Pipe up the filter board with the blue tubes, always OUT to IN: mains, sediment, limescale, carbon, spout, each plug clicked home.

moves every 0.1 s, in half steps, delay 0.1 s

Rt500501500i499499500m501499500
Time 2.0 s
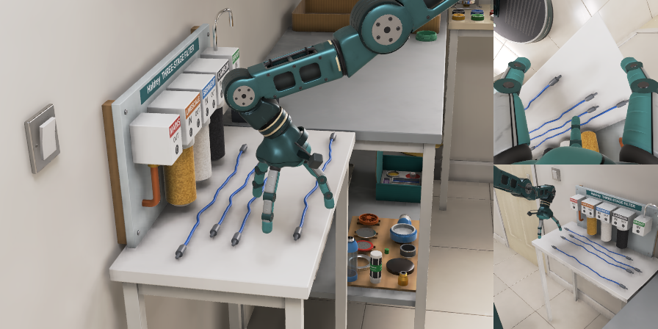C524 R513670586500600500401500490148t500416653i573542653m427542653e556587591

Rt500507501i491495501m509495501
Rt500526506i475485506m525485506
Rt500540507i473484505m527484505
Rt500541503i473484502m527484502
Rt500545494i476486498m524486498
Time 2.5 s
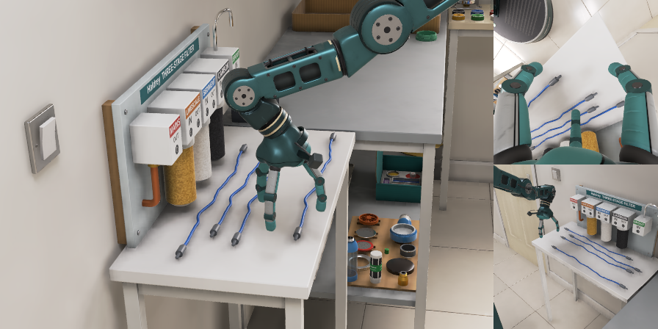C524 R513670586500600500401500490093t500448659i549528658m451528658e556587591

Rt500546484i482489497m518489497
Rt500543476i486492496m514492496
Rt500537468
Rt500529469i496498498m504498498
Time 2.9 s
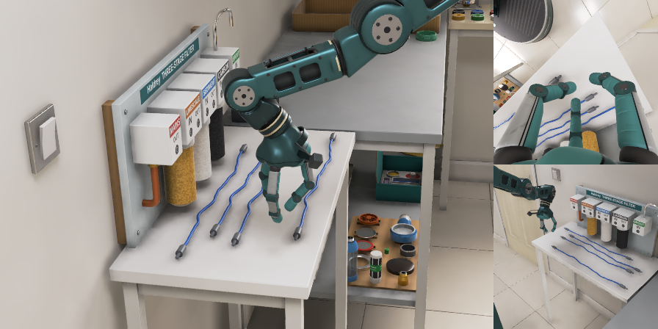C524 R513670586500600500401500490027t500505640i526515654m474515654e556587591

Rt500519476
Rt500509483
hold
hold
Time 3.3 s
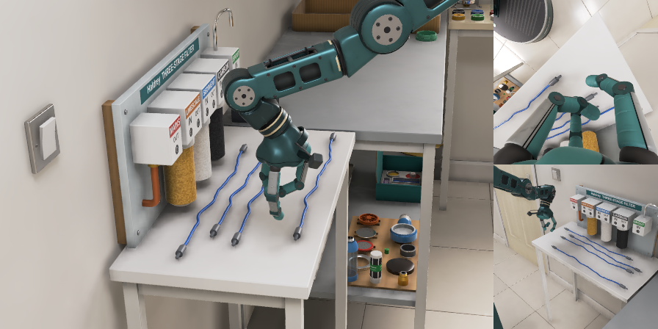C524 R513670586500600500401500490040t500529609i524514653m476514653e556587591

B497500495
B490500483
B480501465
R505496504 B471501449
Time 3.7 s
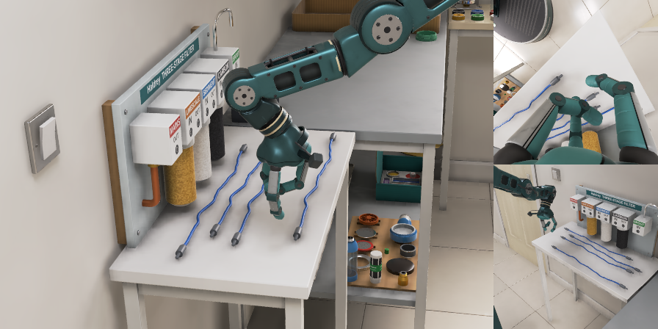C524 R515671590500600500400500493040t500530606i524514653m476514653e560587596

B465502438
R507496505 B461502431
B459503428
B461503432
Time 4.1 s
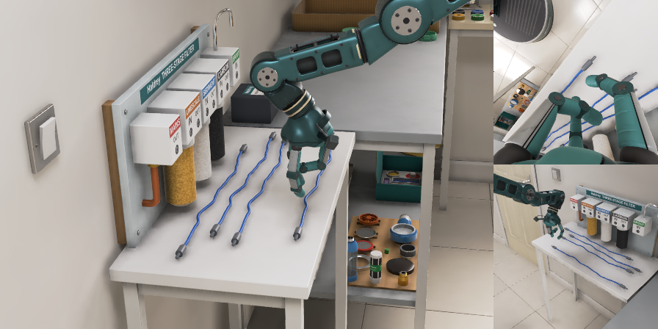C524 R531670615500600500401500511040t500530606i524514653m476514653e576587613

B466502440
B473501455
B482501470
R494502498 B492500485
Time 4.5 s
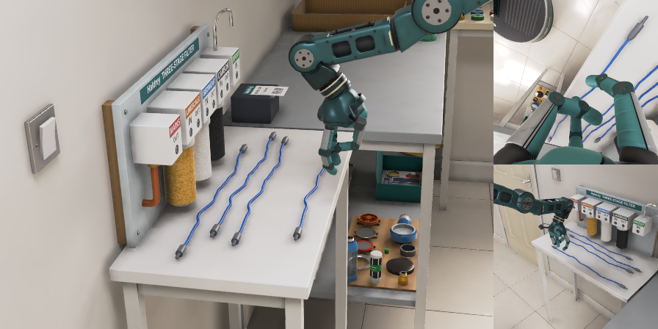C524 R548670634500600500404500527040t500530606i524514653m476514653e590587623

R494504498 B505500490
R493504497 B520500483
B536499467
R493504506 B548498453
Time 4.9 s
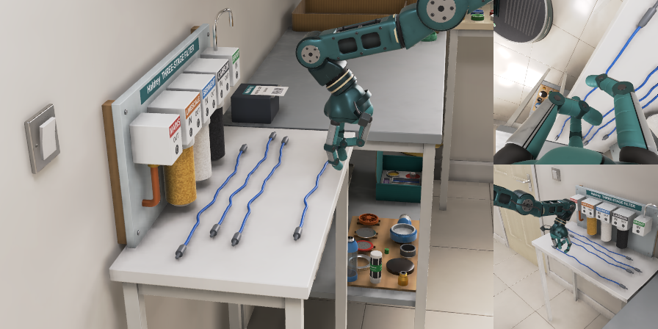C524 R546669640499600500405499531040t500530606i524514653m476514653e585587630

B557497445
B561497443
B561497444
B555498449
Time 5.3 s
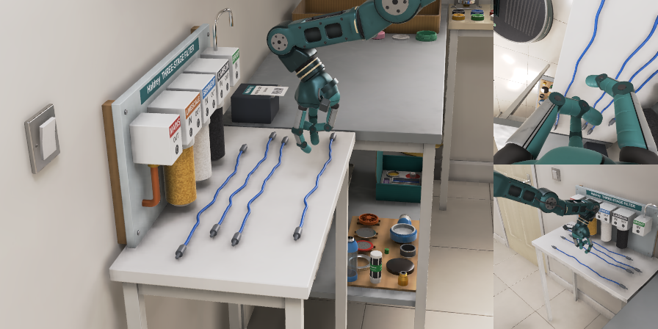C524 R531670670500600500411500546040t500530606i524514653m476514653e568587653

B546498456
B534499467
B519499482
R504496495
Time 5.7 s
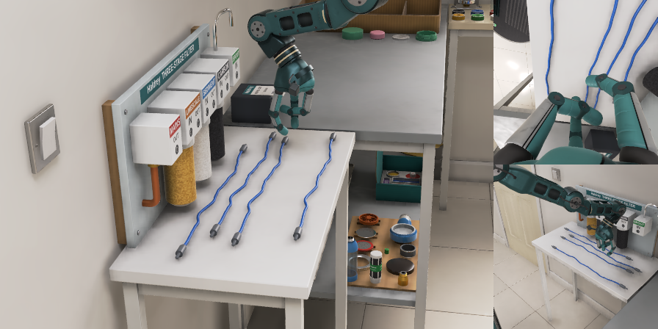C524 R523671693500600500417501556040t500530606i524514653m476514653e560587669

R503496493
hold
hold
hold
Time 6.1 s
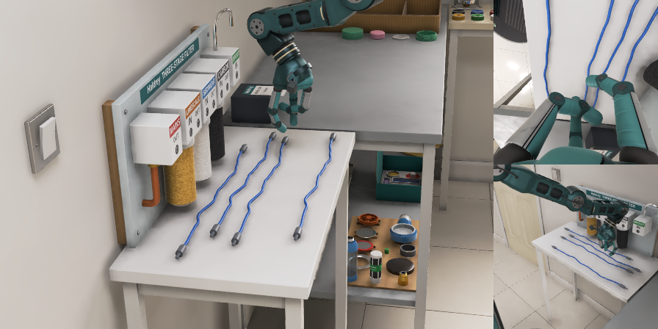C524 R524670692500600500417500556040t500530606i524514653m476514653e560587669

hold
hold
R503498499
hold
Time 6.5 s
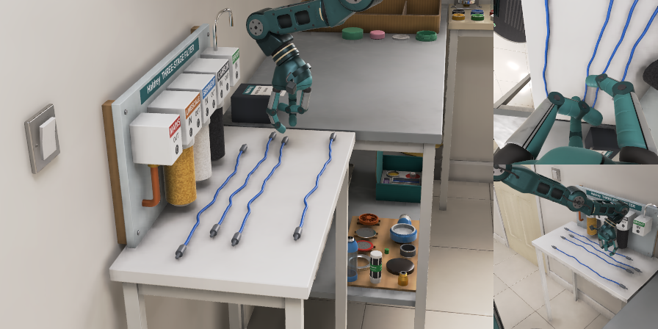C524 R523670692500600500417500556040t500530606i524514653m476514653e560587669

hold
R485500483497494501500
R471498463497486503500
R456496442495478507500
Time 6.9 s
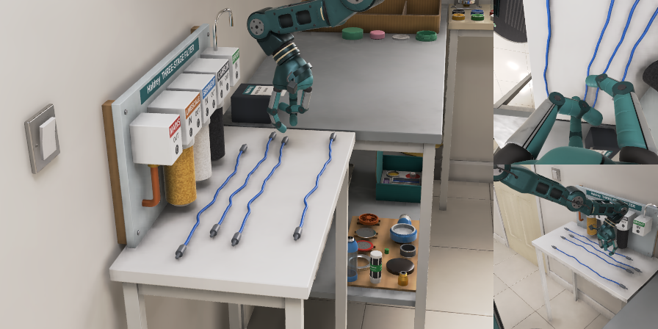C524 R522670690499600499416500554040t500530606i524514653m476514653e558586667

R450494425495472509500
R440490410494468510500
R440490400493464512500
R439490397493464512500
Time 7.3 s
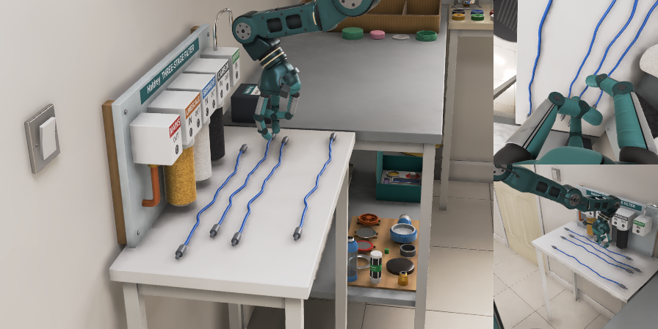C524 R512669676495600495408497538040t500530606i524514653m476514653e555587660

R441488398492464514500
R442484396494464517500
R449484394494464515500
R454482392496464516500
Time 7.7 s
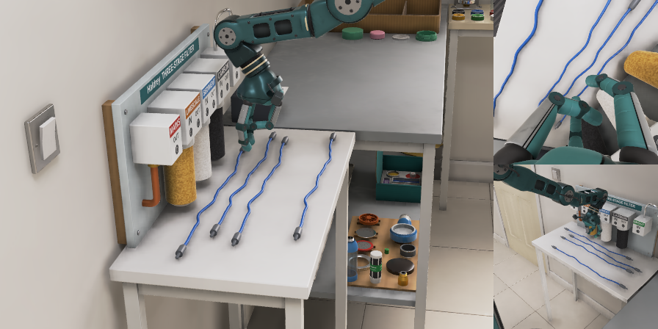C524 R499666652486598487401487510040t500530606i524514653m476514653e550588644

R455478390497464518500
R459480390497464520500
R460478392496466522500
R465478392495466524500
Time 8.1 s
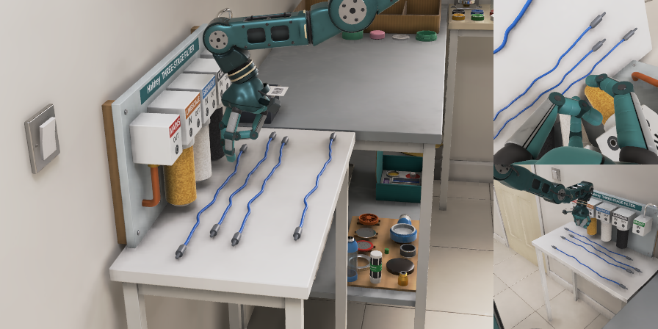C524 R489661628478596481405475485040t500530606i524514653m476514653e550590632

R467476391495466524500
R470474390495464524500
R472472390495466524500
R471470392496466526500
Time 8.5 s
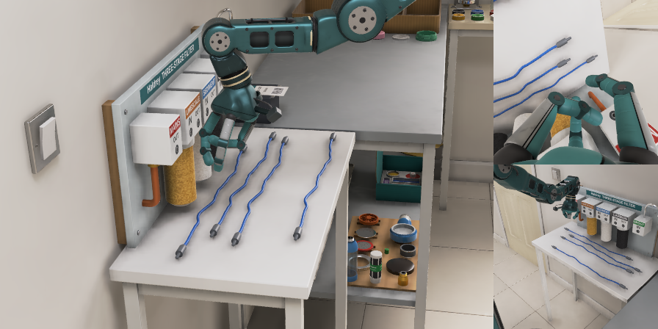C524 R482656605468590471417458463040t500530606i524514653m476514653e551591621

R468466400496466526500
R465464413494468526500
R460466433492472525500
R460472453494478521500
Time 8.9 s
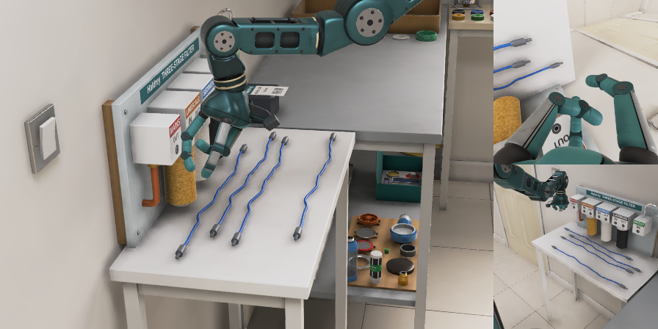C524 R475649585460582459437443447040t500530606i524514653m476514653e551588613

R467478470494484517500
R481486484496490509500
hold
hold
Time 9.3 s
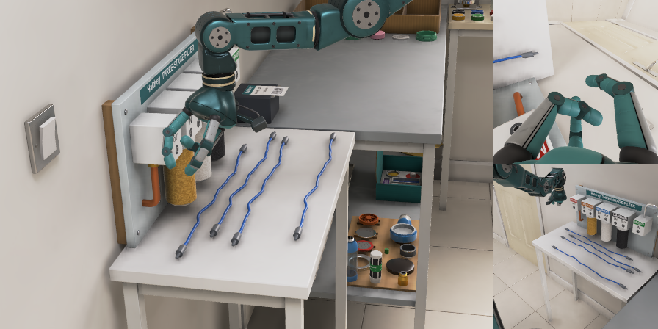C524 R469645579457577452449436443040t500530606i524514653m476514653e549585612

hold
R501502503
R499512502e502514501
R500524500e502528501
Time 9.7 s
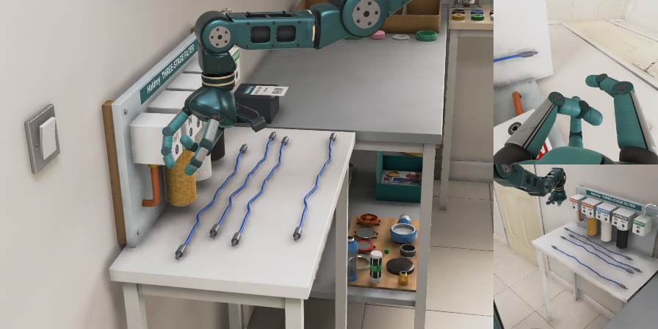C524 R469646579457577452449436443040t500530606i524514653m476514653e549586612

R500538500e502540501
R500546500e502544501
R500556500e500546500
R500556500e500546500
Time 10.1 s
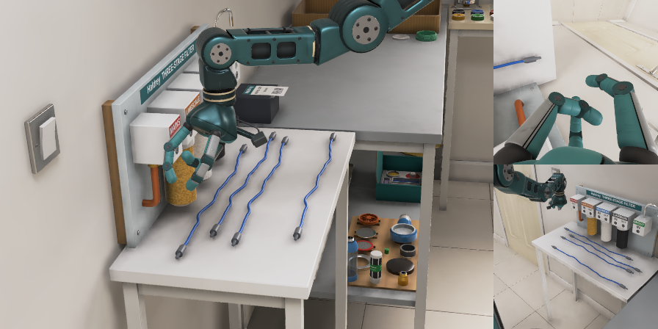C524 R469656579457577452448436443040t500530606i524514653m476514653e549595612

R500550500e500546500
R500544500e502546501
R500546500e500546500
R500546500e502548501
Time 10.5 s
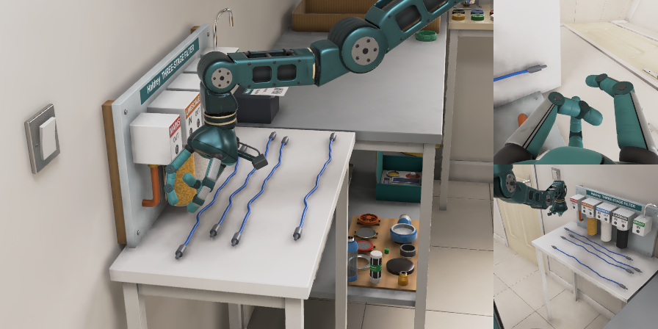C524 R469666579457577452449436443040t500530606i524514653m476514653e549604612

R500546500e502548501
R500546500e502548501
R500546500e502548501
R500548500e502548501
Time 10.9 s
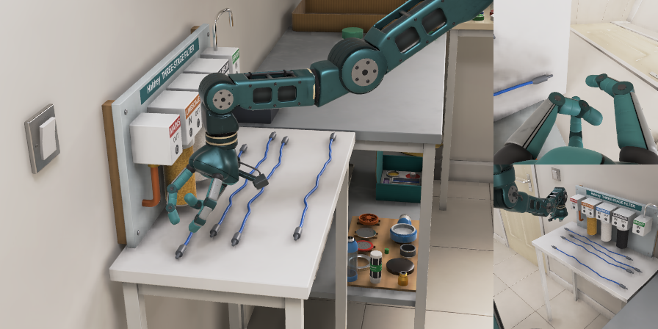C524 R469676579457577452449436443040t500530606i524514653m476514653e549614612

R500546500e502548501
R500542500e502548501
R500532500e502548501
R502522501e502534501
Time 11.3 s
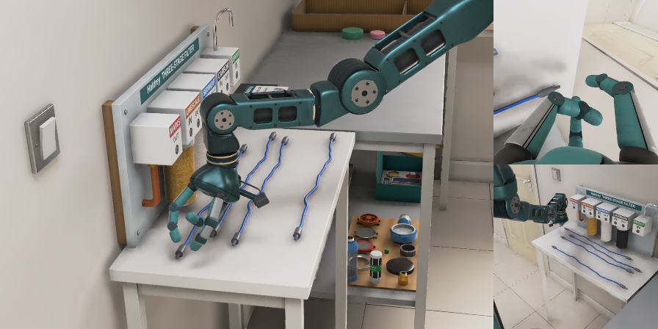C524 R469685579457577452448436443040t500530606i524514653m476514653e549624612

R500508500
hold
hold
hold
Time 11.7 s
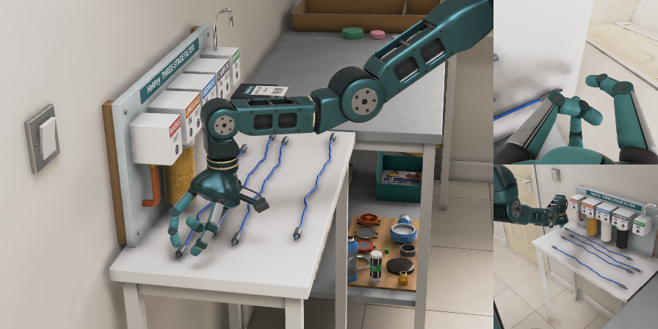C524 R469685579457577452448436443040t500530606i524514653m476514653e549626612

R500500500
R498484495500502500500
R497468492500506500500
R492454503501512503500
R488454525502516505500
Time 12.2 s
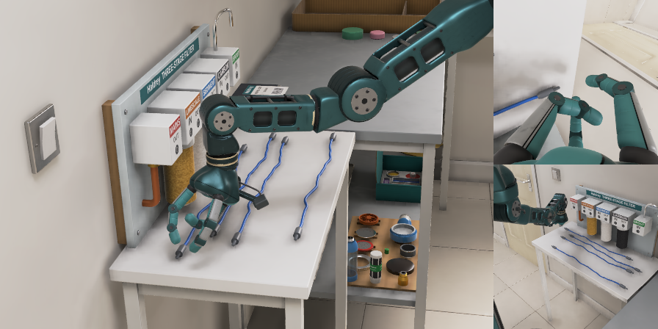C524 R469681578456577454447436444040t500530606i524514653m476514653e549626611

R484484552502516507500
R483518566501514509500
R484544552499500502500
R488548525500486496500
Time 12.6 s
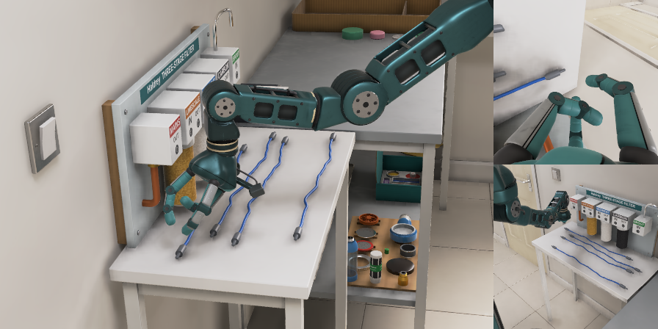C524 R465680588447575460445434449040t500530606i524514653m476514653e550628616

R493536508498482493500
R499524504498484493500
R501510503499490497500
R502504501
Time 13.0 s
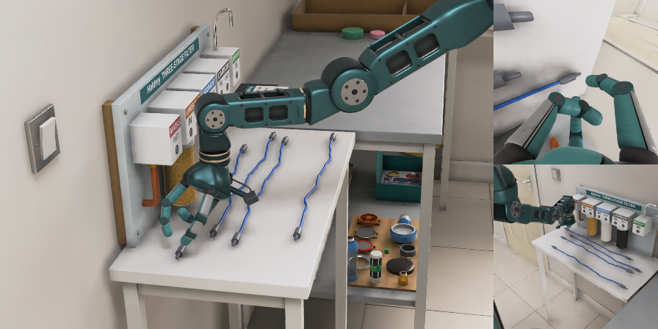C524 R464687590456577453448436444040t500530606i524514653m476514653e545621618

hold
hold
hold
hold
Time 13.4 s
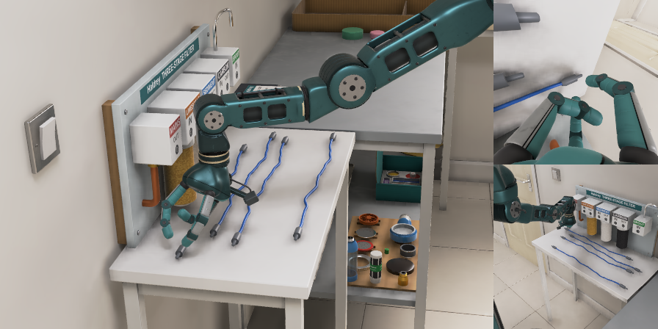C524 R464687590456576452449435443040t500530606i524514653m476514653e545621618

hold
hold
R500512504501498498500
R501522509
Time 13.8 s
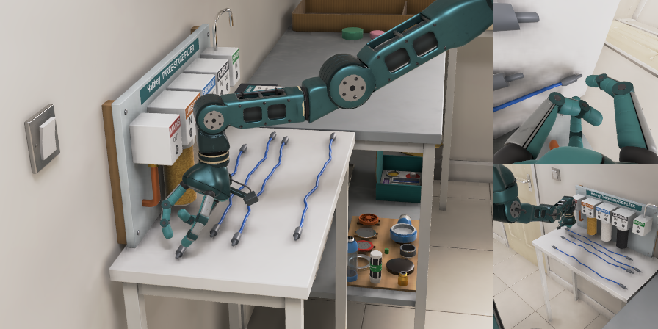C524 R464688590457577452449436443040t500530606i524514653m476514653e544620618

R501528509
R503528508
R503518503
R504510501e487478499
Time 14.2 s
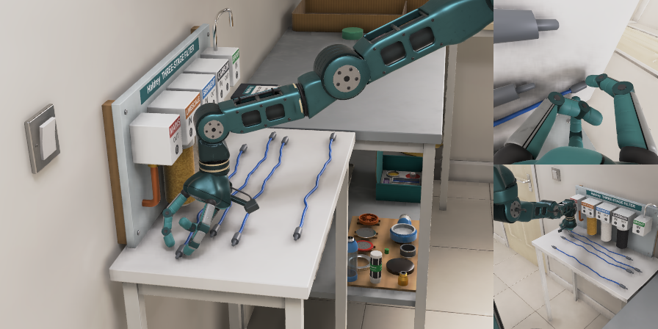C524 R465693592457577452449436443040t500530606i524514653m476514653e542616618

R502504501e490482498
hold
hold
hold
Ri492495500m508495500
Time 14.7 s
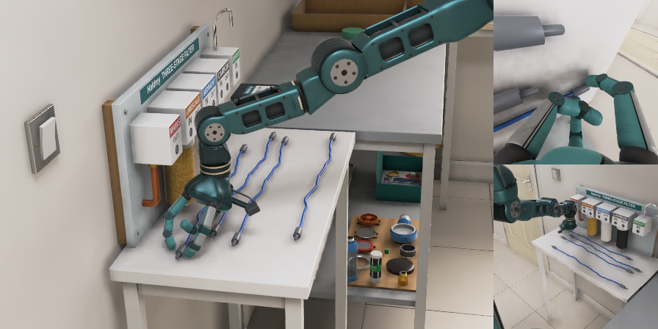C524 R465694592457577452449436443040t500530606i524514653m476514653e541613618

Ri482489495m518489495
Ri481489494m519489494
Ri480489490m520489490
Ri480488487m521488487
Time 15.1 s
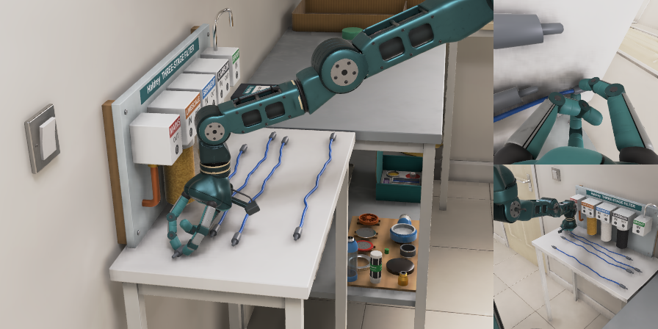C524 R465693592457577452449436443022t500530606i512507651m488507651e541613618

Ri479488485m521488485
Rm520489486
Ri478488485m519489487
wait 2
R503504499
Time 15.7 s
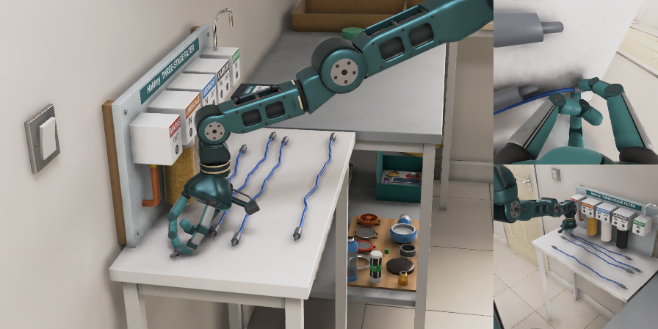C524 R465693592457577452449436443021t500530606i512507651m489506650e541613618

R503502493
R504498484e505518491
R504492474e515530489
R507486466e520536486
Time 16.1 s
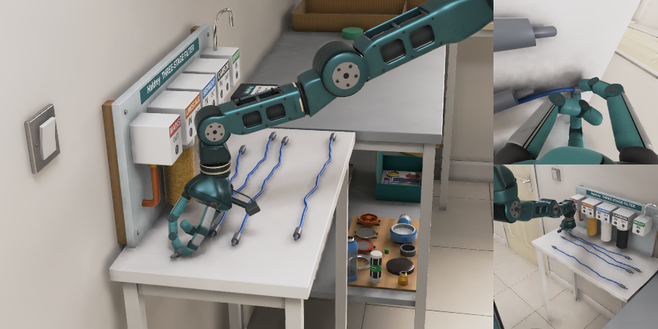C524 R465693589457577452449436443021t500529606i512507651m489506650e543617617

R512482464e523538485
R517480466e523540485
R518482470
R515486478
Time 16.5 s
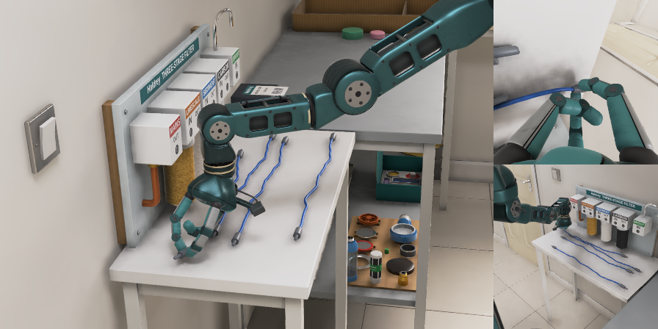C524 R468689582457577453448436443021t500530606i512507651m489506650e548624614

R510492487
hold
R500500500498500499500
hold
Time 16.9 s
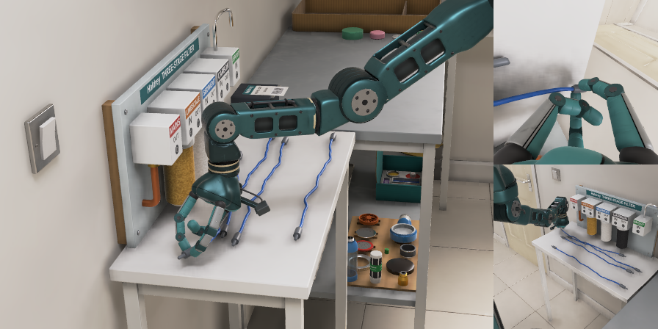C524 R470688580458577452449436443021t500530606i512507651m489506650e549626613

hold
hold
R502498501
R502492501e502496501
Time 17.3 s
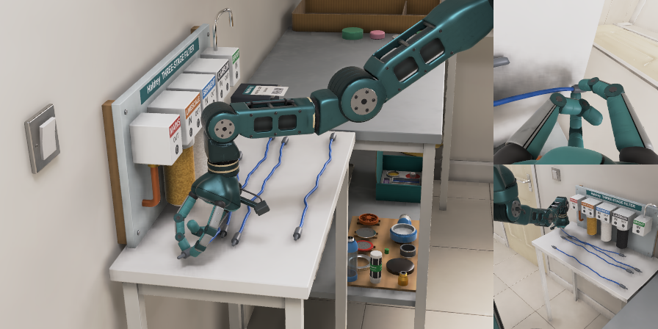C524 R470688581458577452448436443021t500530606i512507651m489506650e549626613

R500482500e500484500
R498468499e498468499
R500458500e500462500
R500448500e502460501
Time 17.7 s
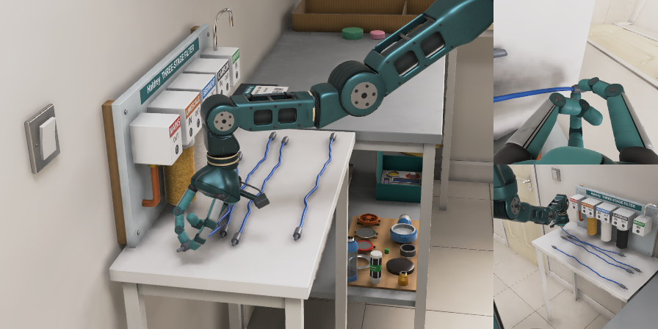C524 R470682581458577452448436443021t500530606i512507651m489506650e549621613

R502450501e502460501
R502456501e500458500
R500456500e500456500
R500458500e500458500
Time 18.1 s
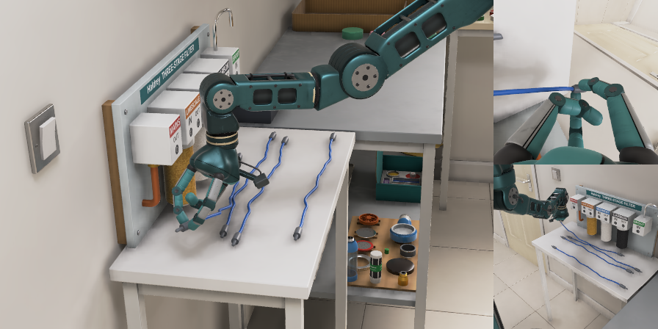C524 R470672581458577452448436443021t500529606i512507651m489506650e549612613

R500458500e500458500
R500460500e500458500
R500460500e500460500
R500460500e500460500
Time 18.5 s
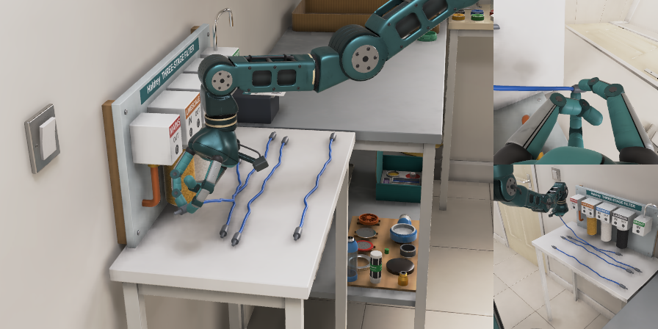C524 R470663581458577452448436443021t500530606i512507651m489506650e549604613

R500460500e500460500
R500462500e500460500
R500462500e500460500
R502462501e500460500
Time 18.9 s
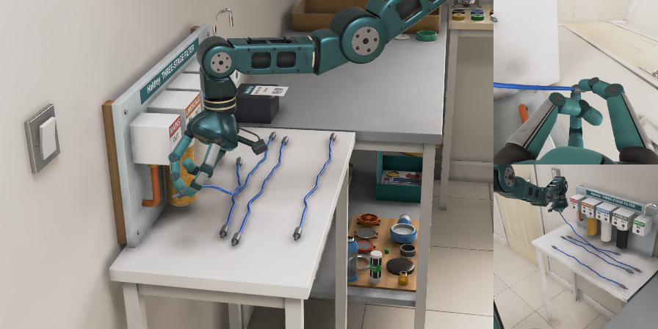C524 R470655580458577452448436443021t500530606i512507651m489506650e549595613

R502458501e500458500
R500456500e500456500
R500456500e500458500
R500464500e500458500
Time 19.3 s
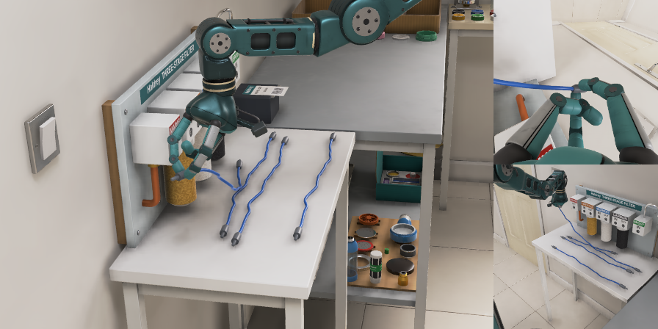C524 R470646581458577452449436443021t500530606i512507651m489506650e549587613

R500476500e500460500
R500488500e500476500
hold
hold
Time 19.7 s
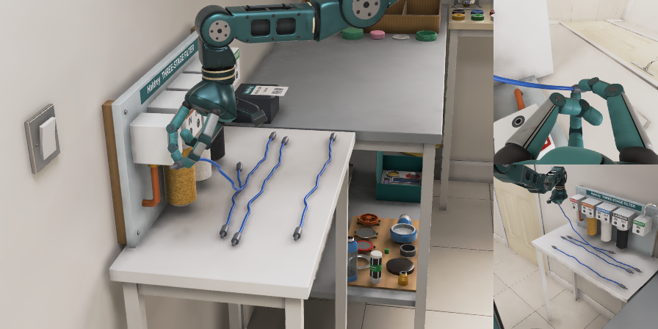C524 R470643580458577452448436443021t500530606i512507651m489506650e549581613

hold
hold
R509502504501510498500
R521506508501522496500
R534510513504534495500
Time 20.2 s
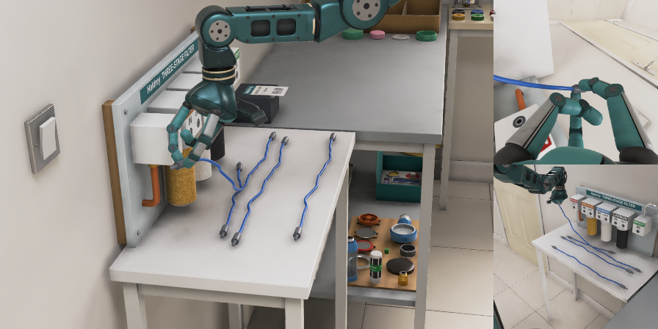C524 R471643581456577454445437445021t500529606i512507651m489506650e552585613

R543512517504542495500
R550516521502548494500
R550516530502552494500
R544514541503556497500
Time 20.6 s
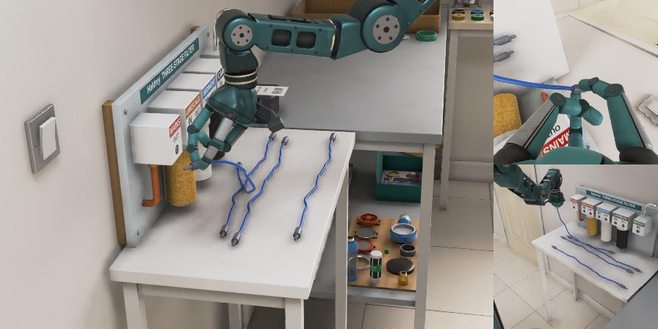C524 R479646586447580471429440464021t500530606i512507651m489506650e562597614

R533514547503558499500
R510512551503556499500
R487508551502556501500
R466504538501550503500
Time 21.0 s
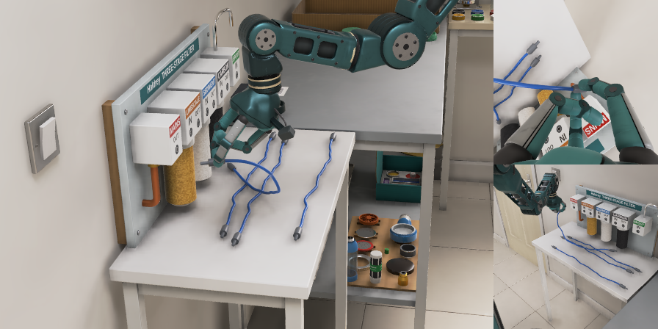C524 R484649596441581496419441494021t500530606i512507651m489506650e566601615

R458502525500544504500
R461500513500534504500
R472500506500524504500
R486498503501514503500
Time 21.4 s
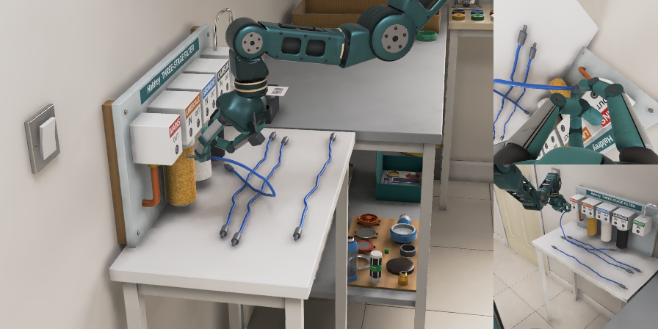C524 R476650601440579514423439517021t500530606i512507651m489506650e561595614

R495498502
hold
hold
hold
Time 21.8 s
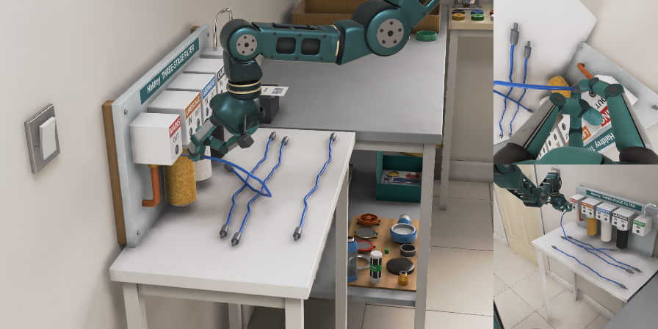C524 R475649602440579517424438520021t500530606i512507651m489506650e560594613

hold
R500500500
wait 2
R497490507497500497500
R494482515496500494500
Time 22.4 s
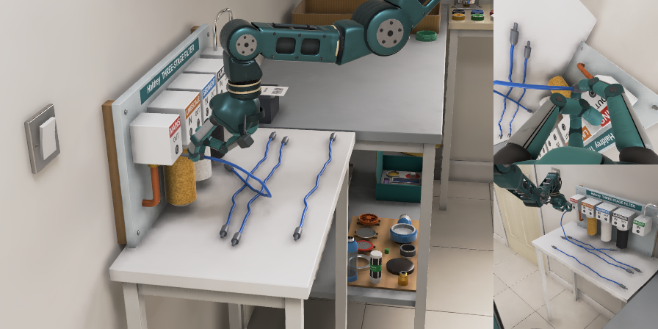C524 R475649602441579516424438520021t500530606i512507651m489506650e559594614

R492486514496502494500
R493496506
R493500502
R493498502
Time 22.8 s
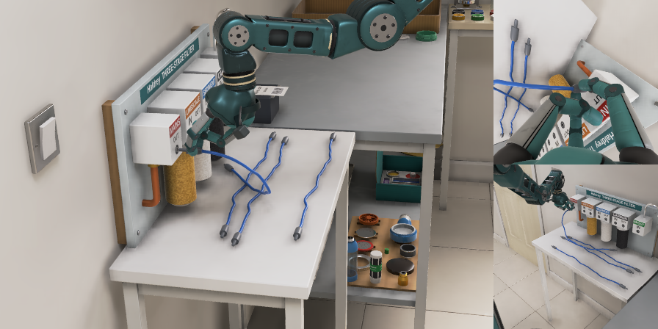C524 R473647604443581515422441522021t500530606i512507651m489506650e557592615

R490500503
R488500504
R485498505
R485498505
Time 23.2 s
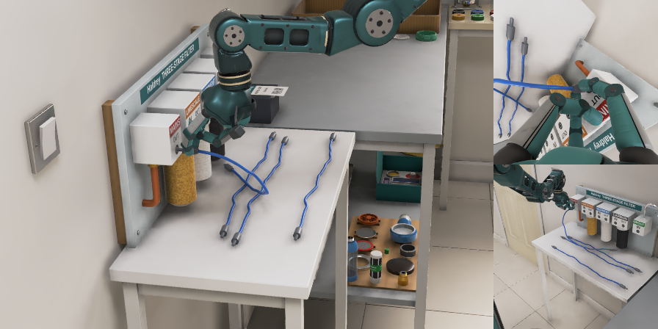C524 R472647604444581515422442522021t500529606i512507651m489506650e555589615

R486498503
hold
hold
R493498502
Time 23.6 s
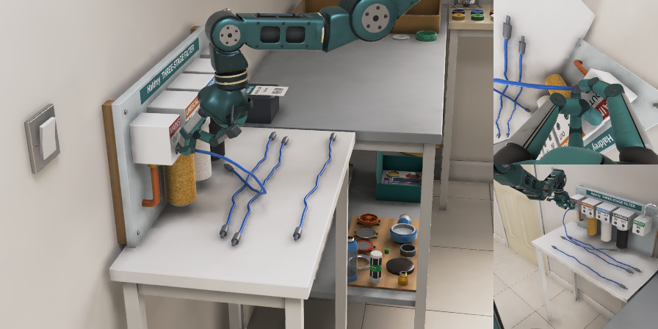C524 R471647605444581515422442522021t500530606i512507651m489506650e553588615

hold
hold
R488498504
R483498506
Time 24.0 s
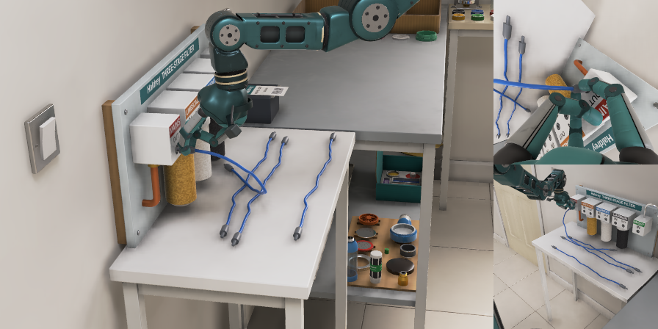C524 R471647605444581515422442522021t500530606i512507651m489506650e553587615

R476498506
R474498507501500503500
R469498509
R466498510
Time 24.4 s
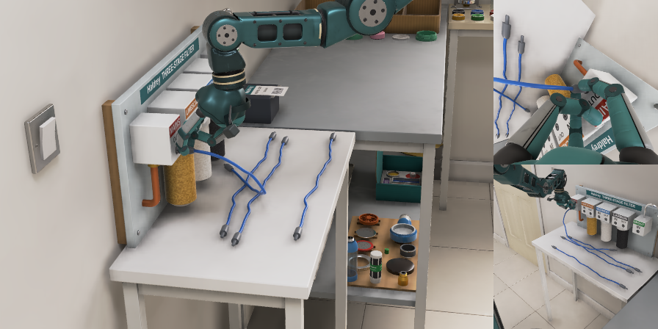C524 R470647605444582515421442521021t500530606i512507651m489506650e550584614

R469498507
R471498508
hold
R471498508
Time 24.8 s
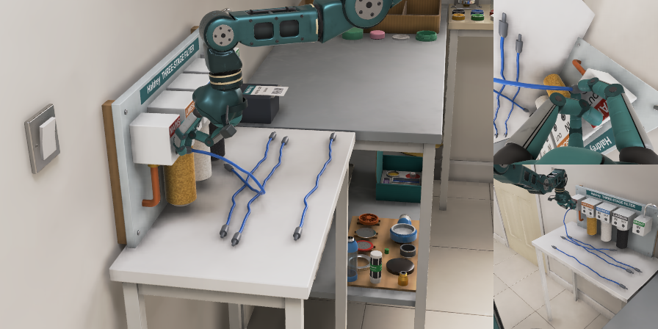C524 R469647605445582515421443521021t500530606i512507650m489507650e549582614

hold
hold
R481498505
R490498505
R497498503
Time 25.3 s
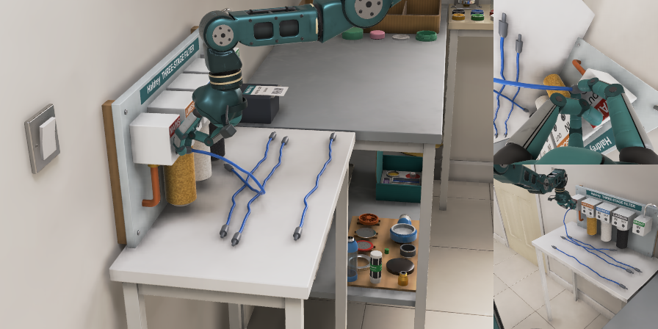C524 R469647605444581515421442522021t500530606i511507650m489507650e551584614

R502498501
R504498500
R506500500
hold
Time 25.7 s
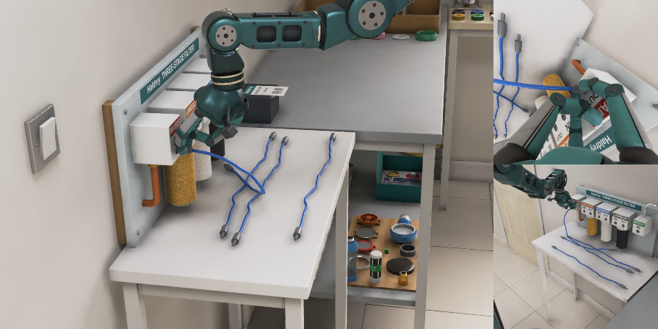C524 R469647605443581515422441522021t500530606i512507651m489507650e553587615

hold
Ri496498496m502499497
Ri511506498m489506498
hold
Ri511506497m489506497
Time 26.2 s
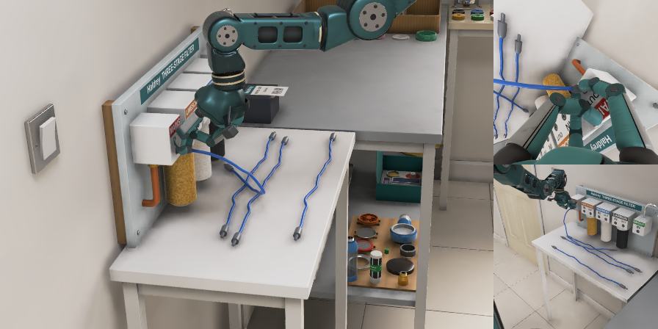C524 R469647605443581515422441522027t500529606i516509649m484509648e553587615

Ri510506502m491505502
Ri504502504m496502504
Ri501500504
Rm502499502
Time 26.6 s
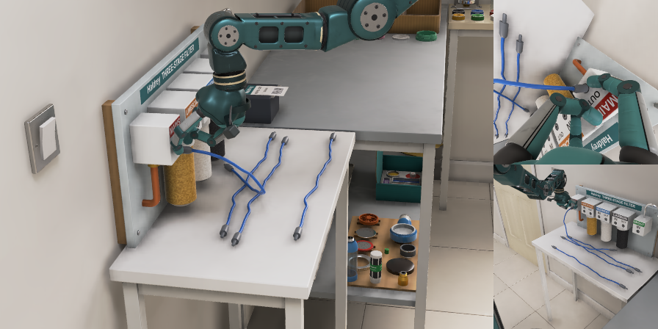C524 R470647605443581515422441522043t500530606i526515651m474515651e553587615

Ri498499501m502499501
hold
hold
R510482497500508500500
R520464499503516499500
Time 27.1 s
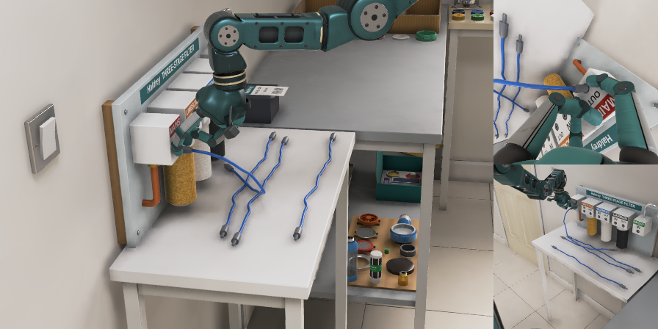C524 R470647605443581516422441522040t500530606i524514653m476514652e554588614

R532454512504526500500
R540458535506534500500
R543480566506538502500
R537504592507538503500
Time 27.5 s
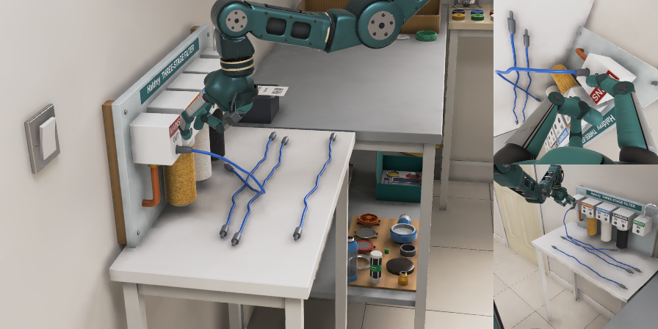C524 R477638610448580529428440535040t500530606i524514653m476514652e558594615

R534526605507538503500
R532534607507536505500
R534538607508534507500
R534538607508532507500
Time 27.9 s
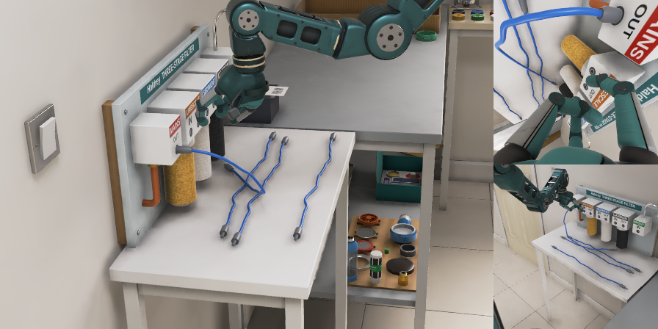C524 R484644632455577546442436550040t500530606i524514653m476514652e565601623

R534540605508530507500
R532540605508530507500
R534540607508530507500
R536538606507530509500
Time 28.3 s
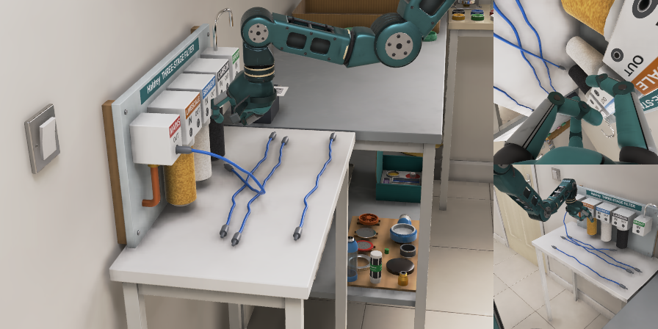C524 R491652654463572559457431558040t500530606i524514653m476514652e571606631

R535536597507526509500
R531530585506522507500
R527524568504518506500
R521518551504514506500
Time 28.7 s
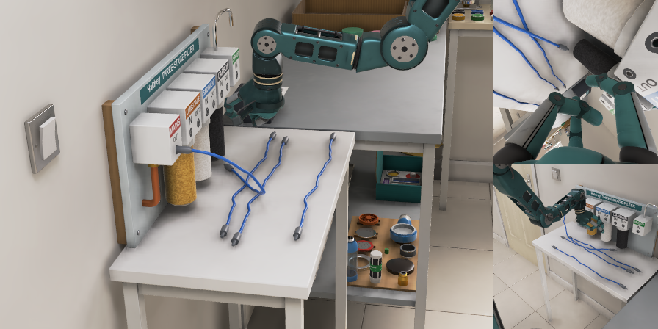C524 R498659674471567568472426561040t500530606i524514653m476514652e576609637

R513510528503508503500
hold
hold
hold
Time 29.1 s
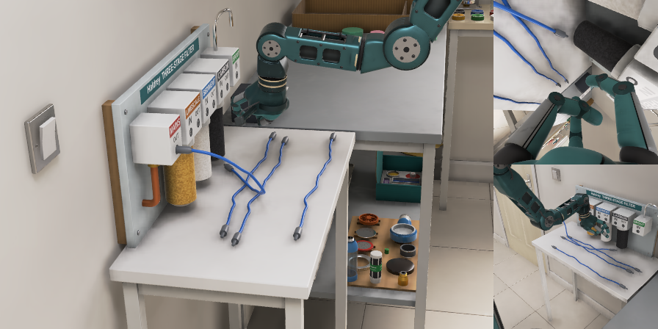C524 R501660680473566570477425561040t500530606i524514653m476514652e577609638

hold
hold
R500508500e498508499
R500524500e498522499
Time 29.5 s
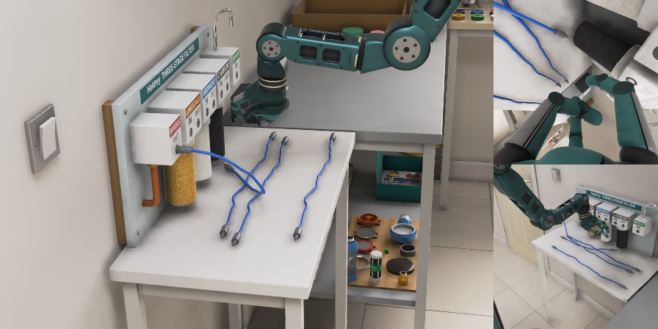C524 R501661680473566570476425561040t500530606i524514653m476514652e577610638

R500540500e498536499
R498550499e498542499
R498552499e498544499
R500546500e500544500
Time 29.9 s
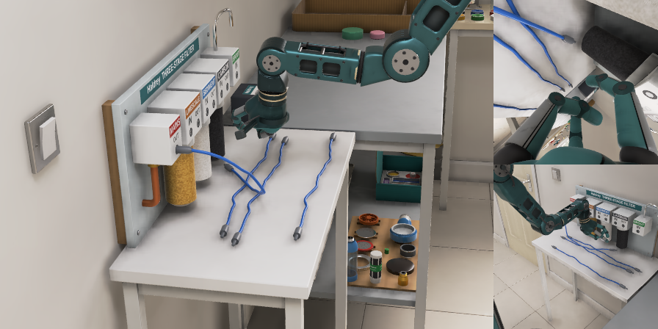C524 R500671680473566570476425561040t500530606i524514653m476514652e577618638

R500542500e500542500
R502540501e500542500
R500542500e500542500
R500542500e500544500
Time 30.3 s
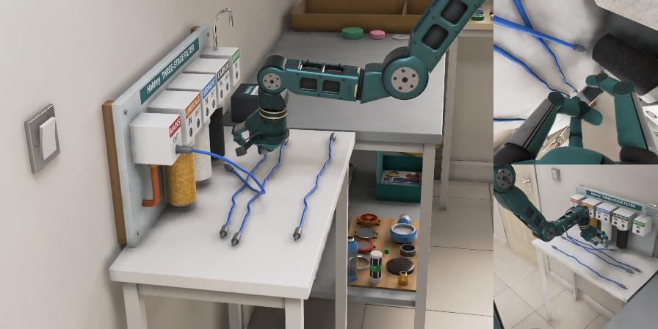C524 R501680680473566570476425561040t500530606i524514653m476514652e577627638

R500538500e500544500
R500526500e500540500
hold
hold
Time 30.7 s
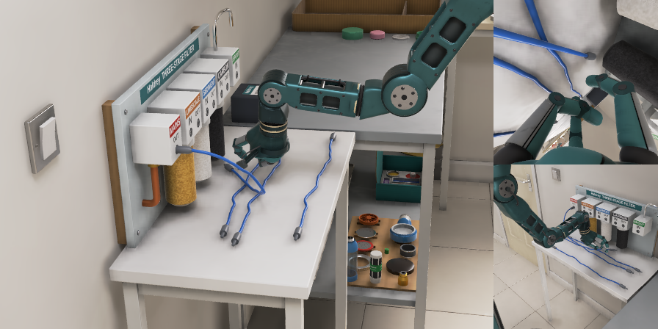C524 R500685680473566570476425561040t500530606i524514653m476514652e577634638

hold
hold
hold
R496484500499496502500
R489464502496490505500
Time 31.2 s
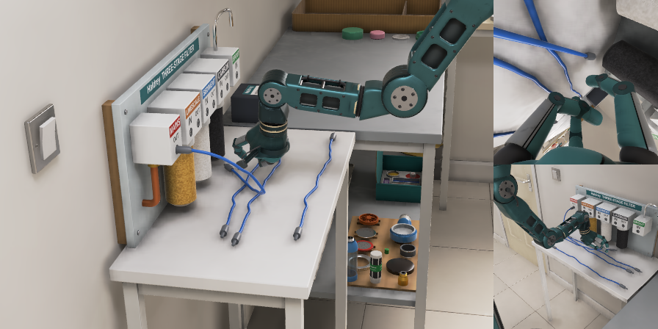C524 R500685680473566570476425561040t500530606i524514653m476514652e577634638

R472456506494482510500
R453464510493480512500
R442504516491484512500
R442548518492490505500
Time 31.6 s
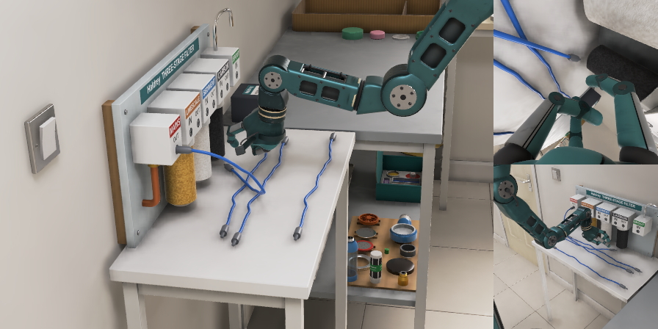C524 R493677681460566563474425561040t500530606i524514653m476514652e574632641

R460560515500506496500
R479544505507518488500
R493526497510520487500
R499512497508516490500
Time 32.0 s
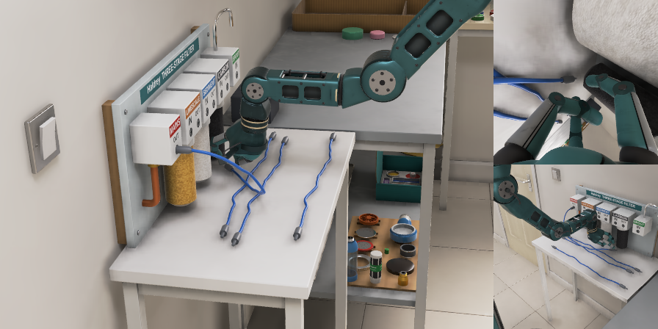C524 R486688683466567566475426562040t500530606i524514653m476514652e563623642

R501504498506510496500
hold
hold
hold
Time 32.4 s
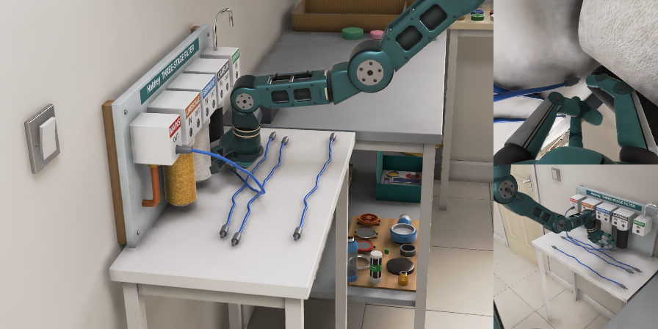C524 R486689683472565570476424561040t500530606i524514653m476514652e560621641

hold
hold
hold
R503508499501492498500
R504516495501484498500
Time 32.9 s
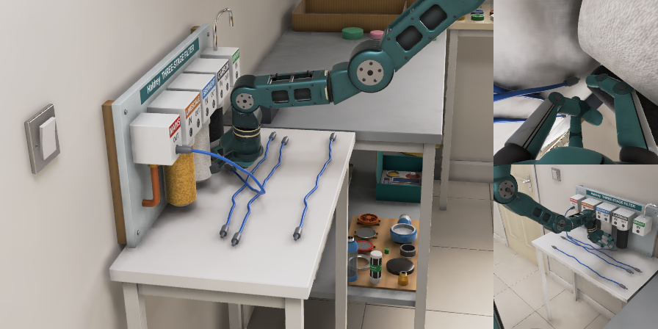C524 R486689683472566570476425561040t500530606i524514653m476514652e561622641

R507522494500482500500
R505522493500484500500
R503520497500490500500
R500516500
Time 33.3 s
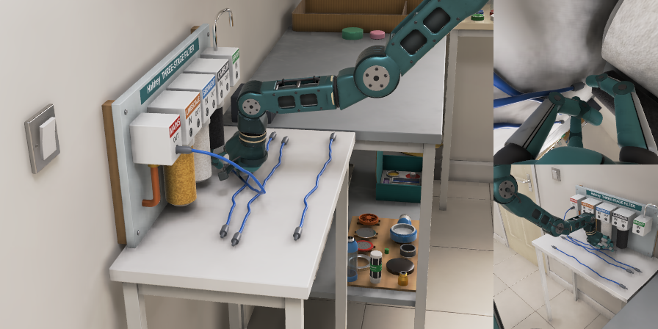C524 R487693682464566567468425557040t500530606i524514653m476514652e564624641

R500512500
hold
hold
Ri491495500m509495500
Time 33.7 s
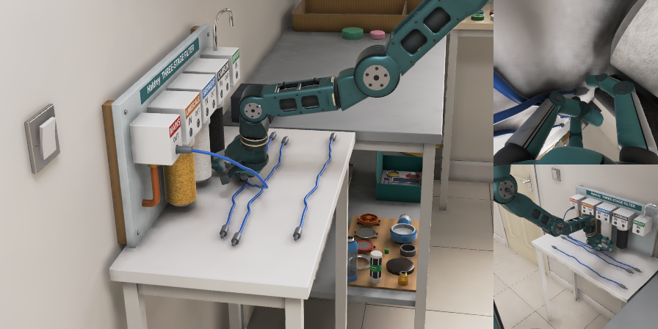C524 R486694682464566566468425558041t500531605i524514653m476514652e563624641

Ri482490495m517490496
Ri482489495m518490495
Ri481489491m518489492
Ri481489489m519489490
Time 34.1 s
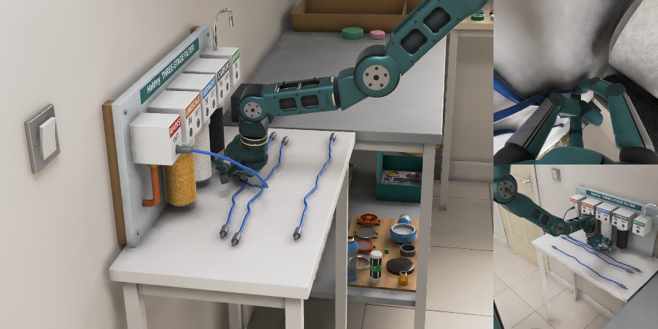C524 R486694682464566566468424557023t500530606i513507651m487507651e563624641

Ri480488488m520489489
hold
Rm519489488
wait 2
R507494492
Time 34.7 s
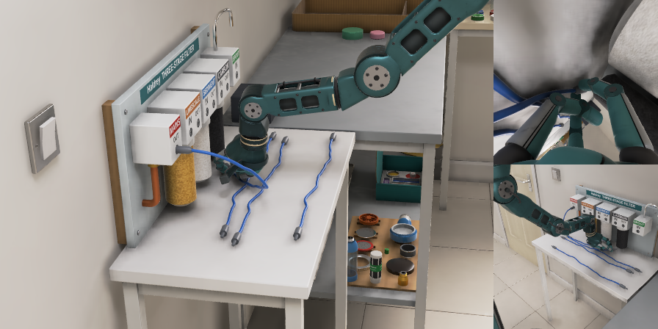C524 R486694682464565566469424557022t500530606i512507651m488507652e563624641

R514480486
R521462485502502501500
R531458486
R537478488
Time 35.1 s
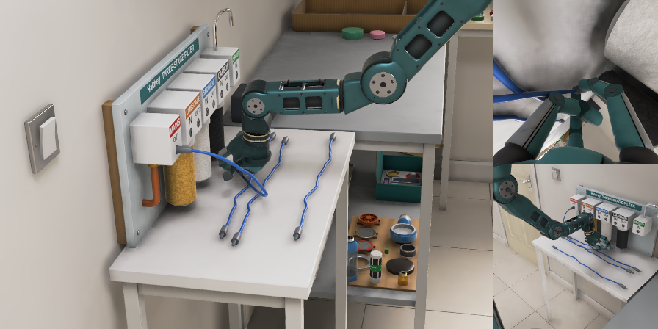C524 R490689679464565567469424557022t500530606i512507651m488507652e570630639

R533502491498498499500
R519510496
R506506500
hold
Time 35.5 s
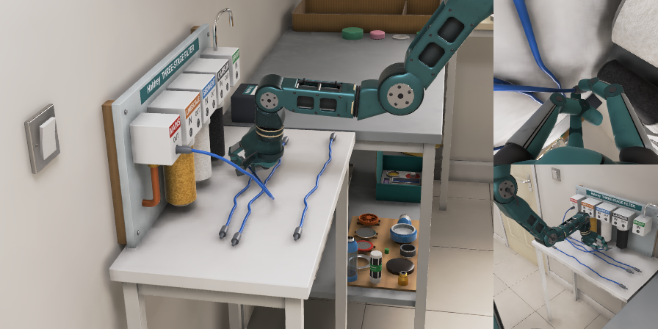C524 R495688678464566566468425558022t500530606i512507651m488507652e575633638

R500500500
hold
R500490500e498492499
R500476500e498478499
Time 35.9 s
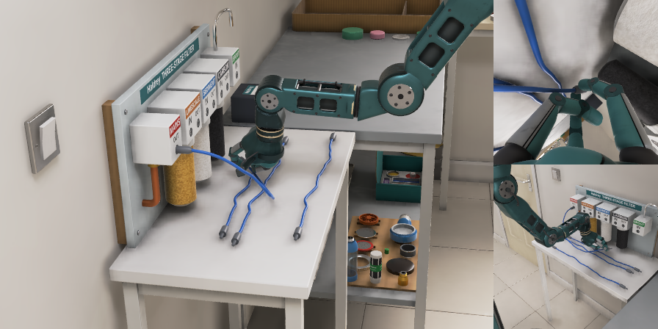C524 R495688678464566566468425558022t500530606i512507651m488507652e575633638

R498462499e500464500
R500450500e500458500
R500446500e500456500
R502452501e500456500
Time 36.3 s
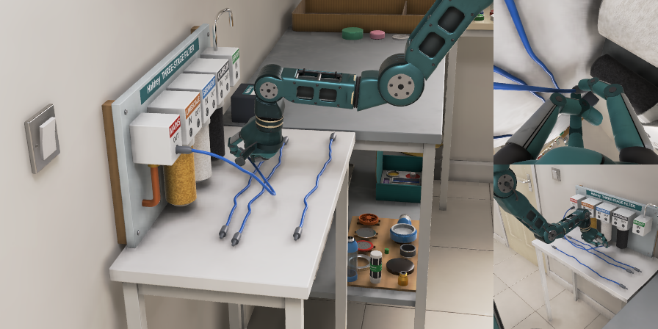C524 R495679678464566566468425558022t500530606i512507651m488507652e575624638

R500456500e500456500
R500458500e500456500
R500458500e500456500
R500458500e500456500
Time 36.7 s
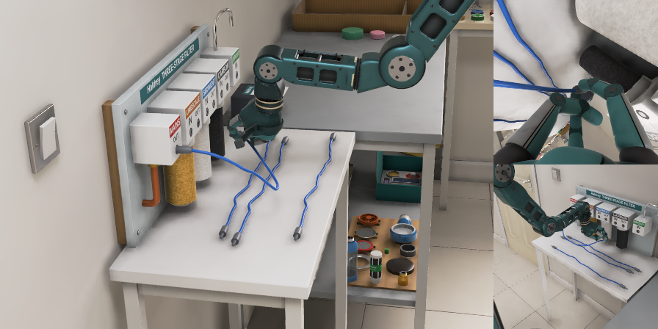C524 R495670678464566566468425558022t500530606i512507651m488507652e575615638

R500464500e500456500
R500474500e498462499
hold
hold
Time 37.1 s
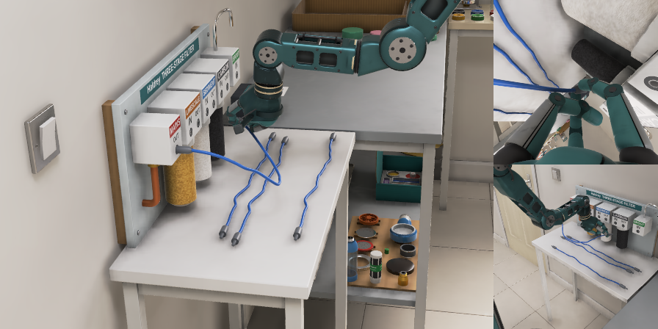C524 R495663678464566566468425558022t500530606i512507651m488507652e575608638

hold
hold
hold
R508492486499490497500
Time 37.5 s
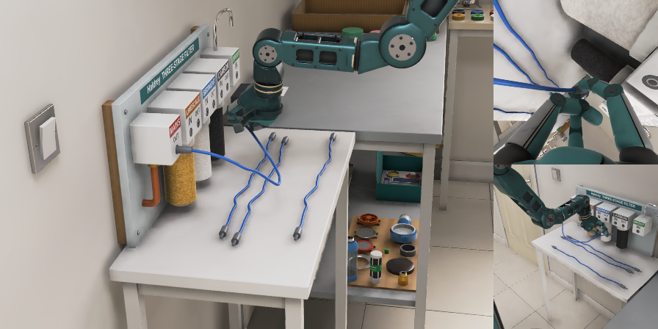C524 R495663678464566566468425558022t500530606i512507651m488507652e575608638

R513486471497480497500
R522480455498470495500
R524472443496462494500
R526466433495454492500
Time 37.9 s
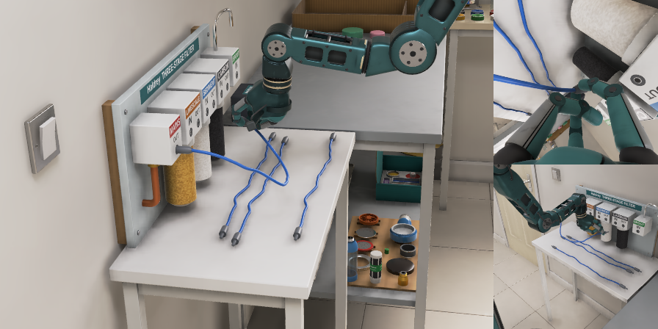C524 R499659669454569556454427551022t500530606i512507651m488507652e582612635

R521462429495450492500
R503460432495448492500
R480462441494448493500
R458472464493452495500
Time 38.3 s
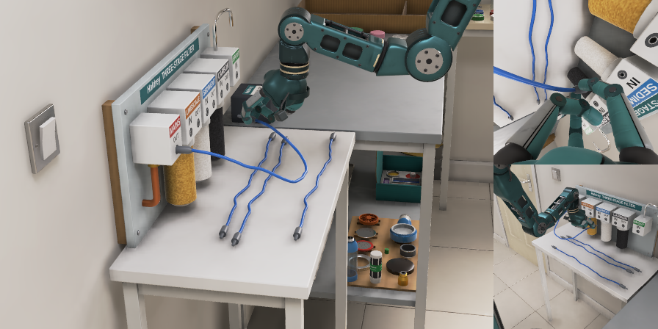C524 R499651654441573533435432533022t500530606i512507651m488507652e585614634

R446484490495458496500
R449492504497468497500
R460496508498478499500
R478500507498488499500
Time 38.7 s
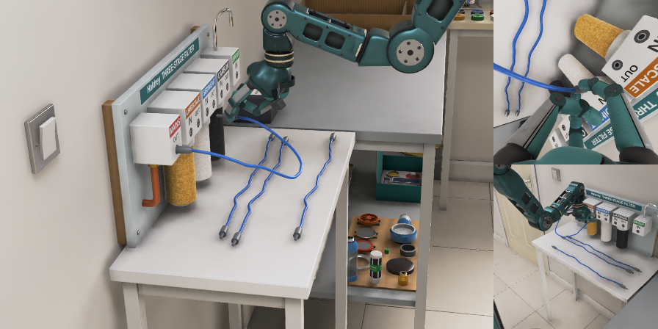C524 R489649653436575516427434518022t500530606i512507651m488507652e577609636

R492500503498494499500
hold
R500498500
hold
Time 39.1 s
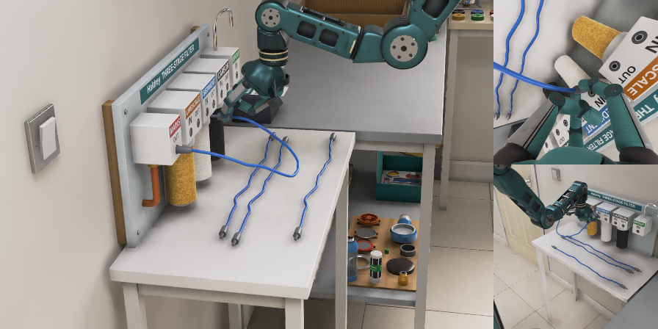C524 R488649653436576514426435516022t500529606i512507651m488507652e575608637

hold
hold
R500500500
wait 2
R500494506
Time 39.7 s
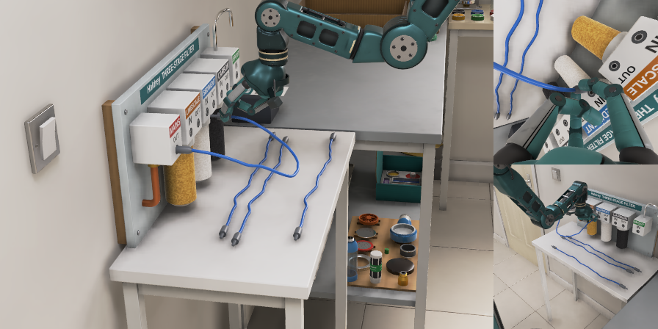C524 R488649653436576514426435517022t500530606i512507651m488507652e575608637

R497488514501502498500
R493490512
R493496508
R493500502
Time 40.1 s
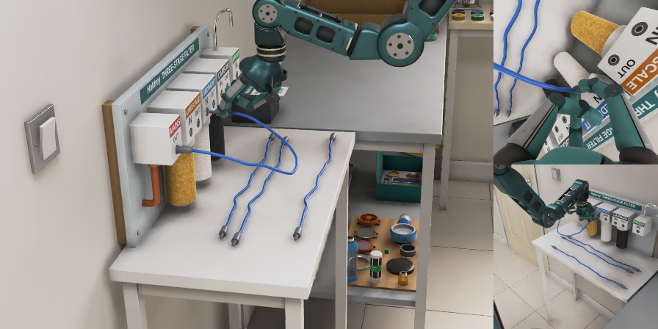C524 R487648655437576515426435517022t500530606i512507651m488507652e574607638

R493500502
R491500501
R488498504
R486498503
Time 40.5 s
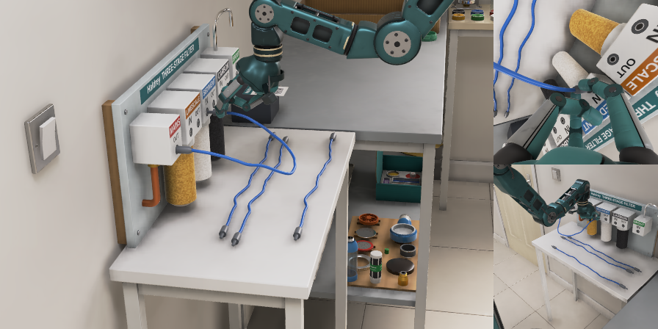C524 R485648656437576515426435517022t500530606i512507651m488507652e572606638

R483498504
hold
R486500503
hold
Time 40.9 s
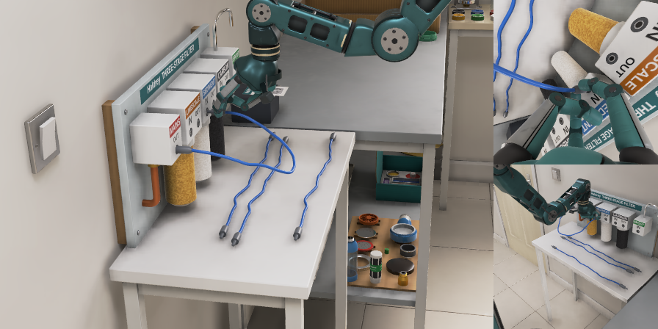C524 R485648656437577515425436517022t500530606i512507651m488507651e571605639

hold
hold
hold
hold
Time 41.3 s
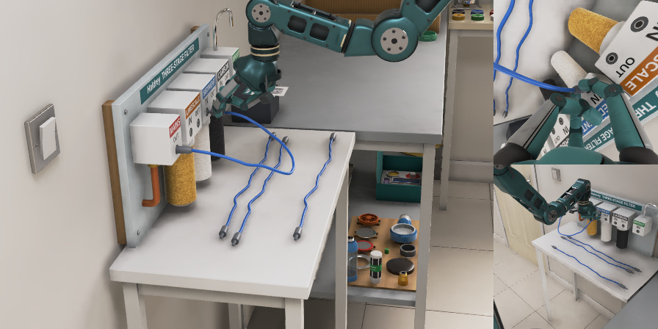C524 R484648656437576515426435517022t500530606i512507651m488507651e570605639

hold
hold
R489498502
R483498504
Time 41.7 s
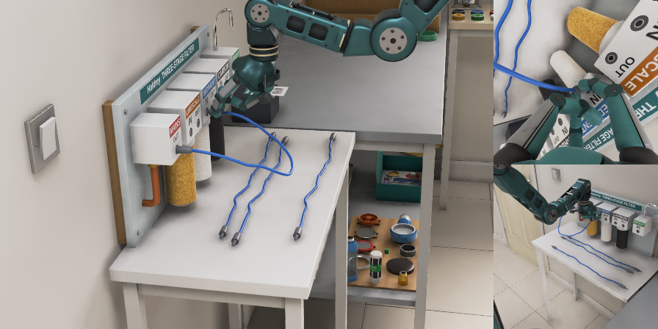C524 R484648656437576515425436517022t500530606i512507651m488507651e570605639

R479498505
R474500507
R469500507
R467500507
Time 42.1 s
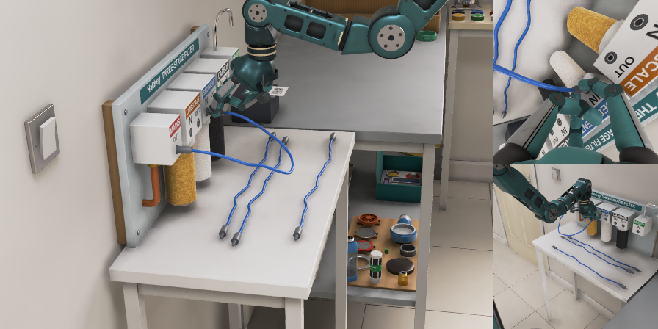C524 R483648656438577515425436517021t500530606i512507651m488507651e569604639

R467498509
R465500508
hold
R469500507
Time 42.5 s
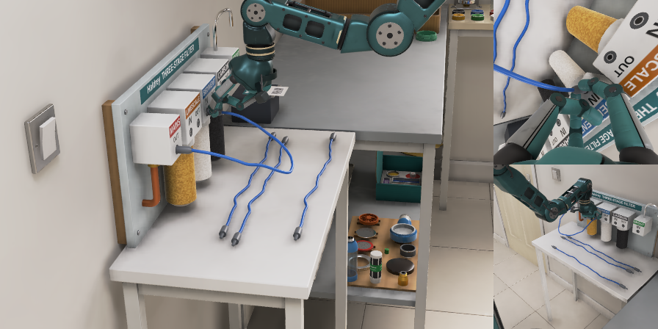C524 R481648657438577515425436517021t500530606i511507651m488507651e567602639

hold
hold
hold
hold
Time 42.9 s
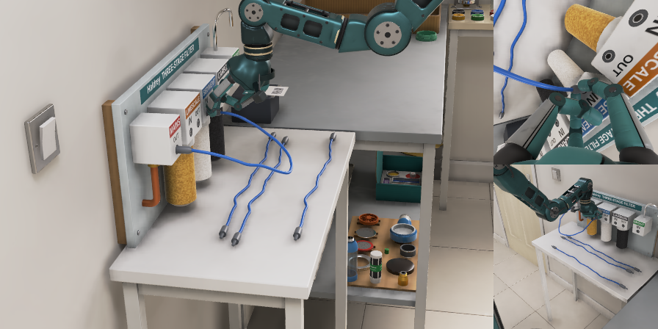C524 R481648657438577515425436517021t500530606i511507651m488507651e567602639

R486500503
R493500502
R498500499
R503500499
R505502498
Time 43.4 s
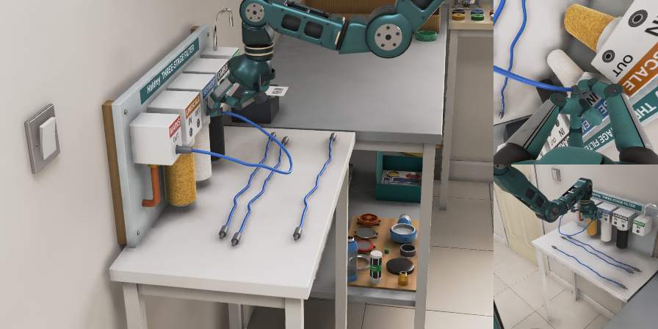C524 R482647656437576515426435517021t500530606i511507651m488507651e569604639

R505502498
R505502498
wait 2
Ri511506498m488507499
Rm489506498
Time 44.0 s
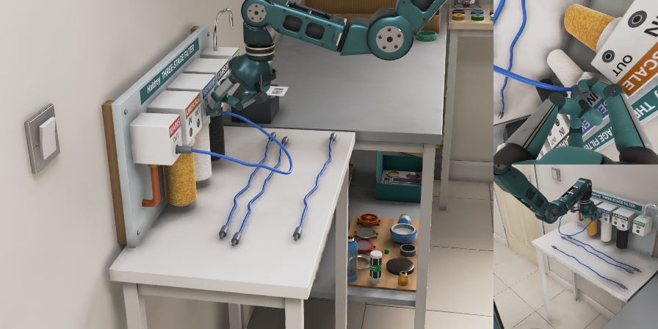C524 R482647656437576515426435517021t500530606i511507651m488507651e569604639

Ri511506498m489506498
Ri513507501m489506500
Ri506503502m496502502
Ri501501503m499500503
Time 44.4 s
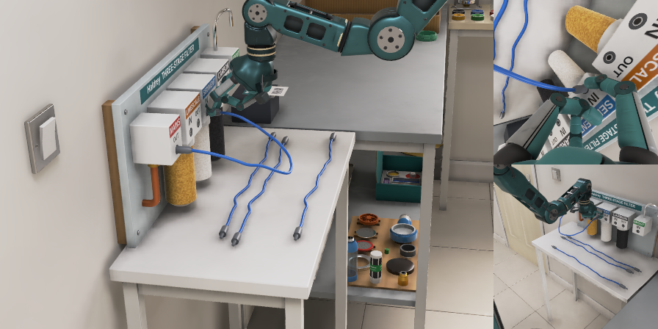C524 R482648656437576515426435517042t500530606i525514649m475515650e570604639

Rm502499502
Rm502499501
hold
hold
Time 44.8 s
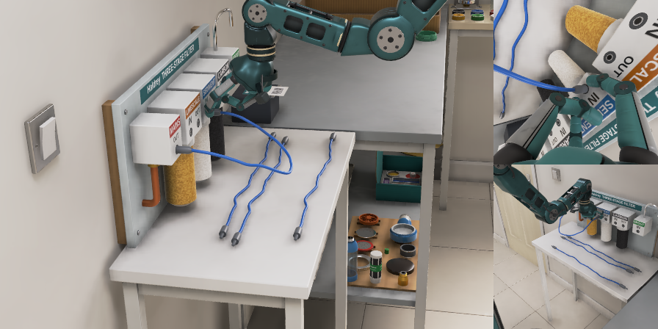C524 R482648656437576515426435517041t500530606i524514652m476514652e570604639

R509486499501510503500
R516470498502522505500
R525460503503532508500
R531458514503540510500
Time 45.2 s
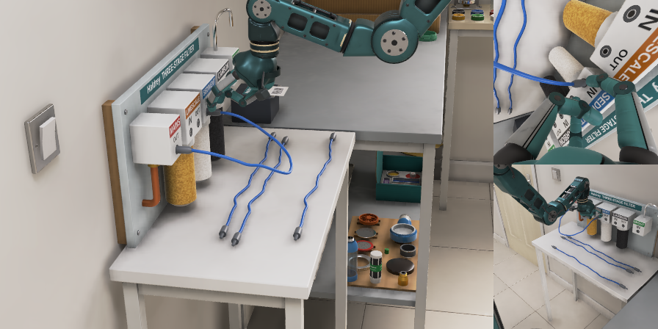C524 R485642657437574524431432526040t500530606i524514652m476514652e572606637

R537468538503548510500
R536478561505552508500
R540492580504554506500
R541498587503554503500
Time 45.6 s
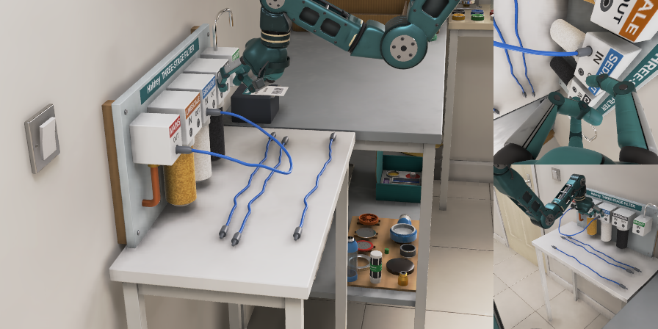C524 R493637668446569548448428546040t500530606i524514652m476514652e576609638

R544504590504552501500
R546504591504552501500
R548506592502552501500
R547506593503552499500
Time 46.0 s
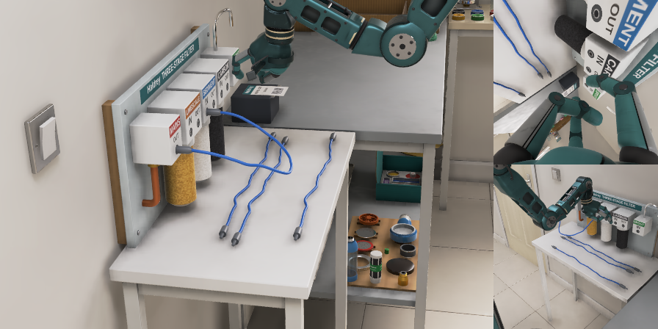C524 R504638688467568566470426561040t500530606i524514652m476514652e577608643

R547506593503550499500
R548506592503550499500
R548506592502550501500
R549504590502550501500
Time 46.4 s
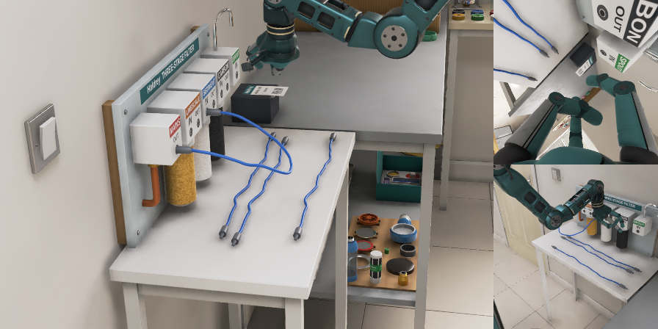C524 R514640708494567574493426566040t500530606i524514652m476514652e575605650

R547504583502546501500
R542502574502540501500
R534502561502534501500
R526502544502526501500
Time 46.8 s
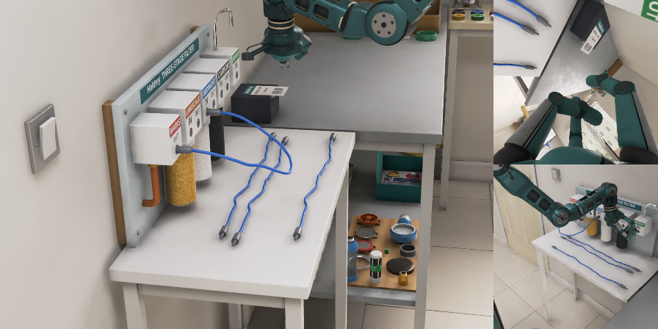C524 R524640724516566573514425565040t500530606i524514652m476514652e572601659

R515500523
hold
R501500498500500500500
R501500498
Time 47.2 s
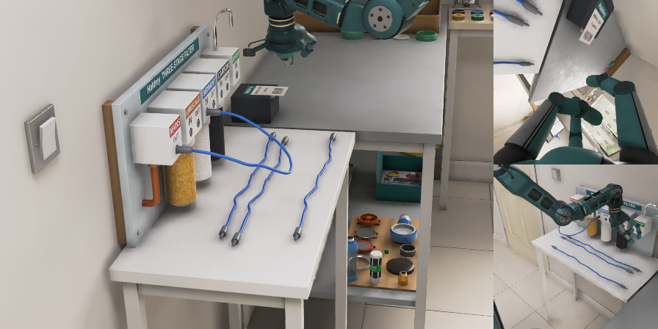C524 R526640727520566573517425563040t500530606i524514652m476514652e572600660

hold
R500506500
R500516500e501516498
R500530500e500532500
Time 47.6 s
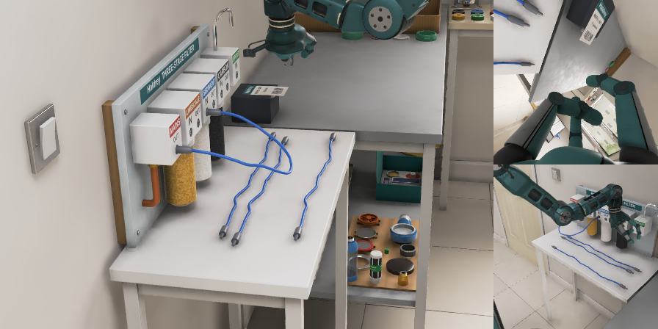C524 R526642727520566573518425563040t500530606i524514652m476514652e572601660

R500540500e500544500
R498548499e500546500
R500558500e501548498
R500552500e501546498
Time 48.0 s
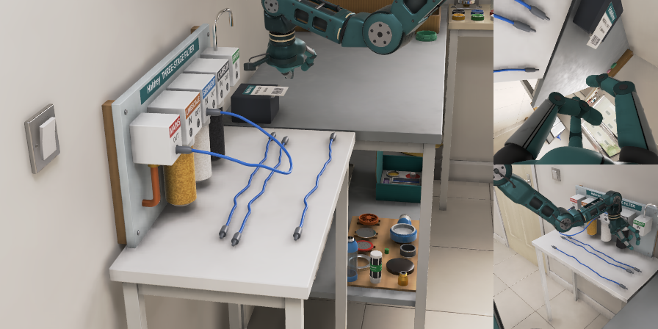C524 R526652727520566573517425563040t500530606i524514652m476514652e572610660

R500544500e500544500
R500540500e500544500
R500544500e500544500
R500544500e500544500
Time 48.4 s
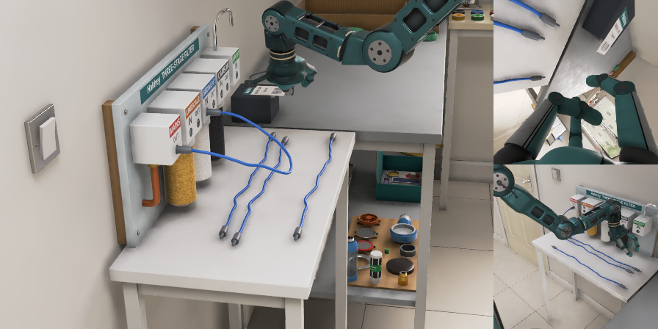C524 R526662727520566573517425563040t500530606i524514652m476514652e572620660

R500544500e500544500
R500542500e500544500
R500542500e500544500
R500544500e500544500
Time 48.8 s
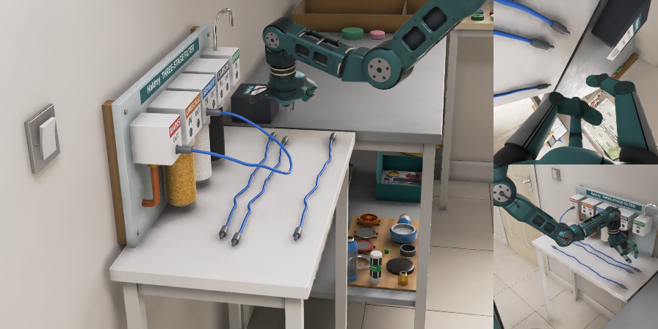C524 R526671727520566573517425563040t500530606i524514652m476514652e572629660

R500544500e500544500
R500544500e500544500
R500542500e500544500
R500540500e500544500
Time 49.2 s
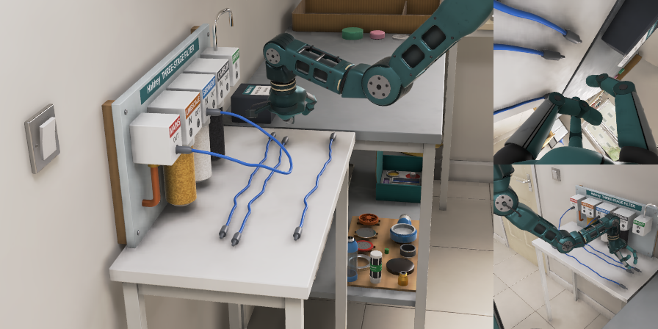C524 R526680727520566573517425563040t500530606i524514652m476514652e572638660

R500534500e500542500
R500524500e497534501
hold
R500502500
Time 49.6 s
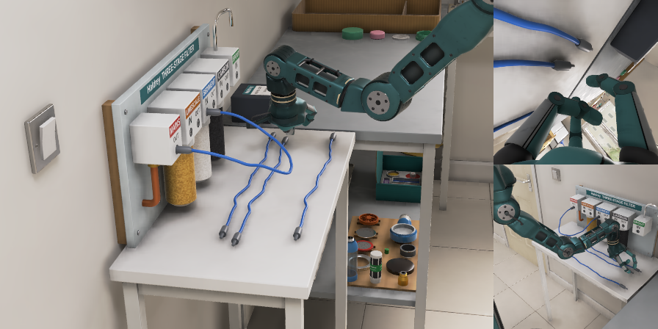C524 R526685727520566573517425563040t500530606i524514652m476514652e572645660

hold
hold
hold
R492480503499504502500
R480458507496506505500
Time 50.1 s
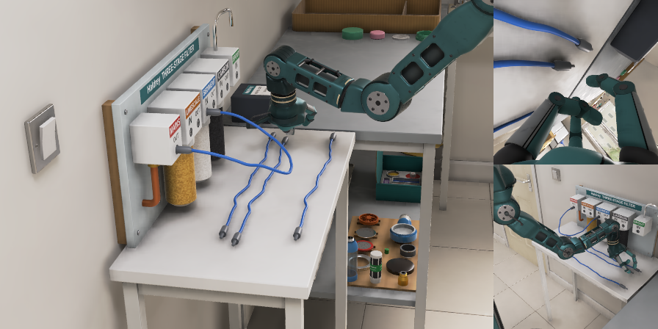C524 R526685727520566573518425563040t500530606i524514652m476514652e571644661

R451456515492508510500
R431478518491508512500
R436522516
R457560507500498500500
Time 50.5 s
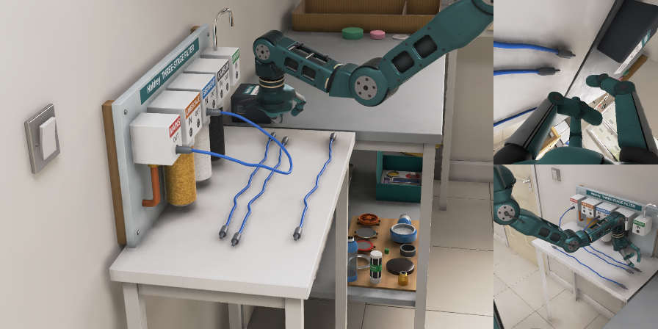C524 R515678730520570568526429566040t500530606i524514652m476514652e562632666

R480558501505492493500
R494534500508490490500
R501514498507492492500
R500506500
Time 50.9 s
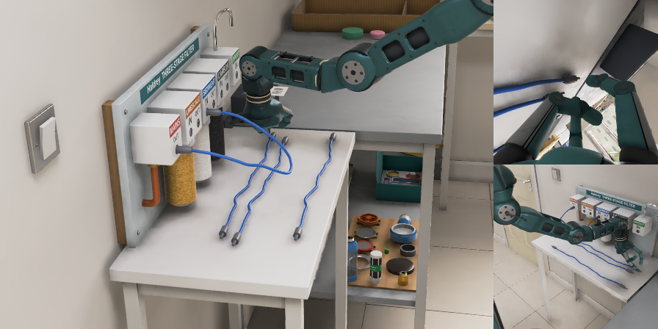C524 R511688730520567571520426564040t500530606i524514652m476514652e559629666

R500502500503498499500
hold
hold
hold
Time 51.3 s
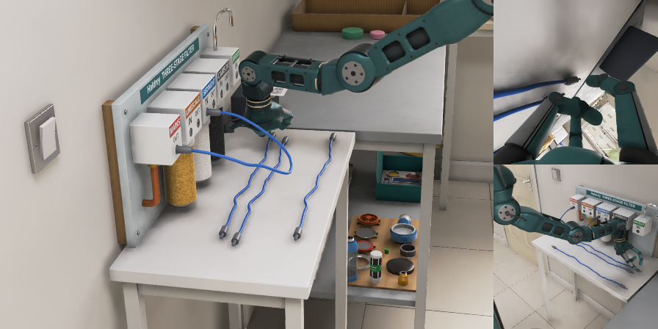C524 R511688730520565573518424563040t500530606i524514652m476514652e559629666

hold
R497510497498500499500
R494520493
R494526493
R496524494
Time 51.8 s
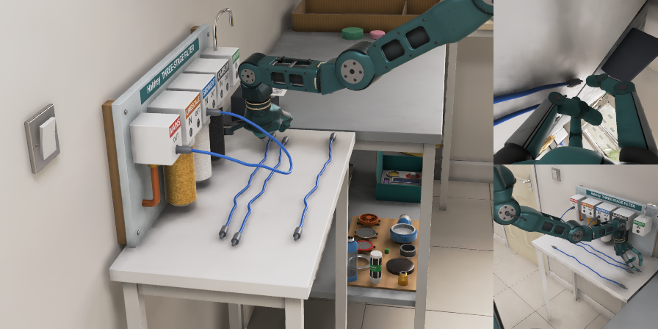C524 R511691729521566572517425563040t500530606i524514652m476514652e558627666

R499518497
R500512500
R500508500
hold
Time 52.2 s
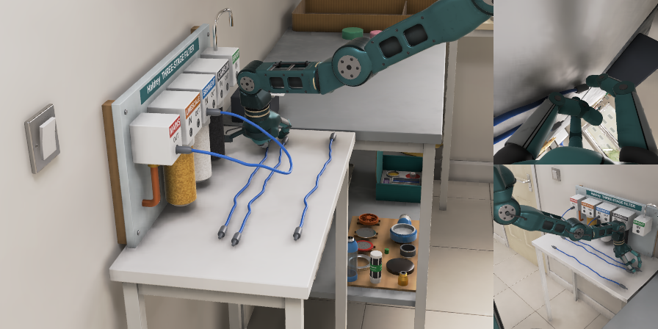C524 R510694729520566573517425563041t500530606i524514652m476514652e557626666

hold
R502504501500500500500i491495500m509495500
R502504501i483490496m517490496
Ri483490495m518490495
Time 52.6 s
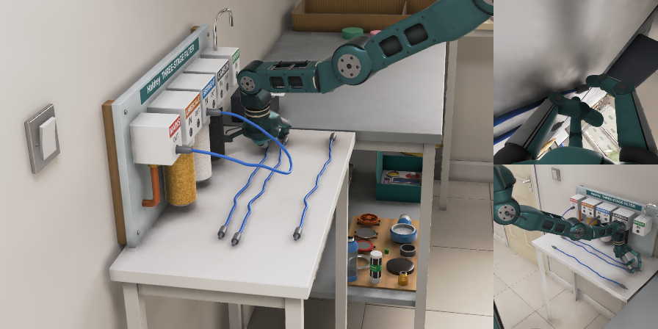C524 R510694729520566572518425564035t500530605i520512652m480512652e557626666

Ri482490493m519489492
Ri482490491m519489490
Ri481489490m520489488
hold
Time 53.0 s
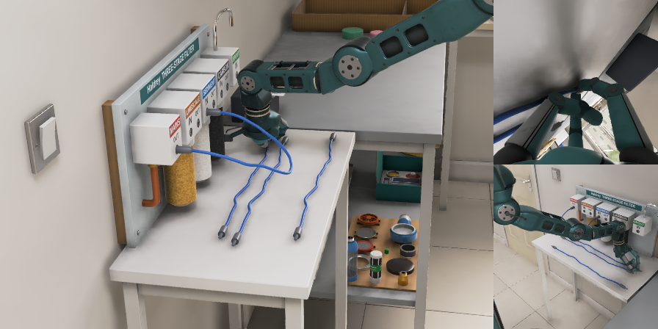C524 R510694729520566573518425563022t500530606i512507651m487507652e557626666

hold
hold
R502492501
R506476500
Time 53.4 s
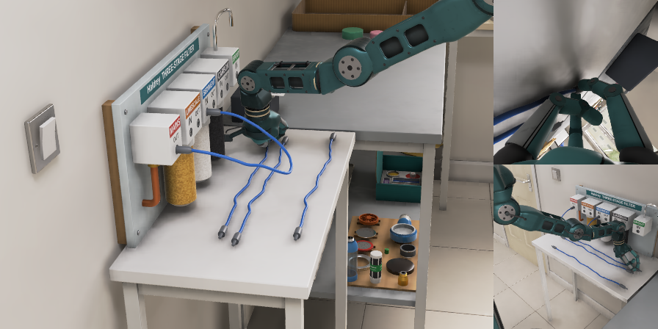C524 R510693729520566573518425563022t500530606i512507652m487507652e557627666

R516456502499502502500
R533454498
R549470491
R558492484501500498500
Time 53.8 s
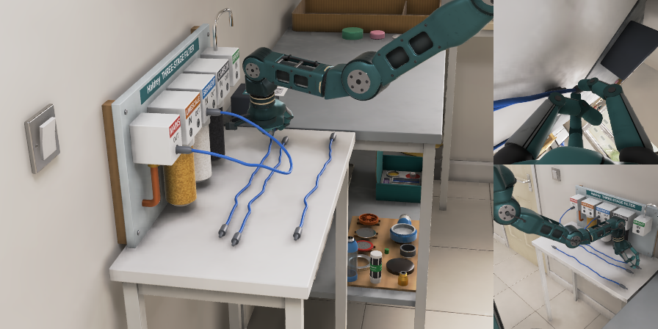C524 R516685728520567572519425564022t500530606i512507652m487507652e564637663

R554506482
R542510486501500498500
R522506493501500498500
R507502498
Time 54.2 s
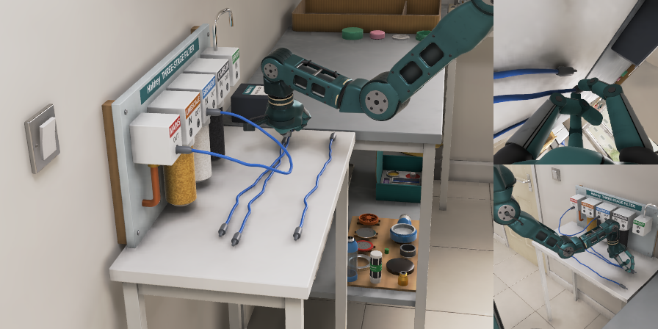C524 R525687725520566572518425564022t500530606i512507652m487507652e572645660

hold
hold
hold
hold
R500494500
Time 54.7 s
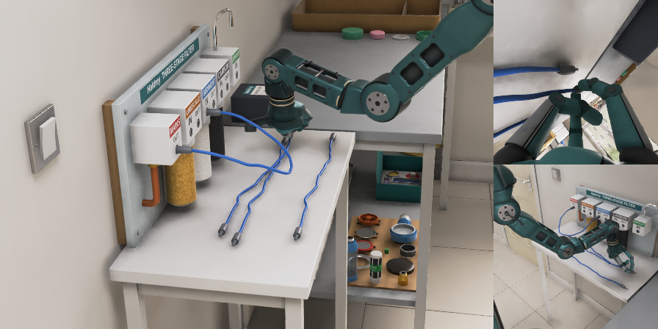C524 R525687725520566572518425564022t500530606i512507652m487507652e572645660

R500484500e500484500
R500470500e500468500
R500460500e500458500
R501452498e500458500
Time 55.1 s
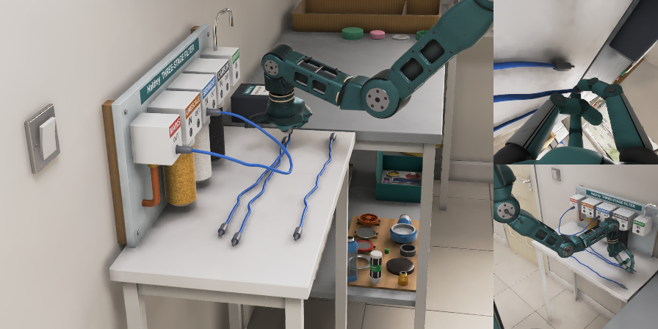C524 R525682725520566572518425564022t500530606i512507652m487507652e572639660

R501446498e500456500
R500450500e500456500
R500454500e500456500
R500458500e500456500
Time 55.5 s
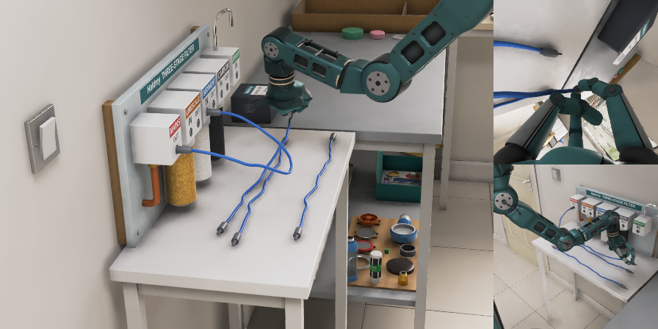C524 R525672725520566572518425564022t500530606i512507652m487507652e572630660

R500456500e500456500
R500460500e500458500
R500458500e500458500
R500458500e500458500
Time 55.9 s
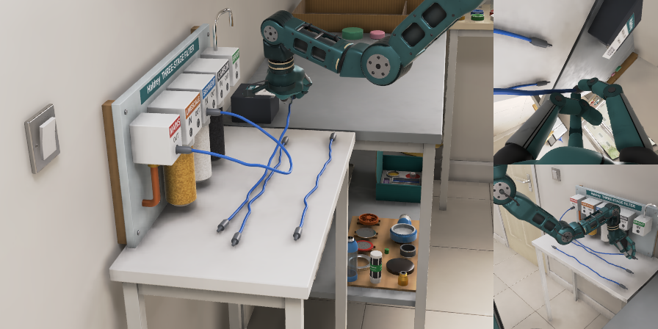C524 R525663725520566572518425564022t500529606i512507652m487507652e571621660

R500460500e500458500
R500458500e500458500
R500458500e500458500
R500458500e500458500
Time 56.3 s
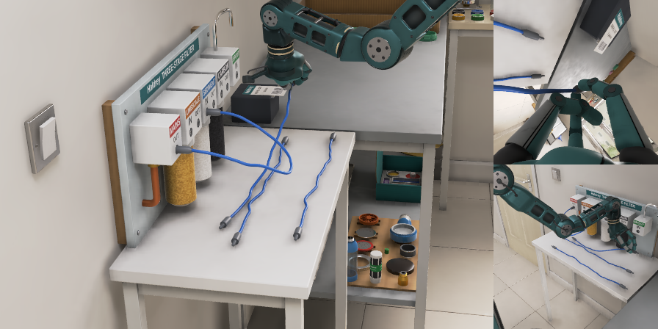C524 R525654725520566572518425564022t500530606i512507652m487507652e571612660

R500458500e500458500
R500458500e500458500
R500462500e502460501
R502470501e503462499
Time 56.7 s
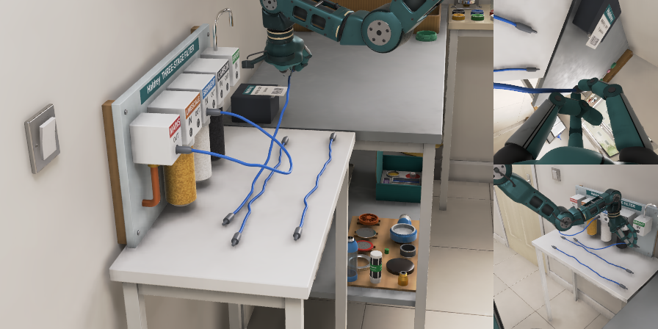C524 R525645725520566572518425564022t500530606i512507652m487507652e571604660

R502480501e503470499
hold
hold
R498500499
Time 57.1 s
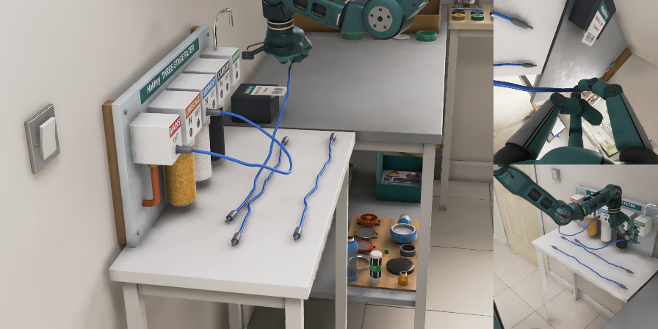C524 R525642725520566572518425564022t500530606i512507652m487507652e572600660

hold
hold
hold
R495500485498490499500
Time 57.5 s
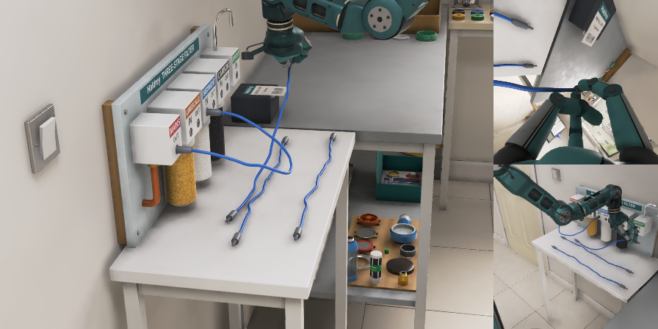C524 R525642725520566572518425564022t500530606i512507652m487507652e572600660

R489504468498480499500
R485508449496470499500
R481510437497462497500
R478512425497456497500
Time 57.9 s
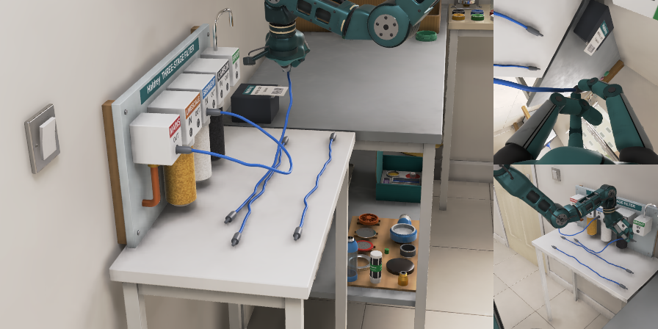C524 R522643716506567574504426567022t500530606i512507652m487507652e575604654

R476512418494452498500
R477510416494450498500
R476510418494448498500
R478510419495450496500
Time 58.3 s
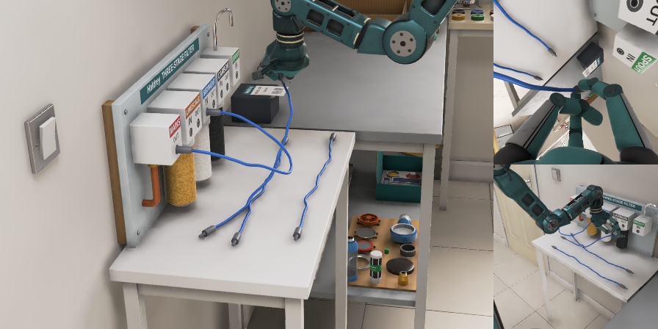C524 R516646699481570569478428566022t500530606i512507652m487507652e581610646

R479508417495450496500
R477506416494448498500
R475506420494448498500
R474508423494450498500
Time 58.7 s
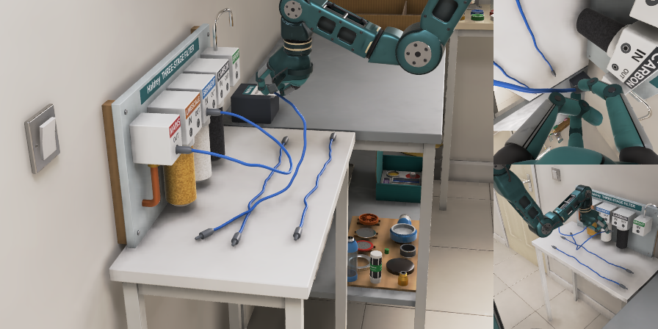C524 R511647683462572558456431558022t500530606i512507652m487507652e585613641

R469510426496450500500
R461510435497448503500
R453508450497448503500
R447504471499452504500
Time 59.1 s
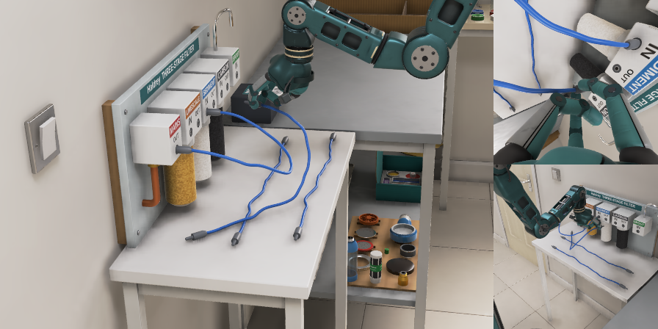C524 R502649667442573535437432537022t500530606i512507652m487507652e586614638

R447502488500458506500
R456502502500468504500
R468500505501478503500
R481500504501488503500
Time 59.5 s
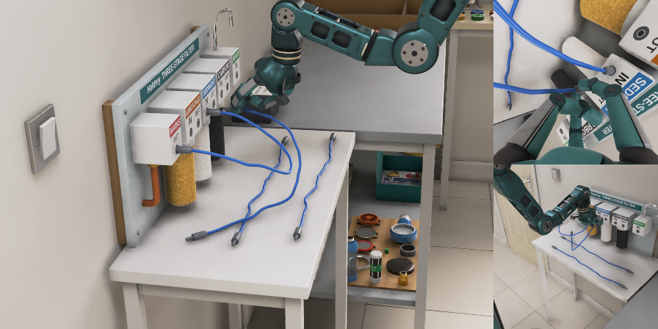C524 R493650665433571520432430520022t500530606i512507652m487507652e581611640

R491500501499494502500
R497500501500498500500
hold
hold
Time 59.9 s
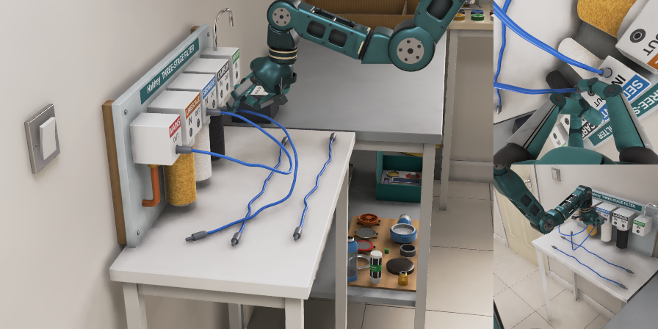C524 R491650665432571518431430518022t500530606i512507652m487507652e580611641

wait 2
R499490508499502497500
R498482516498502493500
R494484515
R491496507
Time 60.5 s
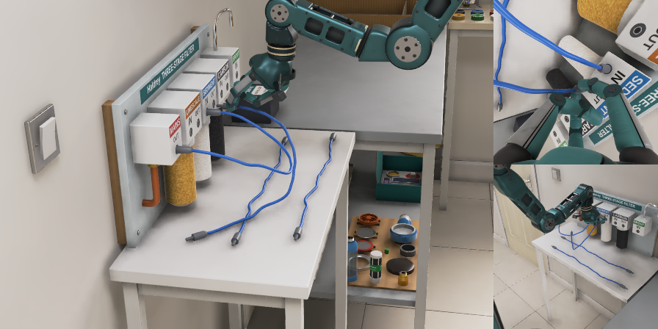C524 R491647667434573518430432519022t500530606i512507652m487507652e578609642

R490500503
R491500501
R491500501
R486498503
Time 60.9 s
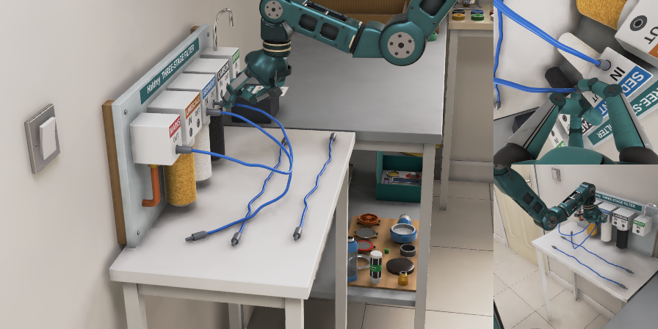C524 R489648668434573518429432520022t500529606i512507652m487507652e576608643

R485498505
R483498504
hold
R486500503
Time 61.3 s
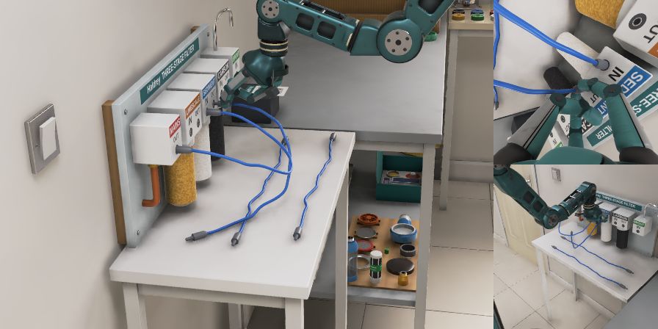C524 R488647668435573518429432520022t500530606i511507651m487507652e574607643

hold
hold
hold
hold
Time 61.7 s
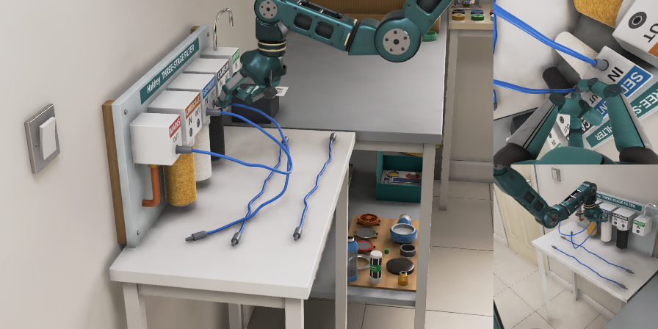C524 R487647668435573518429432520022t500530606i511507652m487507652e574607643

hold
hold
R488500504
R481500504
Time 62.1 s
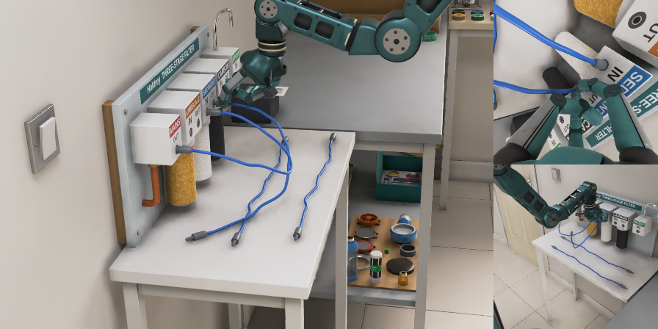C524 R487648668435574518429432520022t500530606i511507651m487507651e574607643

R476500506
R472500506
R469500507
R467500509
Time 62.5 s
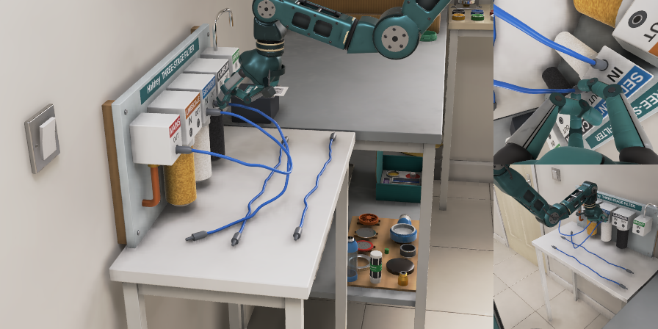C524 R486647668435574518429433520021t500530606i511506651m487507651e572605644

R464500510
R464500510
hold
Rm517490490
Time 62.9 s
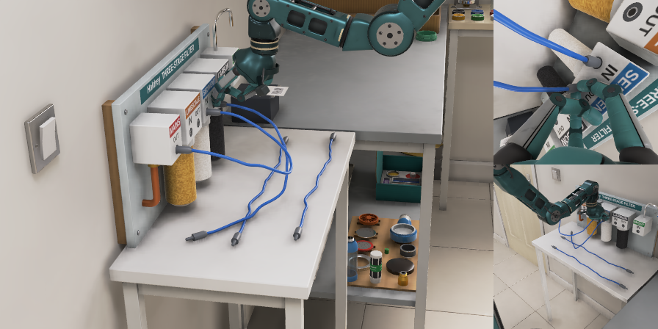C524 R482646669434573518430431519017t500530606i508505650m490506650e570604644

hold
hold
R497510501
R500506500
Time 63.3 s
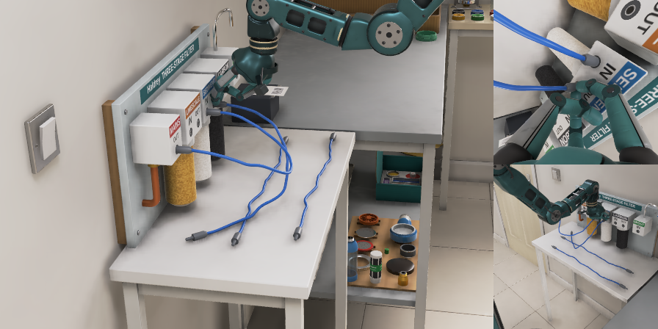C524 R482646669433572519430431519016t500530606i508504650m491505650e570604644

R503508499
hold
hold
Ri503502498m498501498
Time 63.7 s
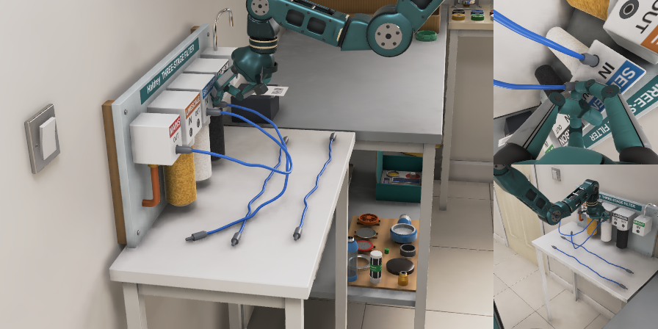C524 R482645669433572519430431519014t500530606i507504650m492505649e570604644

Ri511506499m489506499
Ri511506499m489506499
Ri511506498m489506498
Ri515509501m487507500
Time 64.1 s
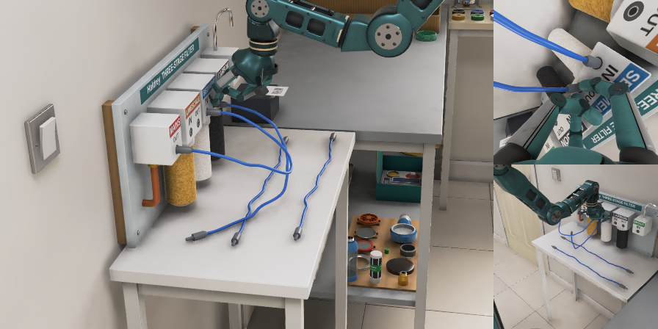C524 R483647669434573518429432519028t500530606i515509647m483510647e570604644

R500498500i518510503m488507502
Ri523513505m492505503
Ri521512506m494503505
Ri514508505m499501504
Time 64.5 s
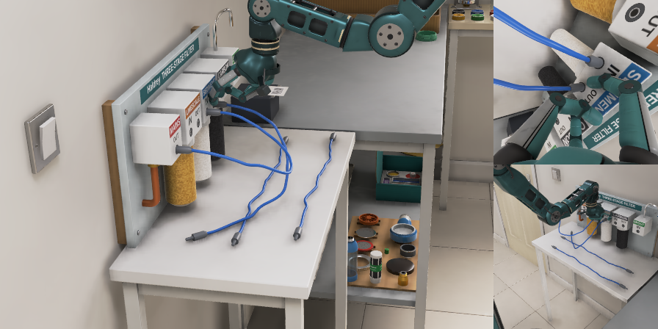C524 R484647669435573518429432520046t500530606i527516648m472516650e571604644

Ri506504505m504498502
Ri500500505m505497499
Ri495497504m504498497
R489498500i493496503m508495494
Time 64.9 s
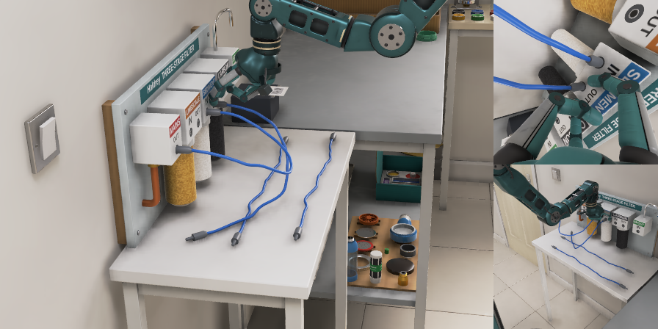C524 R484646669434573518429432519044t500530606i524514651m471517652e571605644

R497482497503502499500i494496501m510494493
R507464488508502497500i497498499m514492492
R510456457511502498500i502501497m516491491
R510460429513500499500i504503498m502499502
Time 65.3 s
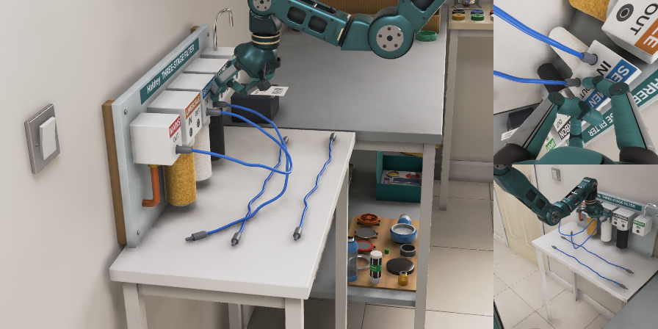C524 R485641666435573522429432517030t500530606i518511651m484509644e571605641

R501484404512498496500i505503500m495503506
R492514394508494490500i504502502m493504507
R484544397502490479500i502501502m494503505
R483560410494488472500
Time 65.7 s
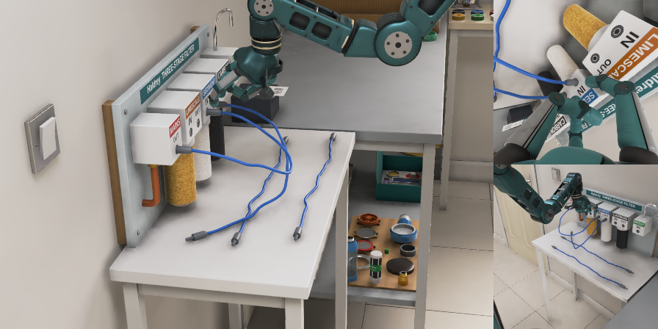C524 R484642645440576524423437510038t500530606i524514652m478513651e569604631

R485574423489484468500
R490584438488478470500
R492582454487474478500
R491574467485474488500
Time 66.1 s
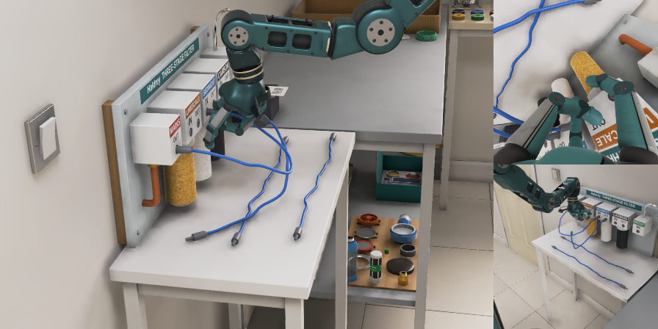C524 R482659631454588511411454502040t500530606i524514652m476514652e558595628

R491556479484474496500
R489538489489478502500
R493520495493488502500
hold
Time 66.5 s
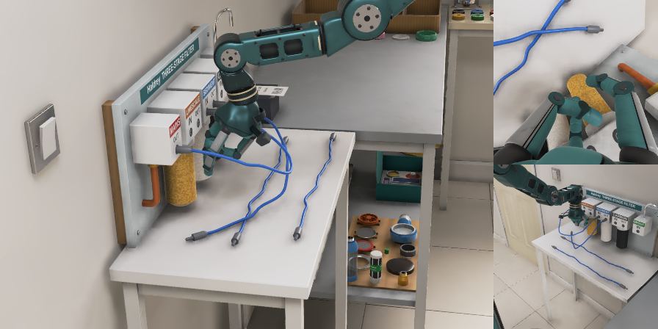C524 R480668628455589497411455493040t500530606i524514652m476514652e554590629

hold
hold
R500502500
R500510500e500508500
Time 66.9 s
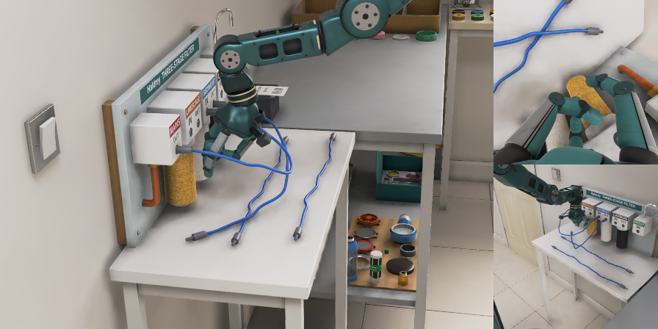C524 R480668628455589496411455493040t500530606i524514652m476514652e553590629

R500524500e502526501
R500540500e502540501
R500552500e497542501
R499554502e496540500
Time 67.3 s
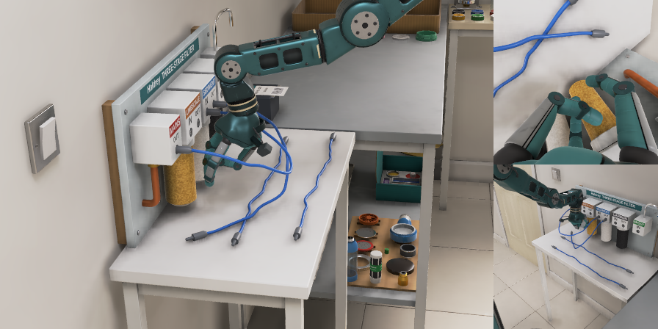C524 R480676628455589496411455493040t500530606i524514652m476514652e553596629

R499552502e496540500
R500546500e500544500
R500542500e502546501
R500532500e506552500
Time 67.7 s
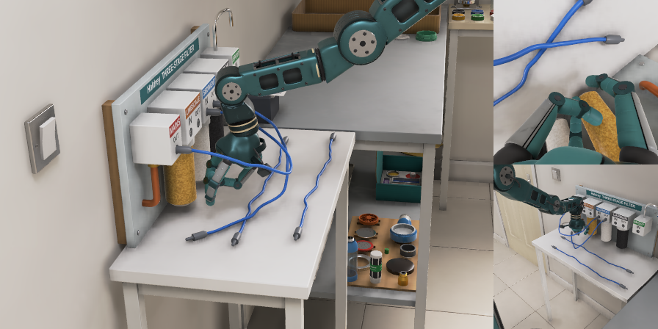C524 R480686628455589496411455493040t500530606i524514652m476514652e553605629

R500516500e506536500
hold
hold
hold
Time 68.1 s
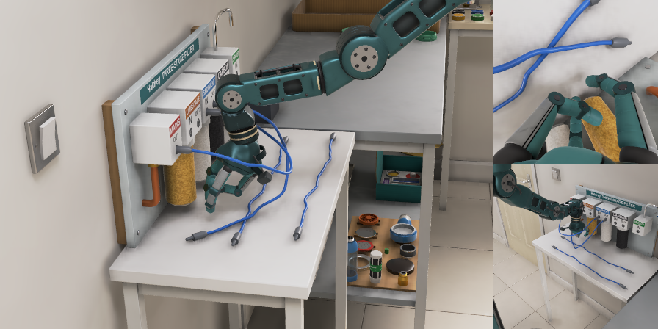C524 R480688628455589496411455493040t500530606i524514652m476514652e554610629

hold
R495500492500492506500
R490502481498486512500
R487502467497478518500
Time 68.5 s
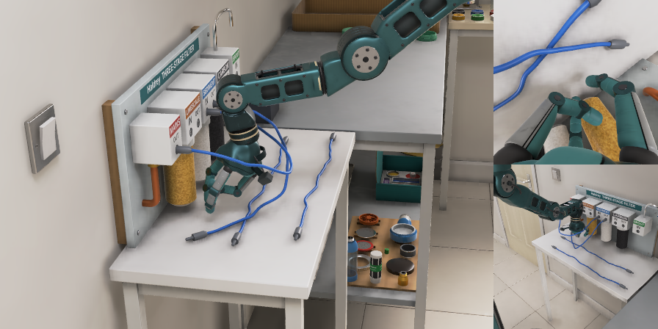C524 R479688626452587493413451489040t500530606i524514652m476514652e555612629

R484502457495474524500
R483502449494470528500
R485502445491468529500
R487502446492468527500
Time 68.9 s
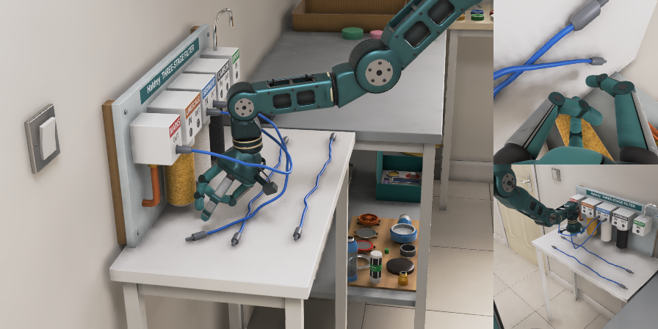C524 R475688615439577478428436475040t500530606i524514652m476514652e562618627

R491502451491472522500
R495502462492478516500
R498500471493486512500
R499500485497492507500
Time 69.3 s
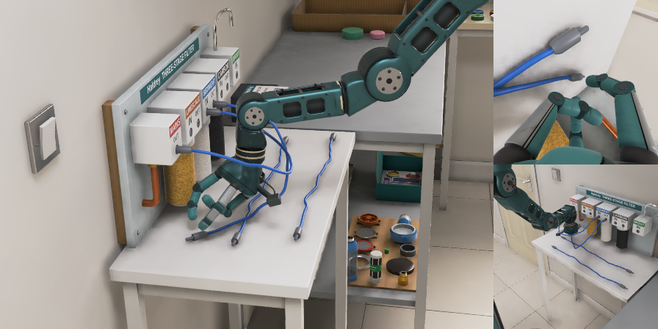C524 R474688606435567464441426468040t500530606i524514652m476514652e565621626

R501500492499496504500
R499500497
hold
hold
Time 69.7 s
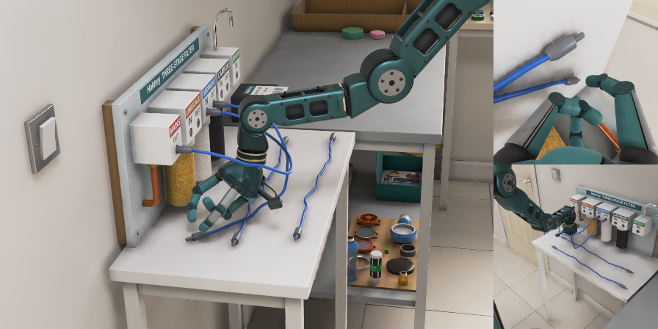C524 R474688605435566463443425467040t500530606i524514652m476514652e565622626

hold
hold
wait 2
R504510501500496500500
R505520504500494500500
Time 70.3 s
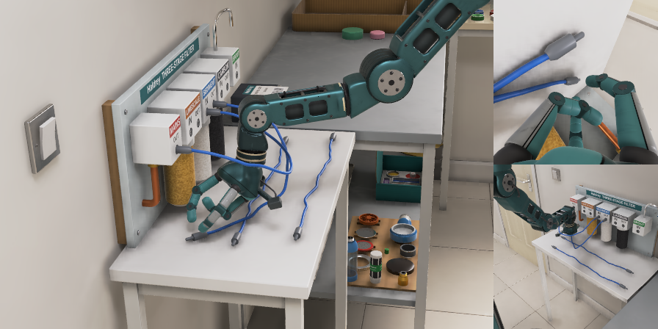C524 R474689605435566462443425467040t500530606i524514652m476514652e565621626

R505526504500494500500
R504524501500494500500
R504520501
R502514501
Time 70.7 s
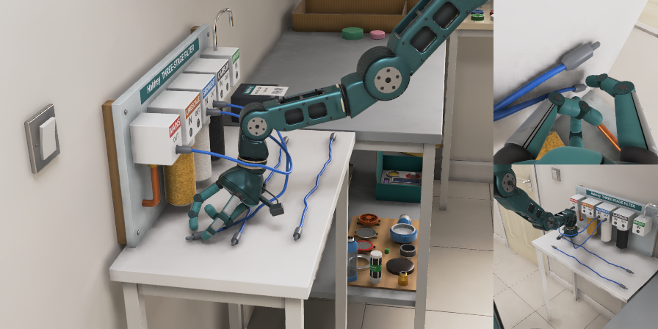C524 R475694606436566459445425465040t500530606i524514652m476514652e564620626

hold
hold
hold
Ri491495500m509495500
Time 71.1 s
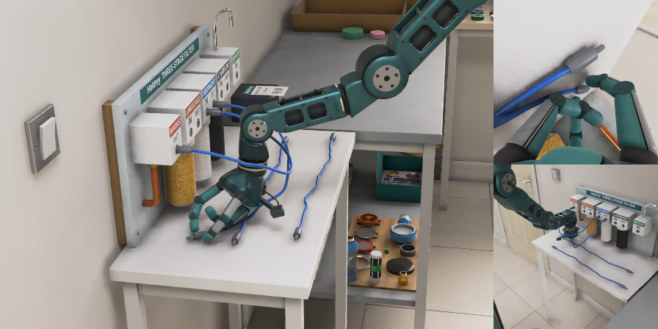C524 R475694606437566460444425465040t500530605i524514652m476514652e563620626

Ri483490496m517490496
Ri482490495m518490495
Ri482490492m518489492
Ri481489490m519489490
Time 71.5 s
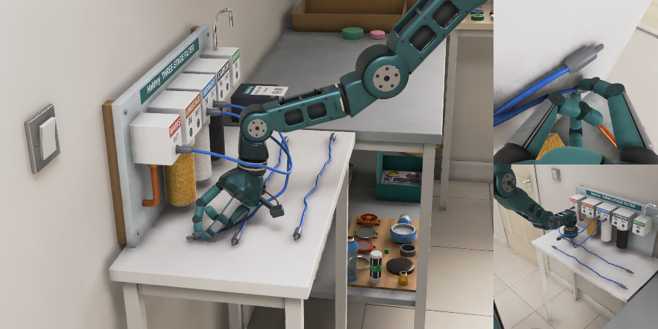C524 R475694606436566460445425465023t500530606i513507651m487507651e563620626

Ri481489489m519489489
hold
hold
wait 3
R501490503501504498500
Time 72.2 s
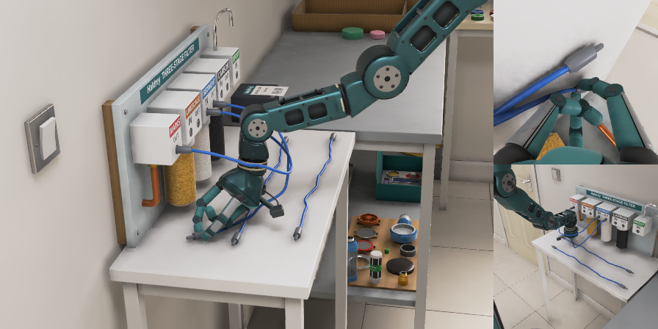C524 R474694606436565460445424465022t500530606i512507652m488507652e563620626

R499474508502508494500
R496466522504518489500
R500474539509530482500
R507486554512536475500
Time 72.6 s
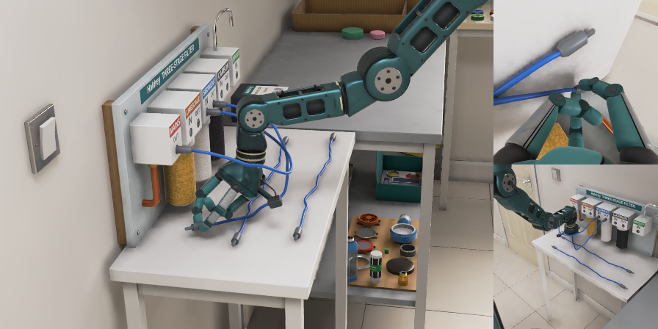C524 R474689611437572470435430470022t500530606i512507652m488507652e564620626

R512494563512538470500
R515498561510536469500
R518498554506534472500
R518498541504526478500
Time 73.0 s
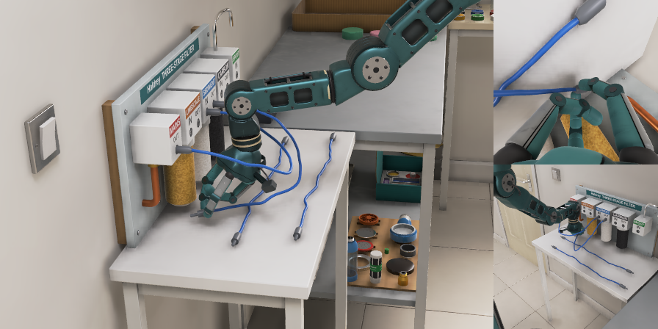C524 R478688623448585491416447485022t500530606i512507652m488507652e557614628

R516498530503520482500
R509498516
R502498505500504496500
hold
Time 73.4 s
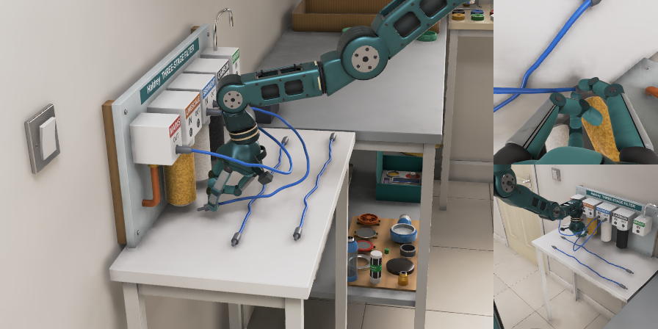C524 R480688628455589496411455493022t500530606i512507652m488507652e554610629

hold
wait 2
R500490500e500490500
R500476500e500476500
R500458500e503466499
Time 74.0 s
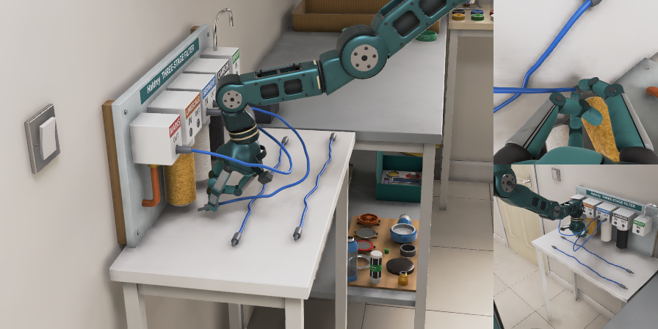C524 R480687628455589496411455493022t500529606i512507652m488507652e554608629

R500448500e504464500
R500452500e504464500
R502460501e503462499
R502462501e503460499
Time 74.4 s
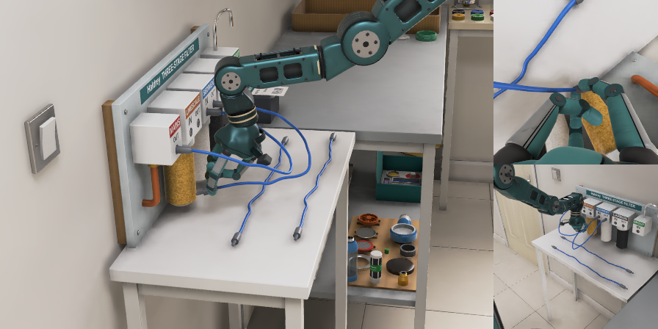C524 R480677628455589496411455493022t500530606i512507652m488507652e554600629

R500460500e500458500
R500462500e498456499
R500472500e494452500
R500486500e496470499
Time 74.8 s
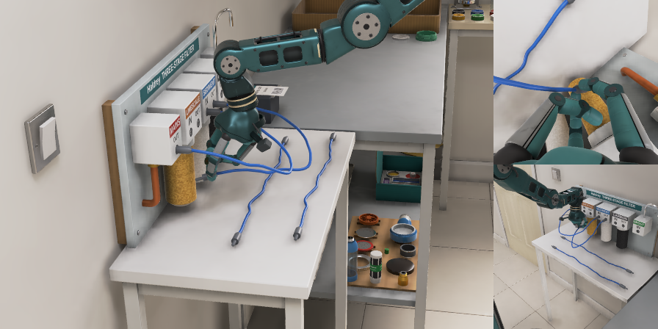C524 R480669628455589496411455493022t500530606i512507652m488507652e554591629

Re498490499
hold
hold
hold
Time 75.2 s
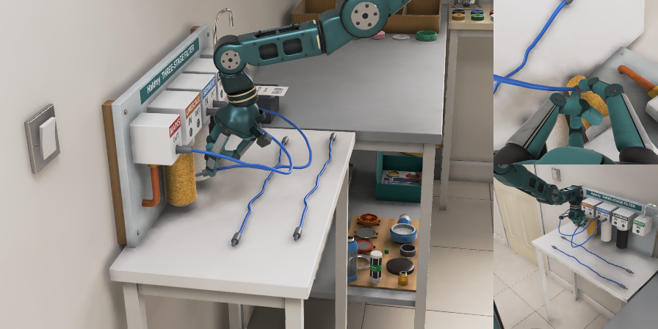C524 R480668628455589496411455493022t500530606i512507652m488507652e553590629

hold
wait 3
R500500500
R504498500
R519492495501504503500
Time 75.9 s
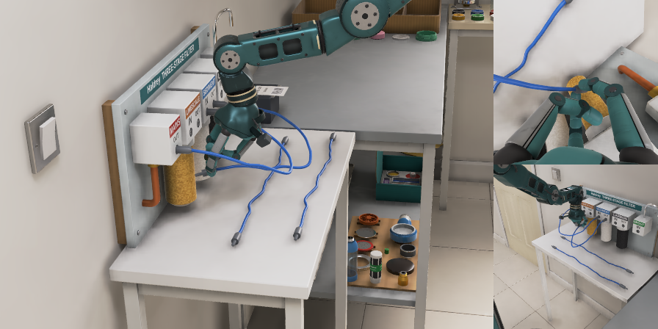C524 R480668628455589496411455493022t500530606i512507652m488507652e554590629

R538484491502506507500
R553472484500508511500
R558460482499512513500
R545442477501516515500
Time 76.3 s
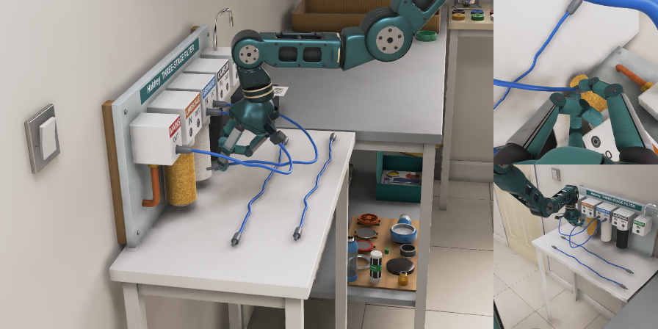C524 R489663625449586499414449498022t500530606i512507652m488507652e570605628

R522428476501520520500
R484436485502522522500
R455458500501520520500
R446480507501516515500
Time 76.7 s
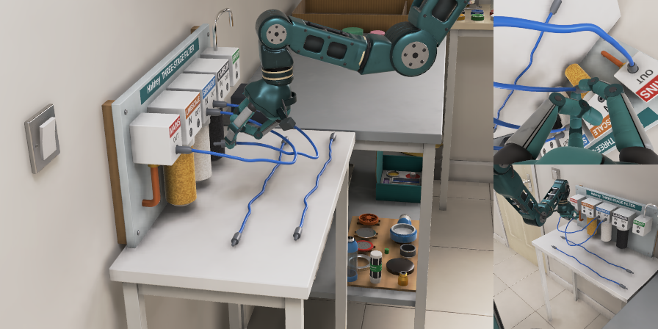C524 R488650622438578509423437509022t500530606i512507652m488507652e574608625

R456494509501512509500
R476500506500506504500
R490498503
R497498501499500502500
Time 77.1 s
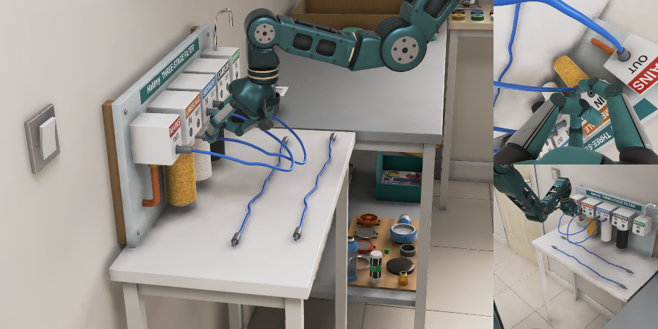C524 R482649624435575512426434513022t500530606i512507652m488507652e571606625

hold
hold
hold
hold
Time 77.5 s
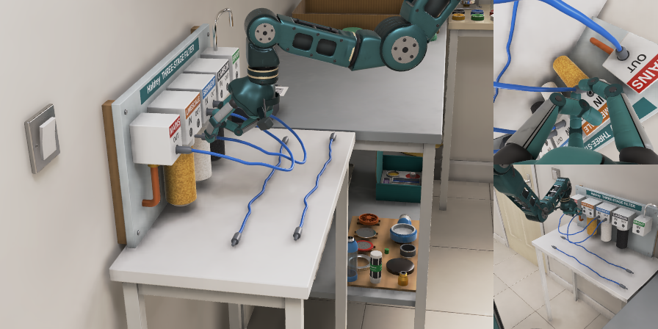C524 R481649624434575512427433513022t500530606i512507652m488507652e571606625

hold
R499494508499504497500
R498490516500506496500
R494492515500504496500
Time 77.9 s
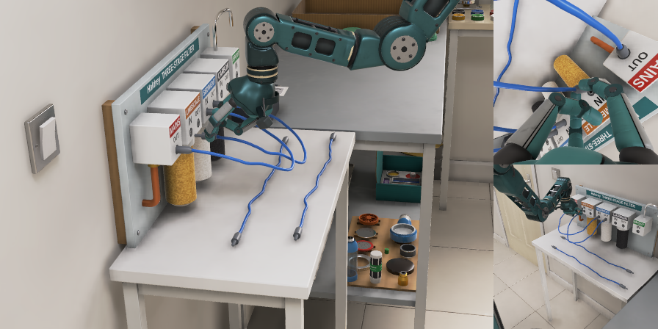C524 R481648625436576513426435515022t500530606i512507652m488507652e570605626

R493496508
R490498503
R491500501
R490500503
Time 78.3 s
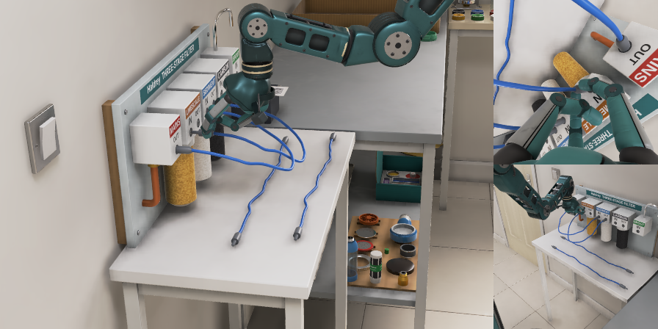C524 R479648626437576513425435516022t500530606i512507652m488507652e568603626

R488498504
R486498503
R486498503
R486498503
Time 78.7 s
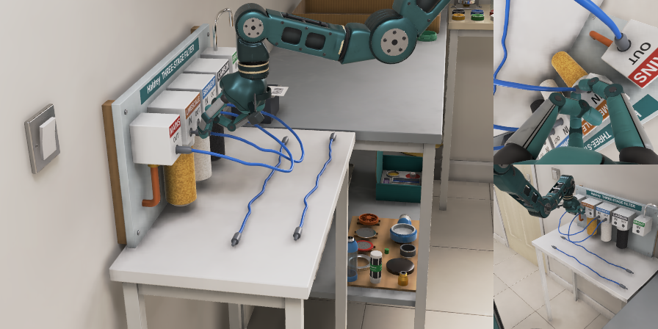C524 R478648627437577513425436516022t500530606i512507651m488507651e566602626

R488500504
hold
hold
hold
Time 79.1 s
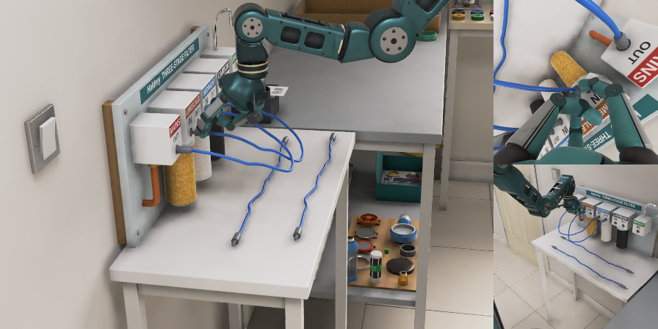C524 R477648627437576513425436516022t500530606i512507651m488507652e565601626

hold
hold
hold
R489500502
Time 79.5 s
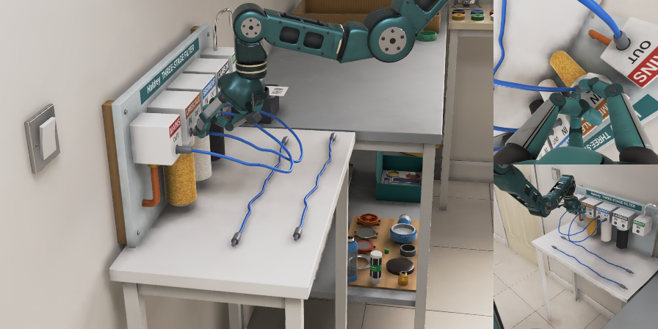C524 R477648627437576513425436516022t500530606i512507651m488507652e565601626

R481500504
R476500506
R472500506
R467500507
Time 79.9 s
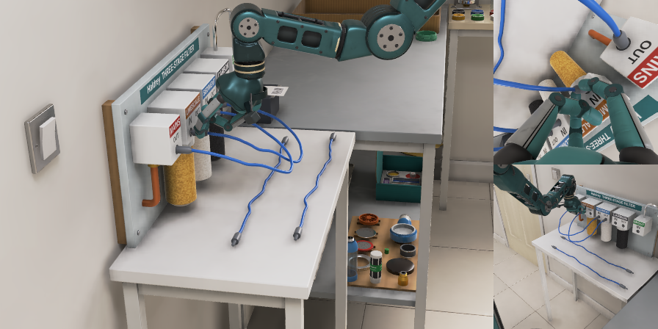C524 R476648627438577513425436516022t500529606i512507651m488507651e563600626

R464500510
R464500510
R469500507
hold
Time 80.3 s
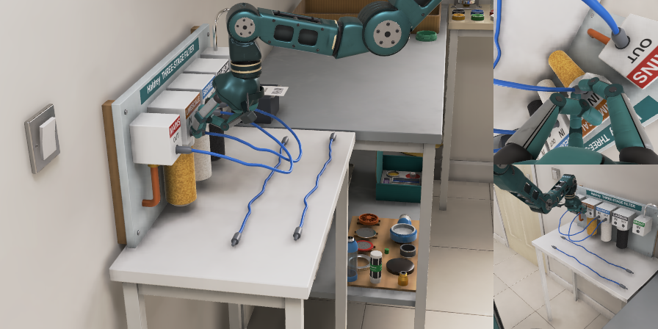C524 R475648627438577513424436516021t500530606i512507651m488507651e562598626

hold
hold
R481500505
R490500503
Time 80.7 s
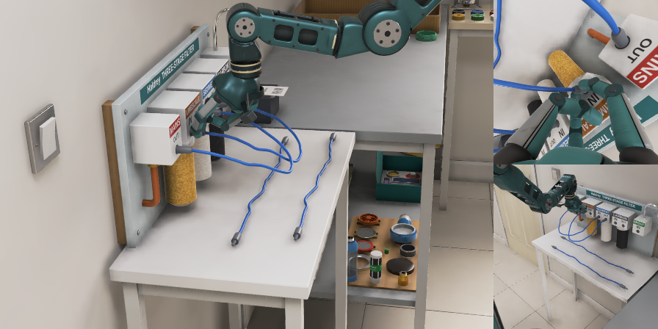C524 R475648627438577513425436516022t500530606i512507651m488507651e562599626

R497500501
R502500501
R504500500
R507500498
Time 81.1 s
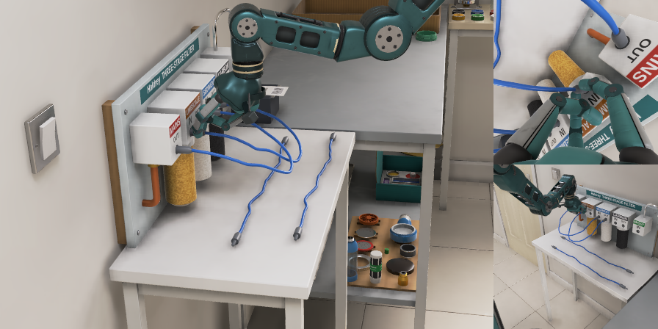C524 R475648627437576513425435516022t500530606i513507652m488507651e564601626

hold
hold
Ri499499497m501499497
Ri511506498m489506498
Ri511506498m489506498
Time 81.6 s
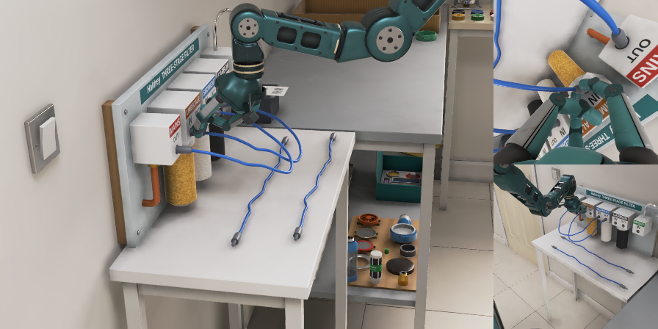C524 R476648627437576514425435516024t500530606i514508651m487508651e565601626

Ri511506497m489506497
Ri508505501m492505501
R500502500i503502503m497502503
Ri500500503m500500503
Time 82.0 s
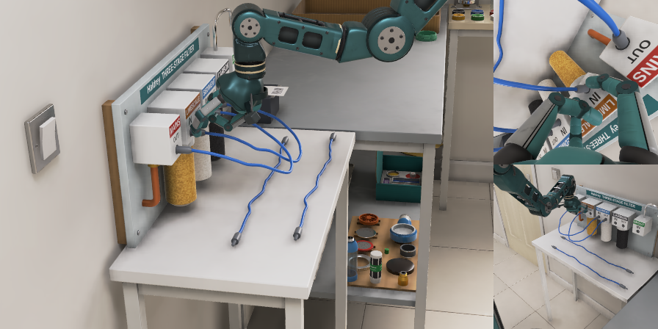C524 R476648627437576514425435516042t500530606i526515650m475514649e565601626

Ri498499502m502499502
Ri498499501
hold
hold
hold
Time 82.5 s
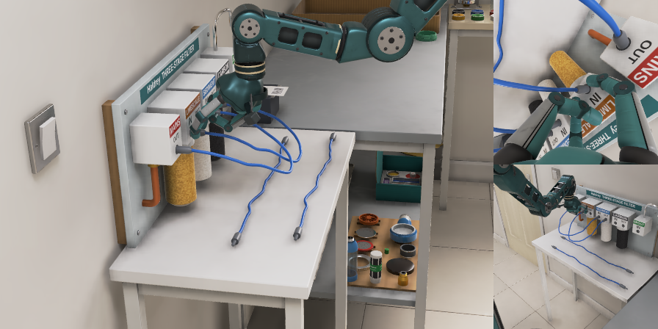C524 R476648627437576514425435516040t500530606i524514653m476514652e565601626

R507486498500510500500
R514472497502520501500
R523462500504530501500
R528458511504540501500
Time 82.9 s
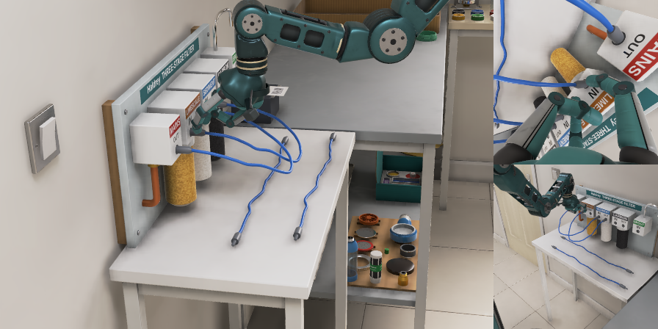C524 R479643627439576522428435524040t500530606i524514653m476514652e566602625

R530464533505548504500
R531476559504550506500
R531490581502550505500
R530498593502548505500
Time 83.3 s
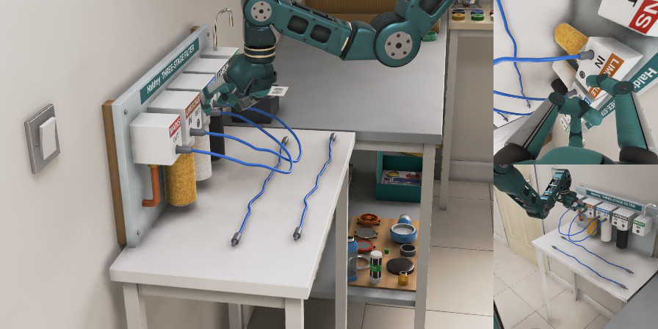C524 R486638638448573544443432545040t500530606i524514653m476514652e568604626

R532504600501546503500
R536506602502544501500
R536506602502544501500
R538510602502542501500
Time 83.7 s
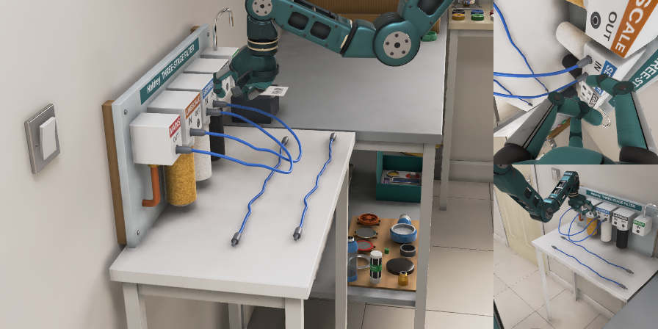C524 R493639660464572559461431561040t500530606i524514653m476514652e570605633

R539516605499540502500
R543520605499540502500
R546522603500540500500
R549526600502538501500
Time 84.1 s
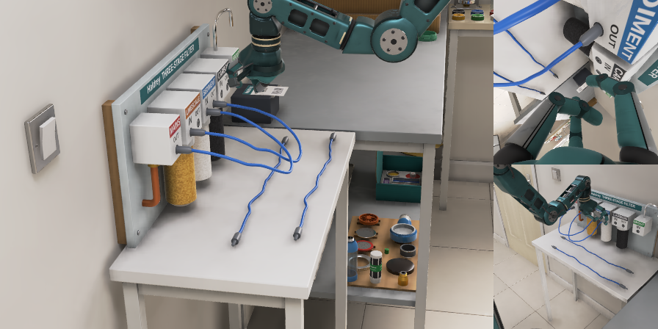C524 R502643682482572567481431569040t500530606i524514653m476514652e571605641

R552532597502536501500
R555538596504536501500
R554542594506536500500
R555548590506534500500
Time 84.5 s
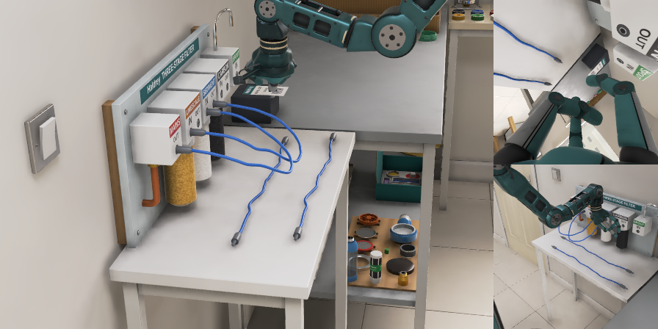C524 R514650703500570571500429570040t500530606i524514653m476514652e574605649

R551548578506530500500
R547546567507526498500
R540538552507520498500
R531530538506516500500
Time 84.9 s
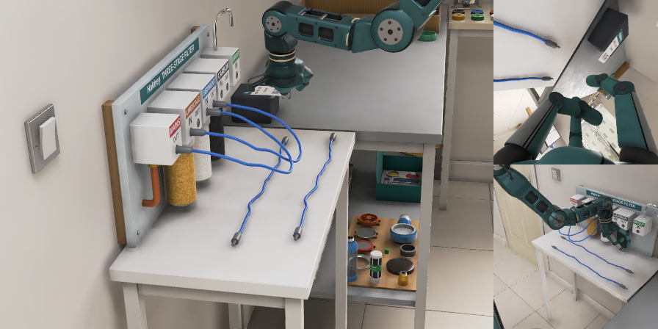C524 R524660718515567573513426566040t500530606i524514653m476514652e575604655

R518516520
hold
R500500500500500500500
hold
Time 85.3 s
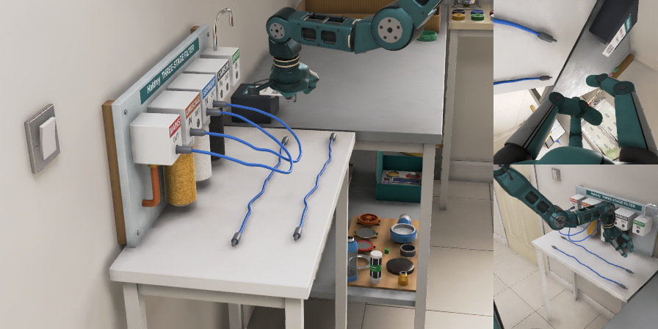C524 R527662720518566573516425564040t500530606i524514653m476514652e576604656

hold
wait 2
R501504498
R501514498e500514500
R500530500e500530500
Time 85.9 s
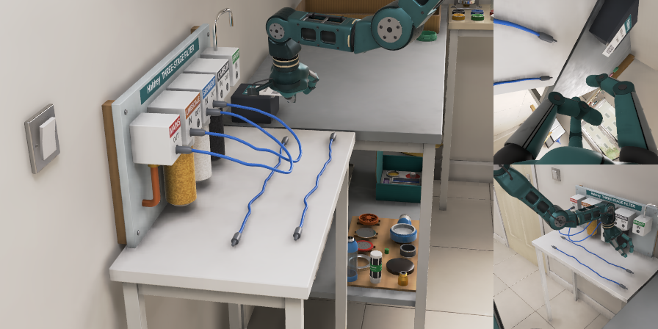C524 R527662720518566573516425564040t500530606i524514653m476514652e576605656

R500546500e499542502
R499554502e497542501
R500552500e497542501
R500542500e500542500
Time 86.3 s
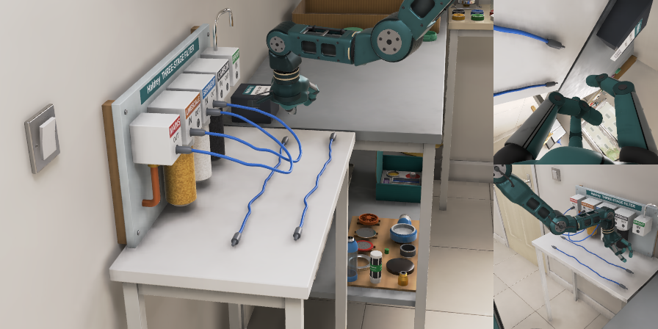C524 R527672720518566573516425564040t500530606i524514653m476514652e575614656

R500538500e500542500
R500538500e500542500
R500540500e500542500
R500542500e500542500
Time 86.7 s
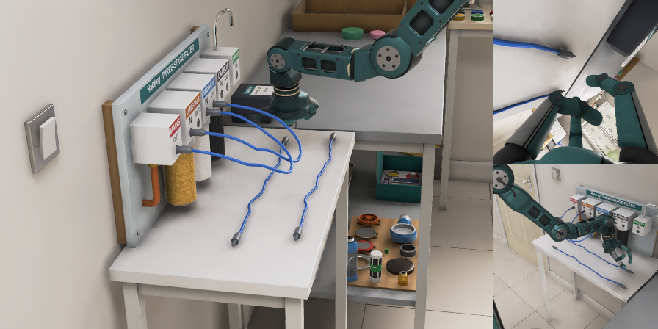C524 R527681720518566573516425564040t500530606i524514653m476514652e575622656

R500536500e500542500
R500522500e501536498
hold
hold
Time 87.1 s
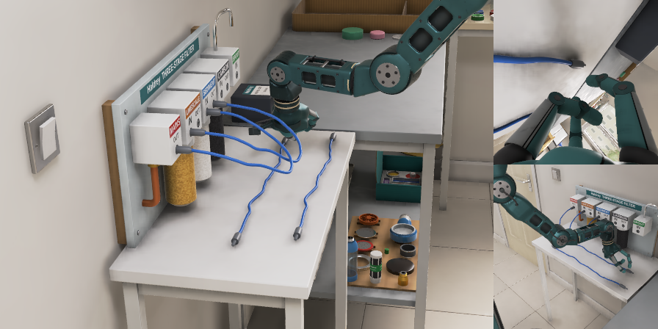C524 R527687720518566573516425564040t500530606i524514653m476514652e576629656

hold
hold
hold
R511486500499502497500
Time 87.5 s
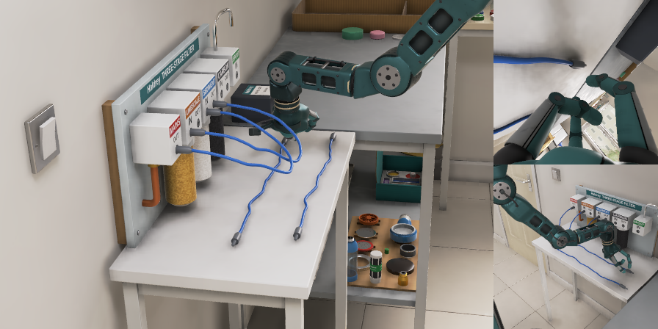C524 R527687720518566573516425564040t500530606i524514653m476514652e576629656

R521468502500504496500
R525450503500506494500
R516444504500506494500
R476464506501502498500
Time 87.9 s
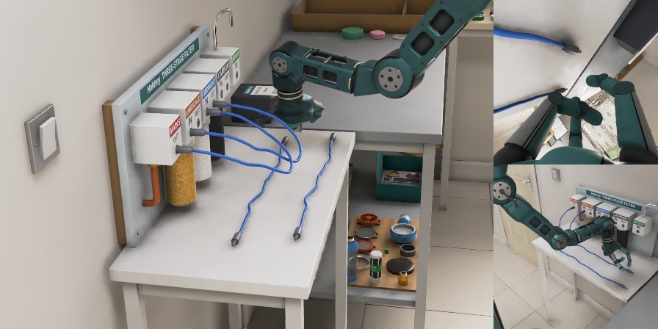C524 R531678720522565572515424564040t500530606i524514653m476514652e577630656

R437496508501498503500
R438534506500496504500
R460556504500496504500
R485556501499496504500
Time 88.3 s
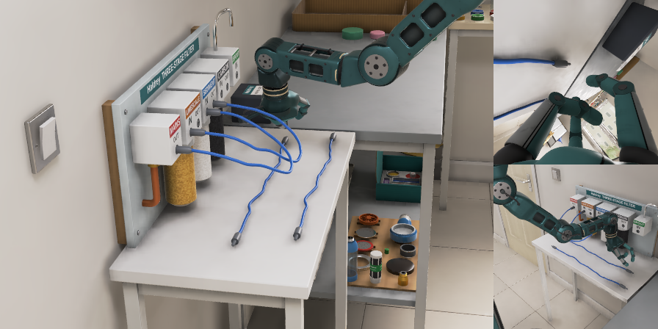C524 R520682722520565573515424563040t500530606i524514653m476514652e569623658

R496540500
R500524500499498502500
R500512500
hold
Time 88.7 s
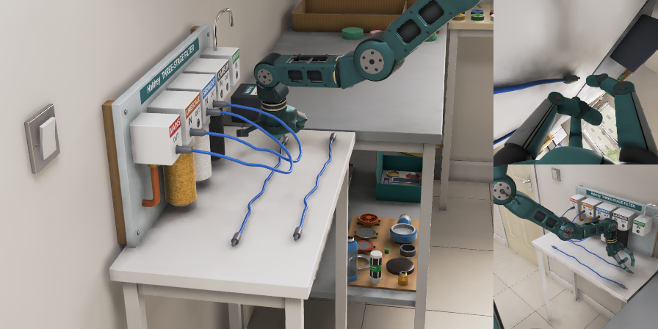C524 R519688722518565573515424564040t500530606i524514653m476514652e567621659

R500502500
hold
hold
hold
hold
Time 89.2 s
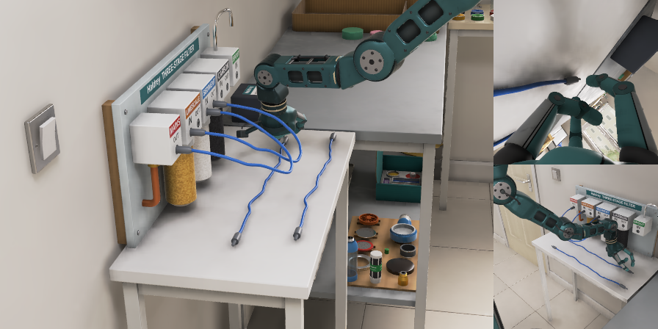C524 R519688722518566573515425564040t500530606i524514653m476514652e567622659

hold
R497510497
R493520495
R491524495500502500500
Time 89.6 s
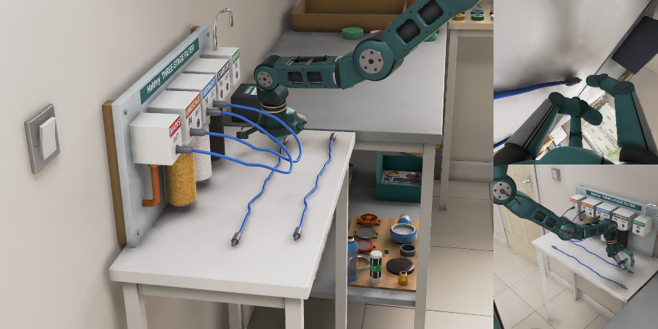C524 R519690721518566573515425564040t500530606i524514653m476514652e566620659

R493524495
R497520497
R501514498
R500506500
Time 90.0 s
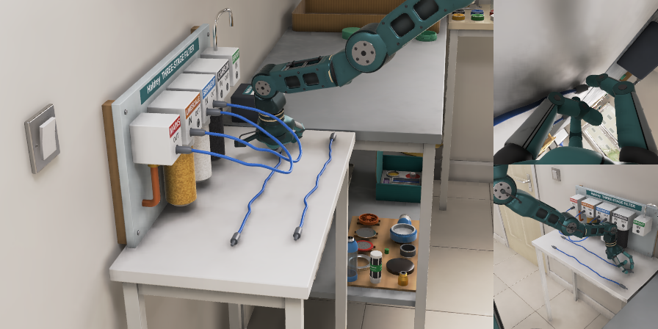C524 R518694721519566573516425564041t500530605i524514653m476514652e563617661

hold
hold
Ri491495500m509495500
R500504500502500501500i482490495m517490496
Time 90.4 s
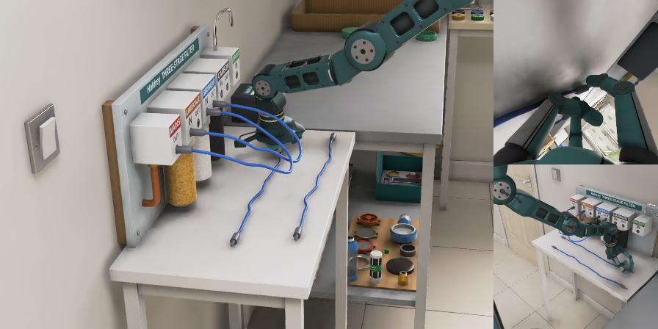C524 R518694721519566573516425564039t500530605i523513653m477513652e563616661

Ri482490495m518490495
Ri481489492m519489492
Ri481489490m519489490
Ri480489488m520488488
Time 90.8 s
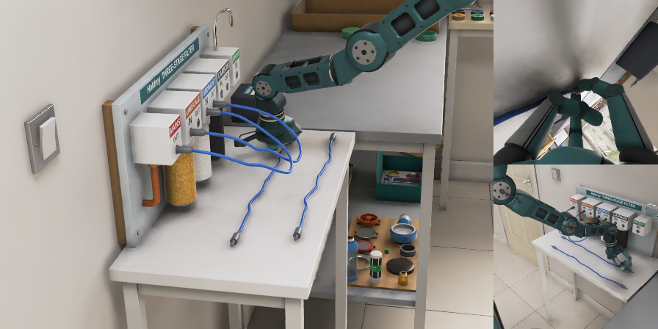C524 R518694721518565574517424563023t500530606i512507651m487507652e563617661

hold
hold
hold
hold
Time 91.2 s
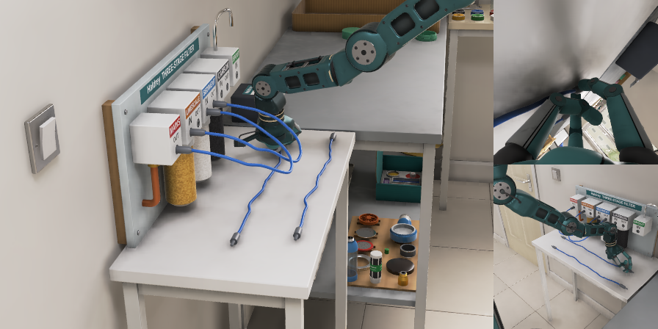C524 R518694721518565574517424563022t500530606i512507651m487507652e563617660

hold
Ri512507499m488507499
Ri511506498m489506498
Ri511506498m489506498
Ri511507500m489506500
Ri505503502m496502502
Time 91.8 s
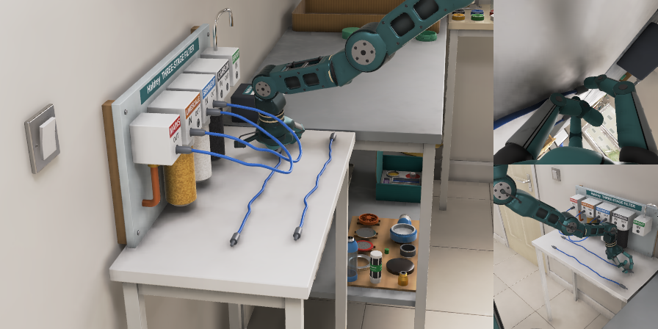C524 R518694721518565573516424563040t500531605i523513649m476514650e563617661

Ri501501503m500500503
Ri498499502
hold
Ri498499501
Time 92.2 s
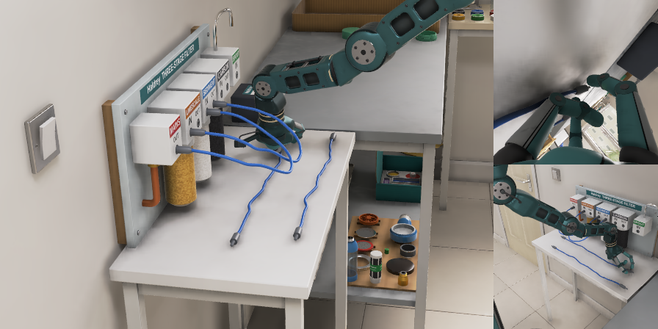C524 R518694721518566573517425564042t500531605i524514652m476514652e563617661

hold
hold
R502502501
R503500503
R504502506
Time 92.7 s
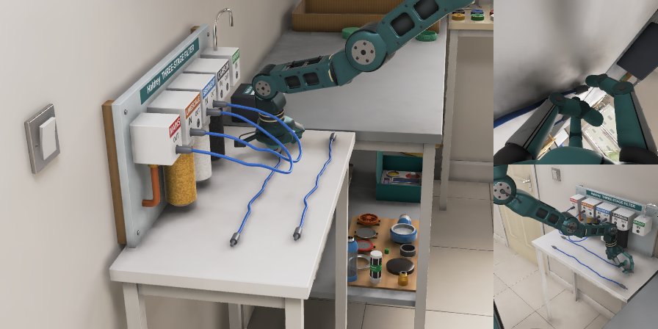C524 R518694721518566573516425564040t500530606i524514653m476514652e563617661

R504504506
R502504505
hold
hold
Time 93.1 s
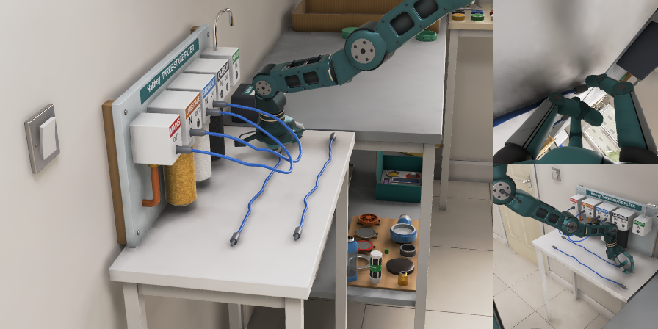C524 R518694722518566573516425564041t500530605i524514653m476514652e563616661

hold
hold
Ri489494500m510494500
Ri482490495m517490496
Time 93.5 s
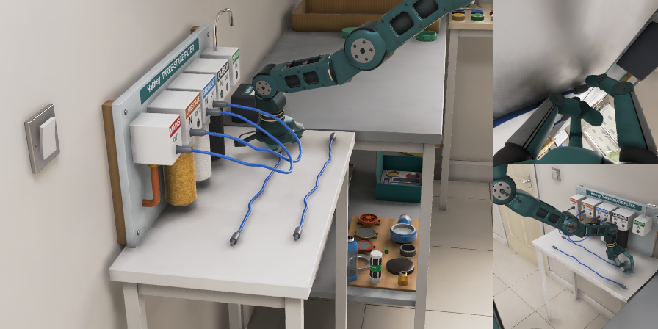C524 R518694722518566573516425564038t500530605i522513653m477513653e563616661

Ri481489493m518490494
Ri479488489m519489492
Ri479488487m519489490
Ri478488485m520489488
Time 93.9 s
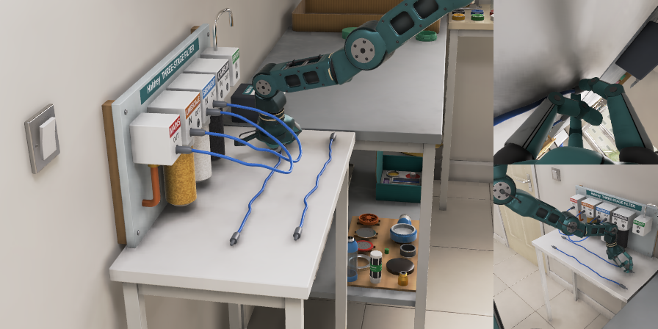C524 R518694722518565574517424563022t500530606i512507651m487507652e563616661

hold
hold
hold
hold
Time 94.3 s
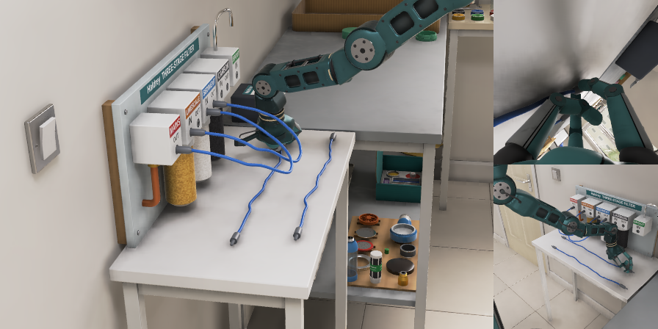C524 R518694722518565574516424563022t500530606i512507651m487507651e563616661

hold
R503492499
R504474500
R515458499
R530458494
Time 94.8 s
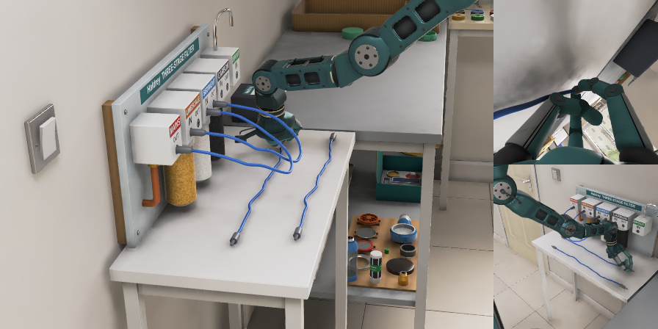C524 R519689722518566573516424563022t500530606i512507651m488507651e567621659

R539482489
R533506491
R521514495
hold
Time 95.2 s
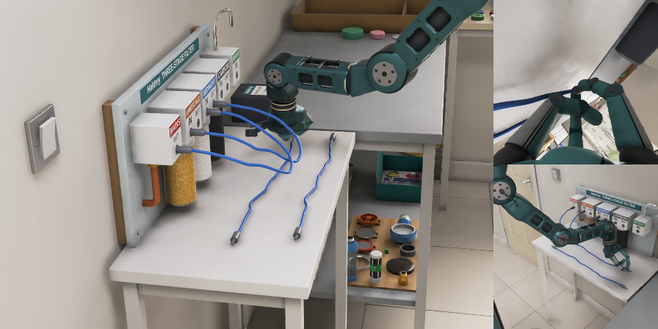C524 R526688720518566573516424563022t500529606i512507651m488507651e574628656

hold
hold
hold
R500490500e497490501
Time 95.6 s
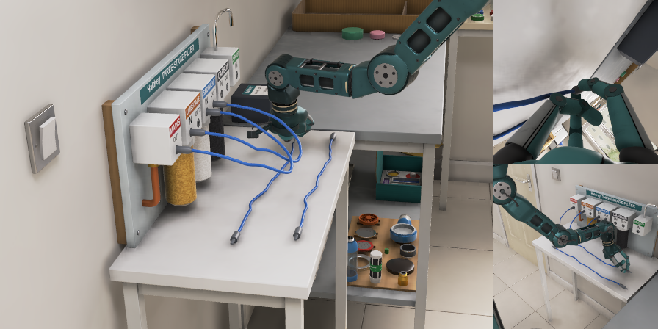C524 R526688720519565573516424563022t500530606i512507651m488507651e574628656

R500476500e499476502
R498460499e499462502
R500450500e500458500
R500448500e500456500
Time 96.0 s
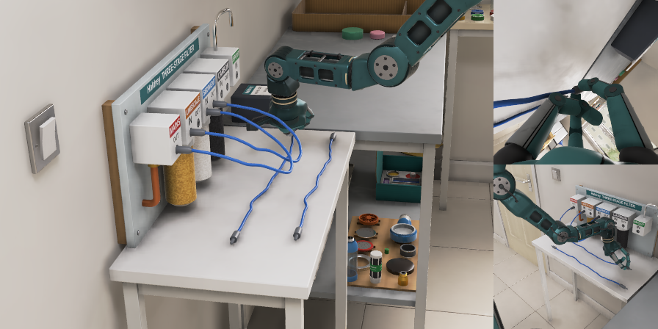C524 R526681720519565573516424563022t500530606i512507651m488507651e574622656

R502452501e500456500
R500454500e500456500
R500456500e500456500
R500458500e500456500
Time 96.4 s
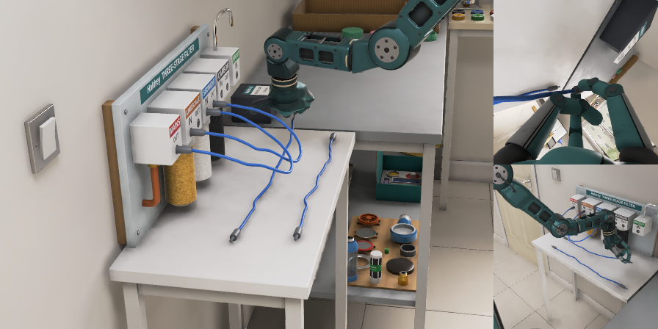C524 R526671720519565573516424563022t500530606i512507651m488507651e574612656

R500458500e500456500
R500464500e499456502
R500476500e497462501
hold
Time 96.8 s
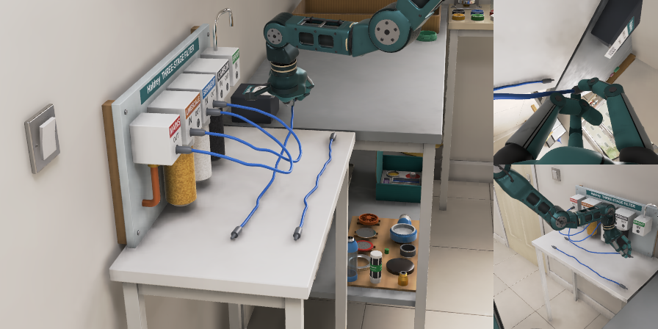C524 R526663720519565573516424563022t500530606i512507651m488507651e574603656

hold
hold
hold
hold
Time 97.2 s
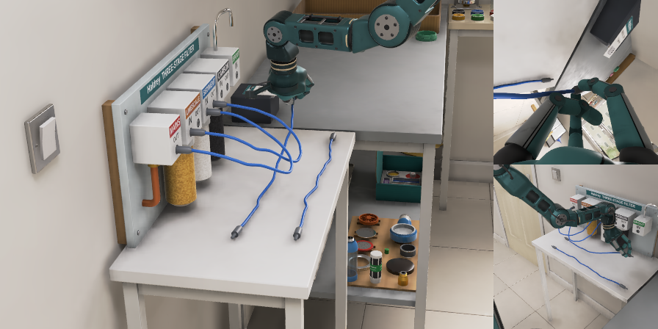C524 R526663720519565573516424563022t500529606i512507651m488507651e574603656

R488488487497494501500
R477474472496486500500
R464460454493478502500
R458454443493472502500
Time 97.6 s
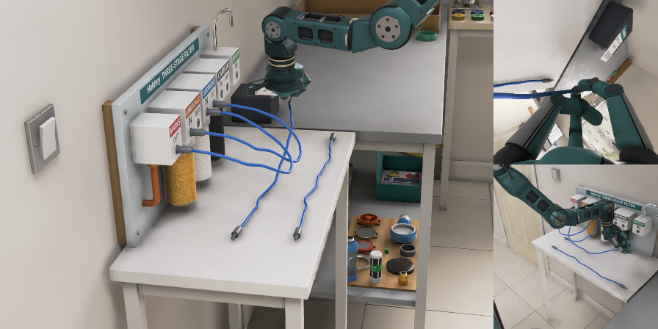C524 R521659715512568573511426567022t500530606i512507651m487507651e575604654

R452448430493466502500
R451446421493464502500
R452450415495460502500
R455456412497460501500
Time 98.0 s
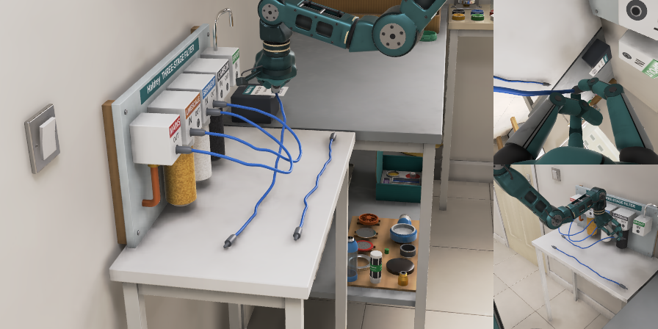C524 R510648699491571570494430571022t500530606i512507651m488507651e575606647

R457464406500458500500
R458468404500458500500
R461474401502458501500
R463476402502458501500
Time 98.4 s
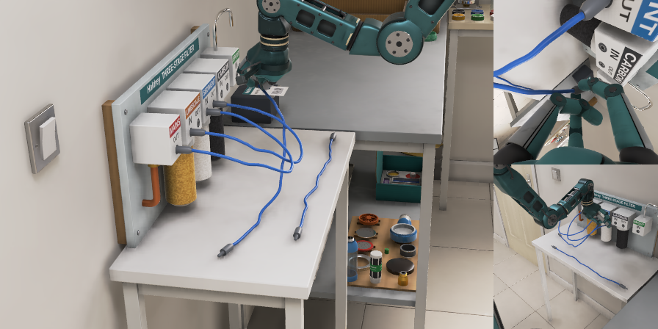C524 R501641679470571564473429565022t500530606i512507651m487507651e575608639

R465482403503456499500
R465486403503456499500
R469494402501454498500
R472502406499454497500
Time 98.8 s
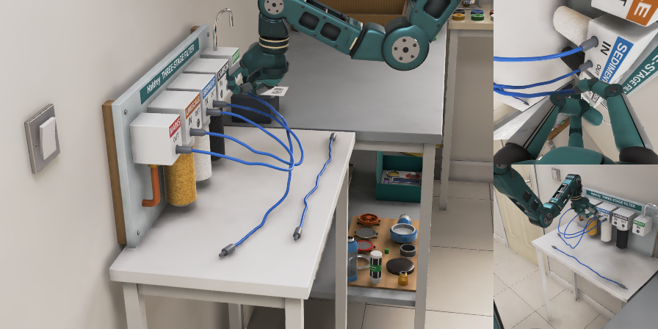C524 R494638658452570553454428552022t500530606i512507651m487507651e575608632

R472516412498452495500
R470528422498452493500
R470534439496456494500
R472536455496460494500
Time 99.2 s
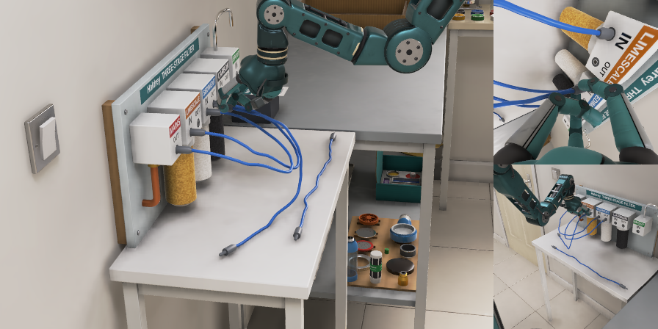C524 R487643641440573534436431534022t500529606i512507651m487507651e574608629

R477532472497468497500
R483524483497478497500
R492514493498488499500
R497506497
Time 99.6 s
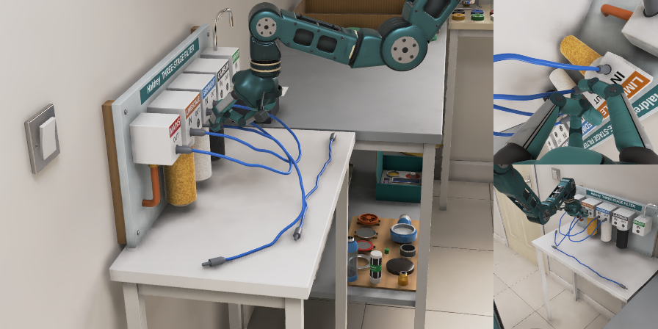C524 R483649636437575521429433524022t500530606i512507651m487507651e572607629

R500502500500498500500
R500500500
hold
hold
hold
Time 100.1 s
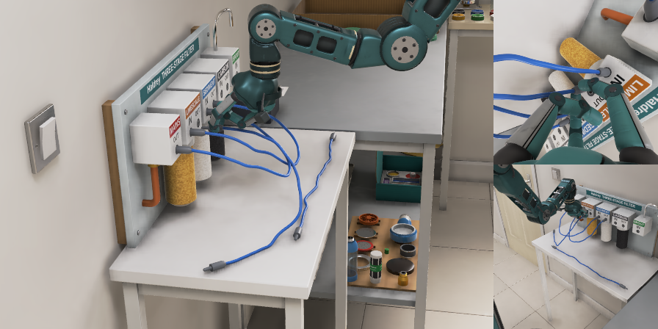C524 R483649635437575521429433523022t500530606i512507651m487507651e572607629

R500496511501502503500
R498492521502504507500
R495494518
R493498508
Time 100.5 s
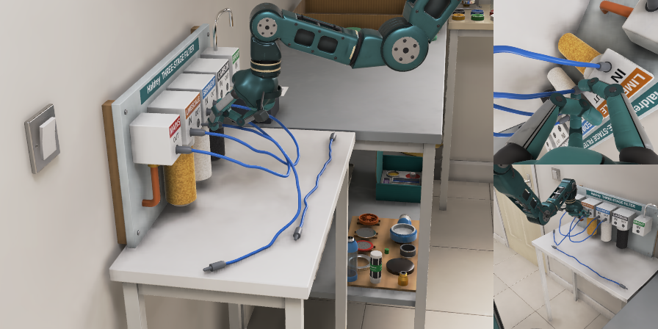C524 R483648638435572522432431524022t500530606i512507651m487507651e573607630

R490498503
R490500503
R489500502
R488500504
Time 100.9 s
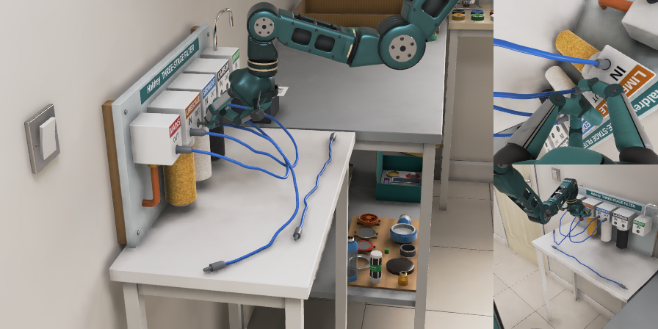C524 R481648639435572522431431524022t500530606i512507651m487507651e571606630

R487498506
R485498505
R485500505
R485500505
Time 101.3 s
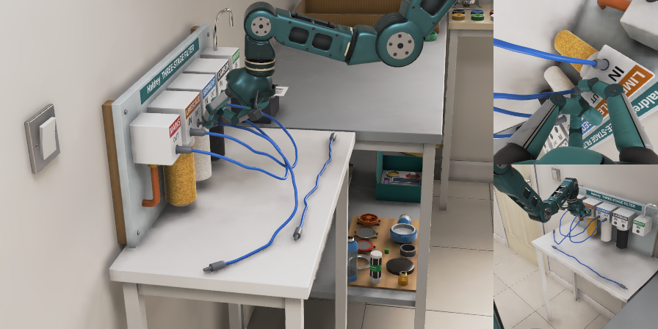C524 R480648639435573522431431523022t500529606i512507651m487507651e570605630

hold
hold
R483500506
R476500508
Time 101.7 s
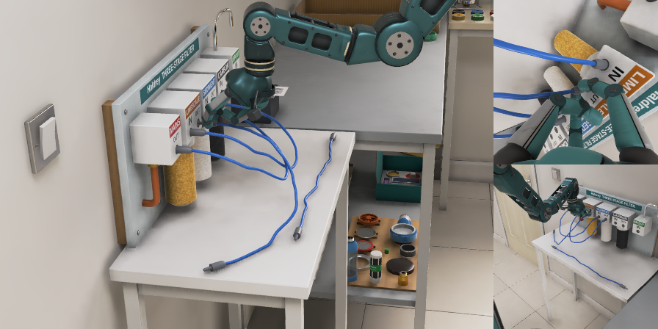C524 R480648639435573522431431523022t500530606i512507651m487507651e569605630

R473502509
R473500509
R470500510
R466500510
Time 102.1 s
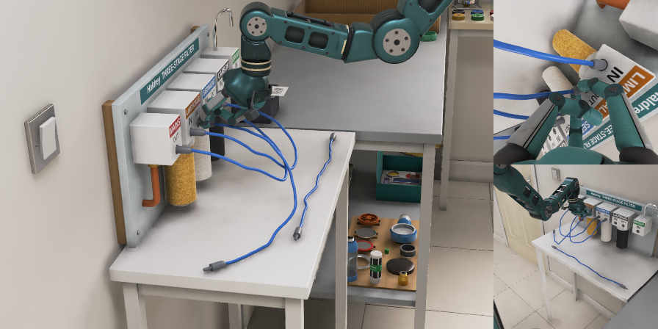C524 R478648639436573522431432523022t500530606i511506650m487507651e567603630

R463500512
hold
hold
hold
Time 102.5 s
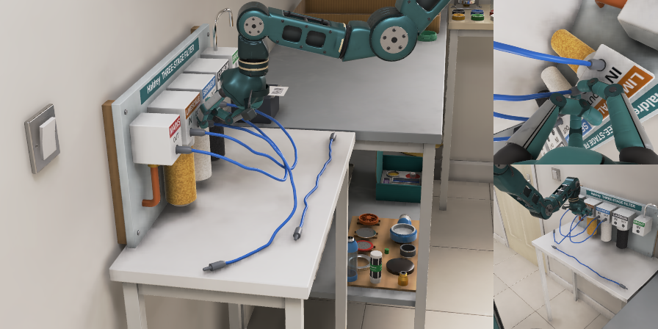C524 R477648639436573522431432523021t500530606i511506649m487508651e566602630

hold
R470502512
R468502511
R465500512
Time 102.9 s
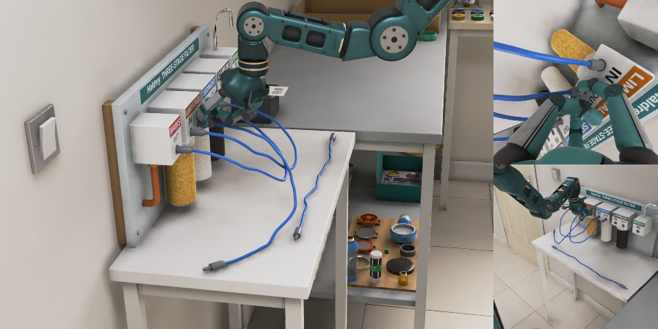C524 R477648639436573522431432523021t500530606i510506649m487508651e566602630

R465500514
R463500513
hold
hold
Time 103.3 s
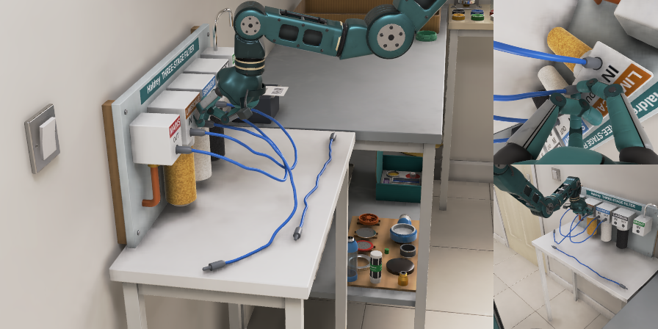C524 R475647640435573522431432524019t500530606i509505649m488507650e565601631

hold
hold
hold
hold
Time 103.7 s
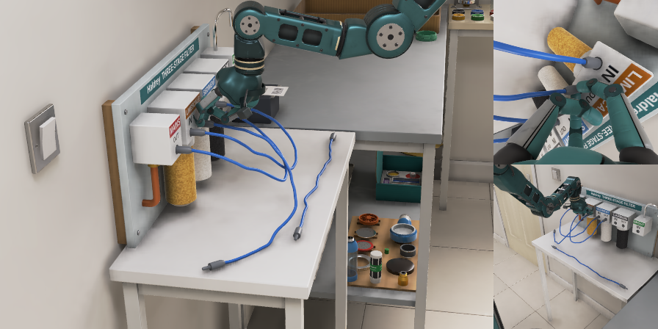C524 R475647640435573522431431524020t500530606i509505649m488507650e565601631

hold
R484504507
R492504505
R495504502
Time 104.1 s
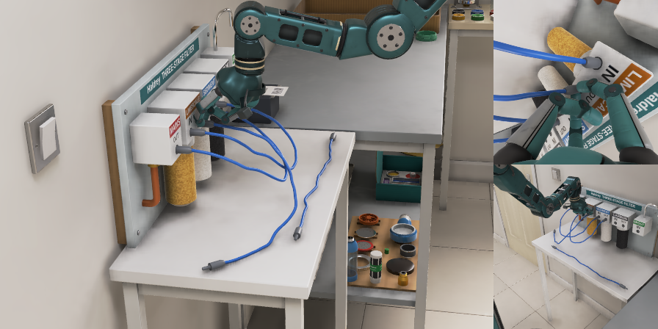C524 R475647640435572522431431523020t500530606i509505649m488507650e566602631

R499504502
R502502501
R502504501
R502504501
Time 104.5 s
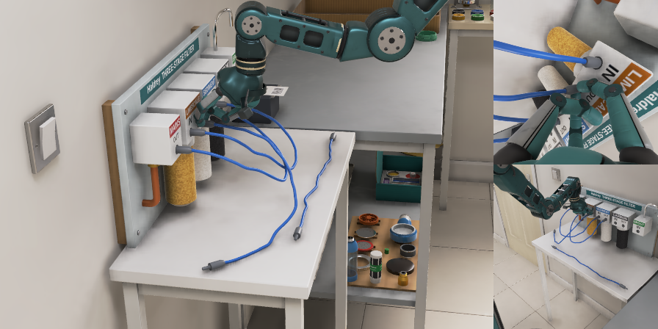C524 R476647640434572522432431524020t500530606i510506649m488507651e567603630

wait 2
Ri511506498m488507499
Rm489506498
Ri511506498m489506498
Ri514508500m489506500
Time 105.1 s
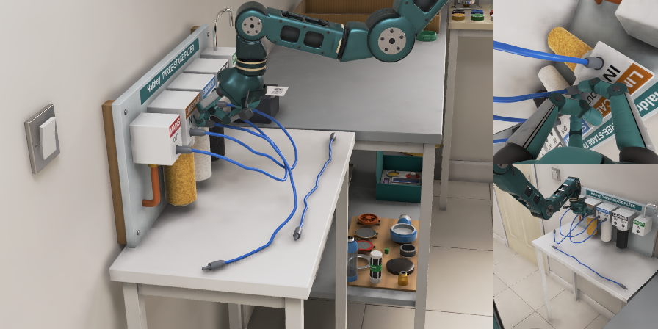C524 R476648640435572522431431524030t500530606i516509647m480511649e567603630

Ri517510502m496502502
Ri521512504m500500502
Ri522513505
Ri516509505m502499501
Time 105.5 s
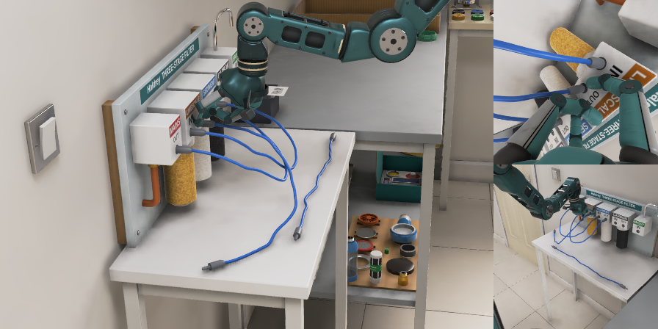C524 R477648640435573522431431523042t500530606i526515646m475514651e567603630

Ri510506505
Ri503502505
Ri498499505
Ri496497504
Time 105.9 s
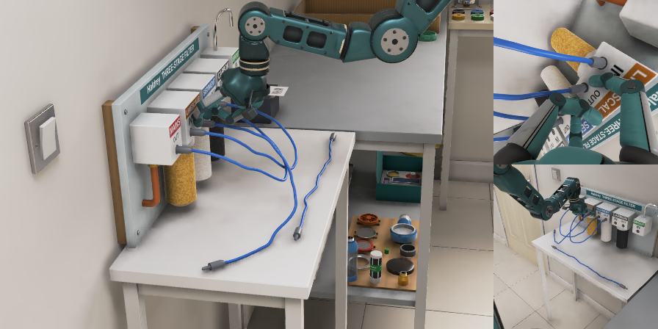C524 R477648640435573522431431523042t500530606i526515649m476514651e567603630

R490502503i497498504
R499502504499498497500i500500503
R508500501498496495500i506503501
R516500498497494492500i510506498
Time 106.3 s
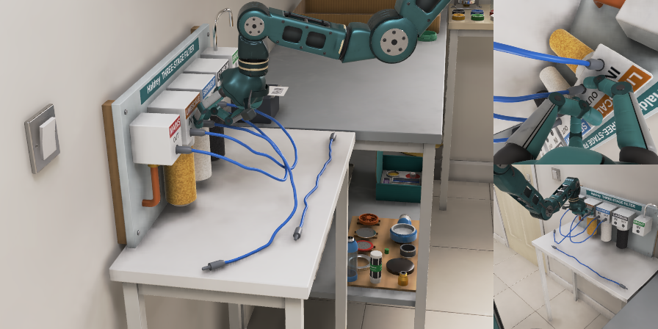C524 R477648640435573521430432522038t500530606i521512652m476514651e568603631

R519500495499492491500i507504497
R520500493498492493500i501500500m500500501
R520500493498492493500i497498502
Ri496498502
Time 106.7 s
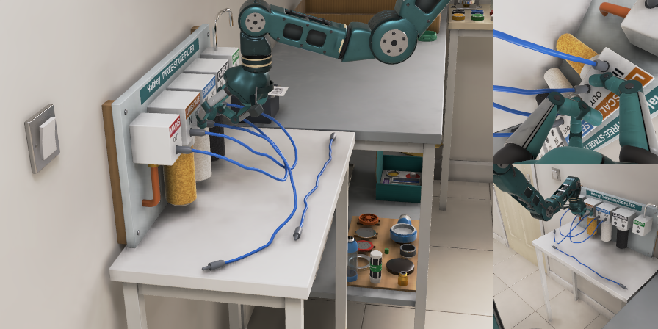C524 R481648638438577516426436520043t500530606i528516651m476514652e569604631

R504500500499498497500i497498501
hold
hold
Ri491495500m509495500
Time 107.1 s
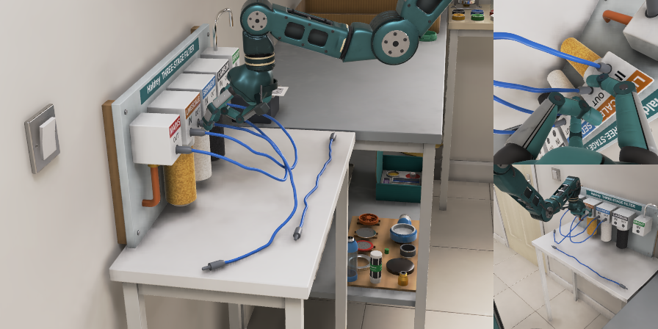C524 R482648638439578515424438519040t500530606i524514652m476514652e569604631

R500500500i483490496m517490496
Ri482490495m518490495
Ri482490493m518489492
Ri485491493m519489490
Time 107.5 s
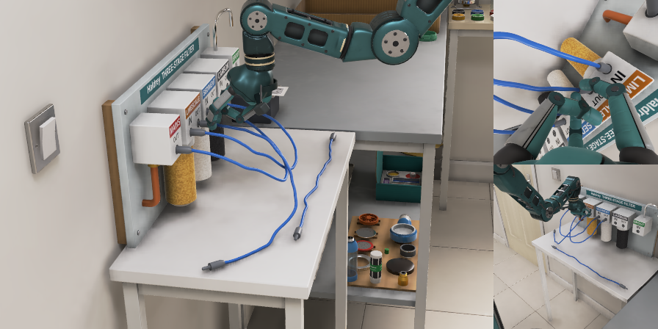C524 R482648638439578515424437519020t500530606i511506650m488507651e569604631

Ri482489490m520489488
hold
hold
Rm520489486
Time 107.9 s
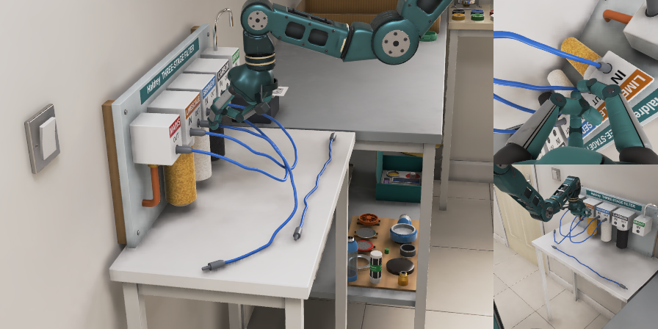C524 R482648638439578515424437519019t500530606i510506651m488507652e569604631

hold
hold
R490498503
R485498505
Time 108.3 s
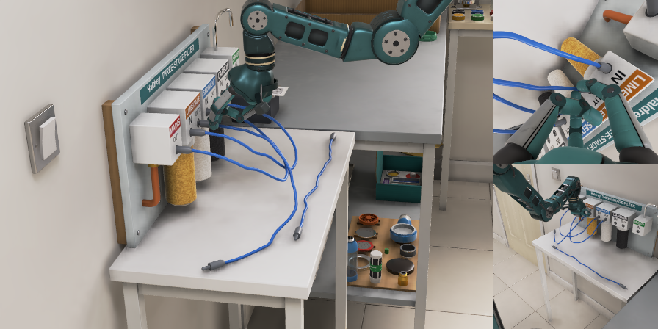C524 R482648638439578515424438519020t500530606i510506651m488507652e568604631

R478496507
R469496507
R462494509
R459494512
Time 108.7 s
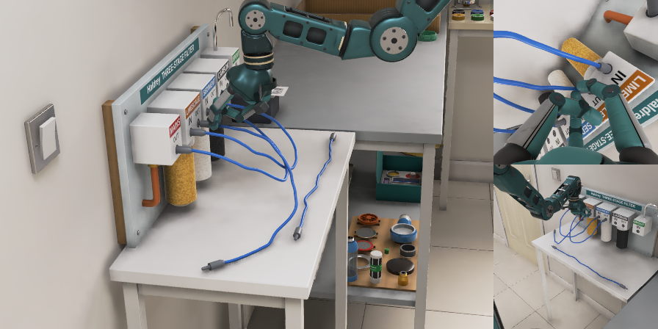C524 R482648638441579514423439519019t500530606i509505651m488507652e566602631

R454492512
R454492512
R454490512
R462492509
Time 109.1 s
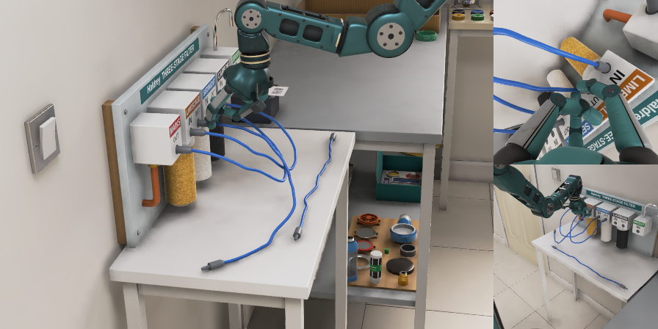C524 R481648639442580514422440519019t500530606i509505651m488507651e564601632

hold
hold
R474494507
R483494504
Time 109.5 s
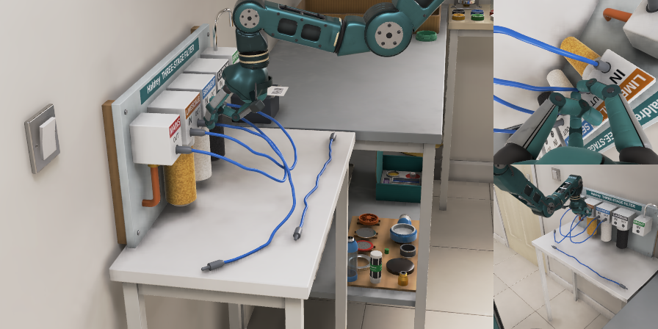C524 R481648639442580514422440519019t500530606i509505651m488507651e565601632

R493494502
R500496500
R503496499
R504496500
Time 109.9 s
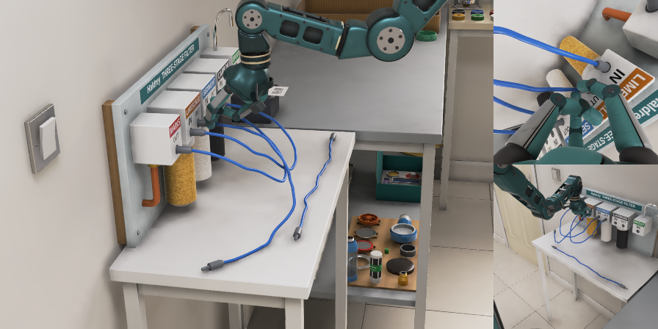C524 R481648639440579514424438519019t500530606i509505651m488507652e567603632

hold
hold
Ri500500497m502499497
Ri511506498m489506498
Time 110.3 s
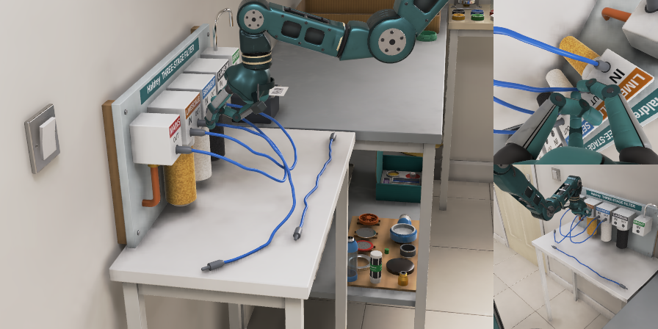C524 R481648639439578515424438519020t500530606i510506651m488507652e568603631

hold
R503498499i511506498m488507498
Ri511506502m492505502
R500502500i506503503m497502503
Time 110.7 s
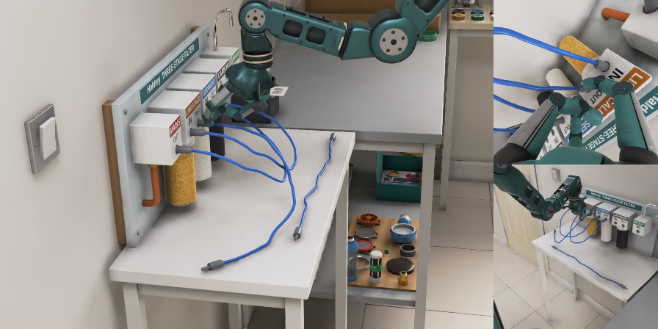C524 R481647639439578515424437519038t500529606i522512649m476514649e568604631

Rm500500503
Ri499500502
hold
hold
hold
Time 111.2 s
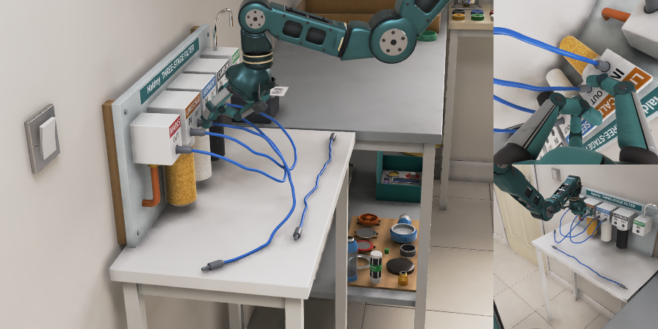C524 R481647639439578515424437519040t500530606i524514652m476514652e568604631

R510484497500494504500
R517468489502486511500
R516456470501478513500
R508454447501472513500
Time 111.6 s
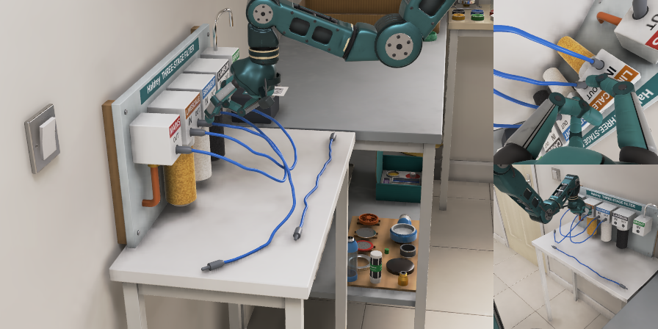C524 R483643637435575511426434513040t500530606i524514652m476514652e571606631

R488464420501470509500
R474482400500470504500
R467494391500468500500
R470504390501468498500
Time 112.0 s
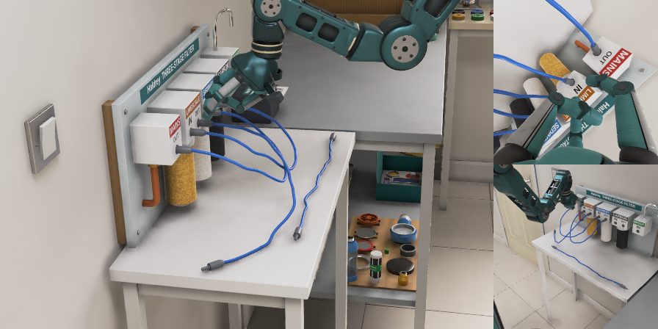C524 R480636616430571495429430495040t500530606i524514652m476514652e570605625

R475516387501468498500
R482530390501470498500
R493552403500472500500
R501572415499472504500
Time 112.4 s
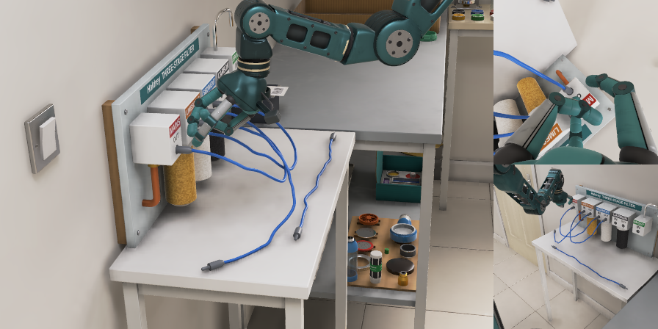C524 R476643593434572480431431479040t500530606i524514653m476514652e565600616

R510590429498472506500
R519598441498474506500
R524594456495478507500
R526586467495480507500
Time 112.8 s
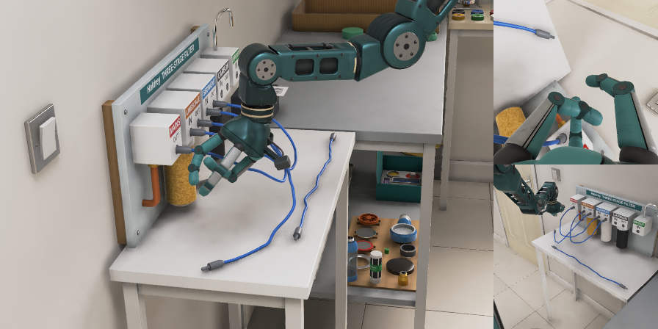C524 R479662580436569467439428469040t500530606i524514653m476514652e568602613

R521570478495484507500
R518554486498488506500
R511530494
R504510500500498500500
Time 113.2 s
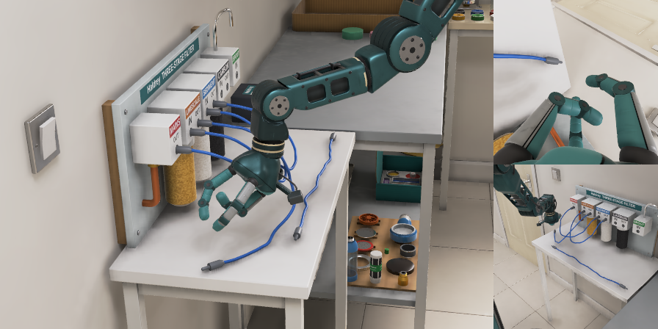C524 R483673576436566460444425465040t500530606i524514653m476514652e570603613

hold
hold
hold
hold
R500504500
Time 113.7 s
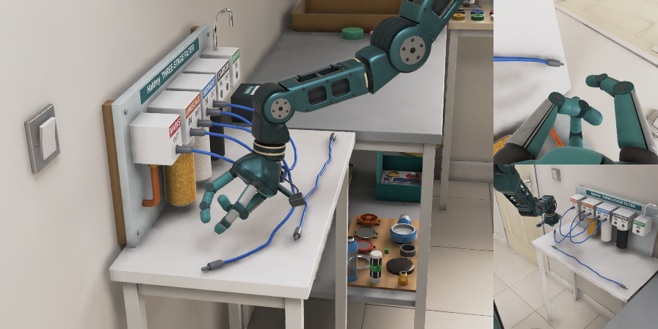C524 R483673576437566460444425465040t500530606i524514653m476514652e569603613

R500518500e502518501
R500536500e502538501
R502550501e502550501
R500550500e498544499
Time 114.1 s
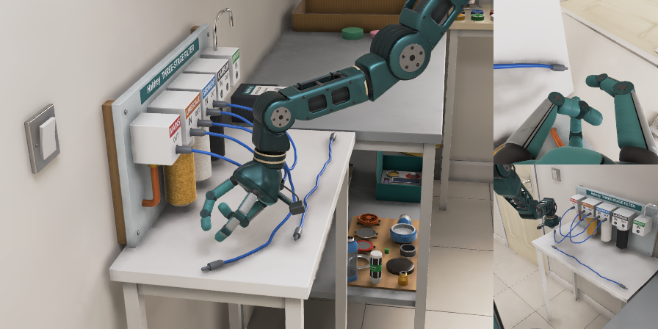C524 R483680576436566460444425465040t500530606i524514653m476514652e569609613

R500550500e498542499
R498538499e502544501
R500524500e504538501
hold
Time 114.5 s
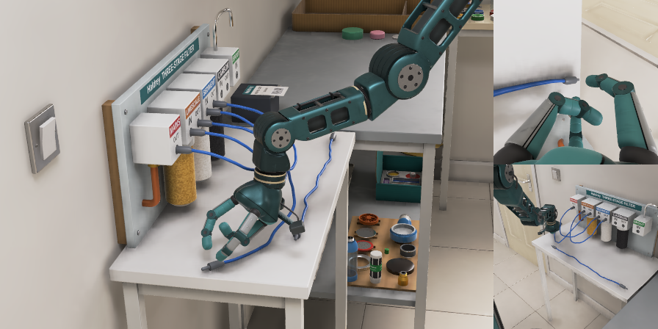C524 R483688576437566460444425465040t500530606i524514653m476514652e569618613

hold
hold
hold
hold
R502510501499502502500
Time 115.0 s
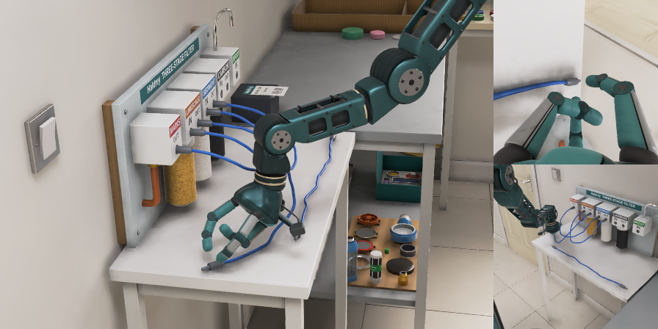C524 R483688576437566460444425465040t500530606i524514653m476514652e570618613

R504520501499504502500
R506526502
R503522503500502500500
R501520503498502499500
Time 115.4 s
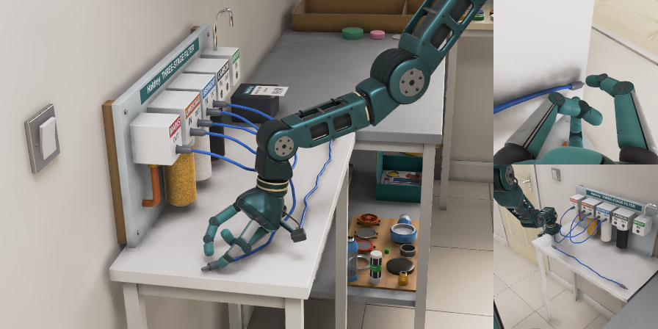C524 R483692576435565461444424466040t500530606i524514653m476514652e569617613

R500514500
R500506500
hold
hold
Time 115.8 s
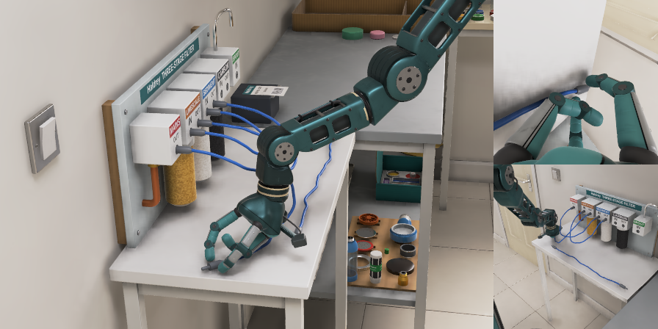C524 R484694577435565461444424467040t500530605i524514653m476514652e568617612

Ri492495500m508495500
Ri482490495m517490496
R500504500i482490494m518490495
Ri482489492m518489492
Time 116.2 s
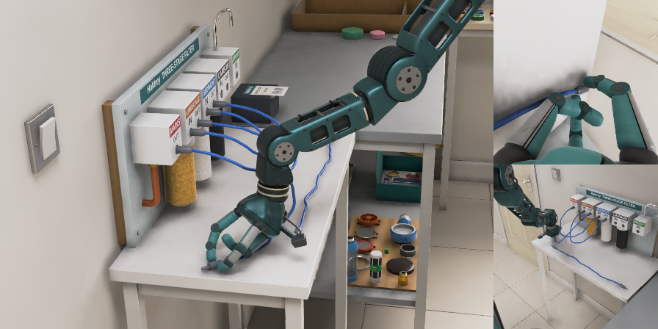C524 R483694577435565461444424467025t500530606i514508651m486508651e568616612

Ri481489491m519489490
Ri481489490m519489489
Ri481489489m519489489
hold
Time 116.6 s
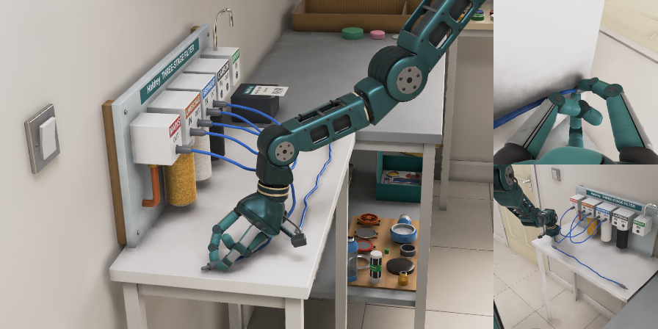C524 R483694576435565461444424467022t500530606i512507651m487507652e568617613

hold
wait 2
R500488500
R500472500
R498472499502500501500
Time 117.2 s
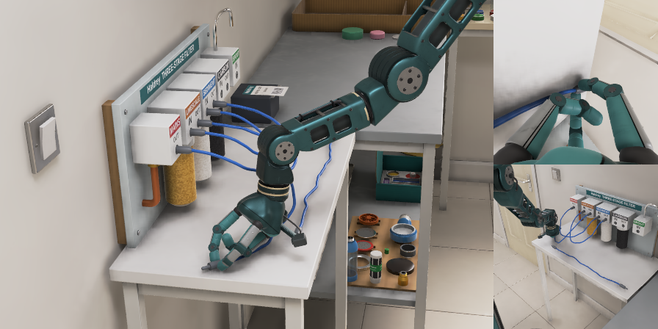C524 R483692577435565461444424467022t500530606i512507652m487507652e570618613

hold
hold
hold
hold
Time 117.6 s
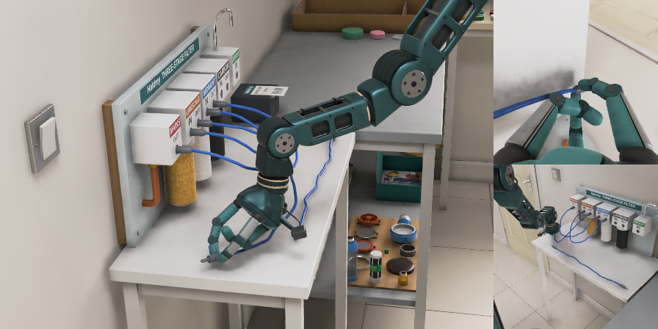C524 R484690577435565461444424466022t500530606i512507652m487507652e571619613

R500490500e500490500
R500474500e500474500
R500456500e502462501
R502448501e504460501
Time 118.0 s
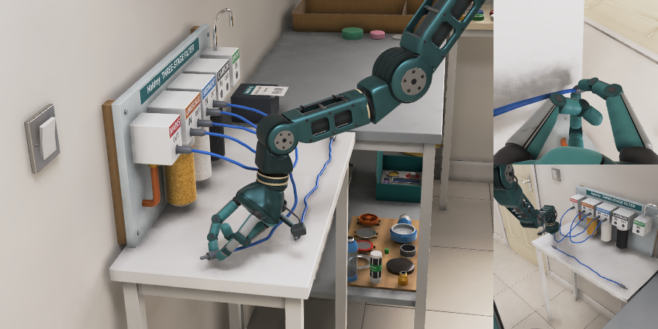C524 R483686576435565461444424467022t500530606i512507652m487507652e571614613

R502450501e504460501
R500456500e502458501
R500468500e496456499
R500484500e494466498
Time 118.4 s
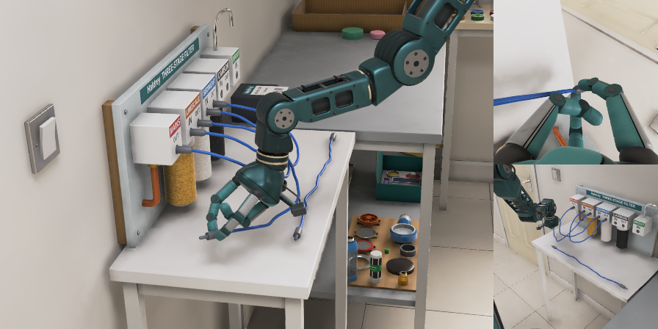C524 R483676577435565461444424467022t500530606i512507652m487507652e571606613

hold
hold
hold
hold
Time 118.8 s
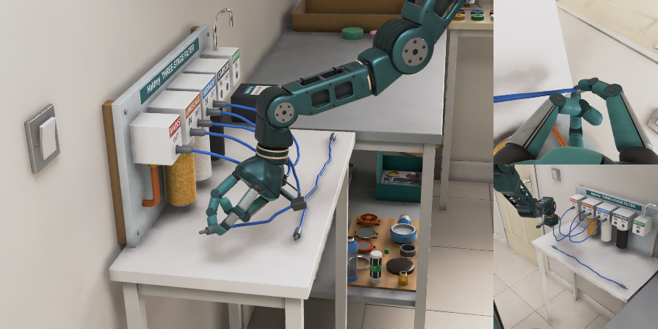C524 R483675576435565461444424466022t500529606i512507652m487507652e571604613

R494476504500504500500
R489450511500506500500
R484424519500510500500
R484410530500514500500
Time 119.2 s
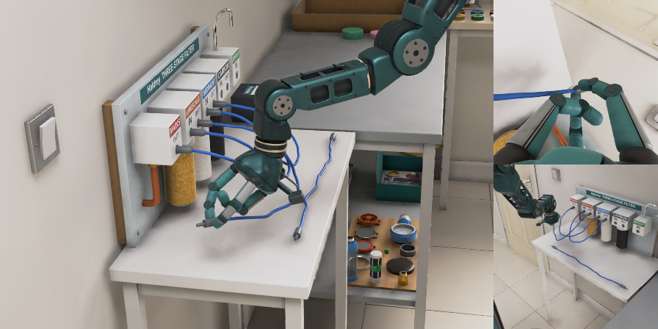C524 R482668578434565463443424468022t500530606i512507652m487507652e572605614

R485398545499516502500
R489396562499518502500
R493406583497520501500
R500422599496522500500
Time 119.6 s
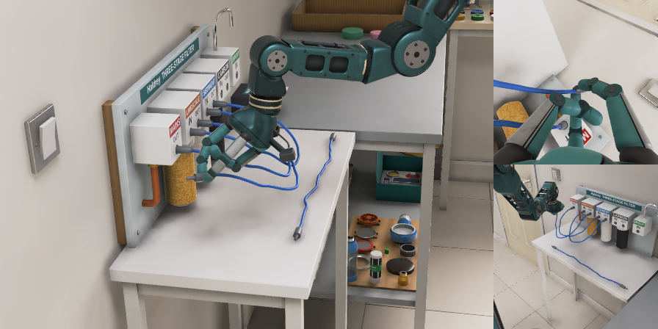C524 R479647589429565471440424476022t500530606i512507652m487507652e573606618

R511446611496522500500
R520464619496520500500
R530482623494520498500
R536490623494522500500
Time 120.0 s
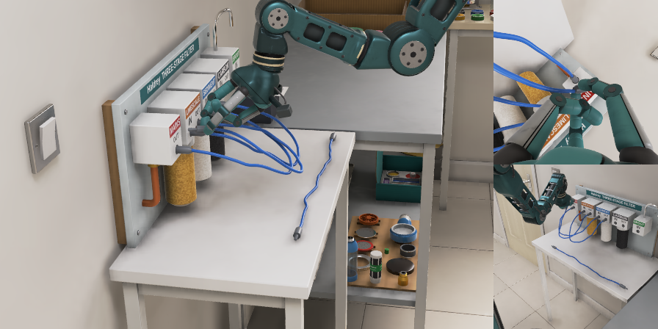C524 R482637613426564480437423488022t500530606i512507652m487507652e576609628

R540500623496522500500
R546502621496522500500
R548502619496522499500
R549504618496522499500
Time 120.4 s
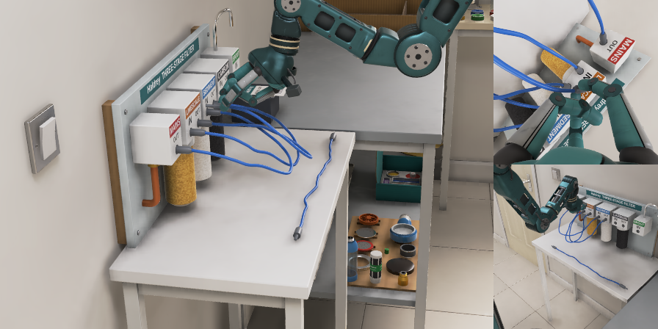C524 R490636639424563489436423501022t500530606i512507652m487507652e584613636

R549508618496522499500
R549516618496522499500
R546528614498524495500
R535542608499526491500
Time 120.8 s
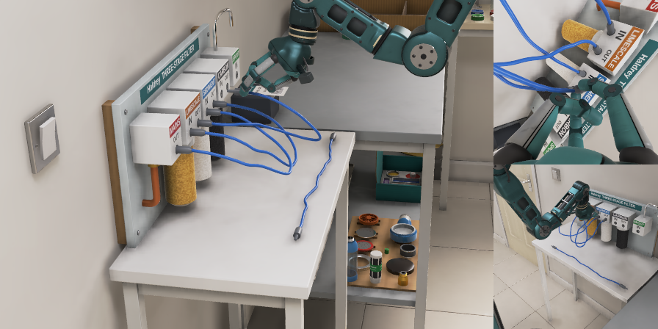C524 R501639664423564499436424513022t500529606i512507652m487507652e590614643

R505550586505524487500
R474548563510520485500
R457532535512514485500
R456516513511508489500
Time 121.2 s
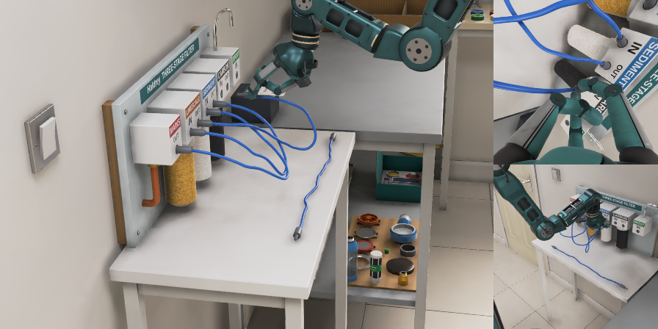C524 R500649681430571513432429521022t500530606i512507652m487507652e584611648

R471506502507504492500
R487502499
hold
R500498500502500501500
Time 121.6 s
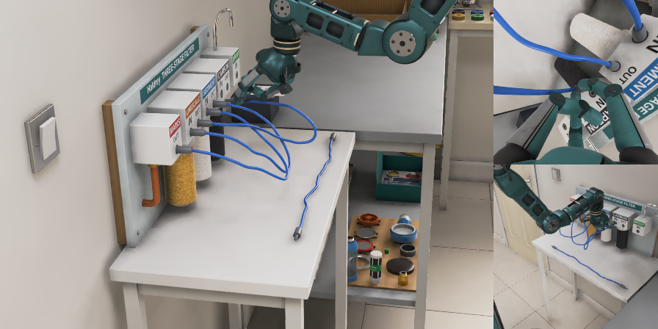C524 R495650681434573518430432520022t500530606i512507652m487507652e580609648

hold
hold
hold
hold
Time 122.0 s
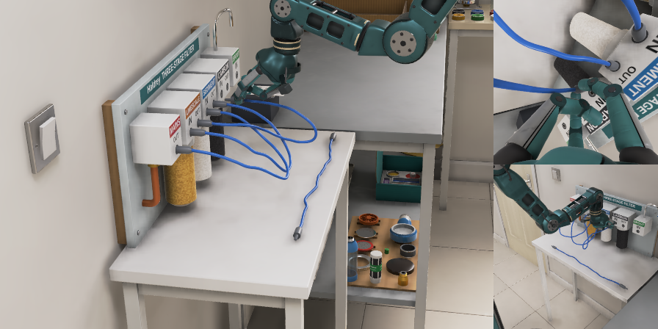C524 R495650681434573519430431519022t500530606i512507652m488507652e580609647

hold
hold
hold
hold
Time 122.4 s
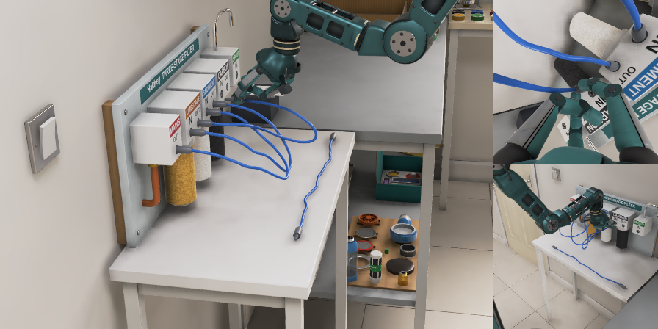C524 R495650681434573519430431519022t500530606i512507652m488507652e580609648

hold
hold
hold
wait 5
R498490510499500502500
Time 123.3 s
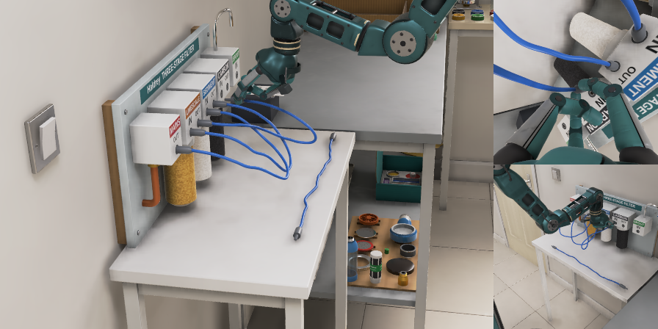C524 R495650681434573519430431519022t500530606i512507652m488507652e580609647

R497482520500498504500
R493484519
R493496508
R492500503
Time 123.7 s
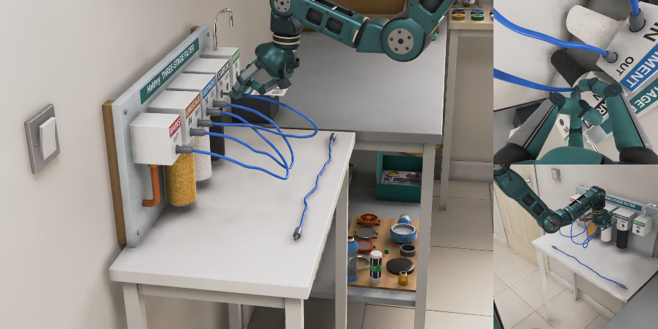C524 R494648684432571518431430519022t500530606i512507652m488507652e579608649

R491500501
R489498502
R486500503
R485500505
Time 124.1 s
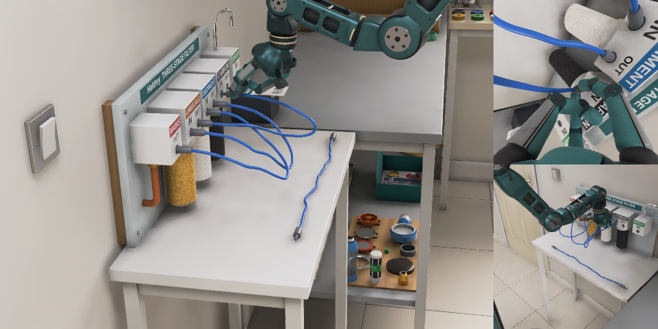C524 R492648684433572518431430519022t500530606i512507652m488507652e577607650

R483500506
R483498506
hold
hold
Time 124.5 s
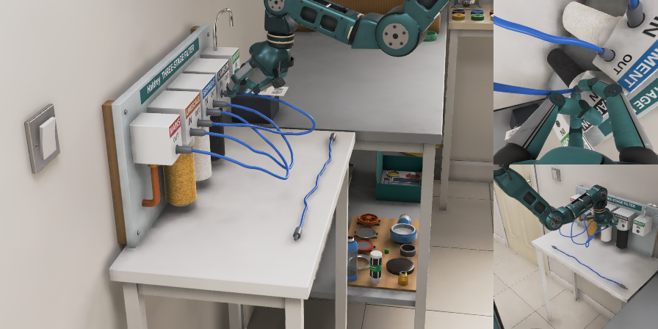C524 R491647685433572518431430519022t500530606i512507652m488507652e576606650

hold
hold
R486502503
R480502503
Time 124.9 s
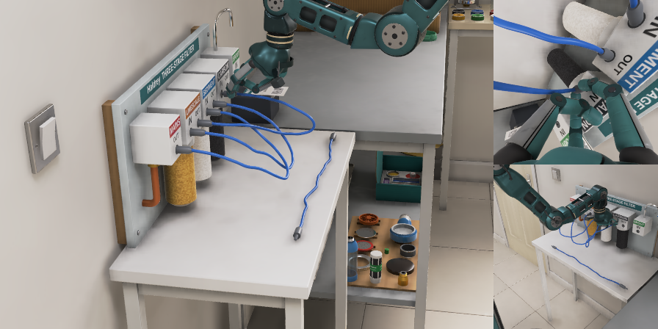C524 R491648685433572518431431519022t500530606i512507651m488507652e576606650

R474502505
R472500506
R467500509
R464502510
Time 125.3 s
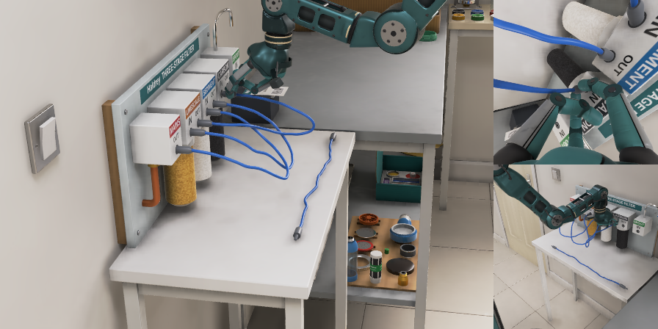C524 R490648685433572518430431519021t500530606i511507651m488507651e574605651

R462502509
hold
hold
hold
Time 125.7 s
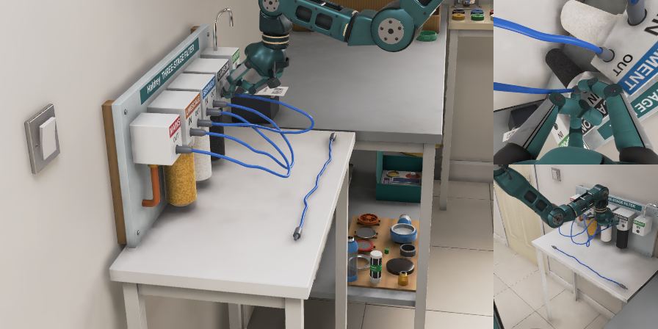C524 R489648685433572518430431519021t500529606i511506651m488507651e573604651

hold
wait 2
R479500505
R489500502
R496500500
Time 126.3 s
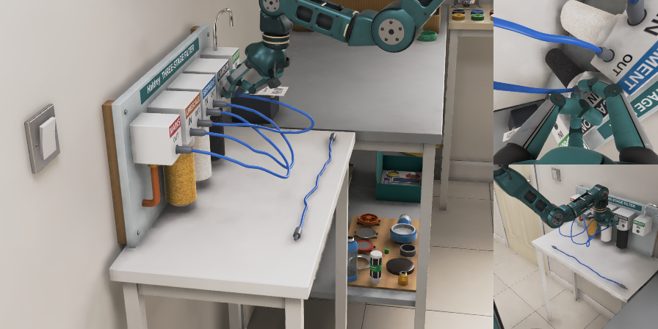C524 R489648685433572518431431519022t500530606i511506651m487507652e574605651

R500500500
R503500499
R505500498
hold
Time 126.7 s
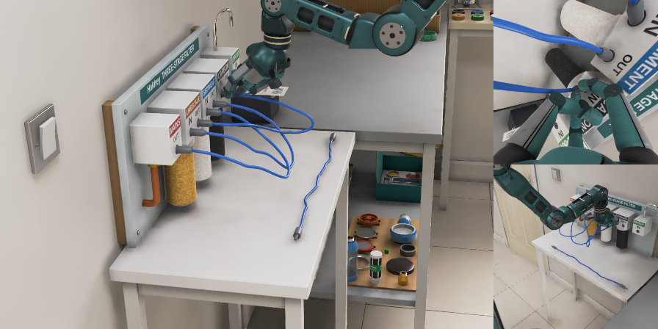C524 R490648685432571518431430519022t500529606i511507652m487507652e575606650

hold
Ri499500498m501499498
Ri511506498m489507498
Ri511506498
Ri511506497m489506497
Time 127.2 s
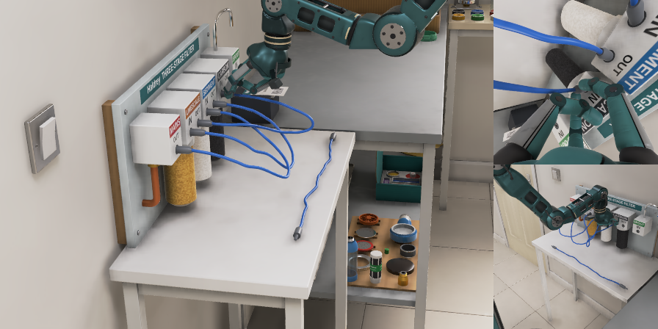C524 R490648685433572518431430519029t500530606i516509650m482510651e576606650

R500500500i508505501m493504501
Ri503502502m498501502
Ri500500503m501499503
Ri499499502
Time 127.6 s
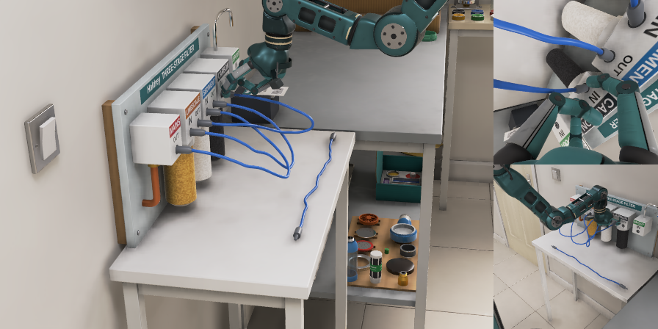C524 R490648685432572518431430519042t500530606i525514651m474515651e576606650

hold
hold
R507486498499508502500
R519472496497518501500
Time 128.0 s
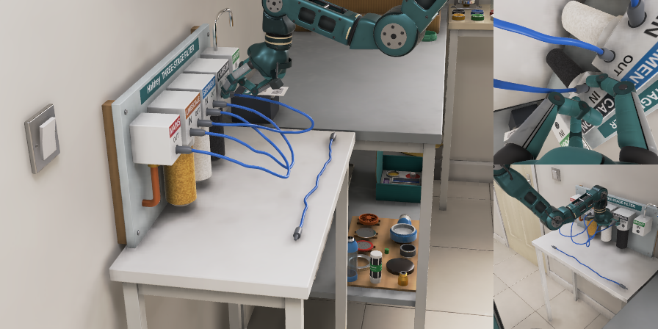C524 R491647685433571519432430520040t500530606i524514652m476514652e576606650

R530462499497530503500
R542462508497538503500
R555478525495544502500
R563494542496548500500
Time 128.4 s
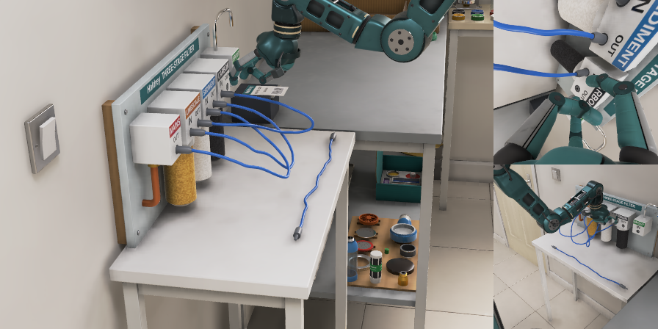C524 R499640687438571534441429539040t500530606i524514652m476514652e580609648

R567514554496548499500
R569528561496548499500
R568536563496546499500
R569542561497544497500
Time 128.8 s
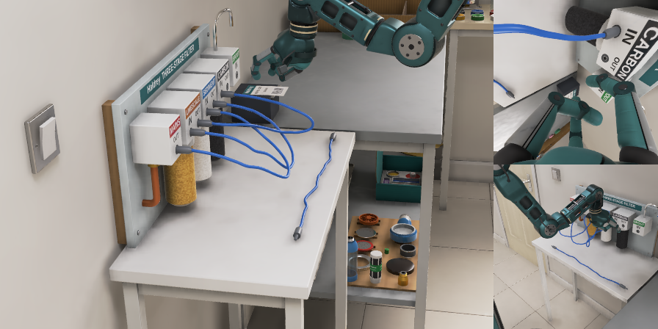C524 R514645700454573551457431559040t500530606i524514652m476514652e587612649

R569546559499544497500
R570550557501544496500
R570556553501542496500
R567560549503542497500
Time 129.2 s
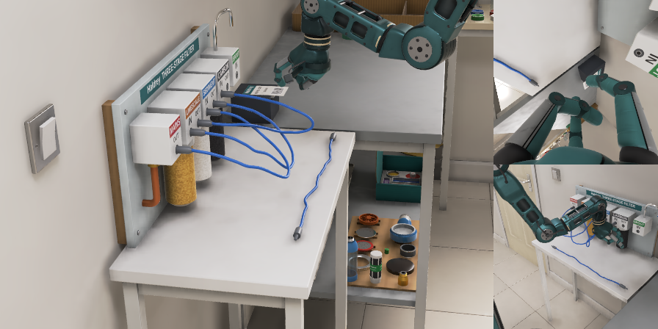C524 R529655712473574562476432569040t500530606i524514652m476514652e592614650

R567568543506542496500
R564570540508542495500
R564576535508542495500
R555580530508542497500
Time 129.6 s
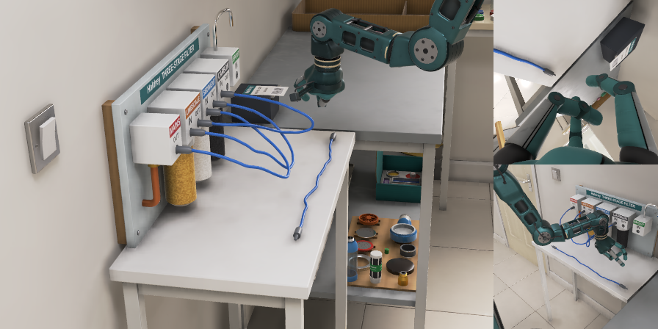C524 R543670721496571571495429571040t500530606i524514652m476514652e595615650

R540578524509538499500
R523572518509534499500
R510556508506526500500
R504542501504518501500
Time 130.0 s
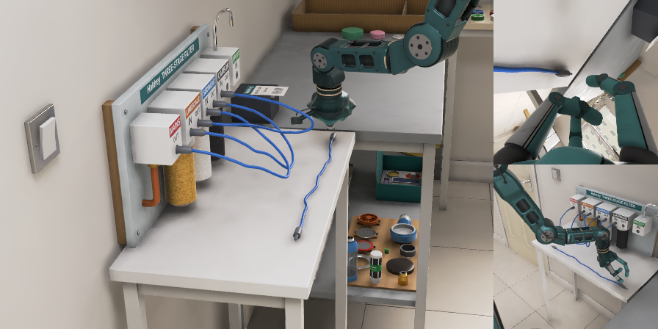C524 R550685725515566573512425565040t500530606i524514652m476514652e591612654

R502524501504510501500
R500510500
hold
hold
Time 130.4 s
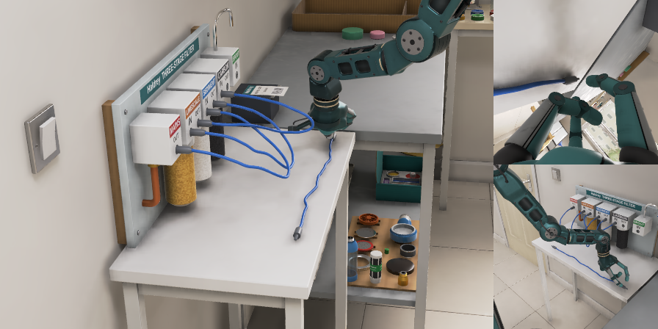C524 R550688725518565574515424563040t500530606i524514652m476514652e589611655

hold
R500502500
hold
hold
hold
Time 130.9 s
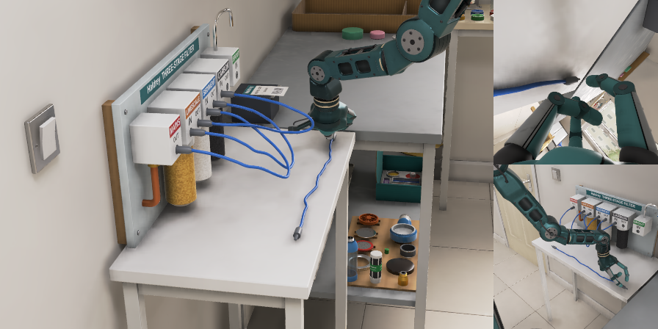C524 R550688725518565574515424564040t500530606i524514652m476514652e589611655

R497508497500502500500
R495518492499504502500
R493524491
R494526493500502500500
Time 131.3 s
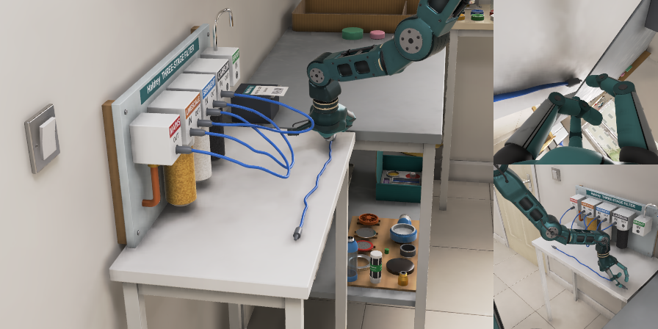C524 R550691724519566573517425563040t500530606i524514652m476514652e587610656

R497520497
R500514500
hold
hold
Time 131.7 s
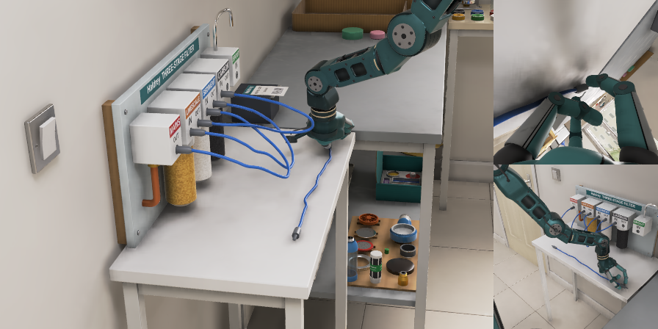C524 R549694724519565573517424563040t500530605i524514652m476514652e584608658

hold
Ri491495500m508495500
Ri483490496m518490495
Ri482490495m518490494
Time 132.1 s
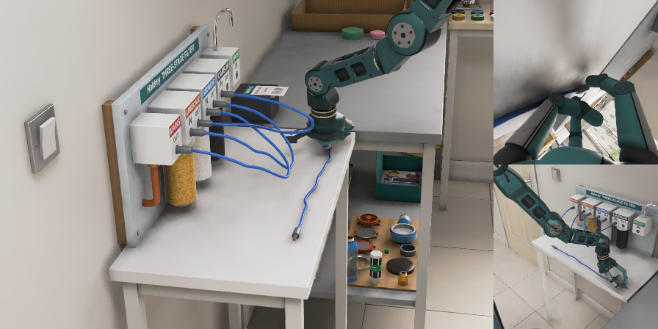C524 R549694724519566573517425564035t500530605i520512652m480512653e584608658

Ri482489492m519489492
Ri481489490m519489490
Ri481489489m519489489
hold
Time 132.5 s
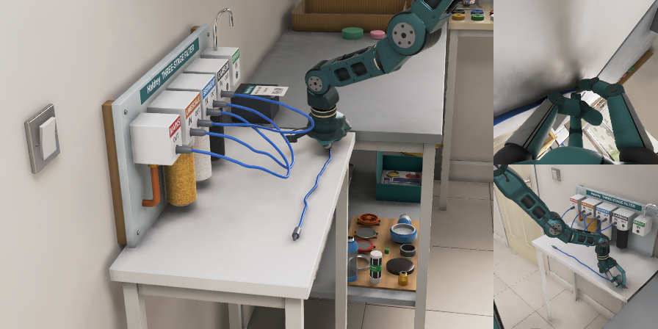C524 R549694724519565573517424563022t500530606i512507651m487507651e584608658

R503506499498500499500
hold
hold
hold
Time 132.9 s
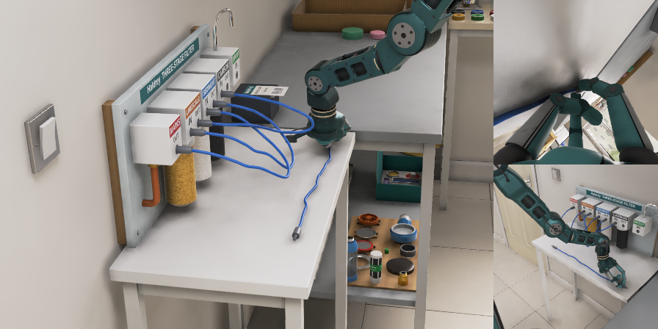C524 R549694724519565573517424563022t500530606i512507651m487507651e584608658

R502484501498496499500
R502460501496490499500
R500438500494478498500
R498430493493464497500
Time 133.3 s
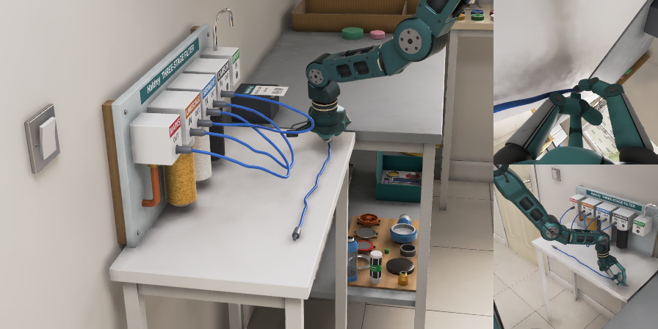C524 R548687724514567573511426566022t500530606i512507651m488507651e590612654

R487428484491454501500
R474426479491450501500
R461430474490446503500
R452434469490446503500
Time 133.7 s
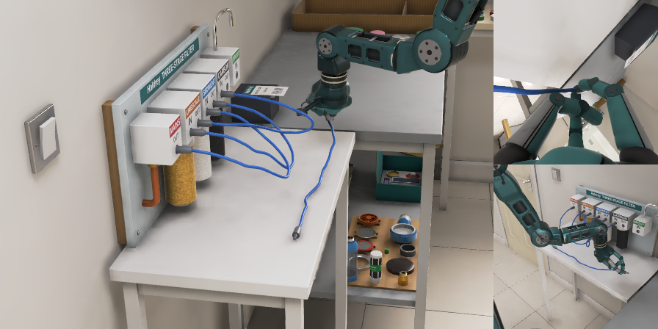C524 R543672720487572568487431571022t500530606i512507651m488507651e597616649

R450438463490446503500
R447440460492446503500
R442446456492448503500
R438452450495448502500
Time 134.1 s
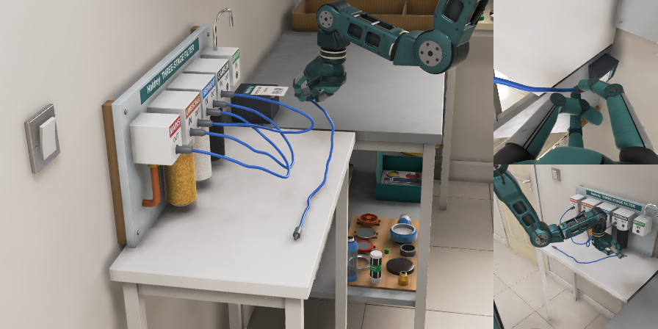C524 R531659711462575554462434565022t500530606i512507651m488507651e596615649

R433458446499448504500
R427466444501448503500
R422474446504450501500
R418478451504450501500
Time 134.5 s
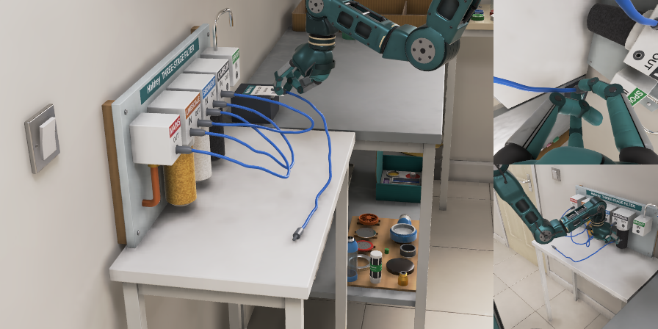C524 R516652699444574536442433547022t500530606i512507651m488507651e591613650

R422486470506454502500
R432492489507460503500
R449498499507468503500
R464498505506476500500
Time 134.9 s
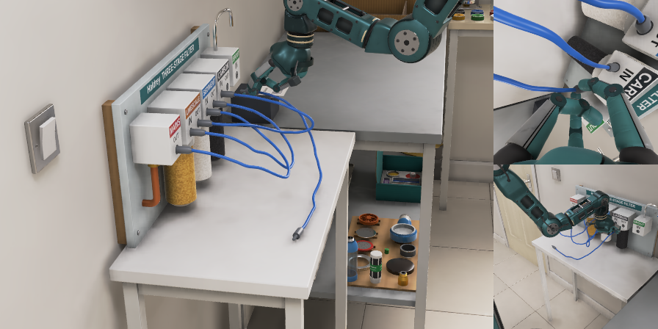C524 R501650694434572521432431525022t500530606i512507651m488507651e582609652

R479500505504488500500
R491500501502496501500
R498500499
hold
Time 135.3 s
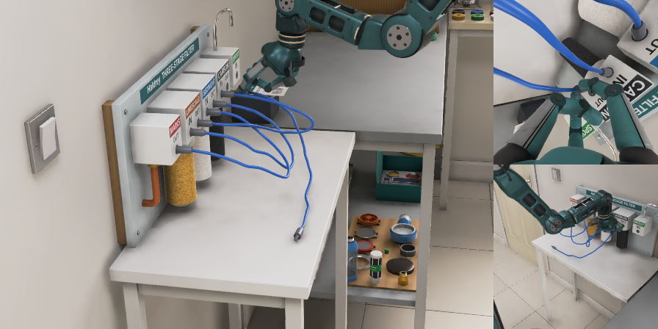C524 R498650694433572519431430519022t500530606i512507651m488507651e580608653

R501498503500500500500
hold
R500500500
hold
hold
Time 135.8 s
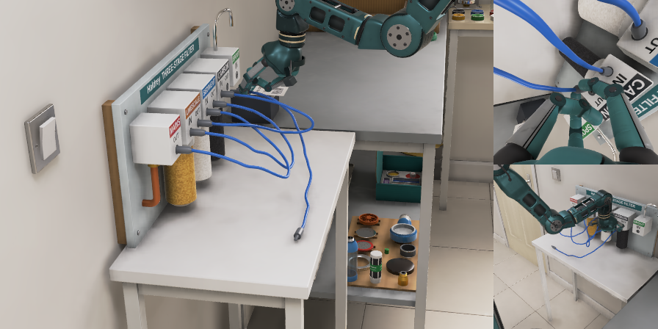C524 R498650695433572519431430519022t500529606i512507651m488507651e580608653

hold
R499492508499498497500
R496484516498498493500
R492486514
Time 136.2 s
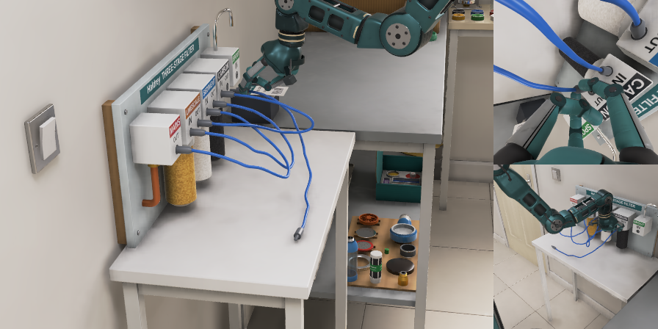C524 R498648696434573518429432519022t500530606i512507651m488507651e578606655

R492496505
R493500502
R493498502
R490498503
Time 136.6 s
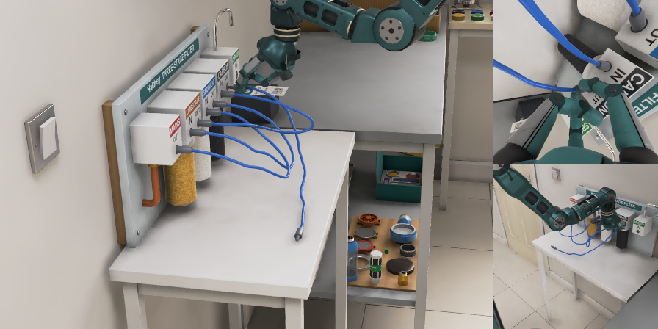C524 R496648697435574518429433519022t500530606i512507651m488507651e577605656

R486500503
R486500503
R483498504
R483498504
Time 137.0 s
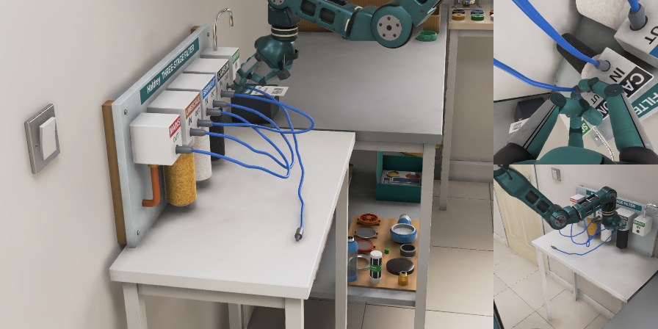C524 R495648697435574518428433519022t500530606i512507651m488507651e575603657

hold
hold
hold
R484500502
R479502505
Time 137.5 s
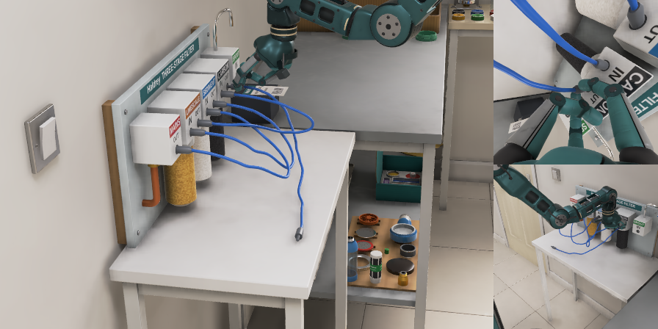C524 R495647697435574518428433519022t500530606i512507651m488507651e575603657

R474502505
R477502504
R472500506
R469500507
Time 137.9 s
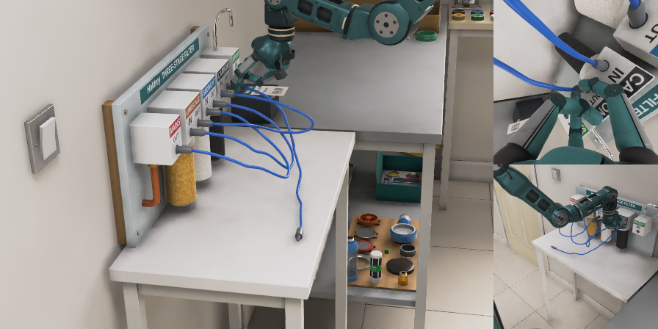C524 R494648698436574518428433520022t500530606i512507651m488507651e573602658

R465500508
R463500507
hold
R465500508
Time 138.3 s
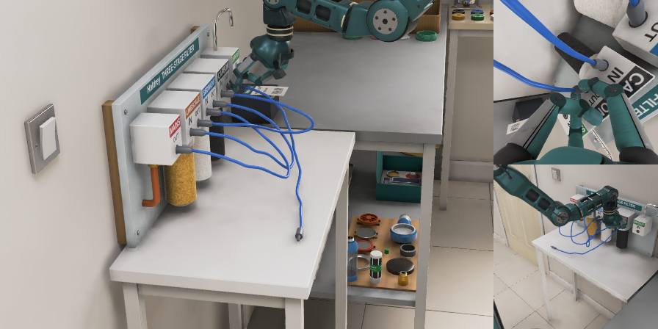C524 R493648698436575517428434520021t500530606i512507651m488507650e572601658

hold
hold
R462502509
R460502510
R460502508
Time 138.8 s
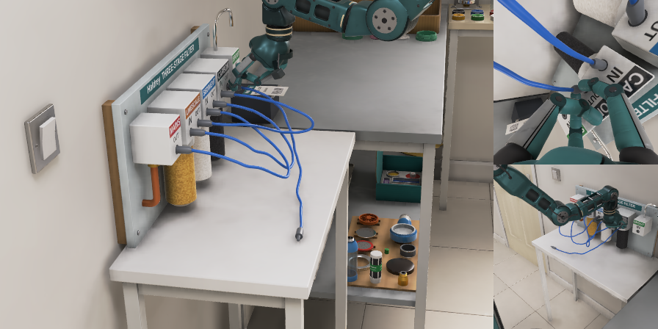C524 R491647698435574518429433519021t500530606i511506650m488507651e571599658

hold
R484510502
R484510502500500500500
hold
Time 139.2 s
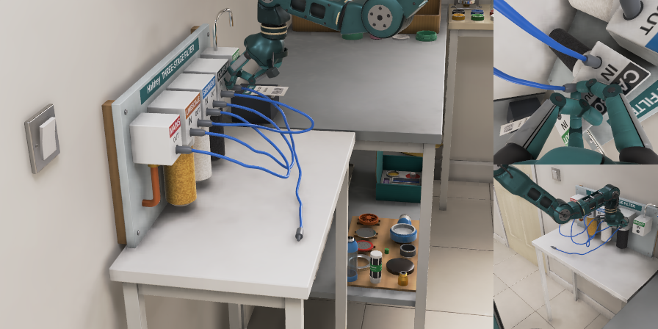C524 R489647699435574518429432519017t500530606i509505649m491505650e570599659

hold
R487510501
R492508499
R496506500
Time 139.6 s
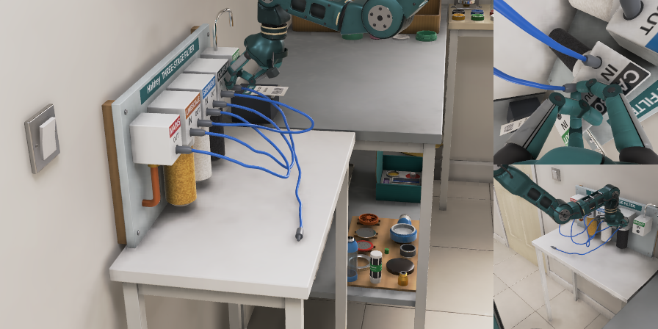C524 R489647699435573518429432519017t500530606i509505649m490505650e570599658

R498506499
R501506498
hold
R503506499
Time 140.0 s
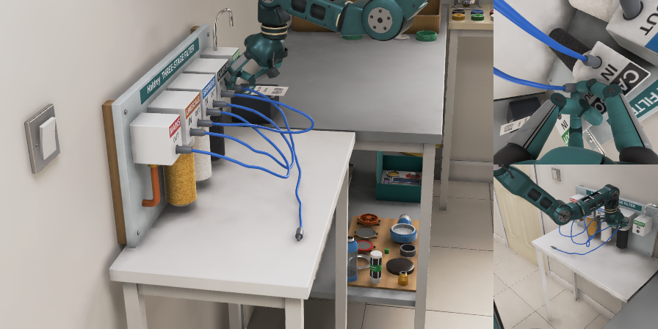C524 R489646699434573518429432519017t500530606i509505650m491505650e571600658

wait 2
R501506498i501501498m499501498
Ri511506498m489506498
hold
Ri511506498m489506498
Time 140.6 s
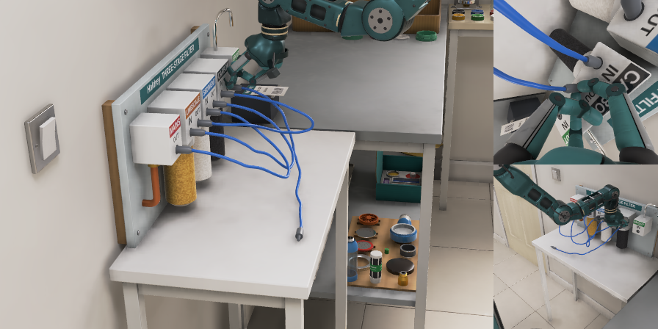C524 R490647698435574518429432519027t500530606i515509647m484509648e571600658

Ri516509501m488507501
Ri519511504m485509504
Ri524514506m484509506
Ri519511505m489506505
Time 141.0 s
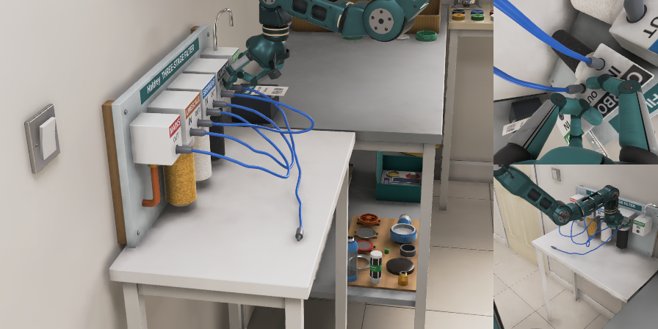C524 R491647698435574518429433519045t500530606i527515648m472516650e572600658

Ri513507505m496502505
Ri505503505m505497501
Ri499499504m509495498
Ri495497504m508495497
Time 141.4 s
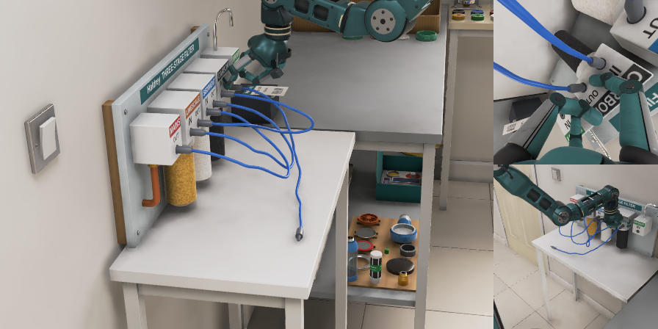C524 R491647698435574517429433519047t500530606i527516650m470517653e572601658

Ri489494502m507496499
Ri489494502m513493498
Ri493496502m516491498
Ri501500502m516491498
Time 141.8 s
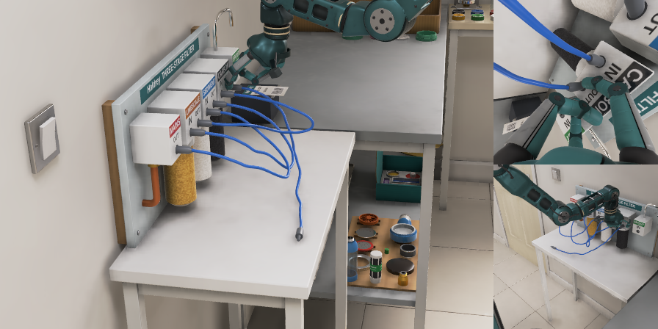C524 R491647699435574519429432520035t500530606i516509653m475514653e572600658

Ri509505501m516491497
Ri513508499m516491495
Ri511506497m515491493
Ri511506497m512493493
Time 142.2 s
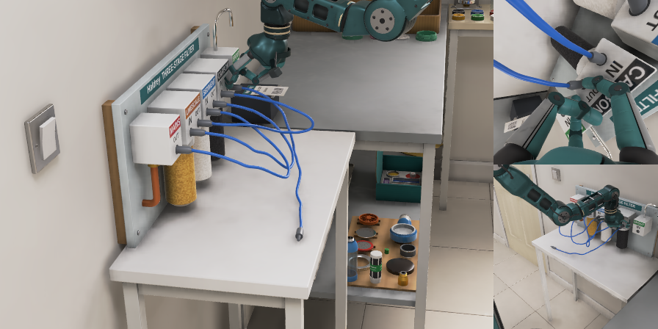C524 R491647700435574519429432520035t500530606i520511650m478513654e572600658

Ri515509500m507496494
Ri518510504m503498495
Ri514508506m502499495
Ri507504505m502499495
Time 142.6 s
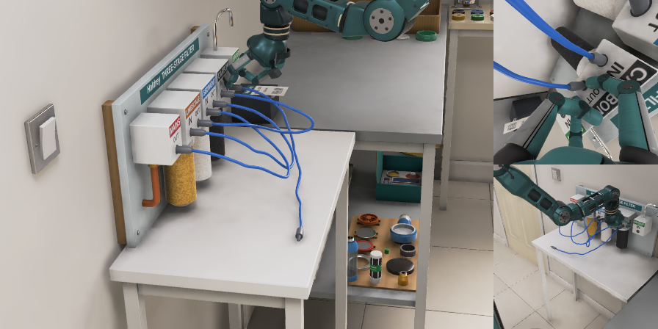C524 R491647699435574519429433520041t500530606i524514648m475514652e572600658

hold
R490500494
R500502496501498498500i499500504m499501504
R508504495500498496500i497498504
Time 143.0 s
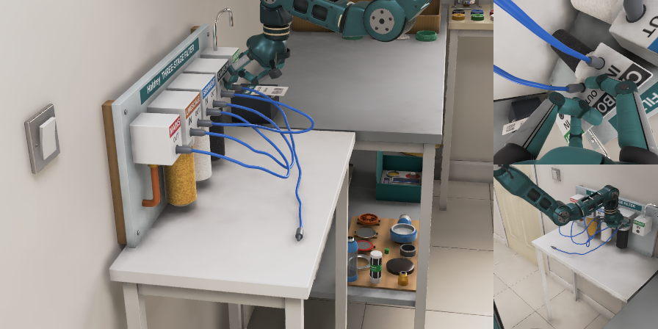C524 R491647698435574518428433519038t500530606i523513650m478513649e572601658

R516506493498498495500i495497503
R522504493498498495500i499500502
R524504492498496495500i502501500
R524502494500496496500i504502499
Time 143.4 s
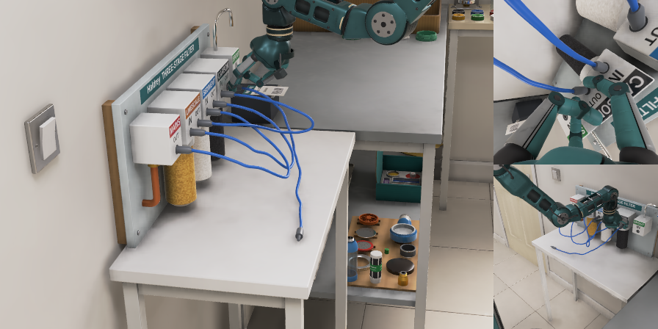C524 R495648697437576515426436518038t500530606i521512654m476514652e574602657

R515502495500498496500
hold
hold
hold
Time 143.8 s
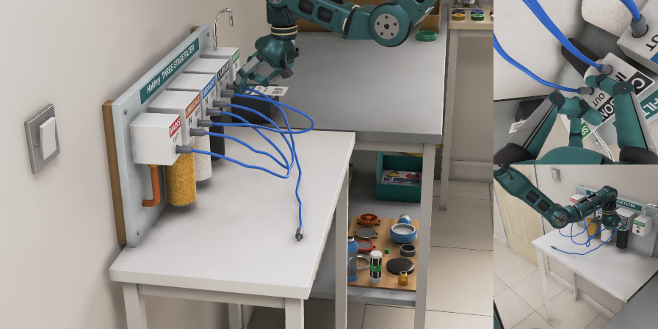C524 R497648696439578515424437518040t500530606i523514653m476514652e574603657

Ri491495500m509495500
Ri482490495m517490496
Ri482489494m518490495
Ri482489492m518490492
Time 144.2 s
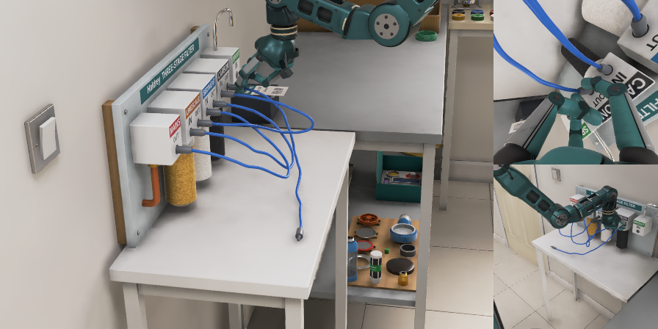C524 R497648696439578515424437518020t500530606i510506650m488507650e574603657

Ri486492493m518489490
Ri482490489m519489488
Ri483490490m519489488
hold
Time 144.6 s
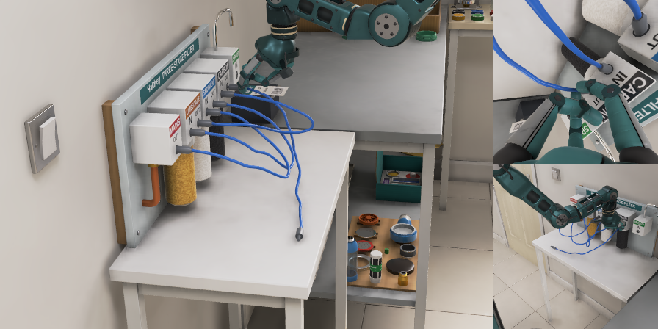C524 R497648697439578515424437518018t500529606i508505650m489506651e574603657

hold
Ri484491490
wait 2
R493500502
R488498504
R481496505
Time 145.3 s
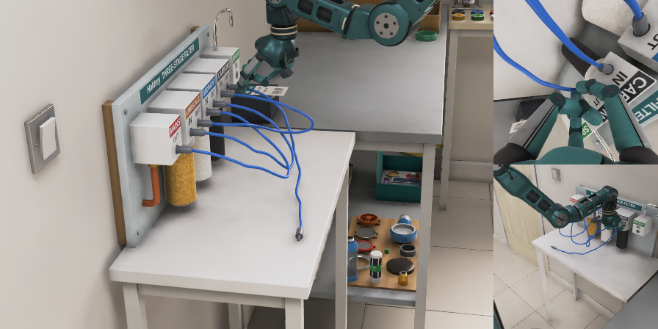C524 R497648697439578515424438518018t500530606i508505650m489506651e574602657

R471496508
R465494508
R460494510
R457494511
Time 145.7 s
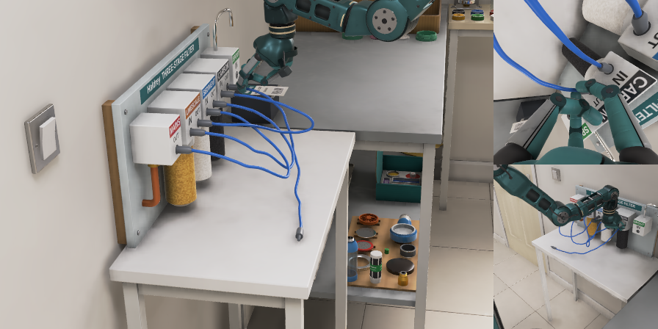C524 R496648697441579514423439519017t500529606i508504650m489506651e572600659

R455492511
hold
R460494508
hold
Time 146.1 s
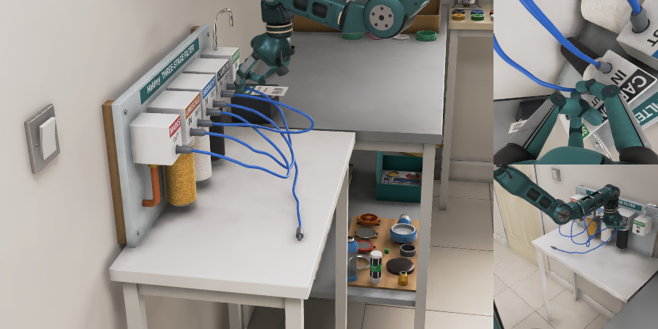C524 R495648697441579514423439519017t500530606i508504650m489506651e571599659

hold
R473494504
R484494502
R493496502
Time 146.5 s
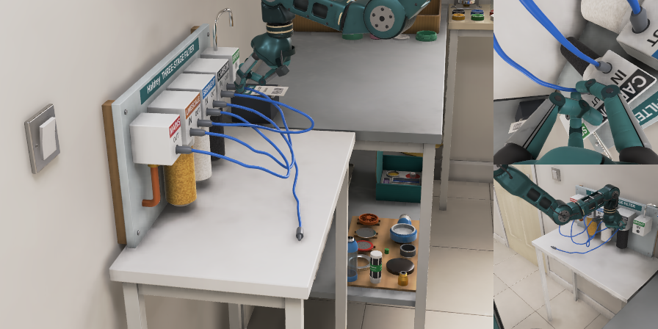C524 R495648697440579514423438519017t500530606i508504650m489506651e572600658

R500496500
R503498499
R503498497
R503498497
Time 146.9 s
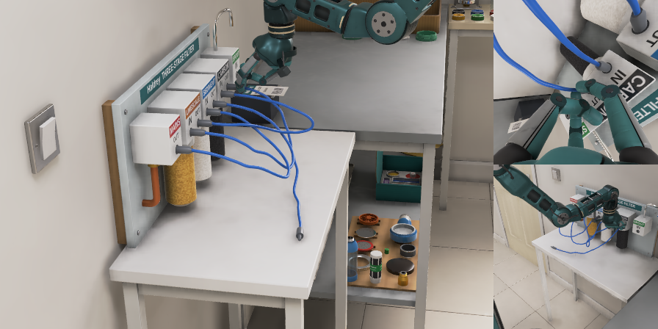C524 R496648697439578515424437518017t500530606i508505650m489506651e573602658

R503498499
hold
hold
Ri511506499m489507499
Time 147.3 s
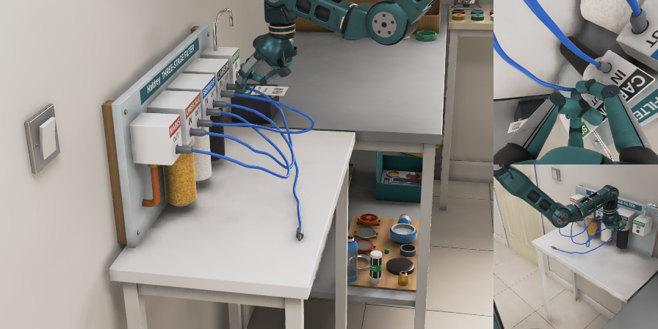C524 R496648697439578515424437518017t500530606i508504650m489506651e574602658

Rm489506498
R503498499i511506498m489506498
Ri514508500m487507500
Ri508505502m494504502
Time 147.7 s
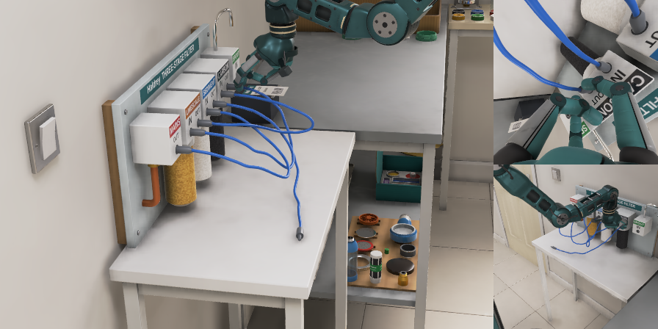C524 R496648697439578515424437518035t500529606i520511649m478513649e574602658

Ri504503503m498501503
Ri500500503
hold
hold
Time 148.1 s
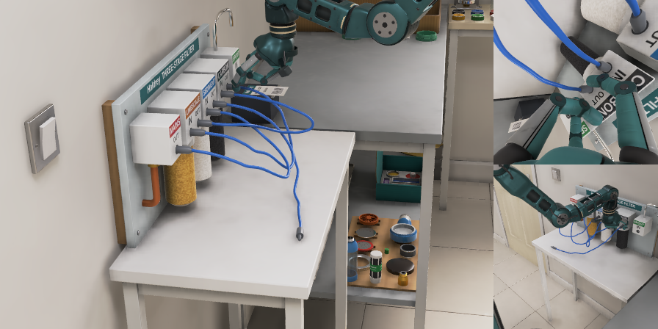C524 R496648697439578515424437518041t500530606i524514652m476514652e574602658

hold
R510486497501492503500
R517474496502480507500
R525466486501470509500
R531464471502462511500
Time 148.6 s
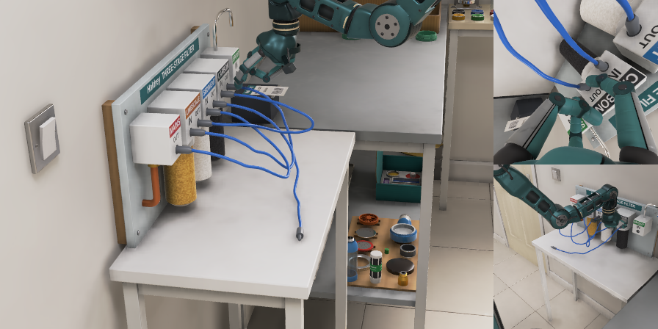C524 R498644696435576510425435510040t500530606i524514652m476514652e577604657

R535472449502456511500
R536486430502452511500
R536502413501452509500
R537514405501456509500
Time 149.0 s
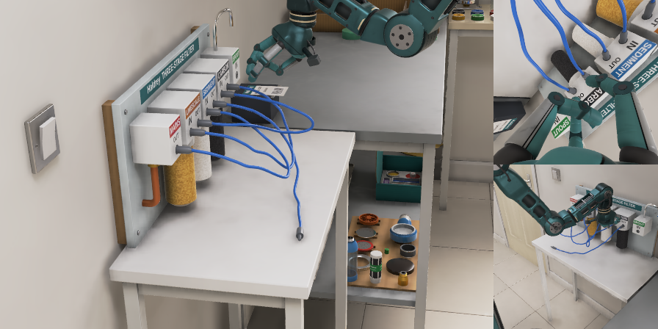C524 R506639684430570489431429486040t500530606i524514652m476514652e586611652

R538524401500458504500
R542530403499460502500
R546532402498460499500
R550534404497462497500
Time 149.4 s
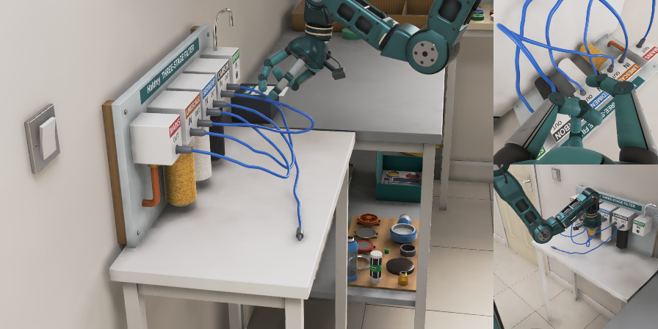C524 R514644663434568468440427466040t500530606i524514652m476514652e596616643

R552536404496464494500
R554538405496464494500
R555538408497464492500
R557538408497464492500
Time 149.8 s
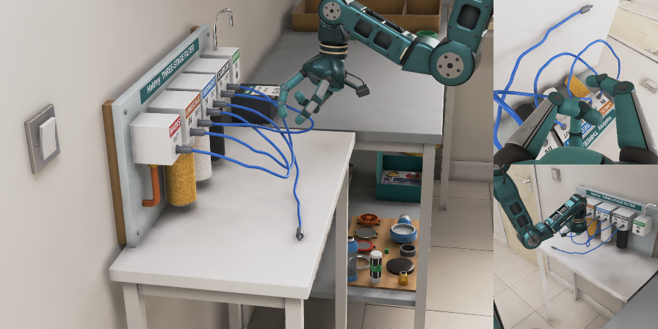C524 R526652642448570451448428453040t500530606i524514652m476514652e605619636

R558536411497464492500
R561538410497464492500
R561540410496464494500
R560542412495464496500
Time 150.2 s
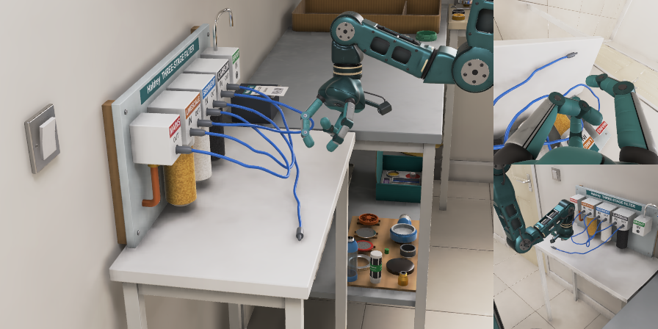C524 R539660623466571438458430442040t500530606i524514652m476514652e614621631

R558550415494466500500
R555560418494466504500
R546576430495464509500
R530588445494466510500
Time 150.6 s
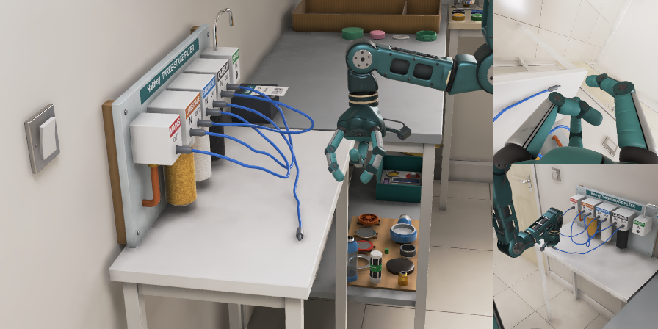C524 R551671605483568429475427436040t500530606i524514652m476514652e623621629

R498586467496472511500
R459572489498478510500
R418542511500488506500
R393516523
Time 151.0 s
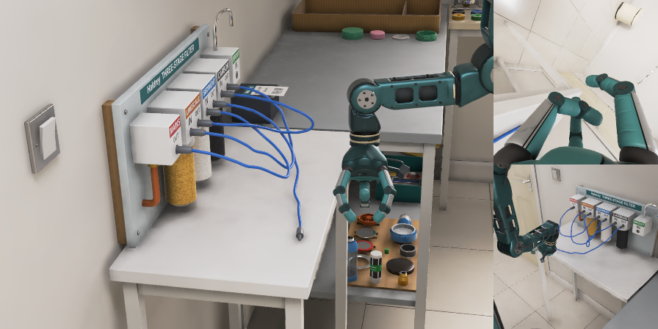C524 R549688599492565425493424435040t500530606i524514652m476514652e613621630

R391502526
R404498525
R428498519
R450498513
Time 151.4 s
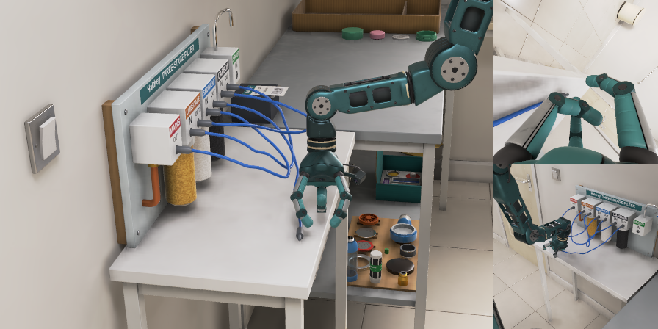C524 R527688604493565424493424435040t500530606i524514652m476514652e592616632

R474500507
R488500504
R495500502
hold
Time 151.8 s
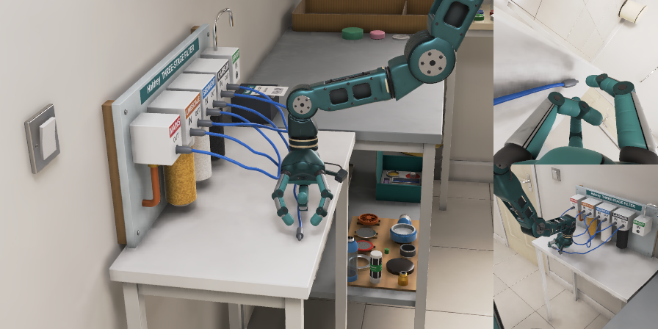C524 R522688605492565425493424435040t500530606i524514652m476514652e587614632

hold
hold
hold
R499510504500498500500
R497520507500496500500
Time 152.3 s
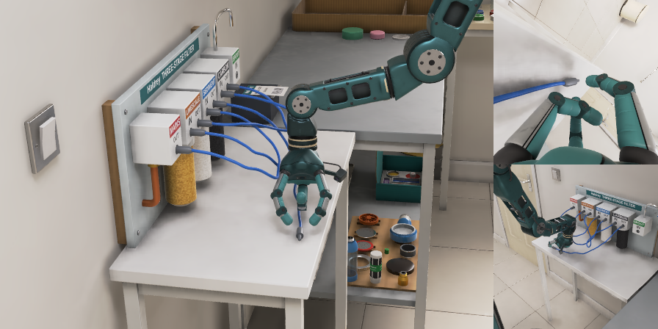C524 R522689606492566425493424435040t500530606i524514652m476514652e587614632

R497526507500496500500
R498524506502496501500
R500518504
R499512502
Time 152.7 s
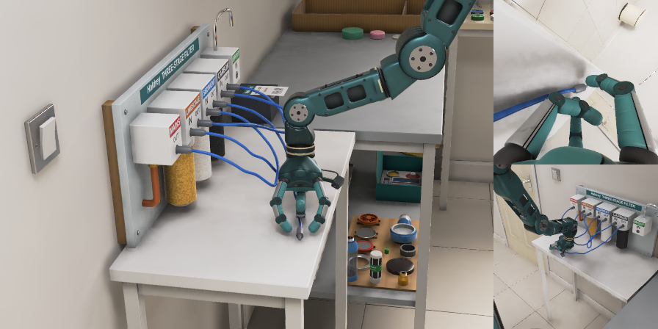C524 R522694607494566425495425434040t500530606i524514652m476514652e583613633

hold
hold
hold
hold
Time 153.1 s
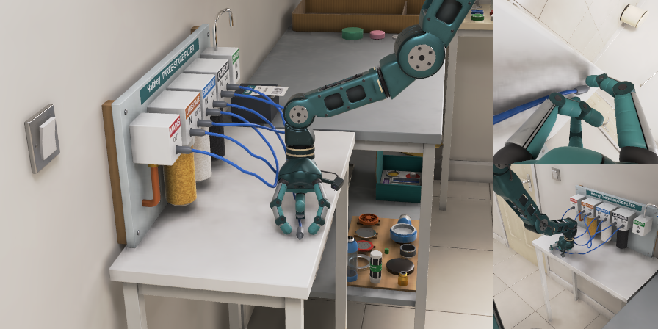C524 R521694607494566425495425434041t500531605i524514652m476514652e582612633

Ri487493500m512493501
Ri483490496m517490496
Ri482489494m518490494
R503506499i479488488m521488488
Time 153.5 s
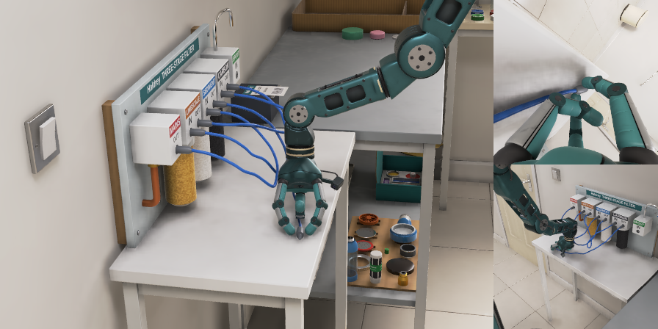C524 R521694607494566425495425434025t500530606i514508652m487508651e582612633

Ri478487486m521488487
R502508501i478487485m521488485
Rm522488484
hold
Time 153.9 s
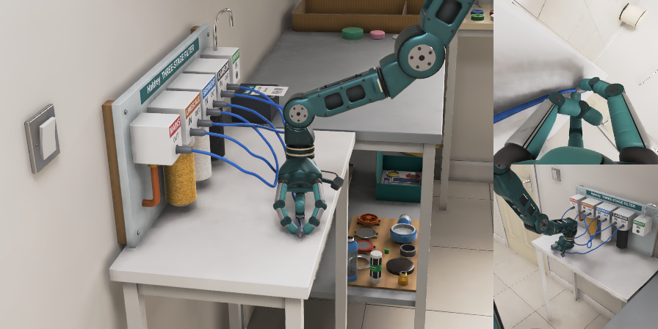C524 R521694607494566425496425434022t500530606i513508651m489507650e582612633

Ri478487485m521488485
hold
hold
R510488495501502498500
R523470490
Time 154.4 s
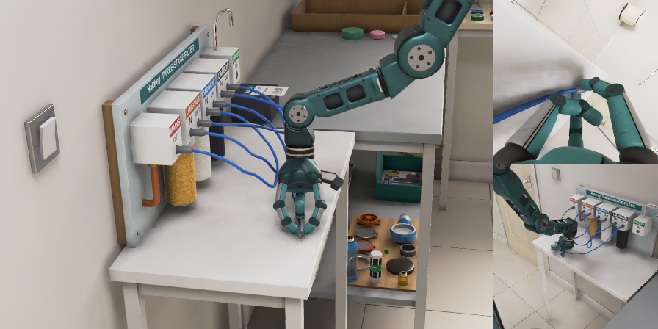C524 R522693607494566425495425434022t500530606i513507651m489506650e584613633

R553466480500504500500
R585478473500504500500
R616492468
R624494469498502499500
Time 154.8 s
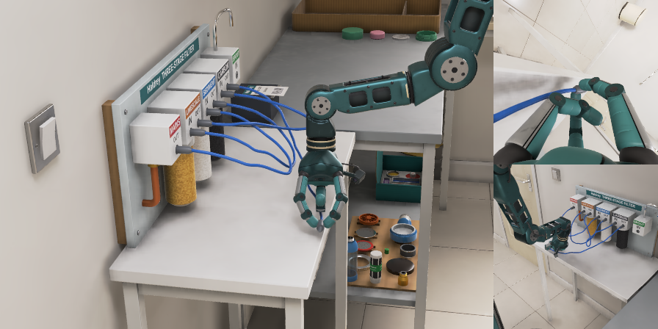C524 R538688602492566426493425434022t500530606i513507651m489506650e605620630

R609476478496508499500
R584452494494516498500
R541426522494528498500
R505412549494536498500
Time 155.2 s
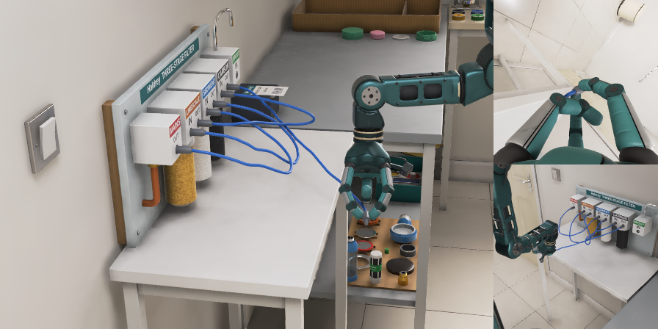C524 R555679601484565426485424437022t500530606i512507650m488507650e627621629

R481416576496538499500
R472428594498538499500
R468440605500538500500
R467446612500538500500
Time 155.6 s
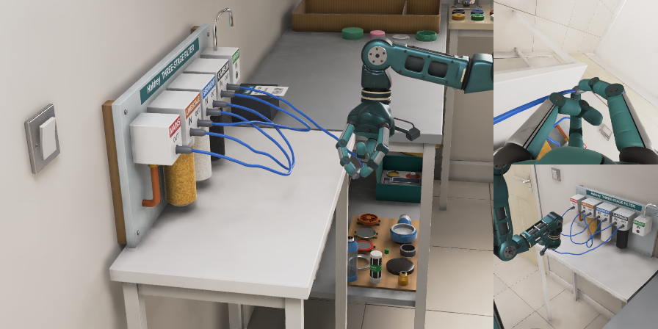C524 R550663619464564432468423444022t500530606i512507650m488507650e627621627

R467450614501536503500
R466450616501536503500
R467452614501536503500
R465454613502538505500
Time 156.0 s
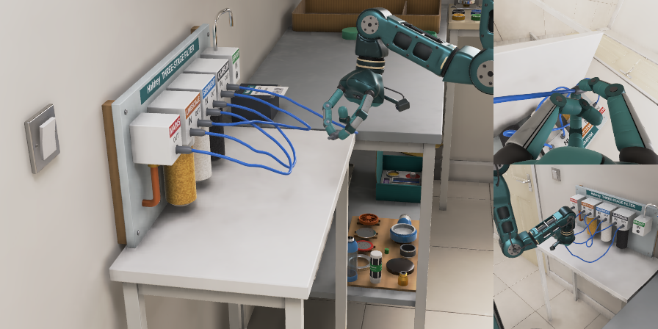C524 R542653643447564444456423454022t500530606i512507650m488507650e617621631

R467460614502538505500
R467466614503536503500
R466474616502536501500
R463482617501538498500
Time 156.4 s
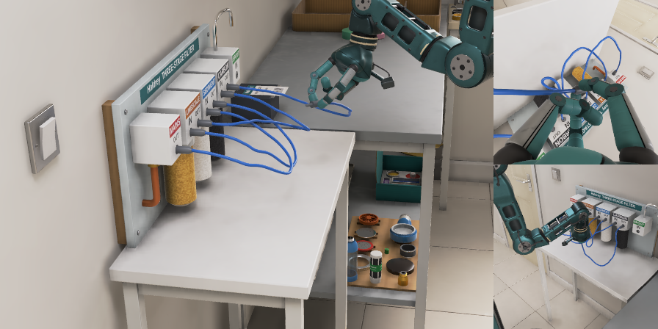C524 R535646667433563461448422466022t500530606i512507650m488507650e608619641

R458492614501540496500
R455500611501540496500
R452506608500540494500
R449510609499540491500
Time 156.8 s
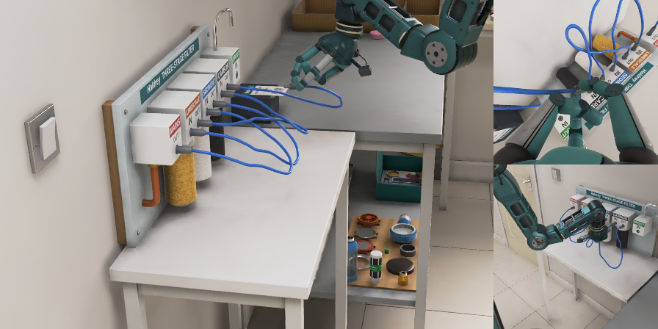C524 R525645691426565481438424482022t500529606i512507650m488507650e599615653

R444514605500542489500
R440516599500542489500
R435512580501538492500
R433508558501534492500
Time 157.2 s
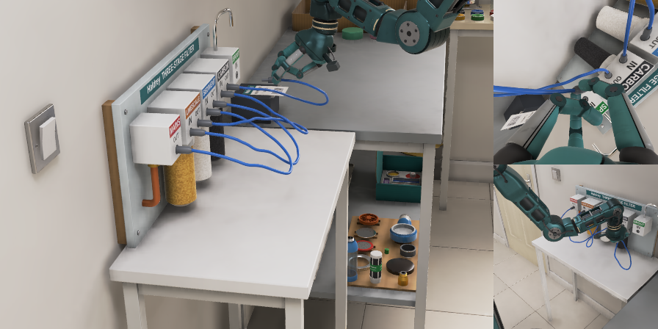C524 R513648712428570502430428502022t500530606i512507651m488507650e587606664

R442504533500526494500
R456500519500520496500
R475500510501512498500
R490500505
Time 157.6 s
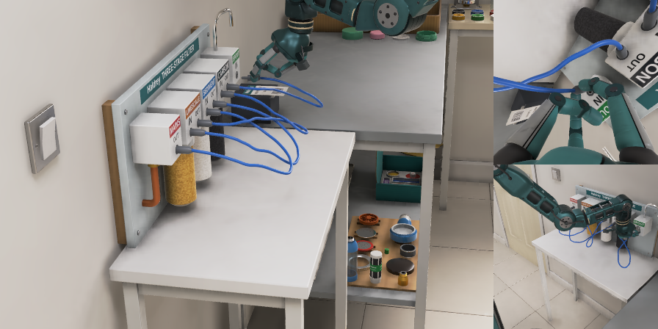C524 R503649718432572512429431513022t500530606i512507651m488507650e578600668

R497500501
R500500500500500500500
hold
hold
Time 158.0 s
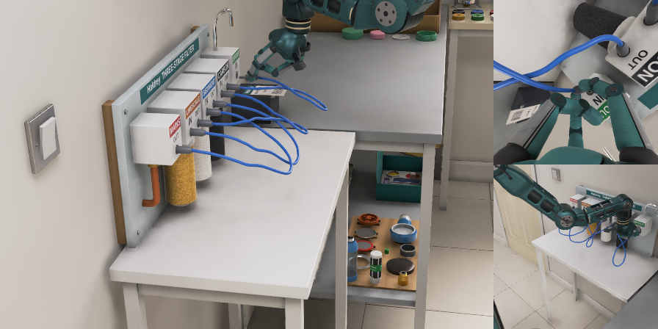C524 R503649718432572513429431513022t500530606i512507651m488507650e578599668

hold
hold
R499496504500504500500
R497494507500510500500
R493494506
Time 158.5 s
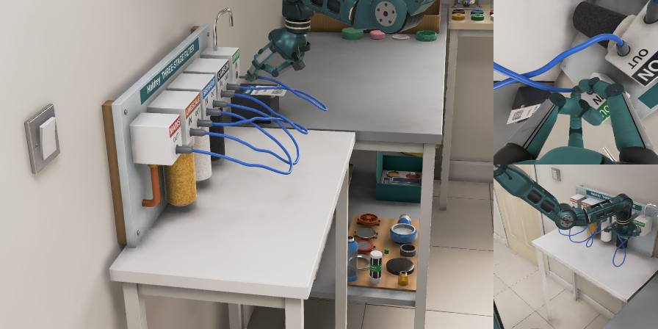C524 R503648719432572515430431515022t500530606i512507651m488507650e577599668

R494498504
R493498502
R493500502
R490500503
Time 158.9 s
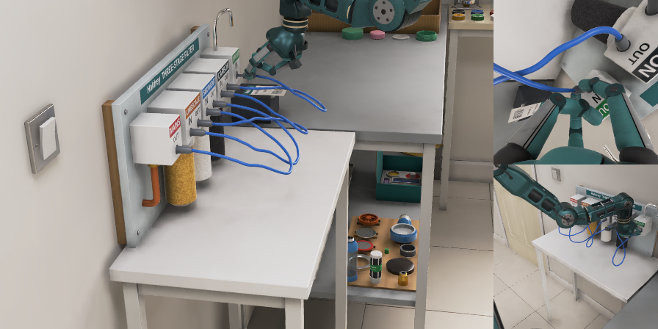C524 R501648720433572516430431516022t500530606i512507651m488507650e576598669

R488498504
R483498504
R483500504
R484498502
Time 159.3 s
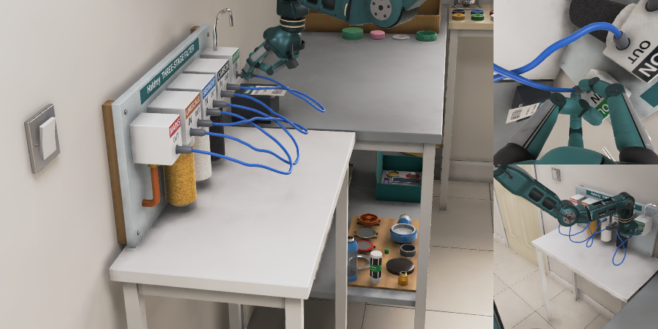C524 R500648720433572516429431516022t500530606i513507651m489507650e575596670

hold
R486500503
hold
hold
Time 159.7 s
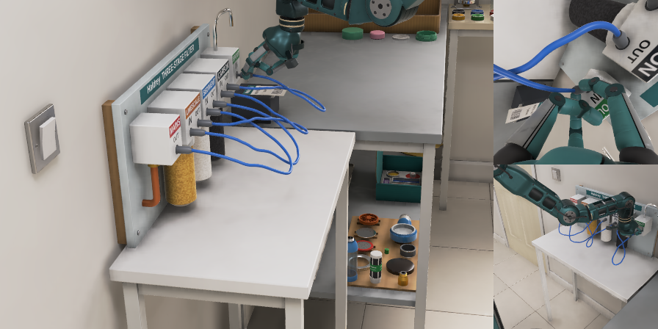C524 R500648720433572516429431516022t500530606i513507651m489506650e574596670

hold
R483500504
R481500505
R481500504
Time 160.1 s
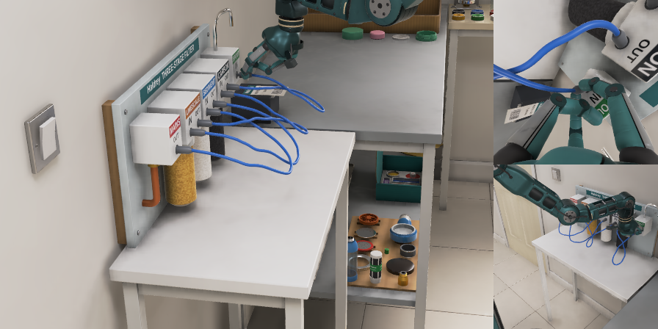C524 R499648720433572516429431516022t500530606i513507651m489506650e574595670

R484500502
hold
hold
hold
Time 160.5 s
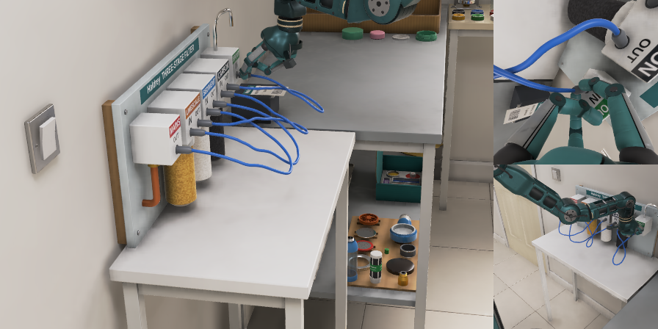C524 R499648720433572516429431516022t500530606i513507650m489506650e573595671

R484500502
R479500505
R476500506
R472500506
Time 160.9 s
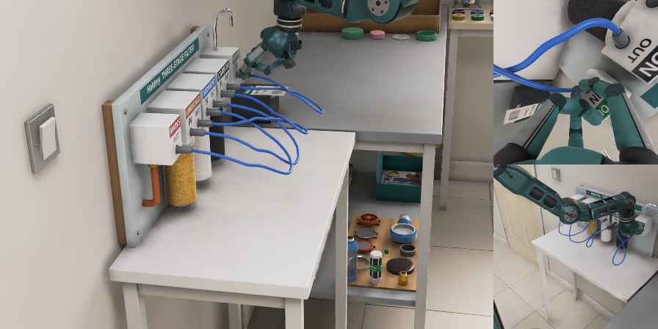C524 R498648721433573515429431516021t500529606i512507650m489506649e573594671

R467500507
R465500508
R462500509
R460500508
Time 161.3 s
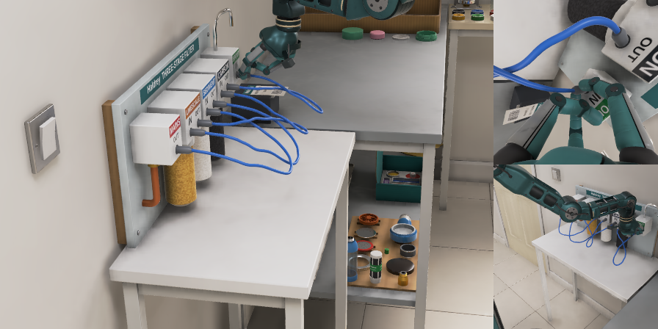C524 R498648721433573515429432517021t500530606i513507650m489506649e572592672

R460500508
R468500505
hold
hold
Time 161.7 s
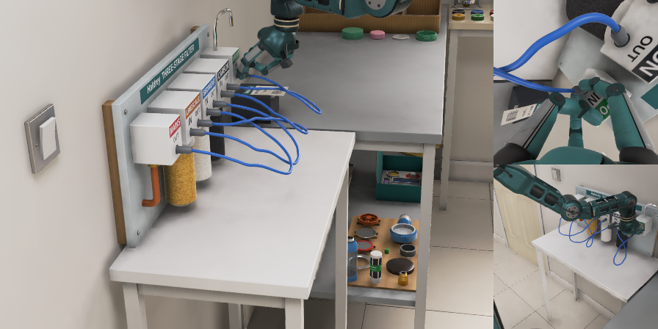C524 R497648721433573515429431517021t500530606i513507650m489506649e571592672

hold
hold
R479500505
R489500502
R496500500
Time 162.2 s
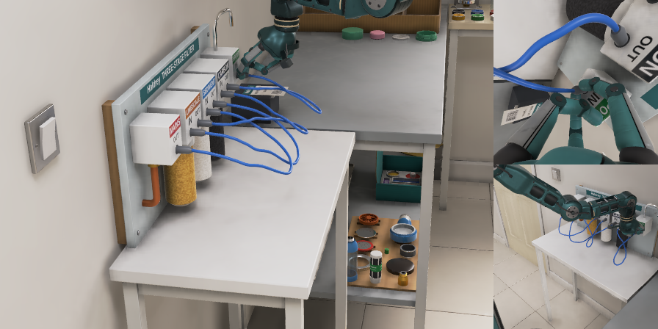C524 R497648721433572515429431516022t500530606i513507650m489506649e572593671

R501500498
R503500497
R504500495
R505500498
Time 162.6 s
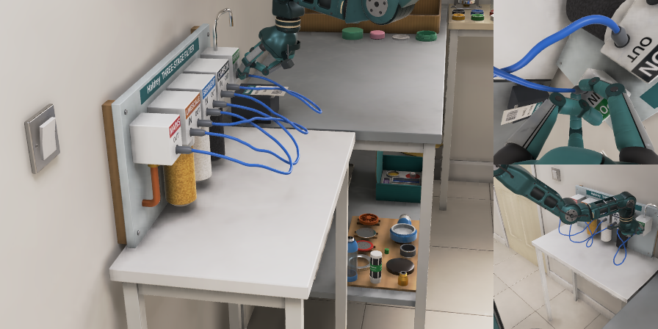C524 R497648721432572516430431516022t500530606i513507650m489506650e573595670

hold
hold
hold
Ri495497496m504498496
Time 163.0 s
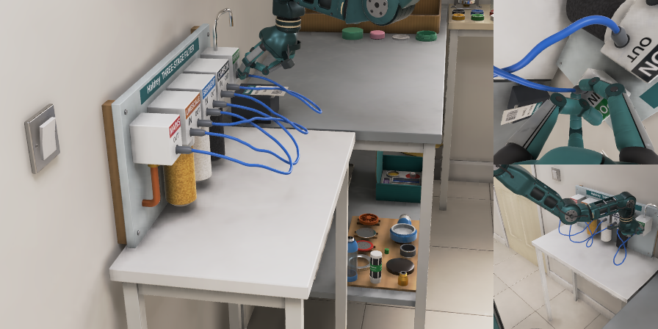C524 R497648721432572516430431516022t500530606i513507651m489507650e574595671

Ri511506498m489506498
hold
R503500497i511506497m489506497
Ri509505501m490506501
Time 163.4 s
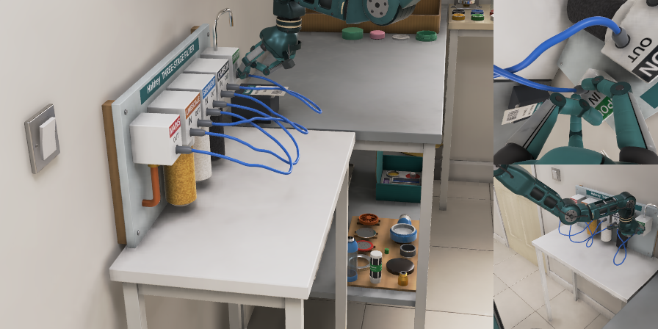C524 R498648721432572516430431516034t500530606i521512649m481511647e574595670

Ri503502503m496503504
Ri499500504m499501505
Rm502499504
hold
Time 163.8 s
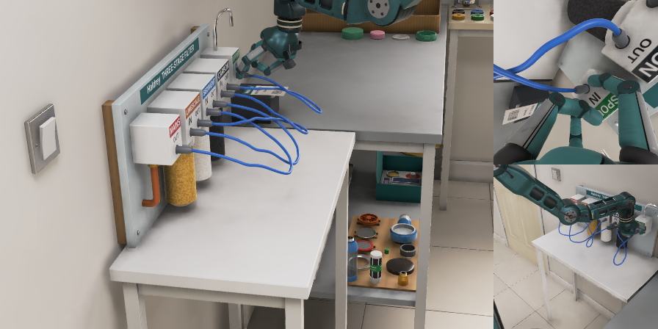C524 R498648721433572516430431516043t500530606i526515651m474515651e574595670

hold
hold
R510482497500500504500
R519464495501500509500
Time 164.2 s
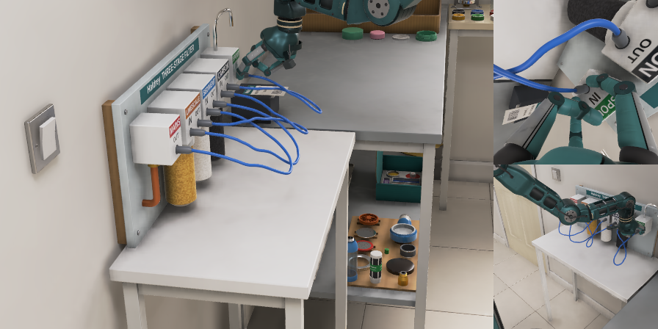C524 R499647720432571516430430516040t500530606i524514652m476514653e575596670

R534448490502500516500
R548442480504500519500
R566440468505500521500
R578444459506500524500i500500501
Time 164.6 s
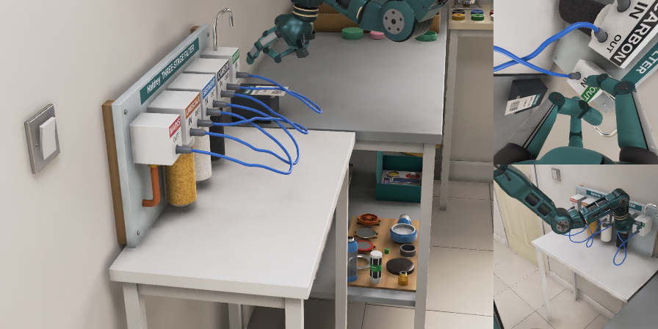C524 R508635716424562518440422514040t500530606i524514652m476514653e586606664

R582448455506500524500
R578452453505500521500
R570458458504500517500
R556466466503500514500
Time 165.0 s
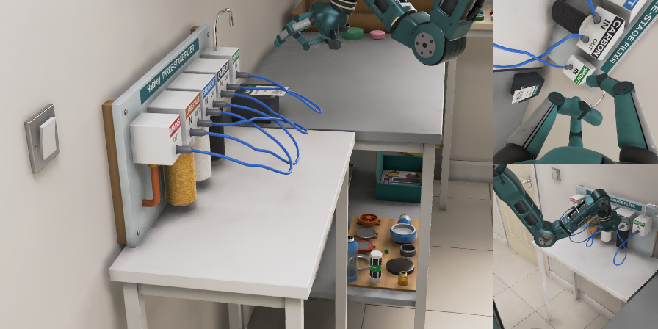C524 R524625707416550520452413511040t500530606i524514653m476514653e600615654

R540476475502500511500
R528484483501500509500
R514492492
R505498498
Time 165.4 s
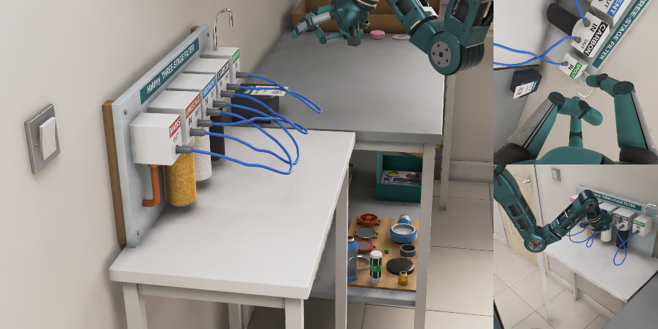C524 R531621703413544521457410510040t500530606i524514653m476514653e605617649

hold
hold
hold
hold
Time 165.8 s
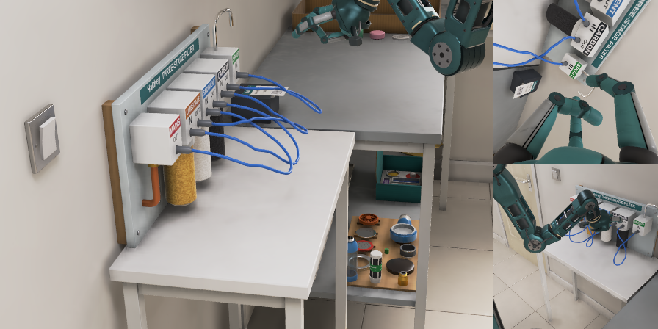C524 R531621703413544521457410510040t500530606i524514653m476514653e605617649

hold
hold
hold
hold
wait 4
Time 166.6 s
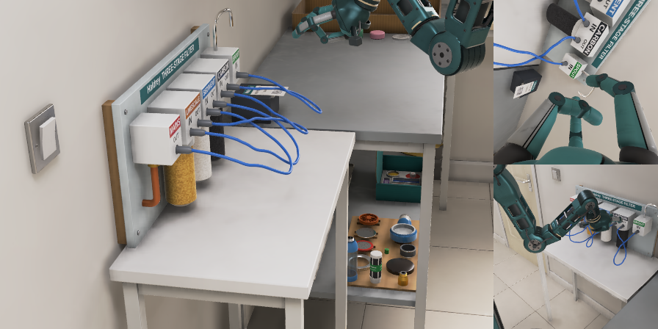C524 R531621703413544521457410510040t500530606i524514653m476514653e605617649

hold
hold
hold
hold
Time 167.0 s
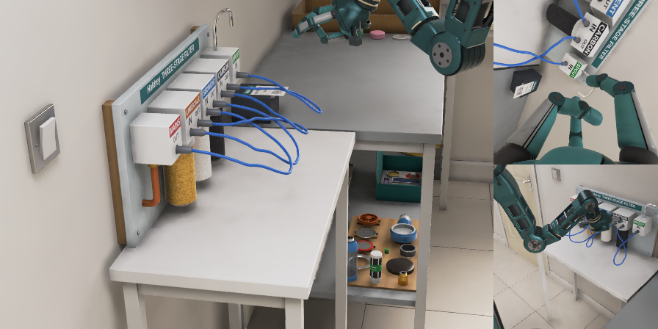C524 R531621703413544521457410510040t500530606i524514653m476514653e605617649

done
